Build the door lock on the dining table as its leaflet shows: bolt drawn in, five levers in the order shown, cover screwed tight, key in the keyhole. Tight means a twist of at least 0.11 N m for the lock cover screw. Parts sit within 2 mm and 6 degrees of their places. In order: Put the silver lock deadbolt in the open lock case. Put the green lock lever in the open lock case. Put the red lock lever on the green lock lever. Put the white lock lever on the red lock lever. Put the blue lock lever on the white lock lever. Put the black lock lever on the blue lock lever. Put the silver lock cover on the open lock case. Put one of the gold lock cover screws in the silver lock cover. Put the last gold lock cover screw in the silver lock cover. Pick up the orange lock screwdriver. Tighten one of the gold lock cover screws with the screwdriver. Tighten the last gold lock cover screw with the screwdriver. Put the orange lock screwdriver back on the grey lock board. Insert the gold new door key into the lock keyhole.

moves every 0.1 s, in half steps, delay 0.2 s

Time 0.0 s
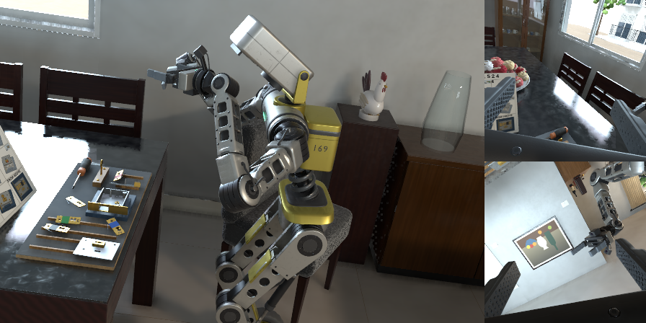C525 R472666747499507400596472497110e521715805 L463629662420507560561503580110e524678583

hold
B500500503
B500500512
B500500525
R500500498 B500500538
L502500498 B500500549
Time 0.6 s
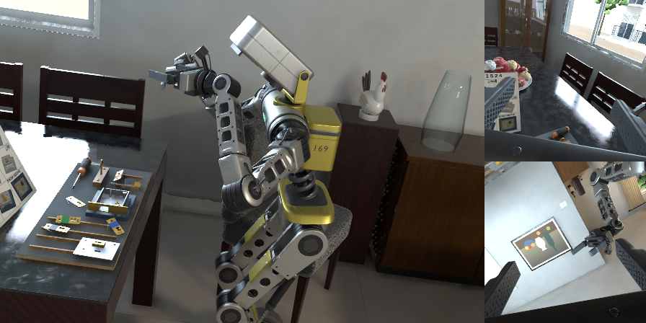C525 R471666745502507400596472500110e520715805 L464629660419507558559503581110e526678582

R500500498 L502500498 B500500558
B500500565
L500500498 B500500571
B500500575
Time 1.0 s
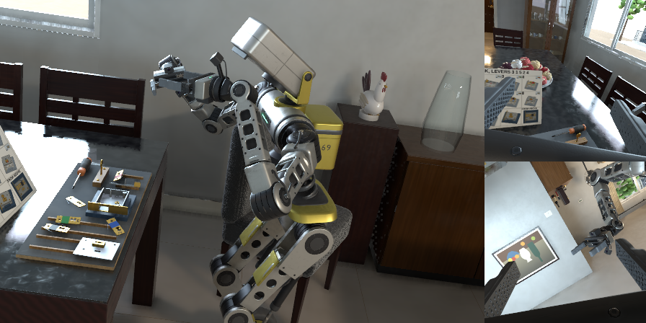C525 R465666725520507402594472517110e501715793 L474629641410507543543503590110e550678576

R500500498 B500500576
B500500575
B500500573
B500500569
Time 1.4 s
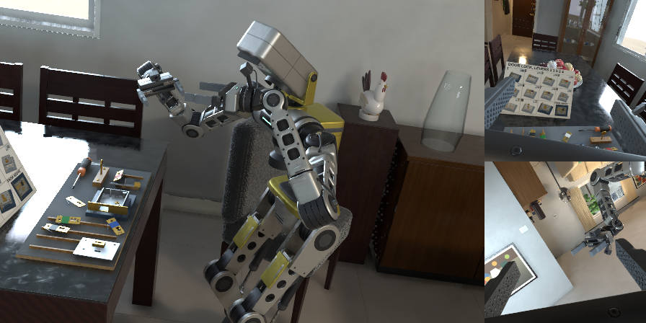C525 R462666703539507408589472536110e487715779 L489629622403507524524503597110e572678574

B500500562
R500500502 B500500552
B500500542
L498500502 B500500531
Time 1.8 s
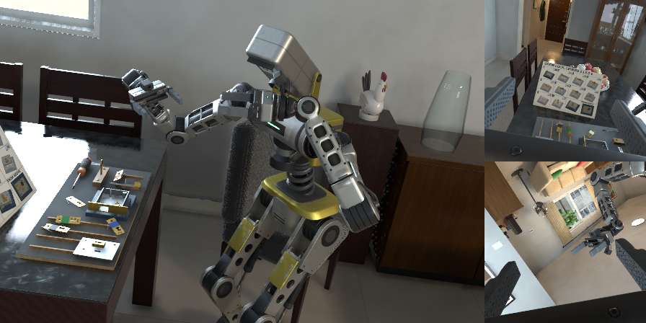C525 R465666680558507419579472554110e471715756 L508629606400507502502503600110e604678578

B500500520
R498500502 B501500506
L498500500 B509500491
R498500502 B522500475
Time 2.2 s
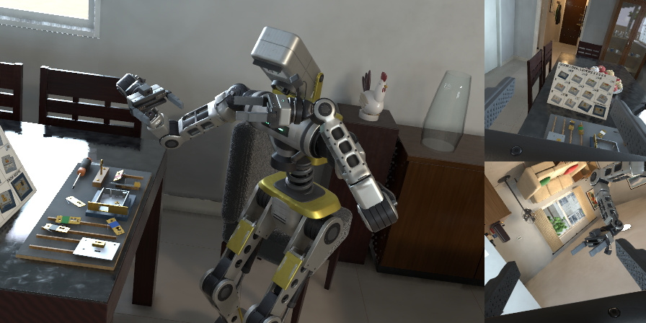C525 R467666673563507423575472559110e467715750 L515629603400507496496503600110e612678580

L494502499 B537499461
R496502499 B549498449
L494502501 B556497442
B559496439
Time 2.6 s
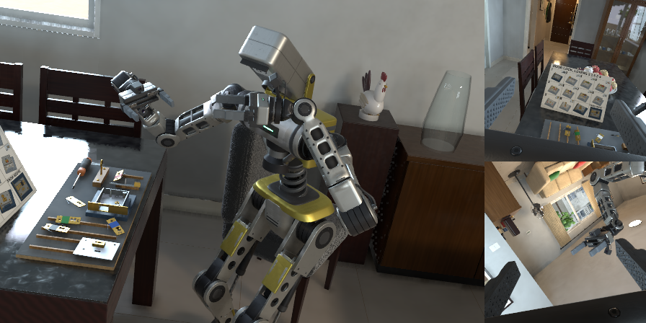C525 R456666675556507418580472552110e464715751 L497629601400507504504503600110e597678572

B557497440
R500500502 B551497445
B541498456
B528499469
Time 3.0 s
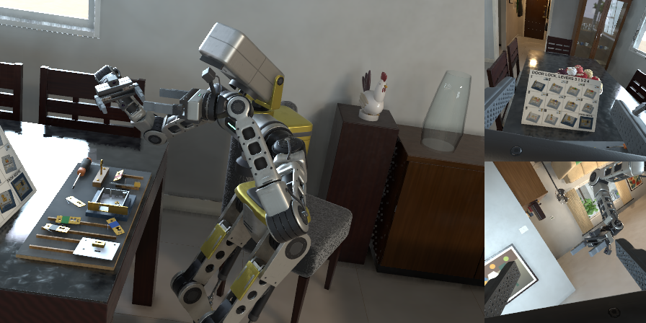C525 R430666683539507408589471535110e453715756 L455630602403507524525503597110e542678552

R502500500 B513500485
R504498498 L508498497
hold
L502500500
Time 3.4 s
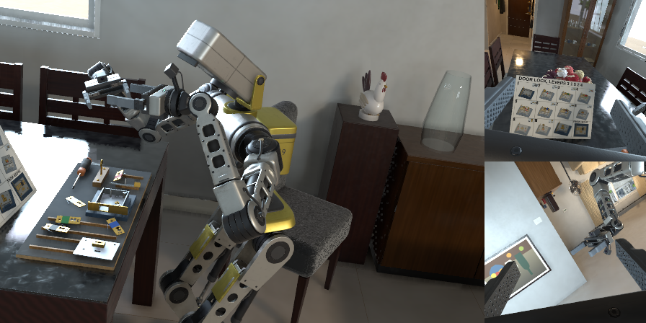C525 R423666686533507406591472530110e450715758 L443629604405507530530503595110e527678549

hold
hold
hold
hold
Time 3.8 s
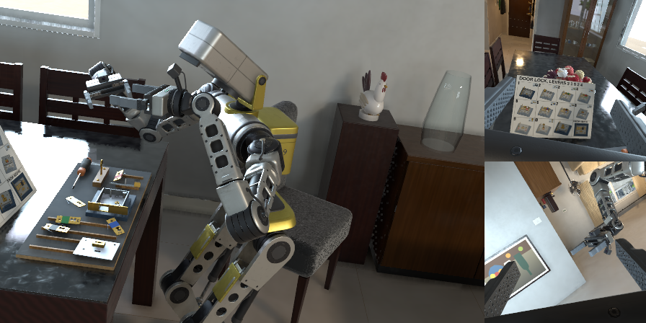C525 R423666686533507406591472530110e450715758 L444629604405507530530503595110e528678550

R500496500498500500500
R504488498494498501500e498496502
R507476493488496502500e497494504
R509464493484496502500e497492506
R511454493478496503500e495488509
R513444490474496501500e495486511
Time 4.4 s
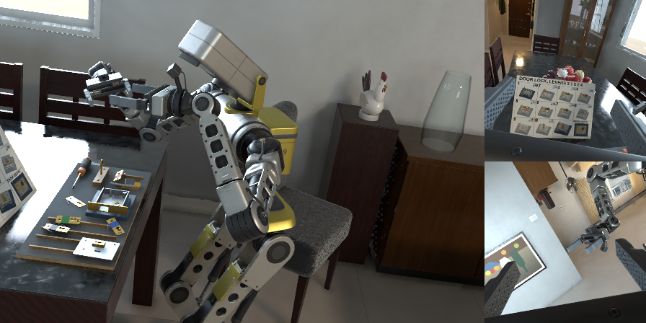C525 R424662685535502406591474534110e449714759 L444629604405507530530503595110e528678549

R511436493470496500500e493484511
R507428495466496498500e493482511
R503422496463498495500e494480513
R498418498460502489500e496478519
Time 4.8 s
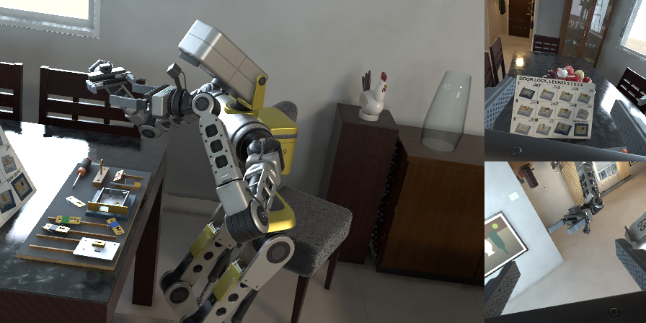C525 R427649683538483409590483541110e448710761 L444629604405507530530503595110e528678549

R488416500462506485500e496476519
R474420501463512478500e494474517
R458428501466516474500e496474519
R441440499472520467500e497470521
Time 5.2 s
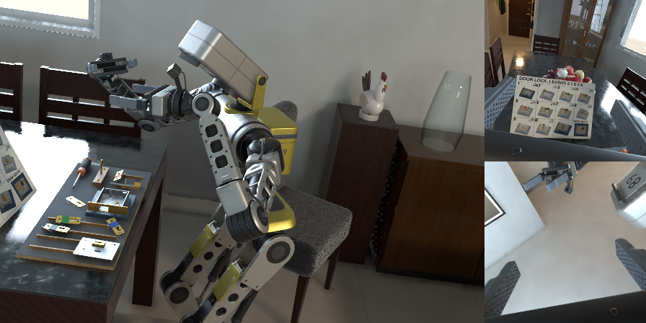C525 R426634683535459416589488543110e447706764 L444629604405507530530503595110e528678549

R425454495479526460500e499468522
R412476491488532455500e501470522
R402502488498536452500e503468524
R394532487508538451500e505468524
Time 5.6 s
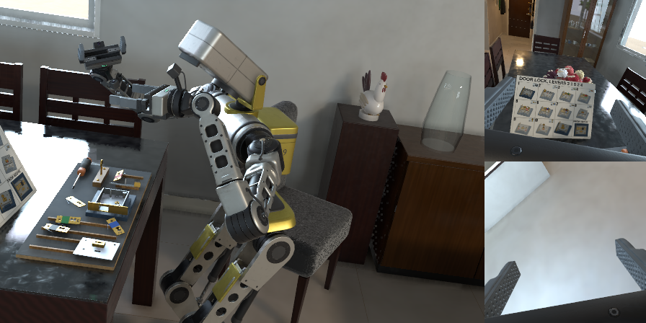C525 R414620682510436424591475534110e446699768 L444629604405507530530503595110e528678549

R394562487520538447500e507468525
R400592486531536446500e507468523
R414622491541532444500e509468523
R434642500549528443500e511468523
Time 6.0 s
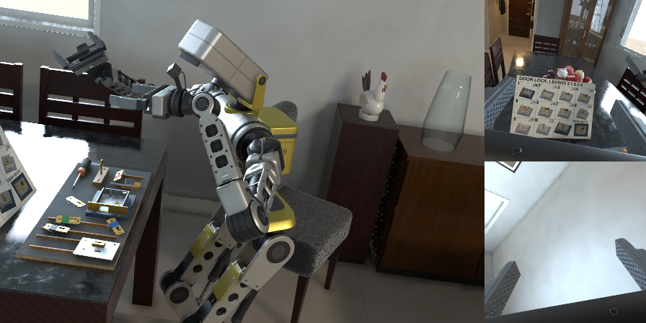C525 R389629680461448424578437502110e447690774 L444629604405507530530503595110e528678549

R457658509555522445500e513470523
R482668518558514446500e515468524
R508668529560506446500e515470522
R533660538560500446500
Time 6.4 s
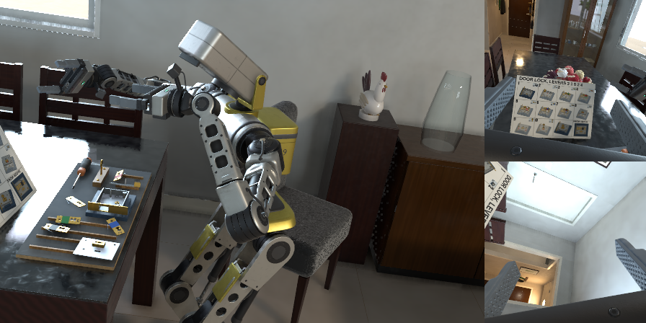C525 R376660680435500424544418462110e450684779 L444629604405507530530503595110e528678549

R556648545558492448500
R573634549552486449500
R583614552546482452500e514480514
R589594553541478455500e514476514
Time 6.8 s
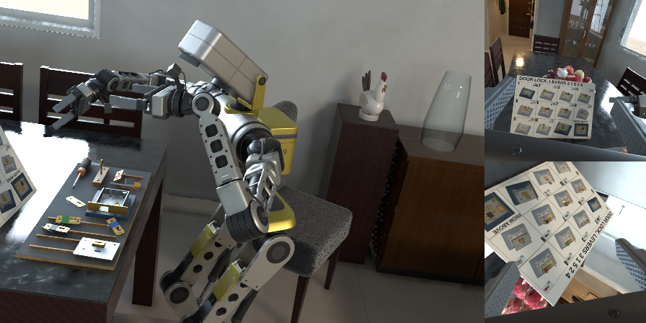C525 R383691688444550434517428432110e453680782 L444629604405507530530503595110e528678549

R591572551533476458500
R589554547527476460500
R580540542524478463500
R569528536518482469500
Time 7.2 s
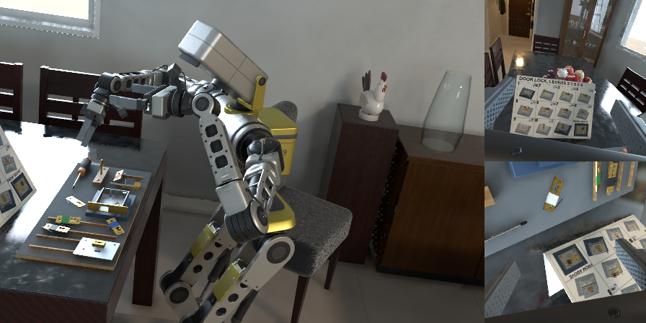C525 R404713700480584449508450414110e457676787 L444629604405507530530503595110e528678550

R558520531513484474500
R547512524507486479500
R530506516506490485500e502492504
R517502508
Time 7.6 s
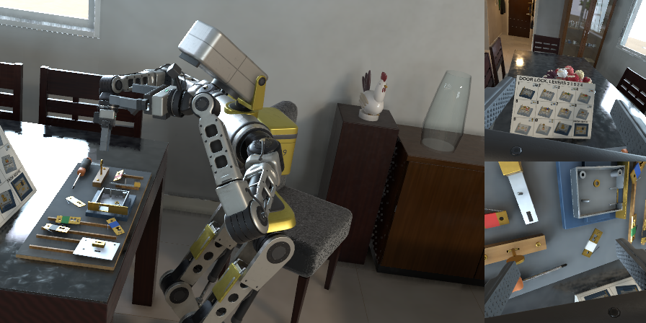C525 R418719707504591458509458410110e459675788 L444629604405507530530503595110e528678549

hold
hold
hold
R508518501500500500460 L519500477
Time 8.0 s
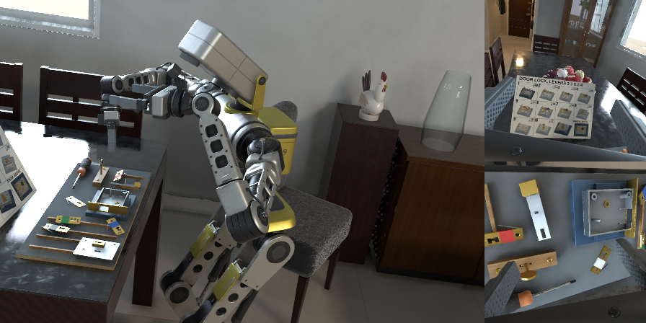C525 R423719709511591461511460409110e459674788 L444629604405507530530503595110e528678549

R516536502500498500460 L541500457
R522542499500498500464 L552500449
R520542499 L550500449
R518540502 L548500450e571512507
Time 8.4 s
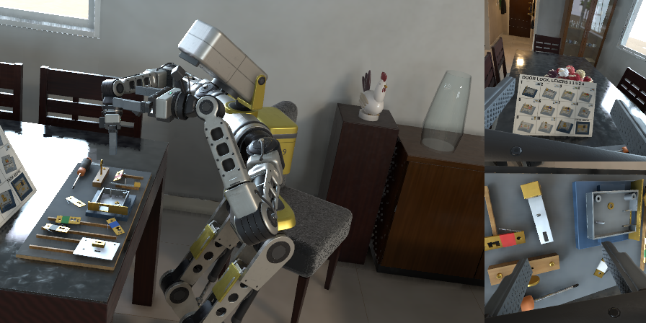C525 R424723710512591461511460409070e460674789 L448629599405507530530503595110e536679549

R516538502 L552498447e515548510
R514534500 L560500436e477578513
R512528500502500500500 L565502427e476572515
R508516501 L558502436
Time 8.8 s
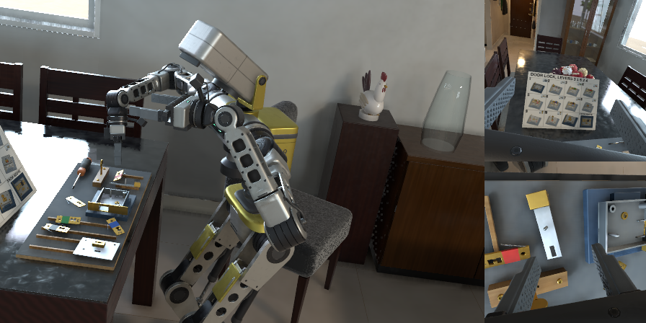C525 R429733710512591461512460409060e462674790 L461629586405507530530503595110e548687550

L544502452
R500502500 L525502475
L507502491
hold
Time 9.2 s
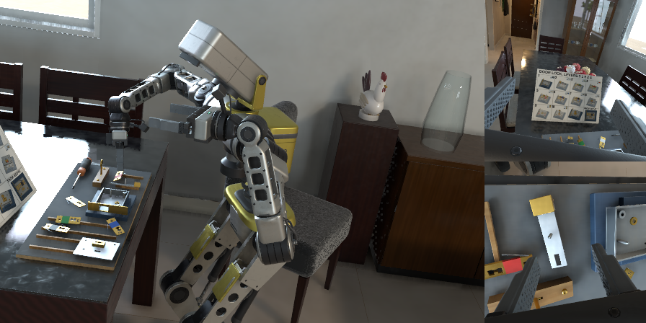C525 R430736710512592462512461409060e463674790 L472629575405507530530503595110e547694552

hold
R521508505500500500478
R544516513
R555520517
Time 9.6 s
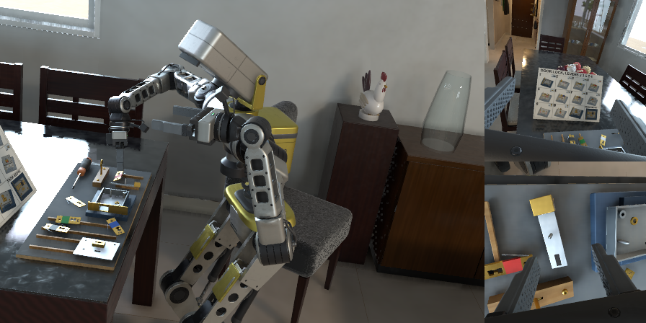C525 R430736710512592462512461409060e463674791 L473629573405507530530503595110e546694552

R554524515
R541534505
R526540495
R513536488
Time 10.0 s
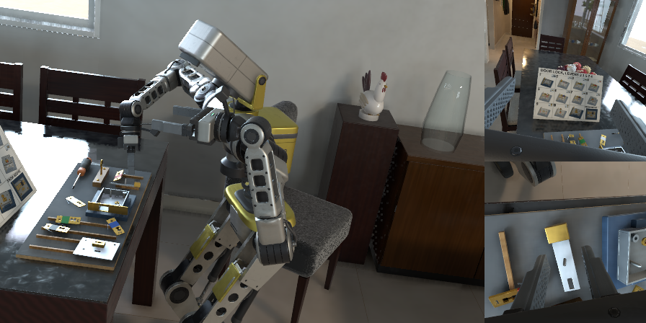C525 R442741713512592462511461409038e469670794 L473629573405507530530503595110e546694552

R505524489
R499512496
R498504500
hold
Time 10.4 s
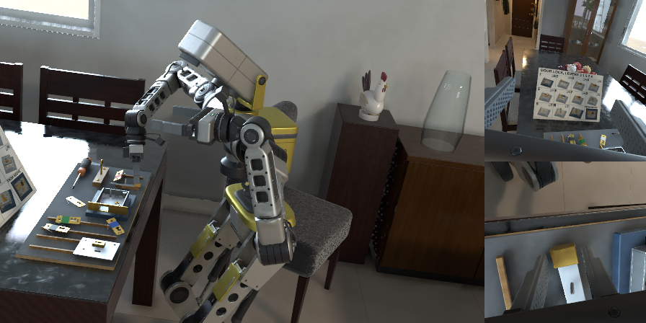C525 R444748711512592462512461409038e467673792 L473629573405507530530503595110e546694552

hold
R500500500500500500479
hold
R500500500
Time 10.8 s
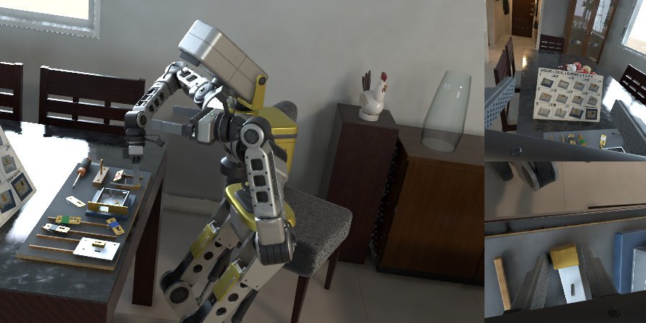C525 R444748711512592462512461409027e467673792 L473629573405507530530503595110e546694552

hold
R500488498
R500466498502502500500
R494452487505516495500
R488454465509534489500
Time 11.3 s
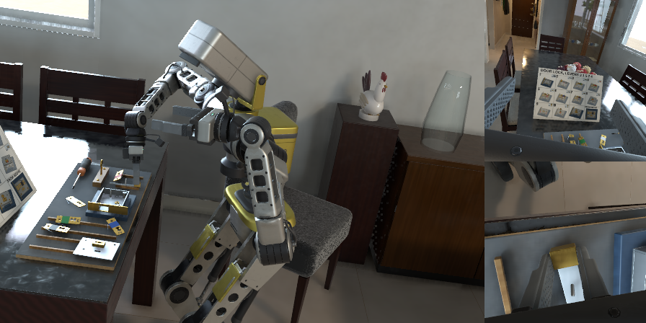C525 R444746711512592462511461409028e467672793 L473630573405507530530503595110e546694552

R479462444512552484500
R475468431518568482500
R472472425518576480500e419548432
R472474423518578482500e418536422
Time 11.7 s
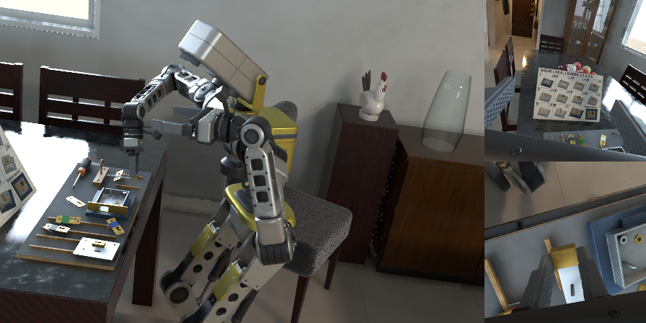C525 R441737702510594466480469407028e457679786 L473629573405507530530503595110e546694552

R472480425516578484500
R472486425516580486500
R472492425514580486500
R474500425513580488500
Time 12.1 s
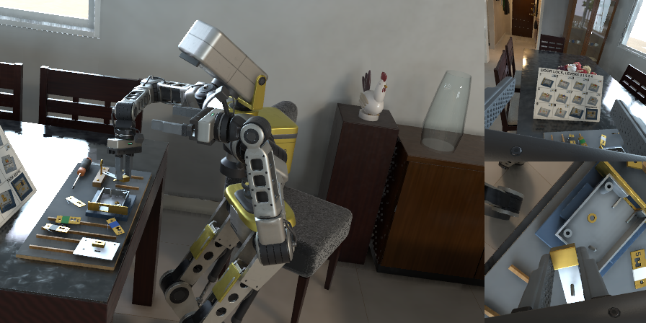C525 R435733687506596474434484427028e444685773 L473630573405507530530503595110e547694552

R475506429511576491500
R476510435511570493500
R482516450507556495500
R490526469504534498500
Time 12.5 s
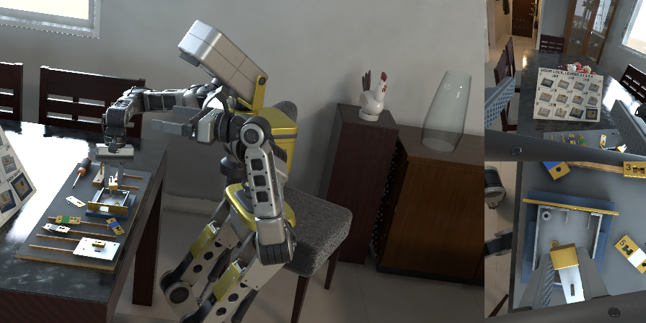C525 R429732671501598482403497476028e433690752 L473629573405507530530503595110e547694552

R496526486502516500500
R499514496
hold
hold
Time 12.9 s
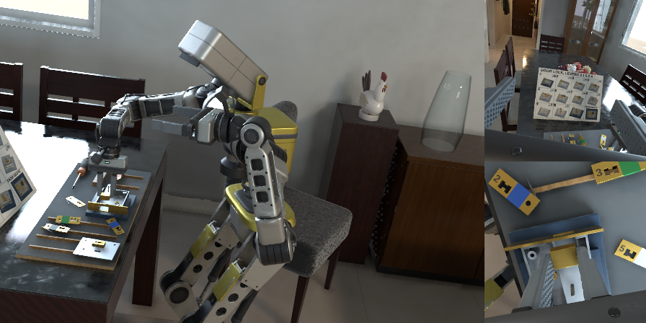C525 R427737664499599486400500505028e431693743 L473629573405507530530503595110e547694552

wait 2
R498500500
R498504502500502502500
R500512502
R502518502500500502500
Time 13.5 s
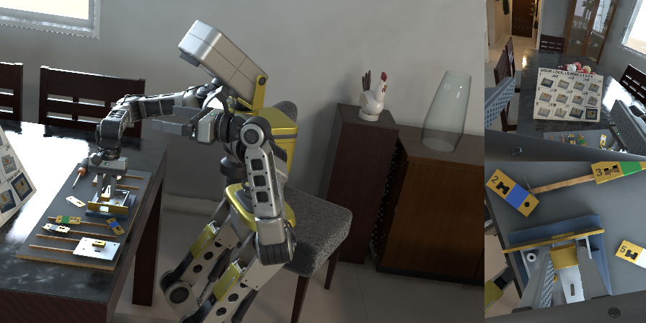C525 R426738664499599486400499504028e431693743 L473630573405507530530503595110e546694552

R500520500
R500522500
R500520500
R500518500
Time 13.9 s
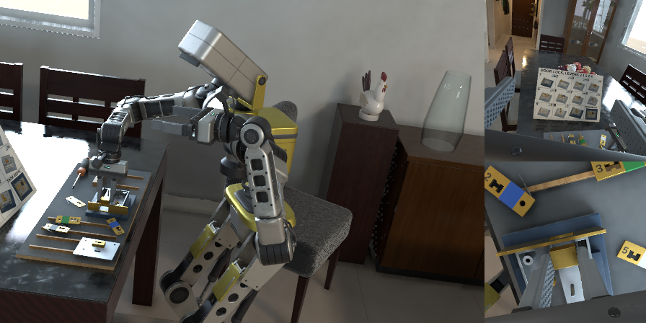C525 R426742664497599486400498505028e432695743 L473630573405507530530503595110e546694552

R500512500
hold
hold
R500500500500500500510
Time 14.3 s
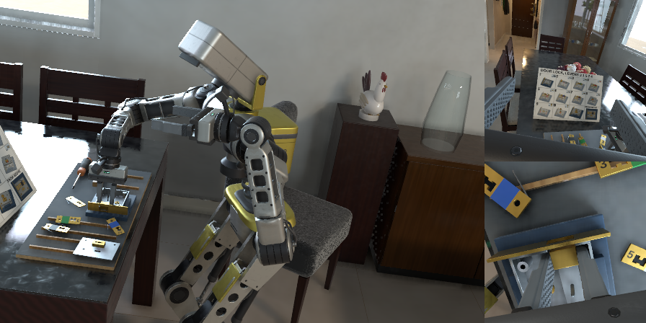C525 R426745664497599486400498505028e432696743 L473630573405507530530503595110e546694552

R500500500500500500505
hold
hold
hold
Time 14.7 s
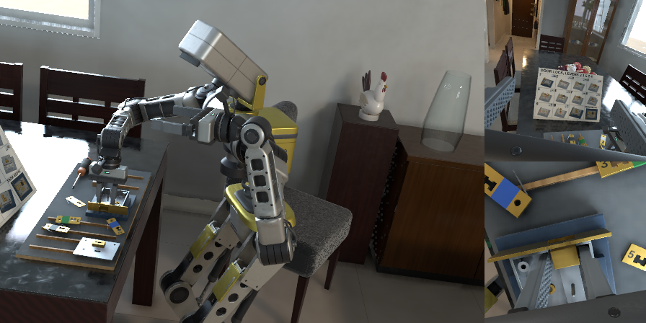C525 R426745664497599486400498505032e432696743 L473630573405507530530503595110e546694552

hold
R500476500
R498454496501494504528
R486454488501474520500
R477466477500452534500e486470488
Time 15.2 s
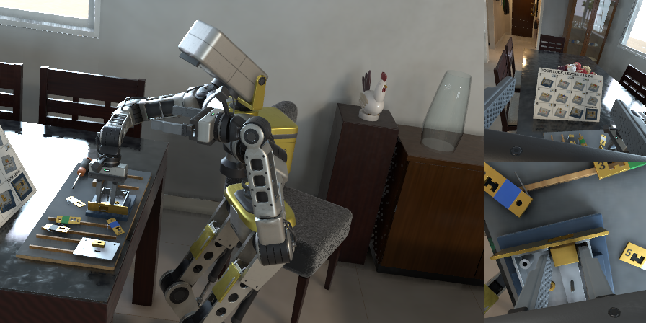C525 R426740664496599486400497503050e431695743 L473629573405507530530503595110e546694552

R470476470499434540500
R465480466501426540500
R463488464508422531500
R461494463515420524500
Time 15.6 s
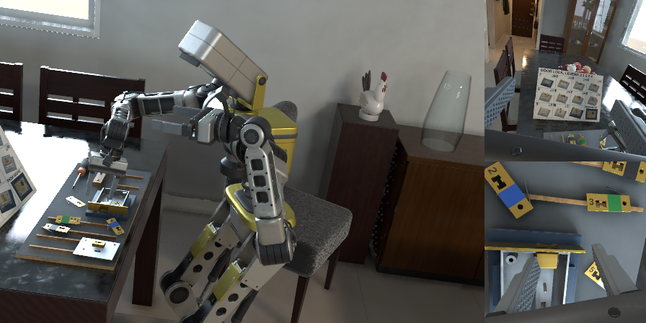C525 R421735659479596481410473466060e429690741 L473630573405507530530503595110e546694552

R461498463523418521500
R461502465531420518500
R465510466546430512500
R470516472562440508500
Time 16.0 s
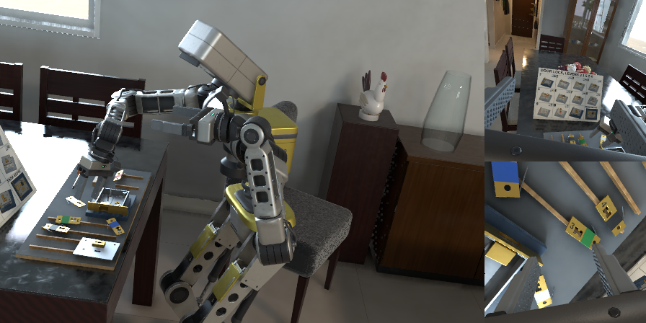C525 R413734651474594480451469418060e427686735 L473629573405507530530503595110e547694552

R475516475571450503500
R477514479570460499500
R484508484556472497500
R491506491540482497500
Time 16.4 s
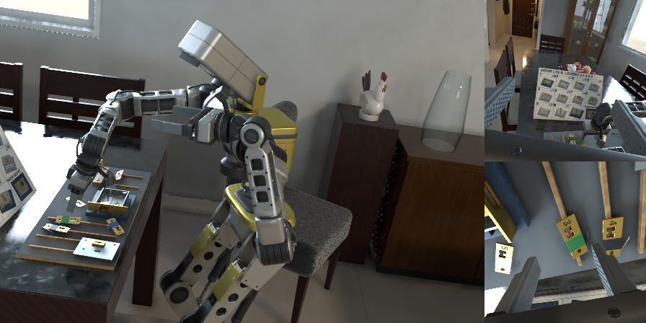C525 R406737645473595514492512401060e427679712 L473630573405507530530503595110e547694552

R496504497520492499500
R498500498506498501500
R498500502
hold
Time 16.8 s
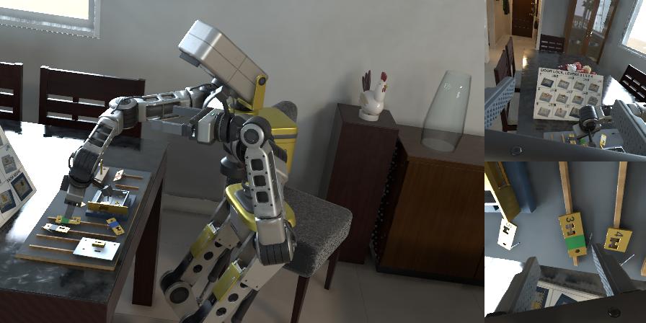C525 R404738643473590534503536407060e432678694 L473630573405507530530503595110e547694552

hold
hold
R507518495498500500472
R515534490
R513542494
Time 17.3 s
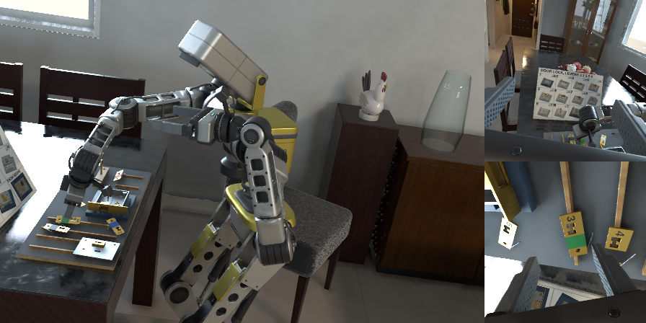C525 R404738643472590534503536407060e432679694 L473629573405507530530503595110e546694552

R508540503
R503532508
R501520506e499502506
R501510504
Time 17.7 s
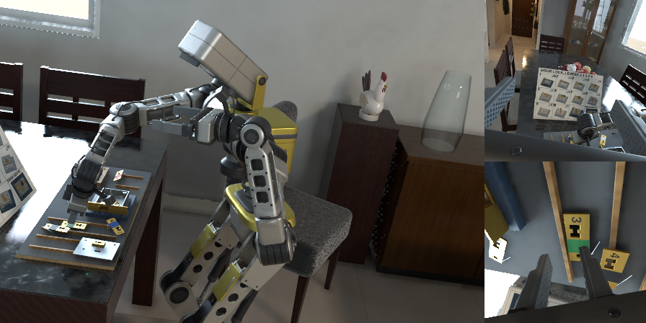C525 R407747642472590533503536407032e433683694 L473630573405507530530503595110e546694552

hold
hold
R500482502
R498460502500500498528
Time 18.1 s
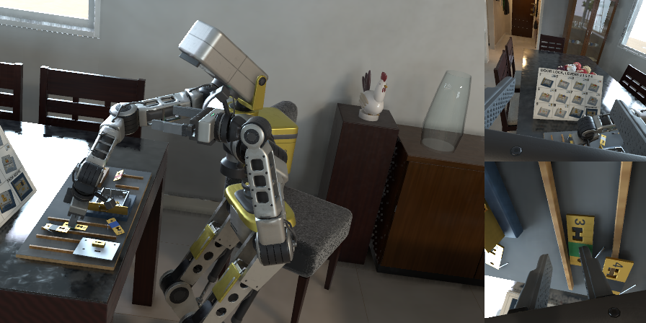C525 R406748643472590533503535406032e433683694 L473630573405507530530503595110e547694552

R490450501
R486456500
R488474500
hold
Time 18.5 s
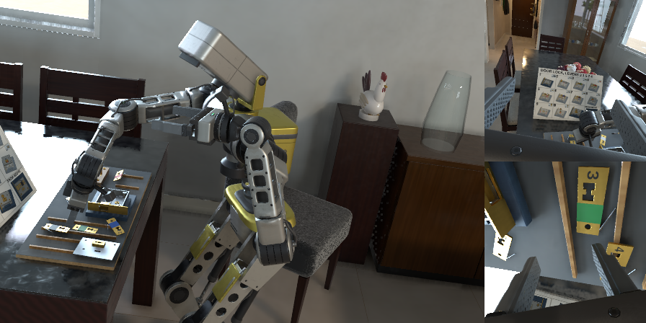C525 R406741643472590532503534406060e432679695 L473629573405507530530503595110e547694552

hold
hold
hold
R504502498492514503521
R509504495485532506500
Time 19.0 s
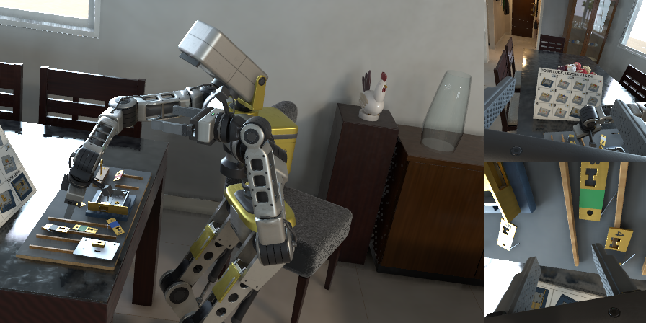C525 R404738643472590533503535406060e432678695 L473629573405507530530503595110e547694552

R515506494477552507500
R517508492471568508500
R519512492469576508500
R521512489469580506500e495514523
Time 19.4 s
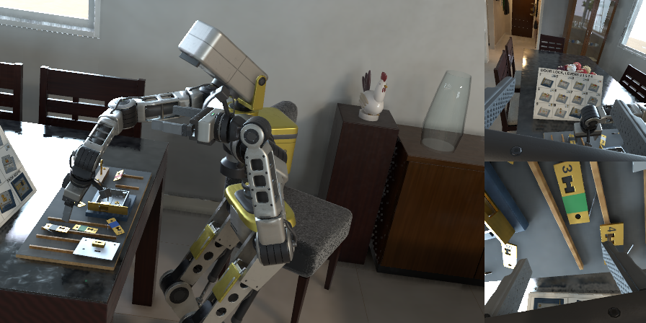C525 R407739642477593527474521406081e431679697 L473629573405507530530503595110e547694552

R523510491470582502500
R523510489472584500500
R523512489475584497500
R521510489477584495500
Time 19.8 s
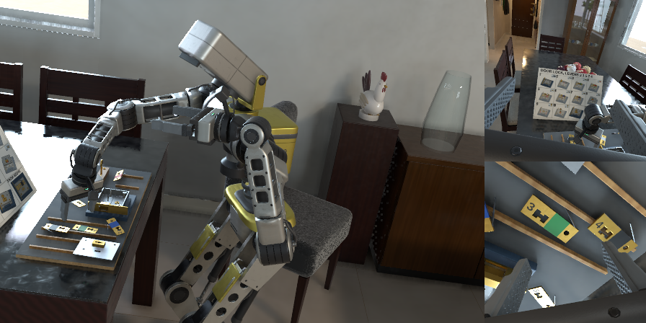C525 R412742639488598514419499442081e430685702 L473629573405507530530503595110e547694552

R521512489479582493500
R519516492483578492500
R515524494489558493500
R508534497493536495500
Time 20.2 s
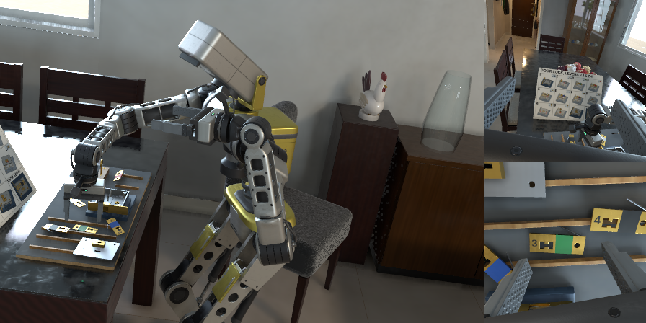C525 R416744637498600503400498500081e431691706 L473630573405507530530503595110e547694552

R504534498496516497500
R502526500
R500514500500500500500
hold
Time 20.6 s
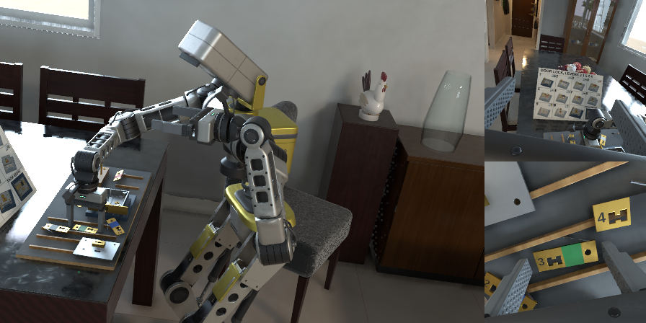C525 R417750636501600499401501516081e432695707 L473630573405507530530503595110e547694552

hold
R500502500500500500500
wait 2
R500502500500500500479
hold
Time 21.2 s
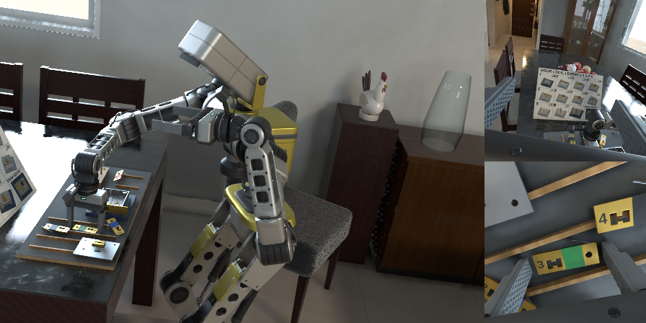C525 R418751636501600499401501517081e432696707 L473630573405507530530503595110e547694552

hold
hold
R502498500
R502480500500504498500e494486501
R500462500500514500500
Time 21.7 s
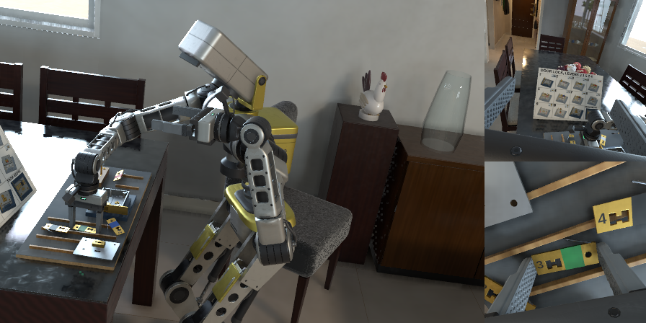C525 R417751636500600499401500517070e432696707 L473629573405507530530503595110e547694552

R498468500500540500500
R498486498500564500500
R500496498502576500500
R500498498502582500500
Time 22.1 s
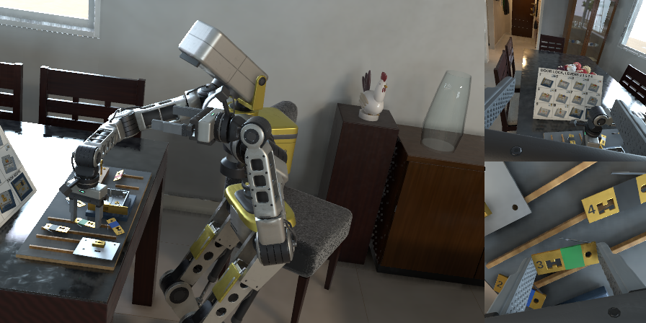C525 R417746636501600499407501537070e431693708 L473629573405507530530503595110e547694552

R500500500500584500500
R498500500500584500500e504508499
R500498500500584500500
R500498498500578500500
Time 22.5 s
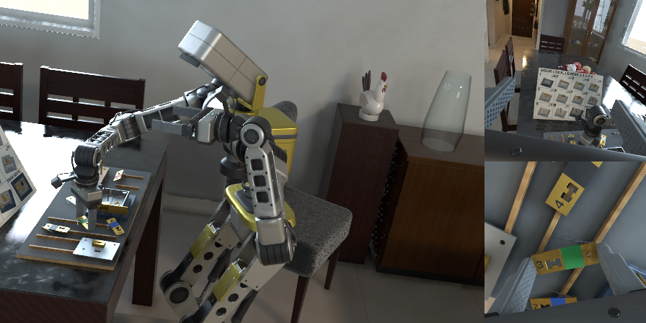C525 R417745636500600500453501588070e432696707 L473629573405507530530503595110e547694552

R500504498500564500500
R500508500502548500500
R500514500500526500500
R500520500500510500500
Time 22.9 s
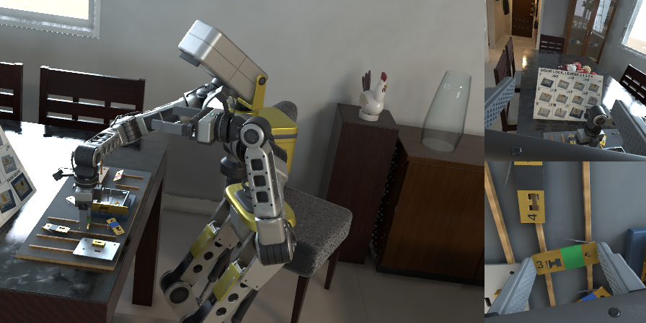C525 R417746636500600500500500600070e434698706 L473630573405507530530503595110e546694552

R500516500
hold
hold
hold
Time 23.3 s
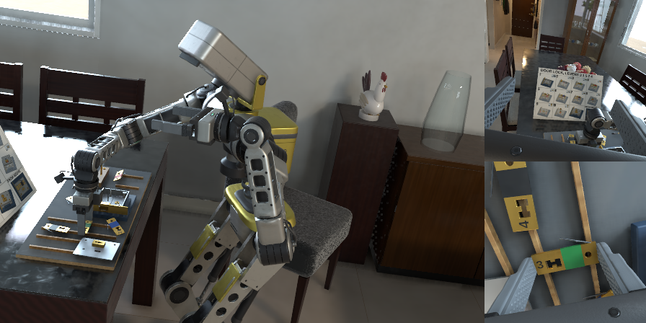C525 R417749636500600500504500600070e434700706 L473630573405507530530503595110e546694552

R500500500500500500510
R500500500500500500508
hold
hold
hold
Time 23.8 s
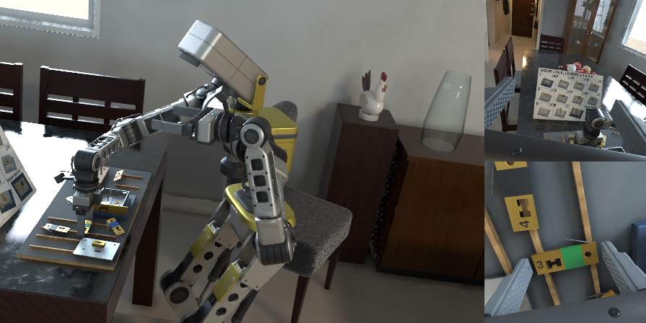C525 R417749636500600500504500600078e434700706 L473629573405507530530503595110e546694552

hold
R500484500497494504500
R498470500489484511482e487488526
R498472502481466523500
R500484502476450533500
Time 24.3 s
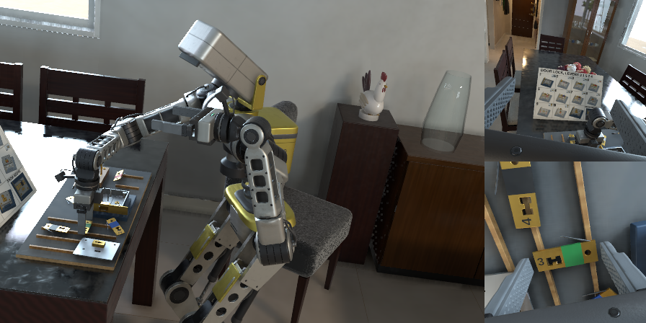C525 R417746636496600496499504600077e433699708 L473630573405507530530503595110e546694552

R500490500480438537500
R500490498488432534500
R500490498500428528500
R500488500513426523500
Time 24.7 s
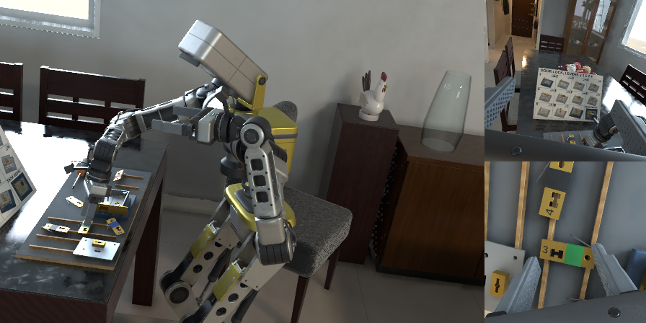C525 R417743636478595476454511588060e431699720 L473629573405507530530503595110e546694552

R500488500524426517500e486462488
R500488500534428510500e486456471
R500490500546436494500e492454440
R500492498556446483500
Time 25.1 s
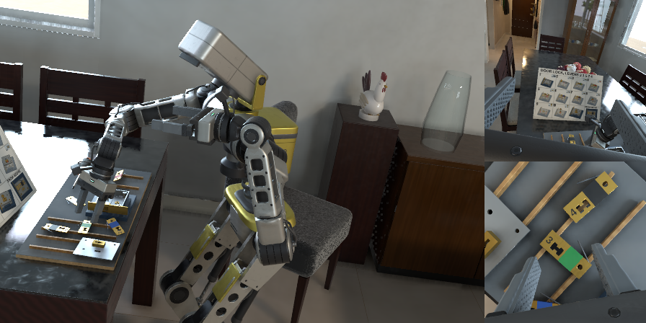C525 R417740636478595479414491550060e429692719 L473630573405507530530503595110e547694552

R500492498560456476500
R500492500555462475500
R500494500542472479500
R500496500528482484500
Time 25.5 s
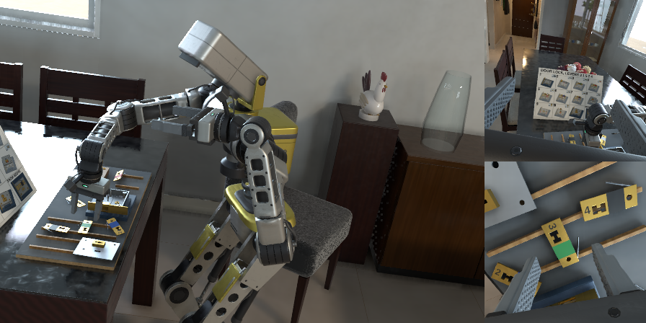C525 R417739636496599516401494513060e432683698 L473629573405507530530503595110e547694552

R500498502515492492500
hold
hold
hold
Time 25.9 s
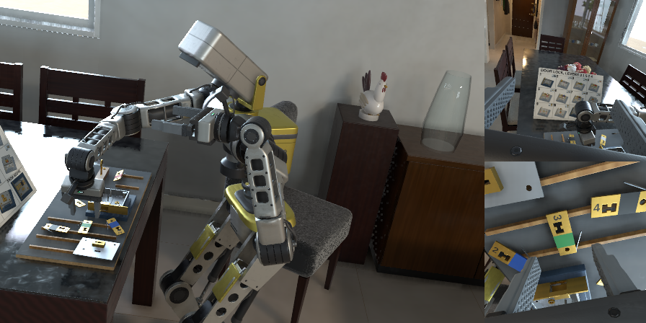C525 R417738636502596529400500505060e435682689 L473629573405507530530503595110e547694552

hold
R500514484500500500476
R500530470
R500540472500498500500
R500542482
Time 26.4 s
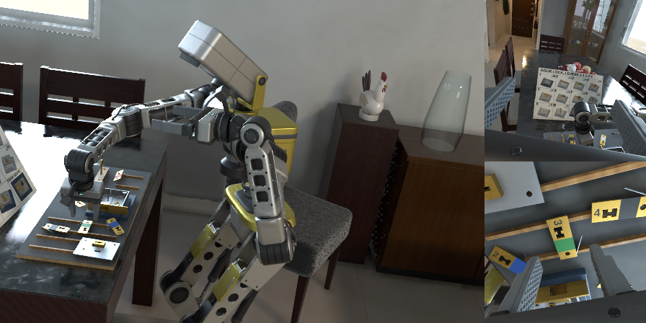C525 R417740634502596529400501505040e436682688 L473629574405507530530503595110e547694552

R499536492
R499524496500500502500
R500512500
R500504500
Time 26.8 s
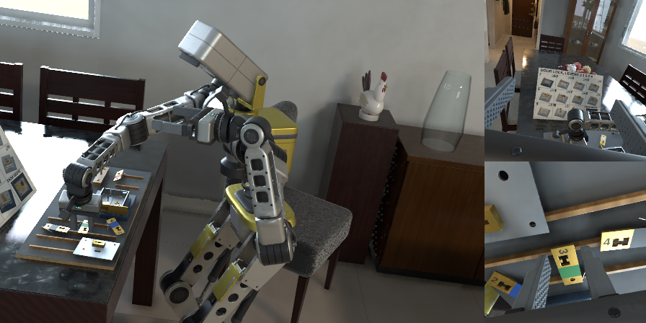C525 R417748630501596529400500504036e442686681 L473630573405507530530503595110e547694552

hold
hold
R500502500500500500479
hold
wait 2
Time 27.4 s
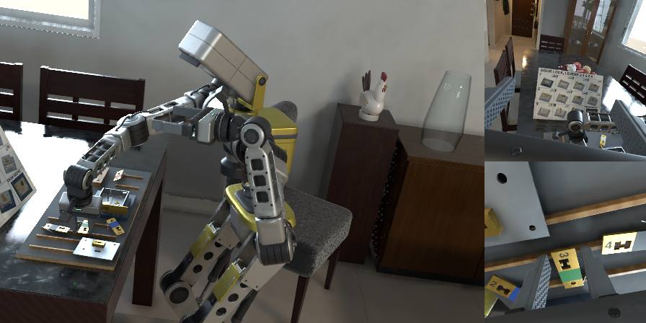C525 R417749630501596529400500504025e442686681 L473629573405507530530503595110e547694552

R498490502498500500500
R499470504494500503500
R501458508487500506500
R504464516475498511500e448488581
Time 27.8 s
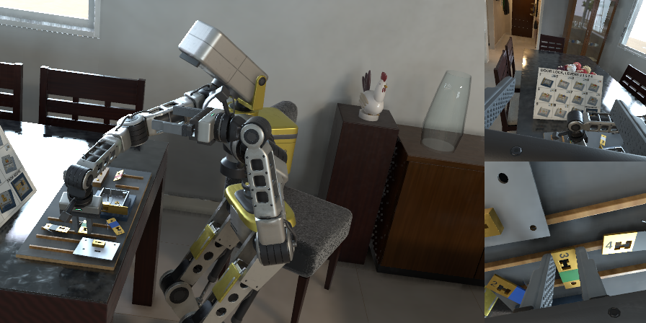C525 R417747630501596528400500504025e440685683 L473630573405507530530503595110e547694552

R505472522470498514500
R505474524468498514500
R507466527462498515500
R509456539456498518500
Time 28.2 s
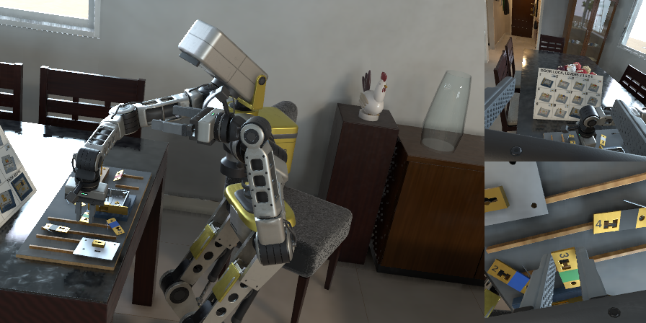C525 R418740634491599510400491503025e430684703 L473629574405507530530503595110e546695552

R512452549456498520500
R521462570471498514500
R525476590491500505500
R524502596519502494500
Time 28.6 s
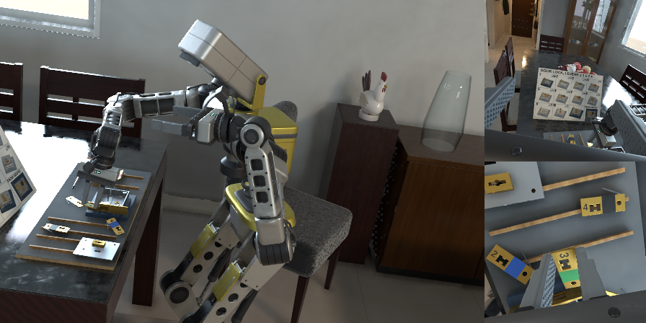C525 R419732641479596482402479507025e426684723 L473629573405507530530503595110e546695552

R521524588546502480500
R517536570561504470500
R515538553562504468500e490482441
R510534535549502476500e493480442
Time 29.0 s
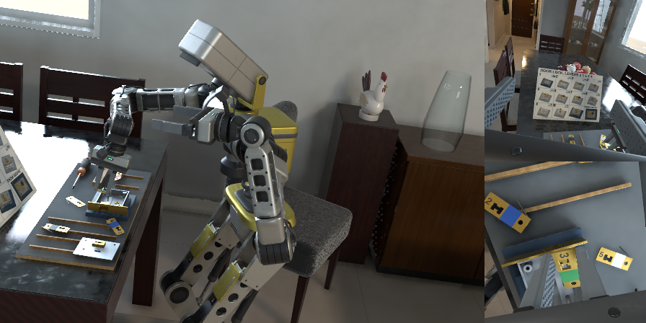C525 R424731661482598492402482506025e427683737 L473629574405507530530503595110e546695552

R504526520532502484500e496484456
R501516510515502492500e497486480
Re499494492
hold
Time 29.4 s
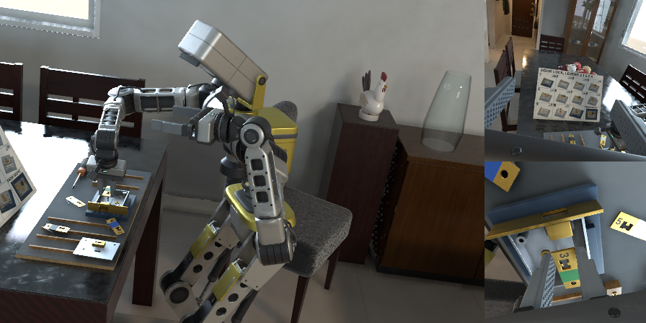C525 R427739669502596529400500506025e426679725 L473629573405507530530503595110e546694552

hold
hold
R502502498
R502504498498500502500
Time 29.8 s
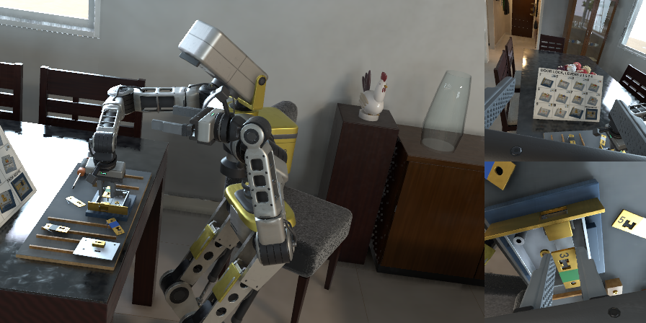C525 R427739670502596529400500506025e426679725 L473630573405507530530503595110e546694552

R500510500
R500516500
R500518500
R500518500
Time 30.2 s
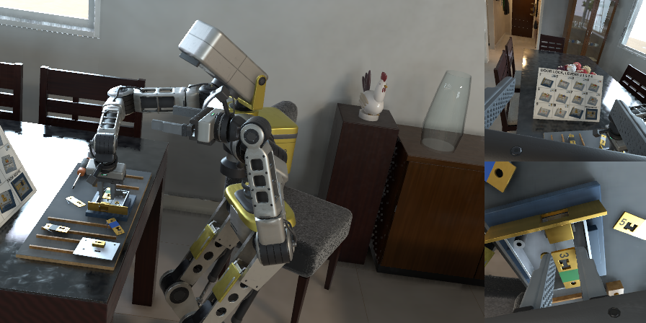C525 R427741669501596528400499506025e426680726 L473629573405507530530503595110e546694552

R500518500
R500516500
R500510500
hold
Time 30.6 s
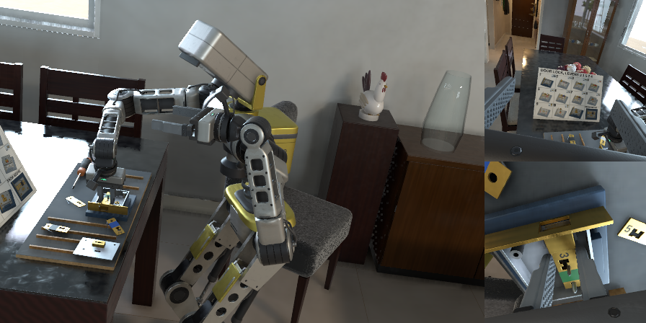C525 R427745669501596528400499506025e426682725 L473630573405507530530503595110e546694552

hold
hold
R500500500500500500510
R500500500500500500506
hold
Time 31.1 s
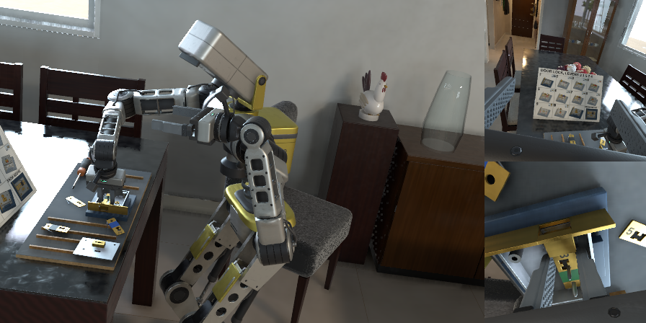C525 R427745669501596528400499506025e426683725 L473629573405507530530503595110e546694552

hold
hold
hold
R500476500
R501456504496502502500
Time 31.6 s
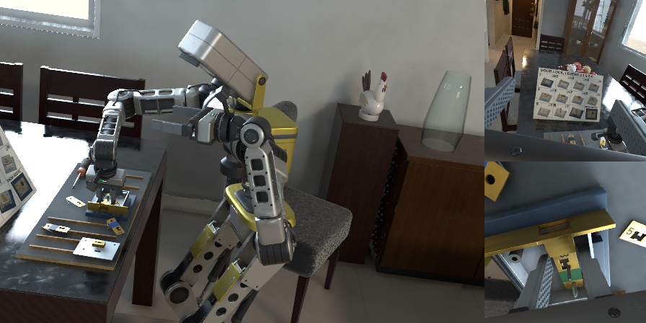C525 R427745669501596528400499506031e426683725 L473629573405507530530503595110e546694552

R500458518479512513500
R501472538463526523540
R499480557451538530540
R501484570447550531540
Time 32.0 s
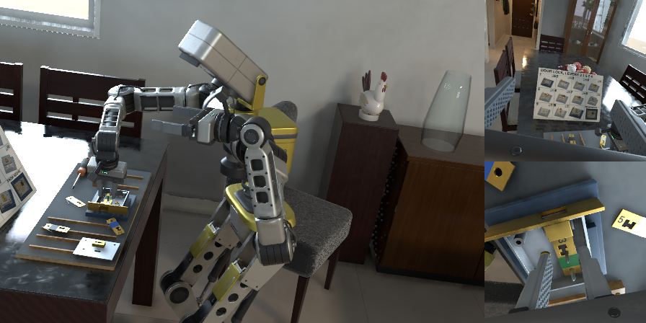C525 R427739671498598522401495510031e426680731 L473630573405507530530503595110e546694552

R503488584455562524524
R504494594468570514500
R503500600478576505500
R501504605487578494500
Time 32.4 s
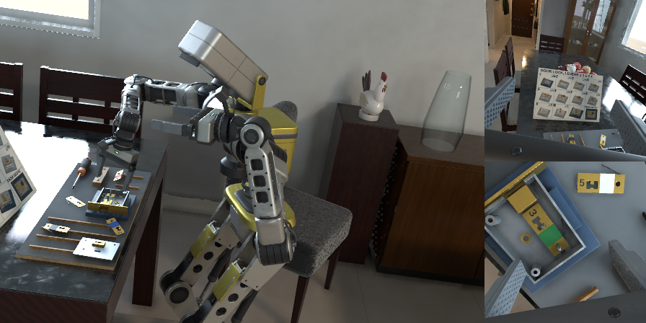C525 R427735686478597491414485548096e436680763 L473629573405507530530503595110e546695552

R501508603494576483500
R502514596498572472500
R503514584501566462500
R501512572502556455500
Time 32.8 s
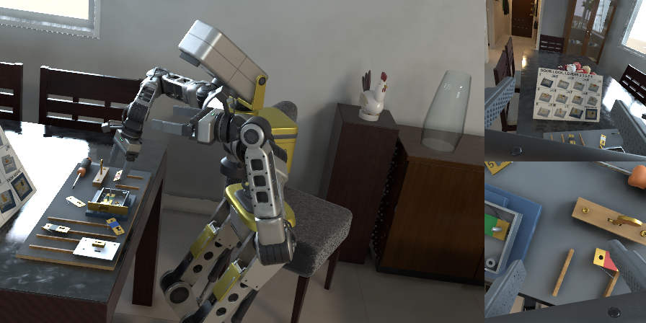C525 R428736711478597495460496592096e455675785 L473629573405507530530503595110e546695552

R501510552501540462500
R500508534500526472500
R500504516502512486500
R501500506501504496500
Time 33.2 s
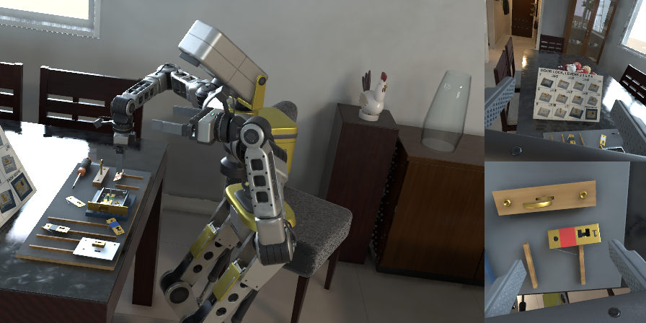C525 R428738724504600499494501600096e459674788 L473629573405507530530503595110e546694552

hold
hold
hold
R494518499502498504486
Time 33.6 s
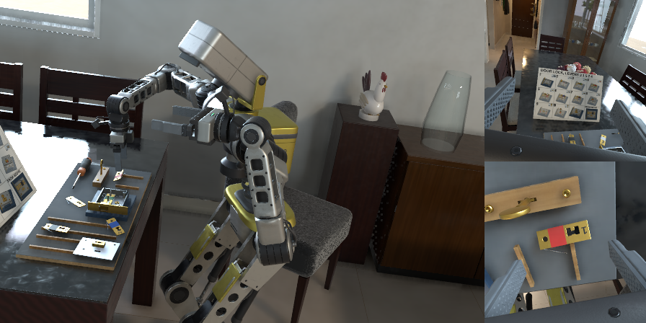C525 R428739726510599499501501600096e459674788 L473629573405507530530503595110e546694552

R488536500503498508500
R490542499501500508500
R494538499
R498530500
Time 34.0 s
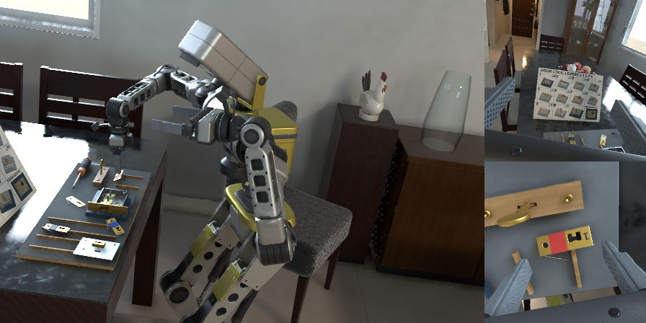C525 R427742726507600500500500600082e458675787 L473630573405507530530503595110e546694552

R500520500
R500508500
R500502500
hold
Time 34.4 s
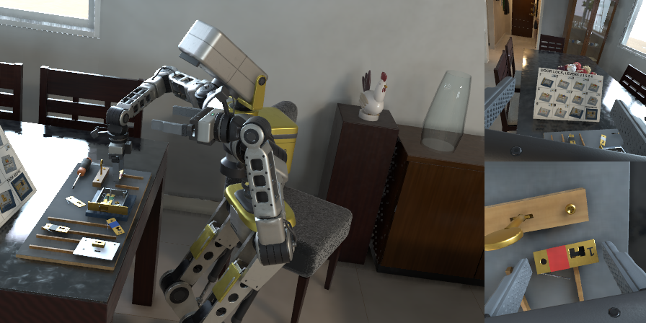C525 R426749726506600500500500600082e457676787 L473630573405507530530503595110e546694552

hold
R500500500500500500479
hold
hold
hold
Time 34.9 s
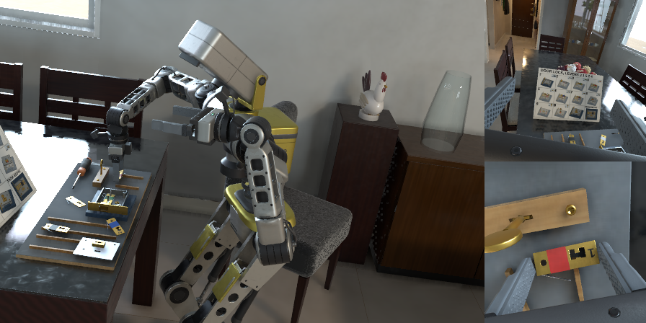C525 R426749726505600500500500600070e457676787 L473629573405507530530503595110e546694552

R502488500500496500500
R502468498498492500500
R503462496492476503500
R509476489482452504500
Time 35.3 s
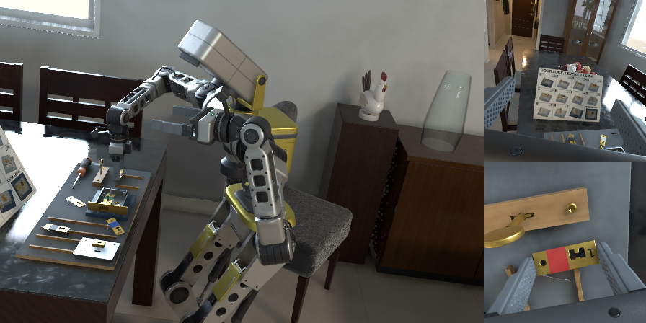C525 R427748726505600500498500600070e458676787 L473630573405507530530503595110e546694552

R512492486477434507500
R514498484475426511500
R514498484474424515500
R516500484474422519500
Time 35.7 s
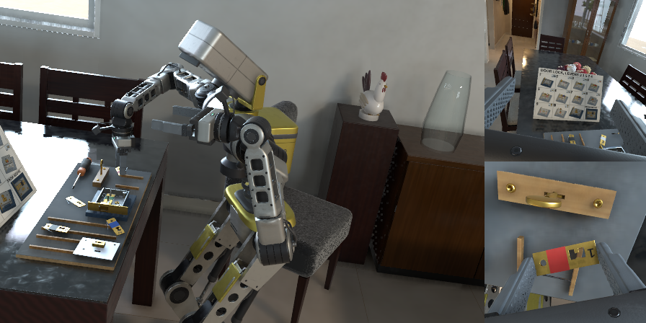C525 R428743724503599488460512591070e462674790 L473629573405507530530503595110e546694552

R516504484475422523500
R516506482475424525500
R514508484477430527500
R512508486481438529500
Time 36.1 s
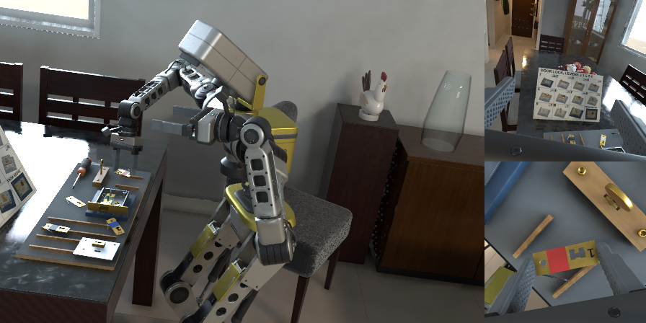C525 R432744719500595468412515544070e470670794 L473629573405507530530503595110e546694552

R511512489485450524500
R507518493490468515500
R502522498495484509500
R502524500499492504500
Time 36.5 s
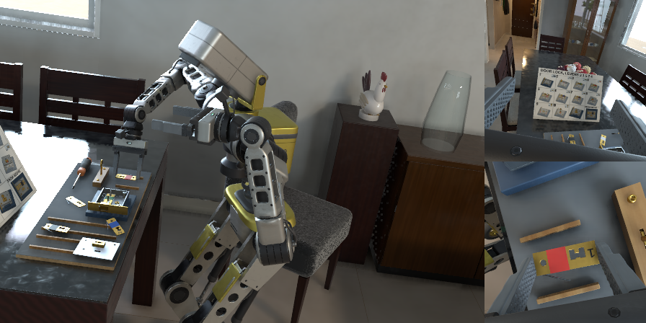C525 R434746717498591458400502510070e473668795 L473629573405507530530503595110e546694552

R500518500
R500510500
hold
hold
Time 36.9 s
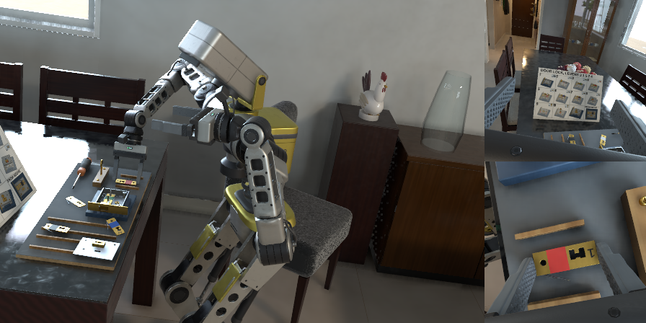C525 R434750717497590456400499504070e472669795 L473629573405507530530503595110e546694552

R500500500
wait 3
R500500500500500500510
R500500500500500500508
hold
hold
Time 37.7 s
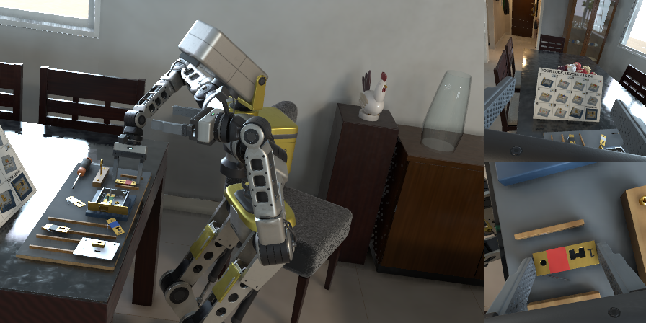C525 R434750717497590456400499504081e472669795 L473630573405507530530503595110e546694552

hold
hold
R502478500504504501500
R504460499512512502482
R506466499525526507500
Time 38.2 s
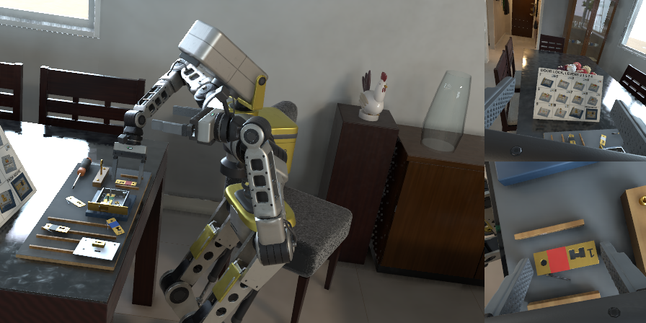C525 R435749717497590458400499506078e472669795 L473630573405507530530503595110e546694552

R506482499535540510500
R504488499536554512500
R500492500524552511500
R500496500509528507500
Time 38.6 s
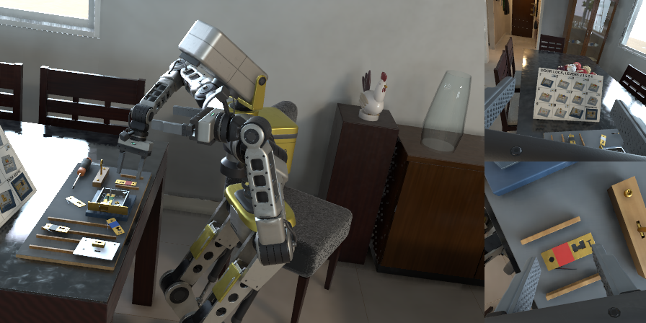C525 R436743717485596478404491526060e470670794 L473629573405507530530503595110e546694552

R500500500502508502500
hold
hold
R498500500498516496476
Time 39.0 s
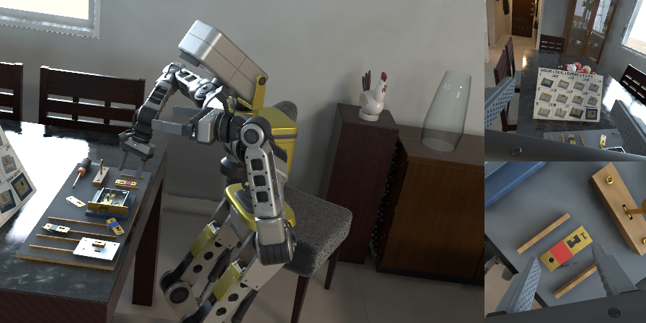C525 R436743717477597489411484543060e465673791 L473629573405507530530503595110e546694552

R494502501495536495500
R492504499493556493500
R490504499493570491500
R488504502491580491500
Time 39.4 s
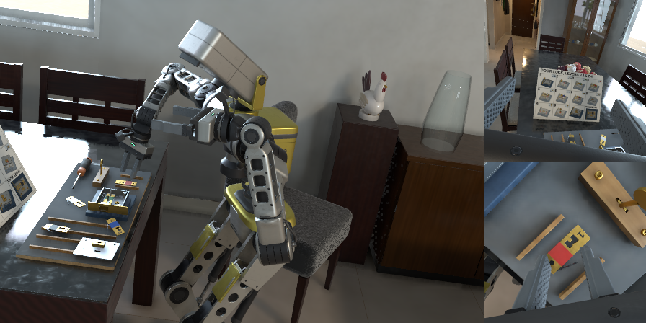C525 R435743717478597491424489564036e463675790 L473629573405507530530503595110e546694552

R488504502491584491500
R490506501493582493500
R490510499493576495500
R492520499496556497500
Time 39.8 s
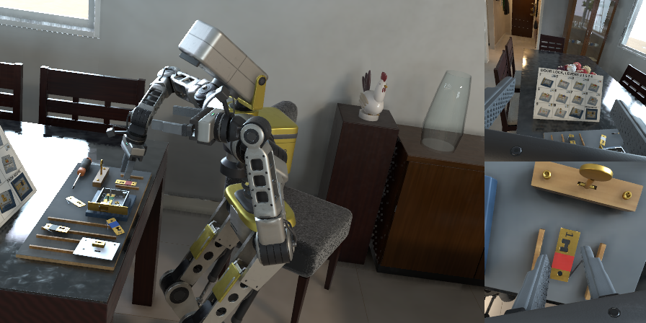C525 R432744717481598498474497597036e459678787 L473629573405507530530503595110e546694552

R494530501498534498500
R498530500498516498500
R500524500e495502495
R500514500500500500500
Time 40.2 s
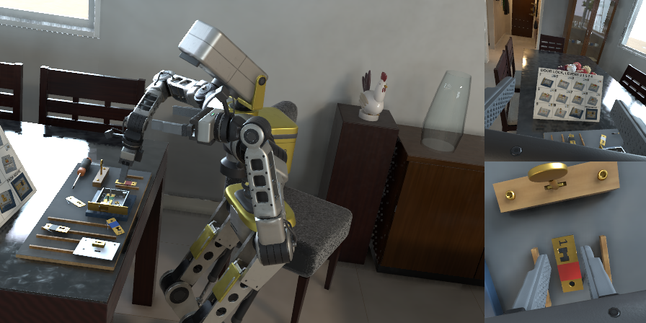C525 R431749717482598501503500600036e457680786 L473630573405507530530503595110e546694552

hold
hold
R500502500500500500479
hold
hold
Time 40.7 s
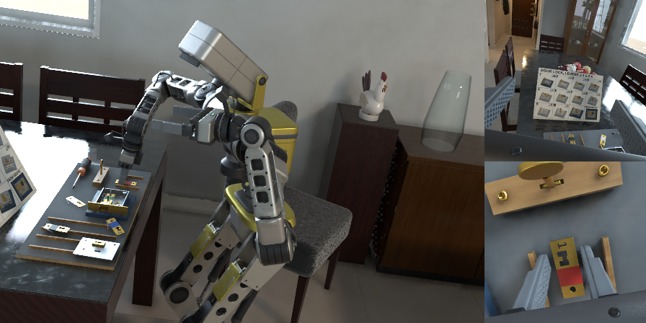C525 R431751717483598501504500600036e456681785 L473629573405507530530503595110e547694552

hold
R500498498
R499480496500496500500
R499458490500490500500
R498452468500468498500
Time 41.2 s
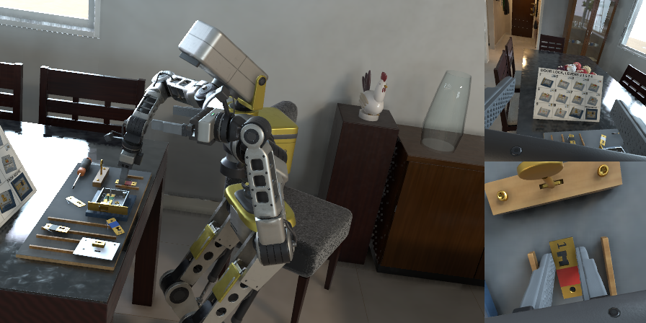C525 R431751717483599501504500600026e456681785 L473630573405507530530503595110e547694552

R495458442502444498500
R493462426504428503500
R492466420505420509500
R493470416506418513500e446506442
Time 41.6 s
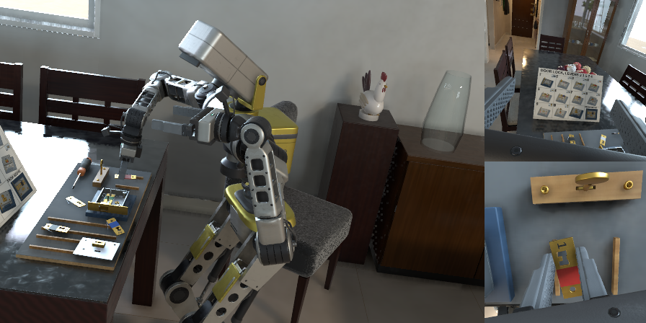C525 R430741708484599496474499596026e449682779 L473629573405507530530503595110e547694552

R493478416506418513500e450502440
R493488416505418511500e458510441
R494496418505418505500e464512440
R492502424501424494500e469504445
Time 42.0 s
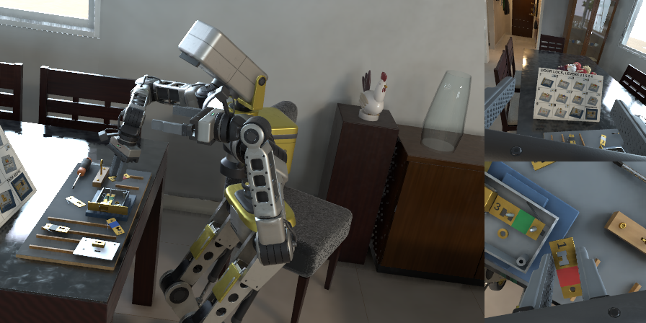C525 R428735690479597489423490563026e438684766 L473629573405507530530503595110e546694552

R494508434502432484500
R496518454500452482500
R498524472498470488500
R500516488499486494500
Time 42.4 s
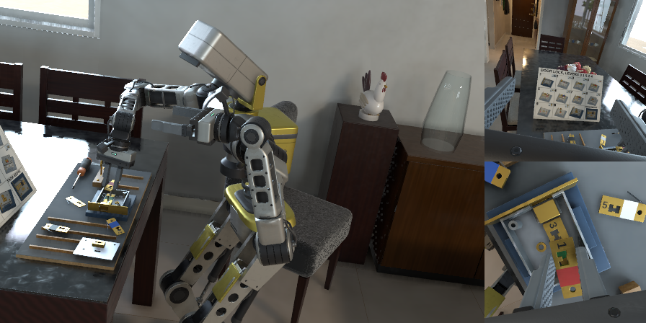C525 R427736674493598483401496514026e433685755 L473630573405507530530503595110e547694552

hold
hold
hold
R498502500
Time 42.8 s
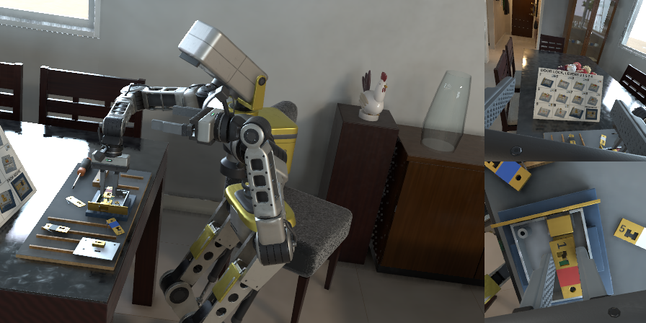C525 R427739672499598483400500505026e432686753 L473629573405507530530503595110e547694552

R498506500
R500510500
R500514500
R500516500
R500516500
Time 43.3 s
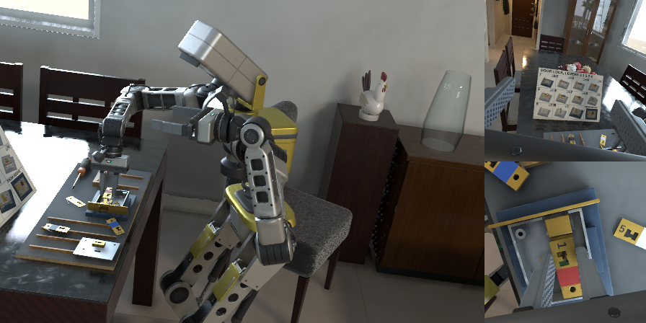C525 R427741672499598483400500505026e433687753 L473630573405507530530503595110e547694552

R500516500
R500514500
R500508500
hold
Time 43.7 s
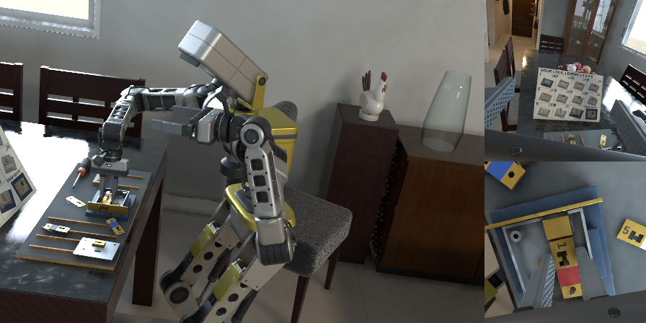C525 R427744672499598483400500505026e433688753 L473630573405507530530503595110e547694552

hold
R500500500500500500510
R500500500500500500505
hold
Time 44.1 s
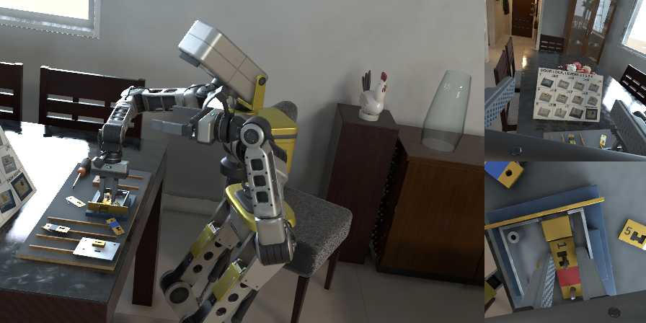C525 R427745672499598483400500505027e433689753 L473629573405507530530503595110e547694552

hold
hold
hold
R500478502
R496456502501496506529
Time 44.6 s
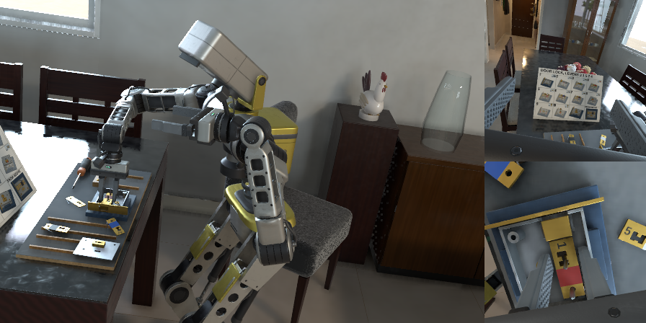C525 R427745672499598483400500505031e433689753 L473629573405507530530503595110e547694552

R478452505503482524500
R457464507503466542500
R437476512508448545500
R423488516515436538500
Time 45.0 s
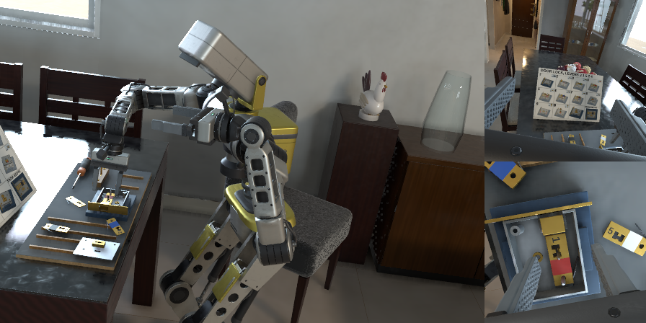C525 R422736673485597483402483492060e432684754 L473630573405507530530503595110e547694552

R417506516519430520500
R421520516522430497500
R433524514517438472500
R451522510511452456500
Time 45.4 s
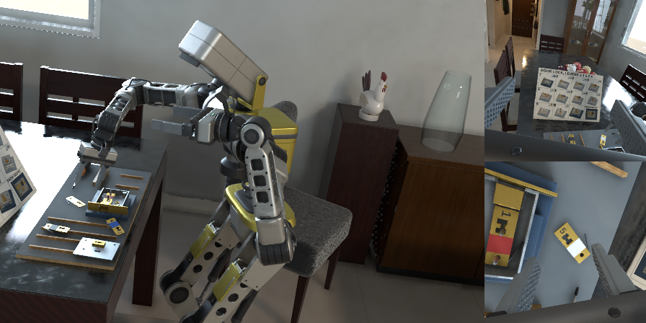C525 R407736676476596484419472449060e432682756 L473629573405507530530503595110e547694552

R469514506507466459500
R480508503504478469500
R490504501500490484500
hold
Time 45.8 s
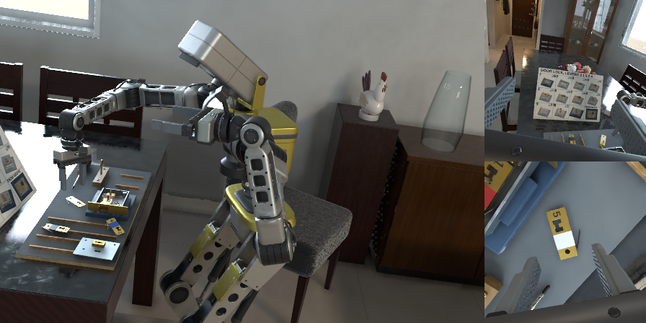C525 R397740678509599489436497424060e429682748 L473630573405507530530503595110e547694552

R500502502500500500500
hold
R500500500
hold
R502502498500500500476e500492502
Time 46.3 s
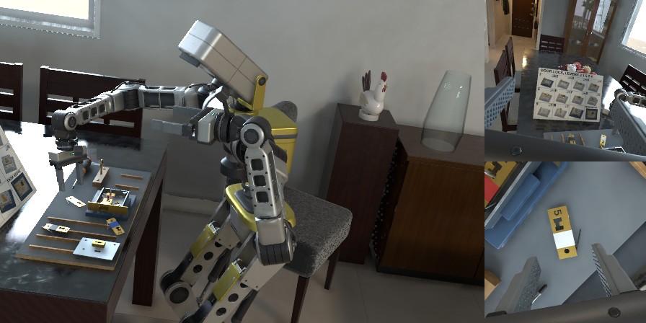C525 R397740678514598489437500422060e429682745 L473630573405507530530503595110e547694552

R517512488
R531524476
R533536474
R526540481
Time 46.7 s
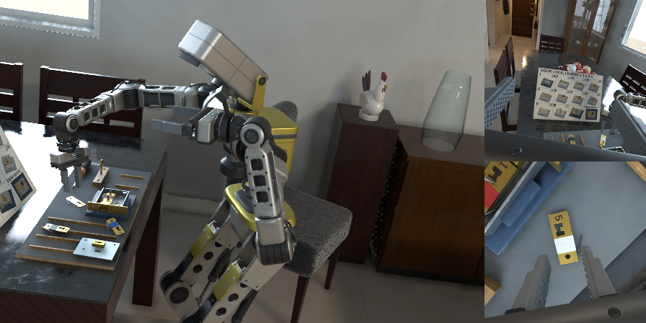C525 R399742676514598489438500422036e428682744 L473629573405507530530503595110e546694552

R515536490
R506528497
R500516500
hold
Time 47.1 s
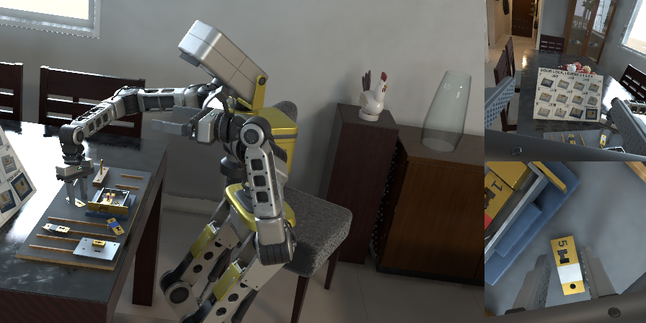C525 R404751673514598489437500422036e429686742 L473630573405507530530503595110e546694552

hold
hold
R500502500500500500480
hold
hold
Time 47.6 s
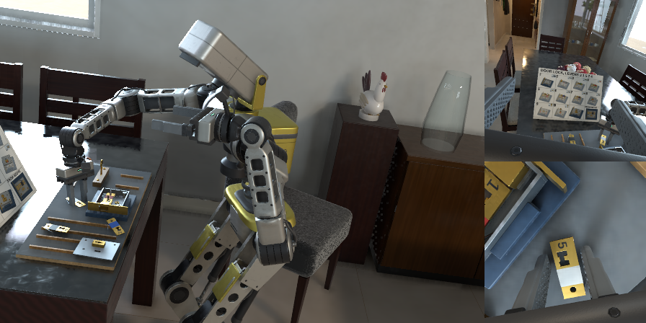C525 R404751673514598489438500422034e429687742 L473629573405507530530503595110e546694552

R500502500
R500490500500500502500
R502468500501502506500
R508452499498512518500
R518448500495526537500
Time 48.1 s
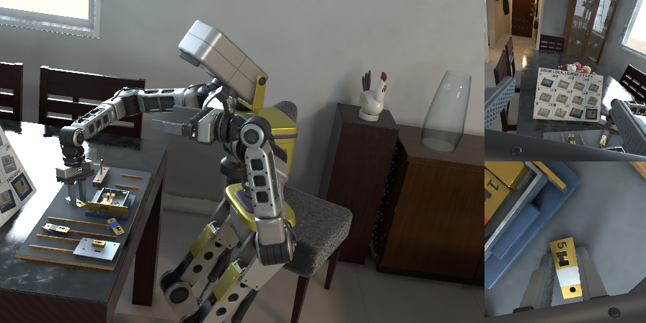C525 R404749673513599489437499422026e429685743 L473630573405507530530503595110e546695552

R532452500490540546500
R544458498485552540500
R554470497481564523500
R562484498479572497500
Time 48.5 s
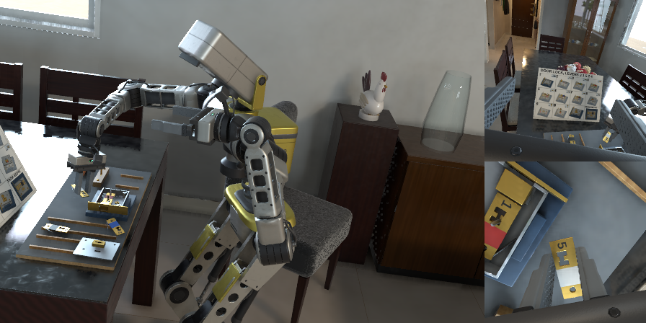C525 R409739673482597484424477439026e431681753 L473629573405507530530503595110e546694552

R560498498483568474500e502508500
R552508499490558455500
R540512497494544454500
R528516498497530464500
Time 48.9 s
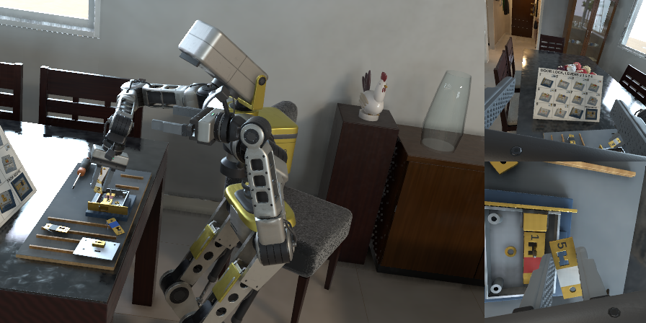C525 R420736672477596482406474481026e432683754 L473629573405507530530503595110e546694552

R516514500499516478500
R506508499
hold
hold
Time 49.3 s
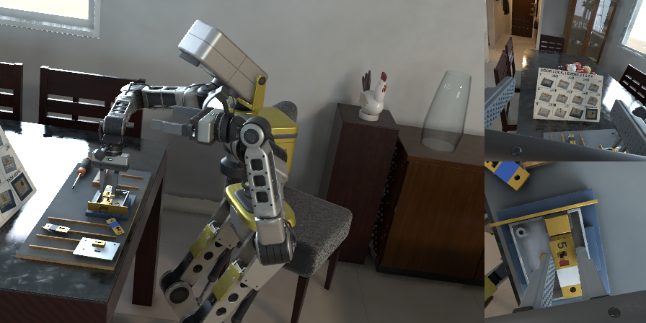C525 R427739672499598483400500505026e432686753 L473630573405507530530503595110e546694552

hold
R500502500
R500504500498500502500
R500512500
R500518500
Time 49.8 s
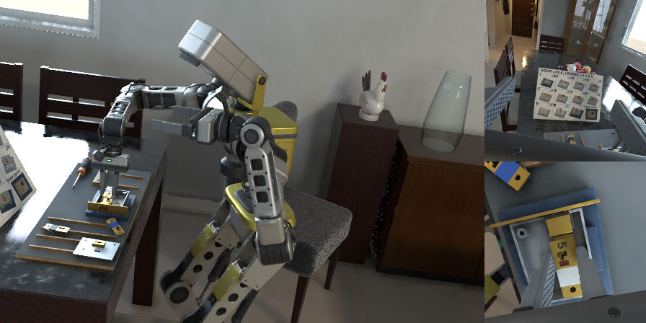C525 R427739672499598482400500505026e432686754 L473630573405507530530503595110e546694552

R500520500
R500518500
R500512500
hold
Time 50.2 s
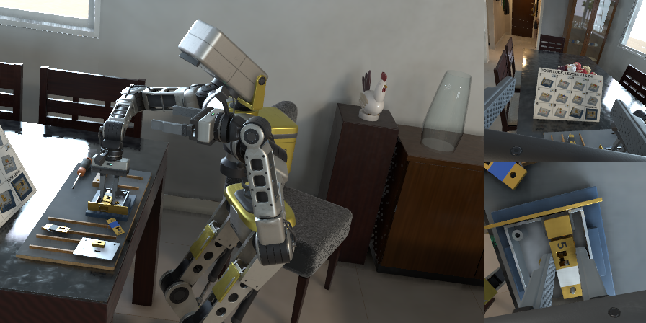C525 R427743672498598482400499505026e433687754 L473630573405507530530503595110e546694552

hold
hold
R500498500500500500510
R500498500500500500505
hold
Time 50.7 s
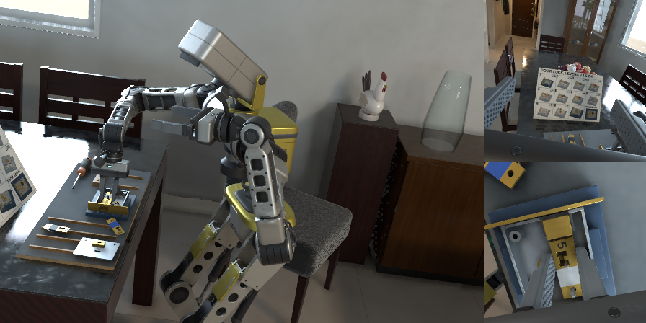C525 R427744672498598482400499505028e433688754 L473629573405507530530503595110e546694552

R498500500
hold
hold
R502474498
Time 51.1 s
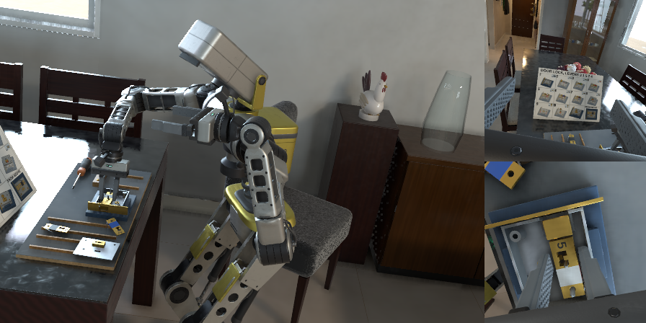C525 R427744672498598482400499505031e433688754 L473629573405507530530503595110e546694552

R503450492499496506529
R512450466500480530500
R522466439500460546500
R531480411502440534500
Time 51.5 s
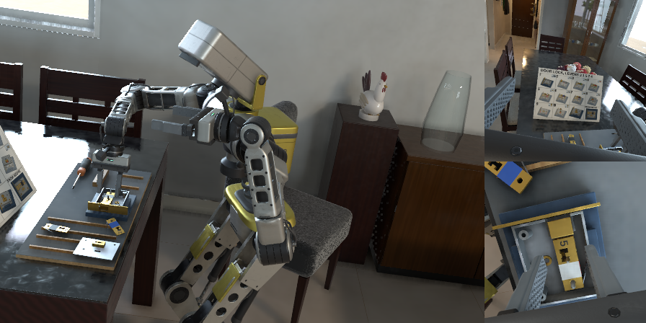C525 R428736669490598481401490499060e431685751 L473629574405507530530503595110e546694552

R536492399511430509500
R530508416523440475500
R521518443530456452500
R512520466526472452500
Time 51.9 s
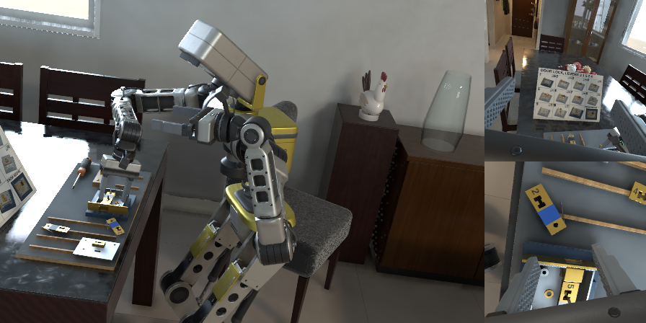C525 R434735650492598484412486454060e426684729 L473630573405507530530503595110e546694552

R509518479518482465500
R505510491508492483500
R502504498501498494500
hold
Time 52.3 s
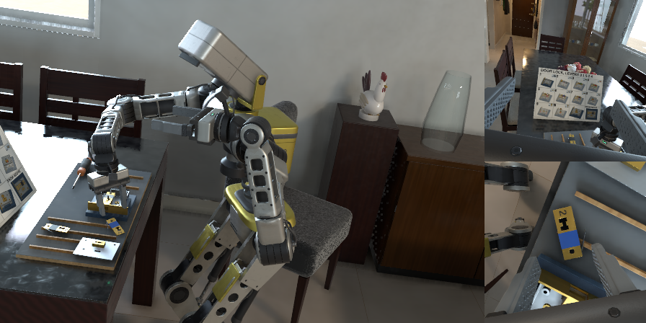C525 R436738644519598499421515441060e427686718 L473630573405507530530503595110e546694552

hold
hold
R508514483500500502476e502498482
R518528465502502502500
R522538465
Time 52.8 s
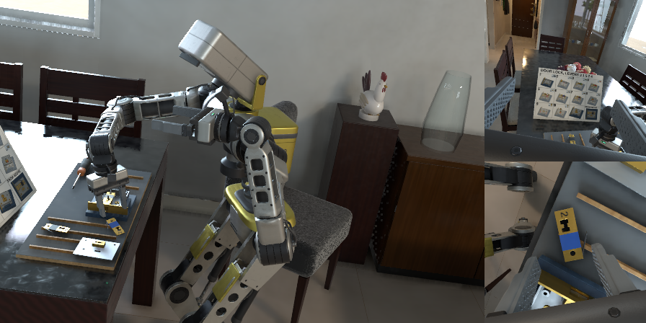C525 R437738644520598499421516441060e427686715 L473629573405507530530503595110e546695552

R519544477
R511540491
R504530499
R502516502
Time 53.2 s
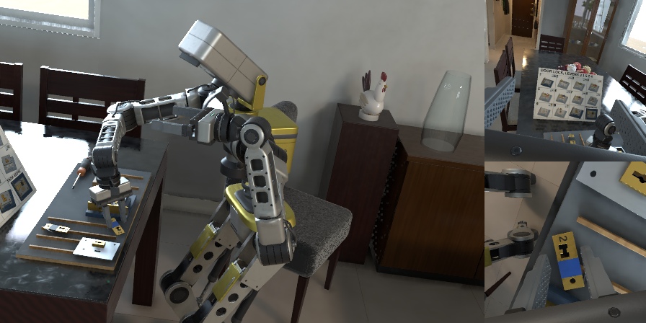C525 R441747638520598500420516442036e430690710 L473629573405507530530503595110e546694552

hold
hold
R500498500500500500479
hold
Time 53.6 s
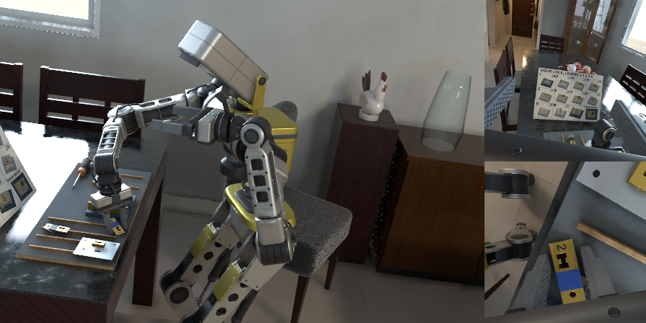C525 R441750638520598500420516442036e430691710 L473629573405507530530503595110e546694552

hold
R498500498
R498498498
R498480500499500504500
R497460504495504509500
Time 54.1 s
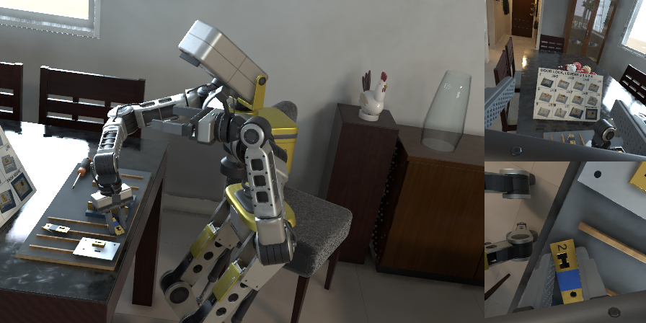C525 R441750638520598500420517442026e430691710 L473629573405507530530503595110e546694552

R492452517485512524500
R486456532474520537500
R478458549467530544500
R472464566469540542500
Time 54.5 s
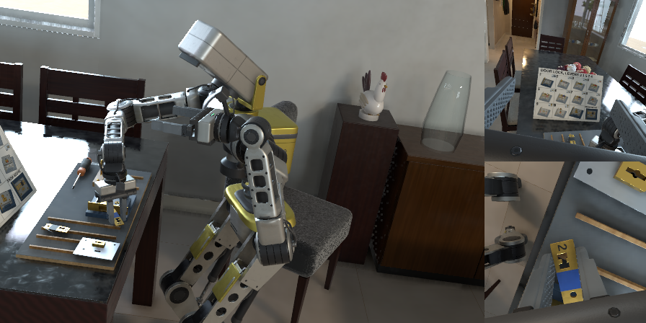C525 R439740642502599488414495448026e427686719 L473630573405507530530503595110e546695552

R466476581481548523500
R461490592490552497500
R461506588491548473500e524494608
R467516577489540459500e531496603
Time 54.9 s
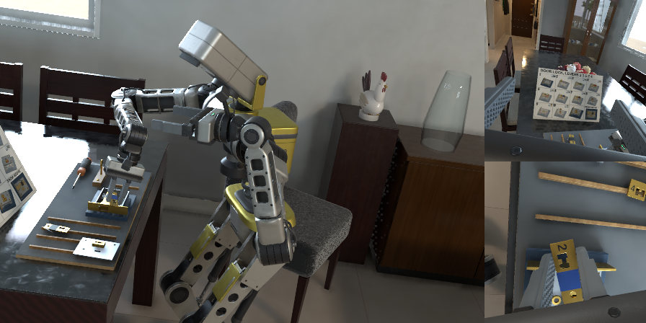C525 R432735658478595476405474483026e428685742 L473630573405507530530503595110e546695552

R475518554487526463500
R486518530489514475500
R494510513493506489500
hold
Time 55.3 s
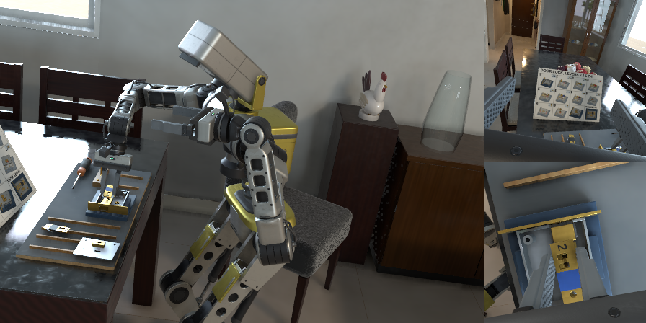C525 R427739671497595470400498505026e435685759 L473629573405507530530503595110e546694552

R502500500
hold
hold
hold
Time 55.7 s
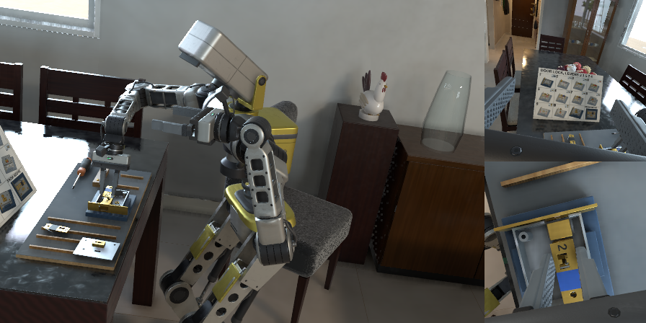C525 R427739671498595469400499506026e435685760 L473629573405507530530503595110e547694552

R500504500502500498500
R500506500
R500510500
R500514500
R500514500
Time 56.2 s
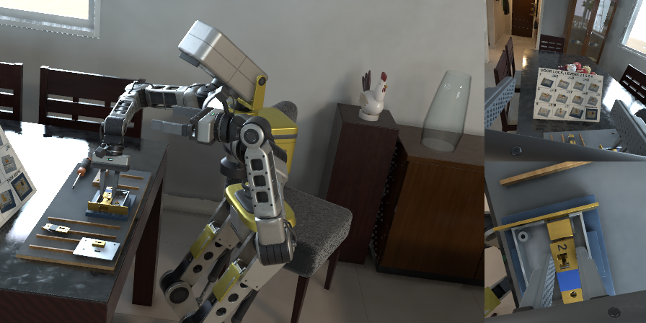C525 R427740671499595470400500506026e435686760 L473630573405507530530503595110e547694552

R500512500
R500508500
hold
hold
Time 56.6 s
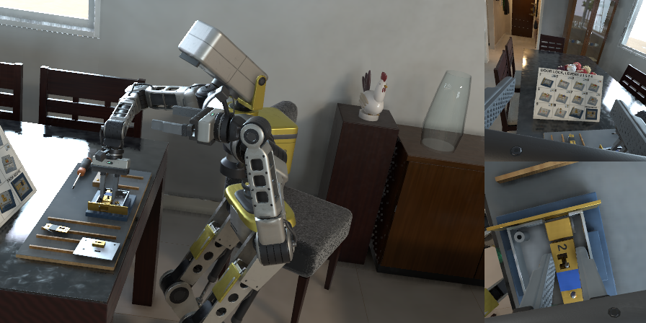C525 R427743671499595470400500506026e435687759 L473630573405507530530503595110e547694552

hold
R500500500500500498510
R500500500500500498505
hold
hold
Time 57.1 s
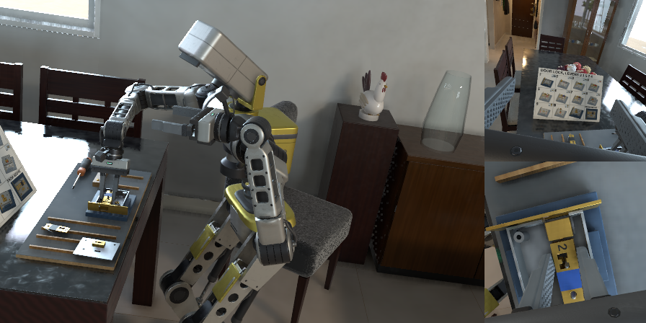C525 R427743671500595470400501506035e435687759 L473629573405507530530503595110e547694552

hold
hold
R498476498501498504500
R495456491503494510529
R482456472511478527500
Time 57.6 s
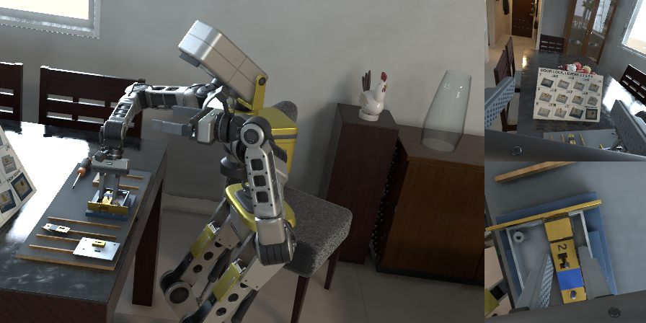C525 R427743671499595470400501506031e435687759 L473630573405507530530503595110e547694552

R468468454519460542500
R456474437520442546500
R448478426519432542500
R446486420516426534500
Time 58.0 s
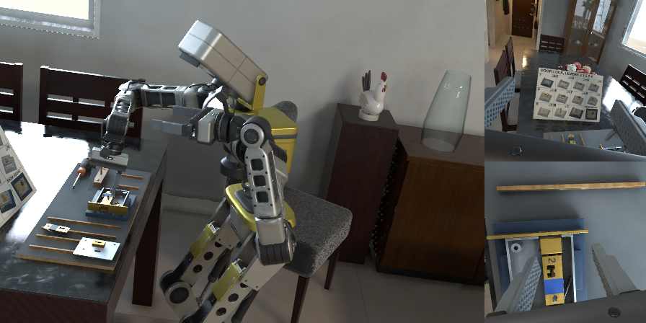C525 R422734664483596477404479483060e431683751 L473630573405507530530503595110e547694552

R445496418517422526500e486480423
R446508420523422521500e491480412
R446516422531426518500e497482398
R451520428542434513500
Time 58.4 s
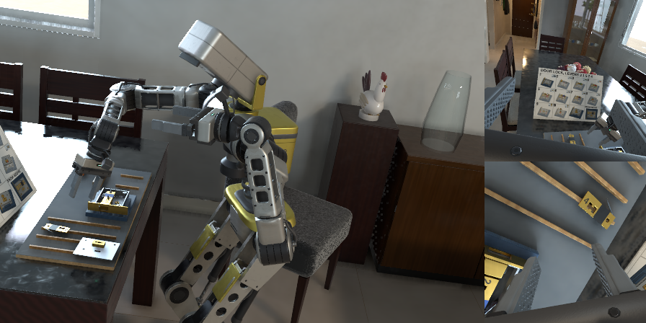C525 R408732645473594479442466426060e425678728 L473629573405507530530503595110e546694552

R458522439550444510500
R470520455545462506500
R483518474531478504500
R493512489514490502500
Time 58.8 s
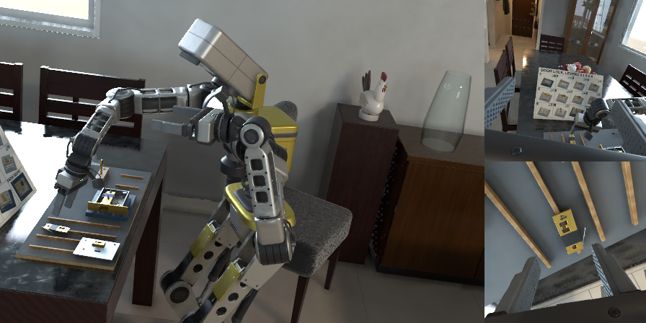C525 R399737631472596500480494402060e429675702 L473630573405507530530503595110e546695553

hold
R500502500500500500500
hold
hold
R510516499500500500476
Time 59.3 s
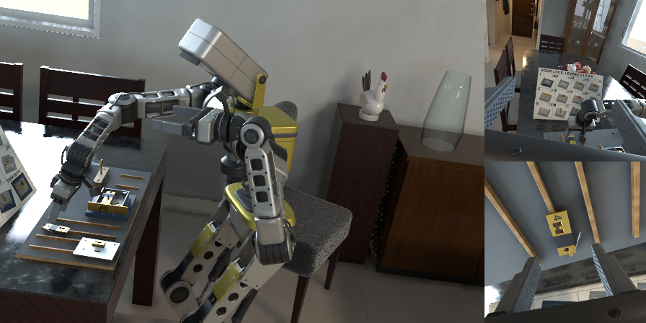C525 R398738630471596505484500401060e431676697 L473630573405507530530503595110e546695553

R520532499
R518542498500502500500
R510540499500502500500
R504532499
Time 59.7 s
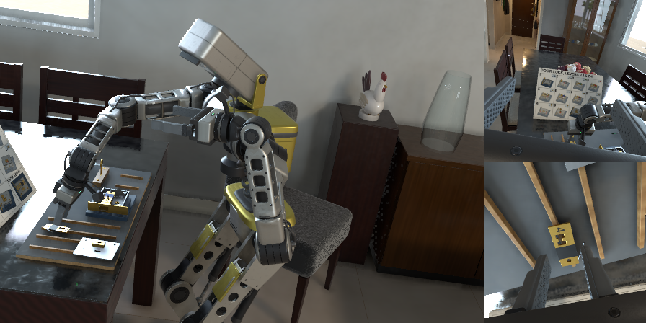C525 R401744630471596505484500401036e432679696 L473629573405507530530503595110e546695553

R500522500
hold
hold
hold
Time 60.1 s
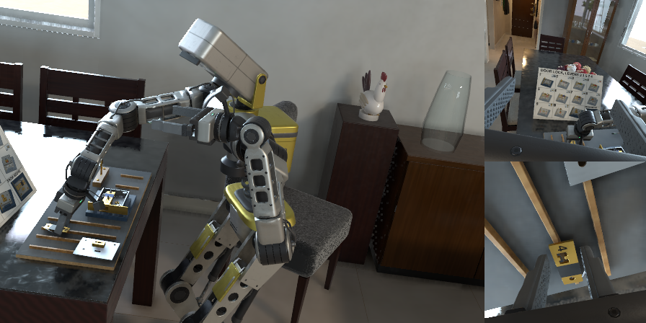C525 R401749630471596505484500401036e432681696 L473630573405507530530503595110e546695553

R500500500
R500500500500500500479
hold
hold
hold
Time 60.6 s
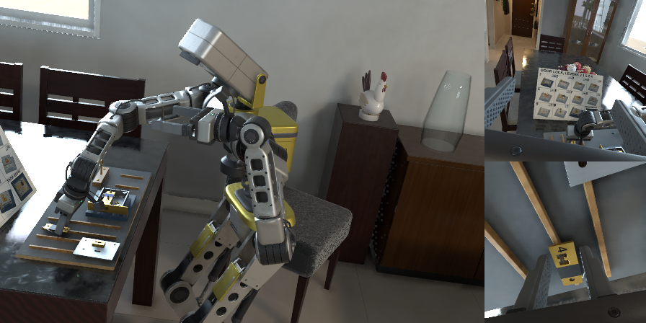C525 R401749630471596505484500401026e432681696 L473630573405507530530503595110e546695553

R500496500
R503478506494504499500
R508458513486512498500
R518454534467528496500e467482587
R531458553451544492500e466492629
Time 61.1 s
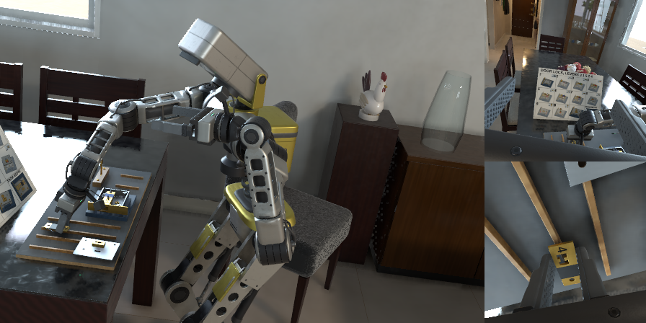C525 R402747630471596504483499402026e432681697 L473630573405507530530503595110e546695553

R541458571448560488500e478500642
R549458583456572483500
R553466586467580480500
R552478590481584478500
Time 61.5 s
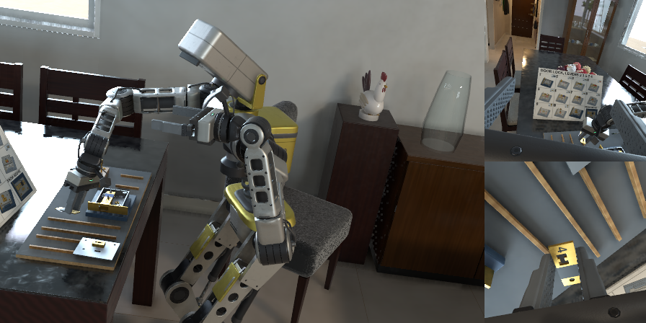C525 R408737640473595482453471417026e426678722 L473629574405507530530503595110e546695552

R549496585503582475500
R544508575525576471500
R538518564542568468500
R531526553551558469500e493500442
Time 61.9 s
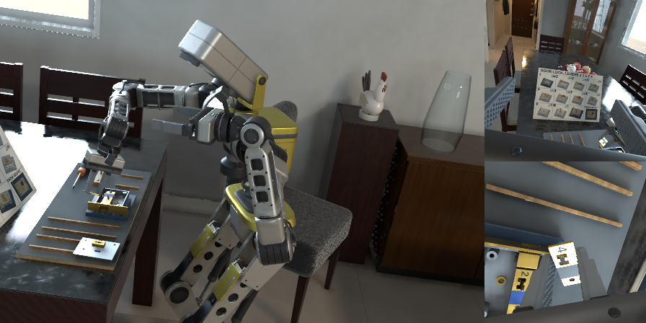C525 R420732661478597487408475469026e427680739 L473629574405507530530503595110e546694552

R523528537546540478500
R515526524534524486500e497498458
R508518513519514492500
hold
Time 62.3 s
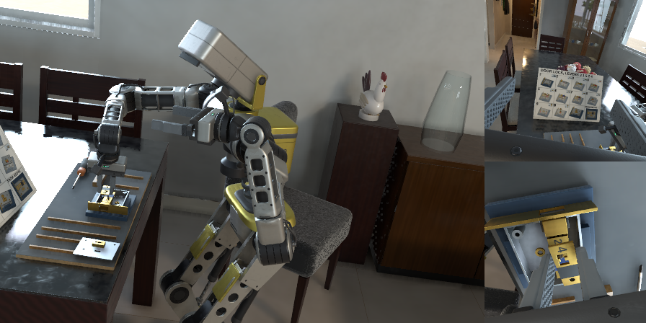C525 R426738671498597524400498501026e426680729 L473630573405507530530503595110e546695552

hold
hold
R502502500
R502506500498500500500
R500510500
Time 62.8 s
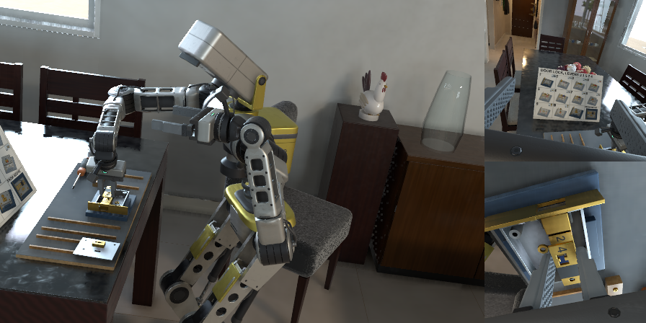C525 R427739672502596529400500506026e426680728 L473629573405507530530503595110e546694552

R500510500
R500512500
R500510500
R500506500
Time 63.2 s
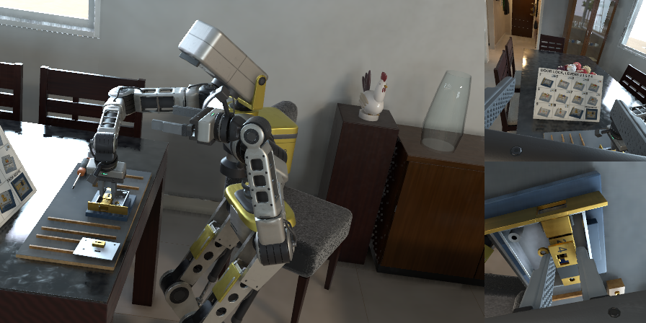C525 R427741672502596528400500506026e426681728 L473629573405507530530503595110e546694552

hold
hold
hold
R500500500498500500510
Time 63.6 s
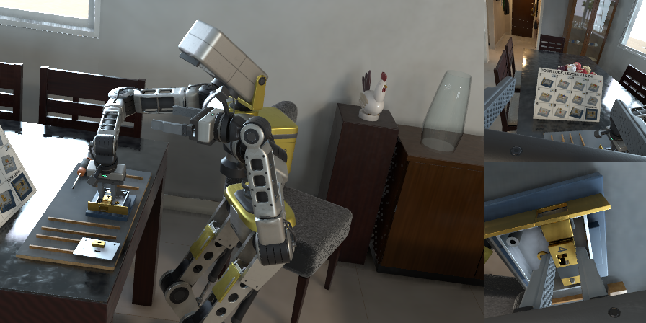C525 R427742672502596528400500506026e426682728 L473629573405507530530503595110e546694552

R500500500498500500505
hold
hold
hold
hold
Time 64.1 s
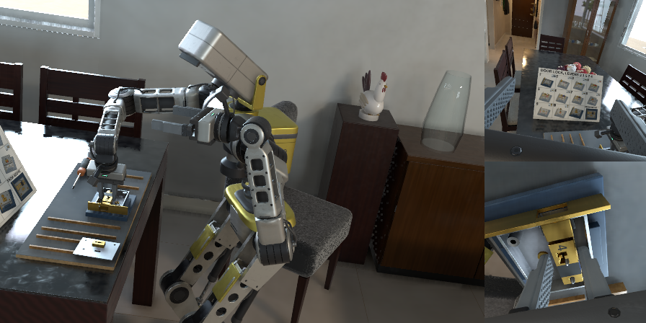C525 R427742672502596527400500506031e426682729 L473630573405507530530503595110e546694552

R499480496494500503500
R500462488485498508540
R504464467462498519540
R507474445443498527527
R510478418437498528500
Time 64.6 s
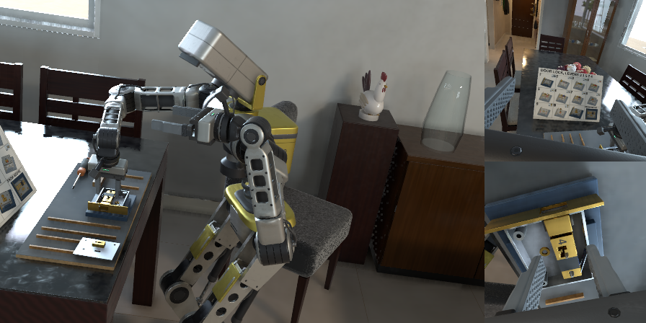C525 R427737668494599514400493505071e426680733 L473630573405507530530503595110e546694552

R513480398444498523500
R516486385463500513500e497512444
R515494381482500500500e497506410
R513500381492500485500
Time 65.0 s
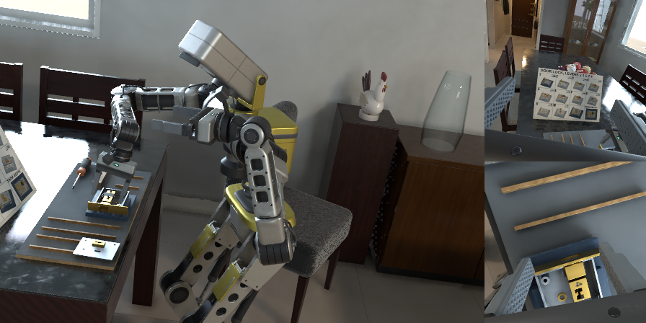C525 R430733648478594476403480510075e426683732 L473629574405507530530503595110e546694552

R514506389495498474500
R511506412493498475500
R508506438489498479500
R502504469492498487500
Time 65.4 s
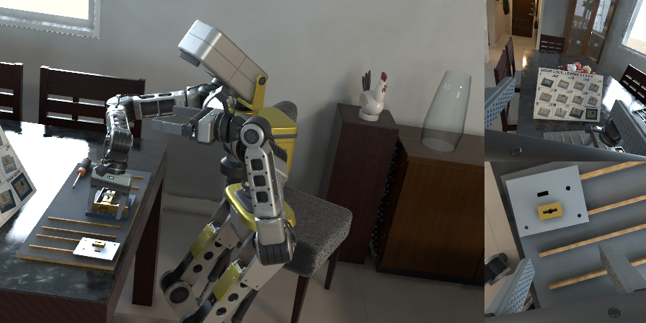C525 R432733625491595470401494510075e428685712 L473630573405507530530503595110e546694552

R501502492
hold
hold
hold
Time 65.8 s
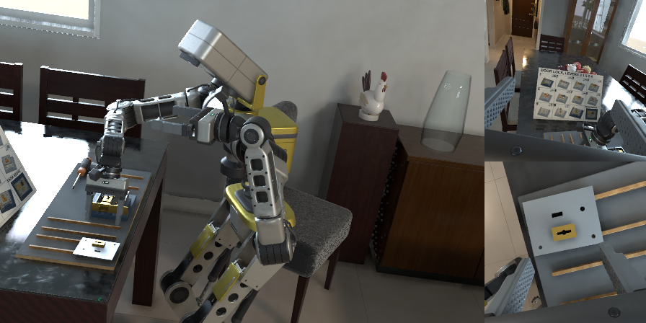C525 R433733621497594467400500509075e429687711 L473629573405507530530503595110e546694552

R498512486500500500471
R496526470
R497534464500502502500
R496536470
R498540482
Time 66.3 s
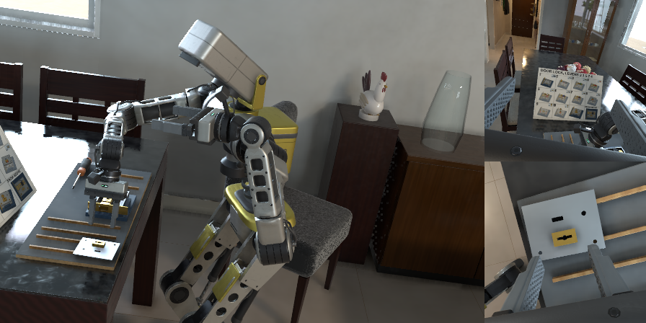C525 R432736618497594467400500509046e430688708 L473629573405507530530503595110e546695552

R499540492
R500530498
R500520500
R500510500
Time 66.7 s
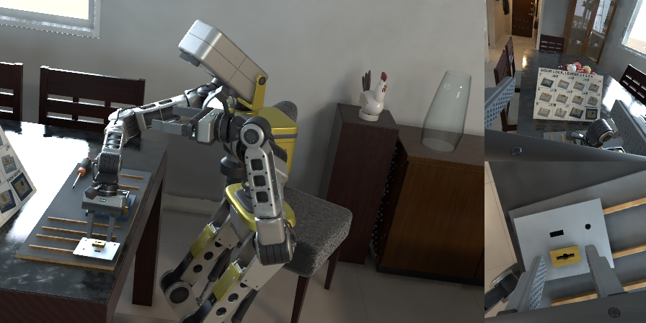C525 R432746613496594467400499510046e432693703 L473630573405507530530503595110e546694552

hold
hold
hold
R500500500500500500477
hold
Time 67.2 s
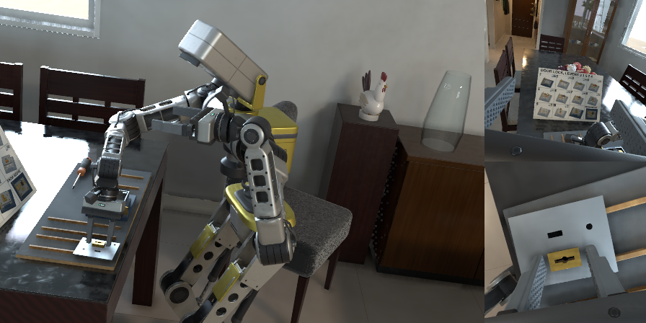C525 R432747613496594467400499510046e432693703 L473629573405507530530503595110e546694552

hold
hold
R501488504500502500500
R501468510500506500500e489476507
R500454528501522504500e485474522
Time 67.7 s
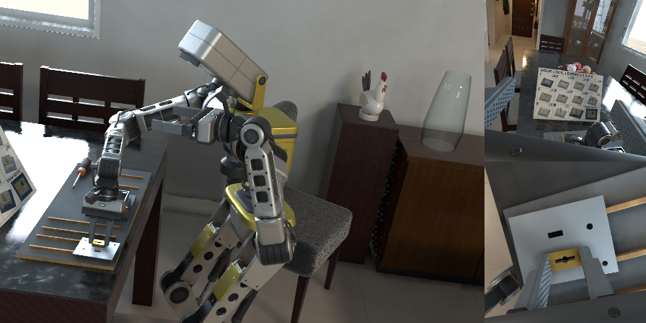C525 R432747613496594467401499510034e432693704 L473630573405507530530503595110e546695552

R498456561501546506500e482482547
R499462589498564502500
R499464605495574495500
R500468609493578489500
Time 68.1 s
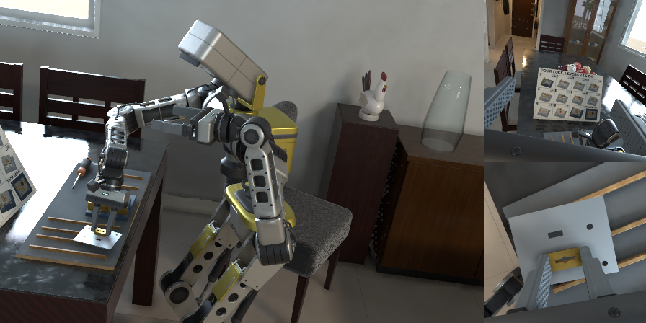C525 R432739623486594469406497534034e429689713 L473630573405507530530503595110e546695552

R498476611490580483500
R498486613492580483500
R500498611498580486500e510508575
R501508603505576493500e509504557
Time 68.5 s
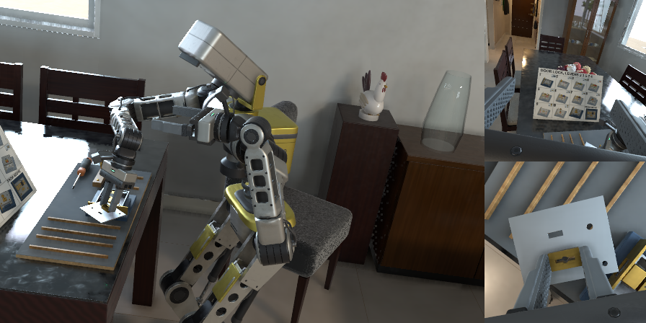C525 R432733643478594474435506575034e428690728 L473630573405507530530503595110e546695552

R500514593512570500500e508504533
R499518575515558506500
R500522550513540508500
R499516526509522507500
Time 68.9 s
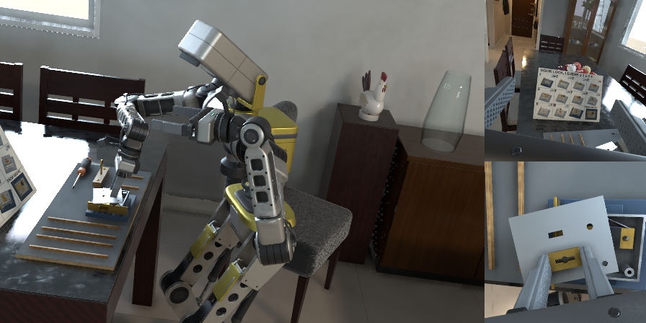C525 R432734668471595493491505599034e430692741 L473629573405507530530503595110e546694552

R501508510
R500502502
hold
hold
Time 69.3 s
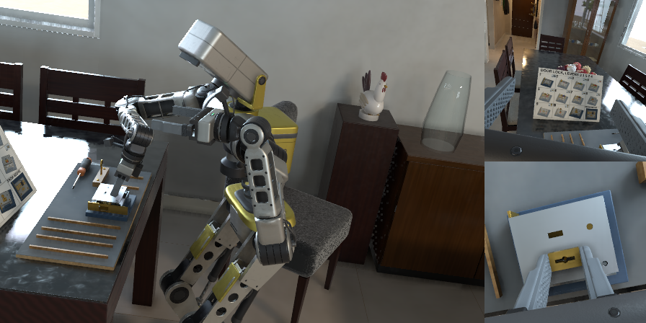C525 R432737673467594502505500600034e431694741 L473630573405507530530503595110e546695552

R508500499e498496496
R514502500e495490495
R512502498e495488495
R504502499e496488497
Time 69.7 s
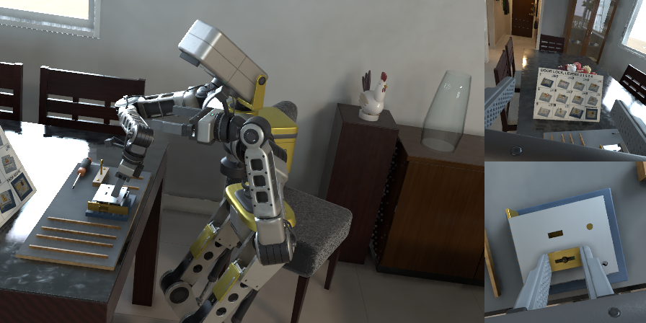C525 R433738673467594502505500600034e431693741 L473630573405507530530503595110e546695552

R500508500e499496496
R500514500e502506502
R500510500e502504500
hold
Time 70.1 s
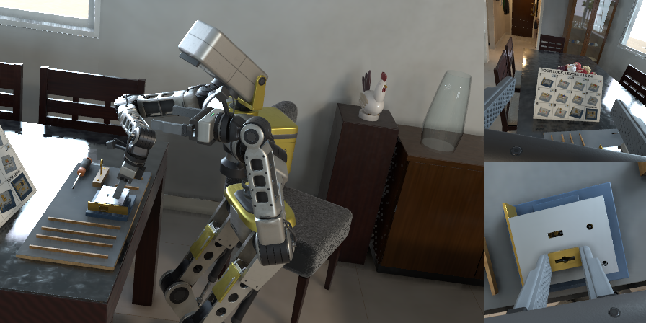C525 R434739673467594502505500600034e430692740 L473629573405507530530503595110e546695552

hold
hold
R500502500500500500510
hold
hold
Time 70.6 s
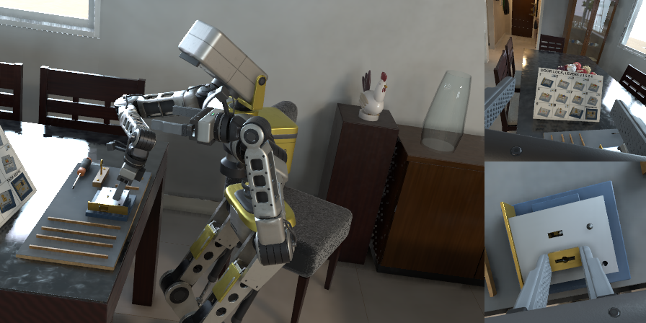C525 R434740673467594502505500600036e430692740 L473630573405507530530503595110e546694552

hold
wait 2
R499478504498504498500
R495458511491510495497
R483464524476530489500
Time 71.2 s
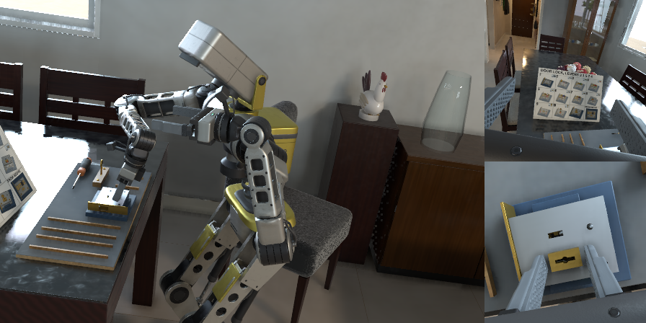C525 R434740673467594502505500600044e430692740 L473630573405507530530503595110e546694552

R471482540462550485500
R463494555460566487500
R459500562466576490500e546490595
R457506562475580491500e542486575
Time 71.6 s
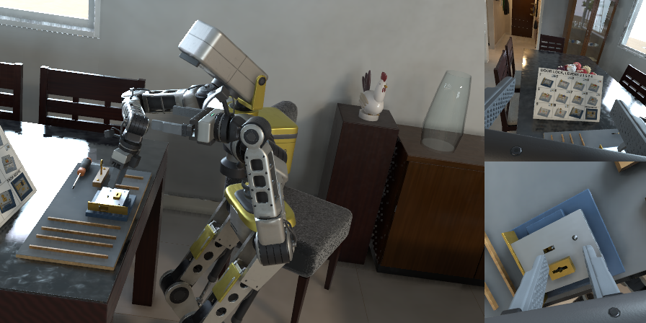C525 R429734680474596490533518593041e433690753 L473630573405507530530503595110e546695552

R457510562481580492500e536488558
R457514562487582490500e527490541
R459516560492580481500
R463516555498572470500
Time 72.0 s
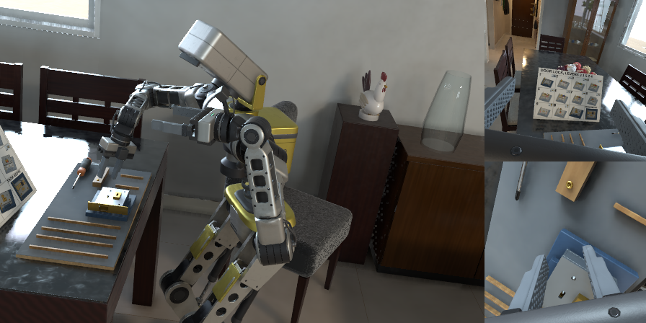C525 R419736695474596490584528546041e444687772 L473630573405507530530503595110e546695552

R468516548503562463500
R476516535506546467500
R486516520505530477500
R495510509502514488500
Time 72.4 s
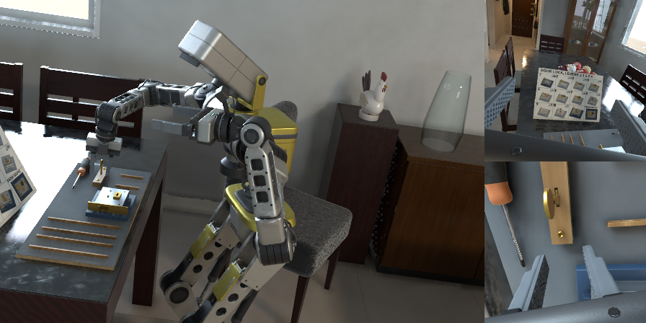C525 R413739705492600498600508505041e445687773 L473629573405507530530503595110e546694552

hold
hold
hold
R499516508500500502478
R500530516
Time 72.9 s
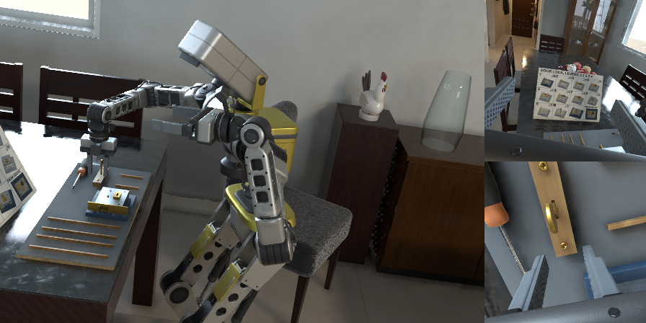C525 R412741707500600499600500495041e444688771 L473629573405507530530503595110e546694552

R502532514
R501524506
R500512500
hold
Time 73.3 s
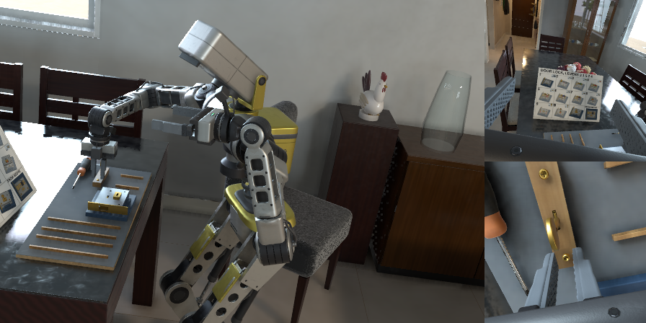C525 R412746709500600500600500495019e445689773 L473629573405507530530503595110e546694552

hold
R500500498500500500482
hold
hold
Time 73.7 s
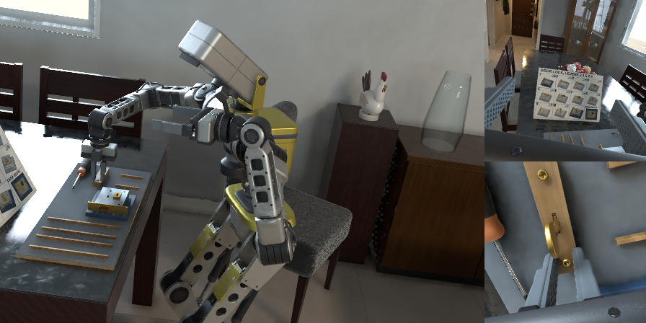C525 R412747709500600500600500495019e445689773 L473629573405507530530503595110e546694552

hold
R500488500
R502464500500498500500
R512448480502492500500
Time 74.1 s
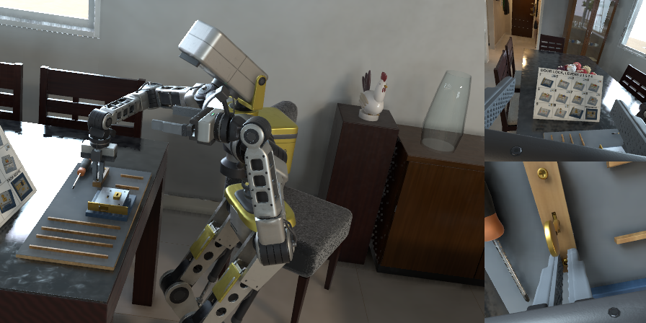C525 R412747709500600500600500495008e445689773 L473630573405507530530503595110e546694552

R528450448502482500500
R544456420500472500500
R552460405500466500500e455502431
R556468398500464500500e455508415
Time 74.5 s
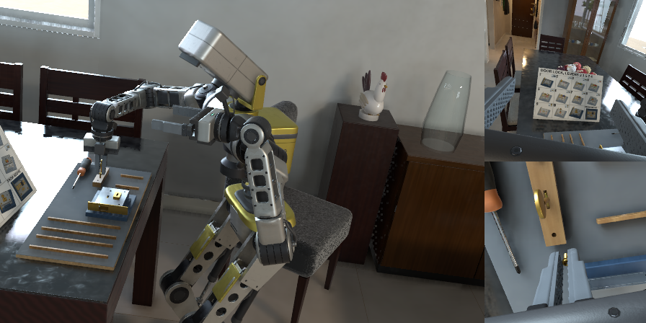C525 R417735699499600500600501508008e440689767 L473630573405507530530503595110e546694552

R557480394500464500500e460514404
R557494396500464498500e467516399
R554508402500466498500e476514402
R545520422498472500500
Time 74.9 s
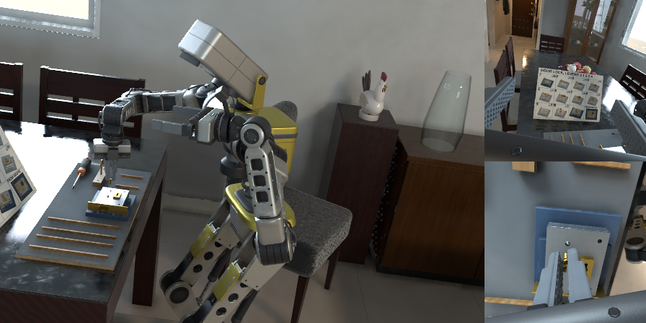C525 R428731679499600500595501531008e433690752 L473629573405507530530503595110e546694552

R530530448498480500500
R517526472498490500500
R507512489
hold
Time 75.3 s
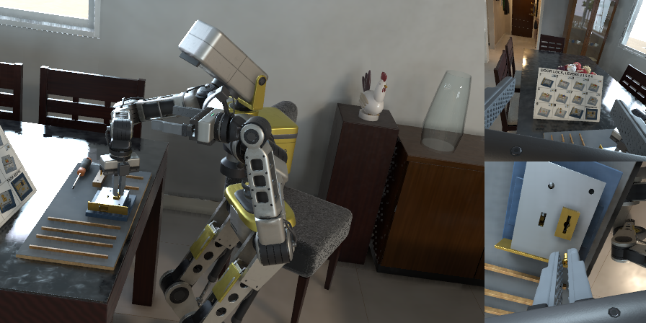C525 R436735664500600500588500548008e430694735 L473630573405507530530503595110e546694552

hold
R500502500
R500504500500500498500
R500506500
R498508500
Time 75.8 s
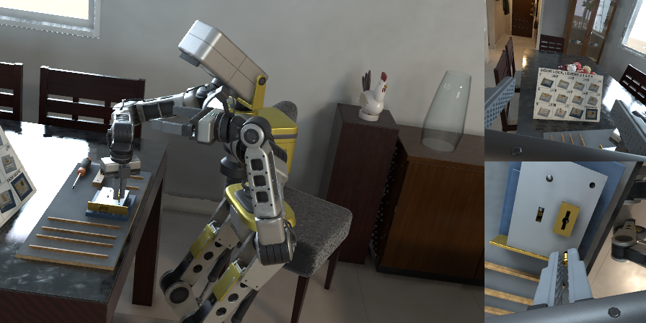C525 R437736663500600500587501549008e430695734 L473629573405507530530503595110e546694552

R500510500
R500510500
R500510500
R500512500
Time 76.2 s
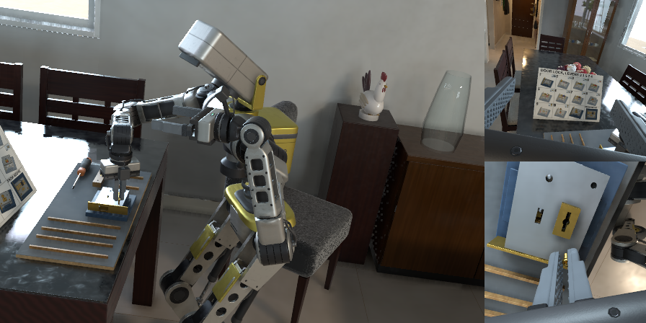C525 R437738663500600499587500549008e430696734 L473629573405507530530503595110e546694552

R500512500
hold
hold
R498500500500500500510
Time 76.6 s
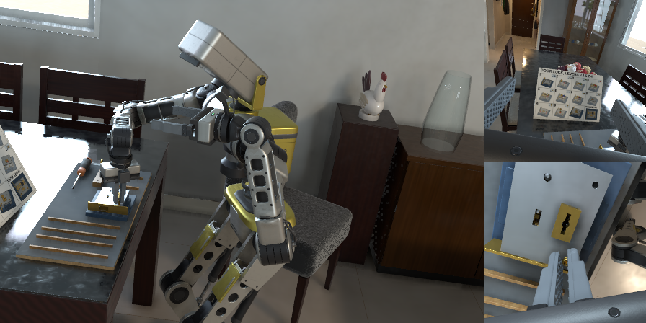C525 R437740663500600499587500549008e431697734 L473630573405507530530503595110e546694552

R498500500500500500507
hold
hold
hold
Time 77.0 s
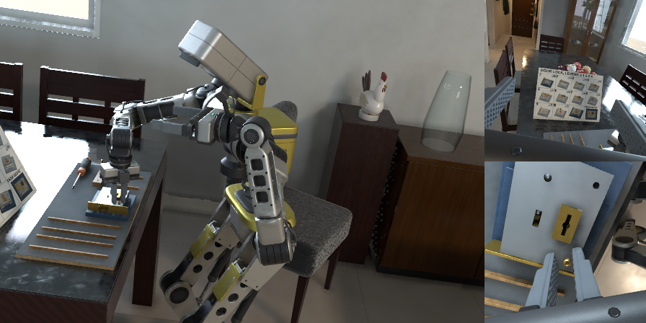C525 R437741663500600499587500549015e431697734 L473630573405507530530503595110e546694552

hold
R499478506498500502500
R494458517495504507525
R482458547486512518500
R472468578479518527500
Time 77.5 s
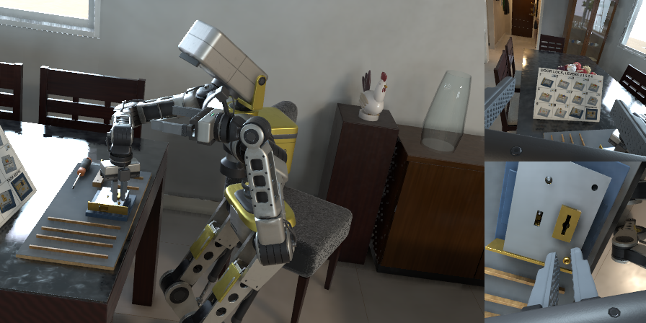C525 R436736665498600498588503548023e430695737 L473630573405507530530503595110e546694552

R464474597483524526500
R463478603490526519500
R461484604497526508500e550460609
R461488606502526502500e552452594
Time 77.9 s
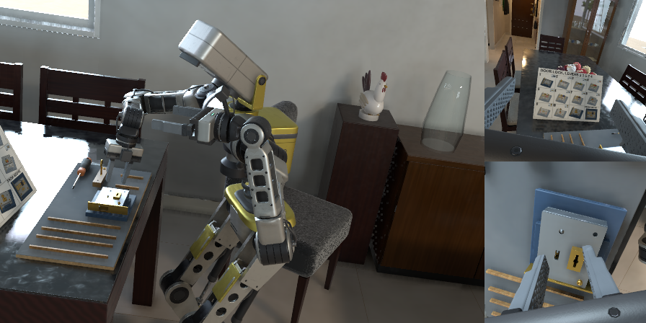C525 R430730682480597488591523534040e435692755 L473629574405507530530503595110e546695552

R461490606504526499500
R461496606504526498500
R461506606506526487500
R464516599507524479500
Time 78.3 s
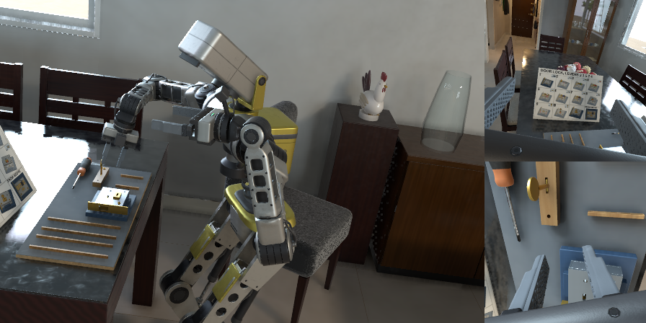C525 R421728708477597494596524513040e451681781 L473629573405507530530503595110e546695552

R470534580505520475500
R478550561503516475500
R483552544501510480500
R489542528500506486500
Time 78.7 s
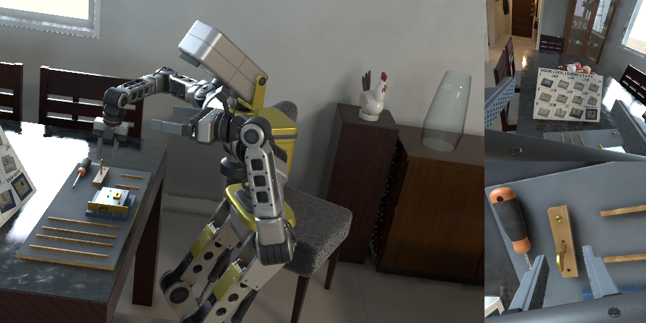C525 R414735726493600500600507498040e457678786 L473629573405507530530503595110e546694552

R496524513
hold
hold
hold
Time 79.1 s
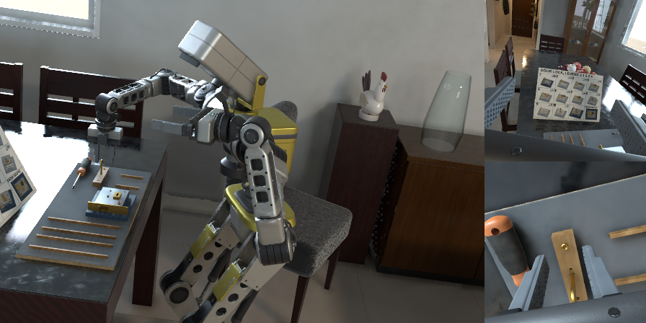C525 R413741730500600500600500496040e457679786 L473629573405507530530503595110e546694552

hold
R501516508500502500478
R500530514
R501532510
R501524504
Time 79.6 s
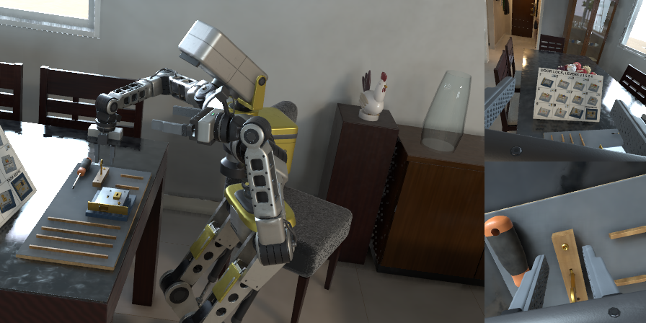C525 R413743731500600500600500495019e458679787 L473630573405507530530503595110e546694552

R500512500
hold
hold
R500500500500500500482
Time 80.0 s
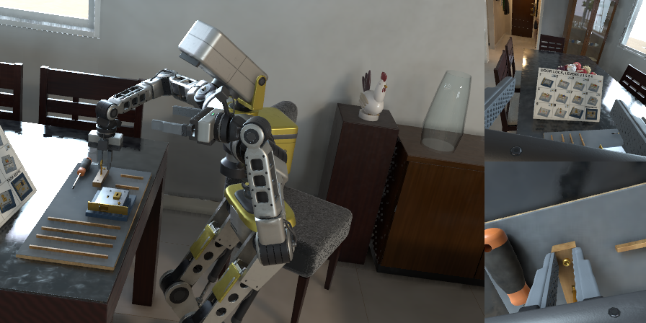C525 R413747732500600500600500495018e458679787 L473629573405507530530503595110e546694552

hold
hold
hold
R500488500
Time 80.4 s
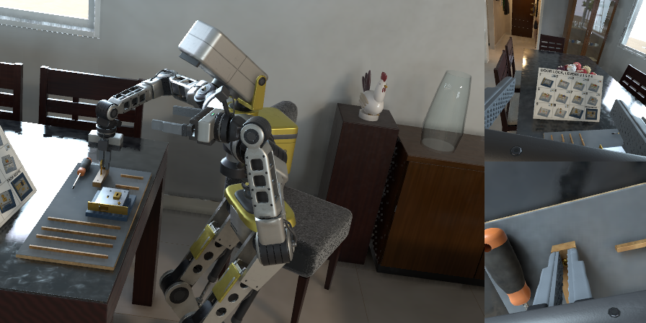C525 R413747731500600500600500495008e458679787 L473630573405507530530503595110e546694552

R500466500
R503442492501498504500
R510424481502492514500
R521422461501486522500
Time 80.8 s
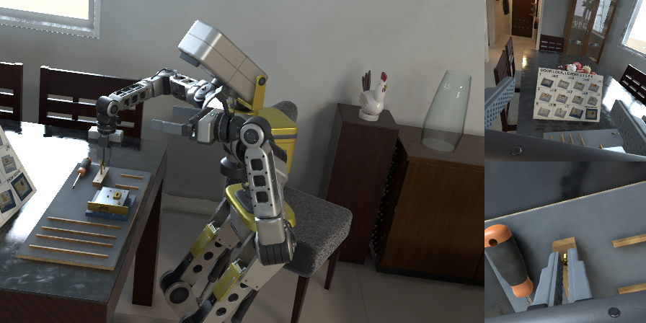C525 R413740731498600500600502495008e458678787 L473629573405507530530503595110e546694552

R535432439500480528500
R542458420499472524500
R550490405497468510500e453526460
R554514398498466498500e438536441
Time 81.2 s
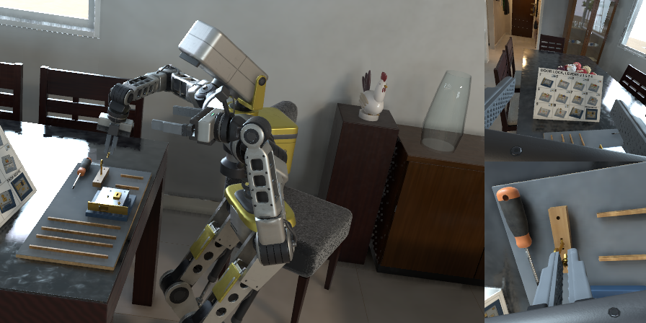C525 R419726721482598499598518507008e459676788 L473629573405507530530503595110e546694552

R554524398501464492500
R552528403504466485500
R549530409507470479500
R539530427509476479500
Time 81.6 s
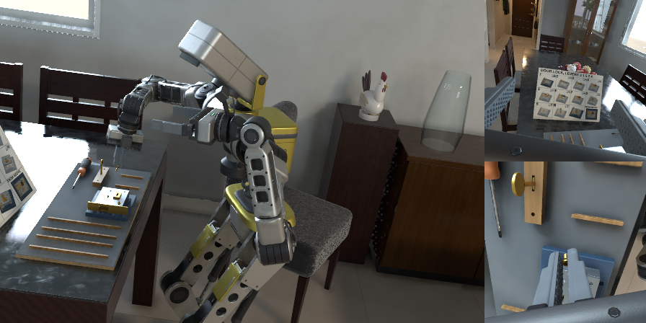C525 R431730696486599495592515535008e442686771 L473629573405507530530503595110e546694552

R528528450510482483500
R517520472506490487500
R507510489501496494500
hold
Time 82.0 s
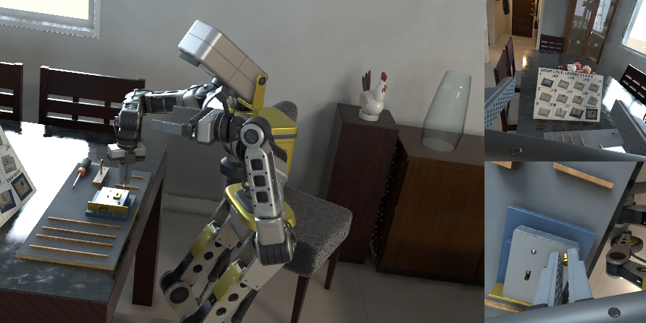C525 R438736685500600501588500548008e435693755 L473630573405507530530503595110e546694552

hold
hold
hold
R500502500
R500504500
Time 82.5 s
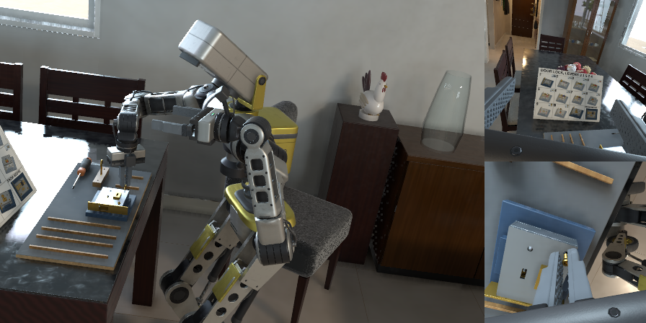C525 R438736684500600500587500549008e435693755 L473630573405507530530503595110e546694552

R500508500
R500510500
R500512500
R500512500
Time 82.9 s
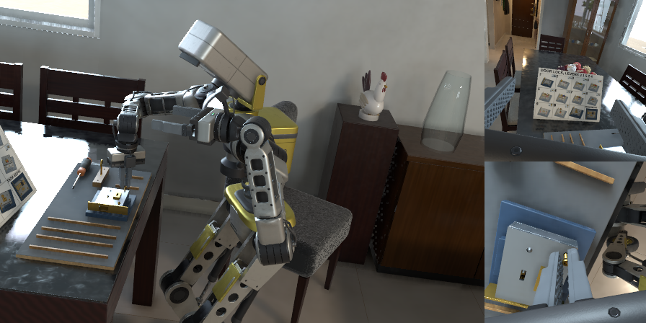C525 R438738684500600500587500549008e436694755 L473629573405507530530503595110e546694552

R498512500
R498510500
hold
hold
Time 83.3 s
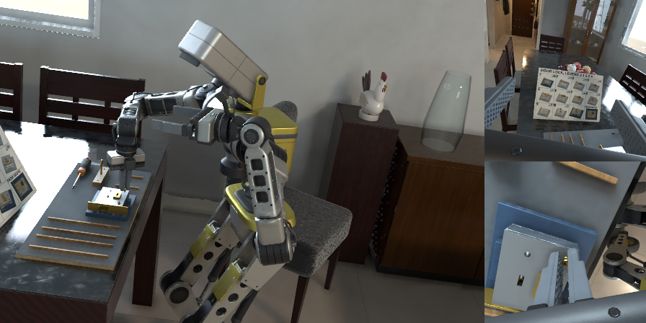C525 R438740684501600500587499549008e436695756 L473629573405507530530503595110e546694552

R500500500500500502510
R500500500500500502507
hold
hold
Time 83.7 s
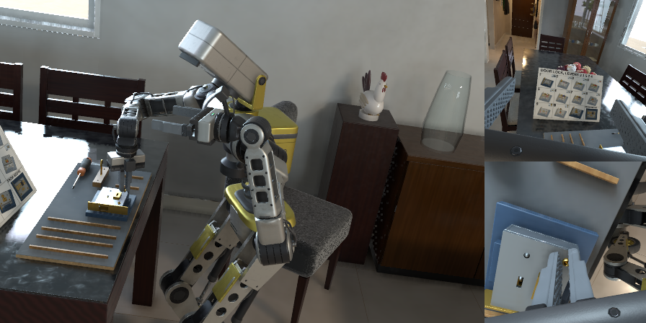C525 R438740684500600500587500549018e436695756 L473630573405507530530503595110e546695552

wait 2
R498478502
R491456507497504504540
R465450527492512517540e507464539
R442456548487520528540
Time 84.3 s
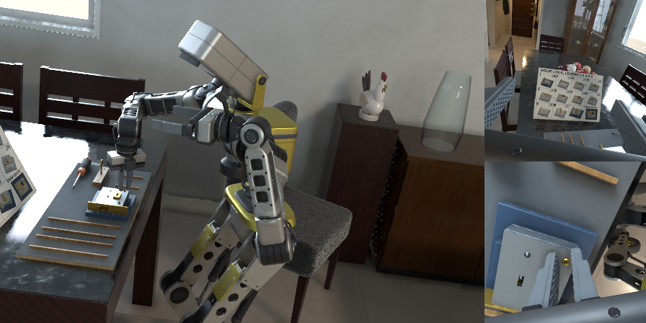C525 R437737685499600500587501548015e436693756 L473630573405507530530503595110e546694552

R425460560484526532525
R418466567486530530500
R414470569491532521500
R412476570499532510500
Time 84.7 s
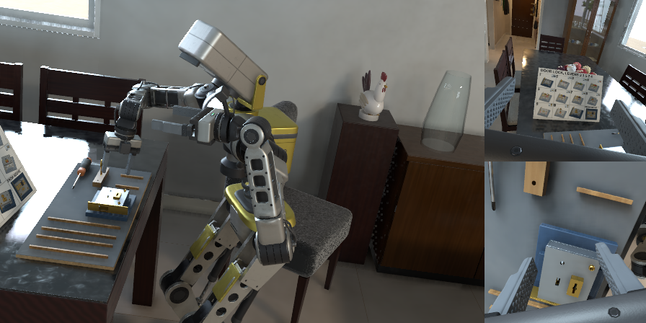C525 R424728695478597492592523532070e444685773 L473629573405507530530503595110e546695552

R410490570513532494500
R414508569528532478500
R429530557538530467500
R447546541544524464500e446514422
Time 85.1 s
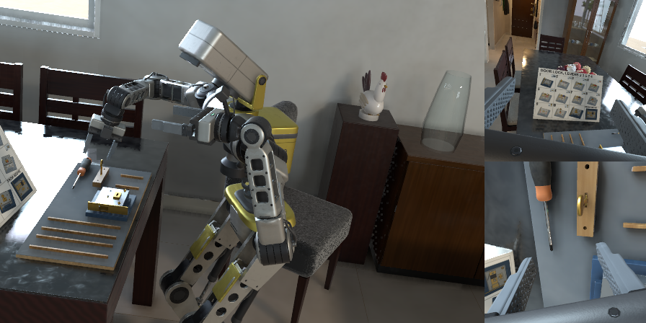C525 R407724709473596499595527513070e447682777 L473629573405507530530503595110e546695552

R469548526535516473500
R484540514523510487500
R493526507511504495500
R498510500
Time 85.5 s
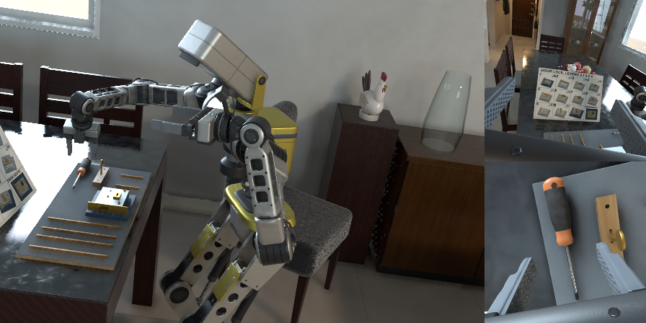C525 R395732719498596528600502499070e437685763 L473630573405507530530503595110e546694552

hold
hold
hold
R501508520500500500475
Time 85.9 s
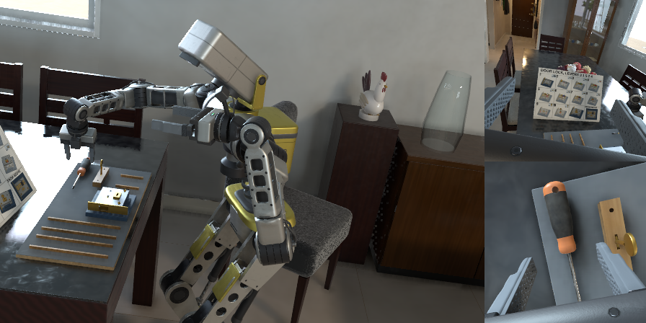C525 R394735720501595532600500497070e436686760 L473630573405507530530503595110e546695552

R501514540
R501518554
R501520556
R503524556
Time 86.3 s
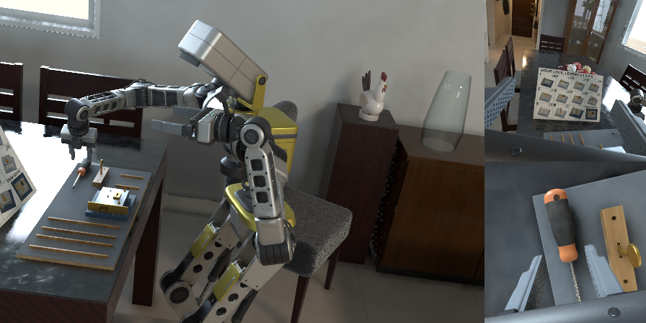C525 R394737725501595532600500497045e439686766 L473629573405507530530503595110e546695552

R503526552
R500534534
R500542514
R500536502
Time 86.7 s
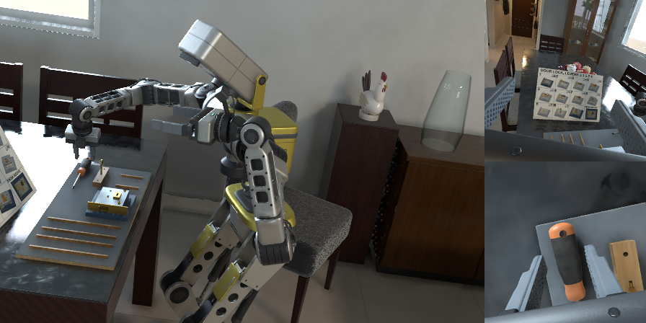C525 R395742736501595532600500497045e443685771 L473629573405507530530503595110e546695552

R500524500
R500512500
hold
hold
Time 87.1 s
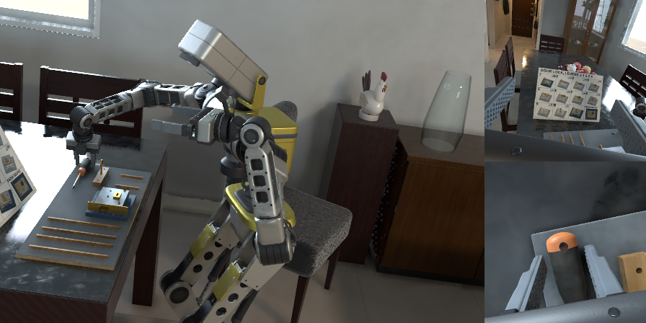C525 R395749738501595533600500497045e444688771 L473629573405507530530503595110e546695552

hold
R500500500498500500476
hold
hold
hold
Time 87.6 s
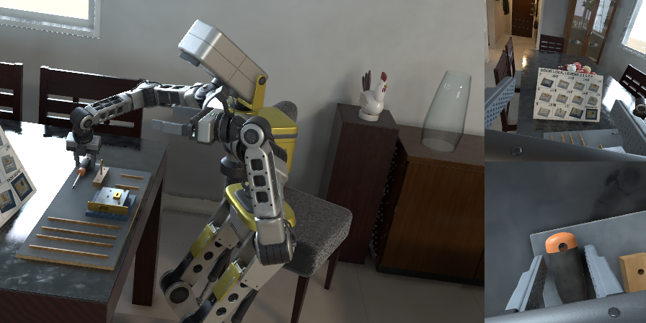C525 R395750738501595532600500497033e444688772 L473630573405507530530503595110e546695552

R500486498
R500464498500498500500
R502446488498490498500
R508438467491480493500
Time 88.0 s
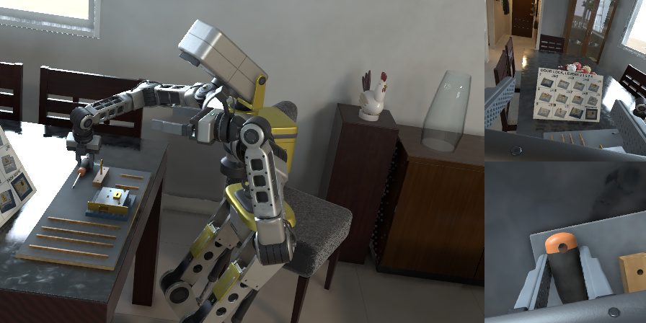C525 R395748738501595532600500497033e444687772 L473630573405507530530503595110e546695552

R515434442487464490500e489476495
R522434419480450488500e484482486
R526440404476440487500e481490478
R527448398474434487500
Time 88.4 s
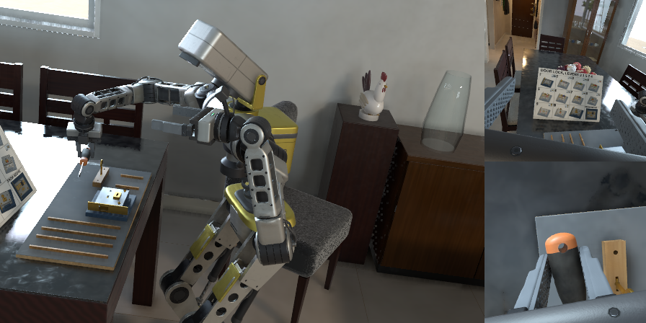C525 R397734728500597525598496518033e442683771 L473630573405507530530503595110e546695552

R527456396475430491500
R529462392473428495500
R530470389472428500500
R530474387472428504500
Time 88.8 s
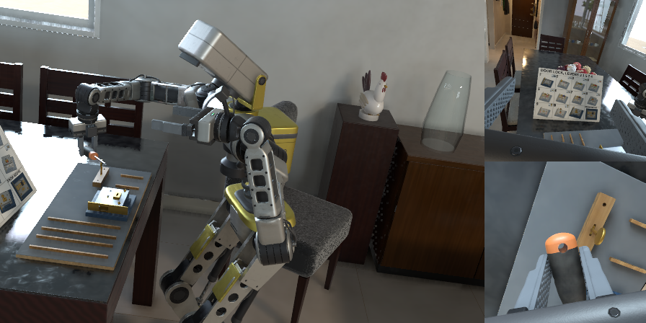C525 R402724709500600508581495559033e438682766 L473629573405507530530503595110e546694552

R530480387473426507500
R530484387473426509500e480506454
R530490387473428513500e482506454
R530492387472428518500
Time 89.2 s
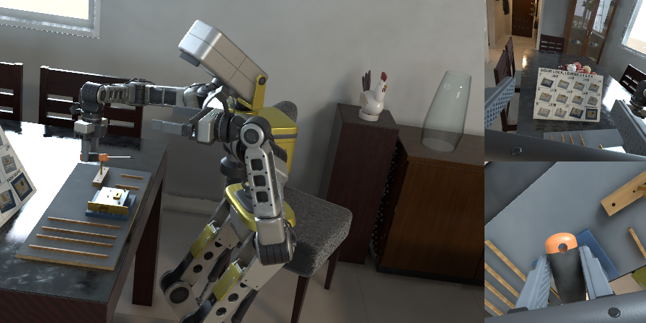C525 R410718681498599485530515594033e432684754 L473630573405507530530503595110e546695552

R530494387472428522500
R530496385473428526500
R530498385472430532500
R530500387472434534500
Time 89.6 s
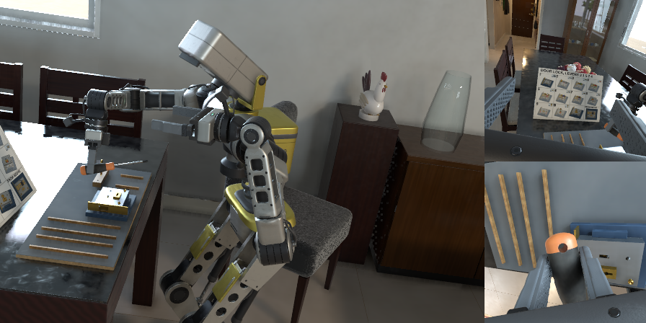C525 R416716656498594465474534591033e429687742 L473629573405507530530503595110e546694552

R530504387473436538500
R530506387473436542500
R527508394475442541500e503514443
R526510402477448541500e503510447
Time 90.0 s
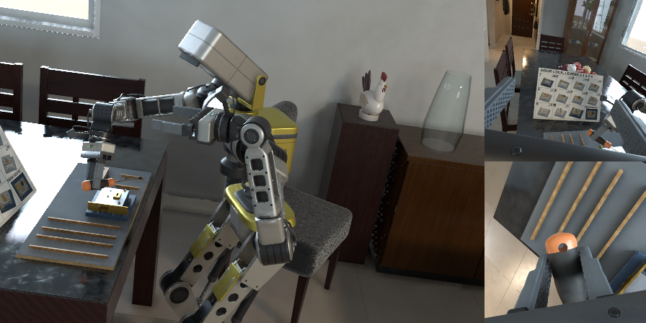C525 R422717634497585448430536562033e428691732 L473629573405507530530503595110e546694552

R523512410479454539500
R520516417481460539500
R516524433484468532500
R511538456489480522500
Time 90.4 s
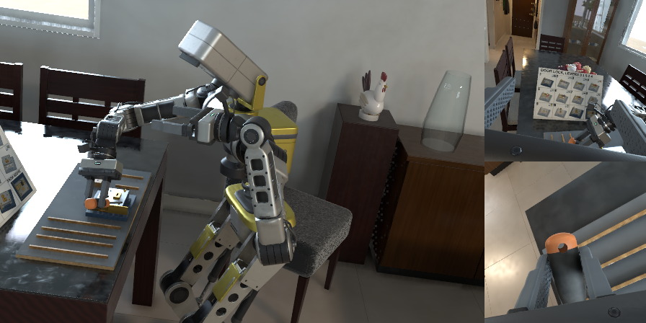C525 R428718612497574433404517523033e429694720 L473630573405507530530503595110e547694552

R505546477496490513500
R501546494
R500534500
R498518502
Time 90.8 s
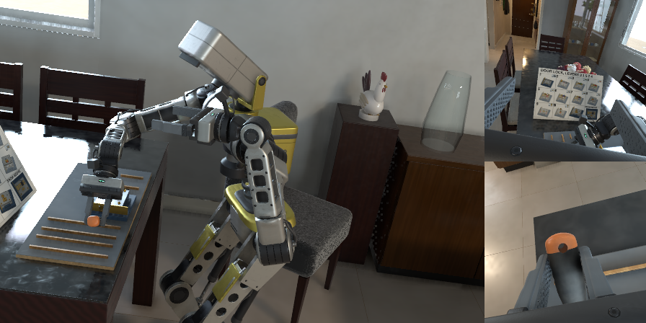C525 R431727601497567426400500504033e432700714 L473629573405507530530503595110e547694552

hold
hold
hold
R499502508
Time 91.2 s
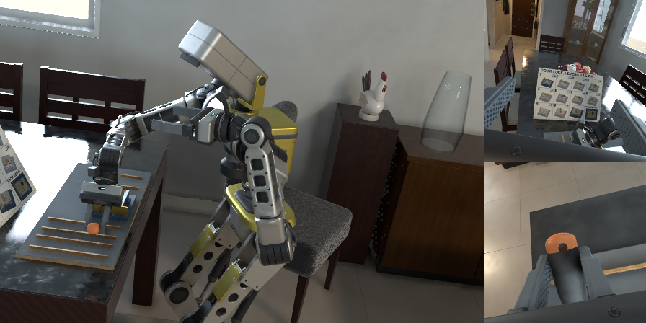C525 R431730601497568427400500504033e433700713 L473630573405507530530503595110e546694552

R500498516
R499480526512500498500
R500462534526500499500
R498452551540500499500
R502446562546500498500
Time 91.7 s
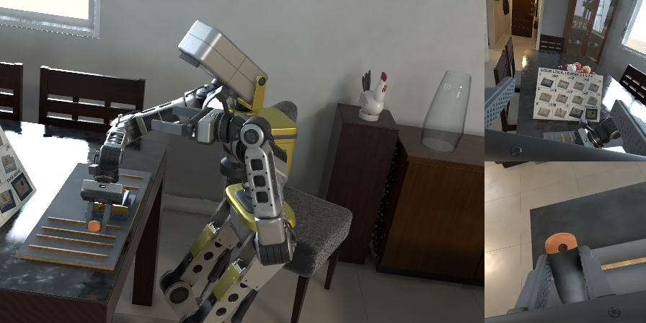C525 R431727605497571430400500505033e431696715 L473630573405507530530503595110e546694552

R503450572548500498500
R506458578550500498500e488428487
R502466582554500497500e493434489
R502474582552500497500e496446486
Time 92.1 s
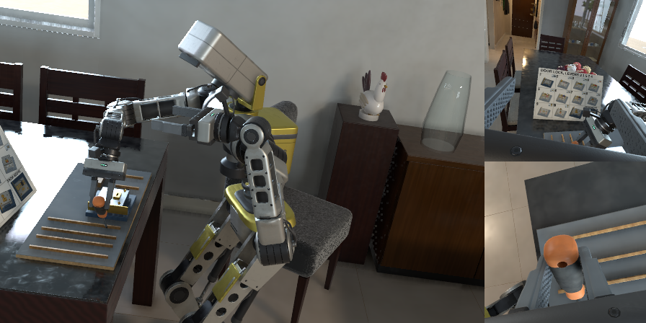C525 R431716618498590455400500505031e427681713 L473630573405507530530503595110e546694552

R503484574544500498500e498462496
R502492562538500499500
R500498550532500498500
R501500540526500499500e500478498
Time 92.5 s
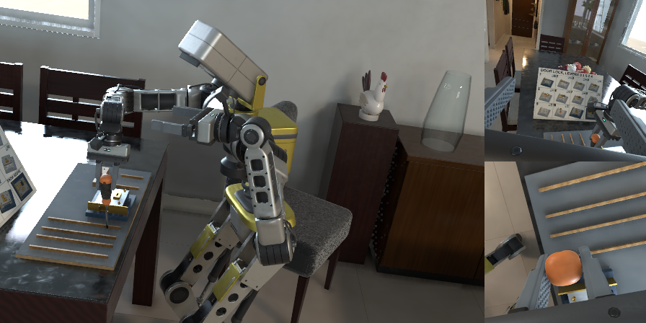C525 R432711634500599486400500505032e426673712 L473630573405507530530503595110e546694552

R501500526518500500500e500480498
Re500490498
hold
hold
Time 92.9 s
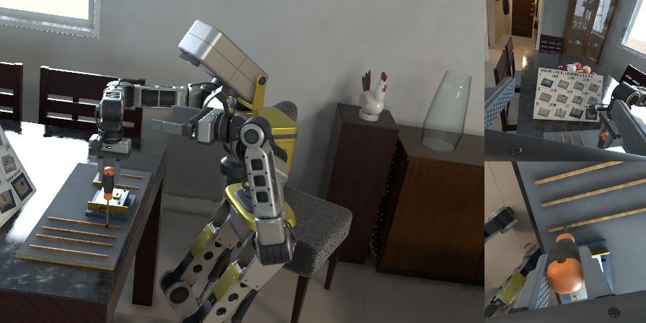C525 R432711641500600499400500505032e426670712 L473630573405507530530503595110e546695552

R500486500
R502472498504496499500e502472498
R502470504502478500500e501462506
R503478512500456500500e498476518
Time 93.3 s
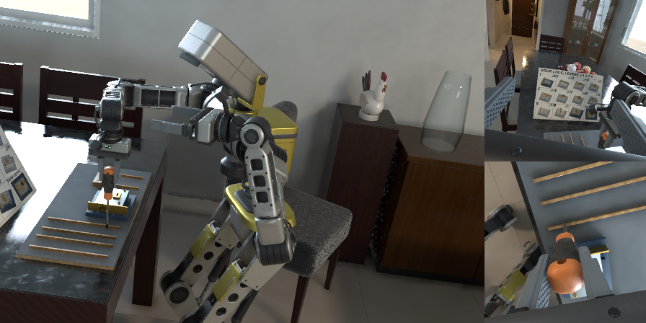C525 R432709641501600501400501505031e426667711 L473630573405507530530503595110e546694552

R505480526498430500500e496488531
R508474535498408498500e497478537
R509472539498396498500e497474543
R509472539498392500500e497484543
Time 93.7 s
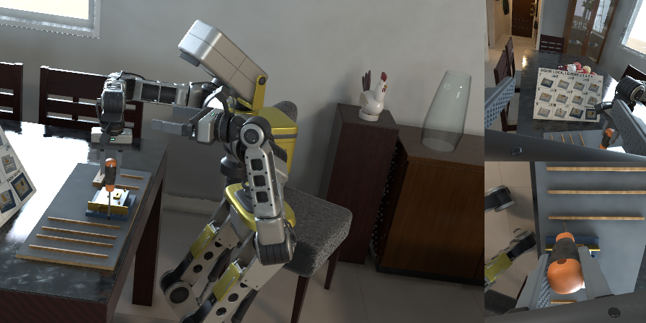C525 R433704644500600501404500473031e426663714 L473629573405507530530503595110e546694552

R509478541500392500500e500478544
R509482543500392500500e501482542
R509488539500394498500e501494538
R509496537500402498500
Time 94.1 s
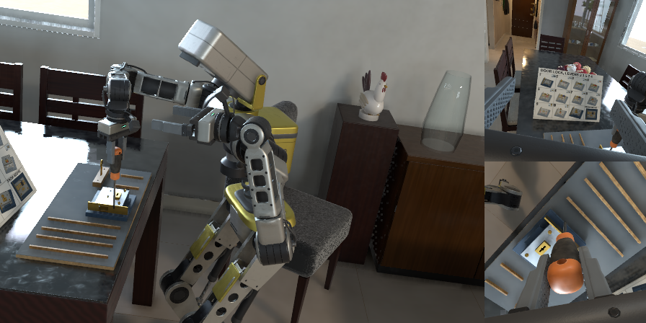C525 R435699653500600500452500412031e426658723 L473629573405507530530503595110e546695552

R508498529500424500500e501502524
R504500520500448500500e503488524
R501500510500474500500e504484514
R500500502500492500500
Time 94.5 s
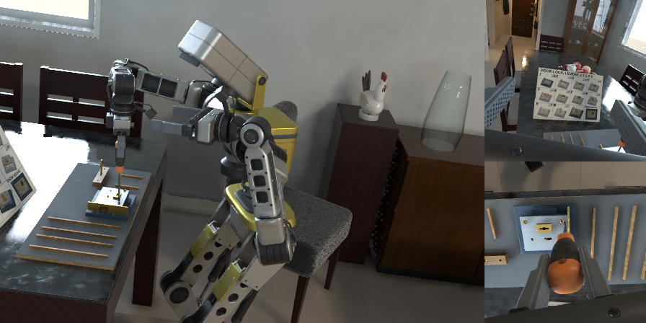C525 R437697662500600500524500403031e426657732 L473629573405507530530503595110e546694552

R500500500
hold
hold
R500504500
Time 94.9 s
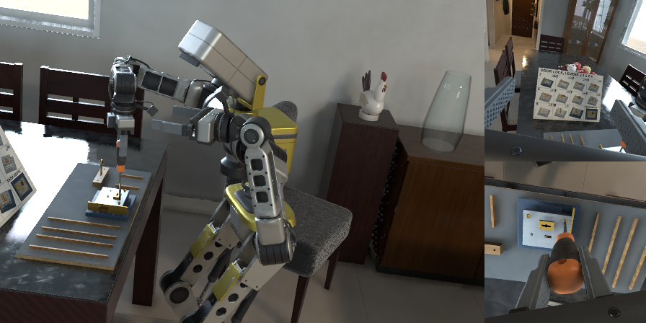C525 R437698662500600500532500405031e426656732 L473629573405507530530503595110e546694552

R502506500498500502500
R502506500
R500504500
R500506500
R500506500500504500500
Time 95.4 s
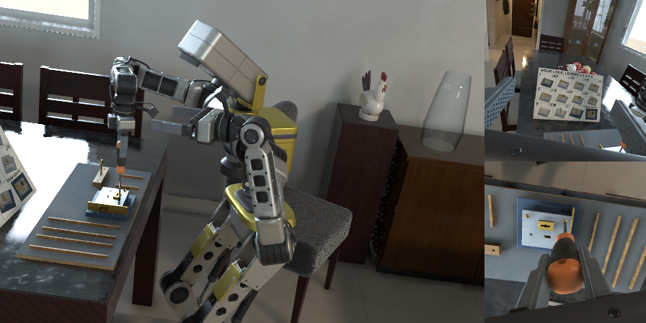C525 R437699662499600499531500405031e426657733 L473629573405507530530503595110e546694552

R500506500500520500500
R500508500500534500500
R500508500500526500500
hold
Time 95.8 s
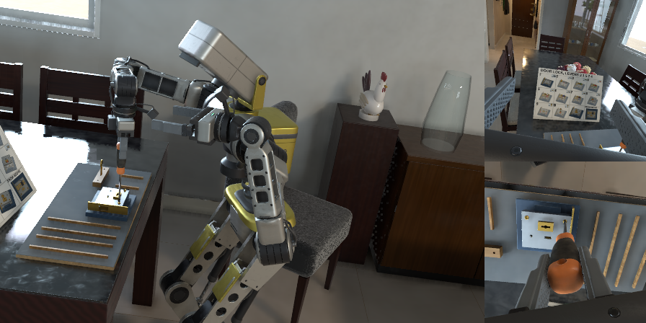C525 R437699662499600499522500402031e426657733 L473629573405507530530503595110e546694552

hold
R500508500500550500500
R500508500500600500500e502488502
R498508500500618500500e502486504
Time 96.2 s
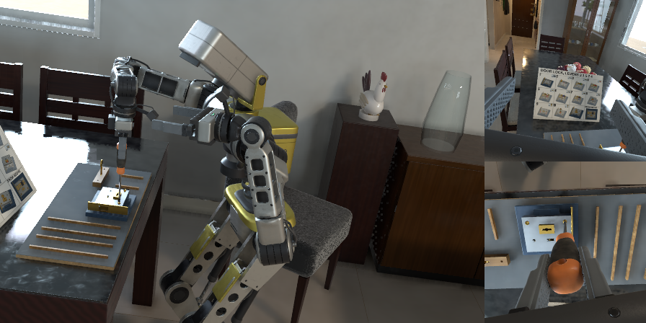C525 R437699662499600499510500400031e426657733 L473630573405507530530503595110e546695552

R498508500500618500500e502488504
R498508500500620500500e504484501
R500508500500620500500
R500508500500620500500
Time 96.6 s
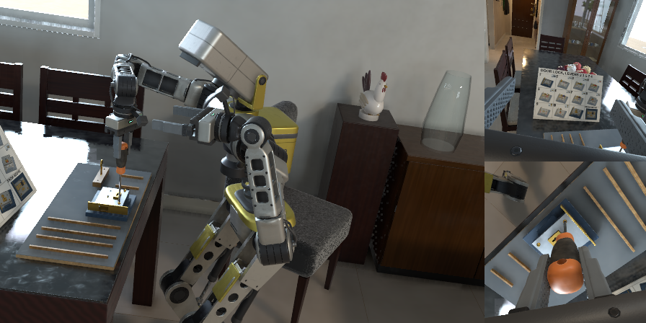C525 R437699662499600500431499428031e427653733 L473630573405507530530503595110e546695552

R500506500500620500500
R500506500500620500500e504482501
R500506500500620500500
R500506500500620500500
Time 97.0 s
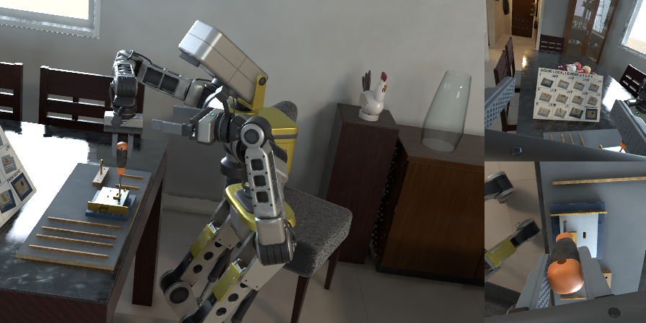C525 R437700662499600500400499498031e428651733 L473629573405507530530503595110e546694552

R498506500500620500500e506482501
R498506500500620498500
R500506500500620500500
R500506500500618500500e508480499
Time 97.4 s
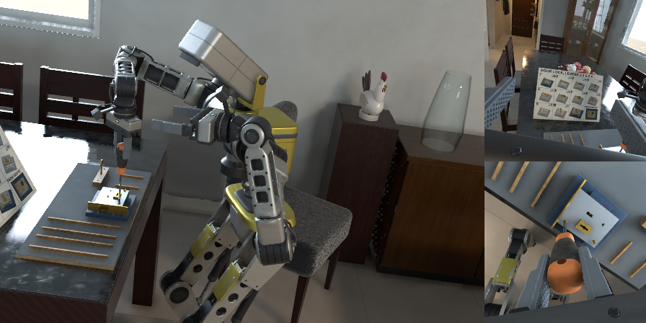C525 R437700662500600500445500583031e429646734 L473630573405507530530503595110e546695552

R500506500500618500500
R500506500500620500500
R500506500500612500500e508480501
R500506500500570500500
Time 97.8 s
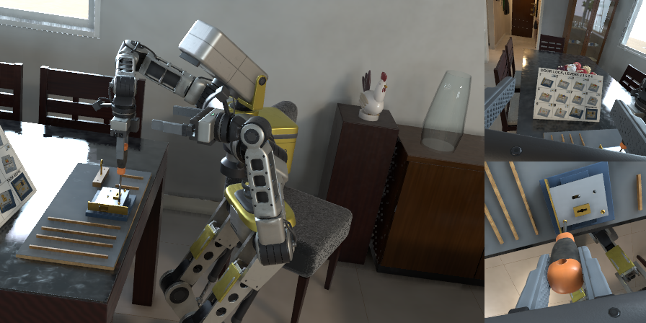C525 R437700662501600500519500598031e430643734 L473629573405507530530503595110e546695552

R500506500500526500500
hold
hold
R500500500500496500500
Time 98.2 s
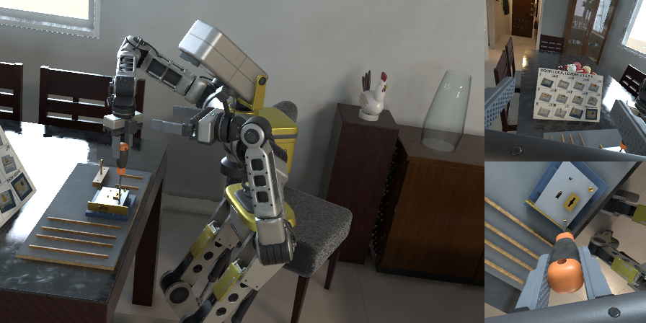C525 R437700662501600500567500575031e432640734 L473629573405507530530503595110e546694552

R500494498500484500500
R500494498500446500500
R502496500500406500500e494514497
R500498502500388500500
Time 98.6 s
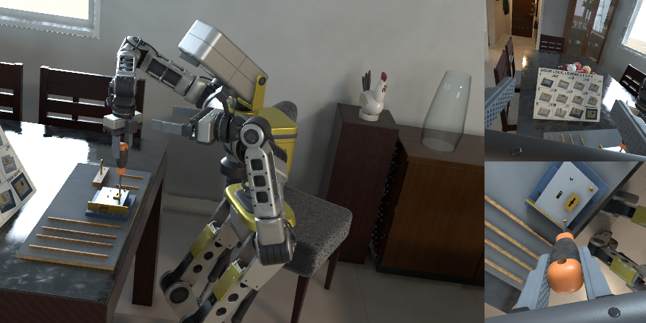C525 R437699662501600500563500578031e432640734 L473630573405507530530503595110e546695552

R500498500500384500500
R500500500500384500500e494518497
R500500500500384500500
R500500502500384500500
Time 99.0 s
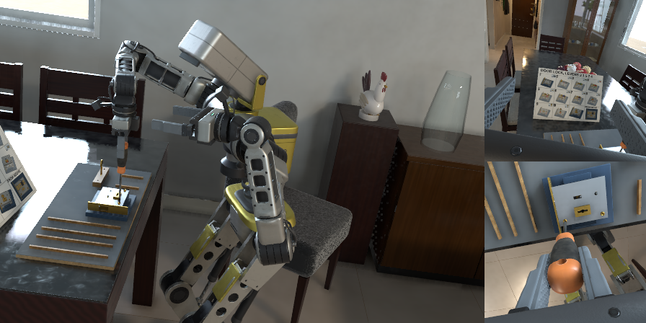C525 R438699662501600500480500598031e430645734 L473629573405507530530503595110e546694552

R500500500500384500500e494516499
R500500500500384500500
R500500500500384500500
R500500500500384500500e496516499
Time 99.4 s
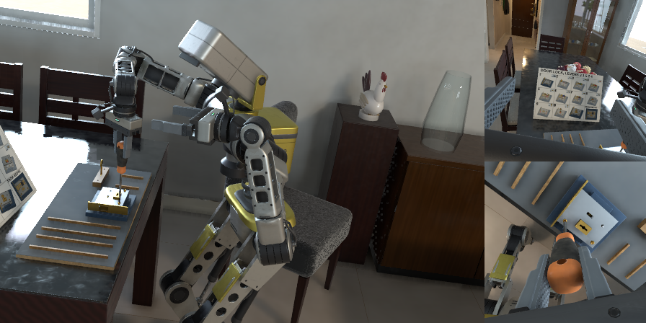C525 R437699662500600501418500557031e428648733 L473629573405507530530503595110e546694552

R498500500500384500500
R500500500500384500500
R500500500500384500500e496516501
R500500500500384500500
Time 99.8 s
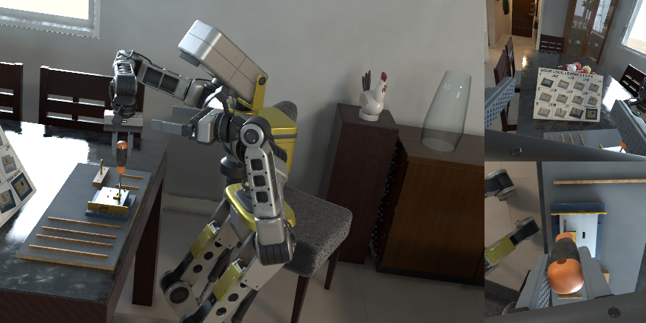C525 R437699662500600501407500463031e427653733 L473630573405507530530503595110e546694552

R500500500500382500500e498512498
R500500498500382500500
R500498498498384500500
R500500500500384500500e498510498
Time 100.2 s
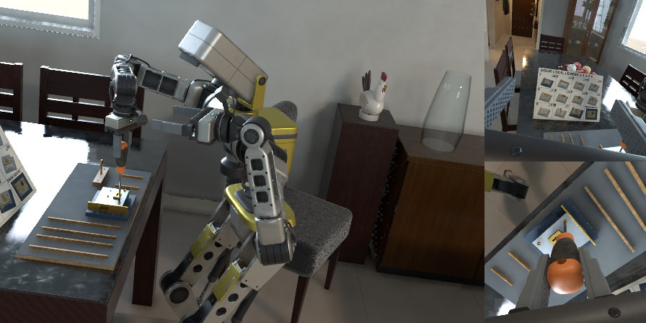C525 R437699662499600500459500409031e427655733 L473629573405507530530503595110e546694552

R500500500500384500500
R500500500500384500500
R500502500500392500500
R500504500500432500500
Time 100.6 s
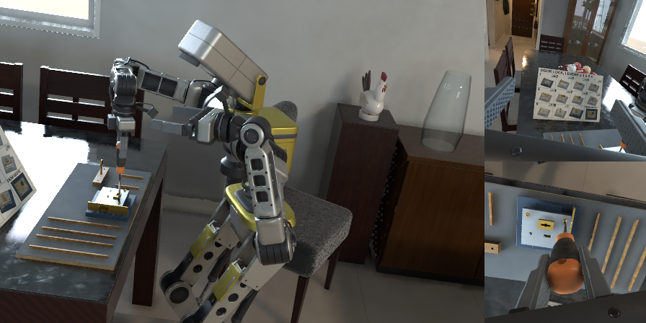C525 R437699662500600500553500415031e426659732 L473629573405507530530503595110e546694552

R500508500500484500500
R500508500500544500500e501494506
R500506500500592500500e502484504
R500508500500614500500
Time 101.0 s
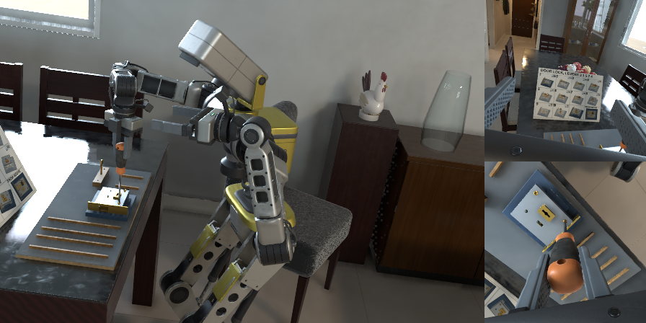C525 R437700662500600500581500442031e426661732 L473630573405507530530503595110e546694552

R500508500500618500500
R500508500500620500500
R500508500500620500500e502486504
R500508500500620500500e503486506
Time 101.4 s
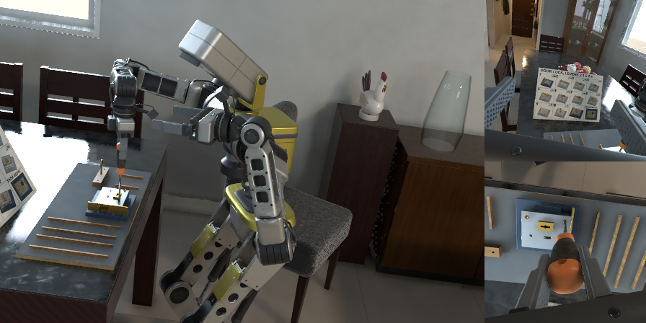C525 R437700662499600500519500402031e426658732 L473629573405507530530503595110e546695552

R500508502500620500500e503488506
R498506500500620500500e502488504
R500506500500620500500
R500506500500620500500
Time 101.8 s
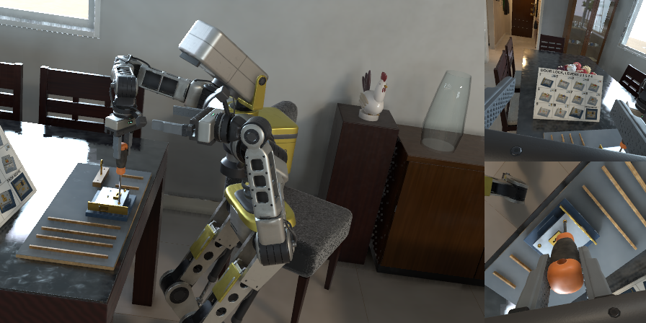C525 R437700662499600500428499431031e427654733 L473630573405507530530503595110e546695552

R500506500500618500500e504484501
R500506500500618500500
R500506500500620500500
R500506500500620500500e504484501
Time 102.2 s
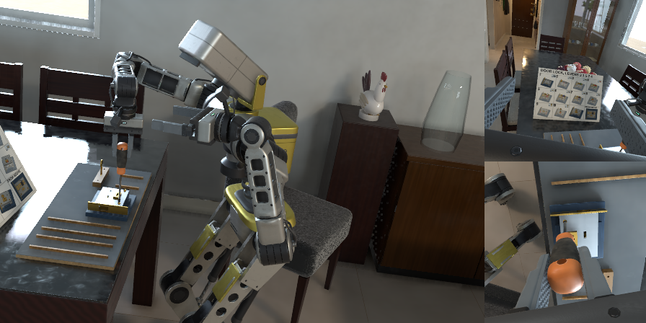C525 R438700662499600500400499500031e427652733 L473630573405507530530503595110e546695552

R500506500500620500500
R500506500500620500500e506482501
R500506500500620500500
R500506500500618500500e506480501
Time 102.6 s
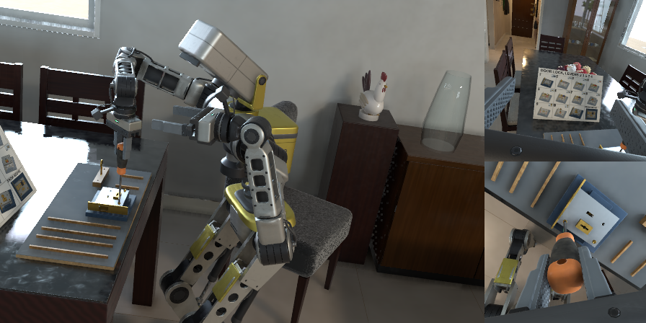C525 R438700662500600500437500578031e428648733 L473629573405507530530503595110e546694552

R498506500500618500500
R498506500500620500500
R500506500500612500500e508480501
R500506500500570500500
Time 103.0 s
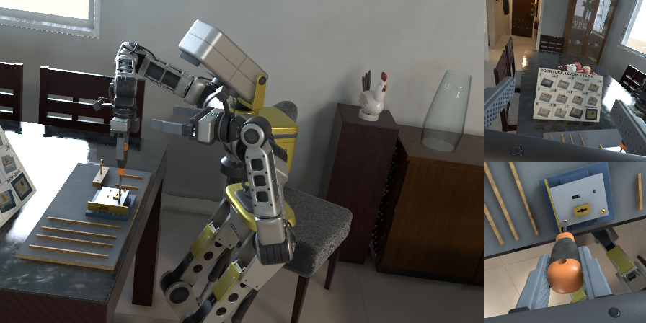C525 R438700662500600500530500595031e430643734 L473629573405507530530503595110e546695552

R500506500500526500500
hold
hold
R500500500500498500500
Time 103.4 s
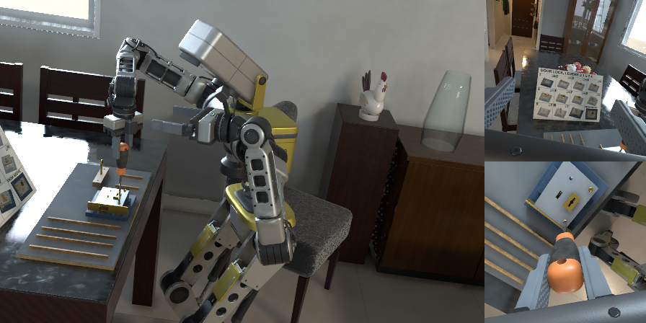C525 R438700662500600500566500575031e431641734 L473629573405507530530503595110e546695552

R500494500500486500500
R500494500500446500500
R500496500500406500500
R500500500500388500500e494518499
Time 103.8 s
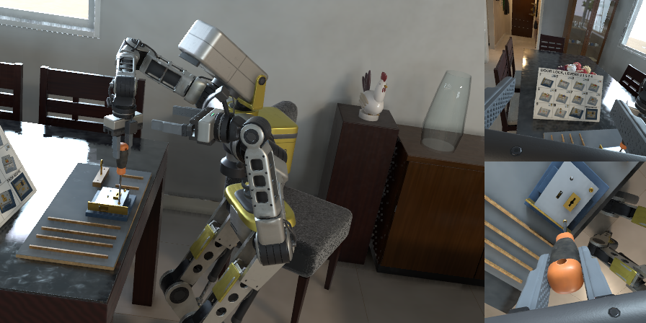C525 R438699662500600500559500581031e431642734 L473630573405507530530503595110e546694552

R500500500500386500500
R500498500500384500500
R500500502500384500500e494518497
R498500500500384500500
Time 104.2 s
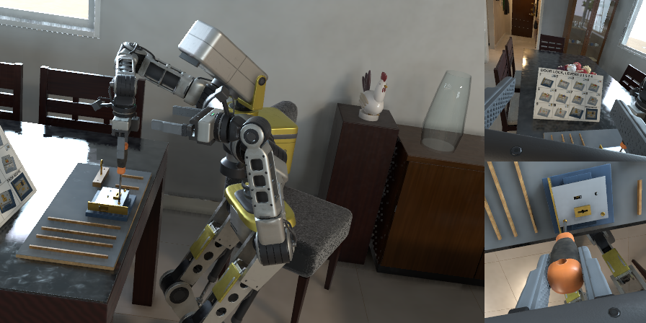C525 R438699662500600500480500598031e429647734 L473629573405507530530503595110e546694552

R500500500500384500500
R500500500500384500500e496516497
R500500500500384500500
R500500500500384500500
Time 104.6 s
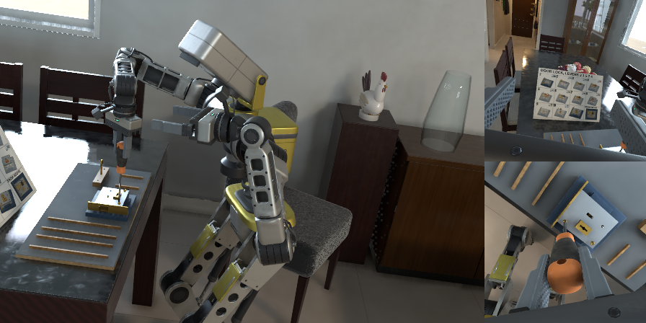C525 R437699662500600500418500557031e428650733 L473629573405507530530503595110e546694552

R500500500500384500500e498510498
R500500500500382500500
R500498500500382500500
R498500500500384500500
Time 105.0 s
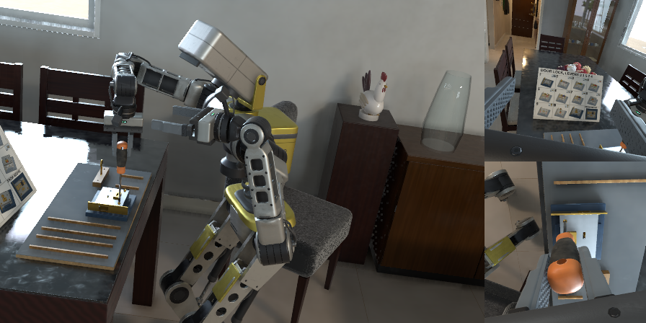C525 R437699662500600500407500463031e427654733 L473630573405507530530503595110e546694552

R500500500500384500500e498512496
R500500500500384500500
R500500498498384500500
R500500498498384500500e498512500
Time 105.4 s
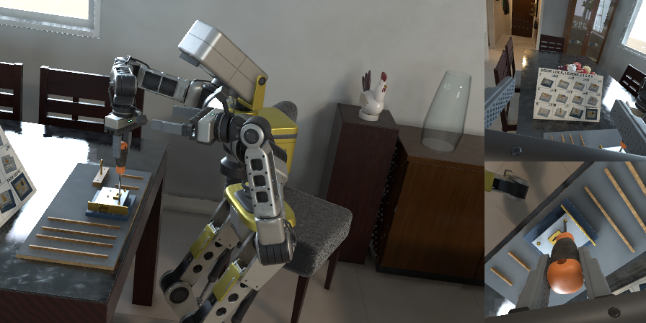C525 R437699662500600500469500405031e426657732 L473629573405507530530503595110e546694552

R500500500500384500500
R500500500500384500500
R500500500500392500500e498512500
R500504500500432500500
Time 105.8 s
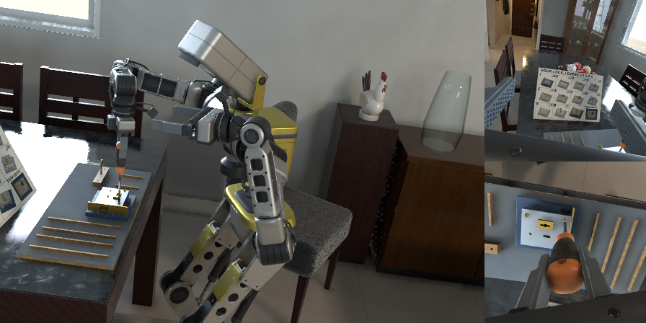C525 R437699662500600500553500415031e426660732 L473629573405507530530503595110e546694552

R500508500500482500500
R500508500500544500500
R500506500500594500500
R500508500500614500500e502486504
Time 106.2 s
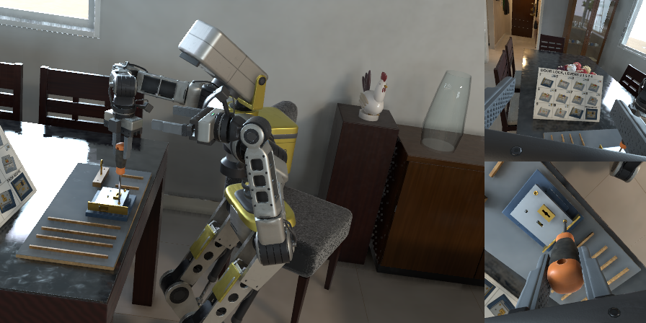C525 R437700662500600500582500442031e426662732 L473629573405507530530503595110e546694552

R500508500500618500500
R500508502500620500500
R500508502500620500500
R500508500500620500500e502488502
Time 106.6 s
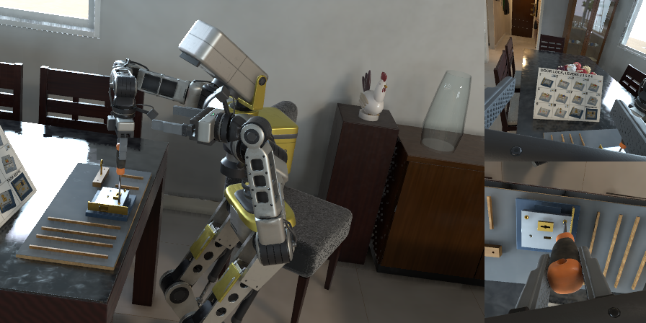C525 R437700662499600500508500400031e426659732 L473630573405507530530503595110e546695552

R500508500500620500500e502486504
R500508500500618500500e502488502
R500506500500618500500e502488502
R500506500500620500500
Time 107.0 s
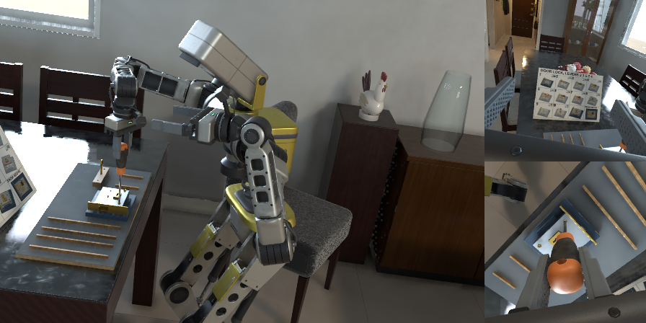C525 R437700662499600500436499423031e426656733 L473629573405507530530503595110e546694552

R500506500500620500500
R500506500500620500500e504484501
R498506500500620500500
R498506500500620500500
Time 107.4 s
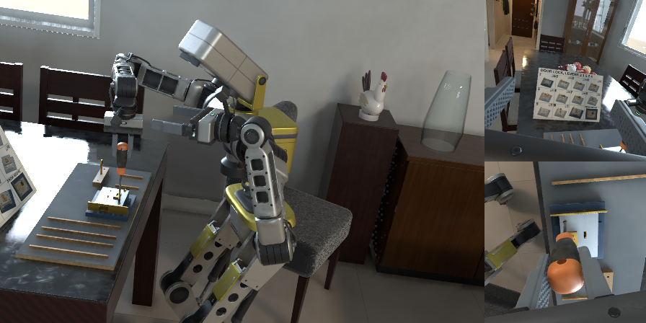C525 R438700662499600500401499511031e427652733 L473630573405507530530503595110e546695552

R500506500500620500500e504484501
R500506500500620500500
R500506500500618500500e506482501
R498506500500618500500
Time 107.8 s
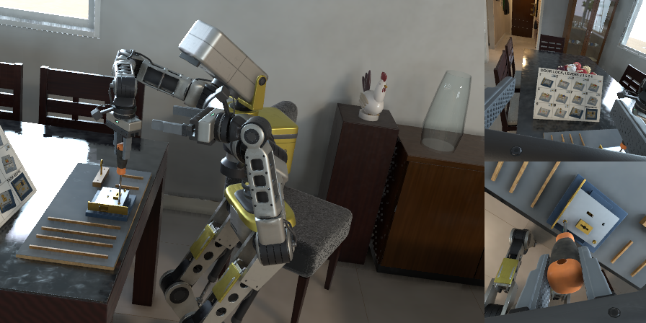C525 R438700662500600500446500584031e428649733 L473629573405507530530503595110e546694552

R500506500500620500500
R500506500500620500500e506480501
R500506500500612500500
R498506500500570500500
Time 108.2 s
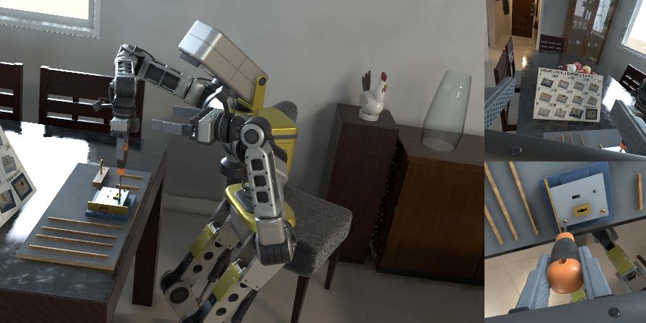C525 R438700662500600500530500595031e430645734 L473629573405507530530503595110e546694552

R498506500500526500500
hold
R500506500500502500500
hold
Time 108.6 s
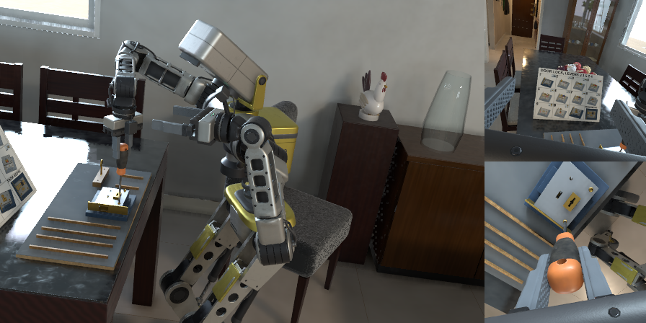C525 R437700662501600500566500575031e430643734 L473629573405507530530503595110e546695552

R500500500500498500500
R500494500500486500500
R500494500500446500500
R500496500500406500500e496512497
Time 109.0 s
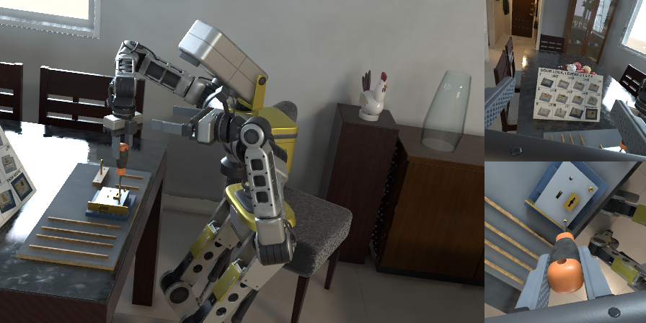C525 R437700662501600500565500576031e430643734 L473630573405507530530503595110e546695552

R500498500500388500500
R500500500500384500500
R500500500500384500500e496514497
R500500500500384500500
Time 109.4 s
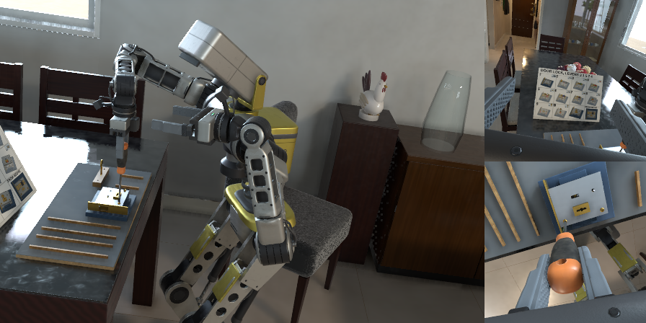C525 R438699662500600500490500600031e429647734 L473629573405507530530503595110e546694552

R500498500500384500500
R500500502500384500500
R500500502500384500500e496514499
R500500500500384500500
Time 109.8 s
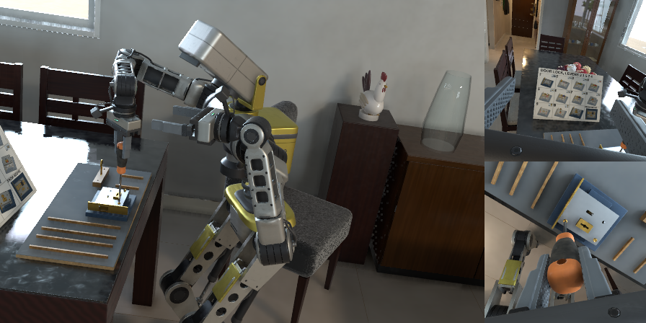C525 R437699662500600501424500565031e428650733 L473629573405507530530503595110e546694552

R500500500500384500500
R498502500500384500500e498512498
R498500500500384500500
R500498500500384500500
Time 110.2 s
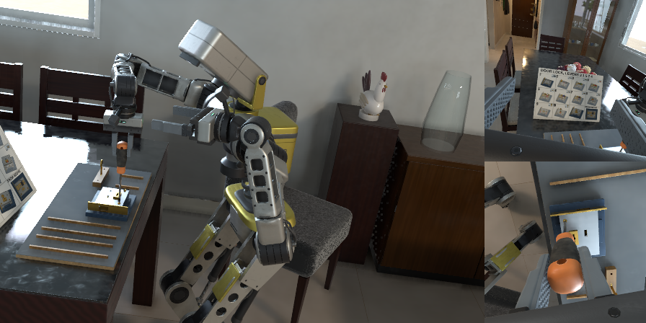C525 R437699662500600500401500484031e427654733 L473630573405507530530503595110e546694552

R500500500500382500500
R500500500500382500500e498512498
R500500498500384500500
R500500498500384500500
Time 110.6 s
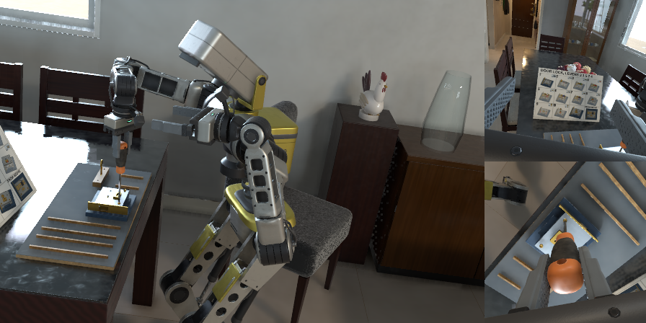C525 R437699662499600500459500409031e426658732 L473630573405507530530503595110e546694552

R500500500500384500500e498512500
R500500500498384500500
R500500500498384500500e501496506
R500500500500392500500e502486502
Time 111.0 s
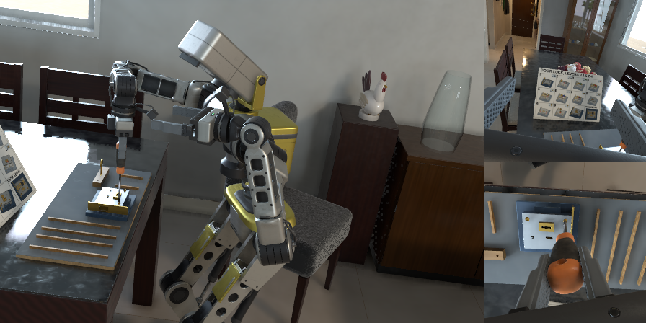C525 R437699662499600499544500410031e426661732 L473630573405507530530503595110e546694552

R500502500500432500500
R500508498500484500500
R500508500500544500500
R500506500500592500500e502488502
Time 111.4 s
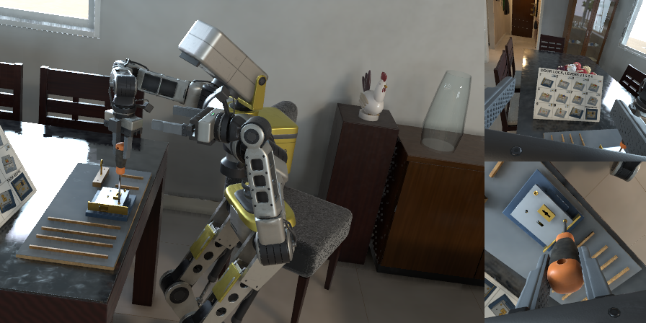C525 R437700662500600499581500442031e426659732 L473629573405507530530503595110e546694552

R500508500500614500500
R500508500500618500500
R500508500500620500500
R500508500500620500500e502486504
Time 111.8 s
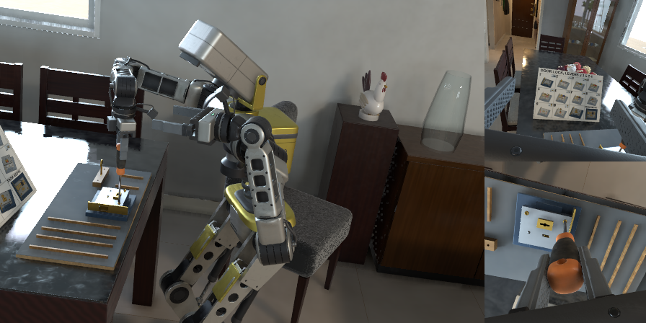C525 R437700662499600500519500402031e426657733 L473629573405507530530503595110e546695552

R500508500500618500500e504480503
R500508500500618500500
R500508500500620500500
R500506500500620500500
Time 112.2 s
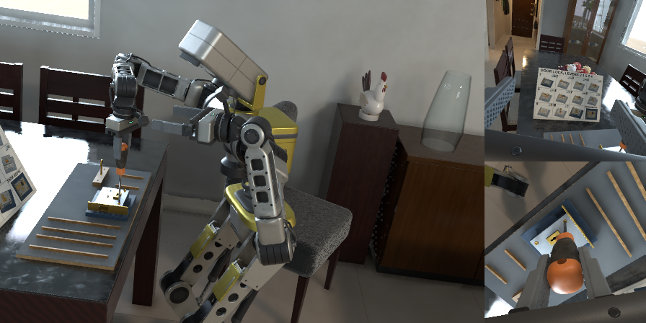C525 R437700662499600500445500416031e427654733 L473630573405507530530503595110e546695552

R500506500500620500500e504484501
R500506500500618500500
R500506500500618500500
R500506500500620500500e504484501
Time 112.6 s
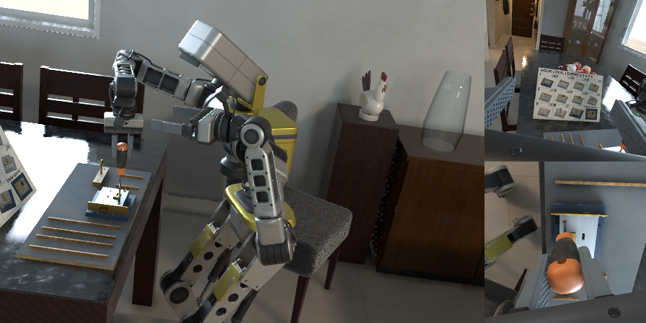C525 R437700662500600501400500500031e428650733 L473629573405507530530503595110e546695552

R500506500500620500500
R500506500500618500500
R500506500500618500500
R500506500500620500500
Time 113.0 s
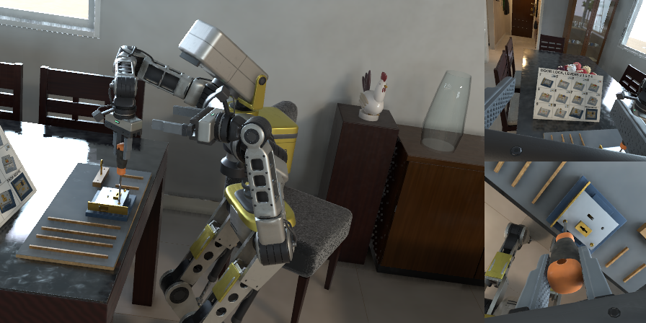C525 R438700662500600500437500577031e429647734 L473629573405507530530503595110e546695552

R500506500500620500500
R500506500500620500500
R500506500500620500500e508480499
R500506500500610500500
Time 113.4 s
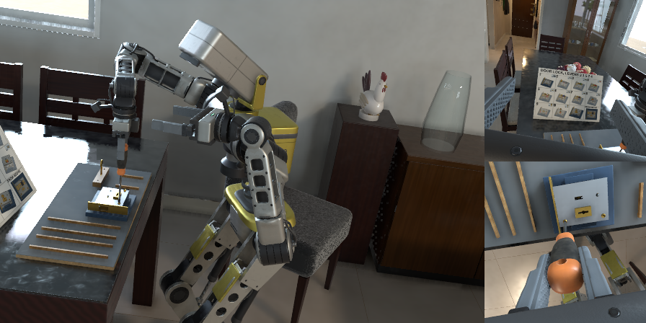C525 R438700662501600500509500600031e430645734 L473629573405507530530503595110e546695552

R500506500500570500500
hold
hold
hold
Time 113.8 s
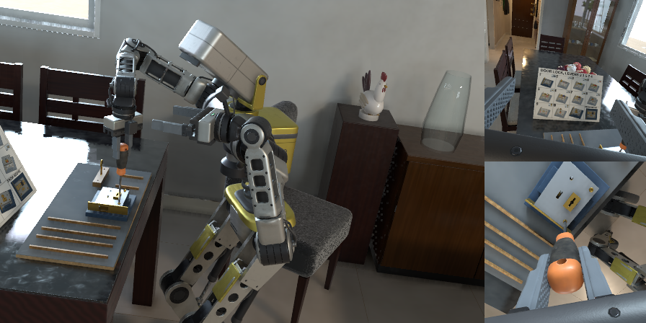C525 R437700662501600500566500575031e431641734 L473629573405507530530503595110e546695552

R500500500500498500500
R500494500500486500500
R500494500500446500500
R500496500500406500500e496512497
R500500500500388500500
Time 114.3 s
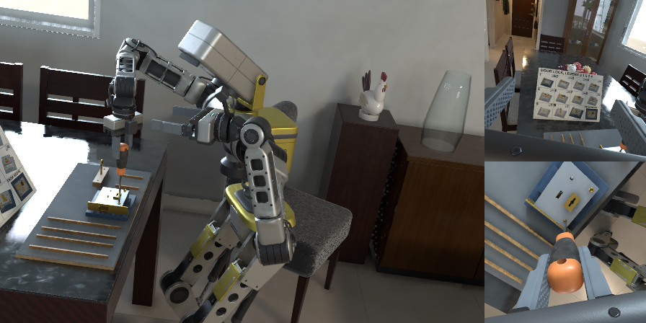C525 R437700662500600500559500581031e431642734 L473630573405507530530503595110e546694552

R500498500500384500500
R500500500500384500500e494518497
R500500500500384500500
R500500500500384500500
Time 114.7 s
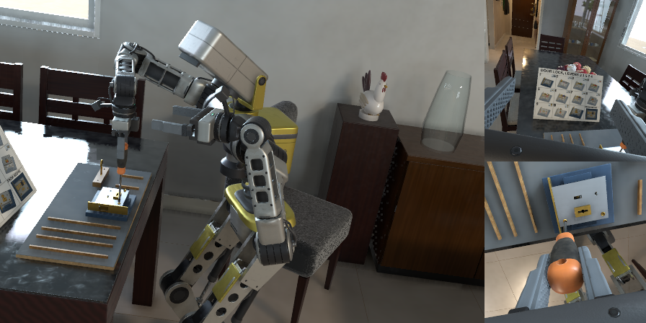C525 R437699662500600500480500598031e429646734 L473629573405507530530503595110e546694552

R500500502500384500500e496514497
R500500502500384500500
R500500500500384500500
R498500500500384500500
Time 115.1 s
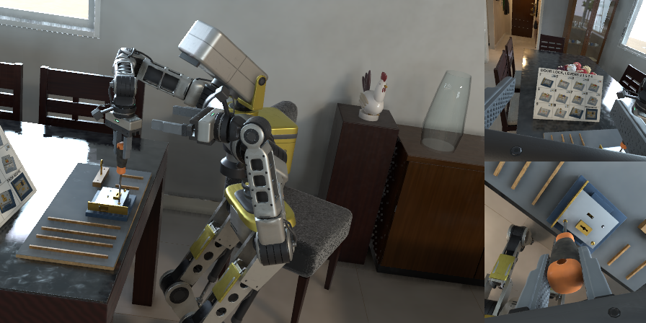C525 R437699662500600500412500547031e428650733 L473629573405507530530503595110e546694552

R498500500500384500500e496514501
R500500500500384500500
R500500500500384500500
R500500500500382500500e498512498
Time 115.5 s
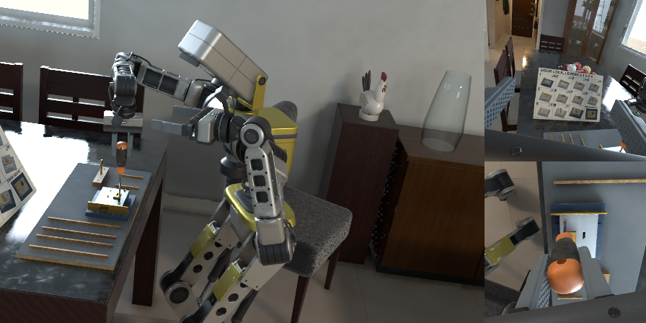C525 R437699662500600500404500473031e427653733 L473629573405507530530503595110e546694552

R500500498500382500500
R500498498498384500500
R500500500498384500500e498514500
R500500500500384500500
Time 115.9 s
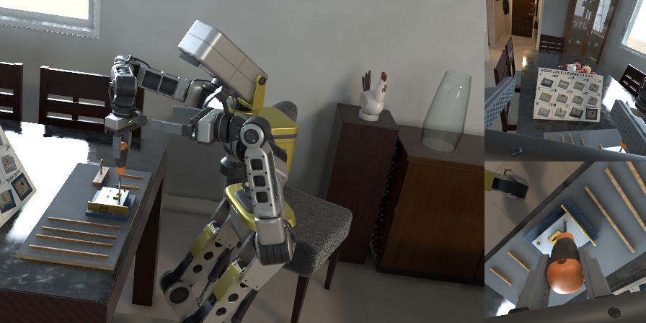C525 R437699662499600500470500405031e426657732 L473630573405507530530503595110e546694552

R500500500500384500500
R500500498500384500500e498510498
R500500500500392500500
R502504500500432500500
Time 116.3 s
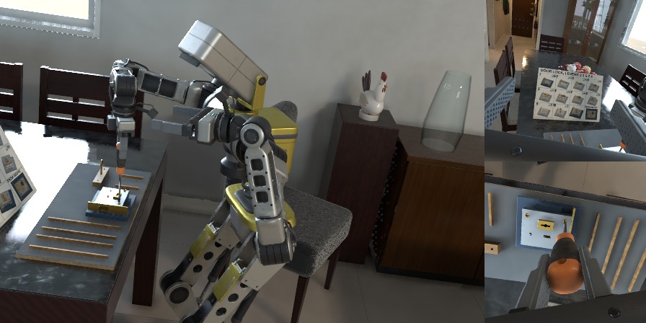C525 R437699662500600500544500410031e426660732 L473629573405507530530503595110e546694552

R500508500500484500500
R500508500500544500500
R500506500500592500500
R500508500500614500500e502486504
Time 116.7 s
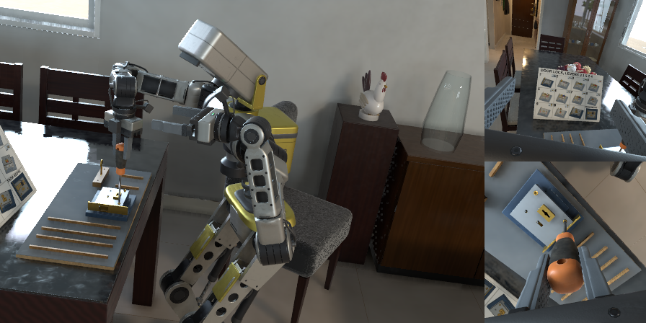C525 R437700662500600500579500438031e426661732 L473629573405507530530503595110e546694552

R498508500500618500500
R498508502500620500500
R500508502500620500500
R500508500500620500500e502486504
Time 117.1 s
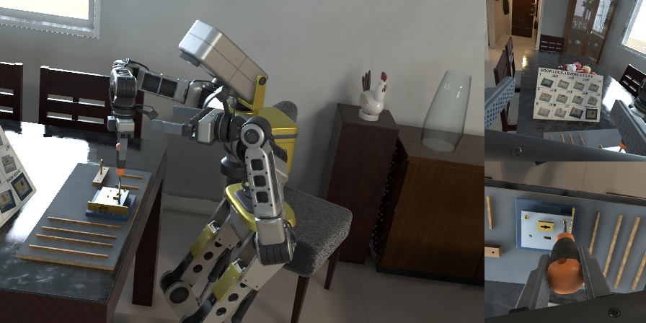C525 R437700662499600500519500402031e426659732 L473630573405507530530503595110e546695552

R500508500500620500500
R500508500500618500500
R500506500500618500500
R500506500500620500500e504482501
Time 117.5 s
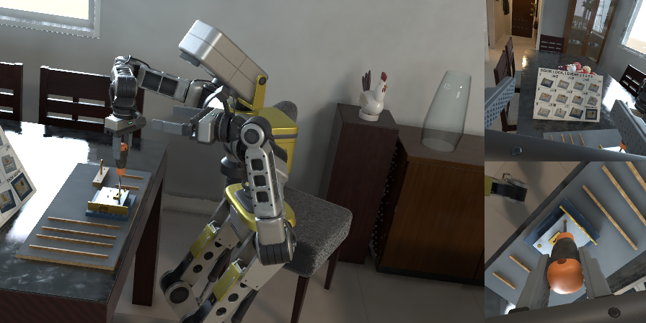C525 R437700662499600500428500431031e427656733 L473629573405507530530503595110e546695552

R500506500500620500500
R500506500500620500500
R498506500500620500500
R498506500500618500500e504484501
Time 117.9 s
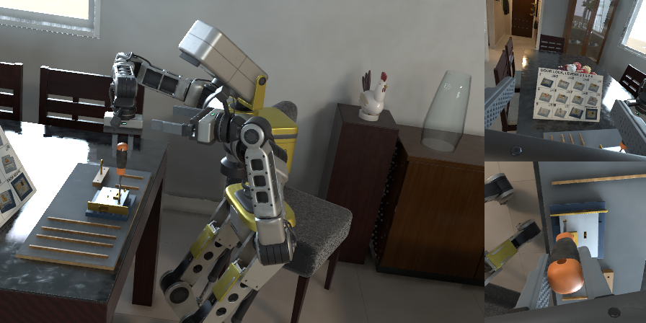C525 R438700662500600500401499511031e427652733 L473630573405507530530503595110e546695552

R500506500500618500500
R500506500500620500500
R500506500500620500500e506482501
R498506498500620500500
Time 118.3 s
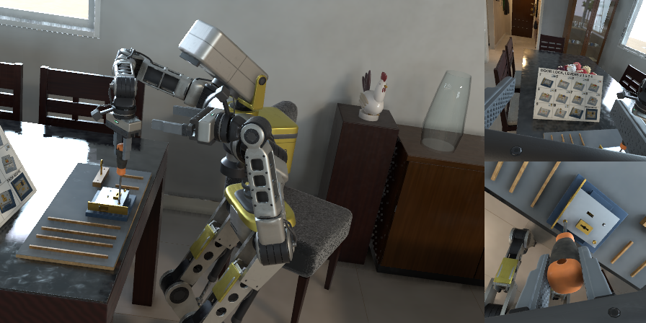C525 R438700662500600500445500584031e428649734 L473629573405507530530503595110e546695552

R498506498500620500500
R498506500500620500500e506482501
R500506500500610500500
R500506500500570500500
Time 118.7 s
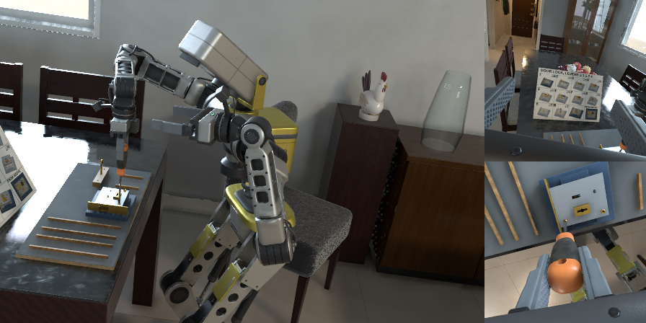C525 R437700662501600500520500598031e429646734 L473629573405507530530503595110e546694552

R500506500500526500500
R500506500500506500500
hold
hold
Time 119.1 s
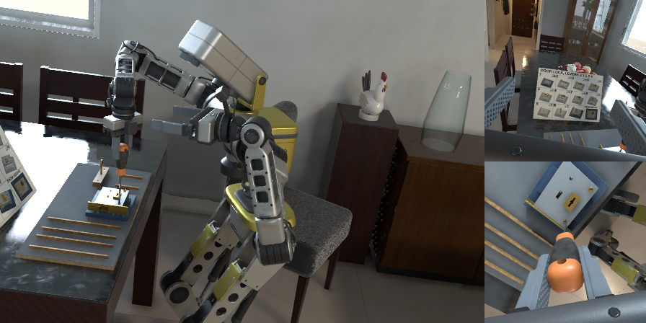C525 R437700662501600500566500575031e430643734 L473629573405507530530503595110e546695552

R500500500500496500500
R500494500500486500500
R500494500500446500500
R500496500500406500500e496510499
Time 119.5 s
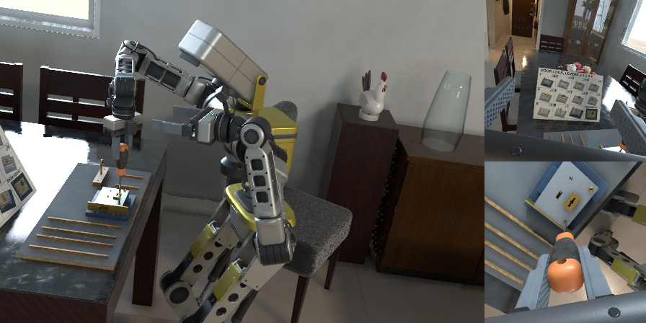C525 R437700662501600500565500576031e430643734 L473630573405507530530503595110e546695552

R500498500500388500500
R500498500500384500500
R500500502500384500500e494520499
R498500500500384500500
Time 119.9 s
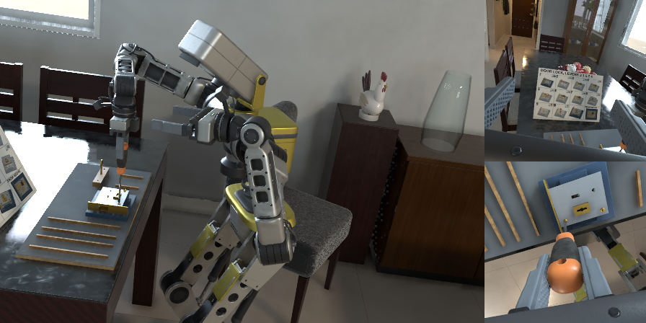C525 R438699662501600500490500600031e429647734 L473629573405507530530503595110e546694552

R500500500500384500500e496514497
R500500500500384500500
R500500502500384500500
R500500500500384500500e496516499
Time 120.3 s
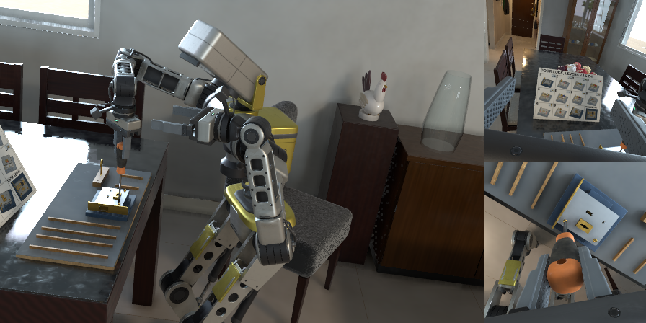C525 R437699662500600501418500557031e428651733 L473629573405507530530503595110e546694552

R500500500500384500500
R500500500500384500500
R500500500500384500500e498512498
R500500500500382500500
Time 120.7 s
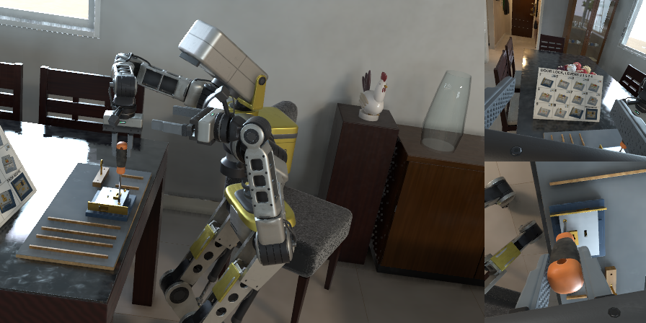C525 R437699662500600500404500473031e427655733 L473630573405507530530503595110e546695552

R500500500500382500500
R500500500500384500500e498512498
R500500498500384500500
R500500498498384500500
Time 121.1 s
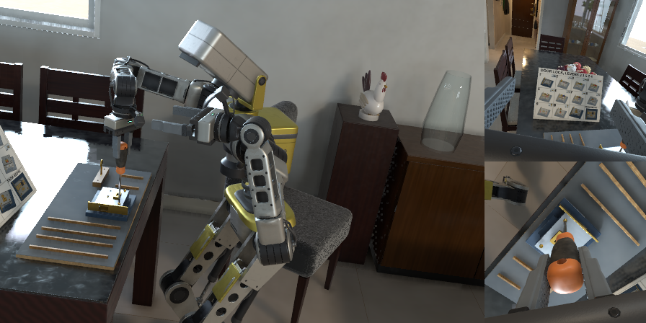C525 R437700662499600500459500409031e426657732 L473629573405507530530503595110e546694552

R500500500500384500500e498512500
R498500500500384500500
R500500498500384500500e498506502
R500500500500392500500e502486502
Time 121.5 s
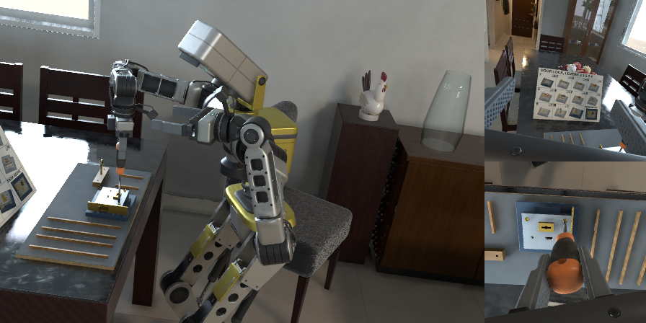C525 R437700662499600500544500410031e426660732 L473629573405507530530503595110e546694552

R500502500500432500500
R500508500498484500500
R500508500500546500500
R500506500500594500500e502488502
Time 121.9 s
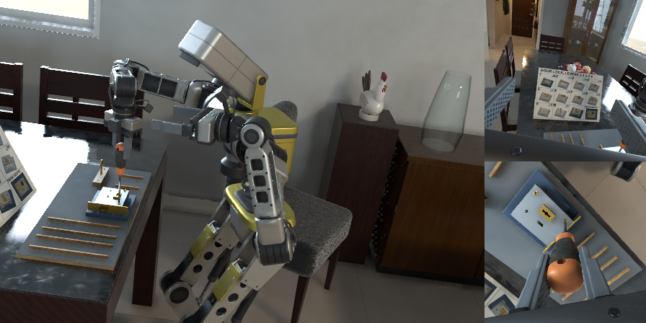C525 R437700662500600500582500443031e426659732 L473630573405507530530503595110e546695552

R500508500500614500500
R500508500500620500500
R500508500500622500500e502488504
R500508500500620500500e503486506
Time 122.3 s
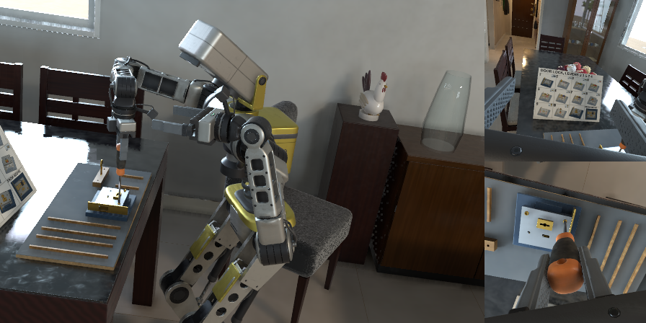C525 R437700662499600500518500402031e426657733 L473629573405507530530503595110e546695552

R500508500500620500500e502486504
R500508500500622500500e502488504
R500508500500622500500e504486499
R500506500500612500500e504486499
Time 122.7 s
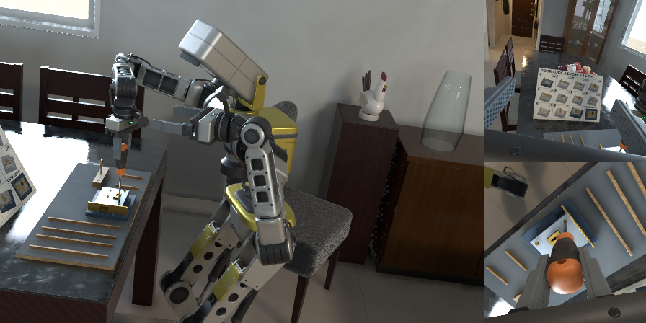C525 R437700662499600500434500424031e427653733 L473629573405507530530503595110e546695552

R498506500500570500500
R498506500500528500500
hold
hold
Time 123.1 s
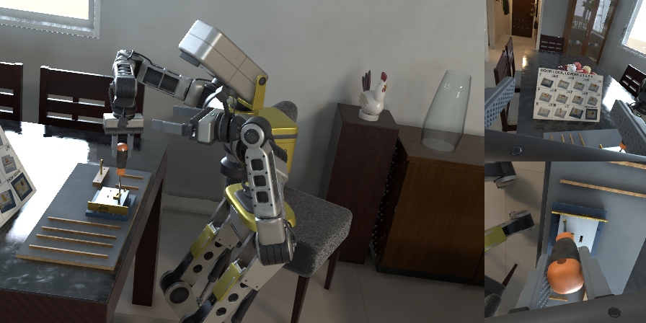C525 R437700662500600501405500468031e428651733 L473629573405507530530503595110e546694552

R500508500500532500500
R500508500500564500500
R500508500500576500500
R500508500500578500500
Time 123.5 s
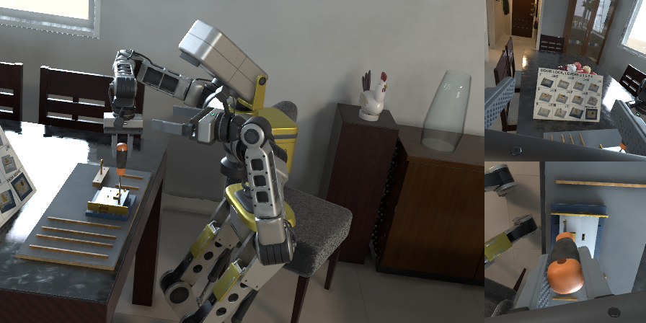C525 R437700662500600501400500491031e428651733 L473629573405507530530503595110e546694552

R500508500500578500500e504486501
R500508500500578500500
R500508500500578500500
R500508500500574500500
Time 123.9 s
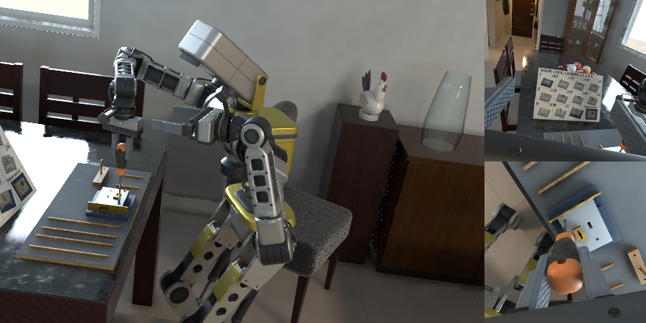C525 R437701662500600501408500540031e428649733 L473629573405507530530503595110e546695552

R500508500500556500500
R500508500500538500500
R500508500500528500500
R500508500500526500500
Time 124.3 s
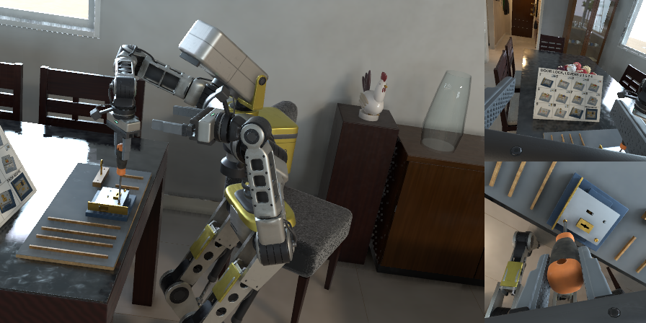C525 R437701662501600500438500579031e429647734 L473629573405507530530503595110e546695552

R500508500500526500500e502494500
R500508500500526500500e502494500
R500508500500526500500e502494500
R500508500500526500500
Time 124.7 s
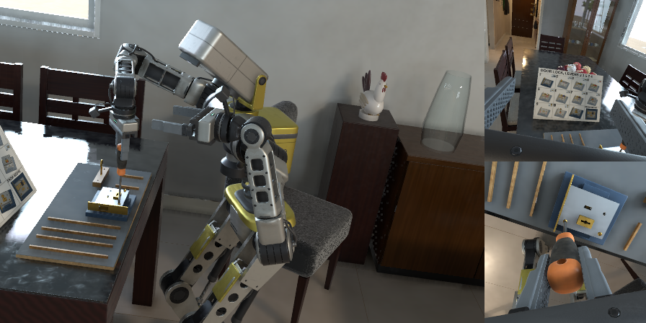C525 R438701662501600500454500589031e429645734 L473629573405507530530503595110e546694552

R500508500500526500500
R500508500500528500500
R500508500500528500500
R500500500500500500500
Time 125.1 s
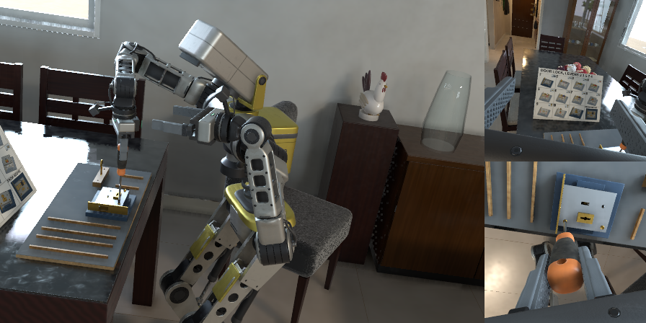C525 R438701662501600500472500596031e430644734 L473629573405507530530503595110e546695552

hold
hold
hold
hold
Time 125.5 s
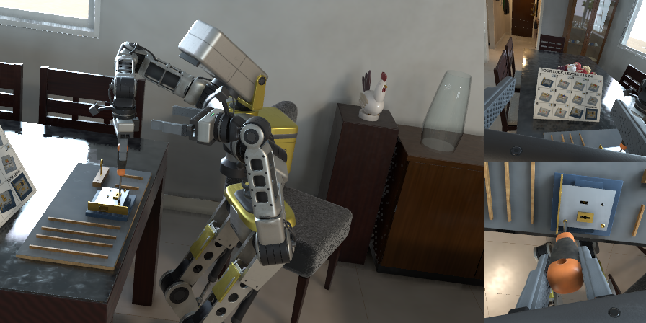C525 R438701662501600500472500596031e430644734 L473629573405507530530503595110e546695552

hold
R500504500500502500500
R500506500500506500500
R500506500500514500500
R498506500500522500500
R498506500500516500500
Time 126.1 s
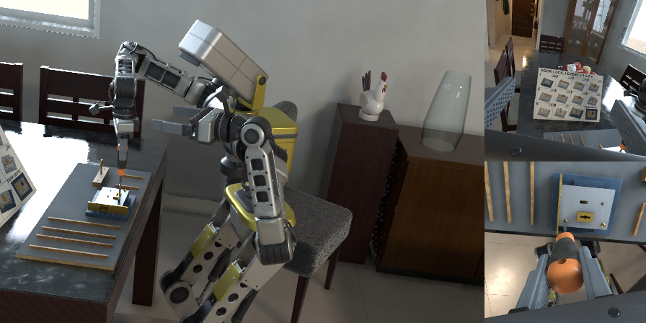C525 R438701662500600500476500597031e430644734 L473629573405507530530503595110e546694552

hold
R500506500
R500506500500502500500
R500504500500500500500
R500490502500490500500
R499474506500472500500
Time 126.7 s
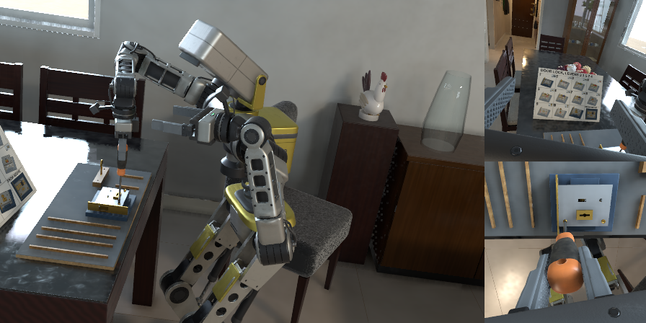C525 R438701662501600500483500599031e430644734 L473629573405507530530503595110e546695552

R500472514500440500500
R501488522500410500500e501506520
R501498524500396500500
R501496524500392500500
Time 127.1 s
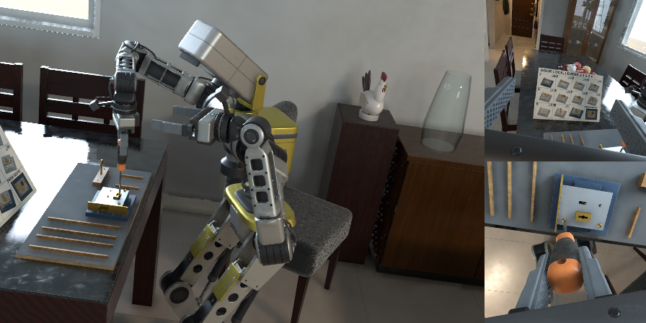C525 R437697664500600500460500592031e430644735 L473629573405507530530503595110e546694552

R499498526500390500500
R499500526500388500500e499520524
R501500526500388500500e501516524
R501500524500388500500e501516522
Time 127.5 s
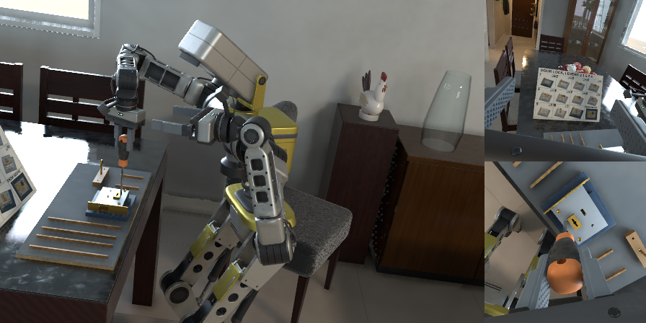C525 R438696670500600500403500525031e430649742 L473629573405507530530503595110e546695552

R501502524500388500500e501518522
R499502526500388500500e501522524
R501502526500390500500e503518522
R501504524500390500500e503518524
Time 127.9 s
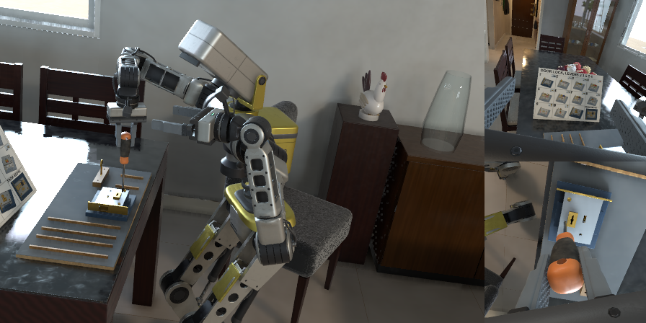C525 R438696675500600500412500453031e430652746 L473629573405507530530503595110e546694552

R501504524500392500500e503520526
R501504522500400500500e504516520
R500504516500422502500
R500502512500448500500
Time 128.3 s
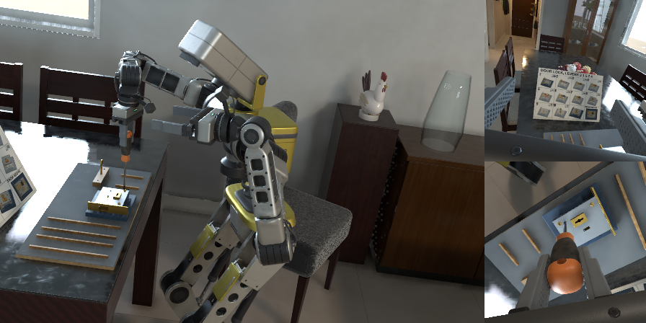C525 R438697681500600500484500401031e431657752 L473629573405507530530503595110e546695552

R501500506500472500500
hold
hold
R500500500
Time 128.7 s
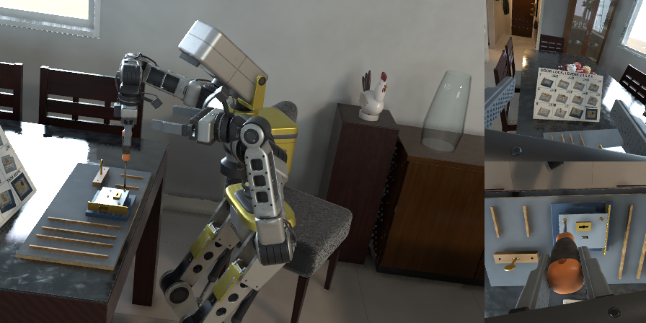C525 R438698683499600500517500401031e431658753 L473629573405507530530503595110e546694552

hold
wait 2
R500502500500500498500
R500504502
R500506502
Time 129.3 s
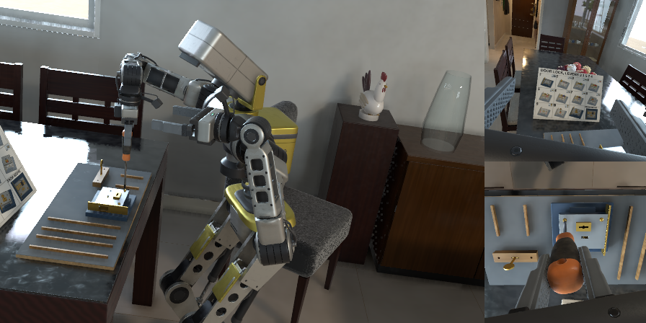C525 R438698683499600500517500402031e431659753 L473629573405507530530503595110e546694552

R500506500
R500506500500504500500
R500506500500520500500
R500506500500532500500
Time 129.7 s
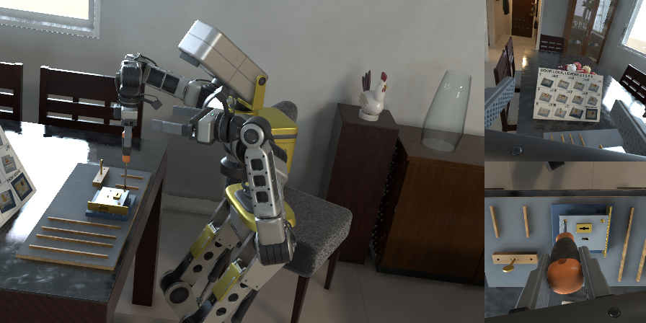C525 R438699683500600500516500401031e431659754 L473630573405507530530503595110e546694552

R500506500500524500500
R500506500500510500500
hold
hold
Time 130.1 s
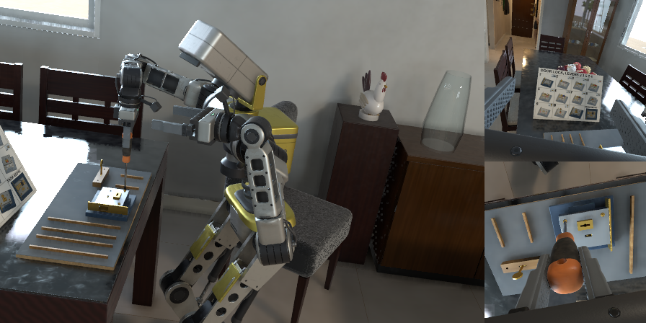C525 R438700683500600500500500400031e431659754 L473629573405507530530503595110e546694552

R498506500500550500500
R498506500500598500500e502490504
R500506500500618500500
R500506500500620500500
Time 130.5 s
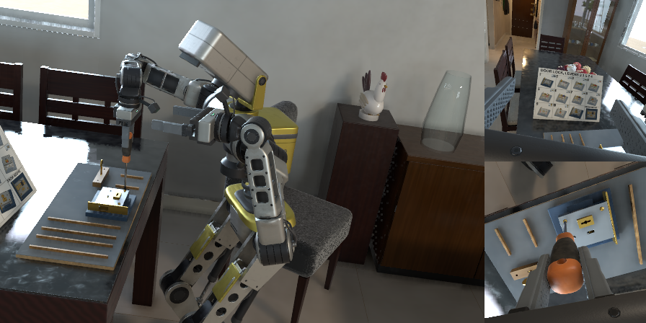C525 R438700683500600500465500406031e431658754 L473629573405507530530503595110e546695552

R500506500500620500500e504488503
R500506500500620500500
R500504500500618502500
R500504500500618502500e502488504
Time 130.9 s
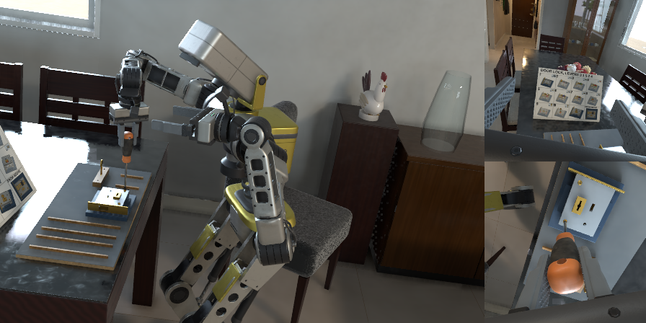C525 R438700683500600500405500469031e432655754 L473630573405507530530503595110e546695552

R498504500500620500500
R498504500500620500500e505486505
R498504500500620502500
R498504498500620502500
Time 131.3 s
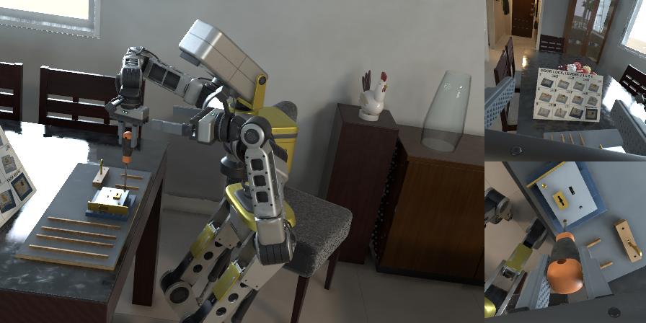C525 R438700683500600500416500554031e433652755 L473630573405507530530503595110e546695552

R498504500500620502500e506484497
R498504500500620502500
R498504500502618502500
R498504500502618502500e504484499
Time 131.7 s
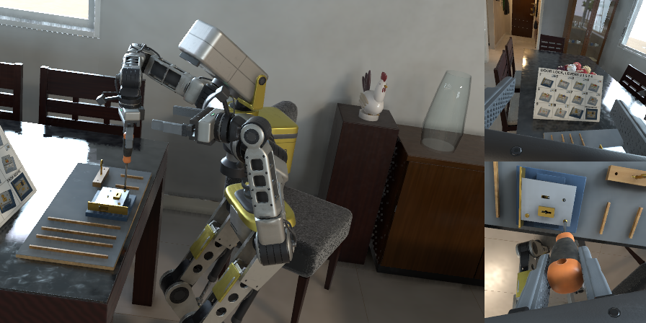C525 R438700683501600500489500599031e434649755 L473630573405507530530503595110e546695552

R498504500502620502500
R498504500502612502500
R498504500500570502500
R498504502500526502500
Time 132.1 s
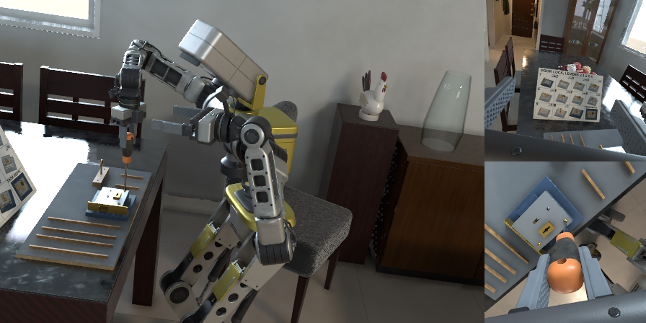C525 R438700683501600500569499572031e435647755 L473629573405507530530503595110e546695552

hold
hold
R500498500502496500500
R500494500502484500500
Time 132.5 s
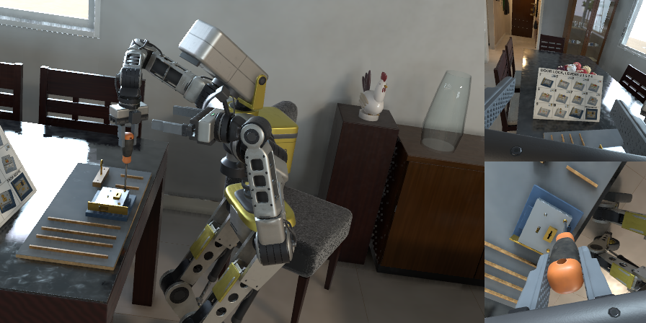C525 R438700683501600500577500564031e435646755 L473629573405507530530503595110e546695552

R500494500500444502500e501494496
R502496500500406500500
R502498500500388500500
R500500500500384500500
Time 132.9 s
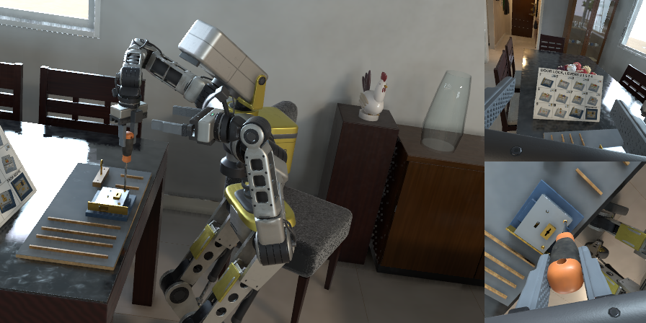C525 R438699683500600500546499589031e435646755 L473629573405507530530503595110e546695552

R500500502500384500500
R500500502500384500500e496512501
R500500500500384500500
R498500500500384500500
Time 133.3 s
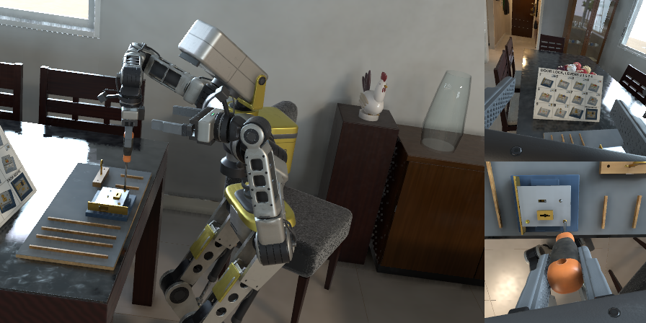C525 R439699683500600501462499592031e433650755 L473629573405507530530503595110e546694552

R498500500500384500500e496516501
R498500500500384500500
R500500500500384500500e498510500
R500498500500384500500
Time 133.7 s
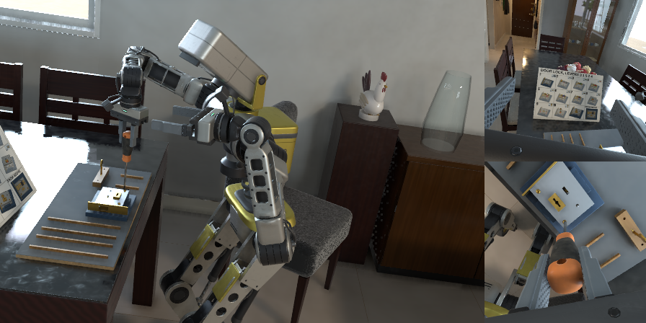C525 R438699683499600500405499530031e433654754 L473630573405507530530503595110e546695552

R500498500500384500500
R498500500500384500500
R498502500500384500500e498510498
R500500500500384500500
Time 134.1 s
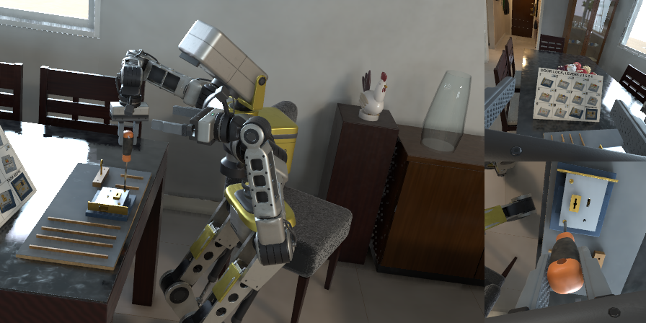C525 R438699683499600500410499456031e432656754 L473629573405507530530503595110e546694552

R500498500500382500500
R500500498500382500500e496514497
R500500498500384500500
R500500498500384500500e498506498
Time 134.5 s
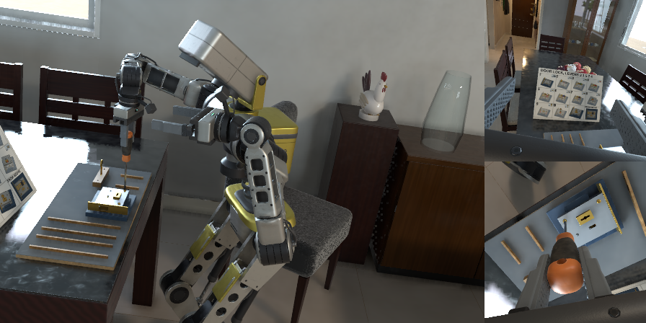C525 R438699683500600500488500401031e431659753 L473629573405507530530503595110e546694552

R500500500500384500500
R500500500498392500500
R500504500498432500500
R502508500500484500500
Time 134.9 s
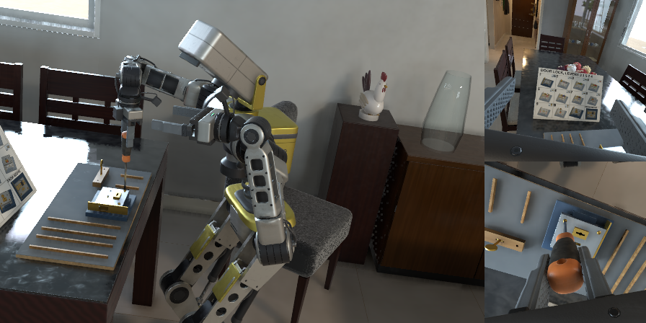C525 R438699683500600499566500425031e431662753 L473630573405507530530503595110e546695552

R502508500500544500500
R500508500500592500500
R498508500500614500500e503490508
R498508500500620500500e504484503
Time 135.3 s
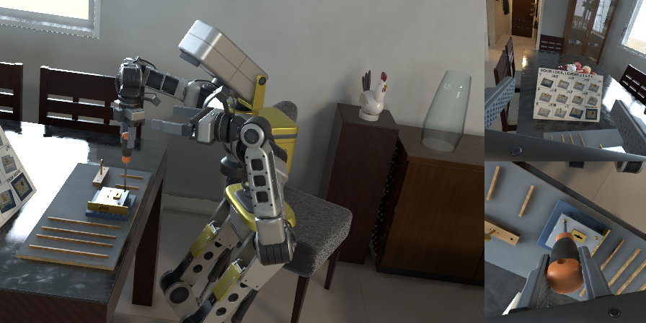C525 R438700683500600500547500412031e431662753 L473629573405507530530503595110e546694552

R500508500500620500500e503490506
R500508500500620500500e503492506
R500508500498620500500e505488505
R500508500498620500500
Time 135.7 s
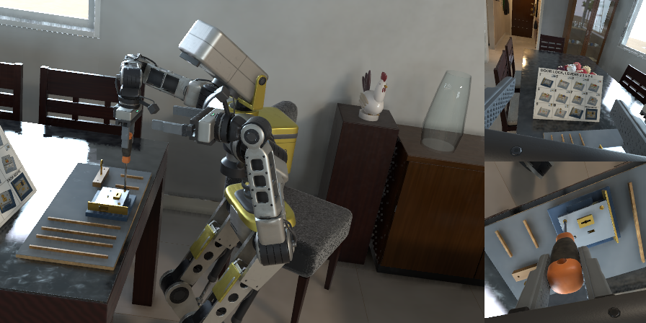C525 R438700683499600500472500404031e431659753 L473629573405507530530503595110e546695552

R500508500498618500500
R500506500500618500500
R500506500500620500500e502490504
R500506500500620500500
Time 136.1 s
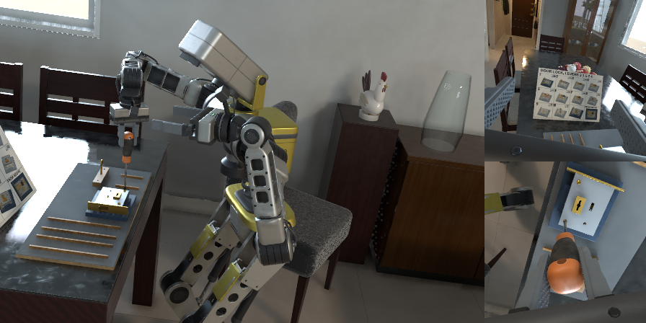C525 R438700683499600500408500460031e432657754 L473629573405507530530503595110e546695552

R500506500498620500500
R500506500500620500500e504486503
R498506498500620500500
R498506498500620500500
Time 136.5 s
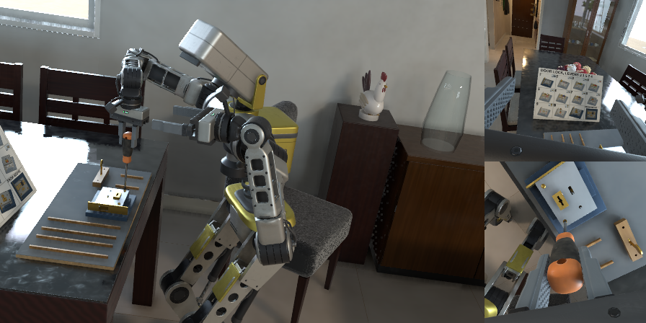C525 R439700683500600501417500555031e432654754 L473629573405507530530503595110e546695552

R500506500500620502500e504488501
R500506500500620502500
R498506500500620502500e506484503
R498506500500620500500
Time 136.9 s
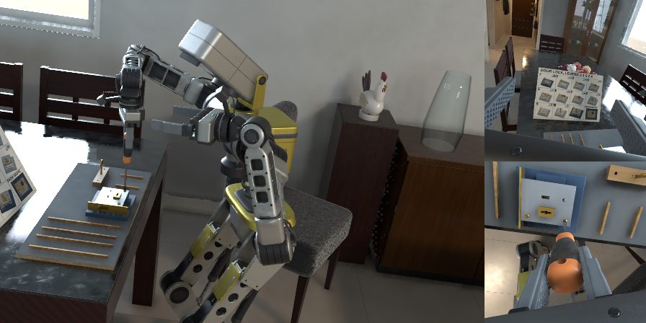C525 R439700683500600500490500599031e433651754 L473630573405507530530503595110e546695552

R498506500500620500500
R498506500500610500500
R498506500500570500500
hold
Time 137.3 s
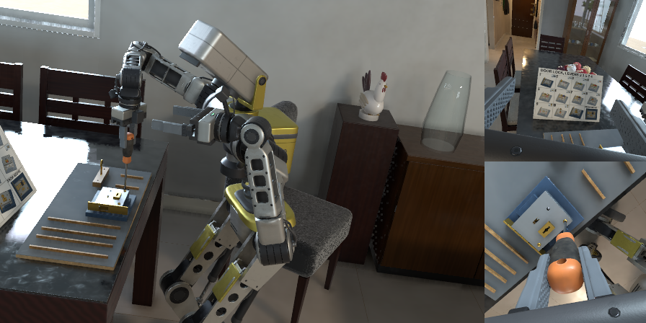C525 R438700683501600500562500579031e434648755 L473629573405507530530503595110e546694552

R500506500500506500500
hold
hold
R500500500500498500500e502492500
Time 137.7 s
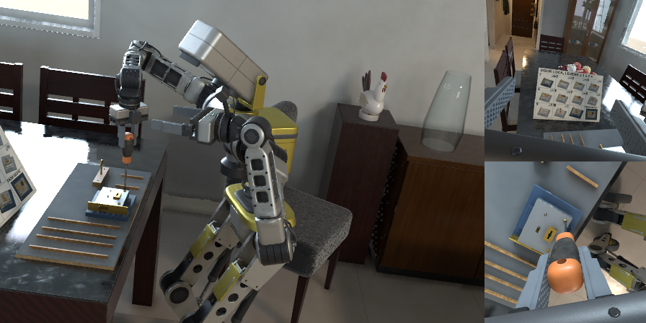C525 R438700683501600500576500564031e434648755 L473629573405507530530503595110e546694552

R500494500500486500500
R500494500500446500500
R500496500500406500500
R500498502500388500500
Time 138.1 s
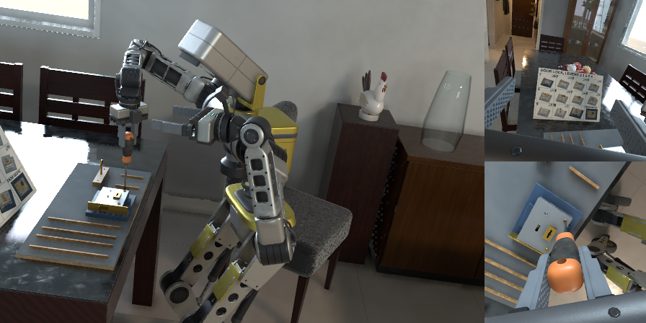C525 R438699683501600500563500577031e434647755 L473629573405507530530503595110e546695552

R500500502500384500500e496512501
R500500502500384500500
R500500500500384500500
R500500500500384500500e496514499
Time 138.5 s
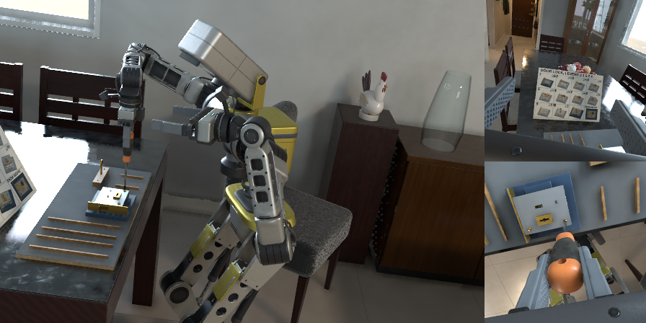C525 R438699683500600500483500599031e433651755 L473629573405507530530503595110e546694552

R500500502500384500500
R500500500500384500500
R498500500500384500500e498508498
R498500500500384500500
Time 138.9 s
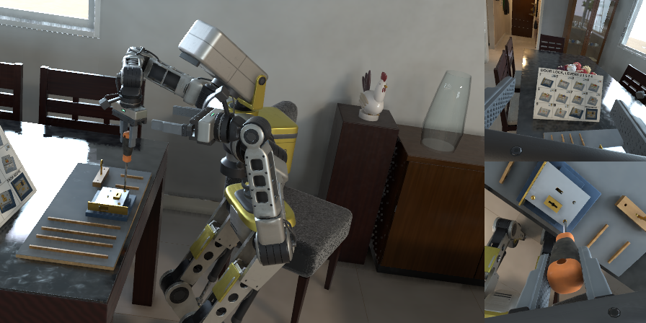C525 R438699683500600500413500550031e432654754 L473629573405507530530503595110e546694552

R498498500500384500500
R500500500500384500500
R500500500500384500500e498510498
R500500500500382500500
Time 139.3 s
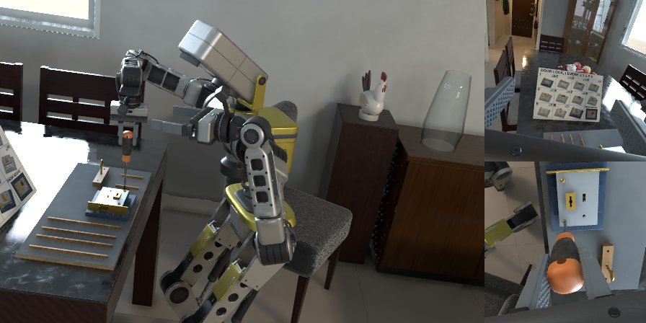C525 R438699683500600500403500476031e432656754 L473629573405507530530503595110e546694552

R498498500500382500500
R500500500500384500500e498510498
R500500498500384500500
R500500498498384500500
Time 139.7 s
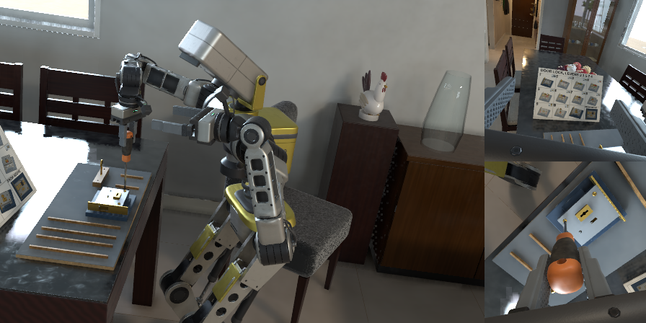C525 R438699683500600500466500406031e431659753 L473629573405507530530503595110e546694552

R500500498498384500500
R500500500500384500500e498508496
R500500500500392500500
R500504500500432500500
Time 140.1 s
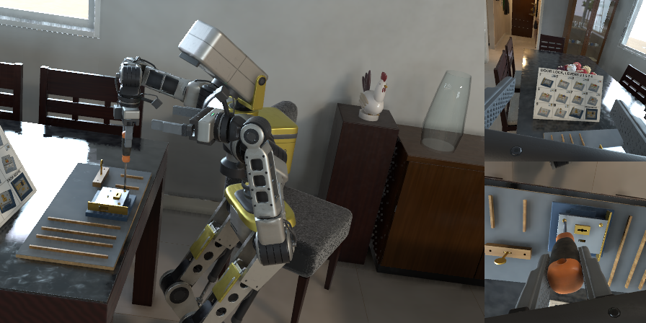C525 R438699683500600499541499409031e431662753 L473629573405507530530503595110e546694552

R500508500500482500500
R500508500500544500500
R500508500500594500500
R500508500500614500500e503490508
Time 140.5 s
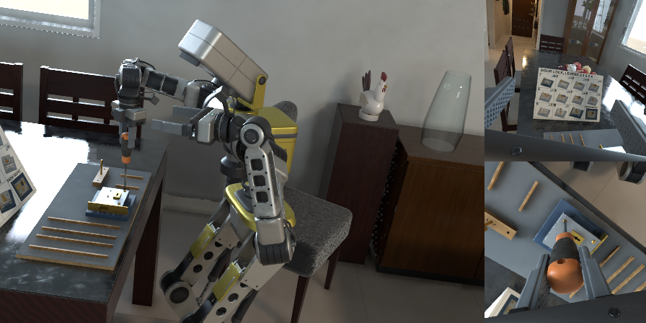C525 R438700683500600500563500423031e430663753 L473629573405507530530503595110e546695552

R500508500500618500500e504484503
R500508500500620500500e505486505
R500508500500620500500
R500508500498618500500
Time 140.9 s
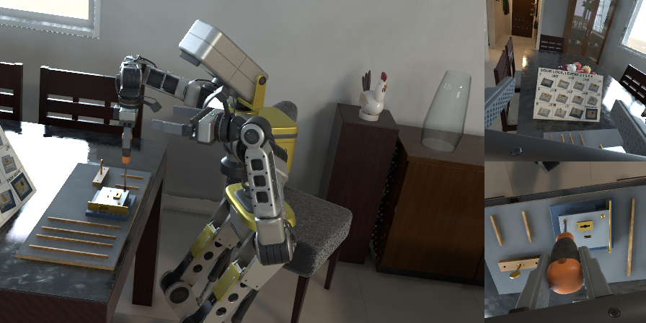C525 R438700683500600500494500400031e431661753 L473630573405507530530503595110e546695552

R500508500498618500500
R500508500500620500500
R500508500500620500500e502488504
R500506500500620500500e504482503
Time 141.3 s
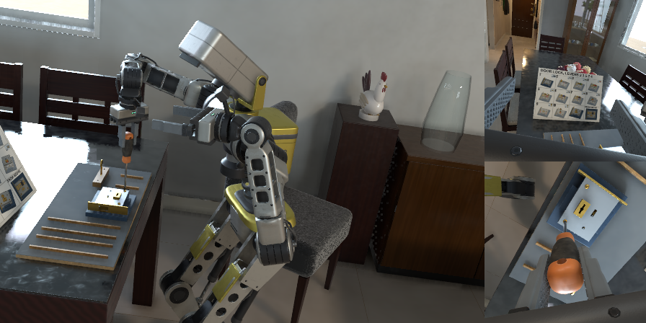C525 R438700683499600500419500441031e431659754 L473629573405507530530503595110e546694552

R500506500498620500500
R500506500500620500500
R500506498500618500500
R500506498500618502500
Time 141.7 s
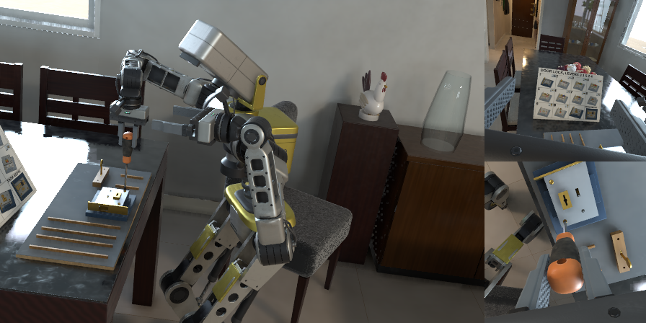C525 R439700683500600501407500536031e432655754 L473630573405507530530503595110e546695552

R500506500500620502500e504484503
R498506500500620500500
R498506500500620500500
R498506500500620500500
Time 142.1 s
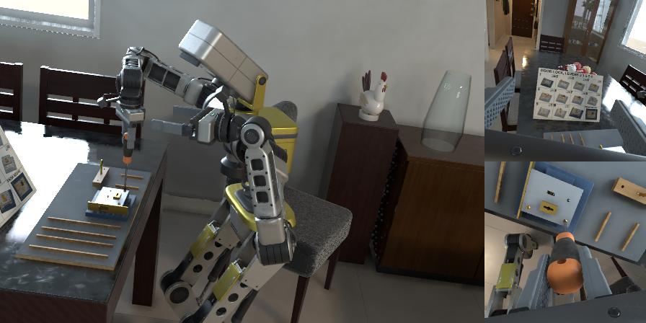C525 R439700683500600501468500595031e433652754 L473629573405507530530503595110e546694552

R498506500500620502500e506484503
R498506500500620502500
R498506500500610500500
R498506500500570500500
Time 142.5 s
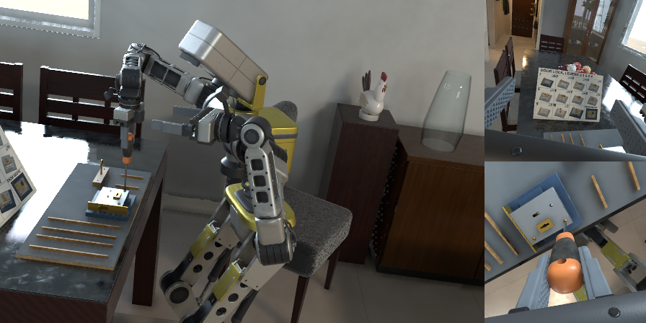C525 R438700683501600500553500585031e434650755 L473630573405507530530503595110e546695552

hold
hold
R500506500500502500500
hold
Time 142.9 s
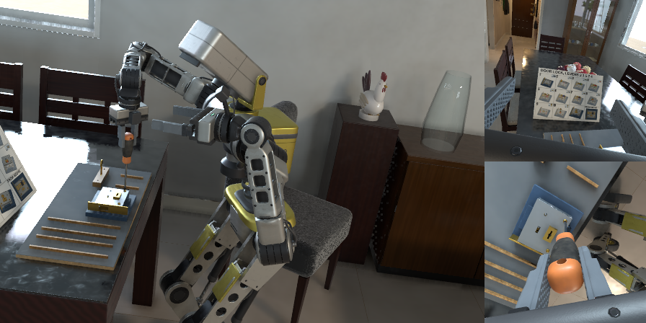C525 R438700683501600500576500565031e434649755 L473629573405507530530503595110e546694552

hold
R500500500500496500500
R500494500500486500500
R500494500500446500500
R500496500500406500500e498504498
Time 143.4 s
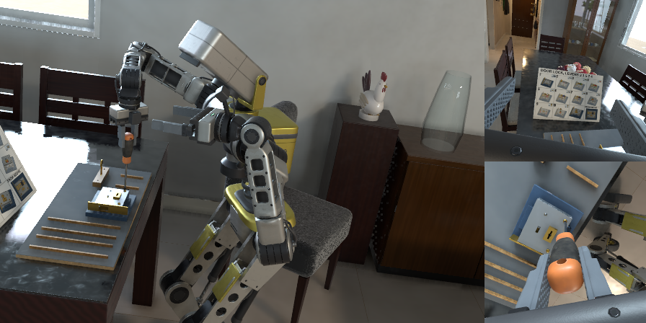C525 R438700683501600500575499566031e434649755 L473630573405507530530503595110e546695552

R500498502500388500500
R500500502500384500500
R500500502500384500500
R500500500500384500500e496510499
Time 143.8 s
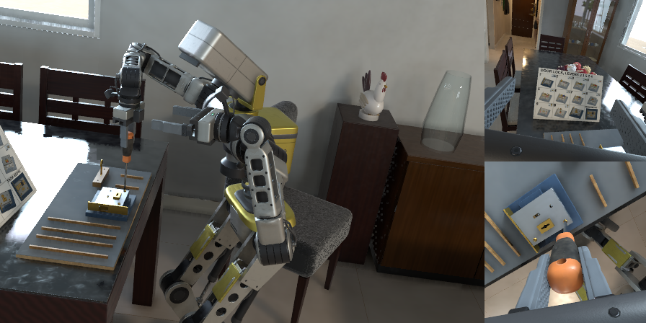C525 R438699683500600500526499597031e434650754 L473629573405507530530503595110e546694552

R500500500500384500500
R500500500500384500500
R500500502500384500500
R500500502500384500500e498510500
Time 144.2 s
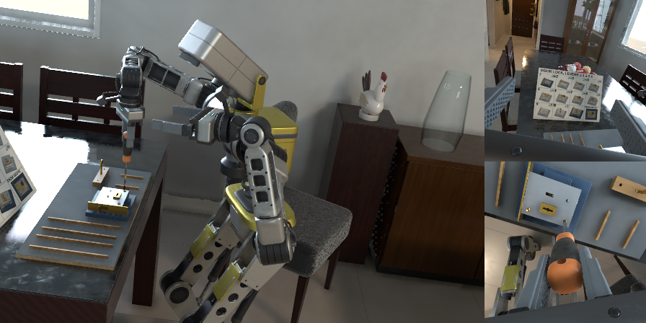C525 R438699683500600501443499582031e432653754 L473629573405507530530503595110e546694552

R498500500500384500500
R498500500500384500500
R500500500500384500500e498510498
R500500500500384500500
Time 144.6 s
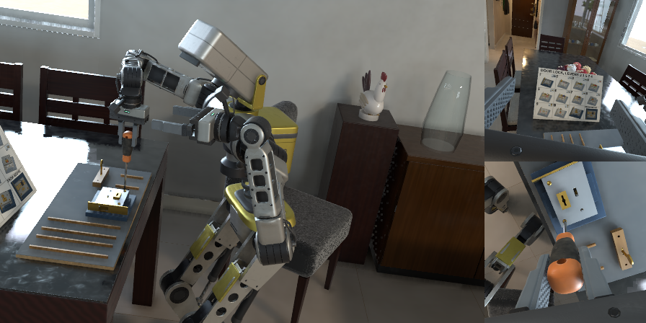C525 R438699683499600500400499498031e432657754 L473629573405507530530503595110e546694552

R500498498500384500500
R498500498500384500500
R498500498500382500500e498508500
R500500500500382500500
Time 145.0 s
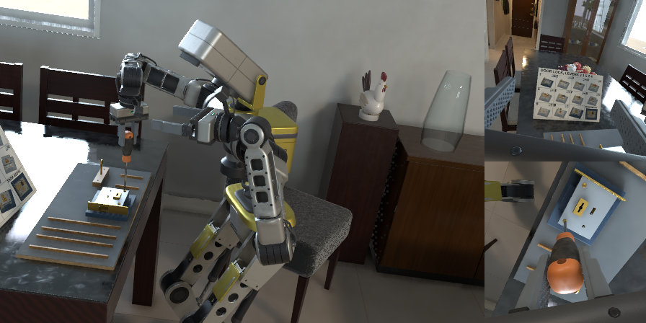C525 R438699683499600500437500422031e431660753 L473630573405507530530503595110e546695552

R502498500500384500500
R500500500500384500500
R500500498500384500500e498508498
R500500498500392498500e502486502
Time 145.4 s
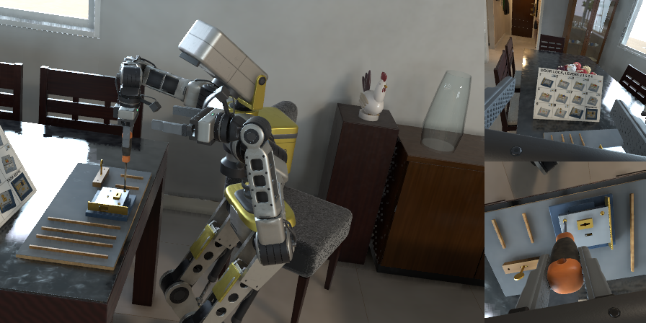C525 R438699683500600500509500400031e430662753 L473629573405507530530503595110e546694552

R500504500500432498500
R500508500498484500500
R500510500500544500500
R500506500500592500500
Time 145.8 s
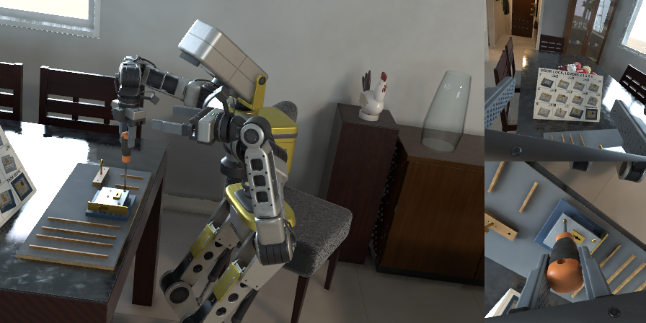C525 R438700683500600500573499432031e431662753 L473629573405507530530503595110e546695552

R500508500500614500500e504486503
R500508502500620500500
R500508502500620500500
R500508500500620500500
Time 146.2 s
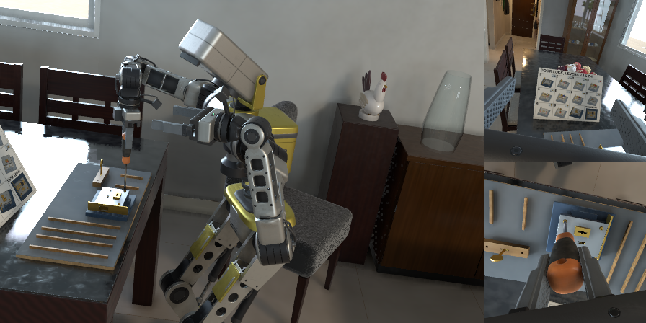C525 R438700683500600500527500404031e431660753 L473630573405507530530503595110e546695552

R500508500500620500500
R500508500500618500500e504484503
R500508500498618500500
R500508500498620500500
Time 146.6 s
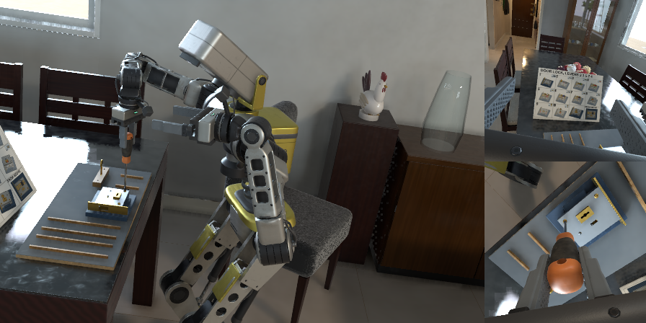C525 R438700683500600500434500425031e432657754 L473629573405507530530503595110e546695552

R500506500500620500500
R500506498500620500500
R500506498500620500500e504486501
R500506500500620502500
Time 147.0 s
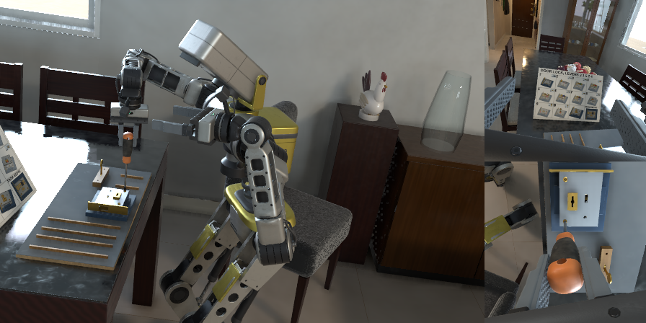C525 R438700683500600500400500492031e432655754 L473629573405507530530503595110e546695552

R500506500500620502500
R500506500500620500500
R498506500500620500500e504486503
R498506500500620500500
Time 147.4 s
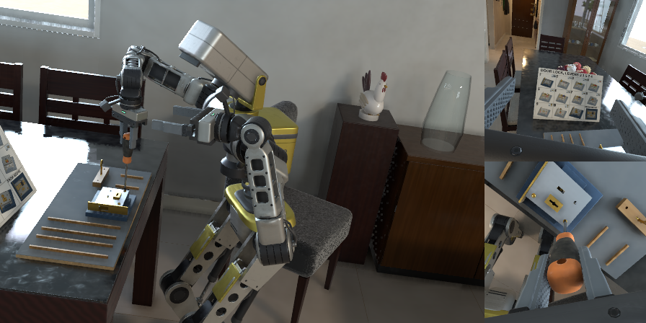C525 R439700683500600501439499579031e433652754 L473629573405507530530503595110e546694552

R498506500500620502500
R498506500500620502500e506484499
R498506500500620500500
R498506500500612500500
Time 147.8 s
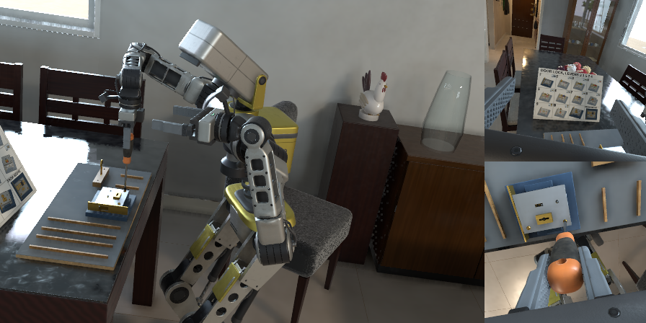C525 R439700683501600500512500599031e434649755 L473629573405507530530503595110e546695552

R498506500502570500500
R500506500502526500500
R500506500
R500506500500502500500
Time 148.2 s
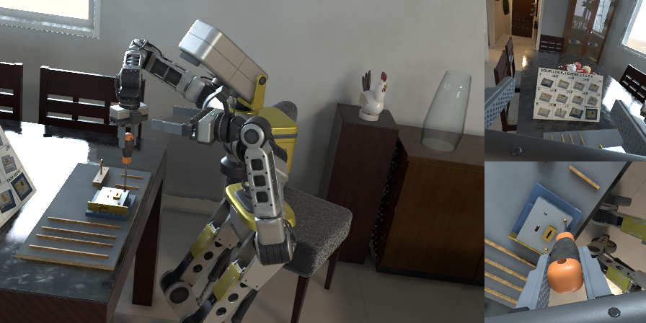C525 R438700683501600500576499565031e435647755 L473629573405507530530503595110e546695552

hold
R500500502500498500500
R500494502500486500500
R500494500500446500500e500498500
R500496500500406500500
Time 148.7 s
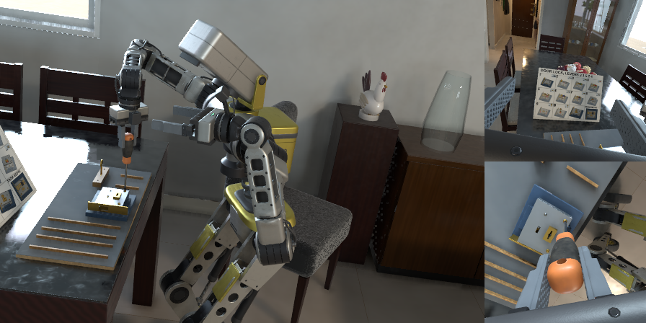C525 R438700683501600500575500566031e435647755 L473630573405507530530503595110e546695552

R500498500500388500500
R500500502500384500500
R500500502500384500500e496512499
R500500500500384500500
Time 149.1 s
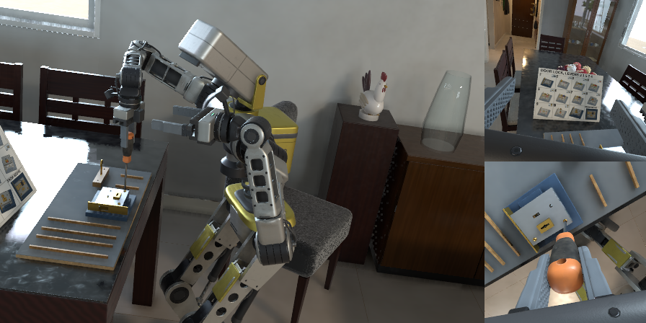C525 R438699683500600500526500597031e434648755 L473629573405507530530503595110e546694552

R500500500500384500500
R500500500500384500500e496514501
R500500502500384500500
R500500502500384500500
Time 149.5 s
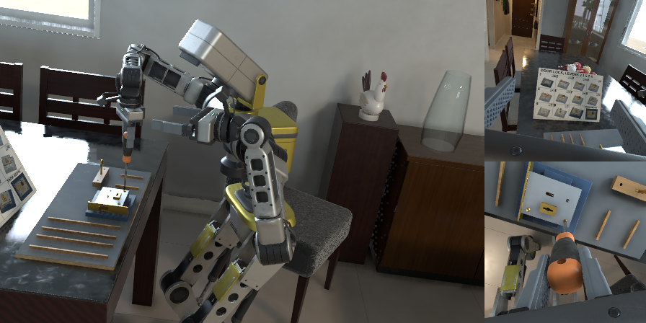C525 R438699683500600501443500582031e433652754 L473629573405507530530503595110e546695552

R498500500500384500500e498508498
R498500500500384500500
R498498500500384500500
R500500500500384500500
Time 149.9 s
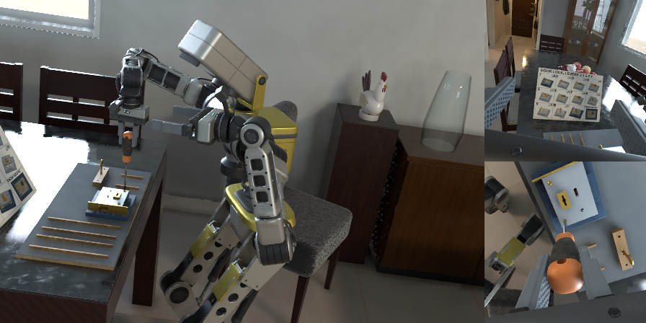C525 R438699683499600500400499498031e432655754 L473629573405507530530503595110e546694552

R500500498500384500500e498508496
R500500498500382500500
R500500500500384500500
R500500500498384500500
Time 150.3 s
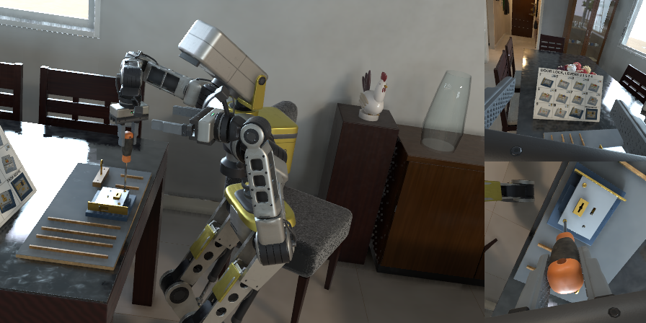C525 R438699683499600500438500422031e431658754 L473630573405507530530503595110e546695552

R500500500500384500500e498510498
R500500498500384500500
R500500498500384500500
R500500500500390500500e498508500
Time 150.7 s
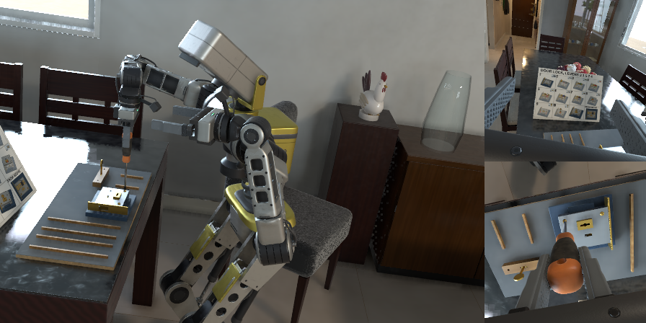C525 R438699683500600500520500402031e431661753 L473629573405507530530503595110e546694552

R500504500500432500500
R500508500500484500500
R500508500500544500500
R500506500500592500500
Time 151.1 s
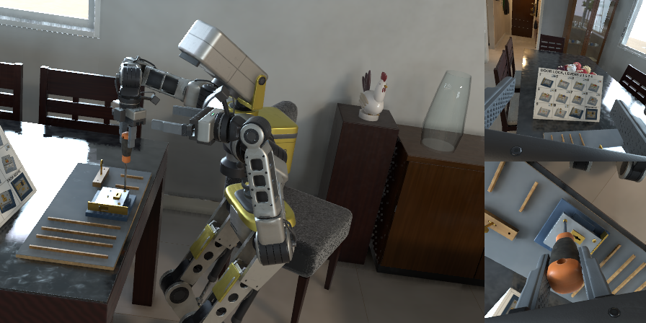C525 R438700683500600500573500432031e430662753 L473629573405507530530503595110e546695552

R500508500500614500500
R500508500500620500500e503490508
R500508502500620500500e505486505
R500508502498618500500e505490507
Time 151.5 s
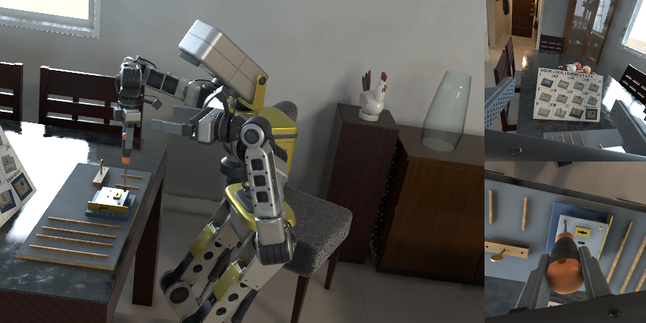C525 R438700683500600500516500401031e431660753 L473629573405507530530503595110e546695552

R500508500498618500500e503494506
R500508500500620500500e502490504
R500508498500620500500
R500508500500620500500
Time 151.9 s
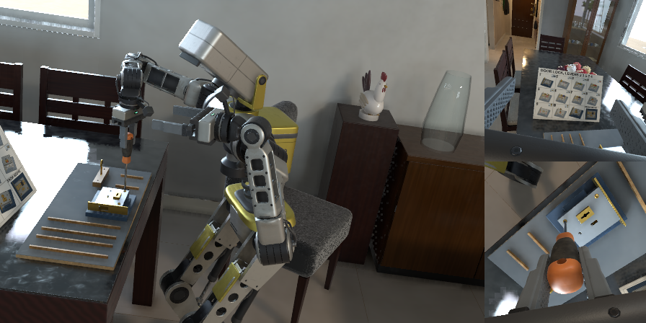C525 R438700683499600500434500425031e432657754 L473629573405507530530503595110e546695553

R500506500498620500500
R500506500498620500500e505488505
R500506498500620500500
R500506498500620500500
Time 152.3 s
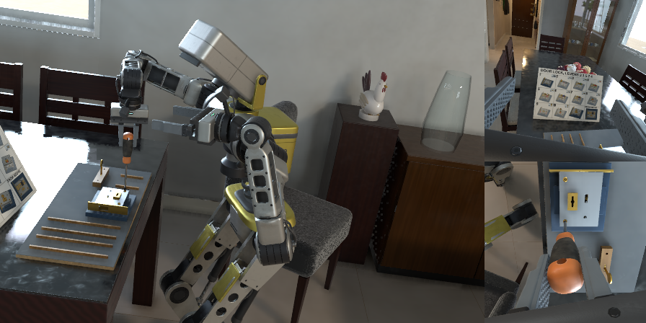C525 R439700683500600500400500503031e432655754 L473629573405507530530503595110e546695552

R500506500500620500500
R498506500500620500500e504488503
R498506500500618502500
R500506500500618502500
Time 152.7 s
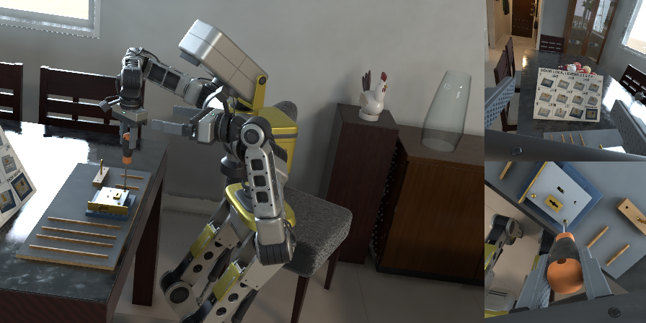C525 R439700683500600501439500580031e433653754 L473629573405507530530503595110e546695552

R498506500500620502500e506484501
R498506500500620500500
R498506500500620500500
R498506500500612500500
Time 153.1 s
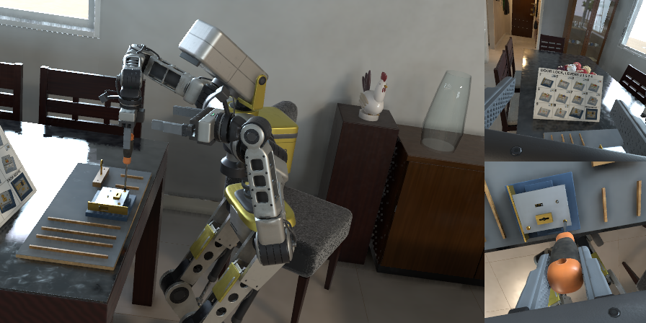C525 R439700683500600500512500599031e434650755 L473630573405507530530503595110e546695552

R498506500500570500500e504488499
R500506500500526500500
R500506500
hold
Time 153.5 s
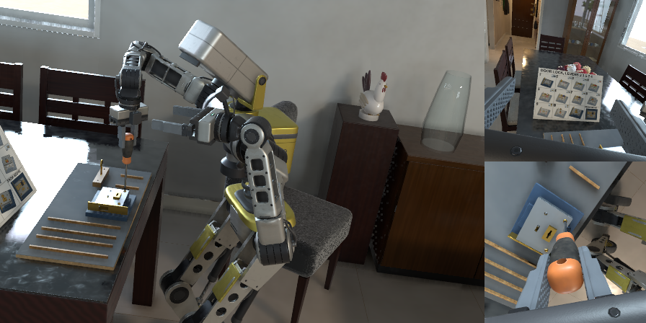C525 R438700683501600500576500565031e435647755 L473629573405507530530503595110e546694552

hold
R500500500500498500500
R500494500500486500500
R500494500500446500500
R500496500500406500500
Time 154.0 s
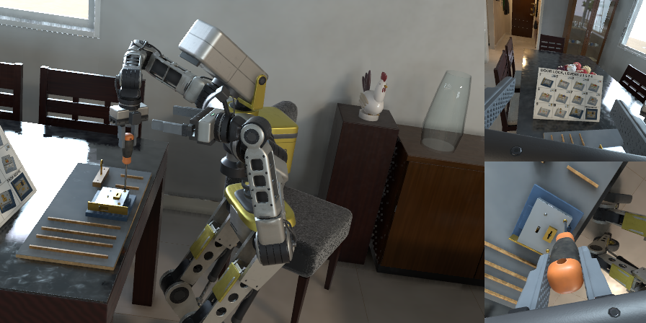C525 R438700683501600500575500566031e435647755 L473630573405507530530503595110e546695552

R500498502500388500500
R500500502500386500500e498508498
R500500502500384500500
R500500500500384500500
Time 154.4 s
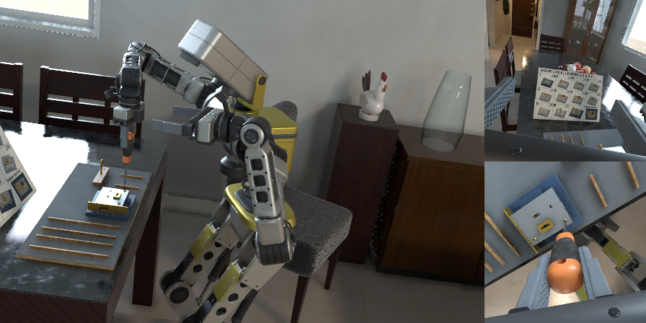C525 R438699683500600500526500597031e434650755 L473629573405507530530503595110e546694552

R500500500500384500500
R500500500500384500500
R500500500500384500500e496512501
R500500502500384500500
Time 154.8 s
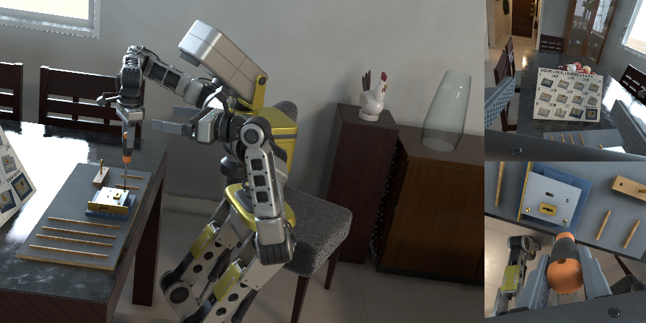C525 R438700683500600500434500575031e432654754 L473629573405507530530503595110e546694552

R500500502500382500500
R498500500500382500500e498510500
R498500500500384500500
R500498498500384500500
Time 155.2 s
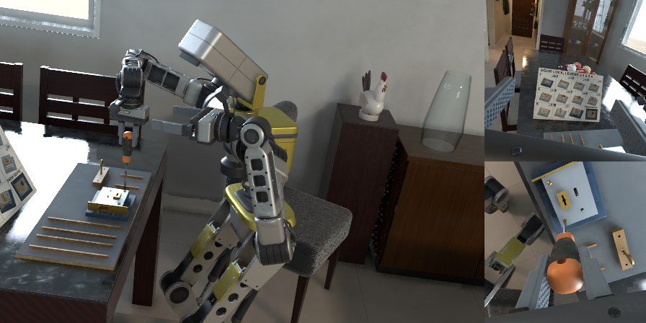C525 R438700683500600500400500497031e432656754 L473630573405507530530503595110e546695552

R500500498500384500500e496512499
R498500500500384500500
R500500500500384500500
R500500500498384500500e500508500
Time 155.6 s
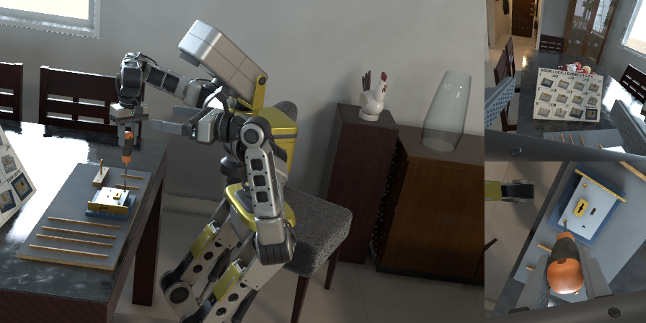C525 R438700683500600500430500429031e431658754 L473629573405507530530503595110e546694552

R500500498500384500500
R500498498500384500500
R500500498500384500500
R500502500500390500500
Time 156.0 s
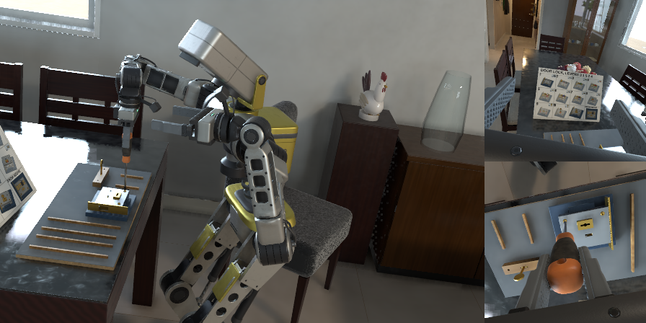C525 R438700683500600500520500402031e431662753 L473629573405507530530503595110e546695552

R500504500500432500500
R500506500500484500500e501502504
R500508500500546500500
R500506502500594500500
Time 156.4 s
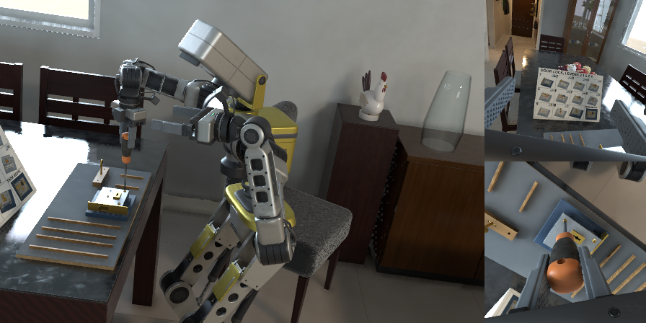C525 R438700683500600500573500432031e430664752 L473629573405507530530503595110e546695552

R500508502500614500500e503490510
R500508500500620500500e503488506
R500508500500622500500e503490506
R500508500500622500500e503492506
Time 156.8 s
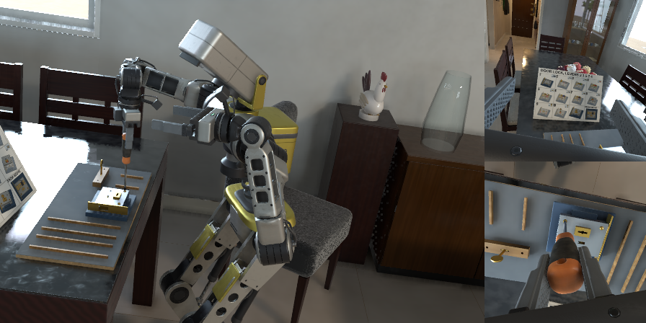C525 R438700683499600500515500401031e431661753 L473629573405507530530503595110e546695553

R500508500500620500500e503490508
R500508500500620500500e503490506
R500508500498622500500e505488505
R500506500498614500500
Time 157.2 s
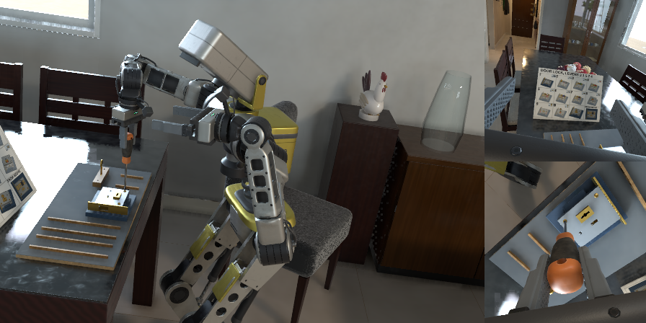C525 R438700683499600500441500419031e431659754 L473630573405507530530503595110e546695552

R500506500500572500500
hold
R498506500498506500500
hold
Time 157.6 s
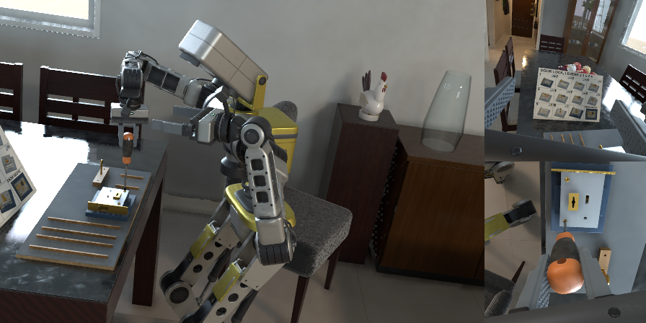C525 R438701683500600501402500481031e432657754 L473629573405507530530503595110e546695552

hold
R500508498500532500500
R500508498500564500500
R500508500500578500500
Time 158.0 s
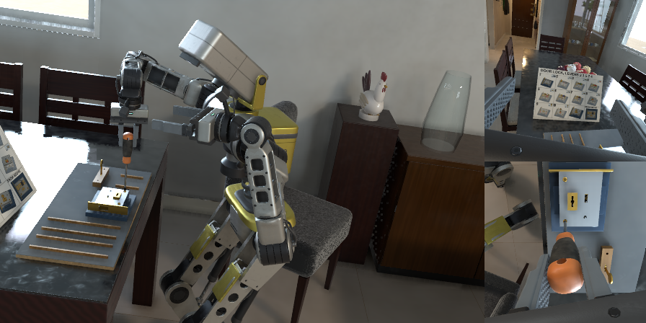C525 R438701684500600500402500482031e432657754 L473629573405507530530503595110e546695552

R500508500498578500500
R500508500500578500500
R500508498500578500500e502490502
R500508500500578500500e504488501
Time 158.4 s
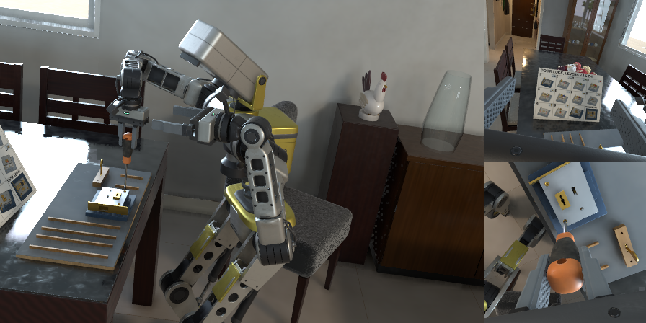C525 R439701683500600500406500533031e432656754 L473629573405507530530503595110e546695552

R500508500500574502500
R498508500500558500500
R498508500500538500500
R498508500500528500500
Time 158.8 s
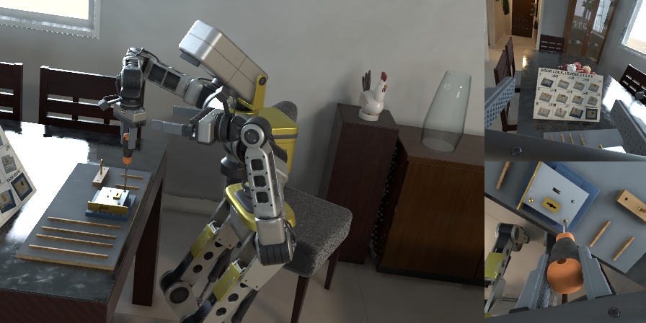C525 R439701683500600501442499581031e432654754 L473630573405507530530503595110e546695552

R500508500500526502500
R500508500500528502500
R498508500500532500500
R498508500500548500500
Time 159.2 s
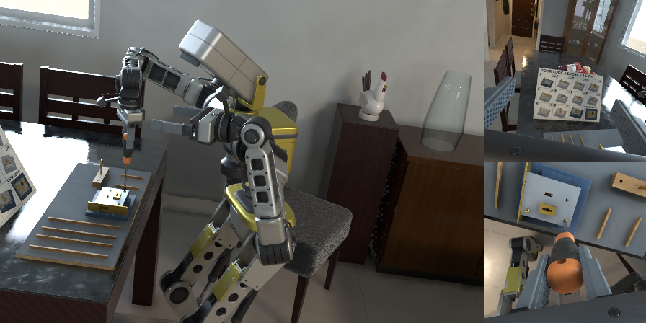C525 R439701683500600501460499592031e433653754 L473629573405507530530503595110e546694552

R498508500500564500500
R500500500500496500500
hold
hold
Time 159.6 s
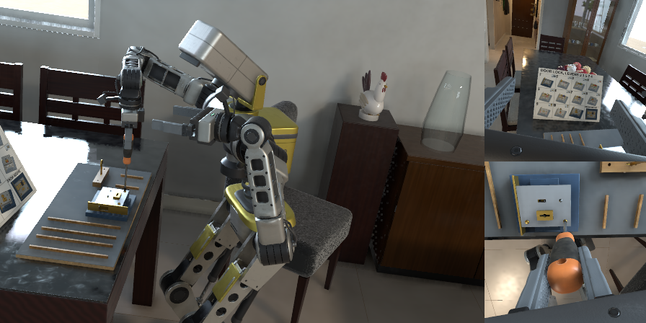C525 R439701683500600501490500599031e433653754 L473629573405507530530503595110e546694552

R500500500500500500500
hold
R498498500
R494484503498506500500
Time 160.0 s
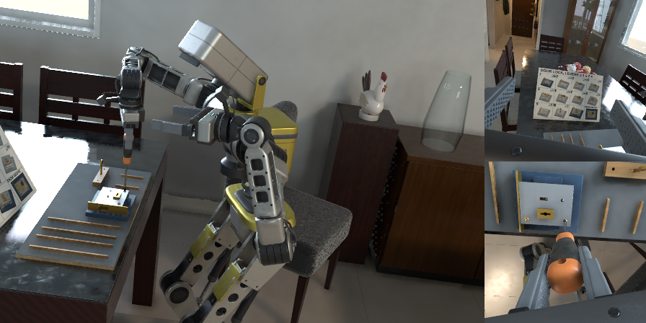C525 R439701683500600501475500597031e432653754 L473629573405507530530503595110e546694552

R489466507496514501500
R469468522490540499500
R442482540481568496500
R426494552475586493500e545522583
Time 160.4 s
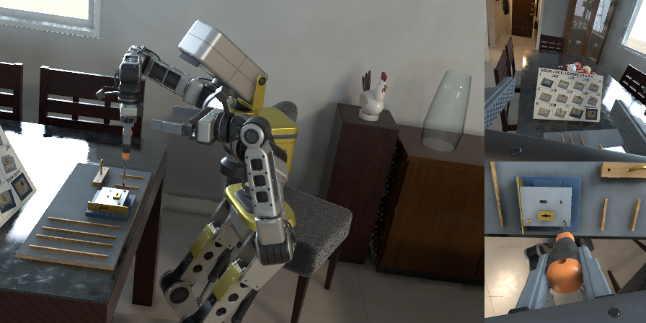C525 R435695685500600497490503599031e435653758 L473629573405507530530503595110e546694552

R420502554474594489500e548526579
R418514555474596483500e547532567
R416526555473596477500e546532559
R416536557472594473500
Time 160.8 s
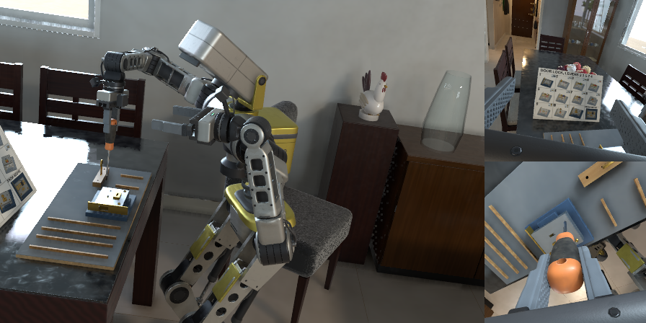C525 R421695695500598479548518586031e442657771 L473630573405507530530503595110e546695552

R418544557472590469500
R426546552476582467500
R437544544478570469500
R455540530485548478500
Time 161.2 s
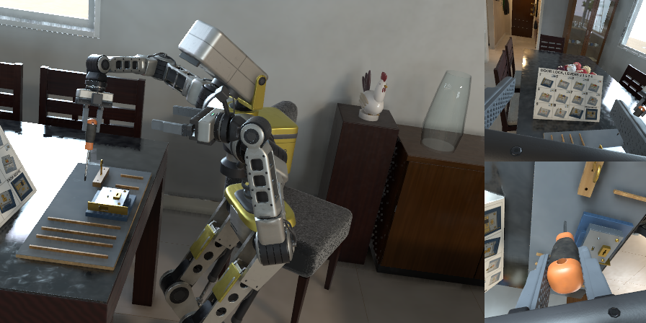C525 R403704708500591459594514530031e451664782 L473629573405507530530503595110e546694552

R474536517492528487500
R489534507497512494500
R497532504
R500532514502500500500
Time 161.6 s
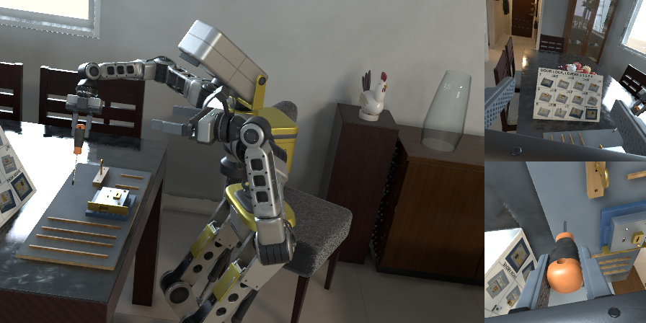C525 R394713714499587450600500497031e453668784 L473630573405507530530503595110e546694552

R502534530504500499500
R502546548508500501500
R501560558514500500500
R501570556516500500500
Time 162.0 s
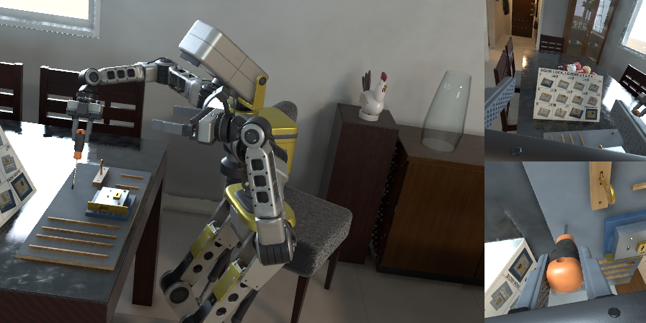C525 R394718718498586450600500497032e454669785 L473629573405507530530503595110e546694552

R503578552516500500500
R502580544516500500500
R501582536516500500500
R501576526514500498500
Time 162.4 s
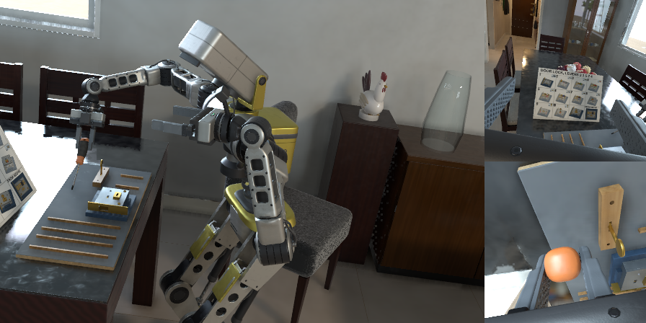C525 R395732730498590456600501497032e458670787 L473630573405507530530503595110e546695552

R503566520512500498500
R502550512
R501534506510500499500
R501518504
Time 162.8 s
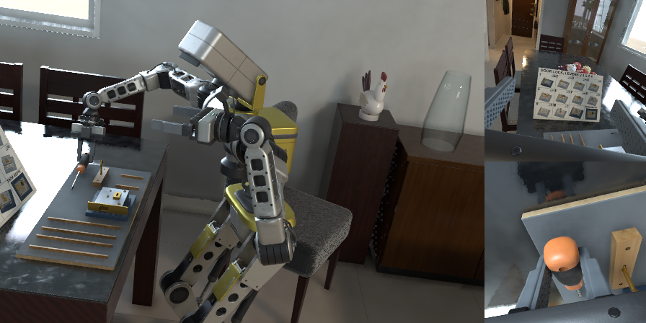C525 R395746735499593462600500497032e457673787 L473629573405507530530503595110e546695552

hold
hold
R500500500500500500500
hold
hold
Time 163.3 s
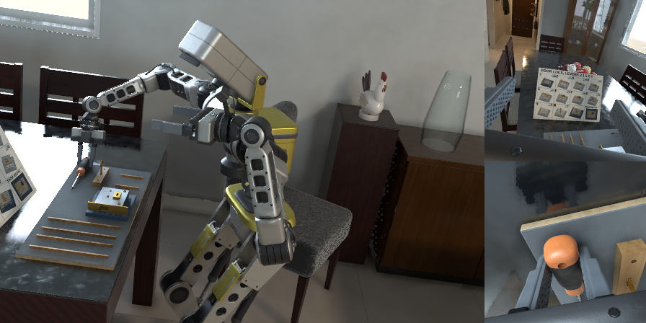C525 R395749736499593464600500497031e456673786 L473629573405507530530503595110e546694552

hold
hold
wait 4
R500500500500500500511
hold
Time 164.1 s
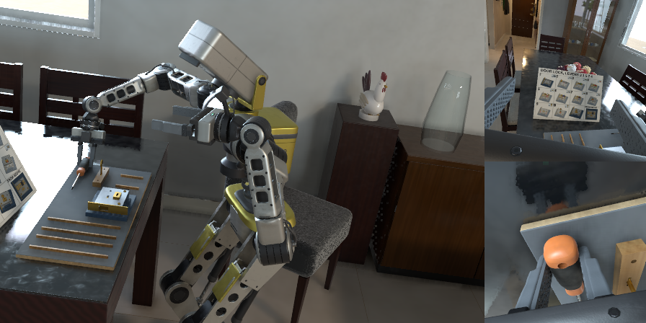C525 R395749736499593464600500496031e456673786 L473629573405507530530503595110e546694552

hold
hold
hold
hold
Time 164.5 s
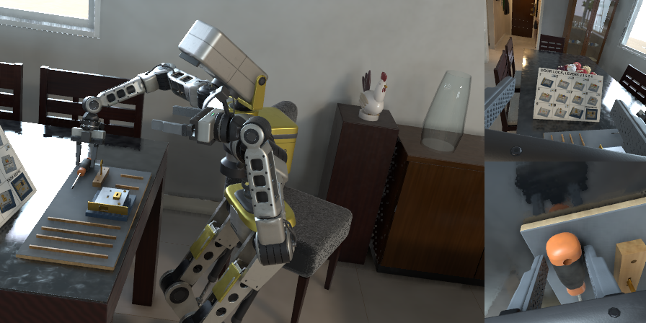C525 R395749736499593464600500496042e456673786 L473629573405507530530503595110e546694552

R500478500504498499500
R500454500506496503500
R504448498512484515500
R510456497522466528497
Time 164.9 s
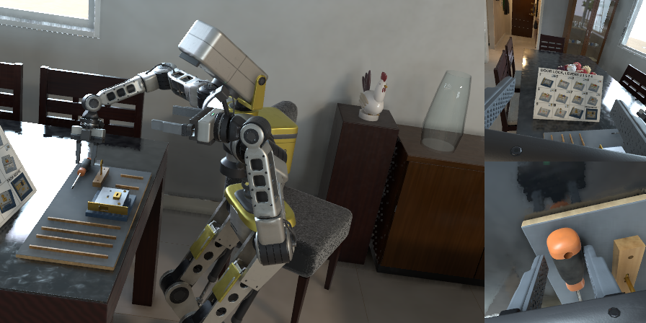C525 R395746736499594465600500497042e456673786 L473629573405507530530503595110e546694552

R511468495533448536500
R513478492539436539500
R515480490543430537500
R515480490542426531500
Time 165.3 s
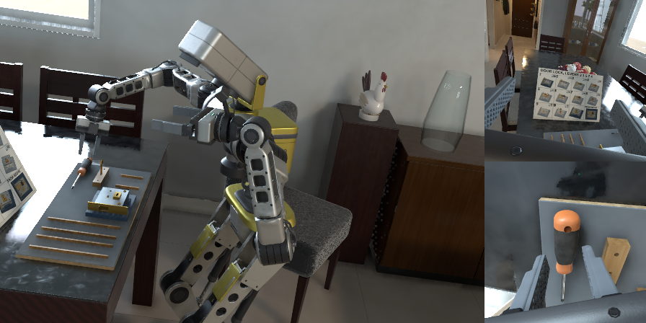C525 R397737735486597482594519529039e460671789 L473629573405507530530503595110e546694552

R517482490541422523500
R517482490538420515500
R517482490533420508500
R517482490531418502500
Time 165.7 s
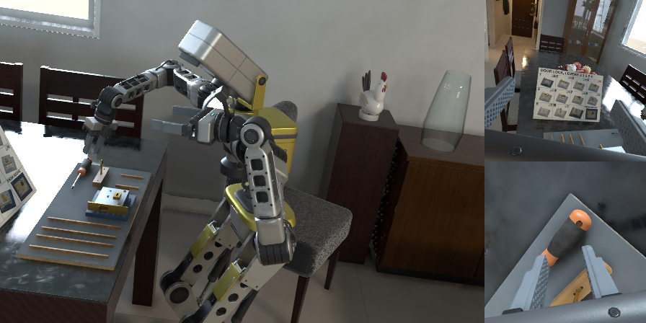C525 R400733732470595499557519580039e461671789 L473630573405507530530503595110e546694552

R517484490528416498500
R517486490528416496500
R519490488526416497500
R519492488524416495500
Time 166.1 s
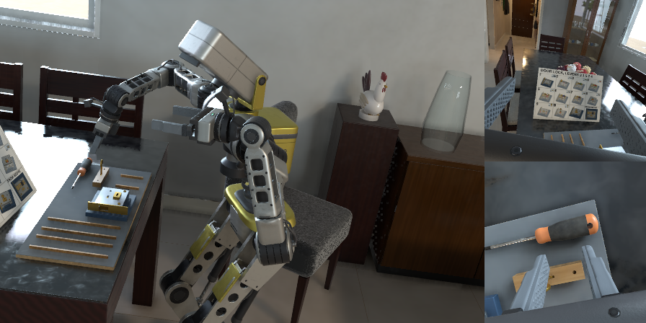C525 R404729730468595501498498600039e461671789 L473629573405507530530503595110e546694552

R517496490517416492500
R515498490511414489500
R515502490502416488500
R517504492494418487500
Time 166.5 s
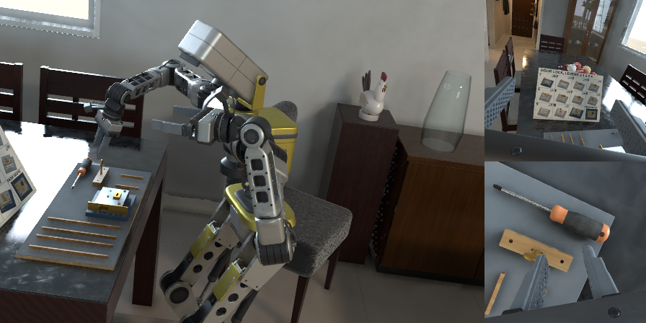C525 R408728727474596495433486572039e462670790 L473629573405507530530503595110e546694552

R515504492488420487500
R513504492484426488500
R509502493485444492500
R507502495487462496500
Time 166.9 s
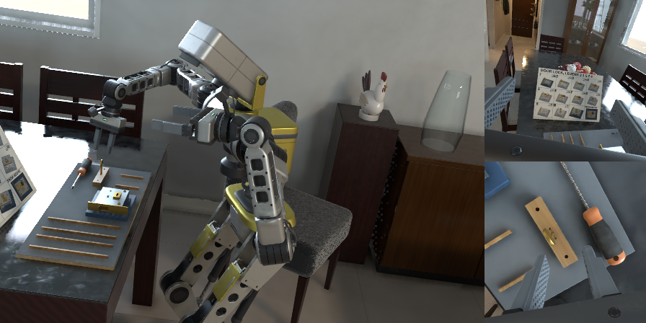C525 R411728726489597479404496529039e464670791 L473629573405507530530503595110e546694552

R504500498494480499500
R502500500
R500500500
R500500500500500500500
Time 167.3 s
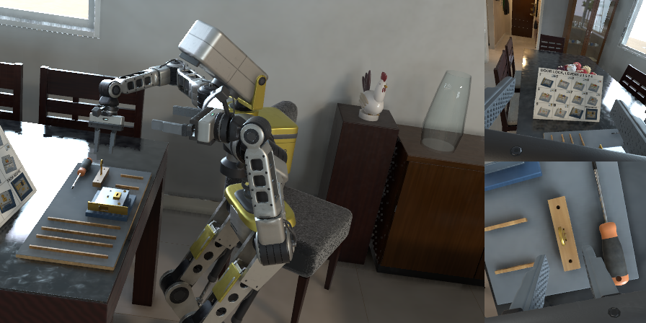C525 R412729725498596471400500505039e464670791 L473629573405507530530503595110e546694552

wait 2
R499508480500500500479
R499516464
R500528468
R500536482502500500500
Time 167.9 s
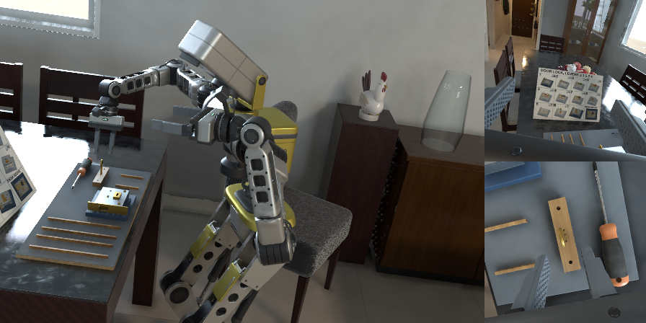C525 R412730722499596471400500505018e462671790 L473629573405507530530503595110e546694552

R499532492
R500522498
R500512500
hold
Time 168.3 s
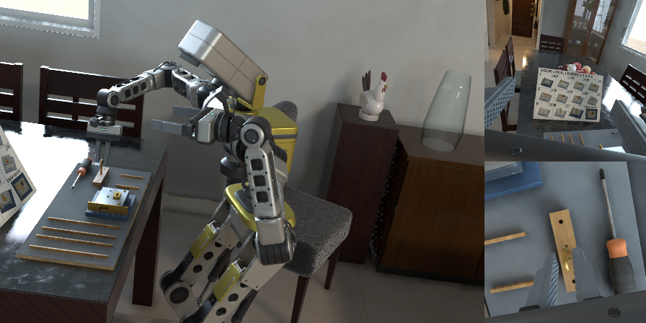C525 R412736718499596472400500505018e459672788 L473630573405507530530503595110e546694552

hold
hold
R500500500500500500482
hold
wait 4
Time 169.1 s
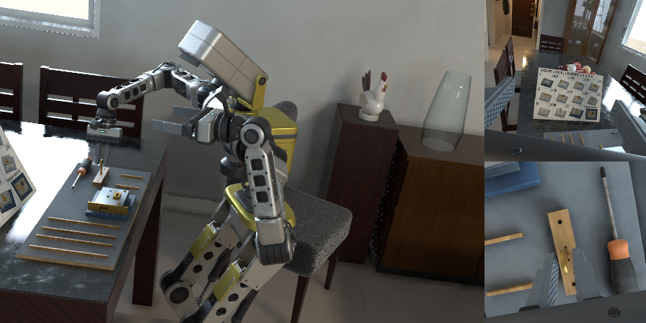C525 R412737718499596472400500505018e459672788 L473629573405507530530503595110e546694552

R500486498
R502464498
R510452483509500511500
R524458453526504529500
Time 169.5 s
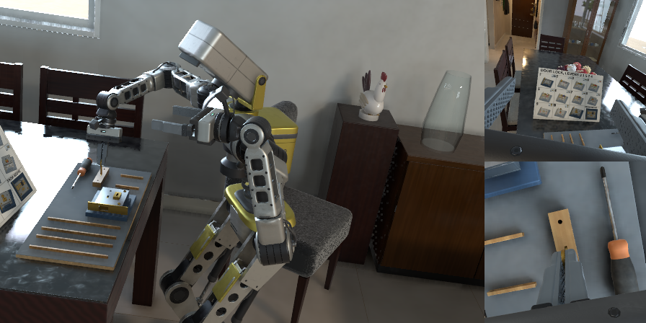C525 R412735718499596472400500505003e459672788 L473630573405507530530503595110e546694552

R535464425531506536500
R543466406522504529500
R547470397508502515500e417498420
R551476393496500501500e425490415
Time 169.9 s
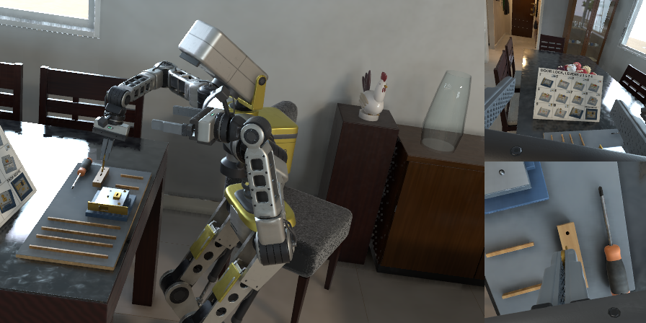C525 R418726706479597488402479506003e448672779 L473630573405507530530503595110e546694552

R551486395486498486500
R550492401476496473500
R540500416474496469500
R527512442480496472500
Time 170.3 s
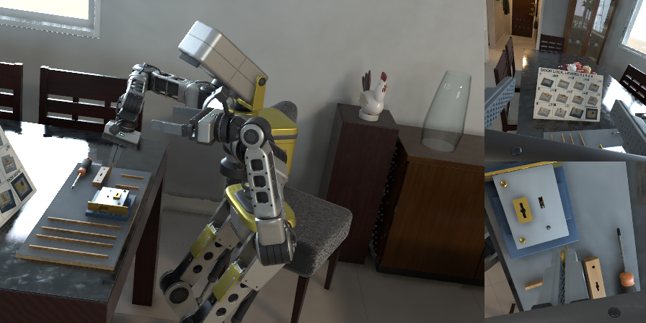C525 R429722683481597484402482506003e435672763 L473630573405507530530503595110e547694552

R516516466488498481500
hold
R502502498498500498500
hold
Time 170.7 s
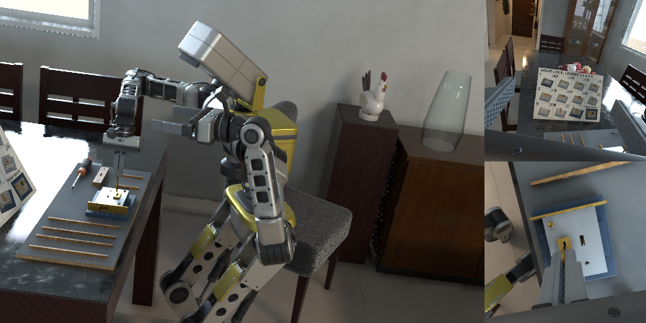C525 R434724672498596471400500505003e433675760 L473630573405507530530503595110e547694552

hold
hold
R498502500
R498504500
R500508500
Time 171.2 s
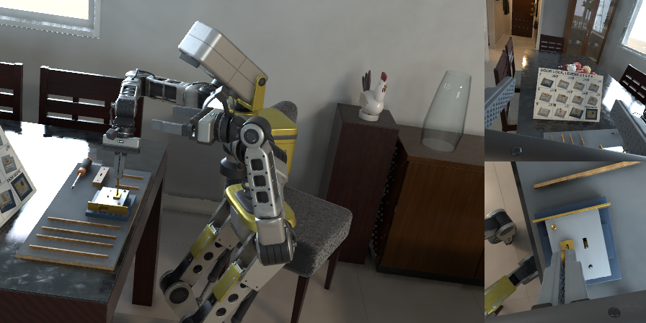C525 R434724672499596471400500505003e434675760 L473630573405507530530503595110e547694552

R500510500
R500512500
R500512500500500498500
R500512502
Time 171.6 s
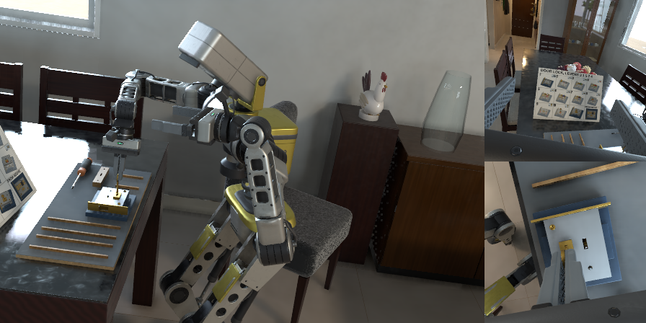C525 R434726672499596471400500505003e434676760 L473630573405507530530503595110e547694552

R500510502
R500510500
R500512500
R502512500
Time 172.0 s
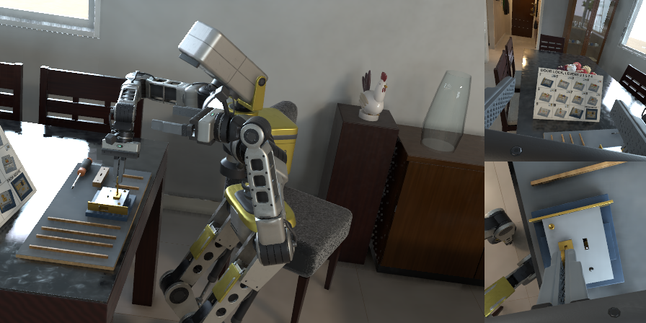C525 R434728672499596471400501505003e434677760 L473629573405507530530503595110e547694552

R502510500500500502500
R502510500501500504500
R502512500501500506500
R502512500499500506500
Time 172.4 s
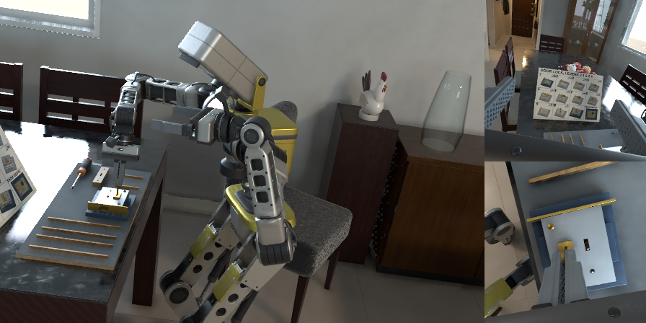C525 R434731672498596471400500505003e434678760 L473629573405507530530503595110e547694552

R502508500499500506500
hold
hold
R500500500500500500512
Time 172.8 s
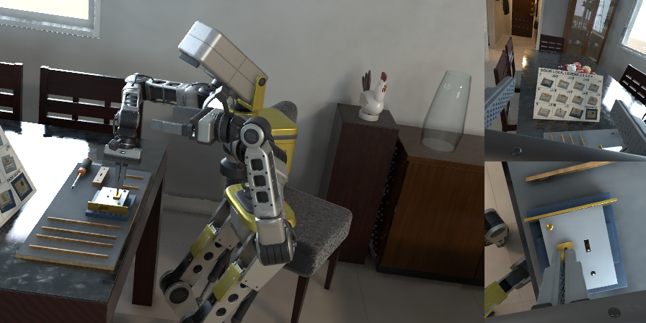C525 R434733672494595471400495505003e434679760 L473629573405507530530503595110e547694552

hold
hold
hold
hold
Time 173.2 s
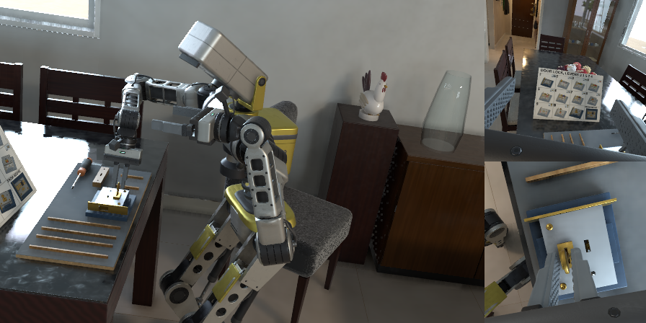C525 R435733672494595471400495505015e434679760 L473630573405507530530503595110e547694552

hold
R500476500500500500540
R500450502502500500540
R507434507506500501540
R516430512508500503515
R529428521515500504500e490452483
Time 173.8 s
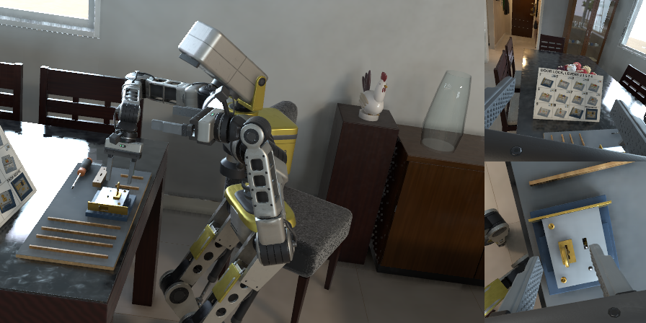C525 R435724673494596473400495505067e433675760 L473629573405507530530503595110e547694552

R538428531523502507500
R536438530523502507500
R527454525517502506500
R516474514510500503500
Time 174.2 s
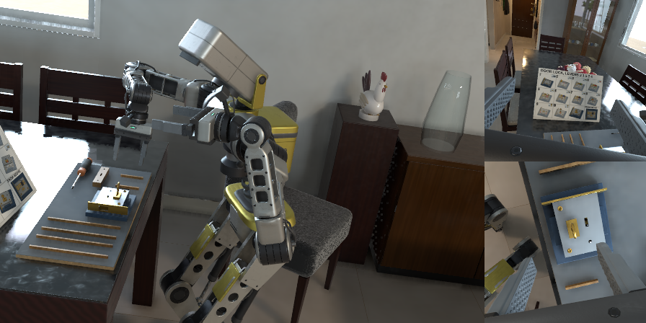C525 R442709678489598486401489505070e431665756 L473630573405507530530503595110e546695553

hold
hold
hold
hold
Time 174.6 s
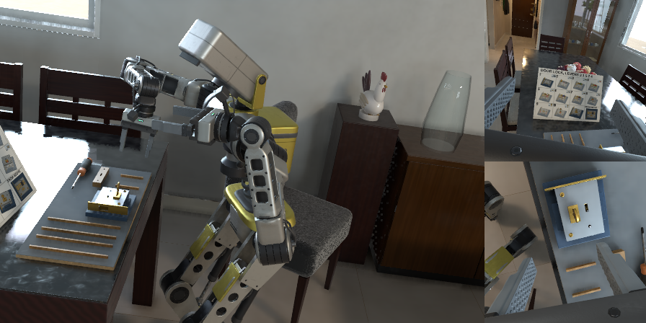C525 R444705680488599490401488504070e431662754 L473630573405507530530503595110e546695553

hold
hold
hold
hold
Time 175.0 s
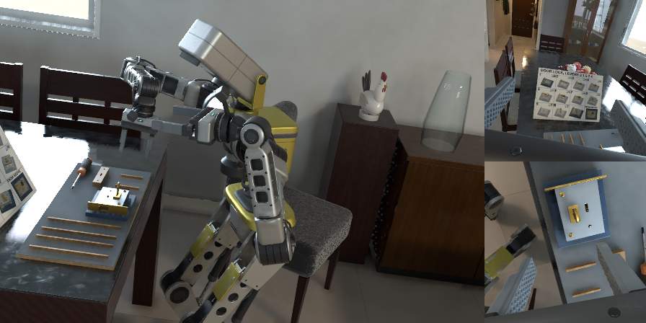C525 R444705680488599490401488504070e431662754 L473629573405507530530503595110e546695553

hold
hold
hold
hold
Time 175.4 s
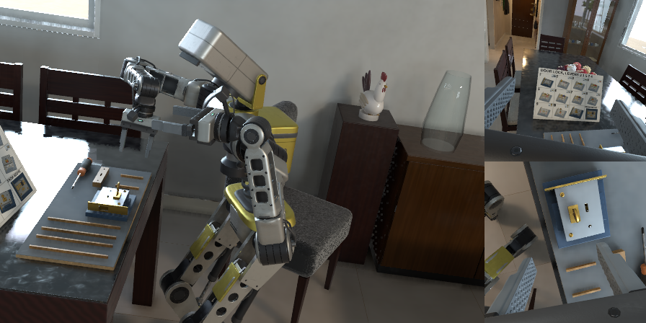C525 R444705680488599490401488504070e431662754 L473629573405507530530503595110e546695553

done
